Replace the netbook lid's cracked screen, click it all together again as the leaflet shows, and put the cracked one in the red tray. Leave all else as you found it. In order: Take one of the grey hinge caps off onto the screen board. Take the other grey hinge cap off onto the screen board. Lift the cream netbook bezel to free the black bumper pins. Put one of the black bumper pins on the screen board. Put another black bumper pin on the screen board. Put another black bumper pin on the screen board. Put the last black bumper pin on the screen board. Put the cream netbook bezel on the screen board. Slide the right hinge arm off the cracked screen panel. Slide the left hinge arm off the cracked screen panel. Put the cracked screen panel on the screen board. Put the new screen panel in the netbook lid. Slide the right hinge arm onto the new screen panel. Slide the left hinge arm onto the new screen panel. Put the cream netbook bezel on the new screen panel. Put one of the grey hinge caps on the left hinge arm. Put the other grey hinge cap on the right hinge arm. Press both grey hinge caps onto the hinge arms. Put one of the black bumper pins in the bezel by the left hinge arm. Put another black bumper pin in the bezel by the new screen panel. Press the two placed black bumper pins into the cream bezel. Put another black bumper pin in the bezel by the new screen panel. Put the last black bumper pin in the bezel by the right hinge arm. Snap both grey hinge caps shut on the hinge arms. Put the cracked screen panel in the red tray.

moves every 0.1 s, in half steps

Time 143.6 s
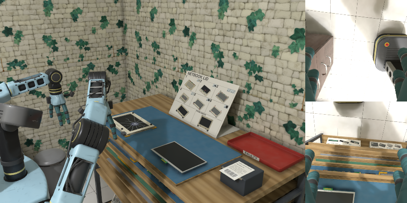C520 R446626507500600500437500577112t519434631i519566631m481566631r481434631e451594434 L380639573500600500563501422112t519566631i519434631m481434631r481566631e323599523

R501500496 L500498498
R501496496 L501496496
R501488496e500490502 L501486496e502490502
R498476498e500478502 L499474496e500476500
R498462498e500462502 L498462498e500462502
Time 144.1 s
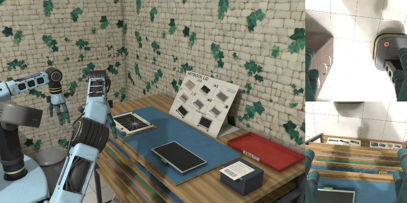C520 R446625507500600500437500577112t519434631i519566631m481566631r481434631e451593434 L380637573500600500563500422112t519566631i519434631m481434631r481566631e323598524

R499450496e498454504 L498450498e502452500
R501438496e495452505 L500438498e504446501
R501436496e495450505 L501436496e504444501
R501438496e495450505 L501436496e504444501
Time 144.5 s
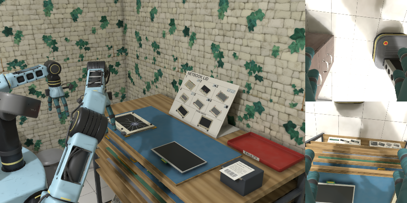C520 R446615507500600500437500577112t519434631i519566631m481566631r481434631e451585434 L380628573499600500563501422112t519566631i519434631m481434631r481566631e324589523

R500442498e498450504 L501442496e502446500
R498444498e498450504 L500444498e502448502
R498448498e500448502 L500448498e500448502
R499448496e500446502 L498446498e500448502
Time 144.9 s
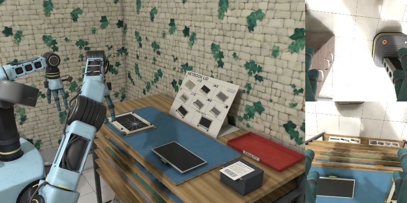C520 R446606507500600500437500577112t519434631i519566631m481566631r481434631e450576435 L380618573500600500563501422112t519566631i519434631m481434631r481566631e324580523

R501446496e500448502 L498446498e500446500
R501444496e500448502 L499444496e502446500
R501444496e499448504 L501444496e502446500
R499446496e500448502 L501444496e502446502
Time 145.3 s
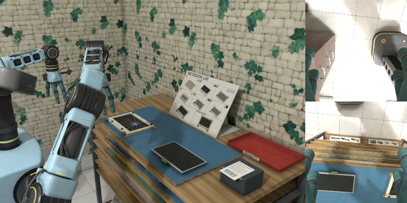C520 R446596507500600500437500577112t519434631i519566631m481566631r481434631e450566435 L380609573500600500563500422112t519566631i519434631m481434631r481566631e324570523

R499448496e500448502 L500446498e502448502
R499448496e500448502 L500446498e502448502
R501446496e500448502 L499446496e500448502
R501444496e498448504 L499444496e500446502
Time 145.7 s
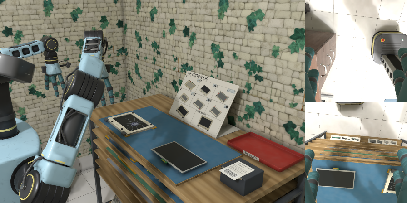C520 R446587507500600500437500577112t519434631i519566631m481566631r481434631e451557435 L380600573500600500563500422112t519566631i519434631m481434631r481566631e324561523

R501446496e499448504 L499444496e500446502
R499450496e500448502 L501448496e500448502
R500460498e504448499 L501458496e498450504
R500472498e504460499 L500472498e498464502
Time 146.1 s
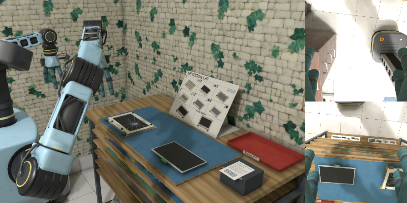C520 R446579507500600500437500577112t519434631i519566631m481566631r481434631e451548434 L380592573500600500563500423112t519566631i519434631m481434631r481566631e324553523

R501484496 L500484498
hold
hold
L499496496
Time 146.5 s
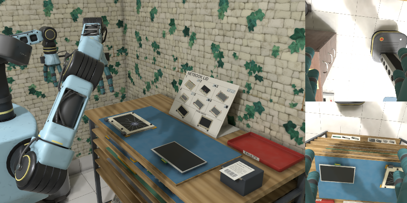C520 R446577507500600500437500577112t519434631i519566631m481566631r481434631e451545434 L380590573500600500563500422112t519566631i519434631m481434631r481566631e323550524

hold
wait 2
B502502500
B507507499
B513513497
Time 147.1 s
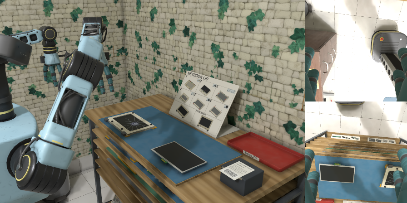C520 R446577508500600500437500577112t519434631i519566631m481566631r481434631e451545436 L380589574500600501563501422112t519566631i519434631m481434631r481566631e324550525

B520520496
B527526495
B533532494
B537536493
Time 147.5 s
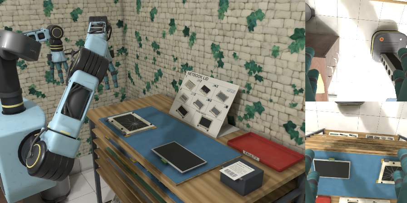C520 R449577523500600500438500578112t519434631i519566631m481566631r481434631e453545450 L384590590500600500562501421112t519566631i519434631m481434631r481566631e327550542

B541540492
B545543492
B547546492
B549547491
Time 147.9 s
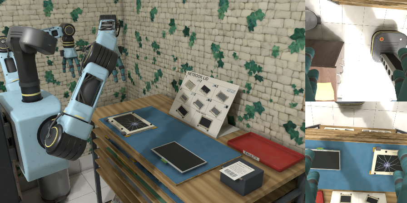C520 R455577548500600500440500580112t519434631i519566631m481566631r481434631e457545475 L391590617500600500560501420112t519566631i519434631m481434631r481566631e333550570

B549548491
B548547491
B547545491
B545543492
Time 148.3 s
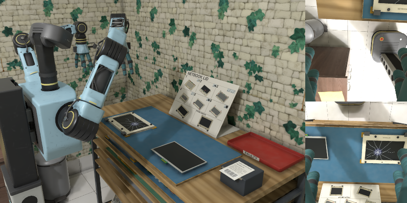C520 R461577576500600499442500582112t519434631i519566631m481566631r481434631e462545502 L400590646500600500558500418112t519566631i519434631m481434631r481566631e340550600

B541540492
B536536493
B531531494
B526525495
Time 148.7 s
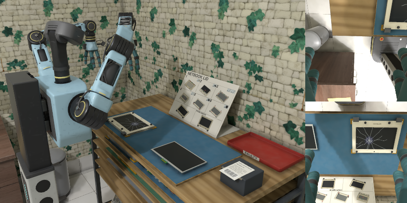C520 R467577597500600499444500583112t519434631i519566631m481566631r481434631e466545523 L408590669499600500556500417112t519566631i519434631m481434631r481566631e346550623

B520519497
B513513498
B506506499
hold
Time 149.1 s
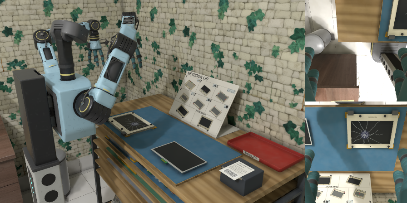C520 R470577605500600499445500583112t519434631i519566631m481566631r481434631e468545530 L411590677499600500555500417112t519566631i519434631m481434631r481566631e349550632

hold
hold
hold
hold
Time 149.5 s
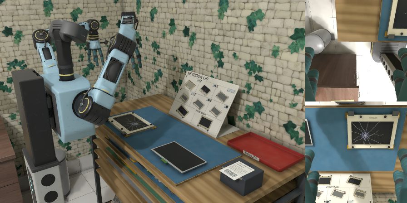C520 R469577604500600500444500583112t519434631i519566631m481566631r481434631e468545531 L410590676500600500555501417112t519566631i519434631m481434631r481566631e349550632

hold
hold
hold
hold
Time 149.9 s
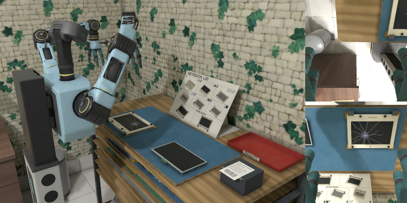C520 R469577604500600500444500583112t519434631i519566631m481566631r481434631e468545531 L410590676500600500555501417112t519566631i519434631m481434631r481566631e349550632

hold
hold
hold
hold
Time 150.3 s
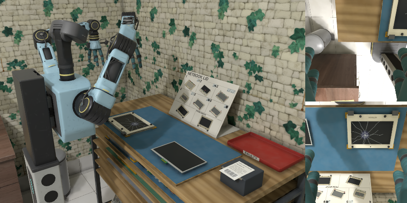C520 R469577604500600500444500583112t519434631i519566631m481566631r481434631e468545531 L410590676500600500555500417112t519566631i519434631m481434631r481566631e349550632

hold
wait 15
L501508490t500492500i500508500m500508500r500492500
L502514482t500488500i500512500m500512500r500488500
L502514484t500489500i500512500m500512500r500488500
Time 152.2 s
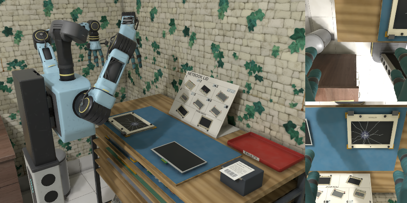C520 R469577604500600500445500583112t519434631i519566631m481566631r481434631e468545531 L410591675500600500555501417103t519559631i519440632m481440632r481560632e349550632

Lt500489500i500511500m500511500r500489500
Lt500489500i500511500m500511500r500489500
Lt500489496i500511497m500511497r500489497
Lt500489489i500511491m500511491r500489491
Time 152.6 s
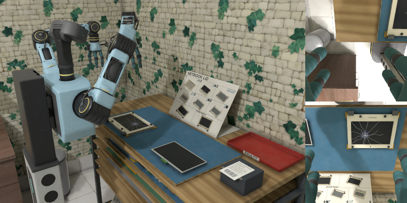C520 R469577604500600500445500583112t519434631i519566631m481566631r481434631e468545531 L411592674500600500555501417076t519545631i519453631m481453631r481547631e348550632

Lt500484482i500514485m500514485r500487485
Lt500486484i500515483m500515483r500485483
L499498496t500490489i500513486m500513486r500487486
L499496494t500497499i500508497m500508497r500492497
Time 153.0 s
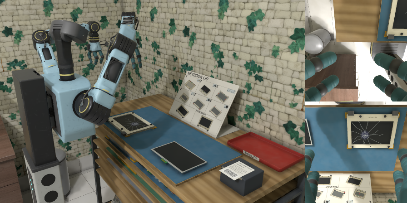C520 R469577604500600500444500583112t519434631i519566631m481566631r481434631e468545531 L411592674500600500555501417042t519528612i519470615m481470615r481530615e348550632

Lt500498499i500503497m500503497r500497497
Lt500494498i500508497m500508497r500492497
Lt500487492i500518489m500518489r500482489
L499498496t500499499i500502498m500502498r500497498
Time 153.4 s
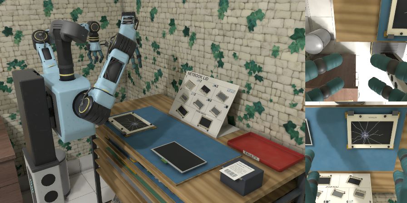C520 R469577604500600500445500583112t519434631i519566631m481566631r481434631e468545531 L411592674500600500555501417026t519522610i519479610m481479610r481521610e348550632

Lt500504500i500496499m500496499r500504499
Lt500508503i500490503m500490503r500510503
L497500496500502500500i500493502m500493502
L490510499498508500500
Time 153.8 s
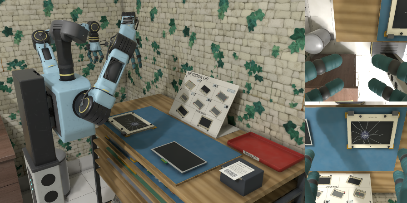C520 R469577604500600500445500583112t519434631i519566631m481566631r481434631e468545531 L410592674500600500555500417034t519526610i519475610m481475610r481525610e348550632

L476526501496520499500e481518506
L460546501492538499500e468534510
L450572498488560498500e456552514
L447596487484582498500e449572522
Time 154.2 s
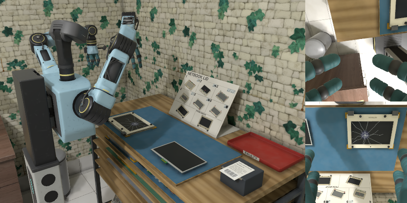C520 R469577604500600500444500583112t519434631i519566631m481566631r481434631e468545531 L405599674500600496538497408037t519526611i519474611m481474611r481526611e342556633

L457618472481604493500
L478634455477626489500e459604537
L505640434478646485500e474614543
L531636413479664479500e494620550
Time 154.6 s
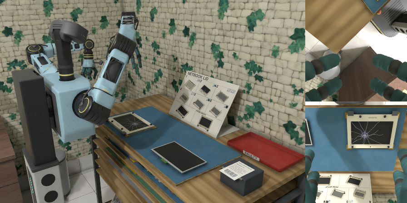C520 R469577604500600500444500583112t519434631i519566631m481566631r481434631e468545531 L400621668499599485470485406037t519526611i519473611m481473611r481526611e334572638

L554624396483678476500e519618555
L569604386485686472500e537610557
L576582381489688472500e555590556
L571560384495682473500e566568549
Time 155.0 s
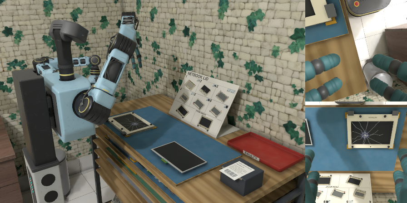C520 R469577604500600500445500583112t519434631i519566631m481566631r481434631e468545531 L410640651493598480402489482037t519526611i519473611m481473611r481526611e339591647

L560544393499668476500e569552541
Re499502504 L548530407501646480500e564534535
L534520424502620486500e557522528
L523510447503590490500e544510520
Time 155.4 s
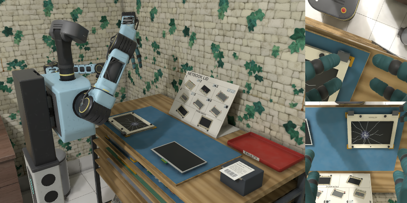C520 R470577604500600500444500583112t519434631i519566631m481566631r481434631e468545531 L420646635490599489425500567037t519526611i519473611m481473611r481526611e350598654

L513504465503558494500e529504512
L507502481502530496500e513500506
L501500490
hold
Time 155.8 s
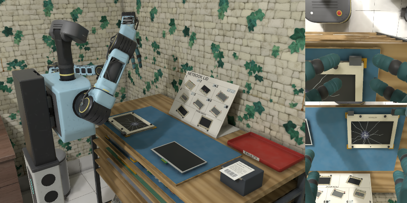C520 R469577604500600500444500583112t519434631i519566631m481566631r481434631e468545531 L421647631490599494445500584037t519526611i519473611m481473611r481526611e354598656

hold
R496528501t500506500i500494500m500494500r500506500e516510502 L500504498
R491558507t500512500i500488500m500488500r500512500e526516501 L500508498
R488594513t500512500e538526503 L500516498
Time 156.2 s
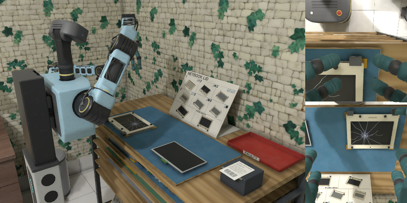C520 R469581605500600499445500583105t519440632i519561632m481561632r481439632e470546531 L421648631490599494445500584037t519526611i519473611m481473611r481526611e354599655

R484614516t500511500i500489500m500489500r500511500e541532507 L498520498
R481626520t500511500i500489500m500489500r500511500e537534513 L498526498
R479628520t500511495i500489498m500489498r500511498e528534520 L498528498
R481630520t500511490i500489493m500489493r500511493e519536525 L498532498
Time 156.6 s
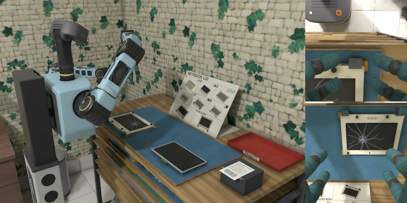C520 R466602609500600499445501583076t519455631i519547631m481547631r481453631e476551533 L421652631490599493445500584037t519526611i519473611m481473611r481526611e354599655

R481632520t500516483i500488487m500488487r500512487e513538528 L498532500
R481632520t500514485i500484483m500484483r500516483e508542533 L500528498
R481632520502502500500t500511488i500487485m500487485r500513485e505546537 L500524498
R481632520t500509493i500490489m500490489r500510489e509558539 L500520498
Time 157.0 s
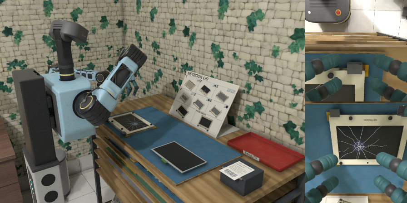C520 R463624613500600499445501583042t519472613i519531616m481531616r481469616e477558538 L421657631490599493445500584037t519526611i519473611m481473611r481526611e354600655

R483630520t500508496i500492493m500492493r500508493e511568542 L498518498
R481630520t500510498i500492496m500492496r500508496e506574543 L498516498
R483630520t500512499i500490498m500490498r500510498e509586541 L498516498
R484618518t500505500i500489499m500489499r500511499e510592536 L500516498
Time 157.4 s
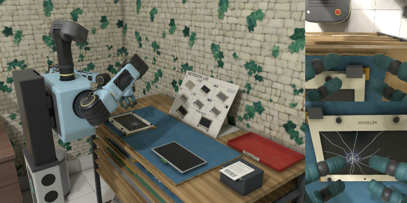C520 R460647616500600499445501584022t519483609i519521609m481521609r481479609e479570545 L421661631490599493445500584037t519526611i519473611m481473611r481526611e353601655

R486604514t500505500e513594526 L500516498
R491584509t500503500e510578517 L501514496
R496566503t500501500i500499500m500499500r500501500e507560511 L499512496
R500540498t500504498i500495497m500495497r500505497 L499508496
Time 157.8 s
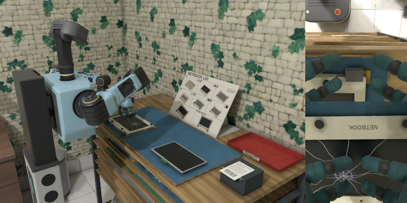C520 R458663619500600499445500584009t519488609i519513609m481513609r481487609e481584549 L421663631490599493445500584037t519526611i519473611m481473611r481526611e354601655

Rt500501500i500498500m500498500r500502500
Rt500503498i500495497m500495497r500505497
R500500498t500499501i500501501m500501501r500499501
Ri500500501m500500501r500500501
Ri500501502m500501502r500499502
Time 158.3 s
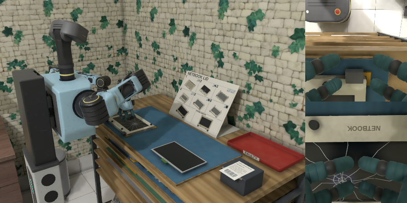C520 R459665619500600500445500584005t519489609i519511608m481511608r481489608e481586549 L421664631490599493445500584037t519526611i519473611m481473611r481526611e354602655

R500506498 L500504498
R500516498 L502514498
R502526498e499526506 L504522497
R502528498e502528502 L504526497500498500500
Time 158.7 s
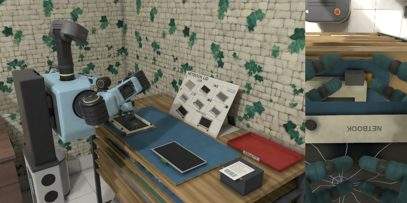C520 R459667619500600500445500584006t519489609i519511609m481511609r481489609e481588550 L422666631490599493445500584037t519526611i519473611m481473611r481526611e354602655

R502526498e502528502 L504524497
R502520498e499522504 L502520498
R500518498500500498500e498518502 L500514498
R499516496 L500512498
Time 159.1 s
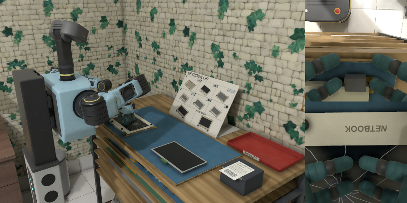C520 R459671619500600500445500584006t519489609i519511609m481511609r481489609e481591550 L422670631490599493445500583037t519526611i519473611m481473611r481526611e355603656

R499514496 L500508498
Rt500500501
hold
Ri500501502 Lr500501501
Rt500499502m500501502r500499502
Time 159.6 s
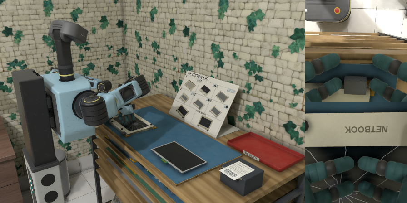C520 R459672619501600500445500584004t519490608i519510608m481510608r481490608e481592550 L422671631490599493445500583037t519526611i519473611m481473611r481526610e356604656

L500502498
Rt500498503i500502503 Lt500498498i500502498m500502498r500498499
Rm500502503r500498503 Lt500490498i500510498m500510498r500489499
Lt500489498m500510498
Ri500502503m500502503 Lt500488499i500511499m500511499r500488499
Rt500497503 Lt500500499i500503498m500504497r500497498
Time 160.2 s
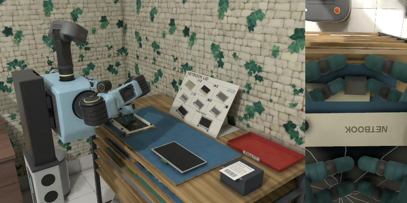C520 R459672619501600500445500584004t519490608i519510608m481510608r481490608e481592550 L422671631490599493445500583017t519516609i519482609m481479611r481520610e356604656

Ri500503503m500503503 Lt500498496i500508493m500512491r500489492
Rt500497504i500503504 Lt500494492i500513487m500520483r500482484
Rm500503504r500497504 Lt500490491i500516485m500522480r500479481
Ri500504504 Lt500492493i500510492m500521482r500479482
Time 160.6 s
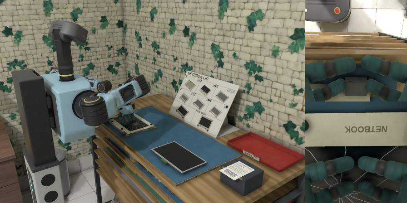C520 R459671619500600500445500584004t519490608i519510608m481510608r481490609e481592550 L422671631490599493445500583001t519512606i519494600m481480609r481519609e356604656

Rt500496504 Lt500495494i500504498
Ri500504504m500504503 Lt500498495i500500501r500480483
Lt500500497i500497502m500518486r500482486
Rr500496503 Lt500502499i500494504m500514490r500486490
Ri500505504 Lt500503500i500493505m500512492r500488492
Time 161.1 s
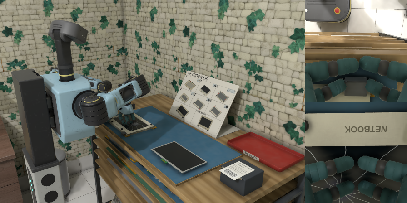C520 R459671619501600500445500584004t519490609i519510609m481510609r481490609e481592550 L422671631490599493445500583001t519512606i519494602m481480608r481520609e356604656

Rt500495503 Lt500497496i500501499m500519485r500481485
Rm500504503 Lt500495494i500506495m500521483r500479483
Li500507493
Rm500505503r500496503 Li500504497m500521483
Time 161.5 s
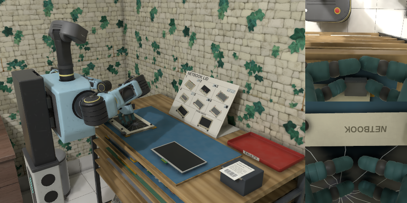C520 R459671619501600500445500584005t519489609i519510609m481511609r481489609e481592550 L422671631490599493445500583000t519510605i519497599m481480608r481519608e356604656

Ri500506504 Li500501500
Rt500496503 Lt500498496i500499501m500520484r500480484
Rt500496504 Lt500501497i500495503m500516488r500484488
Rm500504504r500496503 Lt500502498i500494504m500514490r500486490
Lt500497495i500501499m500520483r500480483
Lt500495494i500504497m500521483
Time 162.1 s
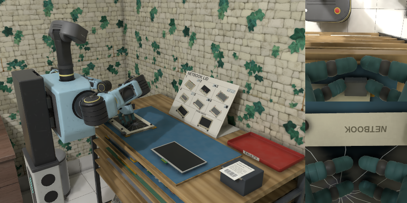C520 R459671619500600500445500584006t519489609i519511609m481511609r481489609e481592550 L422671631490599493445500583001t519511606i519494601m481480608r481519608e356604656

Li500505495
Li500503498
Li500501500
Lt500498496i500500501m500520484
Lt500500497i500497502m500518487r500483487
Lt500502499i500494504m500514491r500487491
Lt500500497i500498501m500517487r500483487
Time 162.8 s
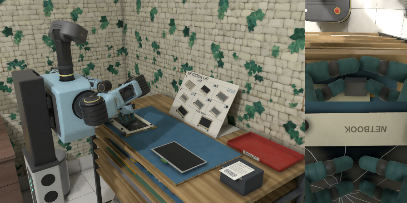C520 R459671619500600500445500584006t519489609i519511609m481511609r481489609e481592550 L422671631490599493445500583000t519511605i519495601m481480608r481520608e356604656

Lt500496494i500503497m500521483r500480483
Li500505495r500479483
Li500504496
Ri500506505 Lt500497495i500501499
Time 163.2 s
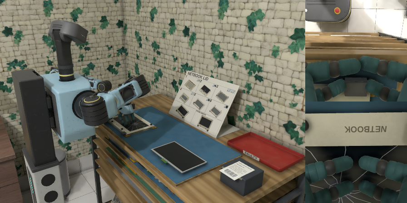C520 R459671619500600500445500584006t519489609i519511609m481511609r481489609e481592550 L422671631490599493445500583000t519510605i519497600m481480608r481519608e356604656

Rt500497504 Li500501500r500480483
Li500500501
Lm500520484r500480484
Rr500497503
Ri500505504 Lt500498496
Lr500481485
Rt500496503m500503503 Lm500519485
Li500499500
hold
hold
Rr500498502
Li500501499m500520484r500480484
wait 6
Rr500499502 L500498500
Rt500496502m500502502 L500496500
L500494500
L502494498
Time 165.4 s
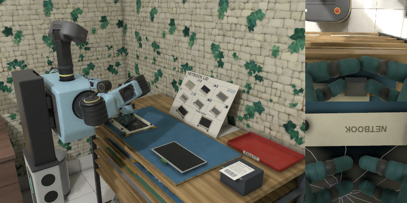C520 R459671619501600500445500584006t519488609i519511609m481511609r481489609e481592550 L422671631490599493445500583000t519510605i519496600m481480608r481519608e355604656

L502494498
Ri500504503r500499501 L500492498
L500490498
Rt500498502 L500488500
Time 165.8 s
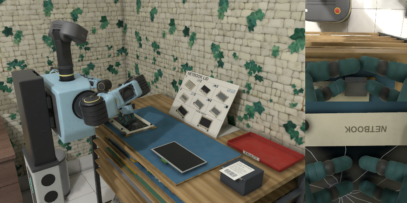C520 R459671619501600500445500584007t519488609i519511609m481511609r481488609e481592550 L422669631490599493445500583000t519510605i519496600m481480608r481519608e355604656

L500488500
L500486500
L500484498
Ri500504504r500500502 L500484498
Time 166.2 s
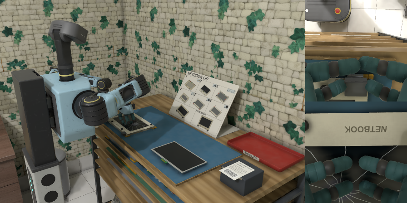C520 R459671619501600500445500584007t519488609i519511609m481511609r481488609e481592550 L422667631490599493445500583000t519510605i519496600m481480608r481519608e355603656

Rt500499503 L500488498
hold
Rr500500501
Rm500501502
hold
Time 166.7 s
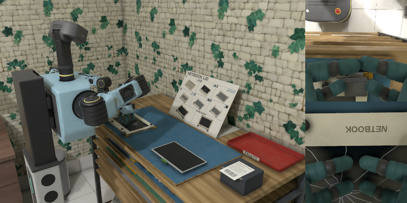C520 R459671619500600500445500584006t519489609i519512609m481512609r481489609e481592550 L422666631490599493445500583000t519510605i519496600m481480608r481519608e355603656

Rt500499502
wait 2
Ri500503503 L502500500
Rm500500502
L502502500
hold
Rm500500501
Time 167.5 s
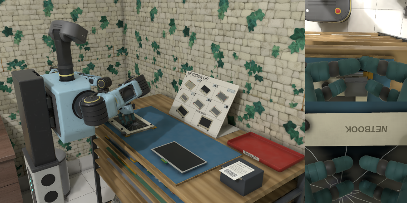C520 R459671619500600500445500584006t519489609i519512609m481511609r481489609e481592550 L422666631490599493445500583000t519510605i519496600m481480608r481519608e355603656

hold
Ri500502503
Rt500493501i500509503m500507501r500493500 L500498502
R498504498t500481503i500521504m500519503r500481502 L496494518
R498492498t500478503i500524504m500522503r500478502 L493488535
R499478496t500479502i500524503m500522502r500479501 L505488551
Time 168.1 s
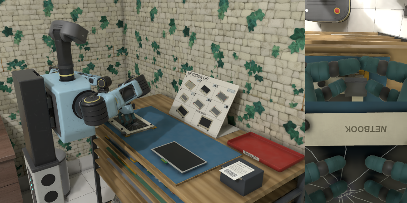C520 R459671619500600500445501584030t519476611i519522611m481522611r481476611e481592550 L422665634490599493445500583000t519510605i519496600m481480608r481519608e354602655

R499470494t500486500i500518501m500516500r500492500 L525488558
R496466485t500497500i500507500m500503500r500499500 L557492560
R495468473500500502500t500500499i500500498m500500499r500499500 L583496561e576514520
R492478457498500504500t500501499i500498498m500499499r500499500 L601500561
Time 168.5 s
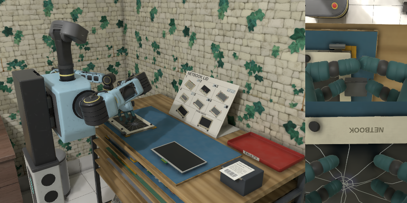C520 R459666617501600500445500584039t519473612i519528612m481527611r481473611e483588548 L429664644489599492445500583000t519510605i519496600m481480608r481519608e360603657

R489486444497500506500r500500501 L607502562
R486494436497500506500r500500501 L609502563
R486496434495500505500r500501500 L609500565
R486496434495500505500r500500499e526482471 L609500565
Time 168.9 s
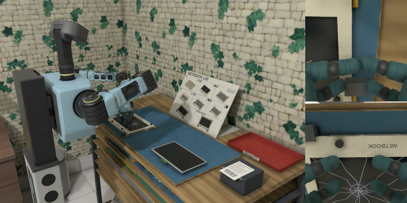C520 R457664608498600499445500584037t519473611i519527611m481526611r481473612e489584543 L448664656489599492445501583000t519510605i519496600m481480608r481519608e377607659

R486496434495500507500e526484469 L607500562
R486496434495500507500e526484467 L603502560
R486496434495500507500 L592504554
R487496432495500505500 L568516539
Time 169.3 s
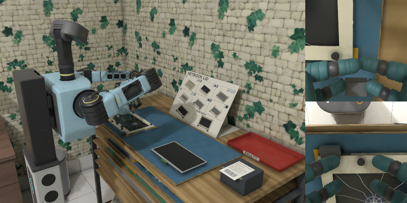C520 R455664597494600497445500584037t519473611i519527611m481526611r481474611e494581537 L465664667489599491445501583000t519510605i519496600m481480608r481519608e396608656

R484498433495500505500 L540528521
R486498440495500505500 L517534508
R487502448495500505500 L506532501
R493510463 L500524498
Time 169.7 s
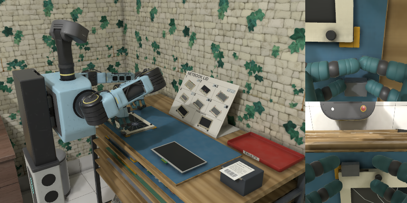C520 R452663587491599495445500584037t519473611i519527611m481526611r481474610e497579531 L470669670489599492444501583000t519510605i519496600m481480608r481519608e402610654

R495518477 L500516498
R499516490 L500508498502500498500
R499510494
hold
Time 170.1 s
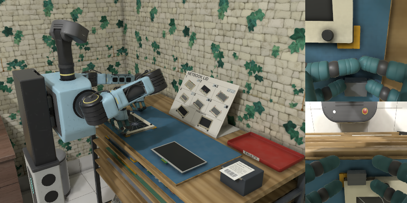C520 R452666584490599494445500584037t519473611i519527611m481526611r481474610e498581531 L471672670490599493445500583000t519510605i519496600m481480608r481519608e402611654

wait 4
L499498496
L497498496
hold
hold
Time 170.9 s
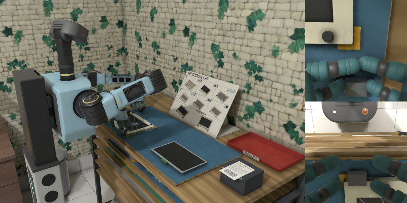C520 R452666584490599494445500584037t519473611i519527611m481526611r481474610e498581531 L470672669490599493445500583000t519510605i519496600m481480608r481519608e402611654

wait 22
Lt500500497i500498502m500518487r500482487
Lt500506502i500490507m500509495r500491495
Lt500514506i500480511m500497502r500503502
Lt500516506i500478510m500493503r500508503
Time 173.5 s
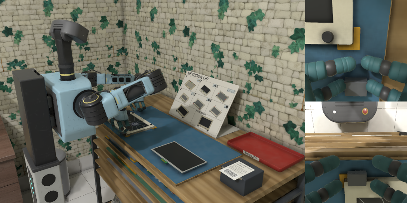C520 R452666584490599494445500584037t519473611i519527611m481526611r481474610e498581531 L470672670490599493445500583010t519515607i519489605m481479609r481520609e401611654

Lm500492504r500509504
Li500491503m500493503
Lr500505502
hold
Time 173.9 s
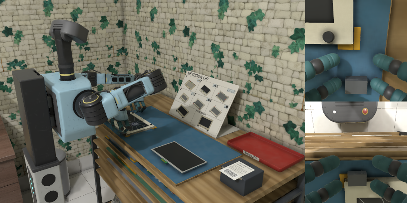C520 R452666584490599494445500584037t519473611i519527611m481526611r481474610e498581531 L470671669490599493445500583038t519527612i519473612m481472612r481527612e401610654

L500498498r500503501
L500492498
L500484498r500503501
L499476496m500499500r500501500e504486502
R499498496 L496474483500512500500m500501499r500500499e496486503
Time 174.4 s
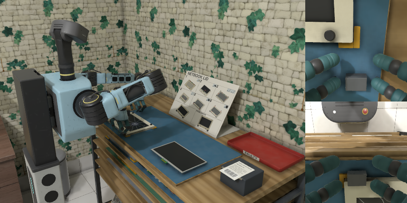C520 R452666584490599494445500584037t519473611i519527611m481526611r481474610e498581531 L470670670490599493445500583038t519527612i519473612m481471613r481528613e401610654

L493478461500532498500r500499499e489490507
L490484438499552496500e481498508
L488486424499566494500e477498509
L485486415497574494500e481498508
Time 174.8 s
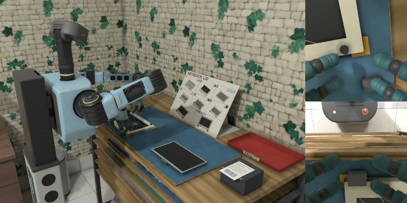C520 R452666584490599494445500584037t519473611i519527611m481526611r481474610e498581531 L469666662491599496467501594038t519527612i519473612m481472612r481527612e398608656

L485486411497578496500e481498506
L485486411497578496500e485498504
L485488411497578496500e492496503
L485488411497578496500e496498501
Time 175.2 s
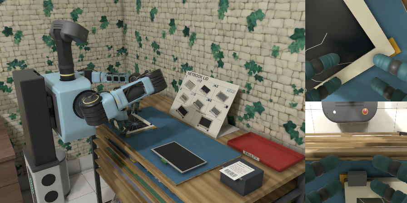C520 R452666584490599494445500584037t519473611i519527611m481526611r481474610e498581531 L467664647493600499512502599038t519527612i519473612m481473612r481527612e395608657

L485486411497578496500
L485486411497578494500
L485486411497578494500
L487488414497576494500
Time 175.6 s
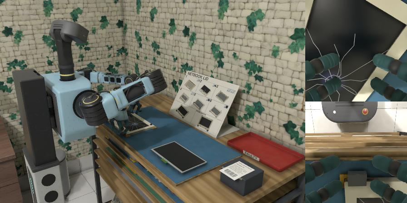C520 R452666584490599494445500584037t519473611i519527611m481526611r481474610e498581531 L465662633496600501555501584038t519527612i519473612m481473612r481527612e394608657

L487490416497576496500
L489504428497564496500
L490524450498542498500
L493532473
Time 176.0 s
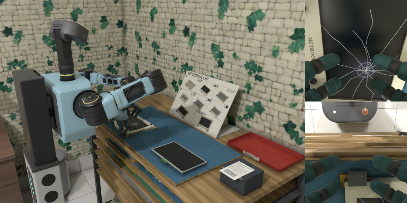C520 R452666584490599494445500584037t519473611i519527611m481526611r481474610e498581531 L463663621499600501582500557038t519527612i519473612m481473612r481527612e396609656

L496524487500508500500
hold
L500502498
hold
hold
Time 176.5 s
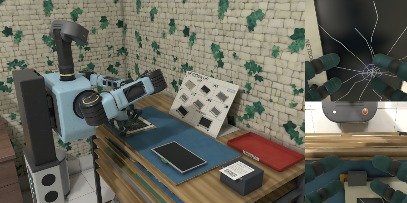C520 R452666584490599494445500584037t519473611i519527611m481526611r481474610e498581531 L463666619499600501584500554038t519527612i519473612m481473612r481527612e396610656

hold
hold
R500508498 L498506498
R500516498e497504506 L498514498
R500520498500500502500 L500520498500498500500
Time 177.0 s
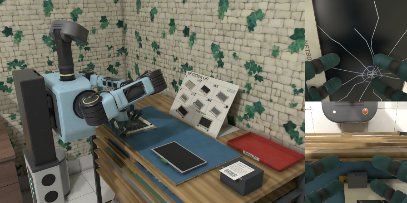C520 R452668584490599494445500584037t519473611i519527611m481526611r481474610e498581531 L463667619499600501584500555038t519527612i519473612m481473612r481527612e396610656

R500520498 L500520498
R500516498 L500518498
R500512498500500500500 L498516498500500498500
R498510498 L498514498
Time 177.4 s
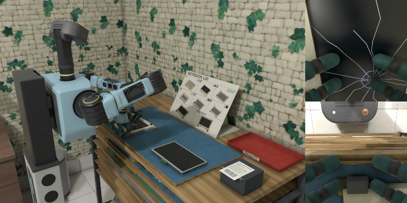C520 R452670584490599493445500584037t519473611i519527611m481526611r481474610e498583532 L463670619500600501583500555038t519527611i519473612m481473611r481527611e396612656

R498508498 L498516498
L498516498r500501501
Lt500501501m500499501
R502502500
Rr500499501
Lm500498502r500502502
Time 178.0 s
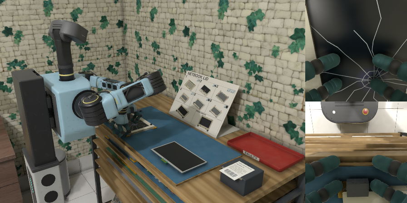C520 R452671584490599493445500584037t519473611i519527611m481526611r481474610e498583532 L463670619501600501583499555037t519527611i519473611m481473611r481527611e396612656

Li500498502
Rt500509498i500491498m500491498r500504499 Lt500502502
hold
Lm500497503r500503503
Rm500499499r500505499
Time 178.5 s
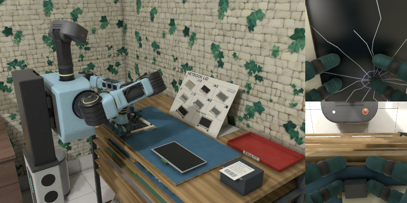C520 R452671584490599493445500584020t519482609i519519609m481521610r481477609e498584532 L463670619501600501583499555037t519527611i519473611m481473611r481526611e396612656

Ri500499500m500499499r500501500
Rt500502499i500496498m500495497r500504498 Lt500503502i500497502
Rt500505497i500492495m500490494r500508495 Lr500504503
Rt500507495i500489493m500486492r500512493 Lm500496503
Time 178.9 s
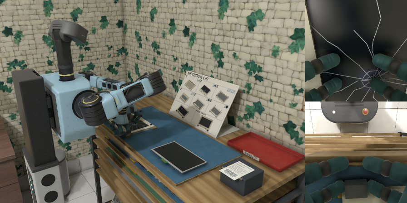C520 R452671584490599493445500584012t519485607i519514606m481520609r481479609e498584532 L463670619501600501583499555037t519527611i519473611m481473611r481526611e396612656

R500498498t500505497i500493495m500488493r500511494
R500496498t500496503i500506504m500497501r500504501
R500494498r500505501 Lr500505503
R500492498i500508505m500496500 Lt500504502i500497502
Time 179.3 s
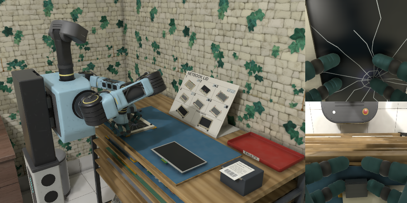C520 R452671584490599493445500584015t519484609i519515608m481521611r481479611e498583532 L463670619501600501583499555037t519527611i519473611m481473611r481526611e396612656

R500490500m500494498r500506499 Lt500504503i500496503
R500486500m500493497r500507498 Lm500495504
R500484500m500492497r500507497
R502482498m500492496r500508496 Lr500506503
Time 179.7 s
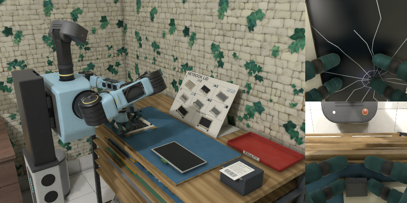C520 R452668584490599493445500584018t519483609i519517609m481521611r481479612e498582532 L463670619501600501583499555037t519527612i519473612m481474612r481527612e396612656

R502484498m500491496 Lm500494503
Rm500491495r500509495 Lt500505502
Rm500490495
Rm500490494r500510494 Li500495502
Rr500511493 Lm500493503
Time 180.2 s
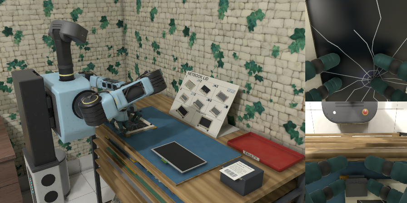C520 R452667584490599493445500584018t519483609i519517609m481520611r481480612e498582531 L463670619501600501583499555038t519528612i519473612m481473612r481528612e396612656

R500500500m500489493 L498518500r500505503
Rr500511492
Rm500488492r500512492
hold
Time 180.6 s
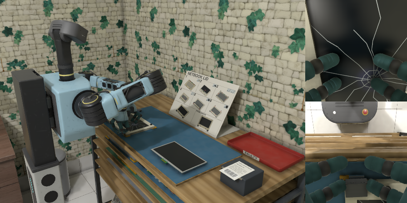C520 R452667584490599493445500584018t519483609i519517609m481520611r481480611e498582531 L463670619501600501583499555039t519528612i519472612m481472612r481528612e396612656

R502500502m500487492r500512492
Rm500487491r500513491
hold
Rm500486491r500514491
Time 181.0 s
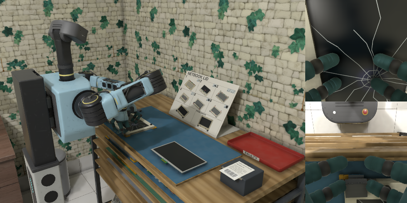C520 R452667584490599493445500584018t519483609i519517609m481520610r481480610e498582531 L463670619501600501583499555039t519528612i519472612m481472612r481528612e396612656

Rm500486490r500514490 Lt500503502
Rr500515490
R502500498m500485490r500515489
R514494488m500485490 Lt500503501
R529488476m500484489r500516489
R545486463r500516488e522482454
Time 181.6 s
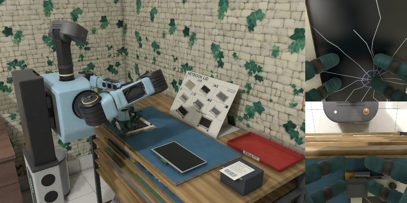C520 R455666582490599493445500584018t519483609i519517609m481520610r481480610e500581529 L463670619501600501583499555039t519528612i519472612m481472612r481528612e396612656

R557488453
R572492441m500483488r500517488
R584498428r500517488
R591500423e531494401
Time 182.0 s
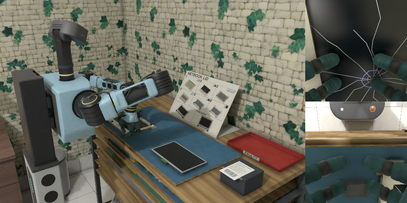C520 R467664572490599494445499584018t519483609i519517609m481520610r481480610e505579516 L463670619501600501583499555039t519528612i519472612m481472612r481528612e396612656

R584506426m500482487r500518487
R564518446
R539530467m500481487
R518536484m500481486r500519486
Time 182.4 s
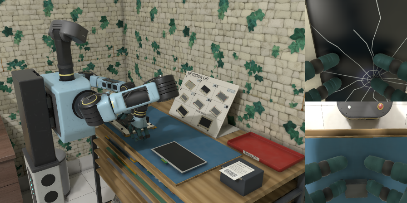C520 R478668563489599494445499584018t519483609i519517609m481520610r481480610e509579503 L463670619501600501583499555039t519528612i519472612m481472612r481528612e396612656

R507532495
R502526498m500480486
R500518500m500480485r500520485 Li500497502
hold
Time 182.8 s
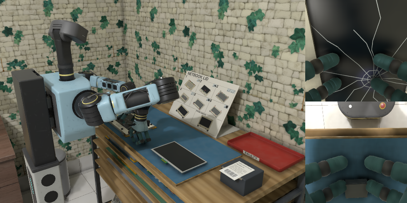C520 R478672563490599493445500584018t519483609i519517609m481520610r481480610e509582504 L463670619501600501583499555039t519528612i519472612m481472612r481528612e396612656

hold
Rm500479484r500521484
hold
Lt500502501
Rm500478483
Rt500490502i500510502m500486489r500514489
Ri500510503m500487490r500512490
Rm500489491r500511491
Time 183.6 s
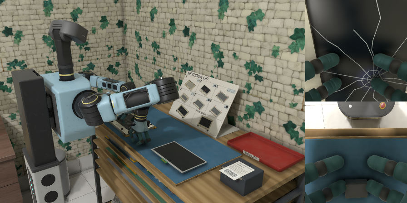C520 R478672563490599493445500584031t519476611i519523610m481520610r481480610e509582504 L463670619501600501583499555039t519528612i519472612m481472612r481528612e396612656

Rt500497501m500490492r500510492
Rm500491494r500510494
Rm500492495r500508495
Rm500493496r500507496
Rm500494497r500506497
Rm500495497r500505497 Li500497501
Rm500497498r500504498
Rm500498499r500503499
Rm500499500r500502500
Rm500500501r500500501 Lt500502500
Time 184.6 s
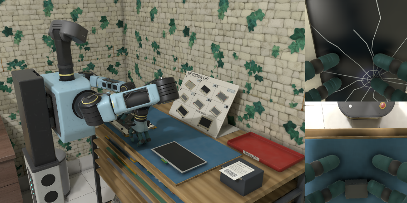C520 R478672563490599493445500584038t519473612i519527612m481522609r481479609e509582504 L463670619501600501583499555039t519528612i519472612m481472612r481528612e396612656

Rm500501501r500499501
Rm500501501r500498501
Rm500502501r500498501
Rm500503501r500497501
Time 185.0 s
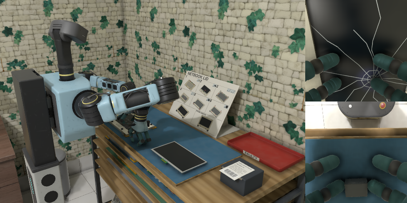C520 R478672563490599493445500584038t519473612i519527612m481523611r481477611e509582504 L463670619501600501583499555039t519528612i519472612m481472612r481528612e396612656

Rm500504501r500496501
Rm500504501r500496501
Rr500496501
R500498500
R500492500m500502501r500497501
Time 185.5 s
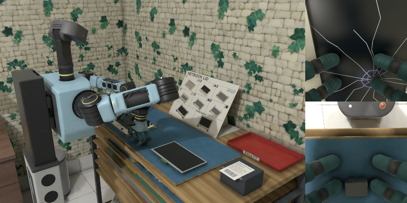C520 R478672563490599493445500584038t519473612i519527612m481527611r481473612e509582504 L463670619501600501583499555039t519528612i519472612m481472612r481528612e396612656

R500486500r500498501
R500478500r500499500
R498476512500500498500r500500499
R496478532501500496500r500501500
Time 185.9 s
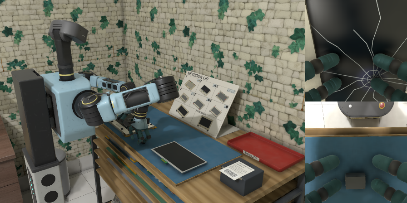C520 R478668564490599494445500584038t519473612i519527612m481528612r481473612e509581503 L463670619501600501583499555039t519528612i519472612m481472612r481528612e396612656

R495482558503500494500e488490549 Li500498501
R491480584505500493500e481490568
R489478599505500493500e476492578
R488474607507500491500r500499500e469496585
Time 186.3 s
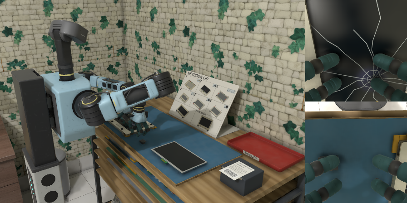C520 R477665577494600495445501584038t519473612i519527612m481528612r481473612e506579513 L463670619501600501583499555039t519528612i519472612m481472612r481528612e396612656

R486476607507500491500e465498582
R487476603507498491500
R489492583507498493500
R495512556505500495500
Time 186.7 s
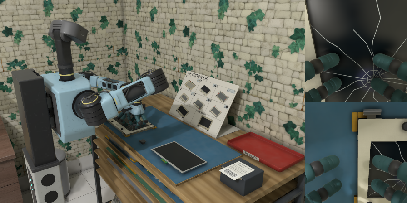C520 R475662594499600498445501583038t519473612i519527612m481528612r481472612e500579527 L463670619501600500583499555039t519528612i519472612m481472612r481528612e396612656

R498524528 Lm500495503
R500520512
R501510504502500498500
R500504500
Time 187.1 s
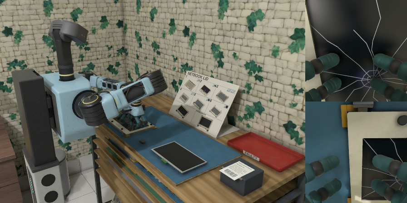C520 R475665596500600499445501584038t519473612i519527612m481528612r481472612e499582530 L463670619501600500583499555039t519528612i519472612m481472612r481528612e396612656

hold
hold
R500512498t500503498i500498498m500497498r500503498
R500524498
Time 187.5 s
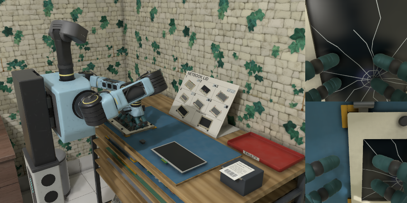C520 R475666596501600499445501584036t519474611i519526611m481527611r481473611e499582530 L463670619501600500583499555039t519528612i519472612m481472612r481528612e396612656

R500530498502500500500i500497498m500497498r500503498 Lt500502501
R500530500m500498499r500502499
R500524498t500506496i500490495m500490495r500510495
R500518498t500502498i500497498m500497498r500503498
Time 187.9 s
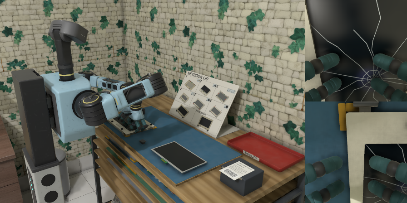C520 R475670596500600500445500584026t519478608i519521608m481521608r481479608e499584531 L463670619501600501583499555039t519528612i519472612m481472612r481528612e396612656

Rt500499500i500501500m500501500r500499500
hold
hold
hold
hold
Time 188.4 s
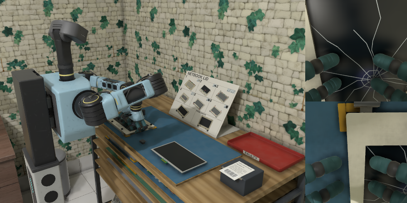C520 R475671596500600500445500583031t519476609i519523609m481523609r481476609e499585531 L463670619501600501583499555039t519528612i519472612m481472612r481528612e396612656

Rt500512500i500488500m500488500r500512500
hold
R500502500t500509500i500491500m500491500r500509500
Rt500504497i500494496m500493496r500507496
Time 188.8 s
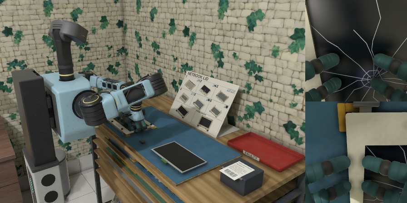C520 R474671596500600500445500583010t519487608i519513608m481513608r481487608e499585531 L463670619501600501583499555039t519528612i519472612m481472612r481528612e396612656

Rt500501498i500497497m500497497r500503497
hold
Rt500502500i500496499m500496499r500504499 L498520500
Rm500495498r500504498 L498524500
Rt500503499i500495498r500505498 L498526500
Ri500494497m500494497r500506497
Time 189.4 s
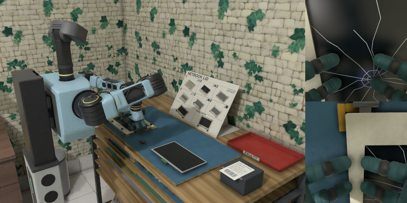C520 R474671596500600500445500584010t519487608i519513608m481513608r481487608e499585531 L463670619501600501583499555039t519528612i519472612m481473612r481528612e396612656

Rt500504498i500494496m500494496r500506496
Ri500493496m500493496r500507496
Rt500505497i500492495m500492495r500508495
hold
Ri500491494m500491494r500509494
R500502500 Lt500501501
R500500500t500506496i500490493m500490493r500510493 Lt500501500
R500498500i500489493
R500496500t500507495i500489492m500489492r500511492
hold
R500494500i500488491m500488491r500512491
R500492500t500508494m500487490r500513490
Ri500487490e498490500 Li500498501
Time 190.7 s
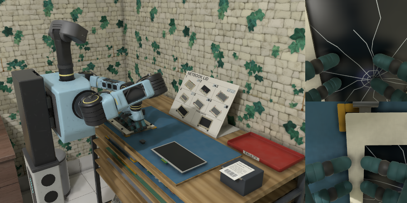C520 R474671596500600500445500584009t519487608i519513608m481513609r481487608e499585531 L463670619501600500583499555039t519527612i519472612m481472612r481527612e396612656

R502490500t500509493i500486489m500486489r500514489 Lt500502501
R500490500498500500500
Ri500485488m500485488r500515488
R500492500
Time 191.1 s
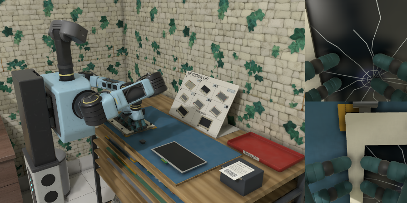C520 R474670596501600500445501584009t519487608i519513608m481513609r481487609e499584531 L463670619501600500583499555039t519527612i519473612m481472612r481527612e396612656

Rt500510492m500485487
R502490500498500500500
hold
R502494500t500509493
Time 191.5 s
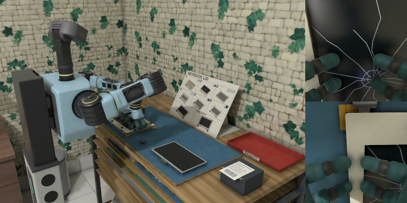C520 R474669596501600499445501584009t519487608i519513609m481513609r481487608e499583531 L463670619501600500583499555039t519527612i519473612m481472612r481528612e396612656

R502496500498500500500
R500494500498500498500
R500494500496500498500
R500494500
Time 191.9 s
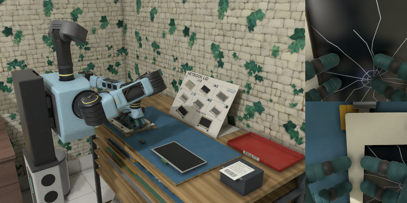C520 R474668596502600498445503584009t519487608i519513609m481513609r481487609e498583532 L463670619501600500583499555039t519527612i519473612m481472612r481528612e396612656

R502492500496500499500
R502494500496500498500
R500496500
R500498500
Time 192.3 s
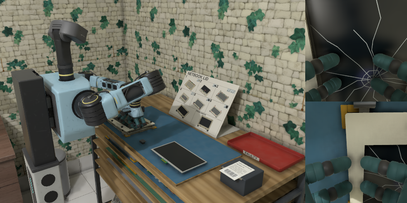C520 R474667596503600496445505583009t519487608i519513609m481513609r481487609e498582532 L463670619501600500583499555039t519527612i519473612m481472612r481528612e396612656

hold
hold
L498512500t500491498i500509498m500508499r500492499
L498500498500500500500m500509498r500491498
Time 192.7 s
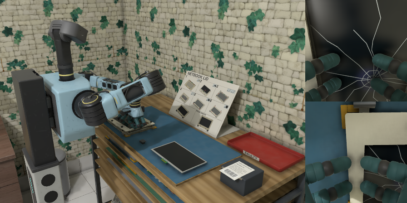C520 R475667596503600496445505583009t519487608i519513609m481513609r481487609e497582533 L463670619501600500583499555032t519524611i519475611m481474612r481526611e396612656

L498486498
L498472500500496500500t500493498i500507498m500507498r500492498
L498468516502476502500t500494499i500506499m500506499r500494499e499480504
L498478534501454504500t500494499i500506499m500506499r500494499
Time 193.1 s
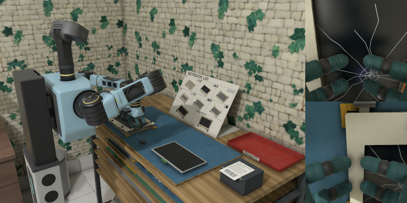C520 R475667596503600496445505583009t519487608i519513609m481513609r481487609e498582532 L463666621500600500579499561014t519515609i519484609m481483609r481517609e395610656

L498488548501436506500t500495500i500505500m500505500r500495500
L497490556501428506500t500499500i500501500m500501500r500499500
L497492558501424506500t500495496i500509494m500509494r500491494
L496492560503422506500t500499500i500502500m500503500r500497500
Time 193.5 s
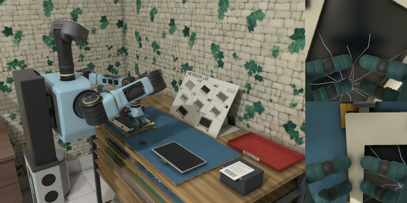C520 R475667596503600496445506583009t519487608i519513609m481513609r481487609e497582532 L462665631497600500547502588004t519510607i519490607m481489607r481511607e392609657

L497492558503424508500t500496498i500506496m500507496r500494496
L497492558503424508500t500501502i500499502m500499502r500501502
L497492558501424508500i500498502r500502502
L498492558501424506500t500502502
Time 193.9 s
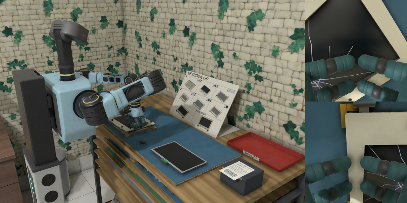C520 R475667596503600496445505583009t519487608i519513609m481513609r481487609e497582532 L462664641493600497503503600003t519510608i519490608m481490608r481510608e391609657

L497492558503424506500
L497492558503424506500m500499501e498492502
L497494556503424506500e500490502
L497498552501430506500
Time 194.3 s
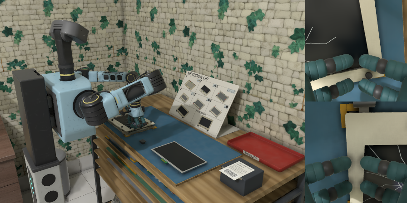C520 R475667596503600496445505583009t519487608i519513609m481513609r481487609e497582532 L461663651491599494459501591005t519511609i519489609m481489609r481511609e390608658

L497510536501450504500
L497520520
R498496498498500500500 L499524506
R498492498496500498500 L500522500
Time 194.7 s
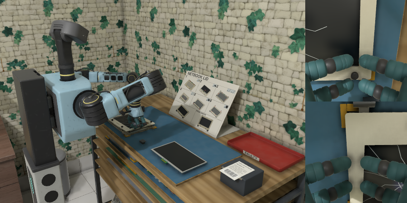C520 R475667596503600495445506583009t519487608i519513609m481513609r481487609e497582532 L461666655490599493445501583005t519511609i519489609m481489609r481511609e390608658

R498490498 L498514498
R498490498494500497500
R498490498494500497500
R498490498
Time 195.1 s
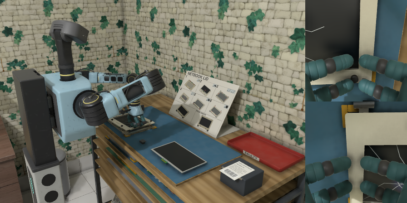C520 R474665596505600492445509583009t519487608i519513608m481513609r481487609e496582534 L461667655490599493445500583005t519511609i519489609m481489609r481511609e390609658

R500490498497500496500
R500490498497500496500
R498490498496500498500
R498492498496500498500
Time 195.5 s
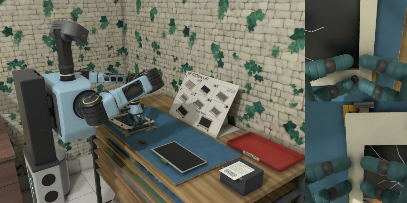C520 R474663596507599490446512583009t519487608i519513608m481513609r481487609e495581535 L461667655490599493445501584005t519511609i519489609m481489609r481511609e390609658

R498492498496500498500
R498494498496500498500
R498494498
hold
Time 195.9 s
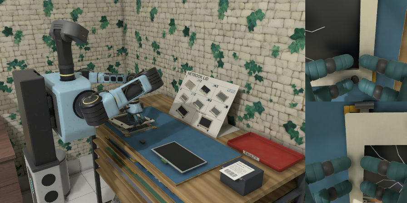C520 R474663597508599488446514583009t519487608i519513608m481513609r481487609e495580535 L461667655490599493445501584005t519511609i519489609m481489609r481511609e390609658

hold
R500498498
hold
hold
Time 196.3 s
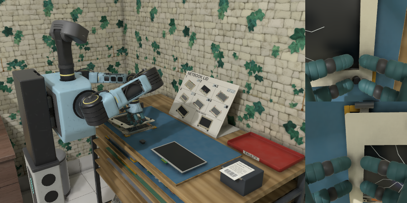C520 R474662597508599488446514583009t519487608i519513608m481513609r481487609e494580536 L461667655490599493445501584005t519511609i519489609m481489609r481511609e390609658

hold
hold
R499498496
R499498494
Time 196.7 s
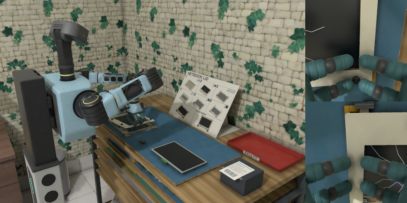C520 R474662597508599488446514583009t519487608i519513608m481513609r481487609e494580536 L461667655490599493445501584005t519511609i519489609m481489609r481511609e390609658

hold
hold
hold
hold
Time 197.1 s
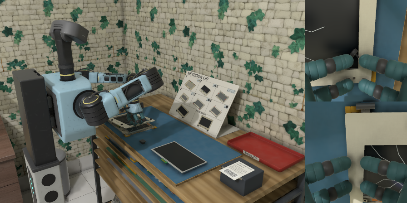C520 R474662596508599488446514583009t519487608i519513608m481513609r481487609e495580535 L461667655490599493445501584005t519511609i519489609m481489609r481511609e390609658

L501492496t500511500i500489500m500489500r500511500
L502484496t500513500i500487500m500487500r500513500
L502476496502500500500m500488500
L497474496
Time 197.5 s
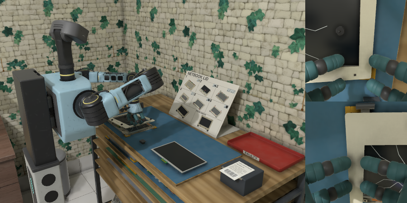C520 R474662596508599488446514583009t519487608i519513608m481513609r481487609e495580535 L461665655490599493445500583029t519523609i519478609m481478609r481522609e390608658

L473478488499500494500t500502500
L446486479496500487500
L419492469494498481500
L406496464493498477500
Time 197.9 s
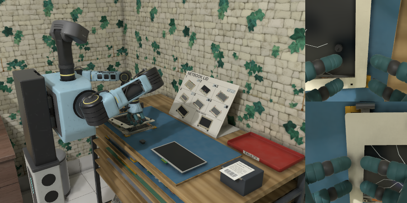C520 R474662596508599488446514583009t519487608i519513608m481513609r481487609e495580535 L453663652498600492445506583032t519524609i519476609m481476609r481524609e380607659

L414504465493498479500
L431510469494500485500
L458510478495500491500
hold
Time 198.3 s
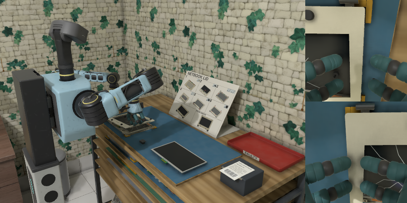C520 R474662596508599488446514583009t519487608i519513608m481513609r481487609e495580535 L442664647508599489446513583032t519524609i519476609m481476609r481524609e362605658

R500500498
hold
hold
L498500498
L497510494
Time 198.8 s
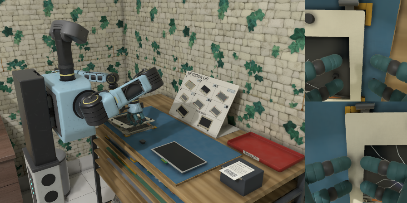C520 R474662596508599488446514583009t519487608i519513608m481513609r481487609e495580535 L442664647508599489446514583032t519524609i519476609m481476609r481524609e361604657

L493520491502500502500
L491524489
L491524489
L493520491
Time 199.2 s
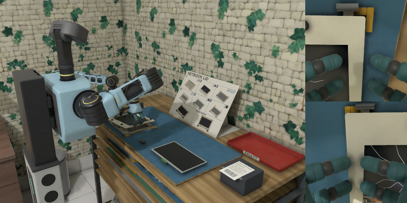C520 R474662596508599488446514583009t519487608i519513608m481513609r481487609e495580535 L441669646507599489445513583032t519524609i519476609m481476609r481524609e361605657

L497516494
hold
hold
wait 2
Lt500489500i500511500m500510500r500489500
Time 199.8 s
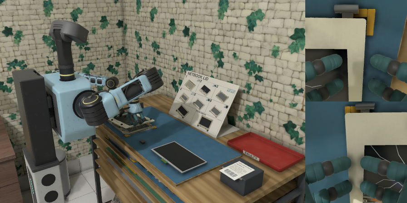C520 R474662596508599488446514583009t519487608i519513608m481513609r481487609e495580535 L440670646507599489445513583032t519524609i519476609m481476609r481524609e361606657

Lt500488500i500512500m500512500r500488500
Lt500489500i500511500m500512500r500489500
Lt500496498i500506497m500507497r500494497
Lt500498498i500504497r500496497
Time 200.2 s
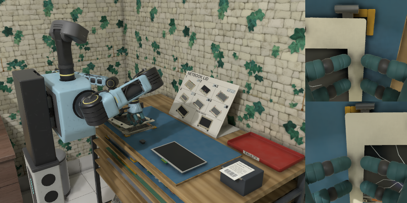C520 R474662596508599488446514583009t519487608i519513608m481513609r481487609e495580535 L440670645507599489445513583009t519513609i519487609m481486609r481513609e361606657

Lt500497498i500505498m500505497r500496498
Li500505498r500495498
Lt500496498i500506497m500505498
R502500498 L500498498502500502500m500506497r500494496
R504502499504500502500 L502490500506500503500t500495497i500507496m500507496r500493496
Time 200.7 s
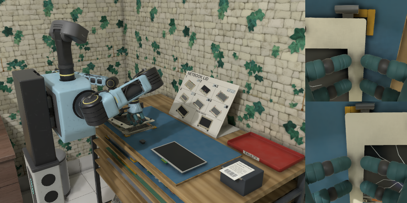C520 R474662596508599488446514583009t519487608i519513608m481513609r481487609e495580535 L440670645506599489445512583009t519513609i519487609m481487609r481513609e361606657

R510508501509500505500e512504487 L508486503509500505500i500508495
R516516504513500508500e516508482 L513484508513500508500m500508496r500492495
R520522505515500510500e519512480 L517486508515500510500t500494496i500509494m500508495r500491494
R517524506513500508500 L517492508513500508500i500510494m500509495
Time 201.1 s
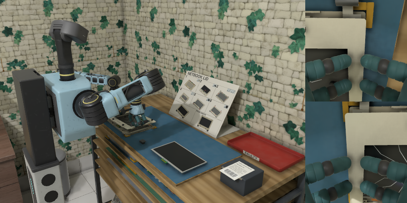C520 R476665597504600494445507583009t519487608i519513608m481513609r481487609e497581533 L442668647503600496445505583009t519512609i519487609m481487609r481512609e365606658

R514524504511500506500 L511500506511500506500t500493495i500510493m500510494r500490493
R506520501 L506506503i500511492m500510493
R502516498 L500510500504500502500i500512492m500511493r500489492
R500512498 L498510500t500492494i500512491m500511492r500488491
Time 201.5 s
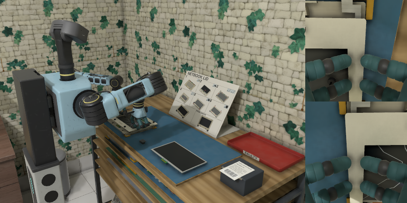C520 R478669598501600499445502584009t519487608i519513608m481513609r481487609e499584531 L444669648500600500445500583009t519512609i519487609m481487609r481512609e368607658

R500510498 L498508498
hold
Lm500511493
hold
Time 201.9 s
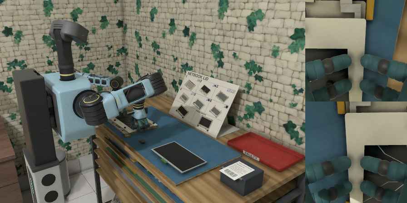C520 R478670599501600499445502583009t519487608i519513608m481513609r481487609e499585532 L444670648500600500445500583009t519512609i519487609m481487609r481512609e368607658

hold
Rt500505497i500491494m500491494r500509494 Lt500496497i500507495m500506496r500493495
Rt500501500i500499500m500499500r500501500 L500500498t500499500i500501500m500501500r500499500
Rt500498500i500502500m500502500r500498500 Lt500502500i500498500m500498500r500502500
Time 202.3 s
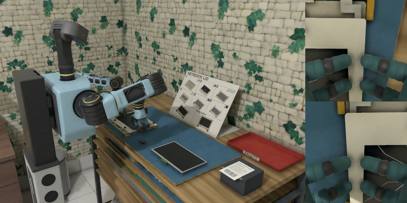C520 R478670599501600499445502583009t519487609i519513608m481513609r481487609e499585532 L444670648500600500445500583009t519513609i519487609m481487609r481512609e368608658

Rt500497500i500503500m500503500r500497500 Lt500504500i500496500m500496500r500504500
hold
Ri500503500m500503500
Rr500498500 Li500499500m500499500
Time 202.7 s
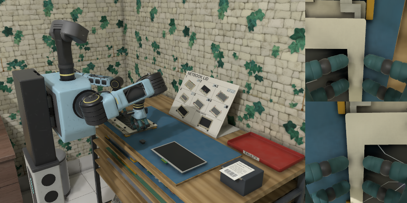C520 R478670599502600499445502584016t519484609i519516609m481516609r481484609e499584532 L444670648500600500445500583017t519516609i519483609m481483609r481516609e369608658

Rr500499500
R498496498 L498496498
R498490498 L498490498
R498484498 L498482498
R501478496 L500476498
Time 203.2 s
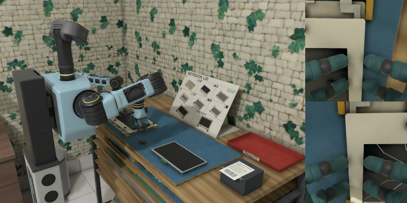C520 R478669599502600499445502584016t519484609i519517609m481517609r481483609e499584532 L444669648500600500445499583017t519516609i519483609m481483609r481516609e368607658

R506476503 L498474488
R518480514502500498500 L492478471502500498500
R533484528 L484482450502500496500
R549486543504500497500 L475484426503500494500
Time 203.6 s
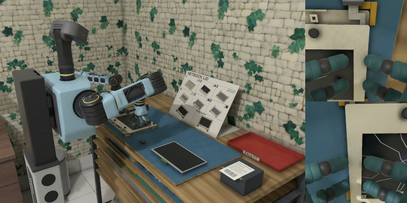C520 R481665601502600500445501583016t519484609i519517609m481517609r481483609e498583532 L443665644501600501445499583017t519516609i519483609m481483609r481516609e367606658

R560486554507500495500e485512524 L471482412503500494500
R563488557507500493500 L470482405505500495500
R554496549507500493500 L472490418503500494500
R536512533 L479510441
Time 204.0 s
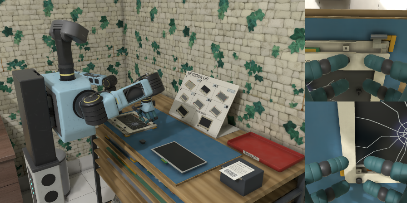C520 R491664610505600502445501584016t519484609i519517609m481517609r481483609e496586536 L438663630505600504445499583017t519516609i519483609m481483609r481516609e365606658

R520520517 L489520464500500498500
R509518505 L494518483
hold
hold
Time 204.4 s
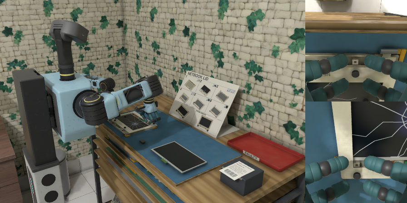C520 R493667613506600504445500584016t519484609i519517609m481517609r481483609e495589538 L437666626506600504445500583017t519516609i519483609m481483609r481516609e366607658

hold
hold
R500504498 L500504498
R500508498 L500508498500502500500e504496501
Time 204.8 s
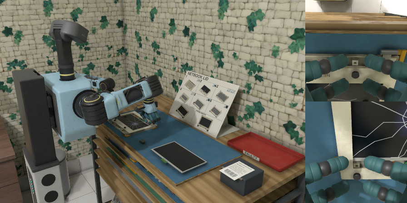C520 R493667613506600504445500584016t519484609i519517609m481517609r481483609e495589538 L437666626506600504445500583017t519516609i519483609m481483609r481516609e365607658

R500512500 L501510496
R500512500 L500510498
R500512500 L500512498
R500510498 L500512498
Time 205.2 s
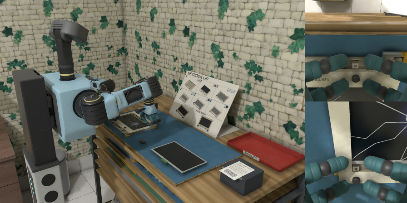C520 R493669613506600504445500584016t519484609i519517609m481517609r481483609e494590538 L437668626506600504445500584017t519516609i519483609m481483609r481516609e366607658

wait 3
R498500498
hold
Rt500499501
Rt500504501i500496501m500495500r500505500 Lt500495500i500505500m500505500r500495500
hold
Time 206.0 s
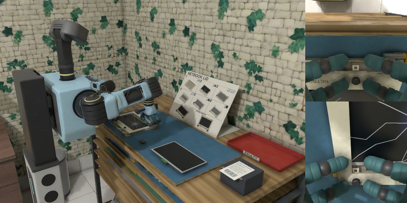C520 R493670613506600504445500584015t519484609i519516609m481516609r481484609e494591538 L437669626506600504446500584015t519516609i519484609m481484609r481516609e366607658

Rt500505500i500495500m500495500r500505500 Lt500495500i500505500m500505500r500495500
R500500498t500505500i500495500m500495500r500505500 Lt500495500i500505500m500505500r500495500
Rt500505500i500495500m500495500r500505500 Lt500495500i500505500m500505500r500500501
Rt500505500i500495500m500500501r500505500 Lt500495500i500505500m500505500r500501500
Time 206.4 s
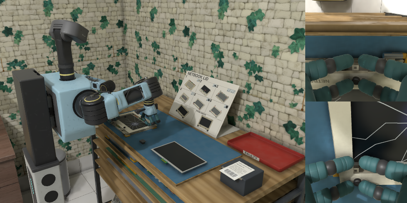C520 R493670614506600504445500584003t519491609i519510609m481510609r481490609e494591538 L437669626506600504445500584002t519509609i519490609m481490609r481510609e366607658

Rt500505500i500495500m500501500r500505500 Lt500495500i500505500m500500499
Rt500502500i500497500m500499500r500501500 Lt500500499i500501499m500501499r500498499
Rt500500499i500498498m500496498r500502498 Lt500499498i500502498m500503498r500495498
Ri500499498 L498500498t500500498i500501498m500502499r500496498
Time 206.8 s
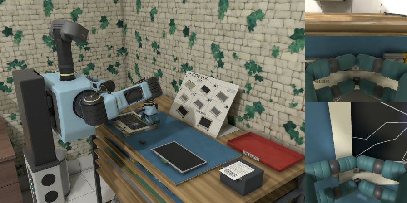C520 R493670613506600504445500584000t519494609i519507610m481511609r481492609e494591538 L437669626506600504446500584000t519507609i519493609m481491608r481511609e366607658

Lt500499499i500502498m500503498r500496498
Li500501499m500502499r500498499
hold
Rt500501499i500497498m500495497r500504497
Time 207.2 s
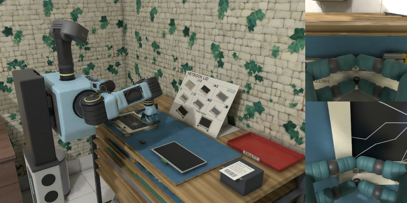C520 R493670614506600504445500584000t519493608i519507608m481510609r481492609e494591538 L437669626506600504446500584000t519506608i519493608m481491608r481510608e366607658

hold
R501498496t500501500i500499499m500497498r500502498 L500498498
R501494496 L500496498
R500492498 L500492498
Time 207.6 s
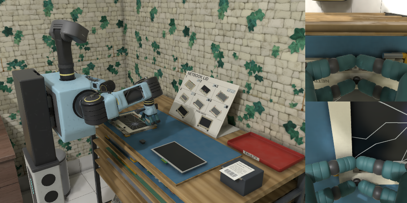C520 R493670613506600504445500584000t519494608i519507608m481510609r481492609e494591538 L437669626506600504446500584000t519506608i519493608m481492609r481510608e366607658

R498490498 L500490498
R498488498 L499488496
R499486496 L499488496
R501488496 L498488498
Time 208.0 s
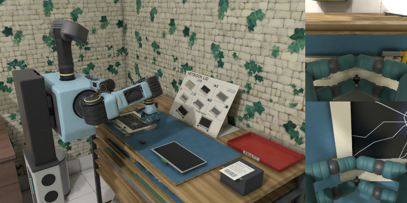C520 R493668613506600504445500584000t519494608i519507608m481510609r481492609e495590538 L437667626506600504446500584000t519506608i519493608m481492609r481510609e366607658

R501490496 L500488498
R499492494 L496492499
R499494490 L492496501
R500498484 L487498504
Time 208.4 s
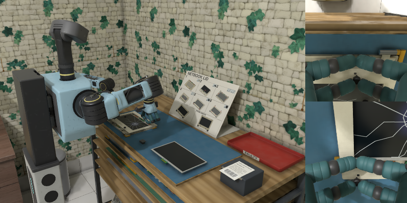C520 R493667613506600504445500584000t519494608i519507608m481510609r481491609e495589537 L436666626506600504446500584000t519506608i519493608m481492609r481510609e365606658

R500500484 L487500504
R500500486 L490500503
hold
hold
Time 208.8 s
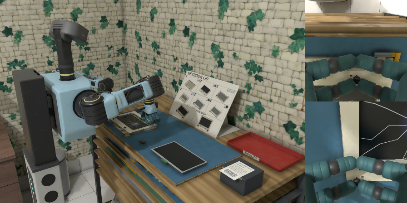C520 R494667611506600504445500584000t519494608i519507608m481510609r481491609e496588536 L435666627506600504446500584000t519506608i519493608m481492609r481510609e363606657

hold
R504498484e505494493 L517492510
R508496473e511484481 L535484525498500502500
R511494459 L549480539498502504500
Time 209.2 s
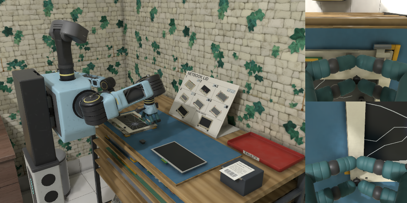C520 R494667609506600504445500584000t519494608i519507608m481510609r481491609e497587534 L438665630505600503446500584000t519506608i519493608m481492609r481510609e364606658

R514492453500500502500 L559478546
R515492449 L566486553500500502500
R513492447 L571494558
R513496443498500502500 L577500562
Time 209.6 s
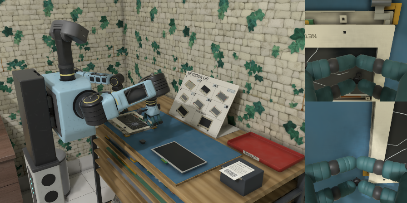C520 R497666600505600504445499584000t519494608i519507608m481510609r481491609e501584527 L449663639503600502446500584000t519506608i519493608m481492609r481510609e373607659

R516500440 L580504565e564504500
R518502436 L582506565
R519502432 L582506567
R519504430e519488444 L580506567
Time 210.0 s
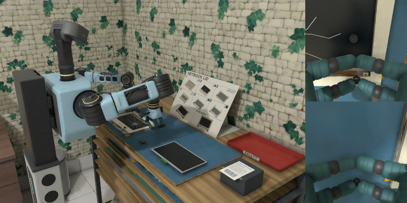C520 R500666590505600504445500583000t519494608i519507608m481510609r481491609e505583518 L463664651502600501446500584000t519506608i519493608m481492609r481510609e384608659

R517504430e515486447 L580506567
R517504432 L582506567
R517504434 L582506567
R518502440 L584506567
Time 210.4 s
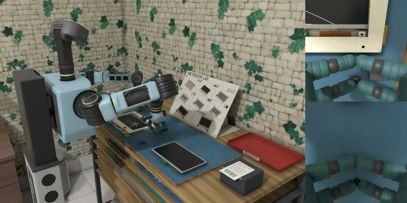C520 R503667579505600504445500583000t519494608i519507608m481510609r481491609e508580508 L477665663502600501446500584000t519506608i519493608m481492609r481510609e397609656

R515504447 L580506567
R509508461 L569508559504500497500
R505512476 L554508547
R502514488 L535514529
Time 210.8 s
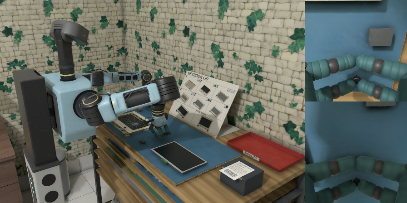C520 R505668573505600504445500584000t519494608i519507608m481510609r481491609e509581502 L489667672503600501446501584000t519506608i519493608m481492609r481510609e412609649

R499514494 L516518514
R498510498
L500508502
hold
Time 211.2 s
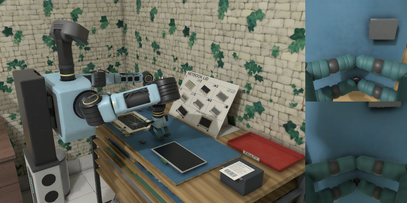C520 R505670572505600503445500584000t519494608i519507608m481510609r481491609e510582502 L490669674503600502446500584000t519506608i519493608m481492609r481510609e416609647

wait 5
R498498500
hold
hold
hold
R498500498 L496500498
R498502498 L496502498
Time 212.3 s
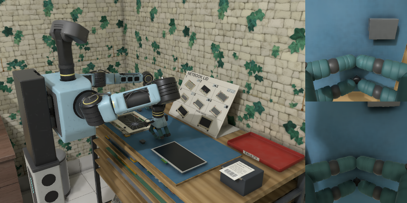C520 R505670573505600503445500584000t519494608i519507608m481510609r481491609e510582502 L490669674504600503446500584000t519506608i519493608m481492609r481510609e416609647

R498504498
L498502498
hold
hold
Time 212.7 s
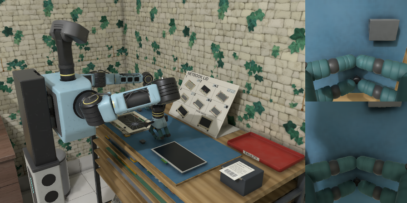C520 R505671573505600503445500584000t519494608i519507608m481510609r481491609e510582502 L490670674503600503446500584000t519506608i519493608m481492609r481510609e416610647

hold
Rt500500499
Rt500497500i500502500m500499499r500500499 Lt500503500i500498500m500499499r500501499
Rt500493501i500506501m500504500r500495500 Lt500508501i500493501m500494500r500505500
Rt500491501i500509501m500507500r500492500 Lt500511501i500489501m500490501r500508501
Rt500492501 Lt500509501m500491501
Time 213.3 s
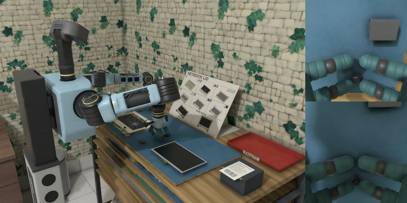C520 R505671573505600503445500584008t519488609i519512609m481512609r481488609e510582502 L490670674504600503446500584009t519513609i519488609m481487609r481514609e416610647

hold
Rt500498500 Lt500502500
hold
Lr500501500
R498496498 L498494498
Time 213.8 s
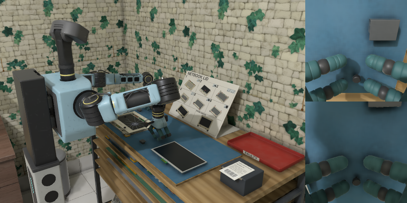C520 R505671573505600503445500584017t519483609i519516609m481517609r481484609e510582502 L490670674504600503446500584020t519518609i519482609m481482609r481518609e416610647

R498492498 L498490498
R498484498 L498482498
R496480499 L495476495498498500500
R487482504 L480468483498488504500
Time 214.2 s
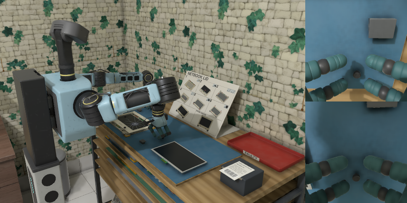C520 R505668573505600503445500584017t519483609i519516609m481517609r481483609e510581502 L490667674503600502445500584020t519518609i519482609m481482609r481518609e415609647

R476488511 L466462469495476505500e467484522
R461492519 L455464460495464505500e456486529
R448494526 L453472458498458504500e454494526
R438494530 L453484456498454504500
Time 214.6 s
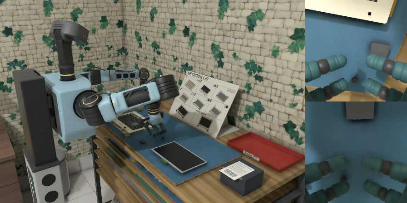C520 R498667576505600503445500584017t519483609i519516609m481517609r481483609e509580505 L483662667501600501429500571020t519518609i519482609m481482609r481518609e408607652

R433492532502500498500e486488549 L457492458500452502500
R433492532 L459498458500452502500
R433492534 L459498458500452502500
R431492533 L461498459500452500500
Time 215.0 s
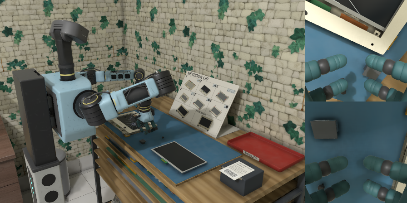C520 R487666582506600504445500584017t519483609i519516609m481517609r481483609e506578513 L477661661500600502413499549020t519518609i519482609m481482609r481519609e400608655

R431494533 L461498459500452500500
R431494531 L461500459500452500500
R431492531e475496551 L459500458502452502500
R431492531 L461498459502452502500
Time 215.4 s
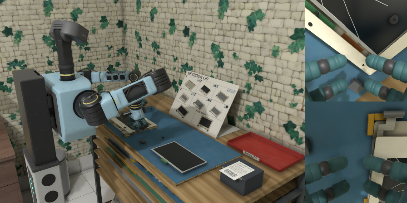C520 R475665588506600504445500584017t519483609i519516609m481517609r481483609e503578522 L470661654500600503402499522020t519518609i519482609m481482609r481519609e394609657

R431492533 L461498459502452500500
R431492533 L461498459500452500500
R433492532 L461498459500452500500
R433492532 L461498459500454500500
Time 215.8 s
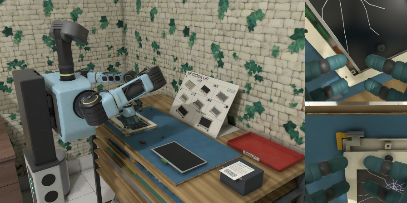C520 R464663594506600503445500584017t519483609i519516609m481517609r481483609e497578531 L464661648500600504400500494020t519518609i519482609m481482609r481519609e389610658

R433494532 L461498459502454502500
R440498528e464502546 L463498459502454502500e481496504
R451504524 L465502461502454502500
R468512514 L472514470502464500500
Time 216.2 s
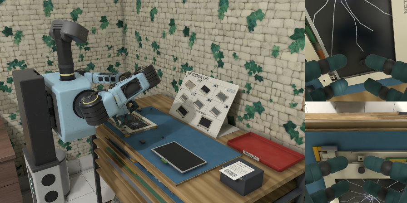C520 R454664599506600503445500584017t519483609i519516609m481517609r481483609e491578538 L457661641498600505405500467020t519518609i519482609m481482609r481519609e385609658

R483520506 L480526479500476500500
R494518499 L491524489
L497514494
L499504496
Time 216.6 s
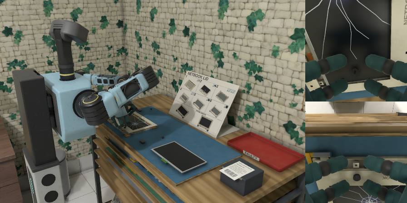C520 R453666600506600504445500584017t519483609i519516609m481517609r481483609e490580540 L456665640498600504408500460020t519518609i519482609m481482609r481519609e383611658

R498500498500500498500
hold
hold
hold
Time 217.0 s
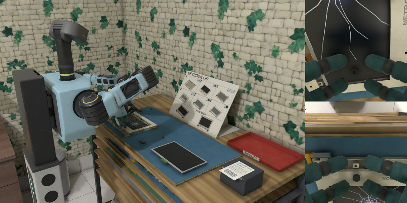C520 R453666600507600504445501584017t519483609i519516609m481517609r481483609e490580541 L456665640498600504408500460020t519518609i519482609m481482609r481519609e383611658

R502502498 L502508498
R502506498 L502516496502500500500
R504510501 L502522496
R502512500 L502522496
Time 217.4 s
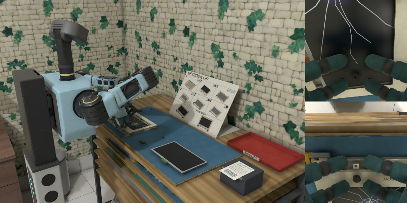C520 R453668600507600504445501584017t519483609i519516609m481517609r481483609e490581541 L456668639498600505408500460020t519518609i519482609m481482609r481519609e384612658

R502512500 L502518498
R502512500 L500514498
L500508498
L498504498
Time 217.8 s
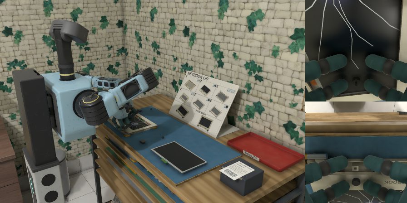C520 R454669600506600504445501584017t519483609i519516609m481517609r481483609e490582541 L457670640498600505408500460020t519518609i519482609m481482609r481519609e384613658

hold
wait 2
Rt500505500i500495500m500495500r500505500 Lt500495500i500505500m500505500r500495500
hold
Rt500505500i500495500m500495500r500505500 Lt500495500m500505500r500495500
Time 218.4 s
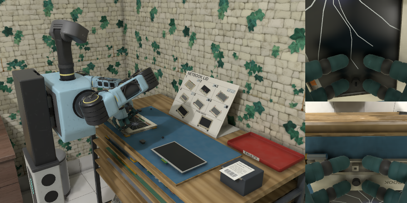C520 R454670600507600504445501584011t519486609i519514609m481514609r481486609e490582541 L456670640498600505408500460014t519515609i519485609m481484609r481516609e384613658

Rt500505500i500495500m500495500r500505500 L500500498t500495500i500505500m500505500r500495500
Rt500505500i500495500m500495500r500505500 Lt500495500i500505500m500505500r500495500
Rt500505500i500495500m500495500r500505500 Lt500495500m500505500r500495500
Rt500505500i500495500m500500499r500499500 Lt500495500i500505500m500505500r500495500
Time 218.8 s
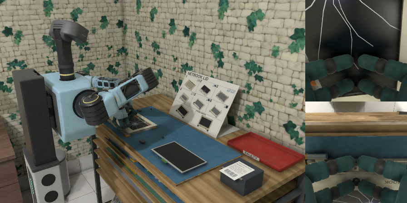C520 R454669600507600504445501584000t519492609i519508609m481510610r481490610e490582541 L456671640498600505408500460003t519509609i519490609m481490609r481511609e384613658

Rt500500499i500499498m500498498r500502498 Lt500495501i500505501m500500499r500500499
Rt500501498i500498497m500496497r500504497 Lt500496500i500505500m500499499r500500499
Rt500499498i500499498m500497498r500503498 Lt500500499i500501499m500503498r500497498
Rt500501499i500498498m500497498r500503498 Lt500499498i500502497m500505497r500495497
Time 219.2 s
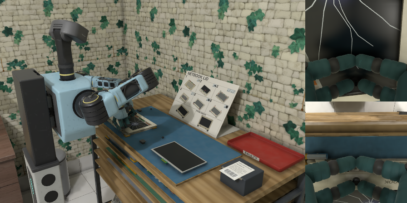C520 R454669600507600504445501584000t519493608i519507608m481509609r481491609e490582541 L456670640498600505408500460000t519506610i519493610m481490609r481510609e384613658

Rt500499500i500500499m500498499r500502499 Lt500498497i500504496m500507497r500494497
Rt500501500i500499499m500497498r500503498 Lt500497498i500504497
Rt500501500m500498499r500502499
Rt500501499i500498499m500496498r500504498
Rt500501499
Rt500499500i500499500m500498499r500502499 Li500503498
Rt500500501
Rt500500501 Lt500499500i500501500m500504499r500496499
Rt500501499i500499499m500497498r500503498
R500498498i500498499m500496498r500504498 L498500498t500500499i500501499r500496498
R500494498t500501499i500498499 L498498498m500504498r500496498
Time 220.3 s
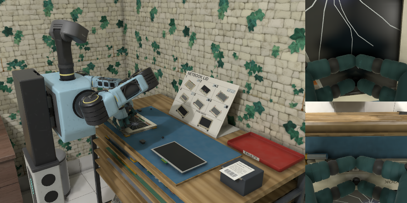C520 R454669600507600504445501584000t519493608i519507608m481509609r481491609e490582541 L457670640498600505408500460000t519506609i519493609m481491609r481509610e384613658

R500490498i500500499m500498499r500502499 L498496498
R500488498 L500494498
R499488496 L500488498t500499500
R499488496 L501484496
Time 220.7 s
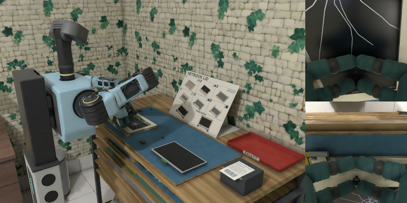C520 R454668600507600504445501584000t519493608i519507608m481509609r481491609e490581541 L456669640498600505408500460000t519506608i519493608m481491610r481509610e384612658

R498488498i500498498m500496497r500504497 L499480496
R501490496i500497499 L498478498t500498500
R501494490 L498476498t500498499i500502499
R502498486i500499500m500498498r500502498 L500476498
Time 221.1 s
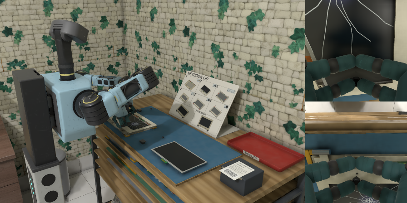C520 R454666600507600504445501584000t519493608i519506607m481509609r481491609e490580540 L456666640498600505408500460000t519506609i519493608m481491610r481509610e384611658

R500500484 L501478496
R500500486 L500482498t500499499i500502499
R499500490m500498499r500502499
Li500501499
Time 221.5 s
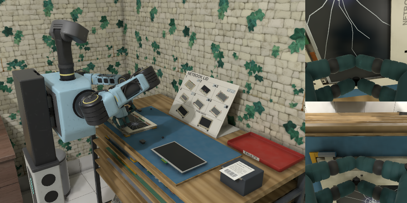C520 R454666598507600504445501584000t519493608i519507608m481509609r481491609e491580539 L456663640498600505408500460000t519506609i519493608m481491610r481509610e384611658

hold
hold
hold
hold
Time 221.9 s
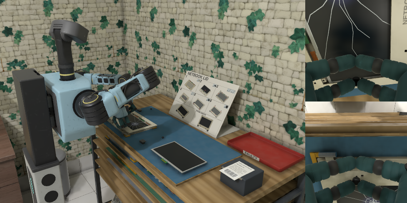C520 R454666598507600504445501584000t519493608i519507608m481509609r481491609e491580539 L456663640498600505408500460000t519506608i519492608m481491610r481509610e384611658

R515498492 L523492493491498495500
R530496486498500500500 L546486488479496489500
R545494482494500499500 L567480484470494486500
R551494478 L575478483466494483500
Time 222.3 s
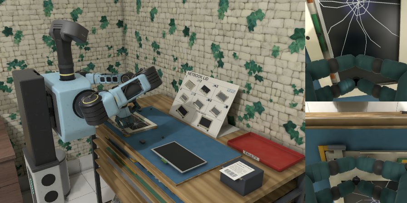C520 R459666596507600502445502584000t519493608i519507608m481509609r481491609e493580537 L464661638503600493409500458000t519506608i519492608m481491610r481509610e387611658

R553494477492500499500e517494476 L577476484466492481500
R555494477 L579476484464492479500
R560496475494500499500 L579476482464492479500
R564498474 L579478482464492481500
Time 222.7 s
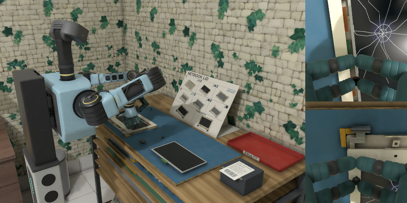C520 R469665593507600499445505583000t519493608i519507608m481509609r481491609e497579532 L478657635514595473411500454000t519506608i519492608m481491610r481509610e393613656

R570502471 L579478482464492481500e542508485
R573504469 L579480482464492479500
R575504469 L575484481464492479500i500502499
R575504469 L569490479464492479500
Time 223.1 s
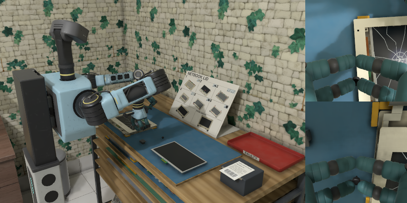C520 R482666588506600498445505583000t519493608i519507608m481509609r481491609e502579524 L491654632525585454413499451000t519506608i519492608m481491610r481509610e400615653

R575504469e520502458 L561494480467492478500
R575504469e517502460 L553500481467492476500
R570504471e515502464 L547504480467492476500
R566504474 L543508479467492476500
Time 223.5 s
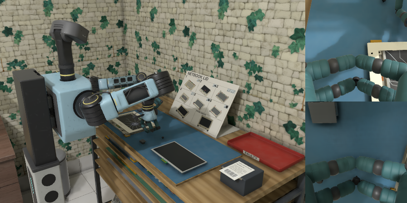C520 R494667583507600498445505583000t519493608i519507608m481509609r481491609e505580517 L501654629537571440415500447000t519506608i519492608m481491610r481509610e404620650

R549508478 L543510479467492476500
R532512484 L543512477467492476500
R517514492 L543512477467492476500m500503498
R507516495 L541512477467492478500
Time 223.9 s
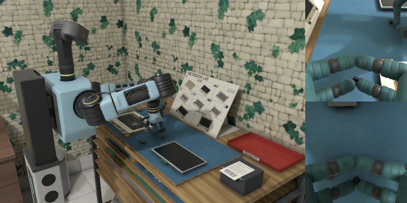C520 R500669581507600498445505583000t519493608i519507608m481509609r481491609e507581514 L509655625548552429417501444000t519506608i519492608m481492610r481509610e407626646

L541512477467494478500
R498506498 L543512477467494476500t500500499
L544514475467492476500
L539514477469492478500
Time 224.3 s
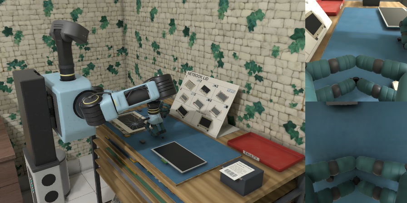C520 R500670581507600498445506583000t519493608i519507608m481509609r481491609e507582514 L517657621556530423419500441000t519506608i519493608m481492609r481508610e413632639

L529520482476494485500t500499500
L518522488485496490500
L507526493
L501524496
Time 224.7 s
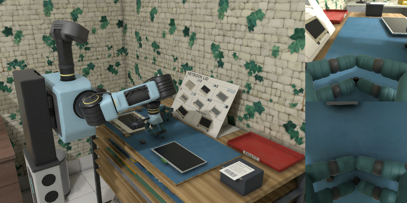C520 R500670581507600498445506583000t519493608i519507608m481509609r481491609e507582514 L520661619559519421420499440000t519506609i519493608m481492609r481508610e419633633

L499518496
hold
Lt500498499i500502499
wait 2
Lt500499499i500501499
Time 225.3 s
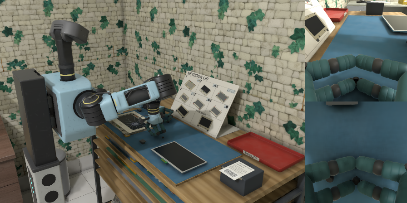C520 R500670581507600498445506583000t519493608i519507608m481509609r481491609e507582514 L520663619559519422420499440000t519506608i519492608m481491610r481509610e420633632

hold
L496496499
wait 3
L496500498
R498500498 L496504498
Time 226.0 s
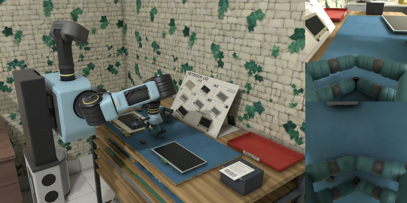C520 R500670581507600498445506583000t519493608i519507608m481509609r481491609e507582514 L520663620559519422420499440000t519506608i519492608m481491610r481509610e420633632

R498502498 L496506498
L496506498500500498500
R498502500 L496506498
R498502500 L496506498
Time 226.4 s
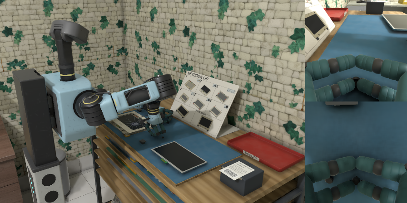C520 R500671581507600498445506583000t519493608i519507608m481509609r481491609e507582514 L520664620559519422420500440000t519506608i519492608m481491610r481509610e420633631

L496504498
hold
hold
hold
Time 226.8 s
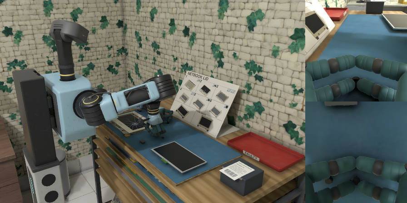C520 R500671581507600498445506583000t519493608i519507608m481509609r481491609e507582514 L520665620559519422420500440000t519506608i519492608m481491610r481509610e421633631

L496500499
L494500501
L494500503
hold
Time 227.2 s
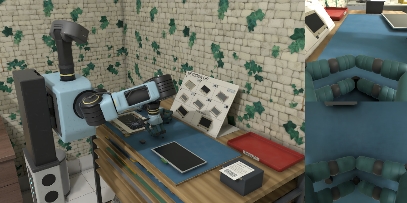C520 R500671581507600498445506583000t519493608i519507608m481509609r481491609e507582514 L520665620559519422420500440000t519506608i519492608m481491610r481509610e420633631

hold
L496498499
hold
hold
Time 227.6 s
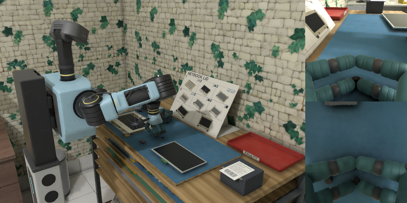C520 R500671581507600498445506583000t519493608i519507608m481509609r481491609e507582514 L519665620559519422420500440000t519506608i519492608m481491610r481509610e420633631

hold
L496498499t500501500i500500499m500502498r500498498
L494498501t500506501i500495501m500497499r500503499
Lt500510501i500491501m500493499r500507499
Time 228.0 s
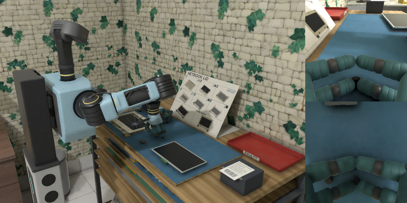C520 R500671581507600498445506583000t519493608i519507608m481509609r481491609e507582514 L519665621559519422420500440002t519509609i519490609m481490609r481510609e420633631

L494496503t500510501m500492500r500508500
L494496501t500506500m500494500r500506500
L492494503
L492492503
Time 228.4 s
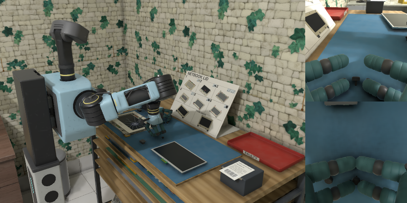C520 R500671581507600498445506583000t519493608i519507608m481509609r481491609e507582514 L518665622559519422420500440017t519517609i519484609m481483609r481517609e420633632

L491486505
L491480505
L492482503
hold
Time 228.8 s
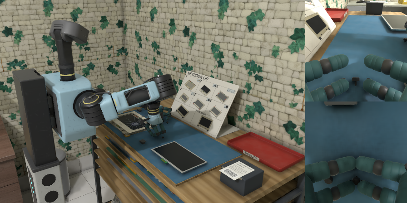C520 R500671581507600498445506583000t519493608i519507608m481509609r481491609e507582514 L518662623559519422420500440017t519517609i519483609m481483609r481517609e417634633

L496494499
hold
hold
hold
L501492490518500514500t500502500i500498500m500498500r500502500e489486519
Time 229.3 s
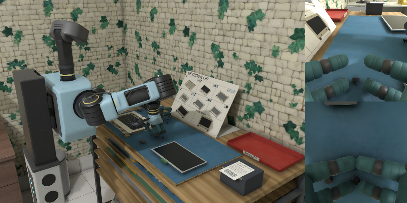C520 R500671581507600498445506583000t519493608i519507608m481509609r481491609e507582514 L517662623559519422420500440017t519517609i519483609m481483609r481517609e417634633

L506488485537500527500e488472533
L509488481551500539500
L508490483555500541500
L506496487557500542500
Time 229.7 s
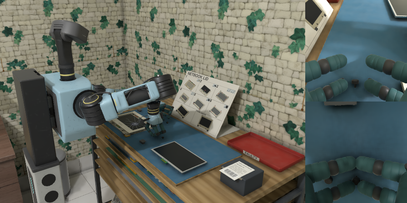C520 R500671581507600498445506583000t519493608i519507608m481509609r481491609e507582514 L519661620553548430420500440021t519518609i519482609m481481609r481519609e416628639

L505502491557500542500
L503508492557500542500
L503510492557500542500
L503512492557500542500
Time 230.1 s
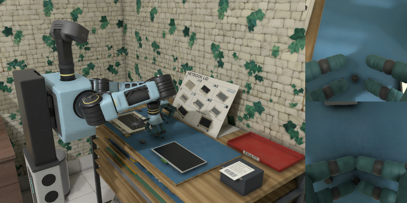C520 R500671581507600498445506583000t519493608i519507608m481509609r481491609e507582514 L520664620537579451420500440021t519519609i519482609m481481609r481519609e423618638

L503512492557500542500
L505512493557500542500
L503510492555500539500
L501504494541500527500
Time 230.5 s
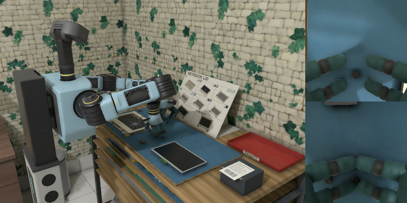C520 R500671581507600498445506583000t519493608i519507608m481509609r481491609e507582514 L520667619515597479420500440021t519519609i519482609m481481609r481519609e435609627

hold
R498498500500500498500 L496498498509500505500
hold
hold
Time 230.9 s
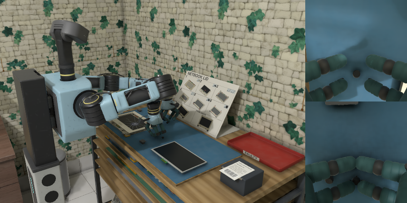C520 R500671581507600498445506583000t519493608i519507608m481509609r481491609e507582514 L521667619509599489420500440021t519519609i519482609m481481609r481519609e439607621

hold
L497508496
L497516496500502500500
L497520496
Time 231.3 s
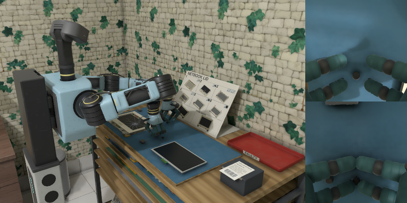C520 R500671581508600498445506583000t519493608i519507608m481509609r481491609e507582514 L521668619509599489420500440021t519519609i519482609m481481609r481519609e439608620

L497520496
L497516496
L496512498500500500500
L496508499
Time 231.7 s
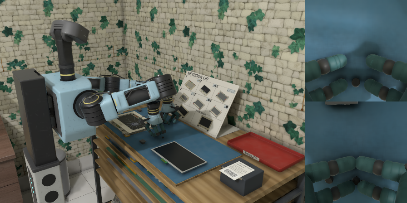C520 R500671581508600498445506583000t519493608i519507608m481509609r481491609e507582514 L521672618508599489420500440021t519519609i519482609m481481609r481519609e440609618

L496506499
hold
hold
hold
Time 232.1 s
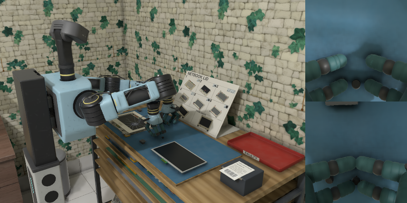C520 R500671581508600498445506583000t519493608i519507608m481509609r481491609e507582514 L521672618508599489420500441021t519519609i519482609m481481609r481519609e440609617

L494500497
hold
Lm500500501
Lr500500501
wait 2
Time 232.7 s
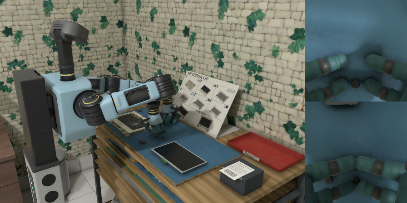C520 R500671581508600498445506583000t519493608i519507608m481509609r481491609e507582514 L521672618508599489420500441021t519519609i519482609m481481609r481518609e440609618

Lt500495499i500505499m500505500r500495500
Lt500495500i500505500
Lt500495500i500505500m500505500r500495500
Lt500495500i500505500m500505500r500495500
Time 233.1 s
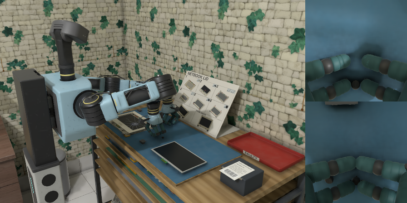C520 R500671581508600498445506583000t519493608i519507608m481509609r481491609e507582514 L521672618508599489420500441011t519513609i519486609m481486609r481513609e440609618

L494498499t500495500i500505500m500505501r500495501
Lt500495500i500505500m500502501r500498501
Lt500495500i500505500m500499500r500501500
Lt500495500i500505500
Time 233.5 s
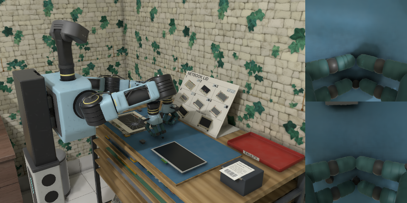C520 R500671581508600498445506583000t519493608i519507608m481509609r481491609e507582514 L521672618508599489420500440000t519507609i519492609m481487609r481512610e440609618

Lt500499500i500501500m500501499r500499499
Lt500500499i500502498m500504498r500495498
Li500501498r500496499
Lt500499498i500502497m500505498r500495498
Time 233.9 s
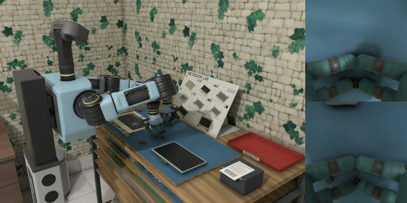C520 R500671581508600498445506583000t519493608i519507608m481509609r481491609e507582514 L520672618508599489420500440000t519507609i519493609m481488609r481511609e439609619

L496498499i500502498
L496494499r500495497
L496492499t500500501i500501500m500502499r500497498
L496488499t500500501m500502499
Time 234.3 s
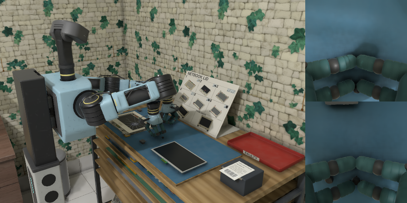C520 R500671581508600498445506583000t519493608i519507608m481509609r481491609e507582514 L521672618508599489420500441000t519507608i519493608m481491608r481508607e439609619

L496484498t500499500m500501500r500499500
L496478498
L496480499t500498498i500503498m500503499r500497499
Lt500499499i500502499m500501500r500499500
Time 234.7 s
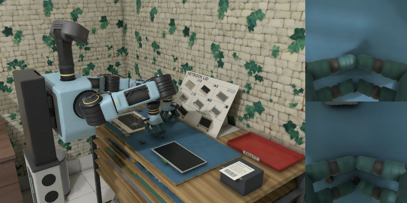C520 R500671581508600498445506583000t519493608i519507608m481509609r481491609e507582514 L521669618508599489420500441000t519506608i519493608m481492607r481507607e439608620

L494494499
Lt500499500
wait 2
Li500502499
Lm500501500
hold
L494500499
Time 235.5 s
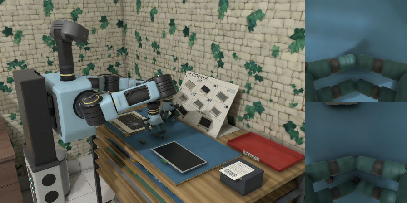C520 R500671581508600498445506583000t519493608i519507608m481509609r481491609e507582514 L521668618508599489420500441000t519506609i519493609m481492608r481507607e439608620

hold
hold
hold
L493496505502500502500
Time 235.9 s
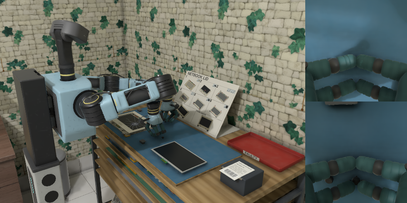C520 R500671581508600498445506583000t519493608i519507608m481509609r481491609e507582514 L520668618508599489420500440000t519506609i519493609m481493608r481507608e439608620

L490494513505498505500t500502500i500499500m500498500r500502501
L488492519507498507500t500508500i500493500m500493501r500507501
L488494519509498507500t500511500i500489500m500490501r500511501
L490494513t500510500i500490500m500491501
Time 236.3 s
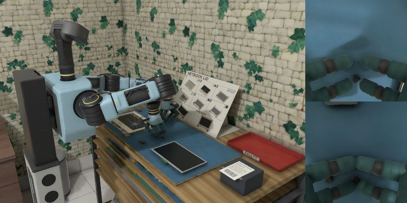C520 R500671581508600498445506583000t519493608i519507608m481509609r481491609e507582514 L519668621504600493420499440012t519515609i519486609m481486609r481514609e440607619

hold
hold
hold
hold
L496496501492488487500m500501499e475504549
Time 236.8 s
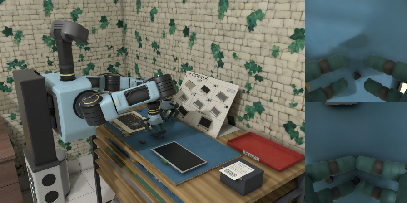C520 R500671581508600498445506583000t519493608i519507608m481509609r481491609e507582514 L519667622504600494420499440020t519519609i519482609m481482609r481518609e440607618

L494494503483478476500t500498499i500503499m500504498r500497499
L489492507476470467500t500500501i500500501m500501500r500500501
L489488507475468462500t500499499i500503499m500502499r500498499
L491488507473466462500t500500501i500500501m500499501r500500501
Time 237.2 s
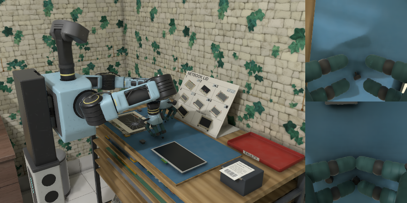C520 R500671581508600498445506583000t519493608i519507608m481509609r481491609e507582514 L519666623522597486430505428019t519518609i519483609m481484608r481517609e430609634

L492486503473466460500t500498499i500503499m500502499r500497499
L494486503471466460500t500498499i500504498m500504498r500496498
L493488505473468460500t500499500i500499500m500499500r500500501
L493490505473468462500t500500501i500498501m500498501r500501501
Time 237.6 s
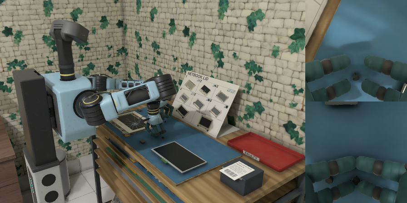C520 R500671581508600498445506583000t519493608i519507608m481509609r481491609e507582514 L519664624547586479448507415014t519516608i519486608m481486607r481515608e417615645

L493490505473468462500
L496490503473468462500e434530526
L496492503475468462500r500501500
L496502501480474469500
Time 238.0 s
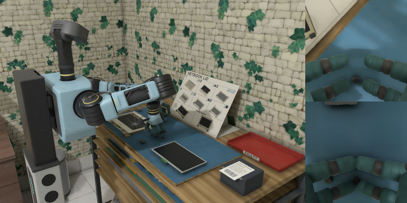C520 R500671581508600498445506583000t519493608i519507608m481509609r481491609e507582514 L519662625568570478466503406017t519517609i519483609m481483609r481516609e405620649

L496512499487484478500
L498512498
L498508498497498496500
L498502498
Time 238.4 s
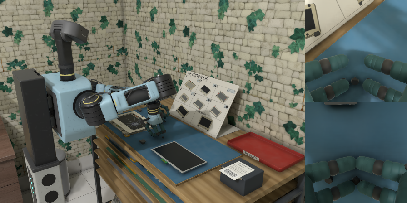C520 R500671581508600498445506583000t519493608i519507608m481509609r481491609e507582514 L519663625576562479473500404017t519517609i519483609m481483609r481517609e401624650

hold
hold
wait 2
L502498498
hold
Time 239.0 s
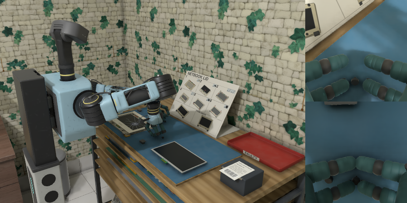C520 R500671581508600498445506583000t519493608i519507608m481509609r481491609e507582514 L519663625576562479473500404017t519517609i519483609m481483609r481517609e401624650

hold
hold
L498498498
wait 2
L498502498
L498508498
L498510498
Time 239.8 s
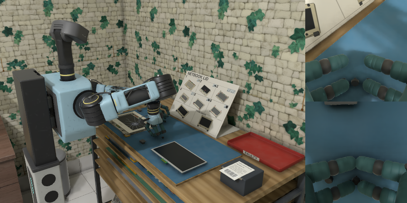C520 R500671581508600498445506583000t519493608i519507608m481509609r481491609e507582514 L519664625576562479473500404017t519517609i519483609m481483609r481517609e402624650

L498512500
L498512500
L498512500
hold
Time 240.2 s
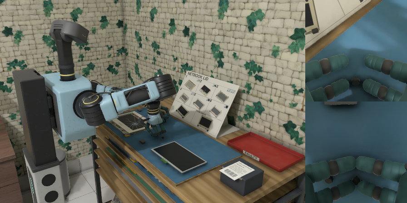C520 R500671581508600498445506583000t519493608i519507608m481509609r481491609e507582514 L519666625576562479473500404017t519517609i519483609m481483609r481517609e402625649

hold
hold
hold
Lt500495500i500505500m500505500r500495500
hold
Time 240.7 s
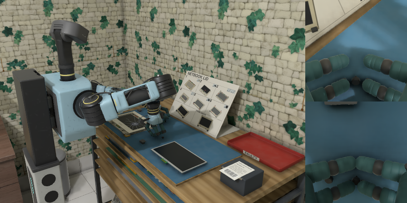C520 R500671581508600498445506583000t519493608i519507608m481509609r481491609e507582514 L519667625576562479473500404013t519514609i519485609m481485609r481515609e402625649

Lt500495500i500505500r500495500
Lt500495500i500505500m500505500r500495500
Lt500495500i500505500m500505500r500495500
Lt500495500i500505500r500495500
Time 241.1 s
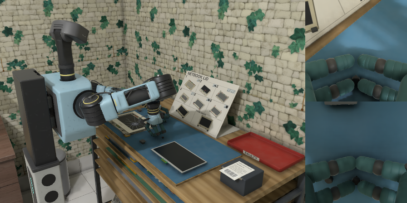C520 R500671581508600498445506583000t519493608i519507608m481509609r481491609e507582514 L519667625576562479473500404001t519508609i519491609m481491609r481509609e402625649

Lt500495500i500505500m500505500r500495500
Lt500500499i500501499m500501499r500499499
L498500498t500499498i500502497m500503497r500497497
Lt500500498i500501498m500502497r500498497
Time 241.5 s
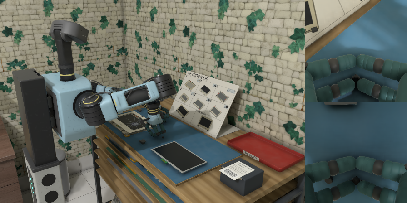C520 R500671581508600498445506583000t519493608i519507608m481509609r481491609e507582514 L519667625576562479473500404000t519507608i519493608m481491609r481509610e402625649

Lt500499499i500502498m500503497r500496497
Li500501500m500502499r500497498
hold
hold
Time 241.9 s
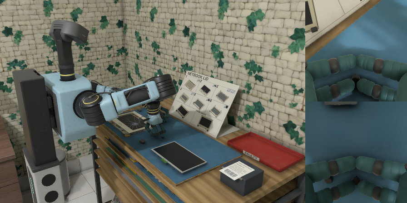C520 R500671581508600498445506583000t519493608i519507608m481509609r481491609e507582514 L519667625576562479473500404000t519507608i519493608m481491609r481509609e402625649

Li500501499r500498498
Lm500503498
L498498498
L498496498
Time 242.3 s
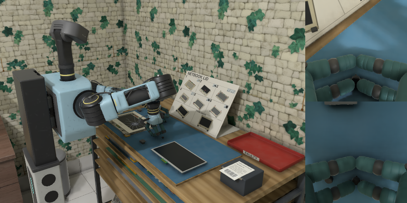C520 R500671581508600498445506583000t519493608i519507608m481509609r481491609e507582514 L519667625576562479473500404000t519507608i519493608m481491609r481509609e402625649

L498494498
L498490498
L498488498
L498484500
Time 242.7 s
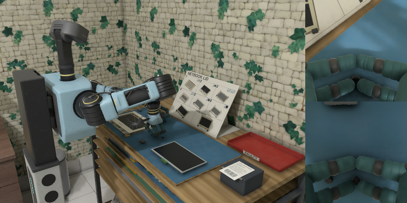C520 R500671581508600498445506583000t519493608i519507608m481509609r481491609e507582514 L519665625576562479473500404000t519507608i519493608m481491609r481509609e401625649

L494480503501510504500
L485470508506528513500
L474466513510544519500
L466464512511554522500
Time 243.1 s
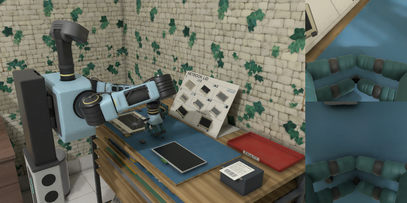C520 R500671581508600498445506583000t519493608i519507608m481509609r481491609e507582514 L516661627567568470458501409000t519507608i519493608m481491609r481509609e402621650

L460470513514558520500
L456480514518560516500
L454488516520562515500
L451494518522562515500e527474495
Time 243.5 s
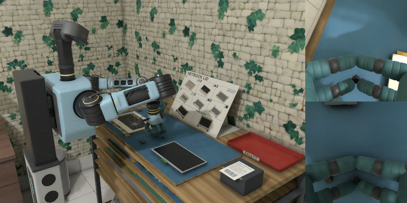C520 R500671581508600498445506583000t519493608i519507608m481509609r481491609e507582514 L508659630547578458430505429000t519507608i519493608m481491609r481509609e405617651

L451496518522562515500e529472494
L451496518522560515500e529470494
L451498518522560515500
L452498516524560513500
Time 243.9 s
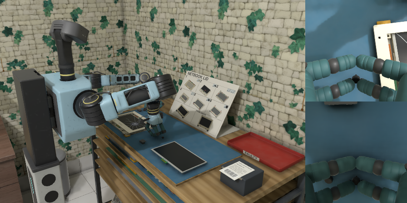C520 R500671581508600498445506583000t519493608i519507608m481509609r481491609e507582514 L500659633525586456409506458000t519507608i519493608m481491609r481509609e409613650

L449500518524560515500
L451500518524560515500
L451502518525560511500
L453502518526560505500
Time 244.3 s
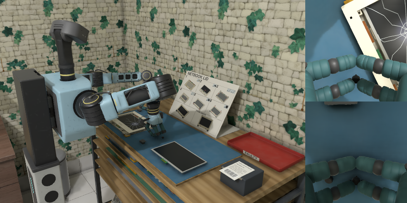C520 R500671581508600498445506583000t519493608i519507608m481509609r481491609e507582514 L491659636506593464400503492000t519507608i519493608m481491609r481509609e412610649

L453504520524560499500
L453504522525560495500
L455506522523560491500
L455506522524560489500e469490518
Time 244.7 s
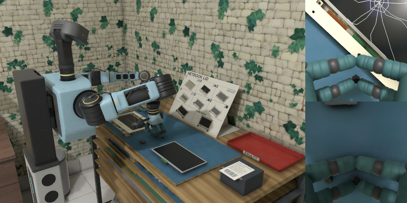C520 R500671581508600498445506583000t519493608i519507608m481509609r481491609e507582514 L484660641499597477404505528000t519507608i519493608m481491609r481509609e408608652

L457508523524560489500e461486519
L457508521524560489500e459488519
L455508522524558489500
L455508522522558489500
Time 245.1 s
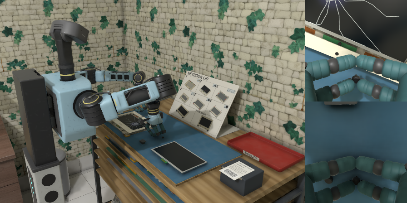C520 R500671581508600498445506583000t519493608i519507608m481509609r481491609e507582514 L477662645501600492420505560000t519507608i519493608m481491609r481509609e401606655

L457508521522558489500
L457510521521558491500
L466514516517546492500
L477520509511528495500
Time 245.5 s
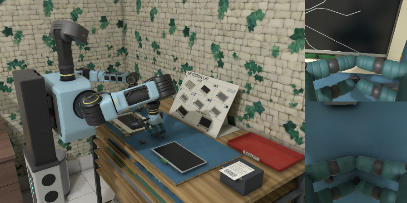C520 R500671581508600498445506583000t519493608i519507608m481509609r481491609e507582514 L470664649506600503442501582000t519507608i519493608m481491609r481509609e392606658

L490520503
hold
hold
hold
hold
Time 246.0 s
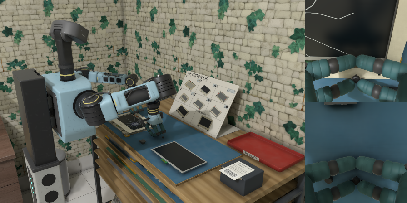C520 R500671581508600498445506583000t519493608i519507608m481509609r481491609e507582514 L469666649506600504445500583000t519507608i519493608m481491609r481509609e390607658

L509494521
L521492543
L530490562
L533492573
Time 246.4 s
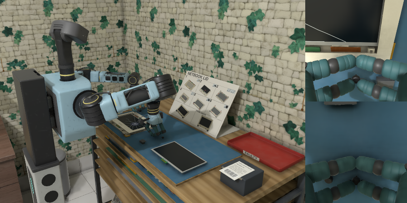C520 R500671581508600498445506583000t519493608i519507608m481509609r481491609e507582514 L473665657506600503445501583000t519507608i519493608m481491609r481509609e392607657

L536496581
L537498586
L539500588
L539502586
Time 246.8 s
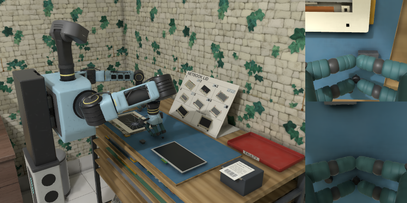C520 R500671581508600498445506583000t519493608i519507608m481509609r481491609e507582514 L480666672505600502445501583000t519507608i519493608m481491609r481509609e400607655

L535504575
L528508560
L517514539
L508520519
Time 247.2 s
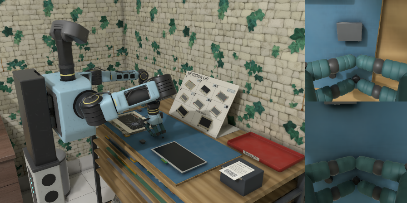C520 R500671581508600498445506583000t519493608i519507608m481509609r481491609e507582514 L484668682505600502445501583000t519507608i519493608m481491609r481509609e409607651

hold
L498508500
hold
hold
hold
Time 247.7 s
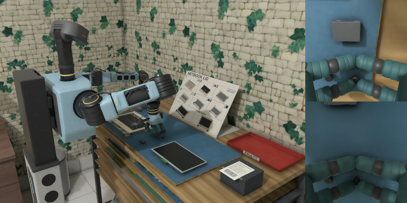C520 R500671581508600498445506583000t519493608i519507608m481509609r481491609e507582514 L484669682506600503445500583000t519507608i519493608m481491609r481509609e410608651

L498500498
L498502498
L498504498
hold
hold
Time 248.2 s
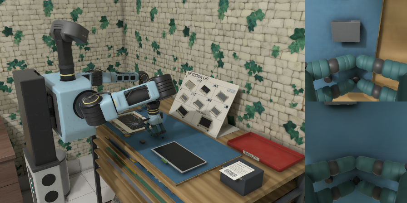C520 R500671581508600498445506583000t519493608i519507608m481509609r481491609e507582514 L484670682506600503445500583000t519507608i519493608m481491609r481509609e410608651

hold
Rt500499500i500500499 Lt500500499
Rt500496501i500504501m500502500r500498500 Lt500504500i500496500m500498499r500502499
Rt500489501i500512501m500509500r500491500 Lt500512501i500489501m500491500r500509500
Rt500485501i500516501m500514500r500486500 Lt500515501i500484501m500486500r500514500
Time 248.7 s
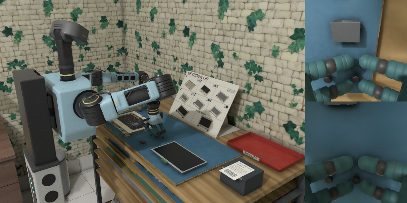C520 R500671581508600498445506583010t519486609i519513609m481513609r481487609e507582514 L484670682506600503445500583010t519514609i519487609m481487609r481513609e410608651

Rt500487500i500514500m500513500r500487500 Lt500513501i500486501m500487501r500513501
Ri500509500 Lt500508500
Rt500497500m500504500
hold
hold
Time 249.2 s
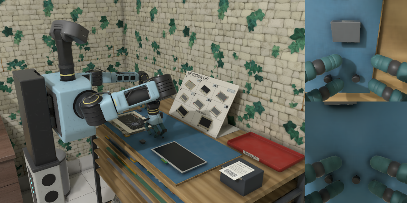C520 R500671581508600498445506583032t519476609i519524609m481524609r481476609e507582514 L484670682506600503445500583032t519524609i519476609m481476609r481524609e410608651

R498496498 L498494498
R498492498 L498490498
R498484498 L499482496
R498478498 L495478493e498486504
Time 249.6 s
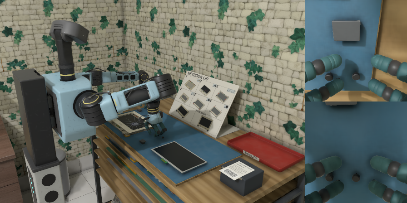C520 R500669581508600498445506583032t519476609i519524609m481524609r481476609e507581514 L484669682506600503445500583032t519524609i519476609m481476609r481524609e410608651

R489480505500500502500 L480480481
R480484514 L458484464
R464486526501500504500 L435488443498500502500
R451486534 L416488431498502504500
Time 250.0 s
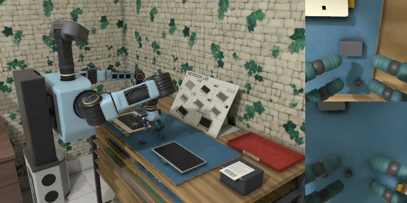C520 R496666584506600498445505583032t519476609i519524609m481524609r481476609e506581515 L477666676506600504445500583032t519524609i519476609m481476609r481524609e401606655

R444484539503500504500e482496542 L407486421495502505500
R440484543503500504500 L404484417495500507500
R440482545503500506500 L404484417
R440484545501500506500 L404486417495500507500
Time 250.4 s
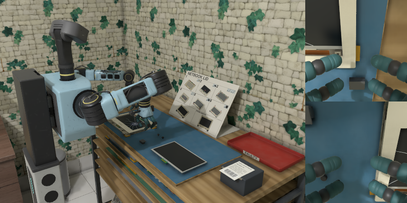C520 R486664592503600499445503583032t519476609i519524609m481524609r481476609e503580522 L462663663504600503445499583032t519524609i519476609m481476609r481524609e385605659

R442486541501500506500 L406486417e425486504
R449490536 L409488422495500507500
R465502524503500504500 L428500436
R480514512 L449514455
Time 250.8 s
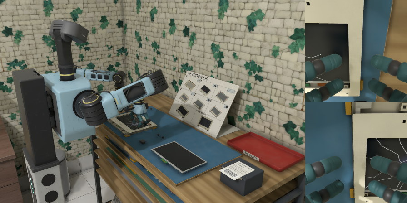C520 R478663598501600499445501583032t519476609i519524609m481524609r481476609e500581529 L448662651501600502445499583032t519524609i519476609m481476609r481524609e372603659

R492516503 L473516474
hold
L497502494498502502500
L499500496
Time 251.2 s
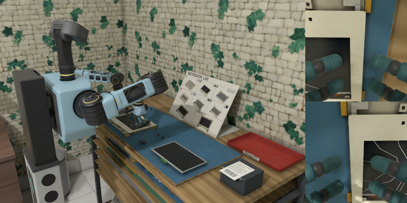C520 R478665598500600500445500583032t519476609i519524609m481524609r481476609e499583530 L445664649500600501445500584032t519524609i519476609m481476609r481524609e369604659

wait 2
R500500498
R500502498 L498500498
R500512498498500500500 L498510498
R502524500 L498522500500498502500
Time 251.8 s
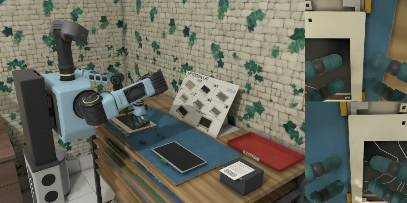C520 R478665598500600500445500583032t519476609i519524609m481524609r481476609e499583530 L445665649500600500445500584032t519524609i519476609m481476609r481524609e369604659

R502528500 L498526500
R502528500500500502500 L498524500498498502500
R500522498e497510508 L498520500
R500514498 L498514498
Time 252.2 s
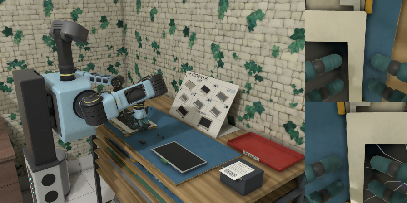C520 R478670599499600499445501583032t519476609i519524609m481524609r481476609e499586531 L445669649499600499445500583032t519524609i519476609m481476609r481524609e370605659

R500508498
hold
L500500498
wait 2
Rm500501501
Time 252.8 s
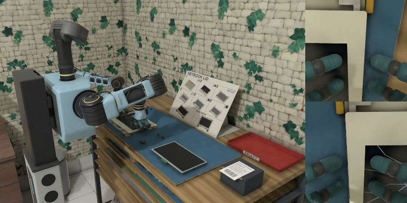C520 R478671599499600499445500583032t519476609i519524609m481524609r481476609e499586532 L445671649499600499445500583032t519524609i519476609m481476609r481524609e370606659

Rt500512500i500488500m500488501r500512500 Lt500488500i500512500m500512500r500488500
hold
Rt500511500i500488500m500489500r500511500 Lt500489500i500512500m500511500r500489500
Rt500503498i500495498m500495498r500505498 Lt500496497i500507496m500507496r500493496
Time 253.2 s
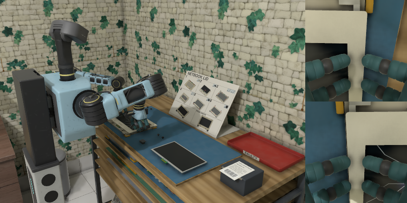C520 R478671599499600499445500583012t519486610i519515610m481515610r481486610e499586532 L445670649499600499445500583011t519514609i519486610m481486610r481514610e370606659

Rr500502497 Lt500499498i500503497m500503497r500497497
R500502498 Lt500499498i500504497m500504497r500496497
Rm500499498r500501499 Lt500497499i500505498m500505498r500495498
Rt500502499i500497498m500497498r500503499 Li500505498m500506498
R501500496t500503499i500496498m500496498r500504499 L498498498t500496499i500506497m500506497r500494497
R500498498 L498498498t500496498i500507496m500507496r500493496
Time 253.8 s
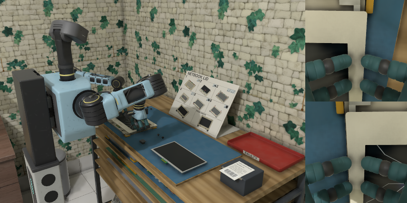C520 R478671599499600499445500583010t519487608i519513608m481513608r481487607e499586532 L445670649499600499445500583009t519513608i519487609m481487609r481513609e370606659

R500494498t500503499i500495498m500495498r500505498 L498494498t500495497m500508495
R500490498i500494497m500494497r500505497 L500490498i500508495r500492495
R499488496t500504498i500493496m500493496r500506496 L500486498i500509494m500509495r500491495
R499486496t500504497 L500484498t500494497m500510494r500491494
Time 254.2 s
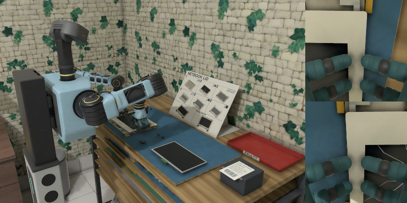C520 R478670599499600499445500583010t519487608i519513608m481513608r481487608e499585531 L445669649499600499445500583009t519513608i519487609m481487609r481513609e370605659

R499488496t500505497i500492495m500492495r500507495 L498486498t500494496i500510493m500510493r500490493
Rm500492494r500508494 L498492498m500511493
Rt500506496i500491494m500491494 Lt500493495i500511492m500512492r500489492
R500498498r500509494 Li500512491m500512491r500488492
Ri500490493m500490493r500510493 Lt500492495m500513491r500488491
Rt500507495i500489492m500489492 Lt500492494i500513490m500513490
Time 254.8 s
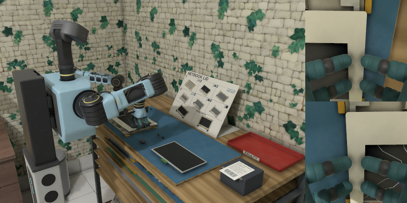C520 R478668599499600499445500583009t519488608i519513608m481513608r481488608e499585531 L445668649499600499445500583009t519513609i519487609m481487609r481512609e370605659

R500496498r500511492 L500496498m500514490r500487490
R508488499i500488491m500488491 L508488499
R520480501t500508494r500512491 L522480503
R552480507i500487490m500487490 L551480509
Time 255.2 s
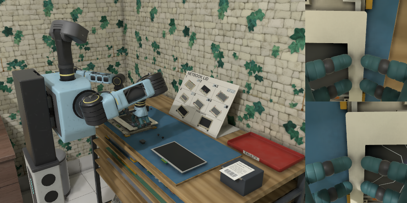C520 R480666599499600499445500583009t519488608i519513608m481513608r481488608e499584531 L447666650499600499445500583009t519513609i519487609m481487609r481512609e371605659

R583488515500500498500r500513490 L583488515
R604496520t500509493i500486489m500486489r500513489e504518501 L604494520502500498500e601506497
R616500521e499522506 L616498523e610504488
R618498521i500485488m500485488r500514488e496526512 L618498523e615504481
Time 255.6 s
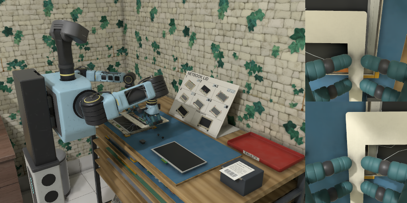C520 R498666603499600499445501584009t519488608i519513608m481513608r481488608e500587530 L465665654499600499445500583009t519513609i519487609m481487609r481513609e386606659

R618498519e491532519 L618498523e619504471
R617498519e484536530 L616498523e616502463
R615500519502500496500 L612498523504500497500e617500453
R595506514 L592504518e599502452
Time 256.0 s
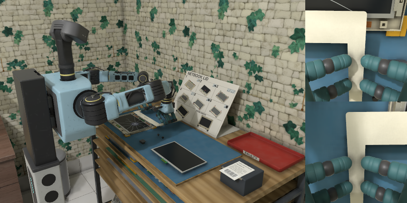C520 R517666608499600499445500584009t519488608i519513608m481513608r481488608e498593535 L484665658499600499445500584009t519513609i519487609m481487609r481513609e406606653

R569514509 L569512513e574504457
R540524503 L537524507e544508471
R518530500 L516530504
R504524499 L504524502
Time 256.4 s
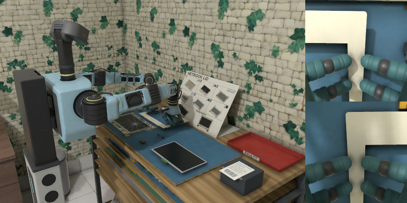C520 R524670609500600500445500584009t519488608i519513608m481513608r481488608e493599540 L491669659499600500445500583009t519513609i519487609m481487609r481513609e416607648

hold
hold
hold
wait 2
R499500494 L496500499
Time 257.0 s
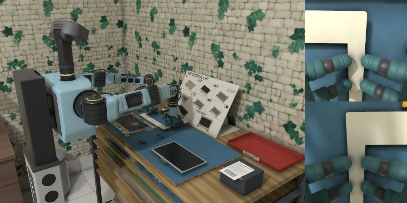C520 R524671609500600500445500584009t519488608i519513608m481513608r481488608e493600540 L492670659500600500445500584009t519513609i519487609m481487609r481513609e416608647

R499504494 L496504499
R499506494 L496506499
R499506494 L498506500
hold
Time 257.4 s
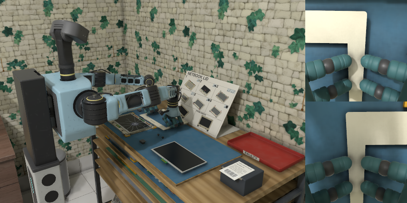C520 R524672609500600500445500584009t519488608i519513608m481513608r481488608e493600540 L491671659500600500445500584009t519513609i519487609m481487609r481513609e416608647

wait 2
Rt500507495i500488491m500488491r500512491 Lt500494496i500510493m500510493r500490493
Rt500503498i500496497m500496497r500504497 Lt500498499i500504498m500504498r500496498
Rt500499500i500501500m500501500r500499500 Lt500501500i500499500m500499500r500501500
Rt500496500i500503500m500503500r500496500 Lt500504500i500496500m500497500r500504500
Rt500495500i500505500m500505500r500495500 Lt500506500i500494500m500494500r500506500
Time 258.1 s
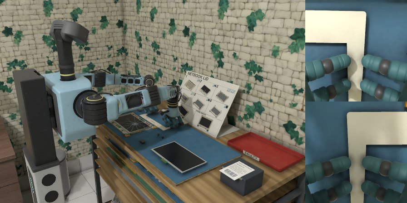C520 R524672609500600500445501584013t519486608i519515608m481515608r481486608e493601540 L491672660500600500445500583013t519515609i519485609m481485609r481514609e416608647

Li500494500m500494500r500506500
Rt500497500r500497500 Lm500496500
Rt500498501i500501501r500498501 Li500499500
Ri500501501m500501501r500498501
R498494498t500499501 L499492496
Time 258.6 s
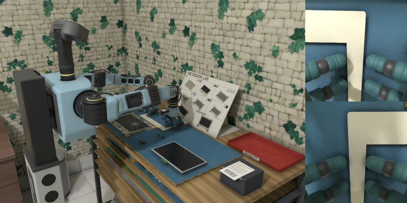C520 R524672609501600500445501584021t519482609i519519609m481519609r481482609e493600540 L491672660500600500445500583021t519519609i519481609m481481609r481519609e416608647

R498486498 L499486496
R499478496 L498478498
R493474495 L492476497
R471478488 L471478490
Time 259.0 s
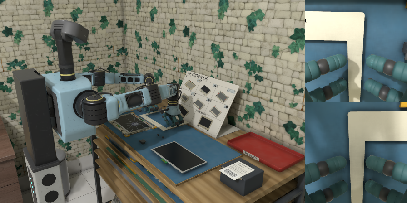C520 R524669609501600500445501584021t519481609i519519609m481519609r481481609e493599540 L491668660500600500445500583021t519519609i519481609m481481609r481519609e415607648

R442484482 L444484483
R409486474 L411486474
R385486467e530452455 L387488467
R374486463e520454466 L373488465
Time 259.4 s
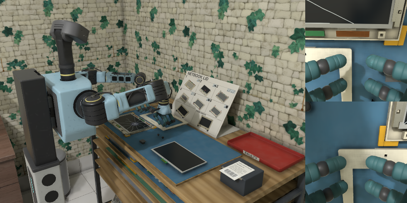C520 R509667605502600500445501583021t519481609i519519609m481519609r481481609e499592532 L476666656501600501445499583021t519519609i519481609m481481609r481519609e402607655

R370486461e511456475 L370488463
R368488463e504464484 L370488463
R370488463e497464494 L372488463
R375490466 L377490466
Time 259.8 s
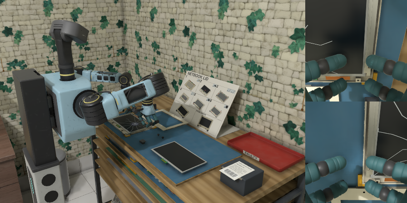C520 R488665599502600500445501584021t519481609i519519609m481519609r481481609e501584528 L455664650502600502445499583021t519519609i519481609m481481609r481519609e381605659

R387494467 L389494467
R417512475 L418512475
R448528483 L452528484
R477536491 L479534491
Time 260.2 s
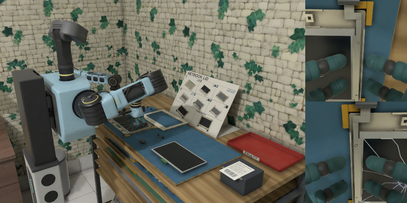C520 R474667596501600500445501584021t519481609i519519609m481519609r481481609e499582529 L442667646501600501445500583021t519519609i519481609m481481609r481519609e367604659

R493532495 L493532495498500502500
R496524498 L496522498
R498516498 L496516498
R498510498
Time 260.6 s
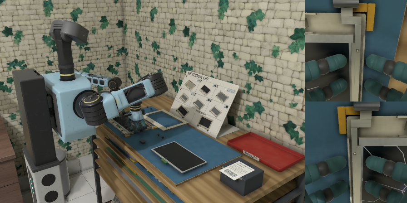C520 R474671596501600500445501584021t519481609i519519609m481519609r481481609e499584531 L441671646500600500445500583021t519519609i519481609m481481609r481519609e366605658

hold
L500502498
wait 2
Rt500505500i500496501m500496501r500505500 Lt500495500i500505500m500505500r500495500
hold
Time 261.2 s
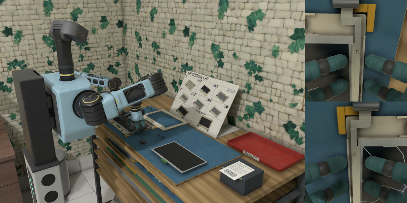C520 R474671596501600500445500584017t519483609i519517608m481517609r481483609e499585531 L441671646501600500445500583017t519517609i519483609m481483609r481517609e366605658

Rt500505500m500495500r500505500 Lr500495500
Rt500505500i500496500m500495500r500505500 Lt500495501i500504501m500504501r500495500
Rt500505500i500496500m500495500r500505500 Li500504501m500504501r500495500
Rt500505500i500496501m500496501r500505500 Lt500495500i500504501m500504501r500495500
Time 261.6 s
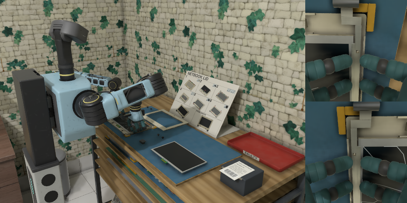C520 R474672596501600500445500584006t519490609i519512608m481511608r481489609e499585531 L441671646501600500445500583006t519511610i519488609m481488609r481511609e366605658

Rt500505500i500496501m500496501r500505500 Lt500495500i500505501m500504501r500495500
Rt500505500i500496501m500496501r500505500 Lt500495500i500505501m500504501r500495500
Rt500499500i500496501m500496501r500505500 Lt500495500i500505500m500504500r500495500
Rt500501499i500499500m500499500r500501500 Lt500499499i500501500m500501500r500498500
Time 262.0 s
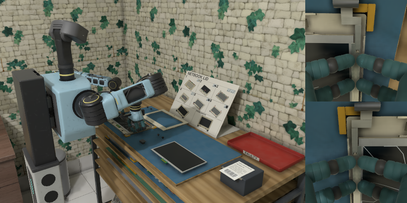C520 R474671596501600500445500583001t519492610i519509609m481509610r481492610e499585531 L441671646500600500445500583001t519508611i519491610m481491610r481508610e366605658

Rt500502498i500497498m500497498r500503498 Lt500498497i500503497m500503497r500497497
Rt500503498i500497497m500496497r500504496 Lt500497496i500505496m500505496r500496496
Lt500497497
Rt500503498 Lm500504497
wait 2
R500500498 L500500498
L500498498
R500496498 L500496498
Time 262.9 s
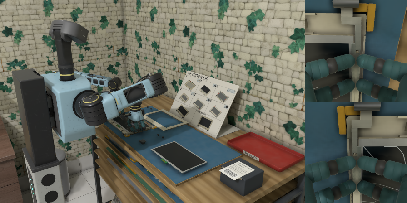C520 R474671596501600500445501583001t519492609i519509609m481509609r481492609e499585531 L441671646500600500445500583001t519508609i519491609m481491609r481508609e366605658

R501494496 L500492498
R499490496 L500490498
R499488496 L498486498
R498486498 L498486498
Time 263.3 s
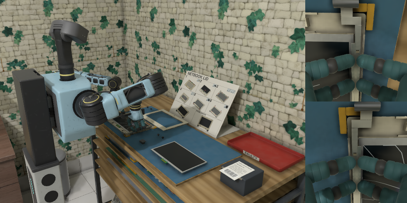C520 R474670595501600500445501584001t519492609i519510609m481509609r481492609e499584530 L441669646501600500445500583001t519508609i519491609m481491609r481508609e366605658

R500486498 L498484498
R500486498e498488498 L500486498
R500486498 L500486498
R498490498 L501490496
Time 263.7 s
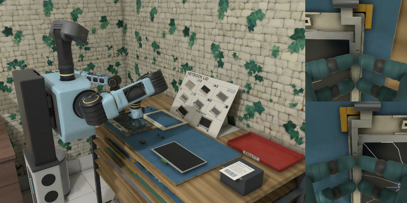C520 R474668596501600500445500584001t519492609i519510609m481509609r481492609e499582530 L442667646501600500445500583001t519508609i519491609m481491609r481508609e366604658

R498494498
L498496498
hold
hold
hold
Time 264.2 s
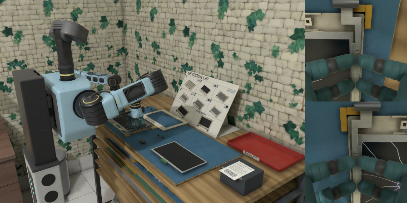C520 R474667596501600500445501584001t519492609i519510609m481509609r481492609e499582530 L441667646500600500445500583001t519508609i519491609m481491609r481508609e366604658

R507498479 L487498508
R513498461 L475500523
R519500446 L464500532
R520500442 L461502535
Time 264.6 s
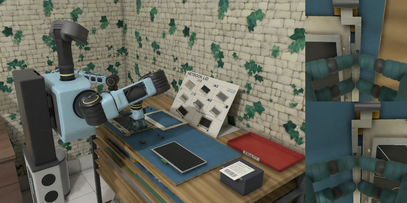C520 R476667590501600500445500584001t519492609i519510609m481509609r481492609e502581526 L437667650501600500445500583001t519508609i519491609m481491609r481508609e362603658

R516506452 L468506526
R512514467 L480514518
R506520483e502504496 L491518507
R503522490 L496520503
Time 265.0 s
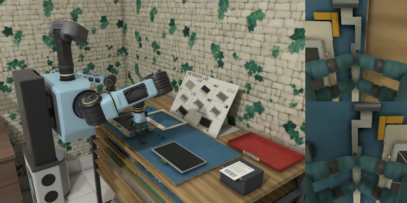C520 R478670585501600500445500584001t519492609i519510609m481509609r481492609e504581521 L434669654500600500445500583001t519508609i519491609m481491609r481508609e358603657

R501518496 L498518500
R501514496m500496497r500503498 L498514498
hold
R500504498
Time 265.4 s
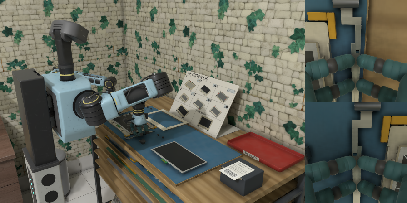C520 R478672584501600500445501584001t519492609i519510609m481509609r481492609e504582521 L434672654500600500445500583001t519508609i519491609m481491609r481508609e358603657

hold
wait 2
Lt500498499r500495496
Rt500502499i500498499m500498499r500502499 Lt500499499i500502498m500502498r500498498
Rt500500501i500500499m500500501r500501500 Lt500500499i500500499m500501500r500500501
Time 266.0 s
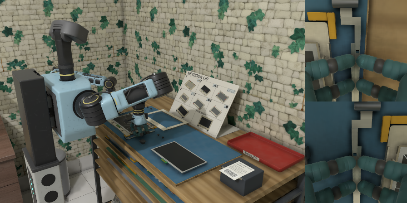C520 R478672585501600500445501584001t519492609i519509609m481509609r481492609e504582522 L434672654500600500445500583000t519508609i519491609m481491609r481508609e358603657

Rt500498500i500502500m500502500r500498500 Lt500502500i500498500m500498500r500502500
Rt500495500i500505500m500505500r500495500 Lt500505500i500495500m500495500r500505500
Rt500488500i500510501m500511500r500488500 Lt500511500i500489500m500488500r500512500
Rt500490500i500508500m500509500r500490500 Lm500491500r500510500
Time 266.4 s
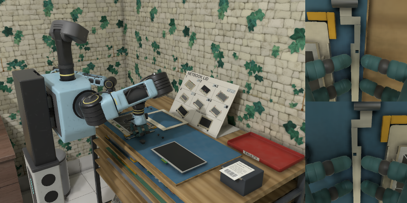C520 R478672585501600500445501584015t519485609i519515609m481516609r481486610e504582522 L434672654500600500445500583014t519515609i519485609m481484609r481514609e358603657

Rt500494500m500506500 Lt500506500i500494500m500495500
Ri500502500
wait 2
R499496496 L498496498
R499492496 L499492496
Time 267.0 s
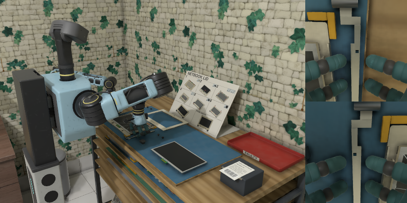C520 R478672585501600500445501584021t519481609i519519609m481519609r481481609e504582522 L434672654500600500445500583021t519519609i519481609m481481609r481519609e358603657

R498486498 L501484496
R500480498 L500478498
R497476506506500503500 L507474493495500495500
R493476521515500508500 L518474484485500490500
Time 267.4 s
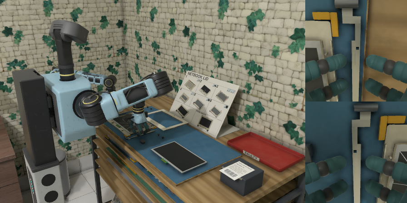C520 R478669585500600500445500584021t519481609i519519609m481519609r481481609e504581520 L434669654501600500445501583021t519519609i519481609m481481609r481519609e358603657

R489476539522500515500 L530474474478500485500
R486476549528500520500 L538474469472500482500
R485474553531500522500 L543474465468500480500
R485474555535500523500e511518481 L543474465467500478500e506494501
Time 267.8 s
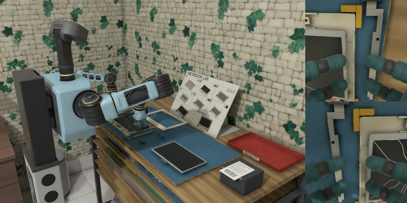C520 R476665593490598514446483582021t519481609i519519609m481519609r481481609e506583518 L440664649510598485446518582021t519519609i519481609m481481609r481519609e358603657

R486484547532500518500 L536484468470500480500
R489502535524500513500 L527504477478500485500
R493514519515500508500 L516516484487500490500
R497514508507500505500
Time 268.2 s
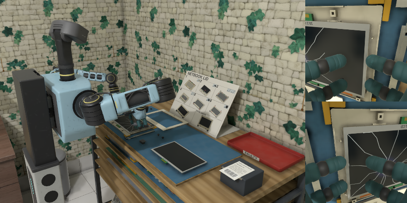C520 R474664600482594529448466579021t519481609i519519609m481519609r481481609e507586516 L446664644519594471448535578021t519519609i519481609m481481609r481519609e359602657

hold
hold
hold
hold
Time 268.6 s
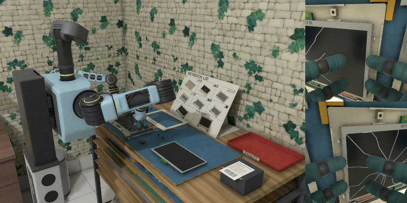C520 R474665600481594530449465578021t519481609i519519609m481519609r481481609e507587516 L446665644520593470449536578021t519519609i519481609m481481609r481519609e359603657

R506506503 L506508501
R513514508 L511516506
R517520510 L515522508500502502500
R517520508 L513520508
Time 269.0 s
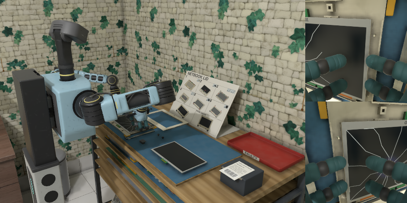C520 R475667602481594530449465578021t519481609i519519609m481519609r481481609e507589517 L448667645520593470449536578021t519519609i519481609m481481609r481519609e361604657

R509518505 L508518503
R504514501 L504514501
R498508500 L501508496
R498504502 L501504494
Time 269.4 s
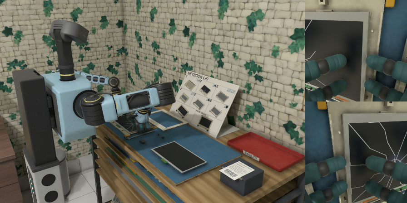C520 R477670603481594530449465578021t519481609i519519609m481519609r481481609e507591518 L449670646519593470449536578021t519519609i519481609m481481609r481519609e363605658

R496502503 L503502490
R495502505 L506502489
R493500507 L506500487
R493500509 L506500487
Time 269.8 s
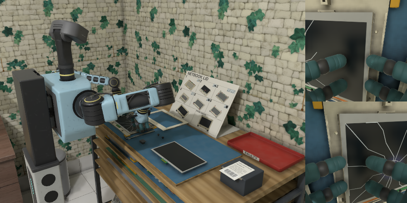C520 R476670604481594529448465578022t519480609i519519609m481519609r481480609e507591519 L449670645519594470449535578022t519519609i519481609m481481609r481520609e363605658

hold
L506502489t500499500
R493500505r500502500 L505500491t500499500i500501500m500501500r500499500
R493496505t500502499i500498499m500497499r500503499 L505496491t500497498i500504498m500504498r500496498
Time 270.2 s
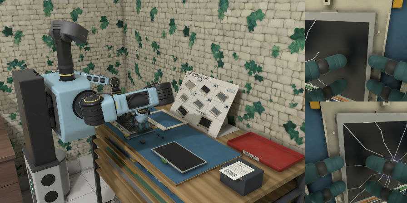C520 R476670604481594529448465578024t519479609i519519609m481519609r481479609e506591519 L450670644519594470449535579024t519521609i519481609m481481609r481522609e364605658

R493492505t500504498i500495497m500494497r500506497 L503492490t500494497i500507496m500507496r500492496
R496490503t500506496i500492495m500492495r500509495 L503490492t500492495i500509494m500509494r500489494
R494488503t500507496i500493496m500493496r500510494 Lt500492496i500507496m500507496
Rm500496498r500510495 L503492490i500503499m500503499r500491496
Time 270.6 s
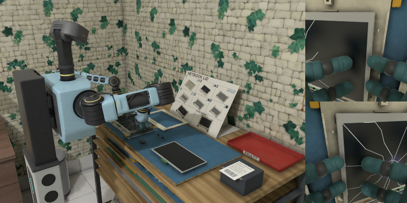C520 R476669604481594529449465578017t519479608i519513605m481513606r481479609e507591519 L450669645519594470449535578014t519519608i519489604m481489604r481519608e363605658

R494494503t500505498i500499500m500499500r500508496 Lt500497499i500499502m500498502r500494498
Ri500502501m500502501r500506497 Lt500498500i500496503m500496503r500497499
Rt500503499i500503502m500503502r500505498 Lt500499500i500495503m500495503r500498500
Rt500502500i500504503m500504502r500504499 Lm500496502
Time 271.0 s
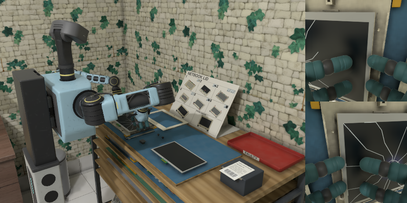C520 R476669604481594529449465578017t519480608i519512606m481513606r481479608e507590519 L450668645519594470449535578017t519521609i519487607m481487606r481521609e363605658

R496494503i500504502m500504502r500503499 L506494489t500498500i500496502m500496502r500498500
R498488502 L506488487t500497499i500498501m500498501r500496499
R504480497 L512480483t500496498i500501499m500501499r500494497
R515474490t500504498i500498499m500499499r500506497 L523474479t500494497i500503498m500503498r500492496
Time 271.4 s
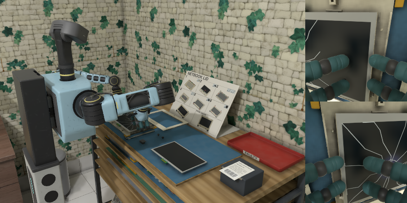C520 R476667604481594529449465578022t519478609i519516607m481516608r481478610e507590518 L450667644519594470449535578022t519522610i519484608m481484608r481522610e364604658

R529470482t500506497i500496498m500496498r500509496e507484475 L536470470
R544468473i500495498r500510495 L552468460
R557474465t500506497 L563474452498498498500r500494497
R568482458502498502500i500499500r500508496 L574482443t500496498i500499500m500499500
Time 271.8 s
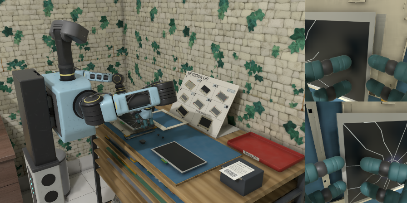C520 R484663600481594529449465578016t519479609i519512606m481513606r481479609e509588512 L457663640519594470449535578018t519521609i519487606m481487606r481521609e370605659

R577490453500496500500t500504499i500502501m500501501r500506498 L581490438500496498500i500499501m500499501r500495498
R581494452500496500500t500502499i500503501m500503501r500504498 L585494434t500497499i500498501m500498501
R581496450500496500500t500501500i500504502m500504502r500503499e508508451 L587496433500496500500e594508492
R581498450500496500500r500502499e506508452 L587498433e597506486
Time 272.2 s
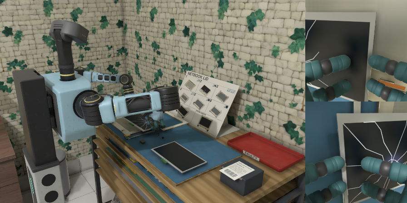C520 R498662591480594529447465577019t519479609i519514607m481515607r481479609e511590501 L471662631519594470447535577020t519521609i519486607m481485607r481521609e384607659

R583498450500496500500r500504498e504508456 L587496435500496498500t500496498e593504482
R583500450500496500500t500505498i500499499m500499499r500507497e503510460 L585496434i500501500m500501500r500494497e594506476
R583498448500496500500t500507497i500496498m500496498r500510495e503512464 L585496436500496498500t500495498e595506470
R583498448500496500500t500508496i500495497m500495497r500511494e500512468 L585498436500496498500e593506464
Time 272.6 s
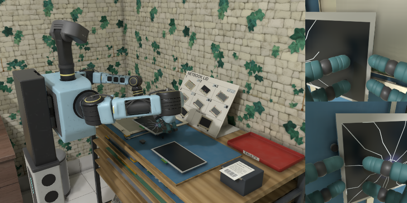C520 R512662582479593529446464576019t519479609i519514607m481515607r481478609e512591493 L485662621520594471445535576019t519521609i519486607m481485607r481521609e399608655

R583498450500496500500t500506497e499510474 L585498434500496498500e590504459
R581498452500496500500i500499500m500499500r500507497 L585496434501496496500
R581498452500496498500t500502500i500502502m500502502r500504499 L587496435501496496500t500496498
R581498452500496498500t500501500i500504502m500503502r500503499 L587496435501496496500i500499500m500499500r500495498
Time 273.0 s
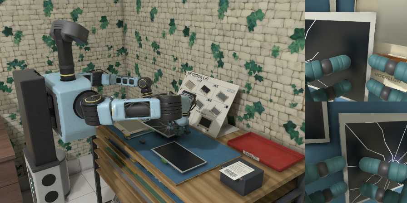C520 R528662573478593528444464575014t519481608i519512606m481512606r481481608e512593488 L499662612520594471444535575019t519521609i519486607m481486607r481521609e414608649

R581498452500496498500t500501500i500504502m500504502r500502500 L587496435500496498500
R581498452500496500500t500501500 L585494434500496498500
R579498452500496500500i500503501m500503501r500503499e501510510 L585496436501496496500
R579500452500496500500i500501501e502510518 L583498438501496496500i500501500m500501500
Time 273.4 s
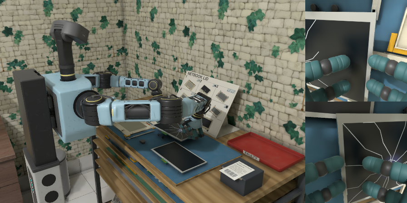C520 R543662564477593528442464573020t519478610i519515608m481516607r481478610e512595487 L513662602521594471442535573020t519521609i519485607m481485607r481521609e427609637

R572508457500496498500t500504498m500499500r500505497e503512525 L576506443501496496500r500494497
R561518462t500505497i500498499m500497499r500507496e502518531 L567516450t500495498i500501499
R548526470500498498500i500497498r500508496 L554524459
R535530478 L543528467t500496499r500495498
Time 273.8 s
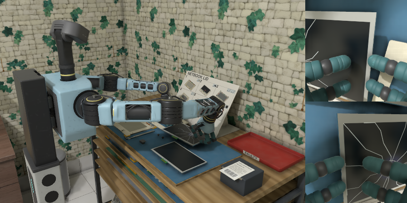C520 R555665557477593528441464572019t519479609i519515607m481514607r481479609e512598490 L525665594521594472441535573018t519521609i519486606m481486607r481520609e437609623

R522526487 L530526474t500497499i500499501m500499500r500496498
R511522495t500503499i500500501m500501500r500505498 L519520480i500498501
R504516501i500501501r500504499 L510514485m500498501r500497499
R498514504t500502500i500502501m500502501 L505512491t500497499i500498501
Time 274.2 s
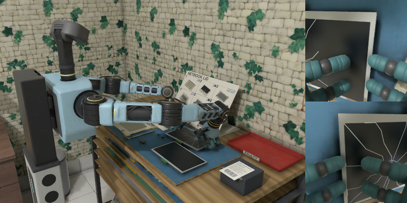C520 R559669554477593528441464572018t519480609i519514607m481514607r481479609e512601493 L529669592522593472441535573020t519521609i519485607m481485607r481521609e441610615

R493510505i500502501m500502501r500503499 L501508492i500500501r500496498
Rt500502499i500502501 Lt500496498i500501499m500501499r500495497
L499500494i500502499
hold
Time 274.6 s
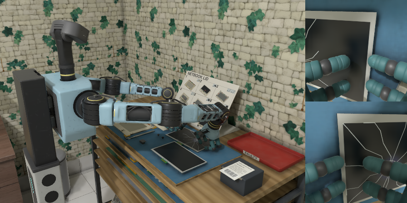C520 R559670554478594528441465573021t519479609i519516608m481516608r481478609e512601493 L530670592522594472441535573019t519521609i519486607m481485607r481520609e441610614

Rt500504498i500499499m500499499r500506497
Rt500505498i500498499m500498499r500507497 Lm500501500r500495498
Ri500497498m500497498r500508496
R496498503t500505498r500508497 L496498498
R498498500t500504498r500507497 L494498501
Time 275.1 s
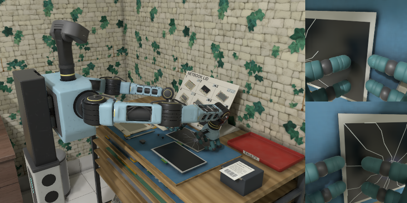C520 R560671554478594528441465573017t519480609i519513607m481514606r481479609e512601493 L530670592522594472441535573018t519521608i519486607m481486607r481520608e441610614

R499496496t500503499i500501501m500501501r500505498 L489498505
R499494494t500501500i500502502m500502502r500502500 L489496507t500498500i500499501m500499501r500497499
R501490492t500499501i500503502m500503502 L489490509
R501486492i500505502m500505502r500498501 L491486509t500501501i500495502m500495502r500502501
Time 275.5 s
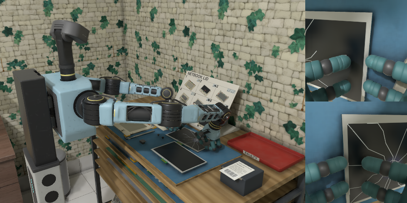C520 R560670553477593528441464572016t519482608i519515608m481515607r481483608e512601493 L529670593522593472441536573016t519518608i519486607m481486607r481517607e440611616

R499478496 L493478505t500501501i500495502m500495502r500502502
R495472493 L492474499
R485474476 L485476478r500501501
R470480450500502500500 L474480454500502500500e494494517
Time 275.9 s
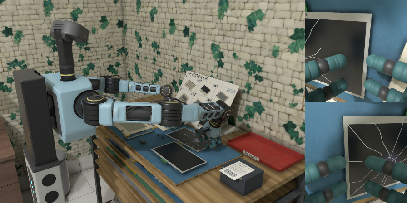C520 R560667551478593528441464572021t519481609i519518609m481519609r481481609e512600490 L528667592522593472441536572021t519519609i519481609m481481609r481519609e439609619

R456484422500506500500 L463484425500506500500e494494515
R446484400 L456484406500506500500e496492512
R440484387500506502500e462482374 L449484393500508500500e499494504
R436484385500506502500e451488379 L448484390500508502500
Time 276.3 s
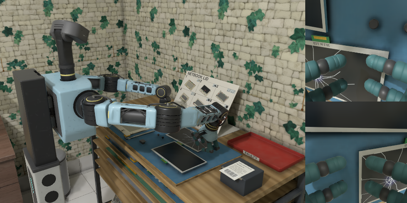C520 R553664536479594528443465574021t519481609i519519609m481519609r481481609e508596470 L522664578522593472444536574022t519519609i519481609m481481609r481519609e438608622

R436484385500508502500e442496384 L448484390498508502500
R436484385500508502500e432504390 L448484390498508502500
R438484385500506502500e426508400 L450484391498508500500
R441486392500506502500 L451486397500508500500
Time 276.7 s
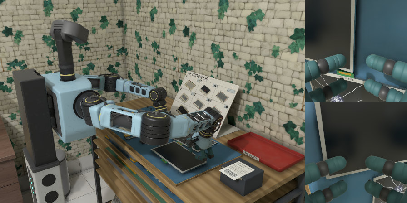C520 R543662517481594530446465577021t519481609i519519609m481519609r481481609e497596450 L514661559521593471447536577022t519519609i519481609m481481609r481519609e440607619

R453502415 L462502420
R467518443500504502500 L474516448
R482520471 L485520476
hold
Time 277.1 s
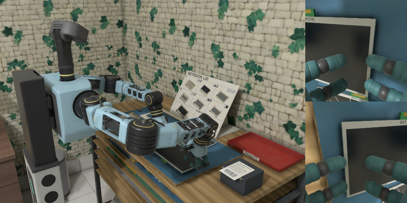C520 R537663505481593530449464578021t519481609i519519609m481519609r481481609e488598441 L509663548520593471448535578022t519519609i519481609m481481609r481519609e441608616

L496504499
hold
hold
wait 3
R496498501 L496500503
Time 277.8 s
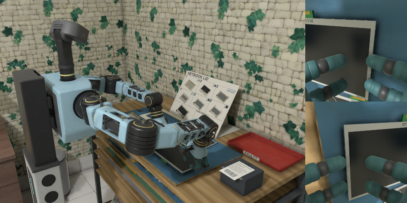C520 R536664505481593530449464578021t519481609i519519609m481519609r481481609e488598441 L509664548520593470448536578022t519519609i519481609m481481609r481519609e441608616

hold
hold
R498498502 L498498502
hold
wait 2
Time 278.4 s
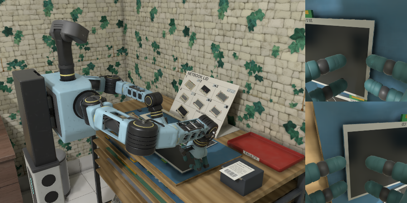C520 R536664505481593530449464578021t519481609i519519609m481519609r481481609e488598441 L509664548520593470448536578022t519519609i519481609m481481609r481519609e441608616

R501506506 L501508506
R507514511498500500500 L505516509500502500500
R508520515 L507520511
R508522513 L505520509
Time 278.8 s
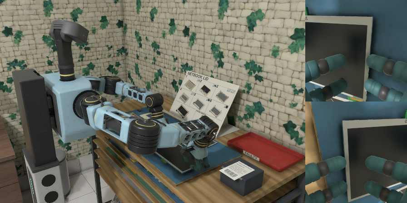C520 R537666506480593530449465578021t519481609i519519609m481519609r481481609e490598442 L510666549519593470449536578022t519519609i519481609m481481609r481519609e441610616

R505520509 L501516506
R499514504 L500514502
R498508504
R496504503 L500504498
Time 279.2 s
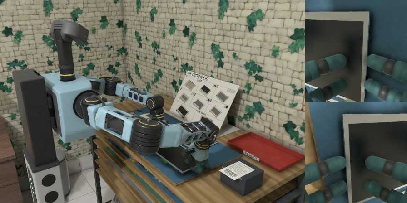C520 R538669507480594529449465578021t519481609i519519609m481519609r481481609e491598444 L510669550519593470449536578022t519519609i519481609m481481609r481519609e441611615

R493502507 L501502494
R493500509500498500500 L503500492
R491498511 L503498490
R491498511 L504498488
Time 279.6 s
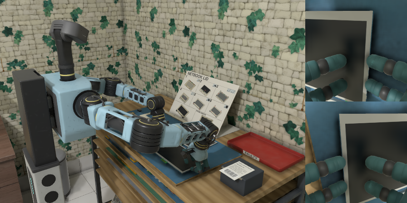C520 R538669508480594529448465578022t519480609i519519609m481519609r481480609e492598444 L511669549519594470449535578022t519520609i519481609m481481609r481520609e441611614

hold
R493500509r500502500
R493500507t500502499i500498499m500498499r500503499 L501498492t500499499i500501499m500501499r500498499
R493496507t500505497i500495497m500495497r500506497 L501496492t500497498i500504498m500504498r500495497
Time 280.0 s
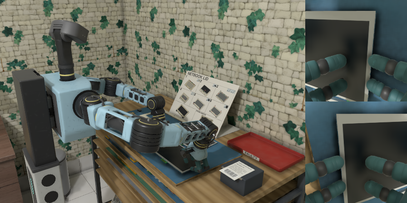C520 R537669509481594529448465578024t519478610i519518609m481519609r481478609e492598444 L511668548519594471449535578024t519522609i519481609m481481609r481522609e441611613

R493492507t500507496i500491495m500492495r500510495 L501492492t500496498r500494497
R493488507t500508495i500492495m500492495r500511494 L499488494i500504498
Rt500507497i500495498m500495498r500510495 L499488494i500502499
Rt500505498i500499500m500499501r500507497
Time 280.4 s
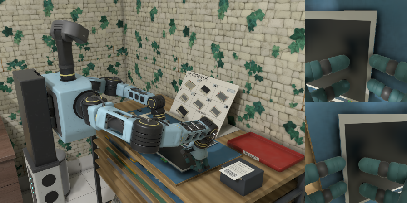C520 R538668508480594529449465578013t519481607i519510604m481511604r481481607e491598444 L511667549519594471449535578021t519522609i519485607m481485607r481522609e441610613

Rt500503500i500503503m500503503r500504499
Rt500502500i500504503m500504503r500503500
Rt500501500i500505502m500504502r500502499
Ri500504502m500504502r500502499
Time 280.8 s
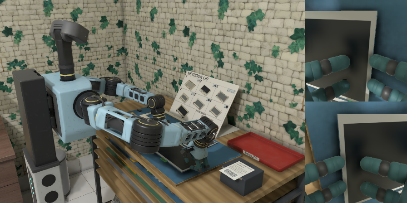C520 R537668509480594529449465578018t519479609i519513607m481514607r481479609e491598444 L511667548519594470449535578021t519522609i519485607m481485607r481522609e441610613

R493494509t500502499r500502499 L499494494
R491488511r500504499 L497488496
R486482518t500505498i500498499m500498499r500507497 L494482503
R480478528t500508496i500495497m500495497r500510495 L486476514
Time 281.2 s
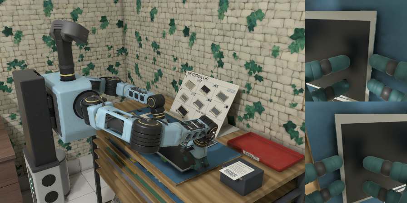C520 R537666509480594529448465578022t519477610i519515608m481516608r481477610e491598444 L511666549519594470449535578020t519522609i519485607m481485607r481522609e441610614

R473476541t500509495i500494496m500494496r500512493 L478474527
R463476554t500508496r500511494 L471476541
R455480567t500505498i500499500m500499500r500508497 L463480550e474488557
R448486578t500503500i500503502m500503502r500505499 L456486561
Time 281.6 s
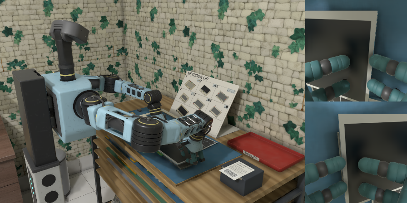C520 R533663516481594529448465578013t519480608i519510604m481511605r481480608e492597444 L507662556520594471449535578021t519523609i519485607m481485607r481523609e438608623

R443492585t500502500i500504503m500504503r500503499e525494523 L451492568
R440496589i500505503m500505503r500503499e528492530 L448496572
R438498589t500502499r500503499 L446498574
R438498589i500503501m500503501r500503499 L446498574
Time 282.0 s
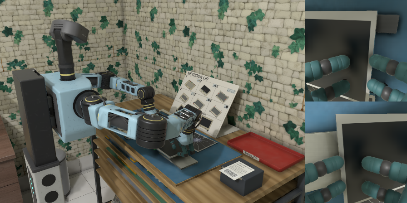C520 R524662529480594529448465578020t519478610i519515608m481515608r481478609e496596449 L498662569520593470449536578021t519522609i519485607m481485607r481523609e429607635

R438498589t500504498i500501500m500501500r500505498e535490545 L446498576e467502538
R438498589t500506497i500498498m500498498r500508496e536488551 L446498576e436504556
R438498589t500508496i500495497m500495497r500511494e537488557 L446498576498500500500e433502554
R438498589t500509495i500494496m500494496r500512493e536490561 L446498578e429498551
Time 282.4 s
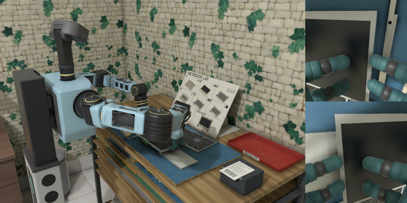C520 R515662543480594529448465578020t519478609i519514607m481515607r481478609e501595456 L489662583520593471449536578021t519522609i519485607m481485607r481522609e417608646

R438498589 L446498576
R438498591t500506497i500498499m500498499r500509495 L448498574
R438498591t500504499i500502502m500502502r500506498 L448498574
R438498591t500502500i500504503m500504503r500504499 L448498574
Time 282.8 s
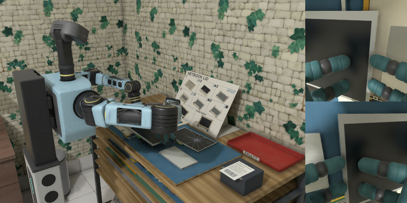C520 R506662557480594528448466578014t519480608i519510605m481511605r481480608e507594467 L480662597520593470449536578021t519523610i519485607m481485607r481523610e404607654

R438498591i500505503m500505503r500503500e527490586 L448498574
R438498589t500502500r500503499 L448498574
R438498589m500503501 L448498574
R440498587t500504498i500501500m500501500r500506497 L448498574
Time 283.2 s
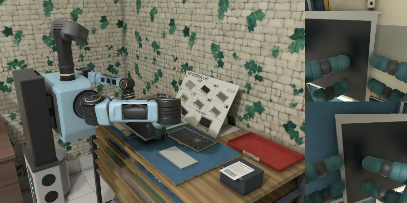C520 R497662571480594528448466578021t519477610i519515607m481515607r481478610e511592481 L471662611520593470449536578021t519523609i519485607m481485607r481523609e390606658

R440498587t500506497i500498499m500498499r500508496 L448498574
R440498587t500508496i500496498m500496498r500510495e504498595 L448498574
R440498589m500495497r500511494e497492598 L448498574
R438498589m500497498r500510495e491494600 L448498574498502500500
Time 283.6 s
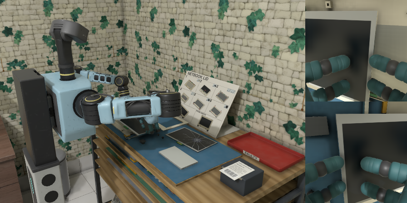C520 R488663585480594528448466578017t519479609i519512606m481513606r481479609e512592496 L462662625520593471449536578021t519523609i519485607m481485607r481523609e377605659

R441500585t500505498i500499500m500499500r500508496 L451502570e442486498
R443502579t500504499i500502501m500502502r500505498 L455504565e454488496
R451506570t500503499i500503501m500504502r500504498 L461508553500500500500
R458512559t500502499i500504502m500504502r500503498 L468514542
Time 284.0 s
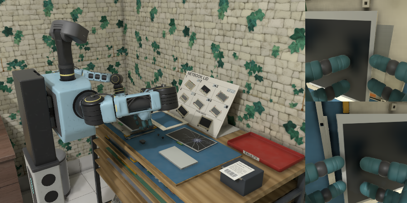C520 R479664598480594528448466578018t519479609i519513606m481513606r481479609e509592511 L454662638520593470449536578021t519523609i519485607m481485607r481523609e366603659

R466514548r500503499 L476516531
R473514535t500504499i500501501r500505498 L483516522
R481514524t500507497i500498499m500498499r500509496 L488514513
R488512515t500509495i500494496m500494496r500513493 L496512501
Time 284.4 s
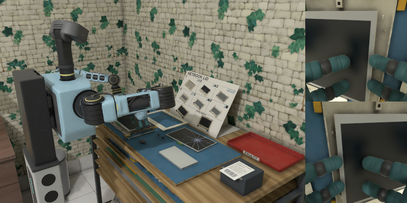C520 R475666604480594528448466578021t519477610i519515607m481515607r481477610e507594517 L450665644520593470449536578021t519522609i519485607m481485607r481522609e363603658

R493508509t500510495i500493496m500493496r500514492 L501510496
Rt500508497i500496498m500496498r500511494
Rt500505498i500500501m500500501r500507497 L504502488
Rt500503499i500504502m500504502r500504498
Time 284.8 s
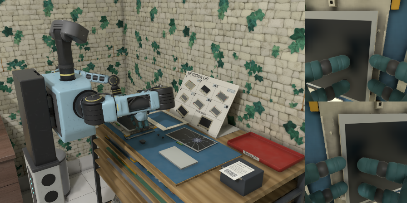C520 R475668604480594529448465578012t519481608i519509604m481510604r481481608e507595518 L449667645520593470449536578021t519523610i519485607m481485607r481523609e363603658

Rt500502500i500505503m500505503r500503500
Rt500502500i500505503m500505503r500502500
R494500503t500502499i500504502m500504502r500502499
R494504501502502500500t500503499 L506502487
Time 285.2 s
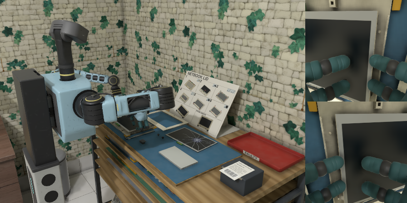C520 R475668604480594529448465578020t519478610i519514608m481515607r481478610e507595518 L449667644520593470449536578021t519523609i519485607m481485607r481523609e363603658

R494508497504502501500t500504498r500504498 L506504485502502500500
R494508497t500506497i500498499m500498499r500508496 L506506485
R496506499t500509495i500495497m500495497r500511494 L504506486
R496504501t500510495i500493496m500493496r500513493 L504506488
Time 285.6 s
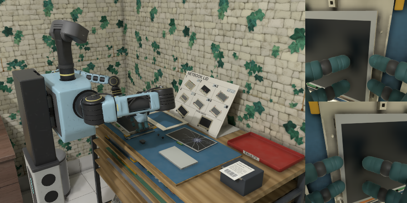C520 R475669604480593530449464578020t519478609i519514607m481515607r481478609e508595517 L449668644519594471449535579021t519522609i519485607m481485607r481523609e363603658

R497504506 L505504491
Rt500506498i500499499m500498499r500508496 L507504491
R497500508t500503499i500503501m500502501r500505498 L509502491
R499500508t500502500i500505503m500504503r500503499
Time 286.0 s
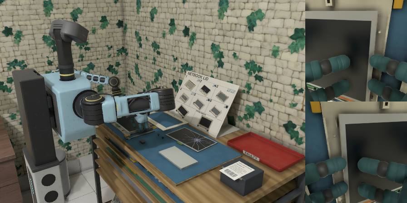C520 R475670603480593530449464578013t519481607i519510605m481510604r481481608e508596517 L450669644519594471449535579021t519523609i519485607m481485607r481523610e364604658

R499502510t500501501i500505503m500505503r500502500 L509502491
R499502508m500505503r500501500 L509502491
Rt500501501i500503502
hold
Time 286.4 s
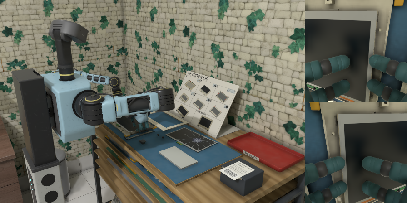C520 R476670604480593530449464578019t519479609i519515607m481516608r481479609e507596517 L450669644519594471449535579021t519522609i519485607m481485607r481523609e365604658

Rt500503499i500501500m500500499r500504499
Rt500504498i500498498m500498498r500506498
Rt500505498i500496498m500496498r500507497
R498502504t500506498i500496498 L503498492
R498500500r500507497 L501498496
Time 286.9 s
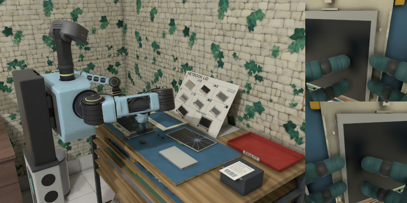C520 R476670604481593530449464578017t519480608i519513606m481513606r481480608e507596517 L450669644519594471449535579021t519522609i519485607m481485607r481523609e364604658

R501500496r500506498 L498496500
R503498492t500503499i500501501m500501501r500504499 L496496501
R505494491t500501500i500503502m500503502r500501500 L496492503r500495498
R505490491t500501500i500502501m500502501r500501500 L496488503t500497499i500501500m500501500r500495499
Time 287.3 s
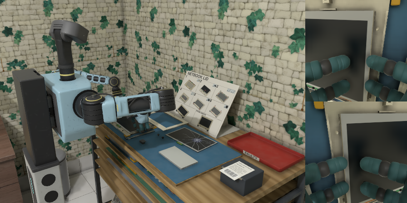C520 R477670603480593530449464578014t519483608i519513607m481513607r481483608e508596516 L450669645519594470449535579017t519518608i519485607m481485607r481518608e364604658

R503482492t500500501i500504502m500504502 L496482503t500501501i500496502m500496502r500501501
R501476494t500498502i500505502m500505502r500498502 L498476500
R500474488494500497500 L492476503506500503500
R502482472485500490500t500498501r500498501 L477482509513500510500
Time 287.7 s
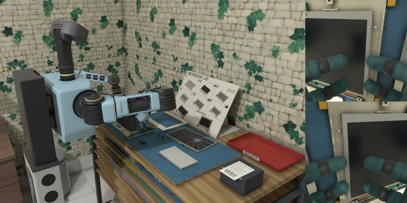C520 R477667602481593530449464578019t519482609i519517609m481518609r481482609e508594515 L449666646519594471449535579021t519519609i519482608m481482609r481518608e363603658

R502488454476500485500 L461490517522500515500
R501492444470500480500 L451494524528498518500
R502494438468500480500 L446496525530498520500
R502494438466500480500 L444496527531498522500
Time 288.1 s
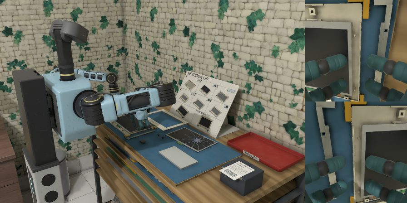C520 R478665594490598516446481582022t519481610i519519609m481519609r481481609e508589516 L442665650511598485446518582021t519519609i519482609m481481609r481519609e360601657

R501502444468500482500e487470523 L451502524528500520500
R502512456476500485500e489482521 L463514517522500515500
R502518472483500490500 L477518509515500510500
hold
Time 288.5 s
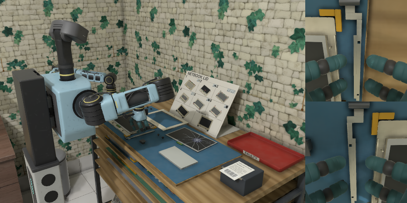C520 R478667586499600501445499584022t519481610i519519609m481519609r481481609e506586519 L435666654501600499445502583021t519519609i519481609m481481609r481519609e358601657

R499506492
hold
hold
hold
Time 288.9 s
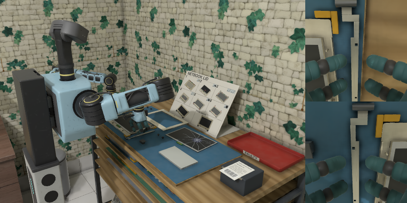C520 R478668585500600499445501584022t519481610i519519609m481519609r481481609e506586519 L434667654500600500445500583021t519519609i519481609m481481609r481519609e358601657

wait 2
R501500496 L501500496
R501500494 L501500494
hold
R501500496 L501498496
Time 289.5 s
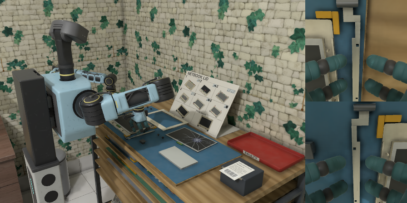C520 R478668585500600499445501584022t519481610i519519609m481519609r481481609e506586519 L434667654500600500445500584021t519519609i519481609m481481609r481519609e358601657

hold
hold
R500510498 L500508498
R498518498 L501518496
R498524498 L499524496
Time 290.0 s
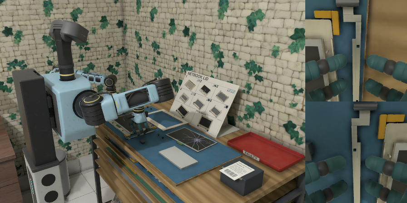C520 R478670585500600499445501584022t519481610i519519609m481519609r481481609e506587519 L434669654500600500445500583021t519519609i519481609m481481609r481519609e359602657

R498520498 L498520498
R498516498 L498516498
R500512498 L500512498
hold
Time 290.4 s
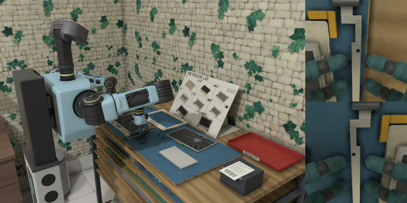C520 R478673585500600499445501584022t519481610i519519609m481519609r481481609e506589520 L434672654500600500445500584021t519519609i519481609m481481609r481519609e359603657

hold
hold
R499500496
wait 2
Rt500505500i500495500m500495500r500505500 Lt500495500i500505500m500505500r500496500
hold
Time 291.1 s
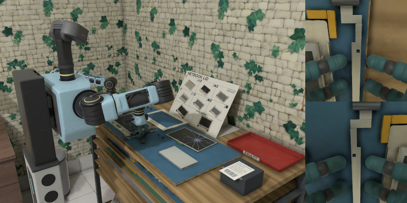C520 R478673585500600499445501584020t519481609i519518609m481518609r481482609e506589520 L434672654500600500445500584020t519518609i519482609m481482609r481519609e359603657

Rt500505500i500495500m500495500r500505500 Lm500505500r500496500
Rt500505500i500495500m500495500r500505500 Lt500495500i500505500m500505500r500496500
Rt500505500i500495500m500495500r500505500 Lt500495500i500505500m500505500r500496500
Rt500505500i500495500m500495500r500505500 Lm500505500r500496500
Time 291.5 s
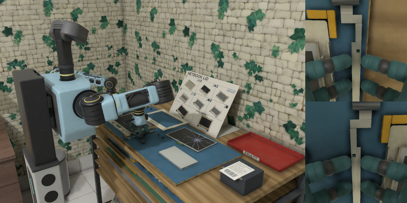C520 R478673585500600499445501584007t519488609i519512609m481512609r481488609e506589520 L434672654500600500445500584007t519512609i519488609m481488609r481514609e359603657

Rt500500499i500500501m500497500r500505500 Lt500495500i500505500m500505500r500496500
Rt500501498i500498498m500498498r500502498 Lt500501500i500500501m500505500r500496500
Rt500503497i500496497m500496497r500503497 Lt500501500i500499500m500499500r500496500
Lt500499500i500501499m500501499r500499500
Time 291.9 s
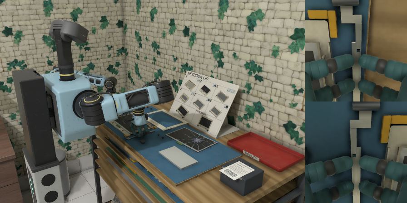C520 R478673585500600499445501584005t519489608i519511609m481511609r481490609e506589520 L435672654500600500445500584004t519510609i519490609m481491609r481510609e359603657

Rm500497498 Lt500497498i500504497m500504497r500497498
Rt500501500i500498499
Rt500502500i500498499m500498499r500502499 Lt500498499i500504498
hold
hold
Lt500498499
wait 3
R500500498 L498500498
L498498498
R500498500
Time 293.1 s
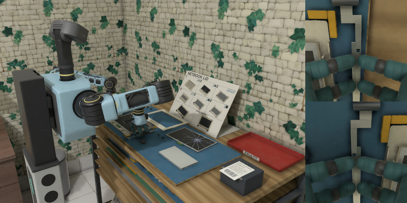C520 R478673585500600499445501584001t519491608i519508607m481508607r481491607e506589520 L434672654500600500445500584001t519509608i519492608m481492608r481509608e359603657

R500496500 L500494498
R500494498 L500492498
R498492498t500502499i500498499m500498500r500502499 L501492496
R499492496 L499492496
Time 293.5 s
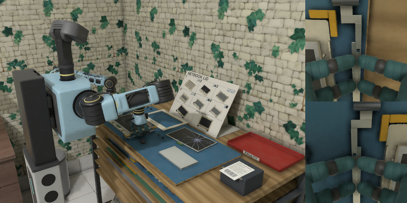C520 R478672585500600499445501584000t519492608i519508607m481508608r481491607e506588520 L435671654500600500445500583001t519509608i519492608m481492608r481509608e359602657

Ri500497499
Rr500503499
hold
hold
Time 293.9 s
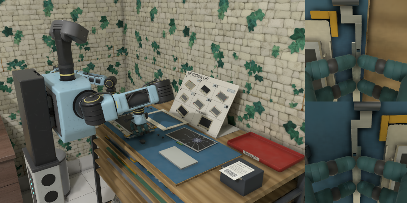C520 R478671585500600499445501584000t519492608i519508608m481508608r481492608e506588519 L434671654500600500445500583001t519509608i519492608m481492608r481509608e359602657

R500490498 L500490498
R498482502500498500500 L501480496
R493478511 L509478489502500502500
R487480523496498498500 L517480480504502502500
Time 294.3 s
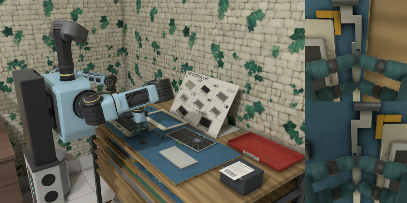C520 R478669586500600499445501583000t519492608i519508608m481508608r481492608e506587520 L435668653500600500445500583001t519509608i519492608m481492608r481509608e359602657

R483486534 L528486471505502505500e543502510
R480492544495500495500 L533492466505502505500e551498511
R480496542495500495500m500497498 L531498466505502505500e551502509
R481500536494498497500 L526502469506502503500
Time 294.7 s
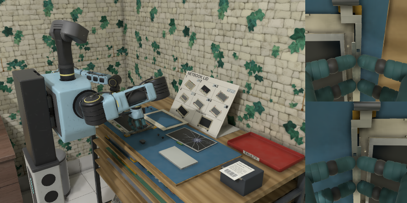C520 R475668593503600495445506583000t519492608i519508608m481508608r481492608e502588528 L440667648497600503446495584001t519509608i519492608m481492608r481509608e366602659

R487506523 L517508478
R493512511 L508512487
R496512501
hold
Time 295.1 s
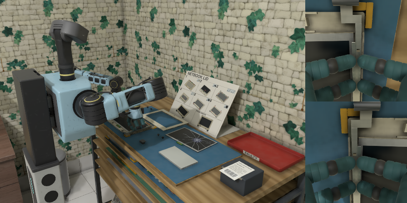C520 R473669595503600494444507582000t519492608i519508608m481508608r481492608e499589532 L442669646497600505446494584001t519509608i519492608m481492608r481509608e369603659

R501502496502500498500
L498500498
R500498498
hold
hold
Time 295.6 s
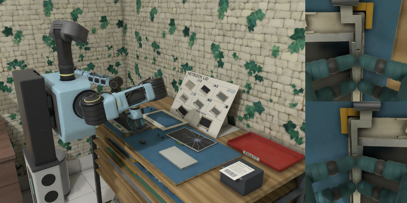C520 R474670595503600495444506583000t519492608i519508608m481508608r481492608e500589532 L442669646497600505446494584001t519509608i519492608m481492608r481509608e369603659

R500498498500502500500
Re498498504
hold
hold
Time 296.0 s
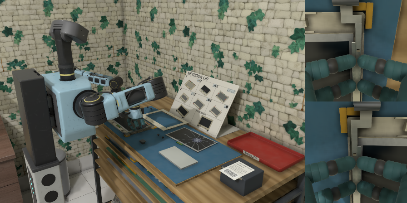C520 R474669596503600494445507583000t519492608i519508608m481508608r481492608e499589532 L442669646497600505446494584001t519509608i519492608m481492608r481509608e369603659

R500500498
hold
hold
R501498496
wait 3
R500502498 L500500498
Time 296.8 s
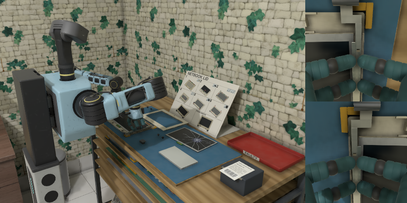C520 R474669595503600494445507583000t519492608i519508608m481508608r481492608e499589532 L442669646497600505446494584001t519509608i519492608m481492608r481509608e369603659

R500504498 L500502498
R501504496 L501504496
R501504496 L501504496
R501504496 L501504496
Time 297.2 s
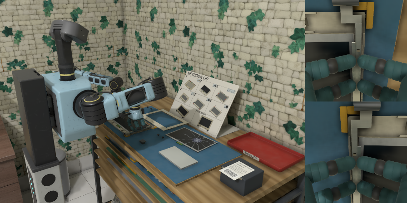C520 R474670595503600494445507583000t519492608i519508608m481508608r481492608e499589532 L442670646497600505446494584001t519509608i519492608m481492608r481509608e370603659

R498506498 L498504498
R498506498t500502499r500502499 L498504498
L498504498
R500502498
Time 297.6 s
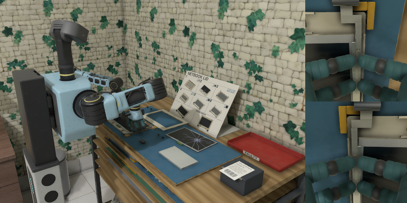C520 R474671595503600494445507583000t519492608i519508608m481508608r481492608e499590532 L442671646497600504446494584001t519509608i519492608m481493608r481509608e370604659

Ri500496498 L500500498
Rm500497498r500503499
hold
hold
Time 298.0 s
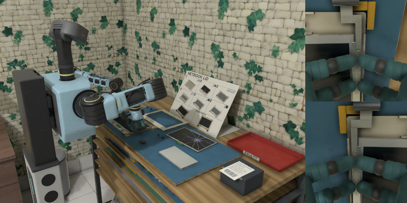C520 R474671596503600494445507583000t519492609i519508608m481508608r481492609e499590532 L442671646497600505446494584001t519509608i519492608m481493608r481509608e370604659

Rt500501499i500498499m500498499r500501499 Lt500499499i500502499m500501499r500499499
Rt500500499i500501500m500501500r500500499 Lt500500499i500500499m500500501r500500501
Rt500498500i500502500m500502500r500498500 Lt500502500i500498500m500498500r500502500
Rt500495500i500505500m500505500r500495500 Lt500505500i500495500m500495500r500505500
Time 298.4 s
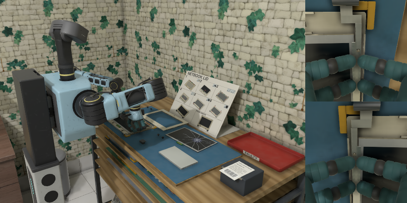C520 R474671595503600494445507583001t519491608i519508608m481508608r481491608e499590532 L442671646497600505446495584001t519509608i519492608m481492608r481510608e370604659

Rt500489500i500512500m500512500r500489500 Lt500511501i500488500m500487500r500511500
Rt500486501i500518501m500518501r500486501 Lt500513501i500485501m500484501r500513501
Ri500518501m500519501 Lm500484501
Ri500516500m500516500 Li500493501m500487501
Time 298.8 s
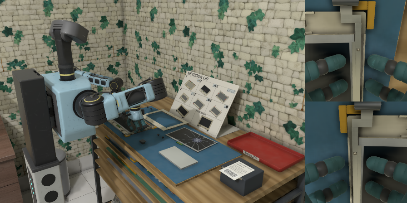C520 R474671595503600495445506583028t519478609i519522608m481522608r481479609e499590532 L442671646497600505446495584027t519522609i519479609m481479608r481521609e370604659

Rt500498500i500511501m500511501r500497500 Lt500502500m500490501r500503500
Ri500510501m500510501 Lm500492501
R499498496 L500498498
R499494496 L500494498m500492502
R498488498i500510502m500510502 L500486498
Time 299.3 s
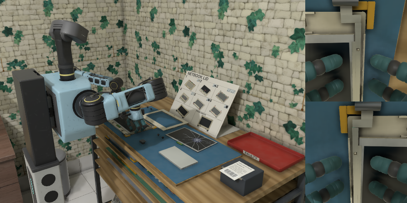C520 R474671595503600495445506583032t519476609i519524608m481524608r481476609e500590532 L442670646497600504446495584031t519524609i519476609m481476608r481524609e370604659

R498480498i500507501m500509501 L498480498
R512478502i500501501m500502501 L512478500m500499500
R537482507i500499500m500499500 L535482507m500501500
R569488515502502502500e505498493 L567486515498500500500m500501499
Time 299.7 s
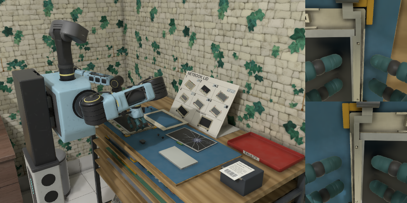C520 R476668596503600494445507583033t519476609i519525610m481525610r481476609e500589531 L444667647497600504446495584032t519524609i519476609m481475610r481524609e371603659

R594490520504502502500 L592488522
R612488525 L610488526498500498500
R617488527504500501500 L615488527498498498500
R619488528504500501500 L619488528499498496500
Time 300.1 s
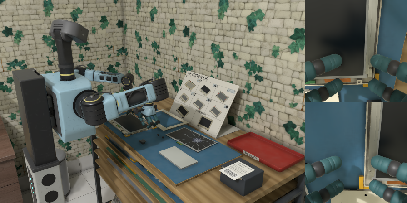C520 R493666601502600496445504584032t519476609i519525610m481525610r481476609e501590529 L461666651497600502446496584032t519524609i519476609m481475609r481524609e387604659

R619488528506500501500 L617488527e606498473
R620488526506500501500 L617488527499500494500e609496466
R620488526 L617486529e615496454
R604496524504500501500 L602494525e601498451
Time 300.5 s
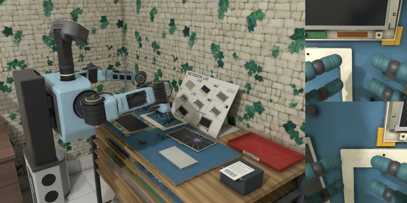C520 R514664606500600498445502584032t519476609i519525610m481525610r481476609e499594533 L481664657498600500446499584032t519524609i519476609m481475609r481524609e406604653

R577510516 L576508518501498496500
R545516508 L545516510
R520512503502500496500
hold
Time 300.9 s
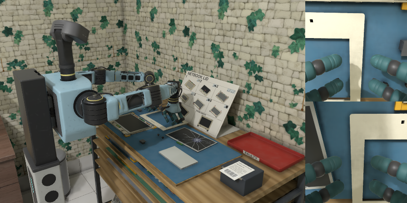C520 R524666609499600499445500584032t519476609i519525610m481525610r481476609e494599539 L491666659499600499445500583032t519524609i519476609m481475609r481524609e416605648

hold
L498500498
hold
hold
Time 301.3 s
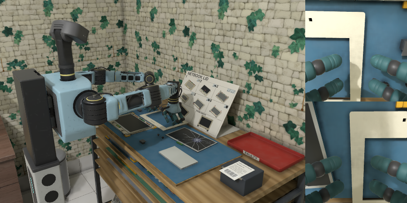C520 R525666609500600500445500584032t519476609i519525610m481525610r481476609e494599539 L492666659499600500445499583032t519524609i519476609m481475609r481524609e416605648

hold
R497498496
R495498493
hold
hold
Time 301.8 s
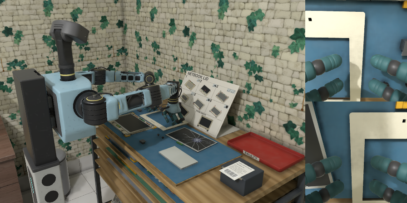C520 R524666609500600500445500584032t519476609i519525610m481525610r481476609e495599539 L492666659499600500445500583032t519524609i519476609m481475609r481524609e416605648

hold
hold
R496512498 L500510498500502498500
R496524499 L500522498
R496530499 L498528498
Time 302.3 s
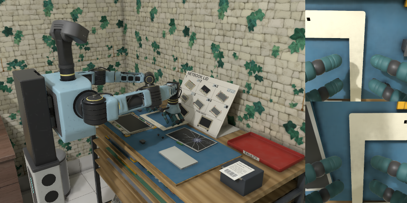C520 R524668609500600500445500584032t519476609i519525610m481525610r481476609e494600539 L492668659500600500445500584032t519524609i519476609m481475609r481524609e416606648

R496526499 L498526498
R496522498 L498520498
R497514496 L498514498
R497508496
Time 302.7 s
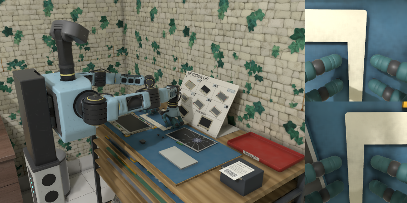C520 R524672609500600500445500584032t519476609i519525610m481525610r481476609e493603540 L492672660500600500446500584032t519524609i519476609m481475609r481524609e416608647

hold
hold
hold
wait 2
Rt500512500i500489500m500489500r500512500 Lt500488500i500512500m500512500r500488500
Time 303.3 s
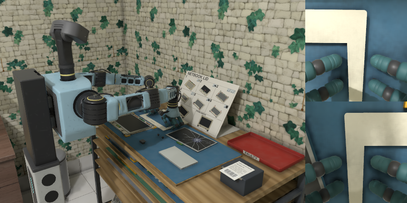C520 R524673609500600500445500584032t519476609i519524610m481525610r481476609e493603540 L492672660500600500446500584031t519524609i519476609m481476609r481524609e416608647

hold
Rt500509500r500509500 Lt500489500i500511500m500512500r500489500
Rt500502498i500495497m500495497r500504497 Lt500498498i500504497m500504497r500496497
Li500502497
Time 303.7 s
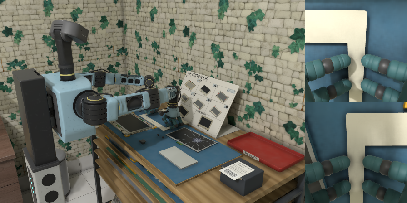C520 R524673609500600500445500584013t519486609i519515609m481515609r481486609e493603540 L492672660500600500446500584010t519513609i519487609m481487608r481513608e416608647

Rt500504498i500494497m500495497r500505497 Lt500497498i500505497m500504498r500495497
Rt500503499i500496499 Lt500496499m500504499
R499500496i500496499 Lt500496499i500505498r500495498
R499500496t500503499i500496498m500496498r500504498 Lt500496498i500506497m500505498r500494497
R499498496r500505497 L499498496t500495497m500506496
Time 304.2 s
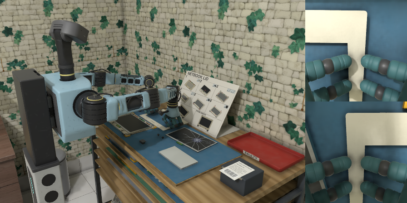C520 R524673609500600500445500584010t519487608i519513608m481513608r481487608e493603540 L492672660500600500446500584009t519513609i519487608m481487608r481513608e416608647

R499494496t500503498i500495497m500495497 L499494496i500507496r500493496
R499492496t500504498i500494497m500494497r500506497 L499490496i500508495m500507495r500492495
R499488496t500504497i500493496m500494496r500507496 L498486498t500494496m500508495
R497484496t500505497m500493496 L498484498i500509494r500491494
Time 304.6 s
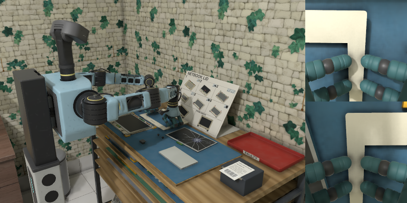C520 R524672609500600500445500584009t519487609i519513608m481513608r481487608e493602540 L492671659500600500445500584009t519513609i519487608m481487608r481513608e416607647

R497484496i500492495m500492495r500508494 L498486498t500493496i500510494m500509494
Rt500506496r500509494 Lt500493495i500510493r500490493
Ri500491494m500491494 Li500511493m500510493r500489493
Rr500510493 Lt500492495i500511492m500511493r500489492
Rt500507495i500490493m500490493 Lt500492494i500512491m500511492r500488492
Rr500511492 Lt500491494i500513491m500512491r500488491
R499496496i500489492m500489492 L499496496i500513490r500487490
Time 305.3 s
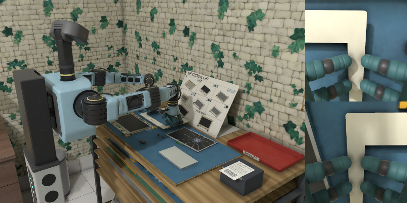C520 R524670609500600500445500584009t519487609i519513608m481513608r481487608e494601539 L492670659500600500446500584009t519513609i519487609m481487608r481513609e416607648

R497484496t500508494i500488491m500488491r500512491 L497484496
R491472495 L491472495t500490493i500514489m500514490r500486489
R465472489r500513490e521468477 L465472489
R438480482t500509493i500487490m500487490r500514489 L438480482
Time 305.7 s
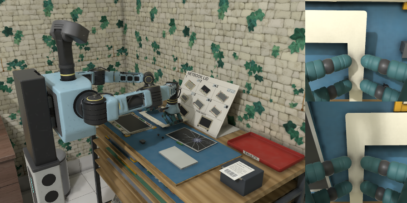C520 R522667609500600500445500584009t519487609i519513608m481513608r481487608e495599537 L490666659500600500445500584009t519513609i519487609m481487608r481513609e413605649

R409490474 L411490474
R391494470t500510493i500486489m500486489r500515488 L393496470
R383498467e520472466 L385498467
R383498467e513474476 L383498467m500513490e395494529
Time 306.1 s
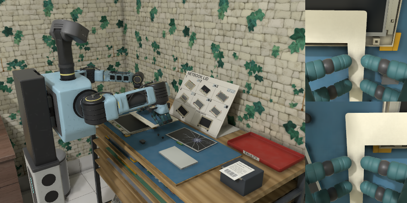C520 R506666605501600500445501584009t519487609i519513608m481513608r481487608e501592530 L474665655501600501445500584009t519513609i519487609m481487608r481513609e396605657

R381498466e506478485 L381500466e394488521
R383498469e503484490 L381500466
R383500469e498486500 L383500467
R391500470e496486503 L391500468
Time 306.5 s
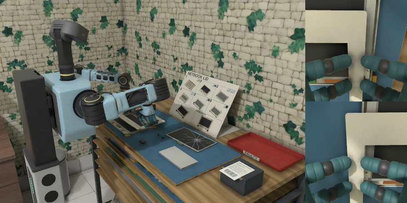C520 R487666599501600500445500584009t519487609i519513608m481513608r481487608e502588527 L454665650502600501445500584009t519513609i519487609m481487608r481513609e378603659

R415508475e493494511 L415508473
R442516482 L442516480
R469514490 L469516488
hold
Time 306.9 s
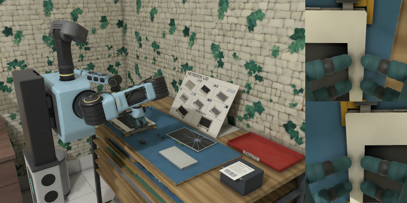C520 R475667596501600500445501584009t519487609i519513608m481513608r481487608e501588529 L442667647501600501445500584009t519513609i519487609m481487608r481513609e367602659

hold
hold
hold
R498504498 L500502498
R500508498 L500506498
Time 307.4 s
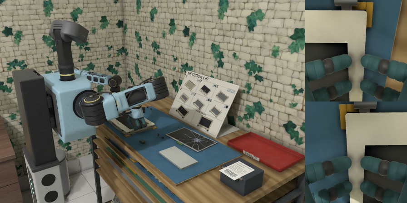C520 R474668596500600500445500584009t519487609i519513608m481513608r481487608e501588529 L442668647501600500445500584009t519513609i519487609m481487608r481513609e367603659

R500510498 L500508498
R500508498 L501508496
R498506498 L499508496
R498506498 L499506496
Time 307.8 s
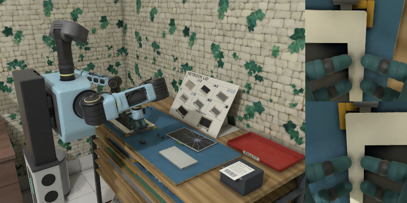C520 R475670596500600500445500584009t519487609i519513608m481513608r481487608e501589529 L442669647501600500445500584009t519513609i519487609m481487608r481513609e367603659

R498506498 L499506496
R500506498 L500506498
R500506498 L500506498
R500508500 L500508498
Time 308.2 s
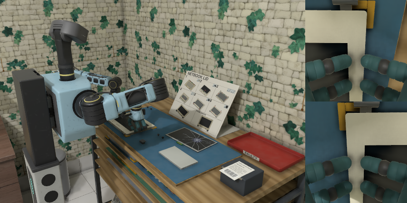C520 R475671596500600500445500584009t519487609i519513608m481513608r481487608e501589529 L442670647501600501445500584009t519513609i519487609m481487608r481513609e367603659

R500510500 L500512498
R500512500 L500514498
hold
hold
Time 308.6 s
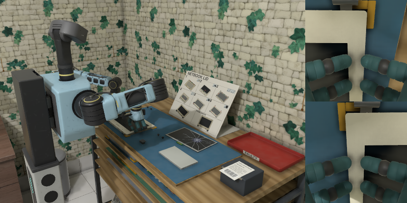C520 R475671596500600500445500584009t519487608i519513608m481513608r481487608e501590529 L442670647501600501445500584009t519513609i519487608m481487608r481513608e367603659

Rt500507495i500489492m500489491r500512491 Lt500493495i500511492m500511492r500489492
Rt500503498i500496497m500496497r500504497 Lt500497499i500504498m500504498r500496498
Rt500499500i500501500m500501500r500499500 Lt500501500i500499500m500499500r500501500
R500510500t500497500i500504500m500504500r500497500 Lt500503500i500496500m500496500r500503500
Rt500494501i500506501m500506501r500494501 Lt500506500i500494500m500494500r500506500
Rt500485503i500515503m500515503r500485503 Lt500515503i500485503m500485503r500515503
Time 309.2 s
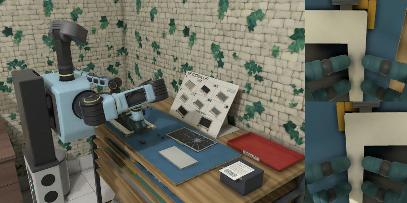C520 R475671596500600500445500584013t519486607i519515608m481515608r481486607e501590530 L442671646501600501446500584013t519514607i519485608m481485608r481514606e368604659

Rt500483504i500512503m500512503r500483504 Lt500517504i500486503m500487503r500517505
Rt500489503i500512504m500512504 Lt500510503i500485505m500486505r500512504
Rt500498501i500510504m500510504r500496501 Lt500502501i500487505m500488505r500504502
Ri500510504m500510504r500499500 L501506496500500502500i500488505m500489505r500501500
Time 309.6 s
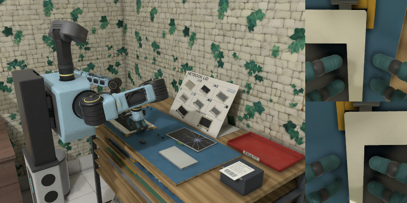C520 R475671596500600500445500584034t519473611i519523608m481523608r481474611e501590529 L442671647501600500445500584034t519527611i519476608m481476608r481527611e367604659

R498506498t500501500i500509505m500509505 Li500489505m500490505r500499500
R498500498i500509505m500509505 L498500498t500499500i500489505m500490505
R498494498500500500500i500509505 L498494498502500500500i500489505m500489505
R498490498i500509504m500508504 L498488498
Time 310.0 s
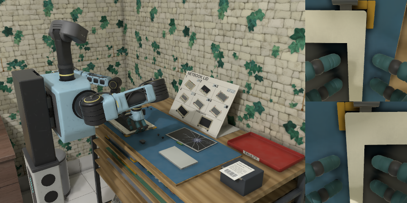C520 R475671596500600501445499584036t519474611i519527611m481527611r481474610e501590529 L442670647501600500445501584037t519526611i519473611m481474611r481526611e367603659

R498484498m500507503 L501482496i500490504m500491504
R499478496 L501476496i500492502
R499474492i500500499m500500499 L502472498t500501500i500499499m500500499
R501476476498500502500i500498498m500497498 L517476510500500502500i500503497m500503497
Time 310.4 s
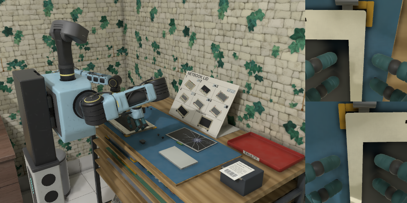C520 R475668596500600501445500584039t519474611i519530614m481530614r481474610e502588528 L442667647501600500445500584041t519526611i519469615m481469614r481526611e367603659

R504482454498500504500i500497497m500497497e517484466 L535482527497500506500i500504497m500504497
R509486429495500505500i500498498e525484445 L561486546495500507500m500503498
R512486409495500507500e530482427 L577484560495500507500
R511484397493500509500e531486413 L586484566495500509500i500501499m500501499
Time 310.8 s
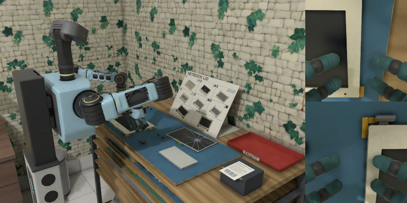C520 R476665586498600499445500584036t519474611i519527611m481527611r481474610e505585520 L451664654497600497445500584038t519527611i519473612m481473612r481526611e376603659

R510484392493500511500e528488409 L590482568495500509500
R510484392493500511500e522492408 L590482568497500508500
R511488401493500511500 L582486565497500508500
R508504426493500507500 L560502548
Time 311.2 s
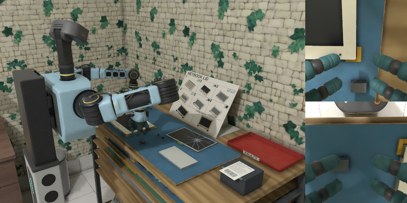C520 R478662569492600496445499584036t519474611i519527611m481527611r481474610e510583504 L465662665491599493445501584037t519527611i519474611m481474611r481526611e395603657

R504522452 L537518529
R499522476 L516522514502500500500
hold
R499504496
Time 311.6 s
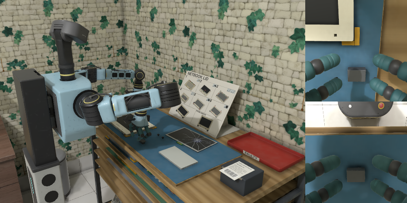C520 R478665563490599494445500584036t519474611i519527611m481527611r481474610e511585499 L470665669489599493445500584037t519527611i519474611m481474611r481526611e402604655

hold
hold
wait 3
R500500500
hold
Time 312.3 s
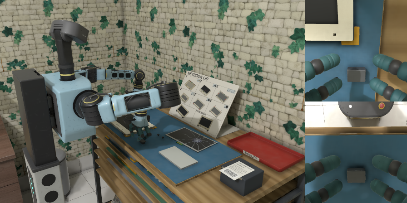C520 R478665563490599493445500584036t519474611i519527611m481527611r481474610e511585499 L470665669489599493445500584037t519527611i519474611m481474611r481526611e402604655

R500500500
hold
hold
R498512498 L498510498
R497524496 L498524498
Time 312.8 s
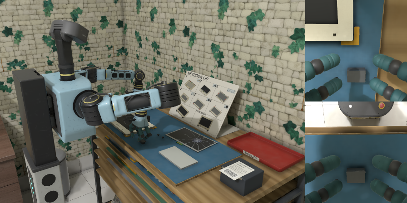C520 R478666563490599493445500584036t519474611i519527611m481527611r481474610e511585500 L470666669489599493445500584037t519527611i519474611m481474611r481526611e402604655

R497532496 L496530498500500498500
R497530496500498500500 L496530498
R496524498 L496524498
R496518498 L498518498
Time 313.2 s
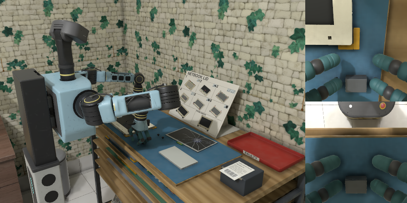C520 R478671563490599493445500583036t519474611i519527611m481527611r481474610e511588501 L470671669490599493445500584037t519527611i519474611m481474611r481526611e401607655

R498512498 L498510498
hold
Lr500501500
hold
Rr500499501
hold
Rt500509498i500491498m500491499r500504499 Lt500490498i500509498m500509498r500491498
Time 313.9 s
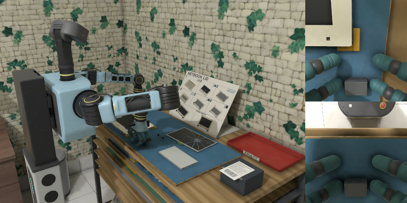C520 R478672563490599493444500583036t519474611i519527611m481526610r481474610e511589501 L470672669490599493445500584037t519527611i519474611m481474611r481526611e401607655

Lt500495498i500507497m500506497r500494497
Rt500507498m500497499 Lt500491495i500515492m500514492r500485492
R498500498m500496499r500506499 Lt500486489i500521483m500522483r500478483
Rt500502499i500497498m500496498r500505498 Lt500486489i500519484m500522482r500478482
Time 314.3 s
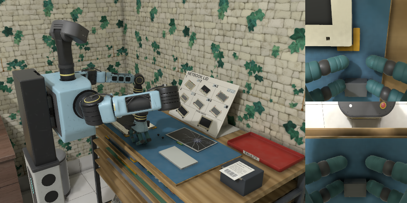C520 R478672563490599493445500583020t519482609i519518609m481521610r481477610e511589501 L470672669490599493445500584012t519516607i519488604m481480608r481520608e401607655

Rt500504497i500494496m500491495r500508495 Lt500491493i500511492m500520484r500480484
Rt500507495i500490493m500487492r500511492 Lt500506504i500488509m500503501r500498501
Rt500505496i500493495m500489493r500510493 Lt500507504r500497501
R498496498t500497502i500504503m500498500r500505500 L498496498i500487509m500504501
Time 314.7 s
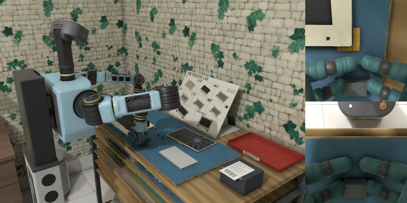C520 R478672563490599493445500583006t519488606i519511604m481519609r481479608e511589501 L470672669490599493445500584009t519515608i519489605m481479610r481521610e401607655

R498492498t500495503m500497500r500506501 L498490498r500495500
R498488498 L498482498m500506498r500494499
R500488498r500508499 L500472498m500507497r500493498
R500482498m500494498 L491466491m500508497
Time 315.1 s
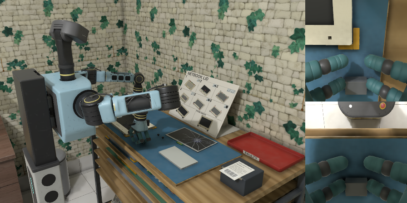C520 R478671563490599493445500583018t519483609i519517609m481521611r481479611e511588501 L470669669490599493445500584017t519517609i519483609m481479611r481521612e401606655

R500474498r500508497e499486496 L477464479m500508496r500492496
R492468503m500493497r500508496e498482502 L453468462m500509496
R480468514m500492496r500509495e496484516 L429478442m500509495r500491495
R464474528m500491495e493488537 L411488428r500490494
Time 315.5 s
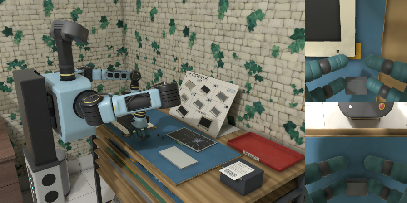C520 R477666563490599493445500583018t519483609i519517609m481521611r481480612e511585501 L464664664491599494445500584017t519517609i519483609m481480611r481521612e393604658

R450484542m500490495r500509494e488492559 L402494419m500510494
R439490551m500490494 L400494416r500489493
R432492556m500489494r500510493 L398494416m500511493r500489493e411488503
R430492557m500488493 L398494416r500489492
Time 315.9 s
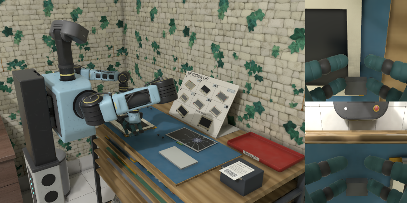C520 R468664572490599493445501583018t519483609i519517609m481521611r481480611e508584512 L448663651491599495445500584017t519517609i519483609m481480611r481520611e376603659

R430492557 L398494414m500512492r500488492
R433494554m500487492r500511492 L400496414r500488492
R439494549 L404496417
R451500538m500486492r500512492 L418500429m500513491r500487491
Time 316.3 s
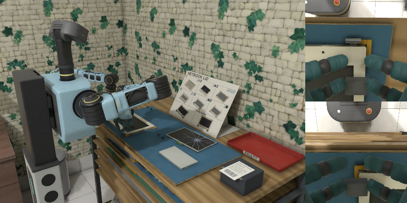C520 R456663581490599492444501583018t519483609i519517609m481521611r481480610e503585525 L431662637492599495445500584017t519517609i519483609m481480611r481520611e361601658

R469508524m500486491e481504534 L438508448
R484512512 L462512467m500514490r500486490
R494510503m500485490r500513491
Lr500485490
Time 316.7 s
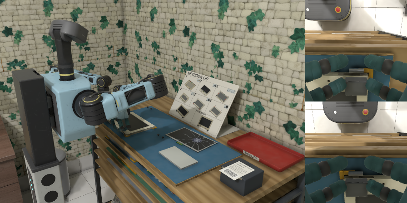C520 R452664585490599493445501583018t519483609i519517609m481520610r481480610e500586530 L423664631491599494445500584017t519517609i519483609m481480610r481520610e355601656

Rm500484490r500514491 Lm500515490
Lm500515489
Lr500484489
R501500496m500483489r500515490 L499500496m500516489
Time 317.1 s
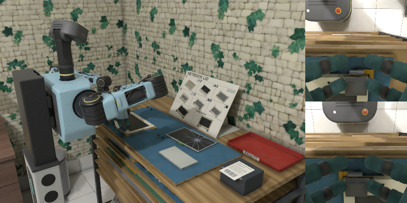C520 R452665585490599493444500583018t519483609i519517609m481520610r481480610e500586530 L423664630491599493445500584017t519517609i519483609m481480610r481520610e355601656

R501512494 L496512498500498500500
R501522492502502500500r500516489 L494522497m500516488r500483488
R499520494m500482488 L494520497500498502500m500517488
Lr500482488
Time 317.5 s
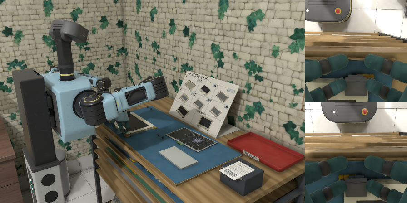C520 R452668584490599494445500584018t519483609i519517609m481520610r481480610e501587529 L422667630490599493445500583017t519517609i519483609m481480610r481520610e355601656

R499504496r500517488 Lr500482487
Rm500481487 L500500498m500518487
Lr500481486
Rr500518487
R500500498m500480486 L500500498m500519486
R500502498500498500500r500519487 L500502498500502498500r500480486
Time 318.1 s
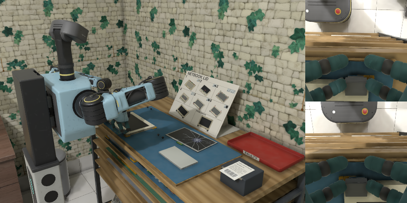C520 R452668584490599494445500584018t519483609i519517609m481520610r481480610e501588529 L422667630490599493444500583017t519517609i519483609m481480610r481520610e355601656

R498504498 L500504498r500480485
R498508498m500479485r500519486 L498506498m500520485
R498508498r500520486 L498508498
R500510498 L498510498r500479484
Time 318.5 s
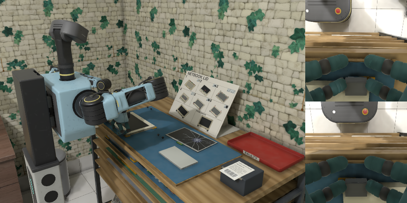C520 R452669584490599494444500583018t519483609i519517609m481520610r481480610e501588530 L422669630490599493445501584017t519517609i519483609m481480610r481520610e355601656

R502508498m500479484r500520485 L500508498m500521484
R502508500r500521485 L502508500r500478484
R502506500m500478483r500521484 L502506500r500478483
hold
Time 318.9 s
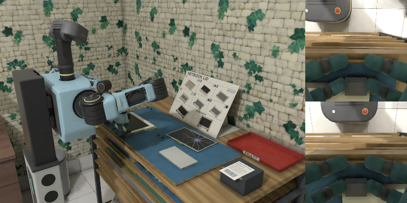C520 R452671585490599494445500583018t519483609i519517609m481519610r481480610e501589530 L422670631490599493445501584017t519517609i519483609m481480610r481520610e355602656

R500504498r500522484 L500502498m500522483
Rr500522483 Lr500478482
Rm500477482 Lr500477482
Lm500523482
Rr500523482 Lr500477481
Rm500477481
Rt500493500i500507500m500482483r500518484 Lt500507500i500493500m500519483r500481483
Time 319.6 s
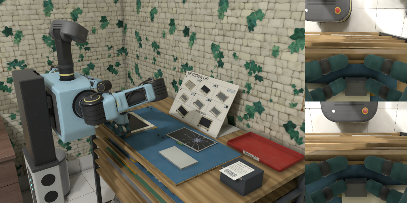C520 R452671585490599494445500583018t519483609i519517609m481519610r481480610e500590530 L422671631491599493445501584017t519517609i519483609m481480610r481519610e356602656

Rt500489504i500511504m500485489r500515490 Lt500511504i500489504m500515490r500485489
Rm500486491r500514491 Lt500510503m500514490r500486490
Rm500487492r500512492 Lm500513492r500487492
Rm500488493r500511493 Li500497501m500512492r500488492
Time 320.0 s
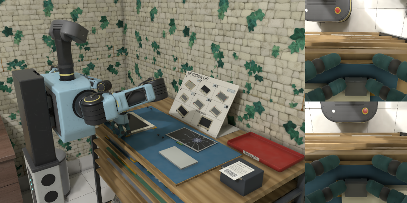C520 R452671585490599494445500583039t519472613i519527612m481520610r481480610e500590530 L422671631491599493445501584038t519528612i519473612m481480610r481520610e356602656

Ri500501500m500490494r500510494 Lm500511493r500490493
Rm500491495r500509495 Lm500509494r500491494
Rm500493496r500508496 Lm500508495r500492495
Rm500494496r500507496 Lm500507496r500493496
Rm500495497r500505497 Lm500506497r500495497
Rm500496498r500504498 Lm500505498r500496498
Rm500497499r500503499 Lm500503498r500497498
Rm500499499r500501499 Lm500502499r500499499
Rm500501500r500500499 Lm500501499r500500499
Rr500499500 Lm500499500r500501500
Rm500502501r500498501 Lm500498500r500502501
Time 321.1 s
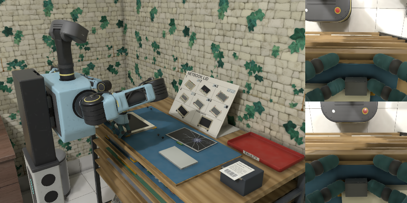C520 R452671585490599494445500583040t519472613i519528612m481522610r481478610e500590530 L422671631491599493445501584039t519528612i519472613m481478610r481522610e356602656

Rm500503502r500497502 Lm500497501r500503502
Rm500504502r500496502 Lm500497501r500503502
Rm500504502r500495503 Lm500496502r500505502
Rm500504501r500494503 Lm500496502r500505502
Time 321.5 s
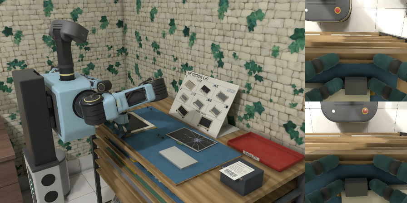C520 R452671585490599494444500583040t519472613i519528612m481526612r481477610e500590530 L422671631491599493445501584039t519528612i519472613m481474611r481524611e356602656

R501500496r500494503 Lr500506502
Rr500493503
R501500496r500492503 Lr500506502
R500494498 L500494498r500505503
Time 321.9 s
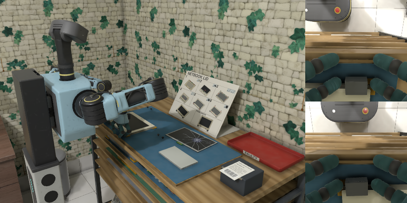C520 R452671584490599494444500583040t519472613i519528612m481528612r481474611e500589530 L422670631491599493445500584039t519528612i519472613m481472613r481527611e356602656

R500488498r500493503 L500486498r500505503
R500480498500500500500r500494503 L500478498
R499474496r500498500 L498474498r500501500
R501476496r500501499 L498476500r500499499
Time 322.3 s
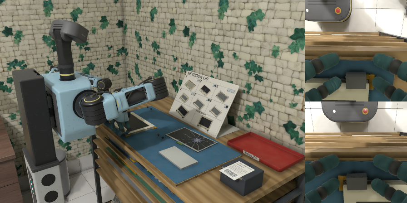C520 R453668584490599494444500583040t519472613i519528612m481528612r481470614e501588530 L422667631491599493445501584039t519528612i519472613m481472613r481530614e355601656

R505482493r500502498 L497482506
R512490481498502500500 L490490517r500499499
R518496470e514490474 L482496528
R519500466e514488472 L480500528
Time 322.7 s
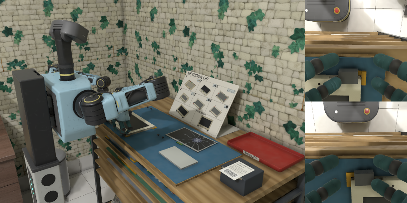C520 R455666582490599493445500584040t519472613i519528612m481528612r481472613e502587527 L421666634491599493445501584039t519528612i519472613m481472613r481529613e353600655

R516504470500500500500 L483504522
R511508481 L488508513
R505514491 L493514505
R502516496 L498516502
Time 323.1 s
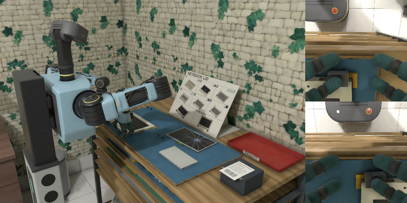C520 R457668579490599493445500584040t519472613i519528612m481528612r481472612e504586524 L419667637490599493445501584039t519528612i519472613m481472612r481528613e350600654

R501516496 L500516500
R501516496 L500516500
R501518496m500502502 L500516500
R501518496 L498518502m500497502
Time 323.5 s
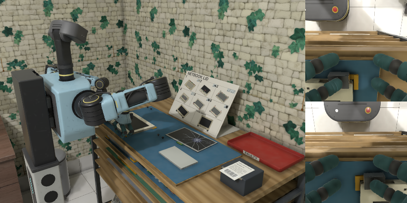C520 R456669579490599495445499583040t519472613i519528612m481526610r481472612e504587524 L419668636492599493446502584039t519528612i519472613m481474610r481528613e350600654

R501520496 L498518502m500497503
Rm500504504 L498518504m500496504
R503518494m500505505 Lm500495505
Rm500506506 Lm500494506
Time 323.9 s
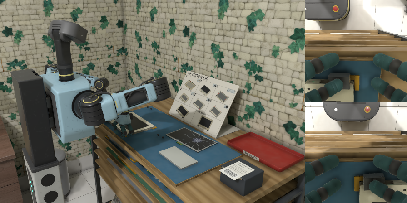C520 R456669579491599496445498583040t519472613i519528612m481525609r481472612e504587524 L419669636493600493446502584039t519528612i519472613m481475609r481528613e350600654

Rm500507507 Lm500493507
Rm500508507 Lm500492507
Lm500491508
R503512494t500508497i500491497m500497501r500509497 L498510504t500491497i500508497m500504502r500491497
R503502494m500496500 L498500504m500505500
R502490496t500508497i500492497r500509497 L498490504t500491498i500508497m500504500r500492497
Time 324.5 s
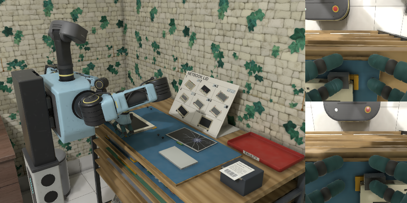C520 R456669579491599495445499583026t519479610i519521610m481524609r481478610e504587524 L419668636492599493446502584026t519520610i519478610m481476609r481522610e349600654

R502478496t500506498i500494498m500495499r500506498 L498476502t500495499i500506498m500505500r500494498
R506472497m500495500 L511472507m500505500
R517478496500500498500m500495500 L534476519502500500500t500499499i500502499m500502499r500497499
R535488496502500496500t500502499i500496498m500496498r500504498 L562488538504500497500t500496498i500506497m500506497r500494497
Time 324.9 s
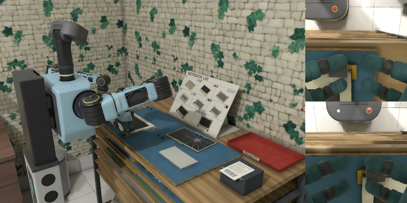C520 R458665579491599494445500583017t519483609i519517609m481519609r481483609e504586523 L422665639491599493445501584018t519517609i519482609m481481609r481517609e351600654

R556496501503500494500t500500501i500499500m500497500r500501500 L588496556505500495500t500499500i500501500m500503500r500499500e571504525
R570498501505500493500 L602498568507500493500t500501501e584506523
R578498502505500491500t500499501i500501501 L610496573507500491500t500502501m500500501
R579498500505500491500 L610496573507500491500
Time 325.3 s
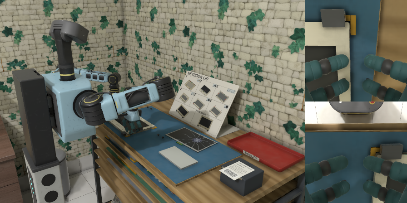C520 R470665580495600496445500583017t519483610i519516609m481517609r481484609e506585518 L439664651494600496445501584017t519517609i519484609m481483609r481516609e364602658

R581498500505500491500e510494469 L610496573507500489500
R581498500505500491500e508494473 L609498575507500489500
R581498500505500491500e508494473 L611496575507500489500
R583498501505500491500 L611496575509500489500
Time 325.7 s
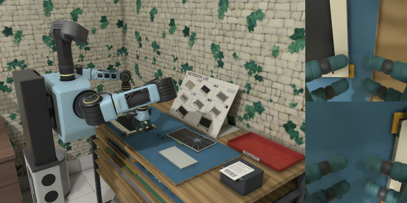C520 R484664580500600499445500583017t519483610i519516609m481516609r481484609e508584513 L458664664499600498445501584017t519517609i519483609m481483609r481516609e380603659

R581496500507500491500 L612496573509500489500
R578498502507500491500 L610496573509500489500
R570502501505500491500 L610496573509500489500
R555510499503500492500 L595502563
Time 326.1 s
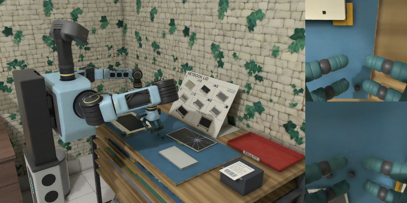C520 R497664581504600503445500583017t519483610i519516609m481516609r481484609e509585508 L477664677504600501445501584017t519517609i519483609m481483609r481516609e398604656

R531520498503500494500 L569518545507500493500
R512522498 L541524527
R502516498
hold
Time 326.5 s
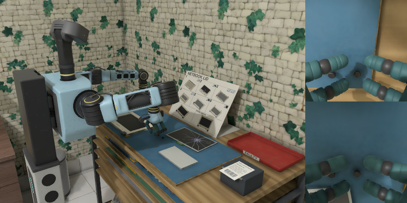C520 R500668581506600504445500583017t519483610i519516609m481516609r481484609e509586508 L484667681505600503445501584017t519517609i519483609m481483609r481516609e409606651

hold
L498500498502500498500
hold
hold
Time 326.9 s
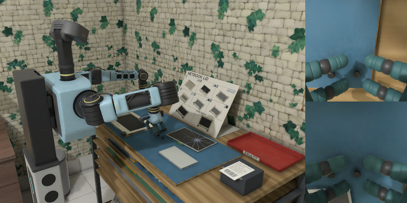C520 R500668581506600504445500583017t519483610i519516609m481516609r481484609e509586508 L484667682506600504445500584017t519517609i519483609m481483609r481516609e409606652

R498502498 L498502498
R498506498 L498506500
R496510498 L500510500
R496512498 L500512500
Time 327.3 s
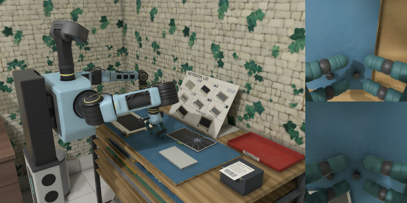C520 R500669581506600504445500583017t519483610i519516609m481516609r481484609e509587508 L484669682506600504445500584017t519517609i519483609m481483609r481516609e409606651

R496512498 L498512498
R496512498 L498510498502500500500
L498506498
R498504498
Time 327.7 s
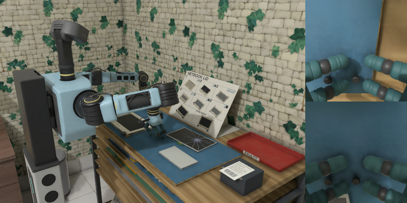C520 R500671581506600504445500583017t519483610i519516609m481516609r481484609e510588509 L484670682506600504445500584017t519517609i519483609m481483609r481516609e410607651

L498500498
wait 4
L496498498
hold
hold
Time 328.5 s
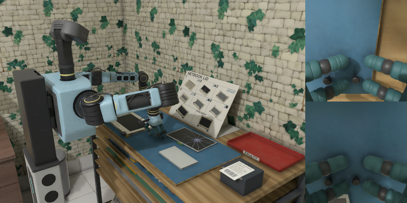C520 R500671581506600504445500583017t519483610i519516609m481516609r481484609e510588509 L484671682506600504445500584017t519517609i519483609m481483609r481516609e409607651

hold
hold
L499498496
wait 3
Rt500506499i500495500m500495500r500505500 Lt500495500i500505500m500505500r500495500
hold
Ri500495500m500495500r500505500 Lt500495500i500505500m500505500r500495500
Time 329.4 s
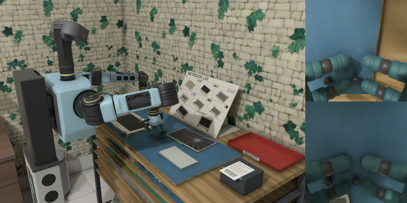C520 R500671581506600504445500583010t519487609i519514609m481514609r481487609e510588509 L484671682506600504445500584011t519513609i519486609m481486609r481514609e409607651

Rt500505500i500495500m500495500r500505500 Lt500495500i500505500m500505500r500495500
Rt500505500i500495500m500495500r500505500 Lt500495500i500505500m500505500r500495500
Ri500495500m500495500r500505500 Lt500495500i500505500m500505500r500495500
Rt500505500i500495500m500495500r500505500 Lt500495500i500505500m500505500r500495500
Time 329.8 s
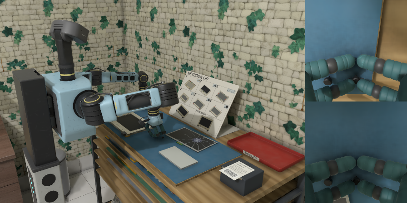C520 R500671581506600504445500583000t519493609i519508609m481509610r481491609e510588509 L484671682506600504445500584000t519508609i519492609m481491609r481509609e409607651

Rt500500499i500499499m500498499r500502499 Lt500500499i500501500m500501499r500499499
Rt500501498i500498497m500496496r500504496 Lt500499498i500502498m500503497r500497497
Rt500500499i500499498m500497497r500503497 Lt500500498i500501498
Rt500501499i500498498m500496497r500504497 Lt500499499i500502498m500504497r500496497
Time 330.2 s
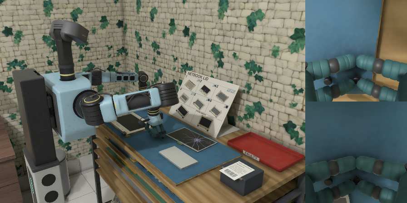C520 R500671581506600504445500583000t519493608i519507608m481509610r481491609e510588509 L484671682506600504445500584000t519507608i519493608m481491609r481509610e409607651

Rt500500501i500500499m500497498r500503498 Li500500499m500503498r500497498
Rt500501500
Rt500500499
Rt500501499i500498499m500496497r500504497
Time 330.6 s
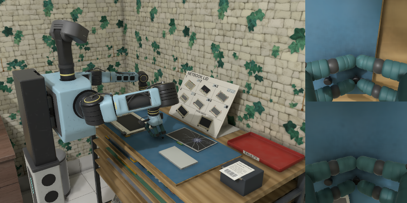C520 R500671581506600504445500583000t519493608i519508608m481509609r481491609e510588509 L484671682506600504445500584000t519507608i519493608m481491609r481509609e409607651

R498496498e497492506 L498494498t500499499i500503498m500504497r500495497
R498490498i500497499e498490502 L498490498e506490499
R498480498t500500501i500499500m500497498r500503498 L498486498
R496472498t500500501 L498482498t500500501i500501500m500503498r500497498
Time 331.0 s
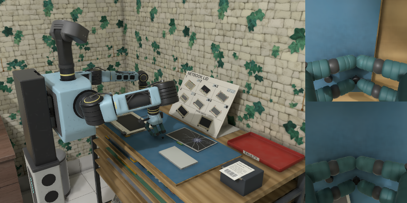C520 R500669581506600504445500583000t519493608i519507608m481509609r481491609e509586509 L484669682506600504445500584000t519506608i519493607m481491609r481509610e409606651

R481470504t500500499 L497474494t500500501
R461474509t500500499 L491470489
R433482518 L477474475t500499499
R412490525t500501499i500498498m500496497r500504497 L459484460i500501499
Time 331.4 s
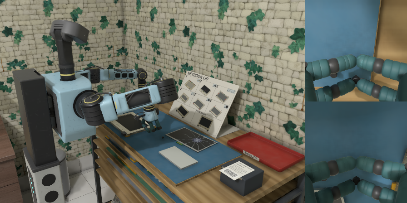C520 R493665583506600504445500583000t519493608i519507608m481509609r481491609e509584510 L482665680506600505445499584000t519507609i519493608m481491609r481509610e407604653

R400496527t500502499e481494556 L446492447
R395500529e476494563 L439498440
R396500527t500500501i500500499m500497498r500503498 L438500435
R396500527i500499500 L438500433
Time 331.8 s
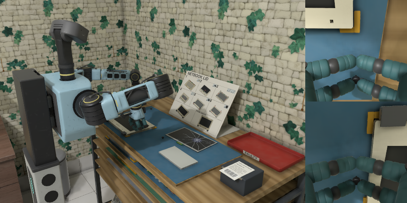C520 R475665588507600503445501583000t519493608i519507608m481509609r481491609e505583521 L472665670507600506445499584000t519507608i519493608m481491609r481509610e394604657

R396500527i500499500 L438500431
R396498527i500499500 L440500434
R400498525t500502499i500498499m500496497r500504497 L443500438
R408500524i500498498e456506561 L450502447
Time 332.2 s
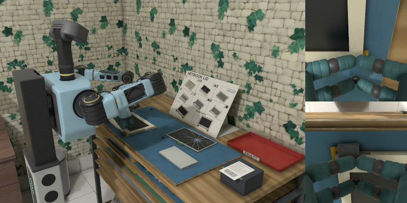C520 R458665593507600503445501583000t519493609i519507608m481509609r481491609e498584532 L463665660507600505445499584000t519507608i519493608m481491609r481509610e383604659

R433506518e466504544 L464506463
R459512509t500500499i500500499m500497498r500503498 L481512477
R482510502
hold
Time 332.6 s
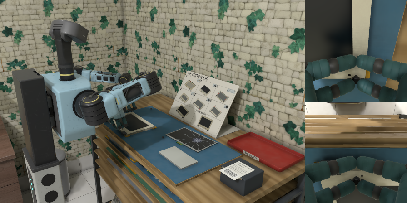C520 R451667595506600503445501583000t519493608i519507608m481509609r481491609e493585538 L459666656507600505445500584000t519507608i519493608m481491609r481509610e380605659

hold
R498500498t500501500i500497499m500496497r500504497
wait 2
Rt500500499i500500499m500497498r500503498
R499498504t500500499i500500499 L505498493
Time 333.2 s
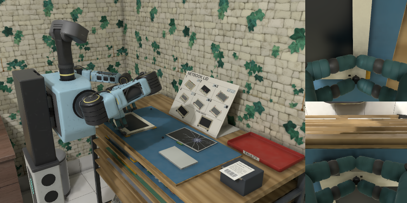C520 R450667595506600504445500583000t519493608i519506608m481509609r481491609e493585538 L459666656506600505445500584000t519507608i519493608m481491609r481509610e380605659

R499498510 L511498489e516492500
R498500512i500499500 L513500490e522496499
R499502510t500502500i500498499m500496497r500504497 L511500491
R499504504 L505502495
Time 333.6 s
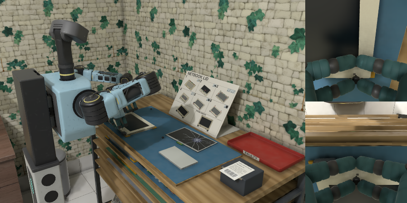C520 R450667597506600503445501583000t519493608i519507608m481509609r481491609e492585540 L461667655506600504445500584000t519507608i519493608m481491609r481509610e382604659

L502504496
R498502498t500499500i500499500m500497498r500503498
Rt500499500
R500500498
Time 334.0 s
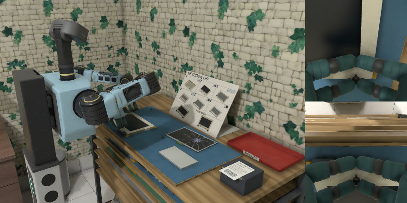C520 R450667598506600504445500583000t519493608i519507608m481509609r481491609e492586540 L462667655506600505445500584000t519507608i519493608m481491609r481509610e382604659

Rt500501499i500499499m500496497r500504497
Rt500502499i500498498
hold
Rt500501500i500500499m500497498r500503498
Ri500499500
R499500496i500499500
R499502496i500499500 L501500496
R501504496 L501502496
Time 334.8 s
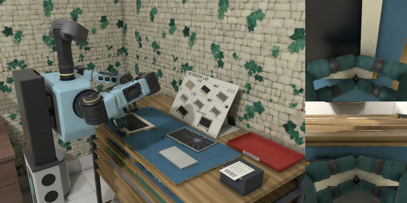C520 R450668598506600504445500583000t519493608i519507608m481509609r481491609e492586540 L462667655506600505445500584000t519507608i519493608m481491609r481509610e382604659

R500504498 L499504496
R500504498 L498504498
R500504498 L500504498
R500504498 L500504498
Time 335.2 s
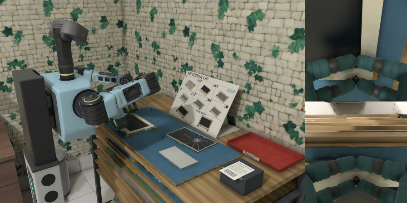C520 R450668598506600504445500583000t519493608i519507608m481509609r481491609e492586540 L462668655507600505445500584000t519507608i519493608m481491609r481509609e382605659

R500504498
hold
L498502498500500502500
hold
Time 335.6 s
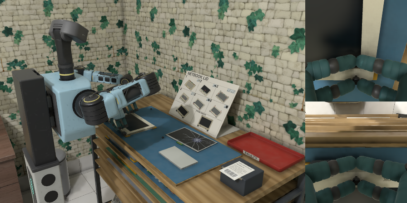C520 R450668598506600504445500583000t519493608i519507608m481509609r481491609e492586540 L462668655506600505445500584000t519507608i519493608m481491609r481509609e382605659

hold
hold
L500502498
L500502500
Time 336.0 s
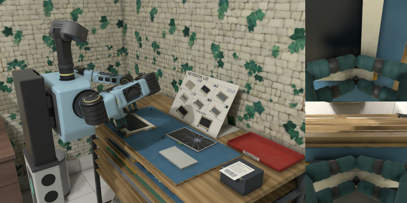C520 R450668598506600504445500583000t519493608i519507608m481509609r481491609e492586540 L462668655506600505445499584000t519507608i519493608m481491609r481509609e383605659

hold
hold
hold
R500504498 L500504498
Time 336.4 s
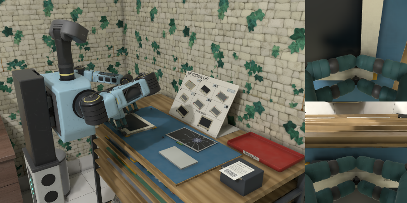C520 R450668598506600504445500583000t519493608i519507608m481509609r481491609e492586540 L462668655506600505445499584000t519507608i519493608m481491608r481509609e383605659

R500506498 L500506498
R500510498 L500508498
R500510498 L498510498
R500512498 L498512498
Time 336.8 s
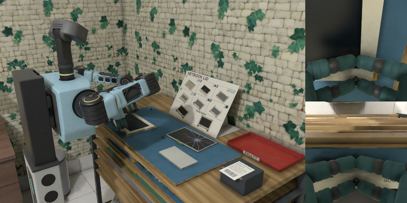C520 R450669598506600504445500583000t519493608i519507608m481509609r481491609e492587540 L462669655506600505445499584000t519507608i519493608m481491608r481509609e383605659

R500514498 L498514498
R500514498 L500514498
R500514498m500497499 L500514498m500502500
R500510498
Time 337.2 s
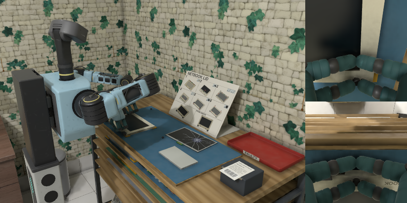C520 R450670598507600504445500583000t519493608i519507608m481509608r481491608e492587540 L462669655507600505445499584000t519507608i519493608m481491607r481510608e383605659

hold
hold
L500504498
L500494498
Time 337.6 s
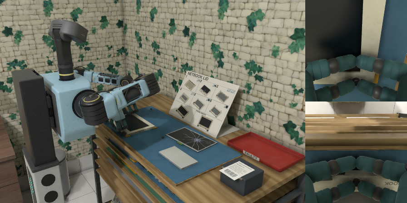C520 R450670598507600504445500583000t519493608i519507608m481509608r481491608e492588540 L462670655506600505445499584000t519507608i519493608m481491608r481509608e383606659

L500488498
L500486498
Rr500503500 L500490498
hold
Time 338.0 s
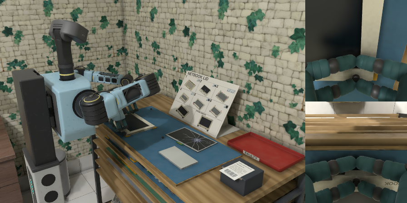C520 R450670598507600504445500583000t519493608i519507608m481509608r481491608e492587540 L462668655506600505445499584000t519507608i519493608m481492608r481507608e383605659

L500500498m500502499
Lt500499500
hold
L498500498
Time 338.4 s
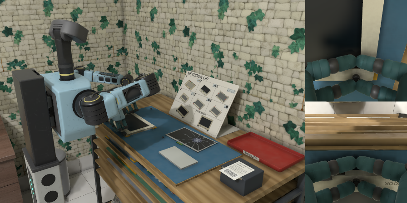C520 R450670598507600504445500583000t519493608i519507608m481509608r481491608e492587540 L462668655506600505445499584000t519506608i519493608m481493608r481507608e383605659

hold
Lr500498499
L500500498
L500502498
L500504498
L500506498
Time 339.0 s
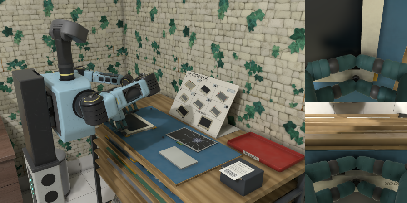C520 R450670598507600504445500583000t519493608i519507608m481509608r481491608e492587540 L462669655506600504445499584000t519506608i519493608m481493608r481506608e383605659

L500508498
L500510498
L500510500r500499500
L500512500
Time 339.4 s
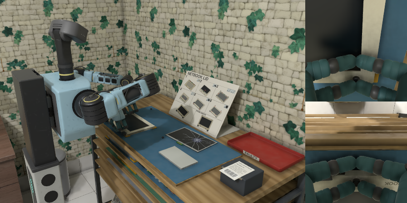C520 R450670598507600504445500583000t519493608i519507608m481509608r481491608e492587541 L462669655506600505445499584000t519506608i519493608m481493607r481506607e383606659

L500512500
hold
hold
L500504500
L500496500
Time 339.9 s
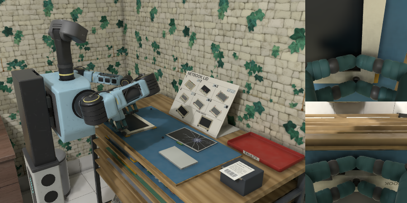C520 R450670598507600504445500583000t519493608i519507608m481509608r481491608e492588541 L462670655506600505445499584000t519506608i519493608m481493606r481506606e383606659

L500492500i500502499r500500501
L500490500r500500501
Lm500501500
Lr500499500
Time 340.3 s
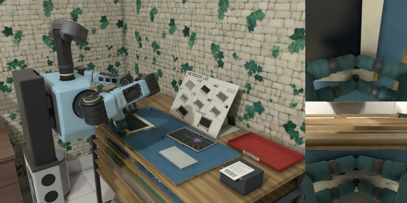C520 R450670598507600504445500583000t519493608i519507608m481509608r481491608e492587540 L462668655506600505445499584000t519506608i519493608m481493608r481507608e383605659

hold
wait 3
L500502498
hold
hold
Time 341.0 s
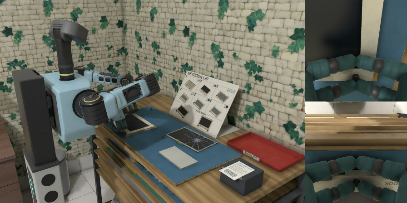C520 R450670598507600504445500583000t519493608i519507608m481509608r481491608e492587540 L462669655506600504445499584000t519506608i519493608m481493608r481507608e383605659

hold
L501498496
L499498496
hold
hold
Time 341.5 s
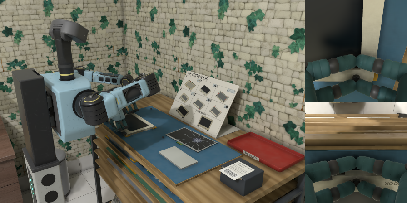C520 R450670598507600504445500583000t519493608i519507608m481509608r481491608e492587540 L462668655506600505445499584000t519506608i519493608m481493608r481507608e383605659

L500500498
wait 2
L500502498
hold
L500506498
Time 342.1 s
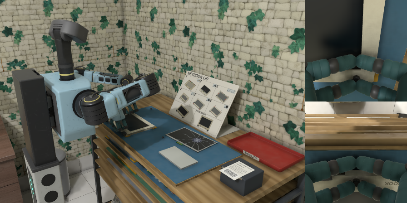C520 R450670598507600504445500583000t519493608i519507608m481509608r481491608e492587540 L462669655506600504445499584000t519506608i519493608m481493608r481507608e383605659

L498506498
L498508498
L498510498r500499500
L500512498
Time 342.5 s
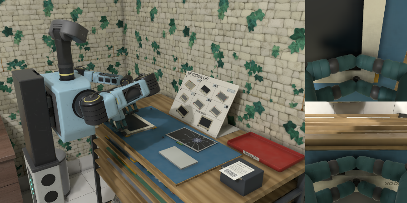C520 R450670598507600504445500583000t519493608i519507608m481509608r481491608e492587541 L462669655506600505445499584000t519506608i519493608m481493607r481506607e383606659

L500514498
Lm500501501
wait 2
Rt500499500i500500499m500498500r500502500 Lt500500499i500501500m500500502r500500502
Rt500496500i500504500m500502500r500498500 Lt500504501i500496501m500496503r500504503
Rt500492501i500508501m500506501r500494501 Lt500509501i500492501m500491503r500509503
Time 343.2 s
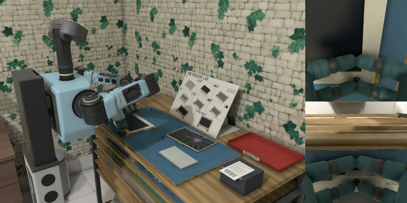C520 R450671598507600504445500583000t519492608i519508608m481510608r481491608e492588541 L462670655507600505445499584000t519507608i519493608m481493606r481506606e383606659

Rt500491500i500509501m500507501r500492501 Lt500509501i500491501m500490504r500510504
Rt500494500m500508502r500492502 L498510500t500509501i500493500m500488504r500512504
Rt500497500m500507502r500493502 Lt500509502m500494502r500512506
Rm500506503r500494503 Lt500508503r500512507
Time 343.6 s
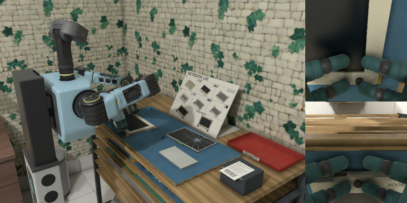C520 R451671597506600504445500583016t519484609i519516609m481515607r481485607e492588541 L462670654506600505445499584013t519514607i519484609m481483609r481511604e383606659

Rm500505503r500495503 Lt500508503r500512507
R498500500r500495503 L496506503t500506503r500512508
R498494500500500500500m500504503 L498498502t500506504m500501500r500504504
R498488500m500504503r500496503 L498490502500500498500t500502502i500502499m500502499r500498499
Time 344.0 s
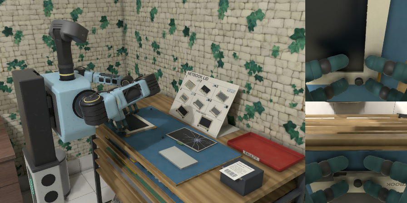C520 R450671597506600504445500583017t519483609i519517609m481518609r481482609e492588540 L462670654506600505445499584018t519518608i519483609m481483609r481520610e383606659

R498482500 L498482502t500498500i500504498m500504498r500494497
R498480498m500499500r500501500 L498480500m500504498
Rm500497499r500503499
Lt500499501i500497501m500498501r500501501
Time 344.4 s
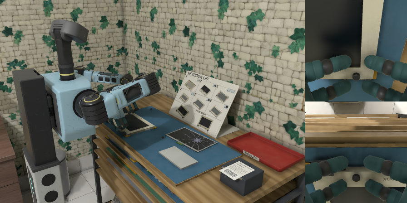C520 R450668598506600504445500583017t519483609i519517609m481519610r481481610e492586540 L462667655507600505445500584013t519517608i519487607m481486607r481515607e382605659

L501496496t500500501m500497502
hold
Li500498501
L500500498
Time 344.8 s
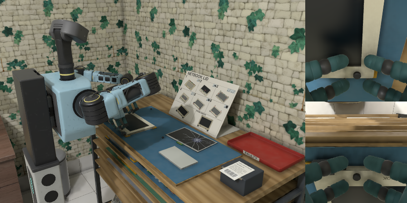C520 R450668598506600504445500583017t519483609i519517609m481517610r481482610e492586540 L462667655507600505445500584017t519517609i519483609m481484609r481517609e382605659

R500504498500500502500 L500504498500500502500
R500508498498500504500 L498508500497500506500
R500512498497500506500 L498512500495500507500
R498512498497500506500 L498512500495500507500
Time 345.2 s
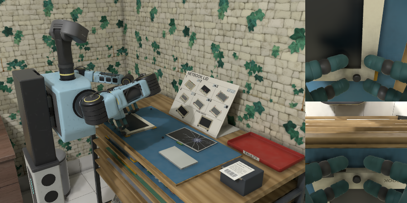C520 R450669598504600503445500583017t519483609i519517609m481517610r481482610e492587540 L462669655504600503445500584017t519517609i519483609m481484609r481517609e384606659

R498508498
hold
hold
hold
Rt500505500i500495500m500494499r500506499 L500500498t500495500i500505500m500505500r500495500
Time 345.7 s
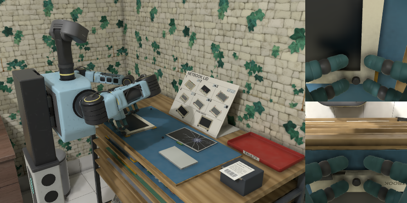C520 R450670598503600502445500583017t519484609i519517609m481517610r481483610e493588540 L462669655502600502445500584017t519516609i519483609m481484609r481517609e385606659

hold
Rt500505500i500495500 Lm500505500
Rt500505500i500495500m500495500r500505500 Lt500495500i500505500m500505500r500495500
Rt500505500i500495500m500495500r500505500 Lt500495500i500505500m500505500r500495500
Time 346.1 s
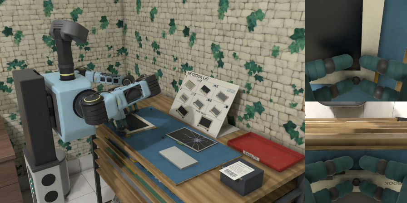C520 R450670598503600502445500583004t519490609i519511609m481511609r481489609e493588540 L462670655502600502445500584005t519510609i519489609m481489609r481511609e385606659

Rt500505500i500495500 Li500505500m500503500
Rt500505500i500495500m500501500r500505500 Lt500495500i500505500m500500499r500501500
Rt500500499i500499499m500499499r500501499 Lt500498500i500503500m500501499r500499500
Rt500501498i500498497m500496497r500503497 Lt500500499i500501498m500504497r500497498
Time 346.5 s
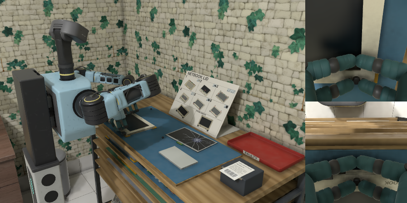C520 R450670598503600502445500583000t519493609i519507609m481510609r481492609e493588540 L462670655502600502445499584000t519506609i519493609m481490609r481510609e385606659

Rt500500499i500499498m500497498r500502498 Li500501498m500504498
Rt500501499i500498498m500496498 Lt500500499
Ri500499500m500497499r500502499 Lt500499499i500502498m500504498r500497498
Lt500498499r500496497
Lr500496498
Ri500499499 Lt500499500i500501500m500503499r500498499
L498498498t500501500
R498498498 L498496498t500501500
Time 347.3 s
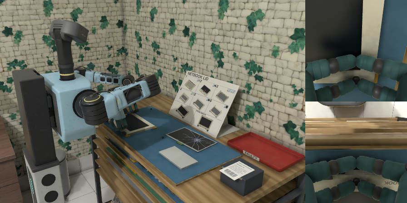C520 R450670598503600502445500583000t519493608i519507608m481509609r481491609e493588540 L462669655502600502445500584000t519507608i519493608m481491609r481509609e385606659

R498496498 L498494498t500500499
R500494498 Lt500499499i500501499m500504498r500497498
R500492498 L500492498t500498499i500502498m500504497r500496497
R500490498 L500490498
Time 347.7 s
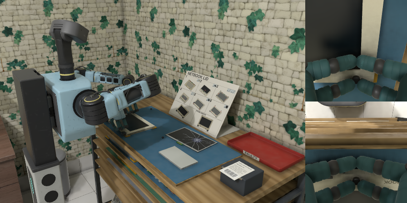C520 R450669598503600502445500583000t519493608i519507608m481509609r481491609e493588540 L462669655502600502445499584000t519507608i519493608m481491610r481509609e385606659

R499490496r500503498 L500490498t500499500i500500499m500503498r500498499
R499492496t500501500i500498499r500502499 L498492498
Rm500499499 L499494496i500501500r500500501
hold
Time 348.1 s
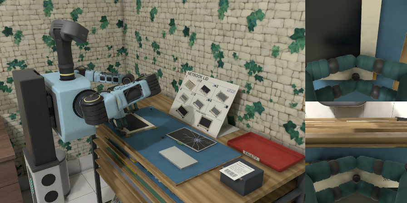C520 R450668598503600502445500583000t519494608i519507608m481507608r481493608e493588540 L462668655502600502445499584000t519507608i519493608m481493608r481507608e384605659

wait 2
L500498498t500499500
R500498498 L500496498
R509486493t500498500i500501500m500501500r500498500 L502486498t500502500i500499500m500498500r500501500
R526474487t500493501i500506501m500506501r500494501 L506476501t500507501i500494501m500494501r500506501
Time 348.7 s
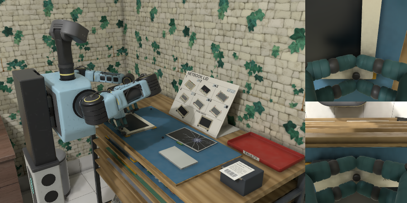C520 R450667598503600502445500583000t519493609i519507608m481507608r481493608e493587539 L462667655502600502445500584000t519507608i519493608m481493608r481508608e385605659

R556476471t500490501i500509501m500509501r500491501e532480456 L521476511t500509501i500491501m500491501r500509501
R586484459500502498500i500509500r500492501 L537484523500498498500t500508501i500491501m500492501e535492496
R608494447i500506500 L554492535e549494492
R616498444 L565496541502500496500e562498488
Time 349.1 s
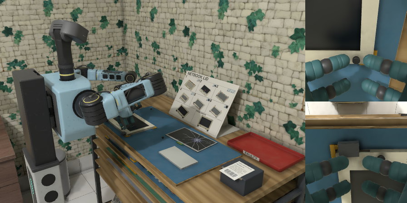C520 R463664592504600503445500584016t519484610i519516609m481515609r481485609e500584530 L467664659502600501445500583016t519516610i519484609m481484609r481516609e389604658

R618498443500500498500i500501500 L569496543e569500483
R618498443m500501500 L569496545502500496500e571502479
R616498442501500496500 L569496545503500494500e576502476
R616500442 L569498545e577502470
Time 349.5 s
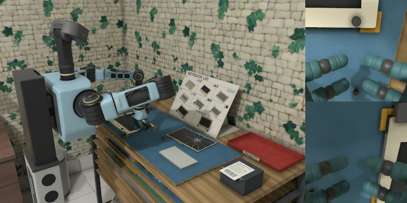C520 R483664583504600503445500584017t519483610i519517609m481517609r481484609e507583514 L479664667504600502445501583018t519517610i519483610m481484609r481516609e401604655

R616498444 L565498543505500495500e577502466
R612500446 L558502536e571500463
R586514457500500498500 L539512523
R556526471 L521522513
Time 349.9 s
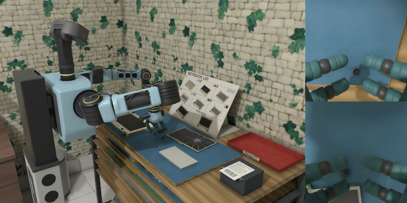C520 R502665574505600504445500584017t519483610i519517609m481517609r481484609e510584501 L489665673505600502445501583018t519517610i519483610m481484609r481516609e413604650

R528524484 L505520505
hold
hold
hold
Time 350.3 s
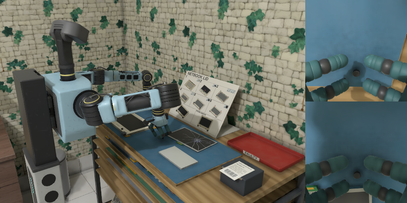C520 R506668573505600504445500584017t519483610i519517609m481517609r481484609e511586499 L490667674506600503445500584018t519517610i519483610m481484609r481516609e414605649

hold
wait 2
L496498499
hold
hold
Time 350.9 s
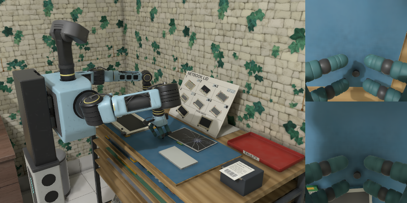C520 R506668573505600503445500584017t519483610i519517609m481517609r481484609e511586499 L490667674506600503445500583018t519517610i519483610m481484609r481516609e414605649

hold
R498502500500500498500 L496502498
R498506500 L496506498
R496510499 L496510498
R498512500 L499512496
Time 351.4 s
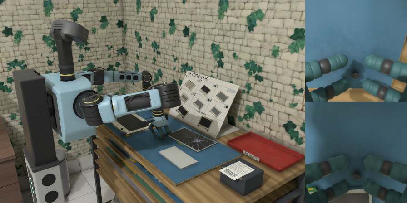C520 R506669573506600503445501584017t519483610i519517609m481517609r481484609e511586500 L490668674506600503445500583018t519517610i519483610m481484609r481516609e414606649

R498512500 L499512496502500498500
R498512500 L499510496
hold
L498502498500500500500
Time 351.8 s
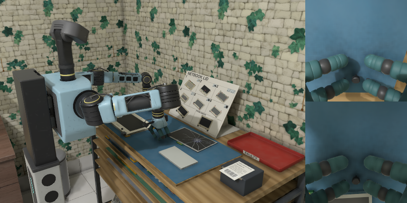C520 R505671573506600503445501584017t519483610i519517609m481517609r481484609e511587500 L490670674506600504445500583018t519517610i519483610m481484609r481516609e413607649

R498500498
hold
hold
L496498499
R499498496
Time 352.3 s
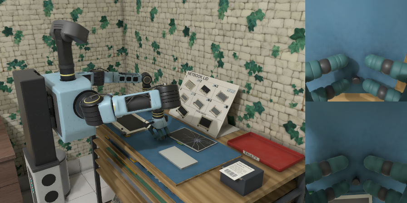C520 R505671573506600504445500584017t519483610i519517609m481517609r481484609e511587500 L490671674506600504445500583018t519517610i519483610m481484609r481516609e413607649

hold
L496498498
hold
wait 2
Rt500506499i500495500m500495500r500505500 Lt500494500i500506500m500505500r500495500
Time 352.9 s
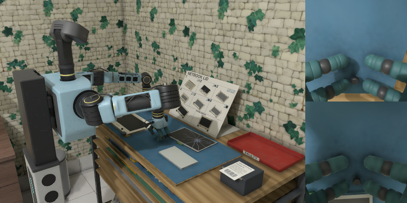C520 R505671573506600503445500584017t519483610i519517609m481517609r481484609e511587500 L490671674506600504445500583018t519517610i519483610m481484609r481516609e413607649

hold
Ri500495500m500495500r500505500 Lm500505500r500495500
Rt500505500i500495500m500495500r500505500 Lt500494500i500506500m500505500r500495500
Rt500505500i500495500m500495500r500505500 Lt500494500i500506500m500505500r500495500
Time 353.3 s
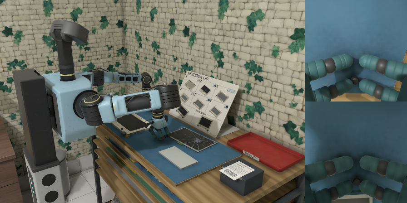C520 R505671573506600503445500584006t519490609i519511609m481512609r481489609e511587500 L490671674506600504445500583005t519510610i519489610m481489609r481511609e413607649

Ri500495500m500495500r500505500 Lm500505500r500495500
Rt500504500i500495500m500495500r500505500 Lt500496500i500505500m500505500r500495500
Rt500500499i500500499m500499499r500501499 Lt500499498i500502498m500502498r500498498
Rt500501499i500498498m500496497r500504497 Lt500499498i500502497m500503497r500497497
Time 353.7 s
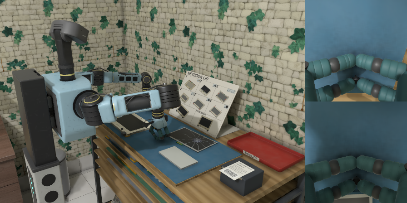C520 R505671573506600504445500584000t519494609i519507609m481509610r481491611e511587500 L490670674506600504445500583000t519506610i519493610m481491611r481509611e413607649

R500502500t500500499i500499498m500497497r500503497
Rt500501499i500498498m500496497r500504497
Ri500499499m500497498r500503498
hold
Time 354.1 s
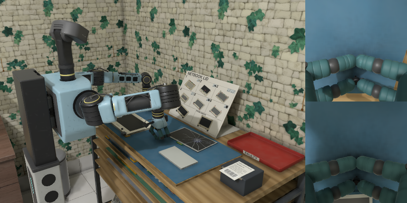C520 R506671573506600504445500584000t519494608i519507608m481509610r481491610e511587500 L490671674506600504445500583000t519506609i519493609m481491610r481509610e413607649

hold
R498498498 L498494498
R498494498 L498488498
R498490498 L498476498
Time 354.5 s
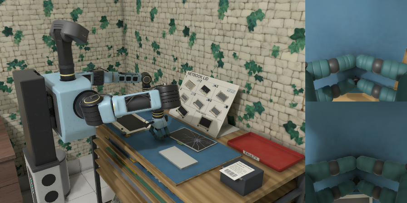C520 R505671573506600503445501584000t519494608i519507608m481509610r481491610e511587500 L490670674506600504445500583000t519506609i519493609m481491610r481509610e413607649

R498488498 L495468495
R498482500 L477470479
R498476502 L455476462
R493474511 L433486445
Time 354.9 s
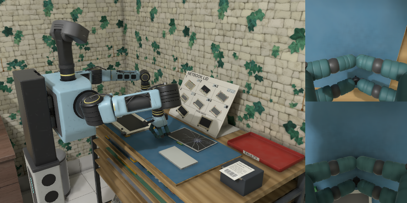C520 R506668573506600504445500584000t519494608i519507608m481509610r481491610e511586500 L487665671506600505445500583000t519506609i519493609m481491610r481509610e408605652

R487476523 L418494433e415494535
R481484540 L411498426
R477492553 L409500424
R474496563e488502565 L409502422
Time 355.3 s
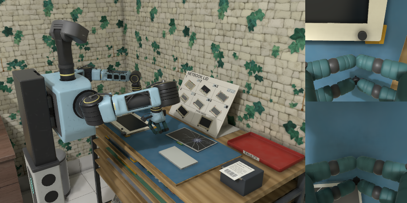C520 R503665579506600503445501584000t519494608i519507608m481509610r481491610e510585505 L473664660507600506445499583000t519506609i519493609m481491610r481509610e392604658

R471498565e483502570 L409502422
R469498567 L409500422
R469500567 L407500421
R469500567502500498500 L407500421
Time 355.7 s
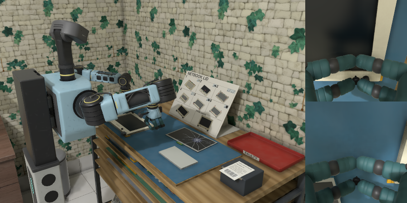C520 R498665590506600503445501584000t519494608i519507608m481509610r481491610e507586517 L458664647508600505445500583000t519506609i519493609m481491610r481509610e379604659

R471500567 L409500422
R471500567 L409500424
R471498565 L411500422
R475498555 L411500424
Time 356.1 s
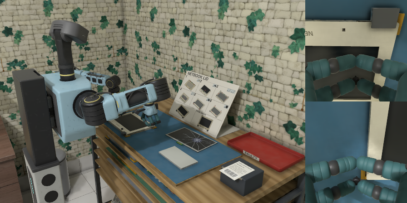C520 R493665602507600503445501584000t519494608i519507608m481509610r481491610e502589528 L443665635508600505445500583000t519506609i519493609m481491610r481509610e368603659

R478502544e472506545 L418502429
R486506528e480504530 L437508445i500501499
R492510513 L460512463
R498510504 L480510479
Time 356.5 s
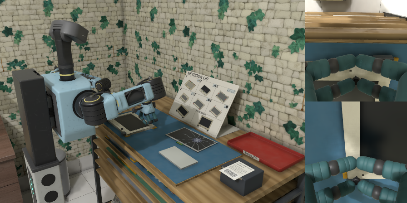C520 R490666608507600503445501584000t519494608i519507608m481509610r481491610e498590534 L432666625508600505445500583000t519506609i519493609m481491610r481509610e360603657

hold
Li500502499
hold
hold
hold
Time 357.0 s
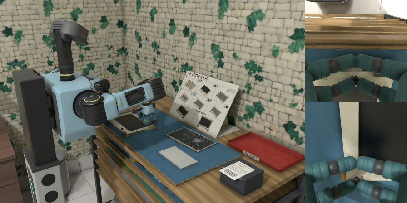C520 R490667609507600504445501584000t519494608i519507608m481509610r481491610e498590534 L431666624507600504445500583000t519506609i519493609m481491610r481509610e360603657

hold
hold
R501498496 L502500498
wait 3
R498498504 L502498496
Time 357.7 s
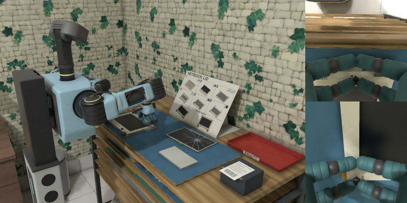C520 R490667608507600504445501584000t519494608i519507608m481509610r481491610e498590534 L431667624507600504445500583000t519506609i519493609m481491610r481509610e361603657

R497496510498500502500 L507496495502500498500
R496498512 L509498493
R497500510 L509500493
R499502506 L505502495
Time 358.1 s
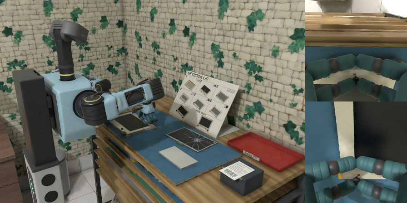C520 R490667610506600502445501584000t519494608i519507608m481509610r481491610e497591536 L433667624508600505445500583000t519506609i519493609m481491610r481509610e362604658

R500504500 L502504496
hold
hold
hold
R498500498
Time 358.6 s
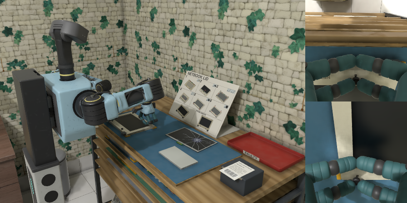C520 R490667611506600502445501584000t519494608i519507608m481509610r481491610e496592536 L433667623508600505445500583000t519506609i519493609m481491610r481509610e363604658

R498500500 L498500498
R498502500
L499502496
R498504498 L499504496
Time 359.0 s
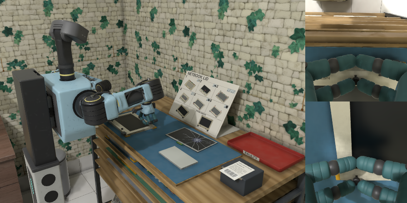C520 R490668611506600503445501584000t519494608i519507608m481509610r481491610e496592536 L433667623508600505445500583000t519506609i519493609m481491610r481509609e363604658

hold
R498504498 L500504498r500497498
R498504498 L500504498
L500504498
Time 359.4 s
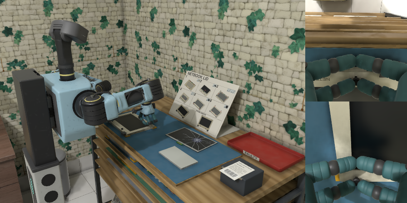C520 R490668611506600503445501584000t519494608i519507608m481509610r481491610e496592536 L433668623508600505445500583000t519506609i519493609m481491609r481509609e363604658

R500504498r500503498
hold
R500502498
hold
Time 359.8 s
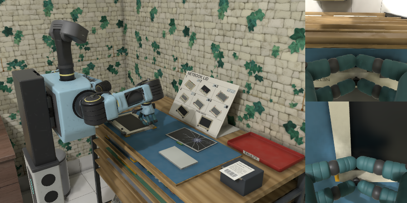C520 R490668611506600503445501584000t519494608i519507608m481509609r481491609e496592537 L433668623508600505445500583000t519506609i519493609m481491609r481509609e363604658

hold
R500504498 L500504498
hold
R500508498 L500508498
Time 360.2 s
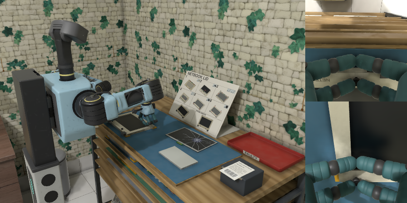C520 R490669611506600503445501584000t519494608i519507608m481509609r481491609e496592537 L433668623508600505445500583000t519506609i519493609m481491609r481509609e363604658

R500510498 L500510498
R500512498 L500512498
R501514496 L500512500
R501514496 L500514500
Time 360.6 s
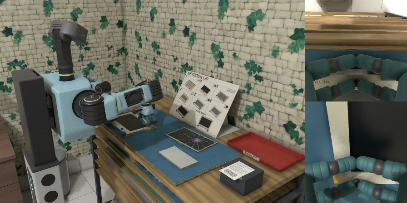C520 R489669611507600503445501584000t519494608i519507608m481510609r481491608e496593537 L433669623508600505445500583000t519506609i519493609m481491608r481509608e363605658

R502514496 L500514500
R502514496
hold
hold
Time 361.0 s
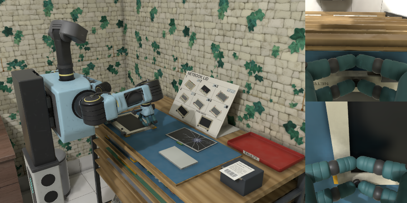C520 R489670611507600504445501584000t519494608i519507608m481510608r481491607e496593537 L433670623508599506445500583000t519506609i519493609m481491608r481509608e363605658

hold
R502504496
R502498496
R502494496
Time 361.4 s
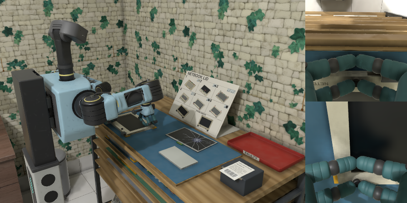C520 R490669611507600503445501584000t519494608i519507608m481510609r481491608e496593537 L433670623508600505445500583000t519506609i519493609m481491608r481509608e363605658

R502492496
hold
R500498498
hold
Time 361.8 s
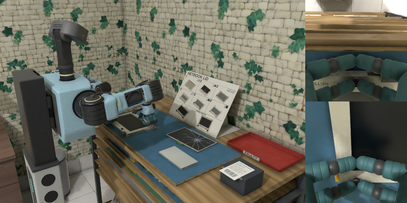C520 R490669611506600503445501584000t519494608i519507608m481509609r481491609e496593536 L433670623508599506445500583000t519506609i519493609m481491608r481509608e363605658

hold
hold
hold
hold
R498502500
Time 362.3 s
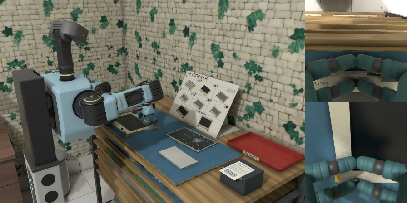C520 R490669611506600503445501584000t519494608i519507608m481509609r481491609e496593537 L433670623508600506445500583000t519506609i519493609m481491608r481509608e363605658

hold
hold
hold
Rm500497498
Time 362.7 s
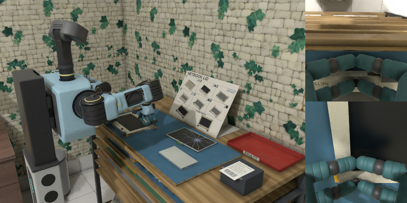C520 R490669611506600503445501584000t519494608i519507608m481509609r481491609e496593537 L433670623508600506445500583000t519506609i519493609m481491608r481509608e363605658

hold
hold
R502500498
R504500497
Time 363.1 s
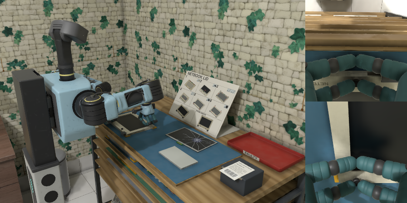C520 R490669611506600503445501584000t519494608i519507608m481509609r481491609e496593537 L433670623508600506445500583000t519506609i519493609m481491608r481509608e363605658

hold
hold
hold
hold
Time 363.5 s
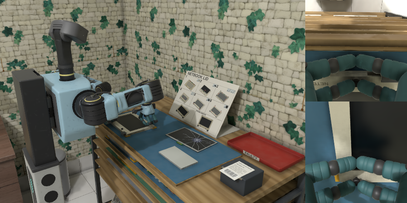C520 R490669611506600503445501584000t519494608i519507608m481509609r481491610e496593537 L433670623508600505445500583000t519506609i519493609m481491608r481509608e363605658

hold
hold
hold
R499502496
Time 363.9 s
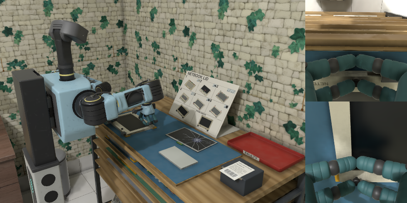C520 R490669611506600503445501584000t519494608i519507608m481509609r481491610e496593537 L433670623508600505445500583000t519506609i519493609m481491608r481509608e363605658

hold
hold
hold
hold
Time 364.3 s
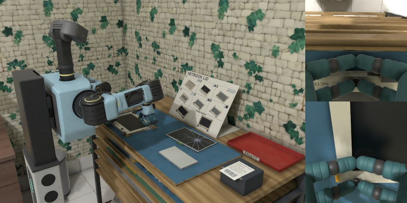C520 R490669611506600503445501584000t519494608i519507608m481509609r481491610e496593536 L433670623508600505445500583000t519506609i519493609m481491608r481509608e363605658

hold
R499504496
R499508496
R500510498
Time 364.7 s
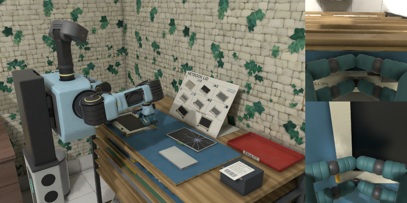C520 R490669611506600503445501584000t519494608i519507608m481509608r481491610e496593536 L433670623508599506445500583000t519506609i519493609m481491608r481509608e363605658

R500512498
R500512498
R500514498
R500516498
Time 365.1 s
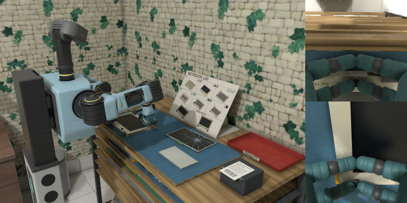C520 R490670611507600503445501584000t519494608i519507608m481509607r481490609e496593536 L433670623508599506445500583000t519506609i519493609m481491608r481509608e363605658

hold
hold
hold
hold
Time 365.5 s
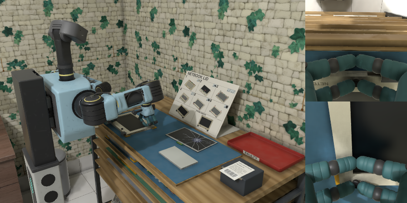C520 R490670611507600503445501584000t519494608i519507608m481509607r481490608e496594536 L433670623508599506445500583000t519506609i519493609m481491608r481509608e363605658

R500504498
R500498500
R500492500
R500490500
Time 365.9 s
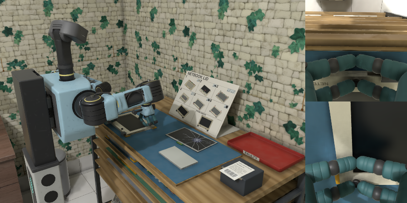C520 R490669611507600503445501584000t519494608i519507608m481509608r481491609e496593536 L433670623508600505445500583000t519506609i519493609m481491608r481509608e363605658

R500494498
R498498498
R498500498
hold
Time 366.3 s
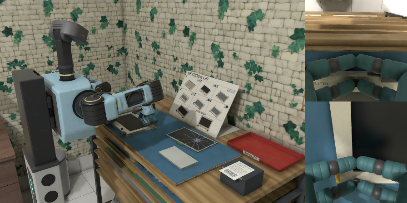C520 R490669611506600503445501584000t519494608i519507608m481509609r481491610e496593536 L433670623508600506445500583000t519506609i519493609m481491608r481509608e363605658

hold
R500500500
hold
hold
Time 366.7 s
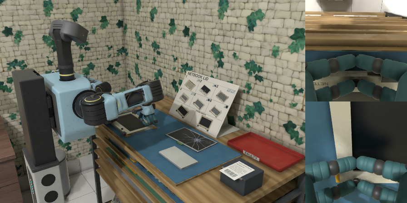C520 R490669611506600503445501584000t519494608i519507608m481509609r481491610e496593536 L433670623508600506445500583000t519506609i519493609m481491608r481509608e363605658

R500500500
hold
hold
hold
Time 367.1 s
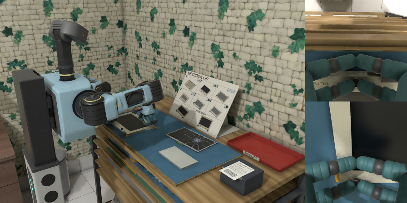C520 R490669611506600503445501584000t519494608i519507608m481509609r481491610e496593536 L433670623508600506445500583000t519506609i519493609m481491608r481509608e363605658

R500502498
R500506498
R500508498
R500510498
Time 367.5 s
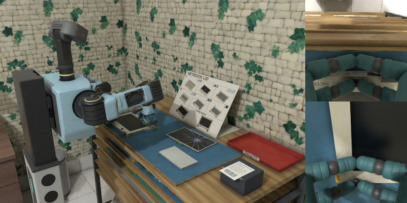C520 R490669611506600503445501584000t519494608i519507608m481509609r481491609e496593536 L433670623508600506445500583000t519506609i519493609m481491608r481509608e363605658

R500512498
R500514500
R500514500e496500503
R500516500 Le502496502
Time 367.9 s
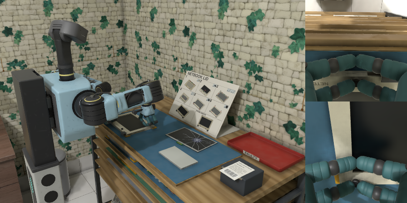C520 R490670611507600503445501584000t519494608i519507608m481509608r481490608e496594537 L433670623508599506445500583000t519506609i519493609m481491608r481509608e363605658

hold
hold
hold
hold
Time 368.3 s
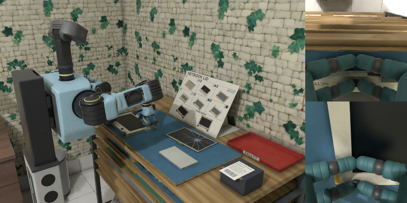C520 R490670611507600503445501584000t519494608i519507608m481509607r481490608e496593537 L433670623508599506445500583000t519506609i519493609m481491608r481509608e363604658

R500512498498500504500
R500512500497500506500
R498512500495500507500
R498512500495500509500
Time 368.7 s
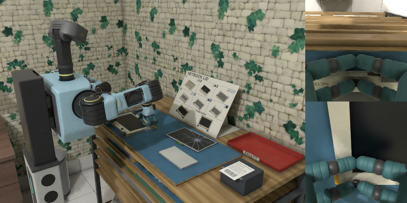C520 R490670611505600503446501584000t519494608i519507608m481509607r481490607e496593537 L433670623508599506445500583000t519506609i519493609m481491608r481509608e363604658

hold
hold
hold
R500504498 L498502498
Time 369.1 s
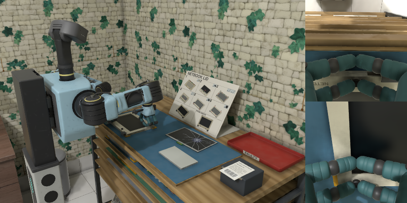C520 R490670611502600501446500584000t519494608i519507608m481509608r481491607e496594537 L433670623508600506445500583000t519506609i519493609m481491608r481509608e363604658

R500500498500500500500 L500500498
R500498498 L500498498
R500498498 L500496498
R500496498 L500494498
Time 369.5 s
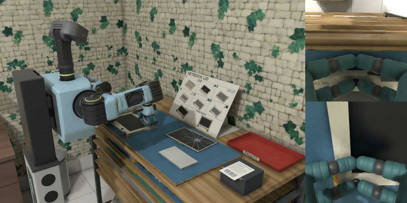C520 R490670611503600501446500584000t519494608i519507608m481509609r481491609e496594537 L433670623508600505445500583000t519506609i519493609m481491609r481509609e363604658

R500494498 L500492498
R500492498 L500492498
R500492498 L498492498
R500492498 L498490498
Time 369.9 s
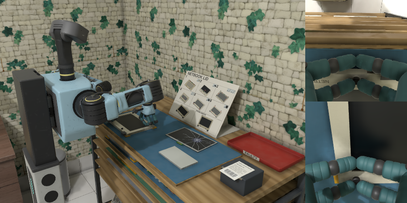C520 R490669611502600501446500584000t519494608i519507608m481508608r481492609e496593537 L433669623508600505445500583000t519506609i519493609m481492609r481508609e363604658

R499492496
R499494496t500501500r500502499 L499494496i500502499
hold
hold
Ri500498499 L500500498
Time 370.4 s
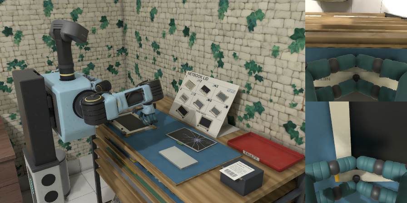C520 R490668611502600501446500584000t519494608i519507608m481507608r481493608e496593537 L433668623508600505445500583000t519506609i519493609m481493608r481507608e363604658

hold
hold
Rm500498499
hold
hold
R501498496
Rm500499500
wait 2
R491486493 L500490498
R478474483500500502500t500499500i500499500m500500499r500500499 L498482498t500500499i500501499m500500499r500500499
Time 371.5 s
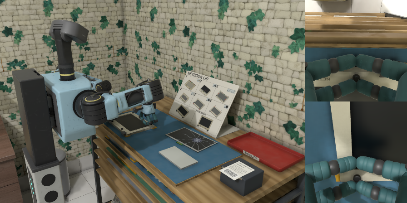C520 R490668611503600501446500584000t519494608i519507608m481507608r481493608e496593536 L433668623507600505445500583000t519506609i519493609m481493608r481507608e363603658

R452474466498500504500t500497500i500502500m500502500r500498500 L492478503499500504500t500503500i500498500m500498500r500502500
R428484446495500507500t500496501i500504501m500504501r500496501 L483478510495500507500t500505500i500496500m500496501r500504501
R410492434493500509500t500496501e515484476 L476484517493500511500
R402496429493500511500e513482477 L469490522490500515500
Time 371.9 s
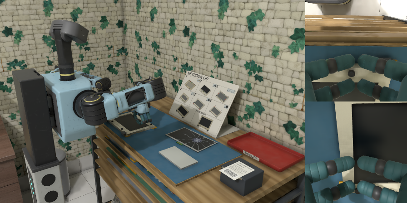C520 R480664604500600499446500584003t519490609i519510609m481510609r481490609e499589532 L431664625504600503445500583004t519510609i519490609m481490609r481510608e360602657

R398498428493500511500t500499500 L467494524488500517500
R399498426493500511500 L465494524488500519500
R399498426493500511500 L469498522490500517500
R406500431493500511500e503496494 L474504517492500513500
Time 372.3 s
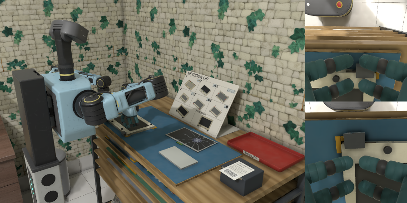C520 R462664592494600496446500584006t519489609i519511609m481511609r481489609e501587529 L425664629494600496445500583006t519511609i519489609m481489609r481511609e356601656

R428510446 L483512510495500509500
R452520466495498505500 L491516505
R474518481 L496512499
R489512491
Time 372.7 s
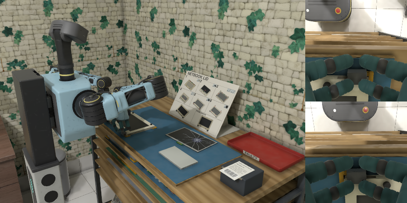C520 R453666585491599493445501584006t519489609i519511609m481511609r481489609e500587530 L423666631490599493445500583006t519511609i519489609m481489609r481511609e355601656

R497504496500500502500 L500502498502500500500
hold
hold
hold
R501504496 L498504498
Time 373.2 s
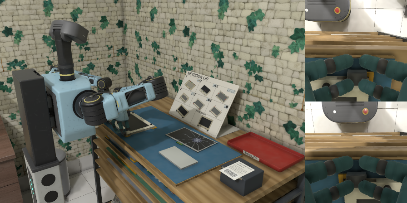C520 R452667585490599493445500583006t519489609i519511609m481511609r481489609e500588530 L423666631490599494445500584006t519511609i519489609m481489609r481511609e356601656

R501510496 L498510498
R501514496 L498514498
R501514496 L500514498
R500514498 L500514498
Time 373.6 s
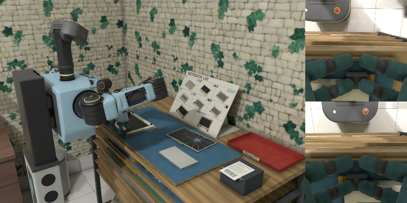C520 R452669585490599493445500584006t519489609i519511609m481511609r481490609e501589530 L423668631490599494445500583006t519511609i519489609m481489609r481511609e356602656

R500516498 L500514498
R500518498 L500516498
R500520498m500501502r500499502 L500518498498500502500m500499502r500500502
L498518498
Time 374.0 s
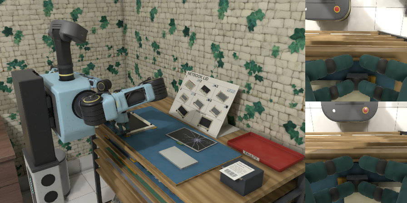C520 R452670584491599494445500584006t519489609i519511609m481510606r481490606e500589530 L423669631491599494445500583006t519511609i519489609m481490607r481510606e356602656

Rm500502504r500498504 L498516500r500501504
R502516498m500502505r500498505 Lm500498504r500502505
R502516498498500504500m500502506r500498506 Lm500498505r500502506
Rr500497506 Lm500498506r500503507
Rm500503507r500497507
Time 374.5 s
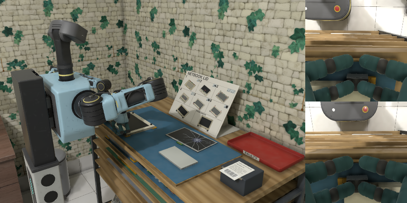C520 R452670584491599495445500584006t519489609i519511609m481510606r481490606e500589530 L423669631492600495445500584006t519511609i519489609m481490606r481509606e356602656

R500512498t500492500i500508500m500513507r500487507 L500510500t500508501i500492501m500487507r500513508
R500502498m500515507r500485507 L500500500t500508500i500492500m500485506r500516507
R500490498m500517507r500482507 L500488500i500493500m500483507r500518508
R500478498m500517507r500482507 L498476500m500484507r500518508
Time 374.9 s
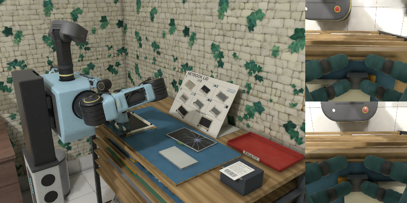C520 R453669585491599494445500584019t519482609i519518609m481516608r481484608e501589530 L423669631491599494445500584020t519518609i519482609m481482610r481515608e356602656

R513476494m500514506r500485506 L509474493498500502500m500493502r500515506
R534478484502500502500m500504501r500501499e519488466 L533478482496498498500m500503497r500505501
R564486474508500503500m500495497r500507497e530488441 L564486470497498496500m500506496r500495496
R595492464510498503500m500492496r500508496e539492414 L592492461495496493500m500506497r500492496
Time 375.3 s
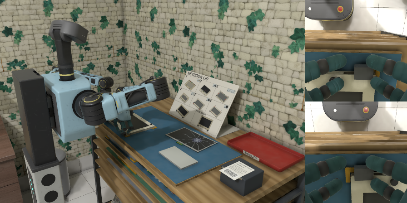C520 R457666583490599495445498584021t519481609i519519609m481526612r481475612e503587525 L427665629492599492444502583022t519519609i519481609m481477611r481526613e360602657

R614496458512498504500r500505497e539498400 L611496454493496491500r500493496e609514514
R623496455512496504500m500496498e536504394 L619496453493496489500r500496498e614512509
R623496455512496504500e528506395 L619494451494496487500e613510501
R623496455512498504500r500501500e519510400 L619494451494496487500
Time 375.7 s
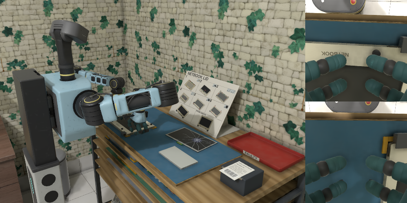C520 R478665577487599502444491582021t519481609i519519609m481520609r481480609e510587507 L447665622496599488443508582022t519519609i519481609m481481609r481520609e379605659

R623496455512498504500e512512405 L620494449494496487500
R623496455512498504500e507516416 L622494449492496487500
R625496456512498502500e502514424 L623496451492494487500
R625496456512498502500e498512435 L621496451492494485500
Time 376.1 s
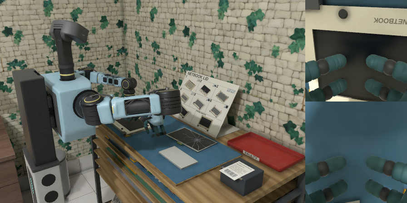C520 R499664570484598509443483580021t519481609i519519609m481519609r481481609e512590491 L468664613502599483442515580022t519519609i519481609m481481609r481520609e398606656

R625496456512498502500 L621496451494494485500
R623494455512496502500 L621494453494496485500
R623494455512496502500 L621494453494496485500
R622496457512498502500 L621494453492496485500
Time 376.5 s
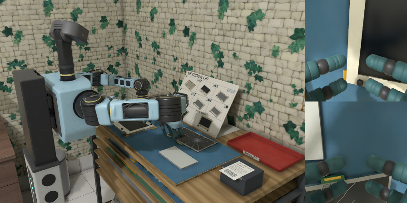C520 R520663563482597516442476578021t519481609i519519609m481519609r481481609e511592482 L489663605509597479441522577022t519519609i519481609m481481609r481520609e414608648

R622496457512498504500 L621496453492494485500
R622496457512498504500 L621496453492494485500
R622494457512498502500e504512519 L619494453494494485500
R620494459514498502500 L617494455494496485500
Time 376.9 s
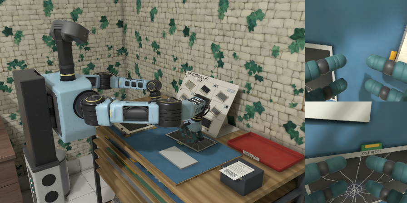C520 R542663556478595522442469575021t519481609i519519609m481519609r481481609e511595481 L510662597516595475440530574022t519519609i519481609m481481609r481520609e428610636

R606502463512498502500 L604500461496496487500
R576516476 L576516472495496489500
R544524486504500499500 L544524484
R519518496 L519520494
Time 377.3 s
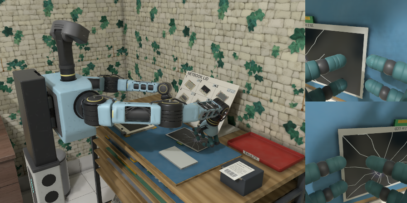C520 R557665550476593528441464572021t519481609i519519609m481519609r481481609e512599487 L525664591521594472440535572022t519519609i519481609m481481609r481520609e438610622

hold
hold
hold
L498498500500500498500
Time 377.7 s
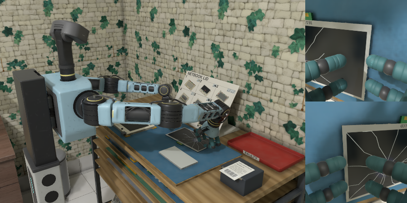C520 R558666550477593528441464572021t519481609i519519609m481519609r481481609e512599488 L526665591522593472441536572022t519519609i519481609m481481609r481520609e438611621

hold
R496498499
R496502499 L496504501
R494512499 L496512499500502498500
R492518499500502498500 L496520499
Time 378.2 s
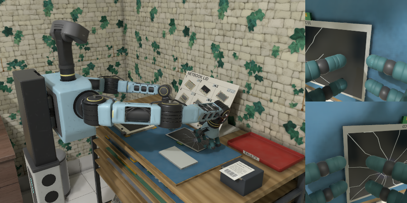C520 R558667550477593528441464573021t519481609i519519609m481519609r481481609e512600487 L526667591523593472441536573022t519519609i519481609m481481609r481520609e438611621

R492520499 L496522498500504498500e503504492
R494518499 L494520497
R494516499500502500500 L496516499
R496512501 L496512499
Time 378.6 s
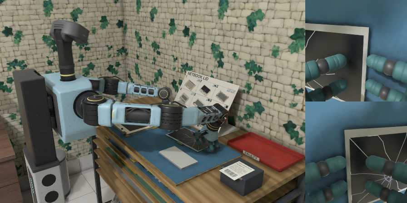C520 R557671550478593528442464573021t519481609i519519609m481519609r481481609e512601487 L526670590523593472443536573022t519519609i519481609m481481609r481520609e438612621

R496506503 L498506498
R493502505 L499502496
R491500507 L501500494
R489498507 L503498492
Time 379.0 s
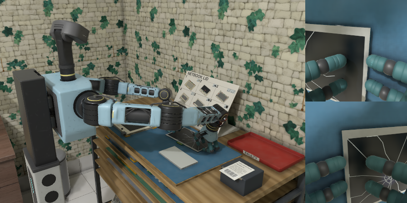C520 R557671551478593528442464573022t519481609i519519609m481519609r481481609e512602487 L526671590523593472443536573022t519519609i519481609m481481609r481520609e438612620

R489498509 L503498490
R489498511 L503498490r500499500
L503500490t500499500
Rr500502499 L501498492t500499500i500501500r500499500
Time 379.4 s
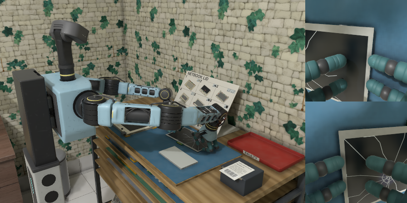C520 R556671552479594528442465574024t519479610i519519609m481519609r481479610e512601487 L527671589523593472442536573024t519521609i519481609m481481609r481521609e439612618

R491498507r500503499 L501496492t500497499i500504498m500504498r500496498
R493494507t500502499i500498499m500498499r500503498 L501494492t500496498m500505497r500494497
R493490507t500504497i500495497m500495497r500506497 L501490492i500504498
R493488507t500506496i500492495m500492495r500509495 L499488492
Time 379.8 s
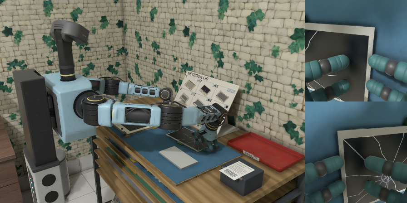C520 R557670552478594528442465574022t519478609i519516608m481517608r481478609e512601487 L527670589523593472442536573020t519521609i519485607m481485607r481521609e439612618

Rt500508496i500492495m500492496r500511494 Lm500501500r500495498
Rt500507497m500495498r500510495 L497492494
Rt500505498i500498500m500498500r500508497
Rt500503499i500502502m500502501r500505498
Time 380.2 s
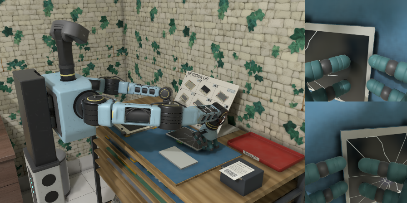C520 R557669551478594528442465574013t519481608i519510604m481511605r481481608e512601486 L527669589523593472442536573020t519522609i519486607m481485607r481522609e439611619

Rt500501500i500504503m500504502r500503499
Rt500500501i500505503m500505503r500502500
R489490511r500502499 L499490494
R489482511i500503502m500503502r500502499 L497482496
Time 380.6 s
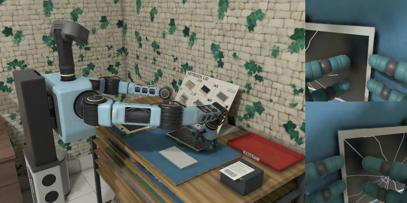C520 R556669552478594528442465574020t519478610i519515607m481515608r481478610e512601486 L527669589523593472442536573020t519522609i519486607m481485607r481522609e439611619

R486468516 L494468501
R485458522t500504498i500501500m500501500r500505497 L491458507
R480446530t500505498i500498499m500498499r500507497 L486446516
R475436539t500506497i500497498m500497498r500508496 L483436524
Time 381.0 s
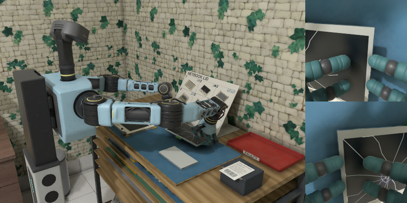C520 R555662554478594528442465574021t519478610i519515608m481516608r481478610e512599486 L526662592523593472442536574019t519521609i519486607m481485607r481521609e438609622

R467436554500500500500i500496498m500496498r500508496 L475436539
R457442567i500498499m500498499e500470530 L467442554500502500500
R449458582500502500500t500504498m500500501r500506497e501474540 L461458570498504500500r500494497
R442476591502504500500t500503499i500502501m500502501r500505498e500480544 L457476581498506500500
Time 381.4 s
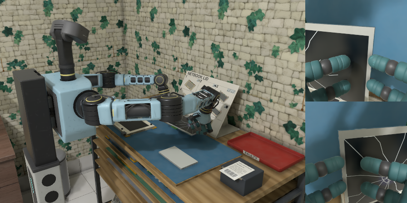C520 R549654564479594528443465574017t519479609i519513606m481513607r481479609e512594489 L520653602523593472443536574019t519521609i519486607m481485607r481521609e433606631

R439490595502506500500r500504498 L455490585498506500500
R439496597i500503502m500503501r500503499 L454496587500506500500e464496546
R439496597502504500500t500503499 L454496587500506500500
R439496597502506500500i500501500m500501500r500505498 L454498587500506500500
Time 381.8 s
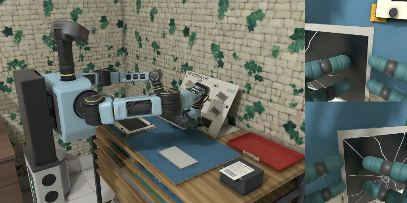C520 R540654579480594528445465576021t519478610i519515608m481516608r481478610e512592497 L513653618522593472446536576019t519521609i519486607m481485607r481521609e425606640

R437496595t500505498i500499499m500498499r500507497 L454498587500506502500t500497499
R439498595502506500500i500497498r500508496 L455498585500506500500
R442496589t500506497m500497498e487500571 L457494581500506500500
R447492584502504500500m500498499e483494568 L462492572500506500500
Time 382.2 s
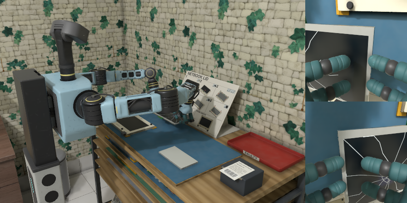C520 R532653594480594529448465578018t519479609i519513607m481514607r481479609e510593507 L505653634521593471448536577019t519521609i519486607m481485607r481522609e417606646

R455486571t500504498i500499500r500506497 L468486560
R462482560t500503499i500501501m500501501r500505498 L474484545
R470482546i500502501m500502501r500504498 L480484532
R475484535t500502500m500503502r500503499 L486486518
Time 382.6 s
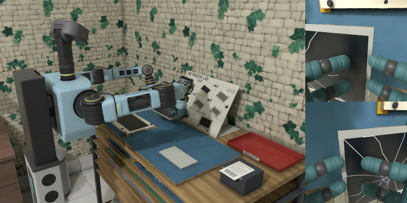C520 R527651603481594529448465578019t519479609i519514607m481514607r481479609e508591515 L500651643520593471449536578019t519521609i519486607m481485607r481522609e413605649

Ri500503501 L493488507
Rt500503499i500502501r500504498
R491496507t500505498i500499500m500499500r500506497
Rt500506497i500498499m500498498r500508496
Rm500497498
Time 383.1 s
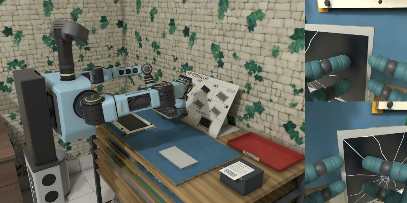C520 R526650605481594529448465578020t519478609i519514607m481515607r481478610e507591517 L500650644520594471448535578020t519521609i519486607m481485607r481522609e412605650

Rm500498499
Rt500505498r500506497 L501498490 B500498500
Rm500501500 B500493500
Rt500504499i500501501m500502501 B501484500
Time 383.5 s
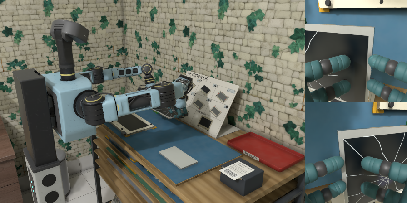C520 R527650604481594529448465578019t519479609i519514607m481514607r481479609e508591516 L500650643520593471448536578020t519521609i519486607m481485607r481522609e413605649

Rt500503499r500505498 B502475500
B502467500
B502459500
B503452500
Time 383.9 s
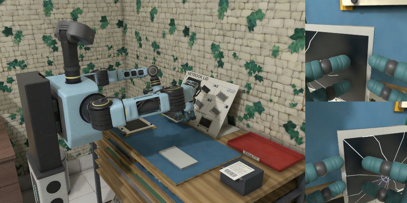C520 R537650591481594529448465578020t519478609i519514608m481515607r481479610e516591505 L510650630520594471448535578020t519521609i519486607m481485607r481522609e422605638

B503446500
Rr500506497 B503441500
Rt500504499 B504436500
B504433500
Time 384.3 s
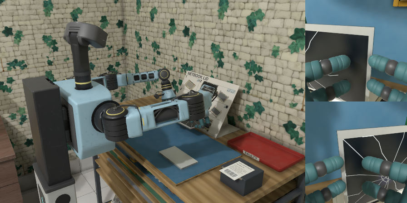C520 R553650569481594530448465578020t519478610i519514608m481515607r481478610e532591485 L526650609520594471448535578020t519521609i519486607m481485607r481522609e437605617

B504432500
B504431500
R491498505500500500500 B504432500
B504433500
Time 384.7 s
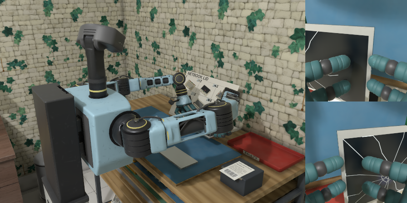C520 R571650545481594529448465578020t519478610i519514608m481515607r481479610e550591461 L545650585520594471448535578020t519521609i519486607m481485607r481522609e455605593

R491498505 B504436500
B503440500
Rr500505497 B503445500
B503451500
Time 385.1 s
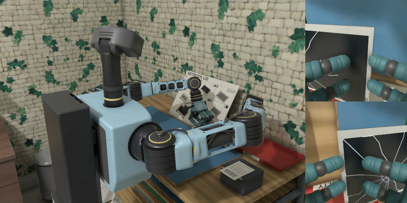C520 R587651524481594529448465578020t519478610i519514608m481515607r481478610e566591439 L560650564520594471448535578020t519521609i519486607m481485607r481522609e471605572

B502458500
B502465500
B502473500
B501482500
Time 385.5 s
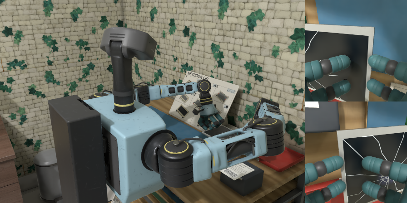C520 R595651513481594529448465578020t519478610i519514608m481515607r481478610e576591427 L569650552520594471448535578020t519521609i519486607m481485607r481522609e481605559

B500491500
hold
hold
hold
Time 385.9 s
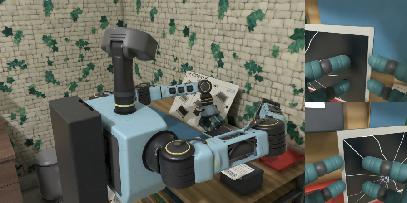C520 R595650512481594529448465578020t519478610i519514608m481515607r481478610e577591425 L569650552520594471448535578020t519521609i519486607m481485607r481522609e482605557

hold
hold
R497498506502500498500 L507498493500502498500
R502500512502500496500 L512500500501502496500
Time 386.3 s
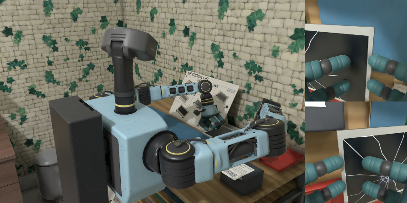C520 R596651512481594529448465578020t519478610i519514608m481515607r481478610e577591425 L570650552520594471449535578020t519521609i519486607m481485607r481522609e482605557

R514504518505502495500 L523504507503502492500
R523508523507502493500 L533508512505502491500
R531516528507502489500 L542516516507502489500
R534524531510502487500 L546524518508502487500
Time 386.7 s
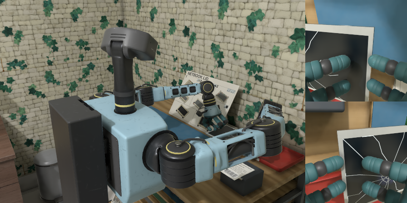C520 R601653516486594532447465577020t519478610i519514608m481515607r481479609e576593428 L575652556524593473451536579019t519521609i519486607m481485607r481522609e486605555

R527538528507502489500 L540538515507502489500
R518548520 L529550510
R508554513 L518554502
R501552508 L509554495
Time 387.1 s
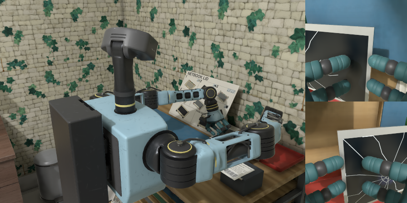C520 R606661519489593535446465577020t519478610i519514608m481515607r481479609e573598433 L580661559527593475453536581019t519521609i519486607m481485607r481522609e490608551

R495544505r500505498 L503544492
R492534503 L501534490
R492524503 L501522490
R492516503 L501516490
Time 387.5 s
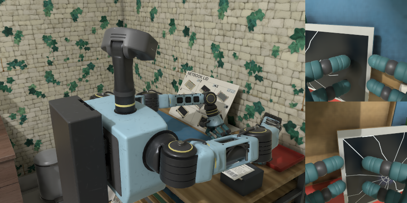C520 R606667519489593535446465577020t519478610i519514608m481515607r481479609e572602434 L580666559528593475453536581019t519521609i519486607m481485607r481522609e491610550

R492512503i500501500 L501512490
R492508503 L501510490
hold
R492500503t500504498
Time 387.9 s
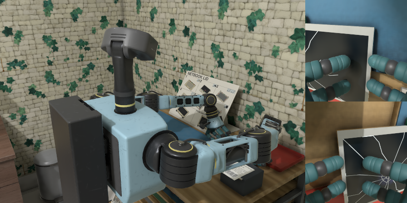C520 R606669519490593535446465577021t519478610i519515608m481515607r481479609e572603435 L580668559528593475453535581019t519521609i519486607m481485607r481522609e491611549

hold
Ri500499500
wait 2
R494498499 L497498494t500498500r500497499
R497496496 L494498499t500500499r500501500
R499496492 L494496503t500502500i500498500m500498500r500502500
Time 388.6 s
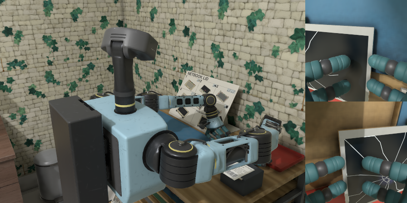C520 R606669519489593535446465577018t519480609i519514608m481515607r481481609e572603434 L580668559528593475453536581020t519522609i519486607m481485607r481522609e491612550

R504494488 L491494505t500504500i500495500m500495500r500504500
R504492488i500502501m500502501 L491490507t500506503i500490503m500490503r500505503
R501486490t500499501i500505501m500504501r500498501 L491486505t500504502i500490503m500490503r500503502
R499478494e500486498 L494478503r500502501
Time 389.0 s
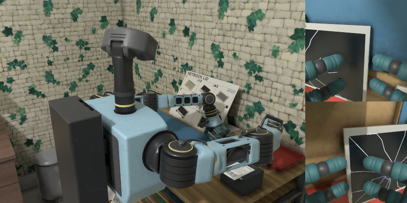C520 R607668517489593535446465577019t519482608i519517608m481517608r481482608e573603433 L579667560528593475453536581034t519527611i519477609m481477609r481526611e490611550

R499472494m500503501e501482496 L496472499500496500500i500496502m500496502
R499474496 L497470492499476508500i500498501m500498501
R499478496 L496470481496454518500
R496480498 L495470475495438526500e513474496
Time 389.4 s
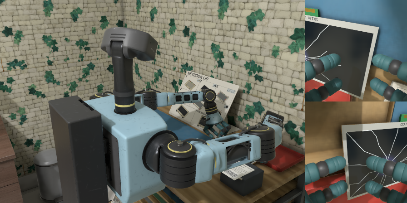C520 R607664517490593535446465577022t519481609i519519609m481519609r481481609e574600432 L579662559526594478439534571036t519527611i519474610m481474611r481527611e489609551

R497476496 L495470473494432529500
R496472498 L495472473494430529500
R498468498 L495472475494428529500
R498466498 L497474473494428529500
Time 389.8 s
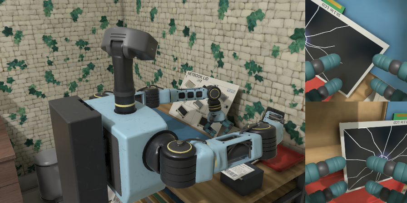C520 R607659517490593535446465577022t519481609i519519609m481519609r481481609e574598432 L578658555517597484410522538036t519527611i519474611m481474611r481527611e492605550

R496466498 L497476473494428529500
R496466498 L500478472491428521500
R497466496 L500480472488426513500
R499466496 L498484471485424506500
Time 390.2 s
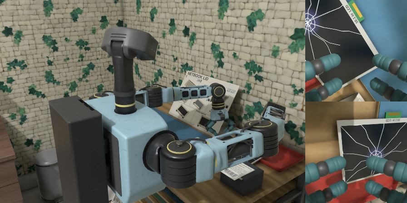C520 R607654517490593535446465577022t519481609i519519609m481519609r481481609e575595431 L579654551513598485401512496036t519527611i519474611m481474611r481527611e495603547

R497466494 L498488471483424504500e488502513
R497466492 L500490470484424502500e486504514
R498466488496500498500 L502490470484424502500e484502514
R500470484492500497500 L502492468484424502500
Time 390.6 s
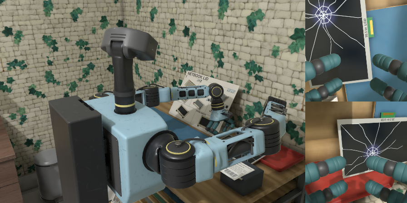C520 R607648516490594534446466577022t519481609i519519609m481519609r481481609e575593429 L579653546519597483413508452036t519527611i519474611m481474611r481527611e492604550

R501472480486500496500 L502492468484424502500
R501476476484500496500 L504496468484424500500
R501478474482500496500 L504498470486424500500
R502480472483502494500e493478509 L503502474489426491500
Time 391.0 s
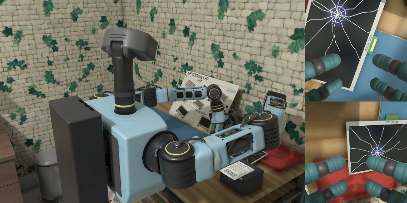C520 R607644512492596526446474580022t519481609i519519609m481519609r481481609e574589430 L580652541526595484442503418036t519527611i519474611m481474611r481527611e489605552

R502480470483502494500 L503504476492426481500
R500480470485500494500 L501508480497428473500
R500480470484500496500 L501508478498428471500
R502482472484500496500 L503510478500428472500
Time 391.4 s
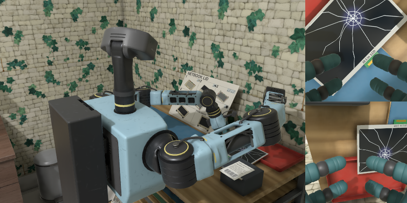C520 R608641507496598517445484582022t519481609i519519609m481519609r481481609e574586430 L581653538544590498482506402036t519527611i519474611m481474611r481527611e483607556

R502482472482500496500 L507512479500428470500e492514503
R502482472482500496500 L507514479500428470500
R502482472484500496500 L507514481500428470500
R501482474484500496500 L505514480500428470500
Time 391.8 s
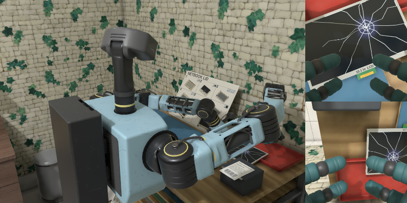C520 R609638503498600507445493583022t519481609i519519609m481519609r481481609e573583431 L583656536555581519526506403036t519527611i519474611m481474611r481527611e482610556

R499486476486500496500 L507516481500430472500
R499488480488500496500 L504526484501446478500
R500490484492500497500 L504534488502464484500e520544470
L501528492501482492500e509538479
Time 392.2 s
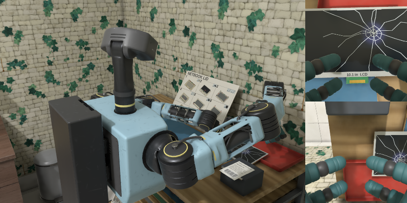C520 R609636499500600501445499583022t519481609i519519609m481519609r481481609e573582431 L584660534556574536553500415036t519527611i519474611m481474611r481527611e486616552

Le504524488
R496498498498500500500 L498506498
R496498498
hold
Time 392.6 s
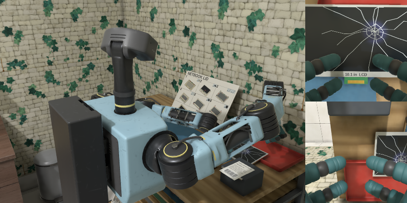C520 R609636499500600500445500583022t519481609i519519609m481519609r481481609e572582431 L584661533556574537555500416036t519527611i519474611m481474611r481527611e486619551

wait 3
R494498497 L496498499
hold
hold
L498498500
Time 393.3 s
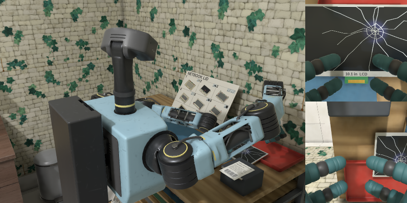C520 R609636499500600500445500583022t519481609i519519609m481519609r481481609e573582431 L584661533556574537555500416036t519527611i519474611m481474611r481527611e486619551

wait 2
L498510500
L500522500e499518492
L500528498e498528488
L500526498e498528488
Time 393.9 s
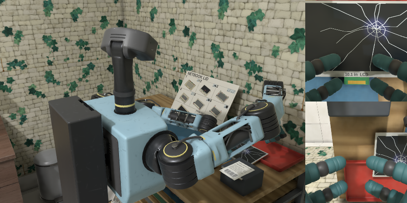C520 R609636499500600500445500583022t519481609i519519609m481519609r481481609e573582431 L584664534556574537555500416036t519527611i519474611m481474611r481527611e486621550

L498522498e498526488
L498516498e497522490
Le499516492
hold
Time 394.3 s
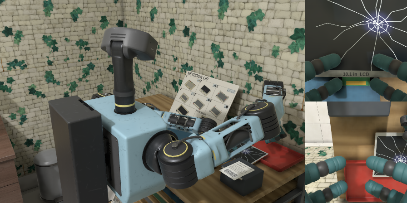C520 R609636499500600500445500583022t519481609i519519609m481519609r481481609e573582431 L584667533556574537555500416036t519527611i519474611m481474611r481527611e485625548

hold
hold
Lt500491498i500503498m500503498r500491498
hold
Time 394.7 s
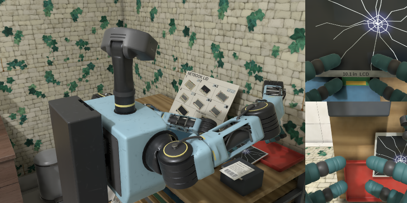C520 R609636499500600500445500583022t519481609i519519609m481519609r481481609e573582431 L584668533556574537555500416031t519523610i519475610m481475610r481523610e485626548

Li500503499m500504499r500497499
Li500505500m500505500r500504501
Li500505500m500505500r500506501
R498500500 Li500501500m500501500r500499500
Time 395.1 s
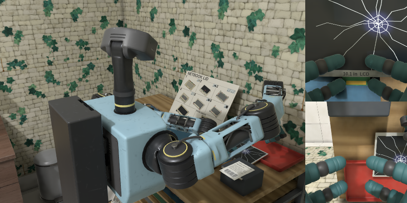C520 R609636499500600500445500583022t519481609i519519609m481519609r481481609e573582431 L584667534556574537555500416022t519518609i519480609m481479609r481524610e485626548

Lt500497499i500502498m500503498r500493497
Lt500495497i500506496m500507495r500487494
Lt500492495i500511493m500512492r500485491
Lt500495496i500508495m500512493r500487492
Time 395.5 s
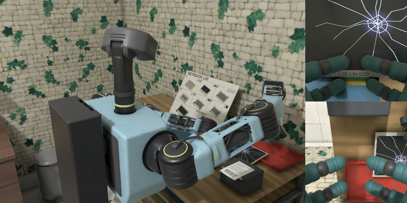C520 R609636499500600500445500583022t519481609i519519609m481519609r481481609e572582431 L584667533556574537555500416009t519512606i519486605m481478609r481521609e485626548

Lt500505503i500498504m500505500r500496500
Li500494505r500495499
Lm500506499
Lm500507498r500494498
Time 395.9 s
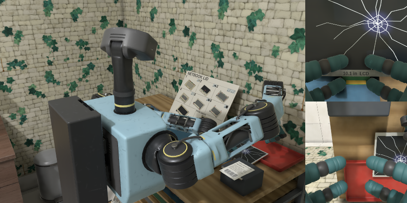C520 R609636499500600500445500583022t519481609i519519609m481519609r481481609e572582431 L584667533556574537555500416019t519518609i519482609m481479610r481522611e485626548

Lm500507498r500493498
Lm500508498r500492498
Lm500509497r500491497
L502498500r500491496
L504496501m500510496r500490496e503508492
L518494500m500511495r500489495e510514483
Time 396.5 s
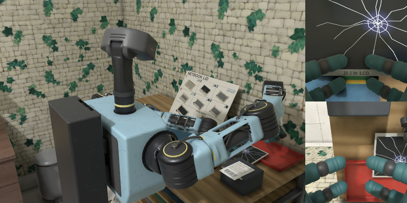C520 R609636499500600500445500583022t519481609i519519609m481519609r481481609e572582431 L585667534556574537555500416020t519518609i519482609m481479612r481522612e485626548

L530492500m500511494r500489494e521510477
L540492501r500488493
L546490500m500512493
L548490500m500513492r500487492
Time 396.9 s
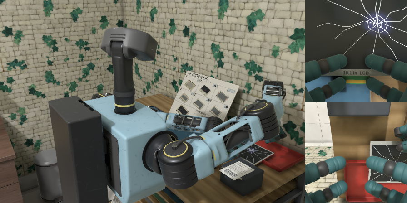C520 R609636499500600500445500583022t519481609i519519609m481519609r481481609e572582431 L592666534556574537555500416020t519518609i519482609m481479612r481522612e489627544

L546488500m500513491r500487491
L546486502m500514491r500486491
L546486502m500514490r500486490
L546488506m500515489r500485489
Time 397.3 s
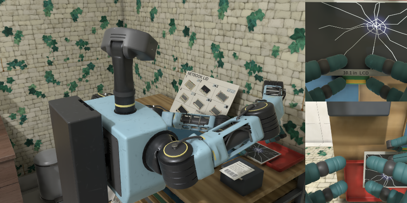C520 R609636499500600500445500583022t519481609i519519609m481519609r481481609e572582431 L600664534556575537555500416020t519518609i519482609m481479612r481521611e496624539

L545490510
L543494514m500516488r500484488
L542496518r500484488
L542498520m500517487r500483487
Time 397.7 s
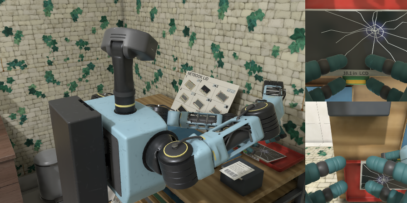C520 R609636499500600500445500583022t519481609i519519609m481519609r481481609e572582431 L608664537556575537555500416020t519518609i519482609m481478611r481521611e501622533

L542496522
R496498498 L536500519m500518486r500483486
L528502516r500482486
L519508511m500519485r500482485
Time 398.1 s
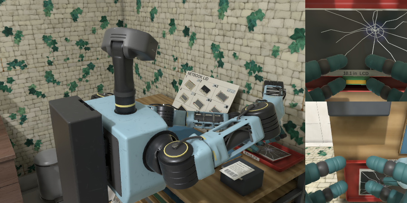C520 R609636499500600500445500583022t519481609i519519609m481519609r481481609e573582431 L615665540556575536555500416020t519518609i519482609m481479611r481521611e507618526

L511508509r500481485
L505506507m500520485
Lm500520484r500480484
hold
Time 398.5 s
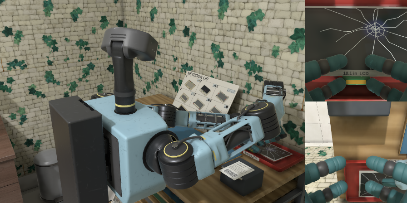C520 R609636499500600500445500583022t519481609i519519609m481519609r481481609e573582431 L617666541556574537555500416020t519518609i519482609m481479611r481521611e509617522

Lm500521483r500479483
Lm500521482
Lm500522482r500478482
Lm500522481
Lr500478481
L492496497m500523480r500477480
hold
Lm500523479r500476479
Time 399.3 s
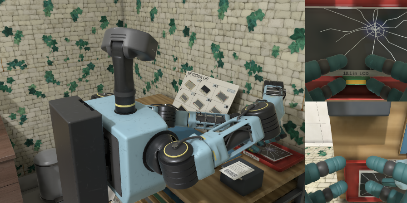C520 R609636499500600500445500583022t519481609i519519609m481519609r481481609e573582431 L616666541556574537555500416020t519518609i519482609m481479611r481521611e509617522

Lm500524479
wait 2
L498502502m500525478r500475478
L499506504
L499510504r500474478
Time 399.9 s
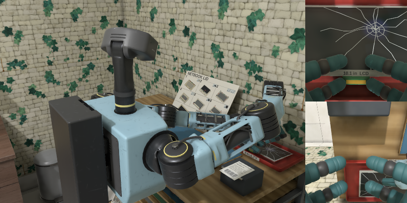C520 R609636499500600500445500583022t519481609i519519609m481519609r481481609e573582431 L617667541556574537555500416020t519518609i519482609m481479611r481521611e509617521

L500510502m500526477r500474477
L498510500
L496508499
hold
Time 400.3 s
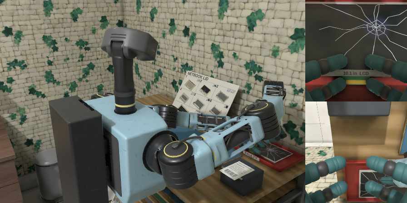C520 R609636499500600500445500583022t519481609i519519609m481519609r481481609e573582431 L617669542556574537555500416020t519518609i519482609m481479611r481521611e510616519

L494502499
hold
L494498499
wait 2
Lt500510503i500490503m500520484r500480484
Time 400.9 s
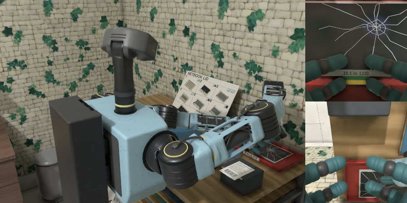C520 R609636499500600500445500583022t519481609i519519609m481519609r481481609e573582431 L617669542556574537555500416020t519518609i519482609m481479611r481521611e510617519

Lt500511503i500489504m500519486r500481486
Lt500509503m500518487r500482487
Lm500517488r500483488
Lm500516489r500484489
Lm500515489r500485490
Lm500514490r500486491
Lm500513491r500487491
Lm500512492r500488492
Lm500511493r500489493
Lm500510493r500490494
Lm500509494r500491495
Lm500507495r500492495
Lm500506496r500494496
Lm500505496r500495497
Lm500504497r500496498
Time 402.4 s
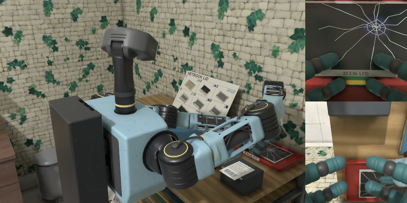C520 R609636499500600500445500583022t519481609i519519609m481519609r481481609e573582431 L617669542556574537555500416041t519529613i519472613m481478610r481522610e510617519

Lm500503498r500498498
Lm500502499r500499499
Lm500501499r500501500
Lm500499500r500501501
Lm500498501r500503501
Lm500496502r500505502
Lm500495502r500506502
Lm500495502
hold
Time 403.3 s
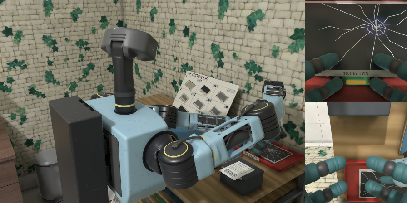C520 R609636499500600500445500583022t519481609i519519609m481519609r481481609e573582431 L617669542556574537555500416041t519529613i519472613m481474612r481527612e510616519

hold
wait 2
L496496501
hold
L494494499
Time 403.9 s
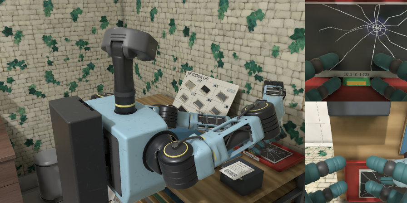C520 R609636499500600500445500583022t519481609i519519609m481519609r481481609e573582431 L617669542556574537555500416041t519529613i519472613m481472612r481528612e510616518

hold
hold
hold
hold
L496494499
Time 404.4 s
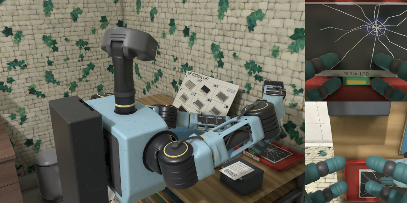C520 R609636499500600500445500583022t519481609i519519609m481519609r481481609e573582431 L617669542556574537555500416041t519529613i519472613m481472612r481528612e510616519

L494490499
L492482497
L487474494
L481462489e485500538
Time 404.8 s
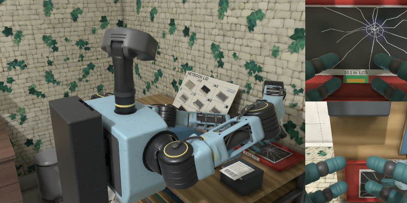C520 R609636499500600500445500583022t519481609i519519609m481519609r481481609e573582431 L616666541556574537555500416041t519529613i519472613m481472612r481528612e509617521

L474452484e480498548
L464444479
L455438474
L446430467
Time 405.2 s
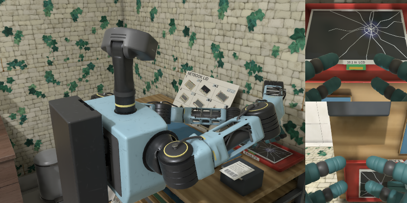C520 R609636499500600500445500583022t519481609i519519609m481519609r481481609e573582431 L611656538556574537555500416041t519529613i519472613m481472612r481528612e505617531

L440426464
L436426462
L437426460e481486534
L444434463e486482526
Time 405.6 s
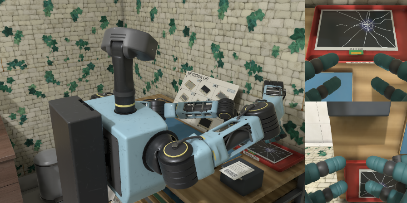C520 R609636499500600500445500583022t519481609i519519609m481519609r481481609e573582431 L601644531557574537555500416041t519529613i519472613m481472612r481528612e499617539

L454444470
L470464480
L483482490
hold
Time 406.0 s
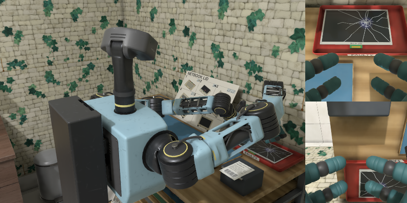C520 R609636499500600500445500583022t519481609i519519609m481519609r481481609e573582431 L596638528557574537555500416041t519529613i519472613m481472612r481528612e498615542

hold
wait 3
L500498500
hold
hold
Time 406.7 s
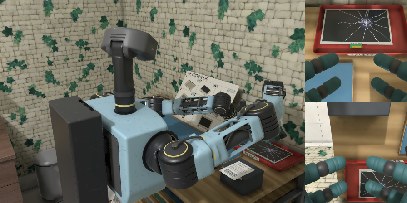C520 R609636499500600500445500583022t519481609i519519609m481519609r481481609e573582431 L596638528556574537555500416041t519529613i519472613m481472612r481528612e498614541

hold
hold
hold
hold
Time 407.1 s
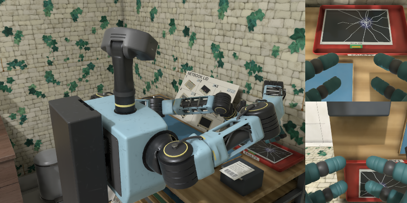C520 R609636499500600500445500583022t519481609i519519609m481519609r481481609e573582431 L596638528556574537555500416041t519529613i519472613m481472612r481528612e498614541

hold
hold
hold
hold
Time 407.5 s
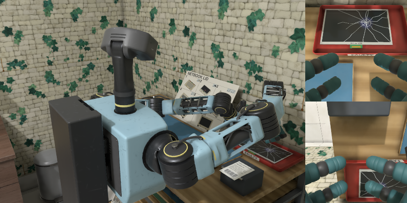C520 R609636499500600500445500583022t519481609i519519609m481519609r481481609e573582431 L596638528556574537555500416041t519529613i519472613m481472612r481528612e498614541

done
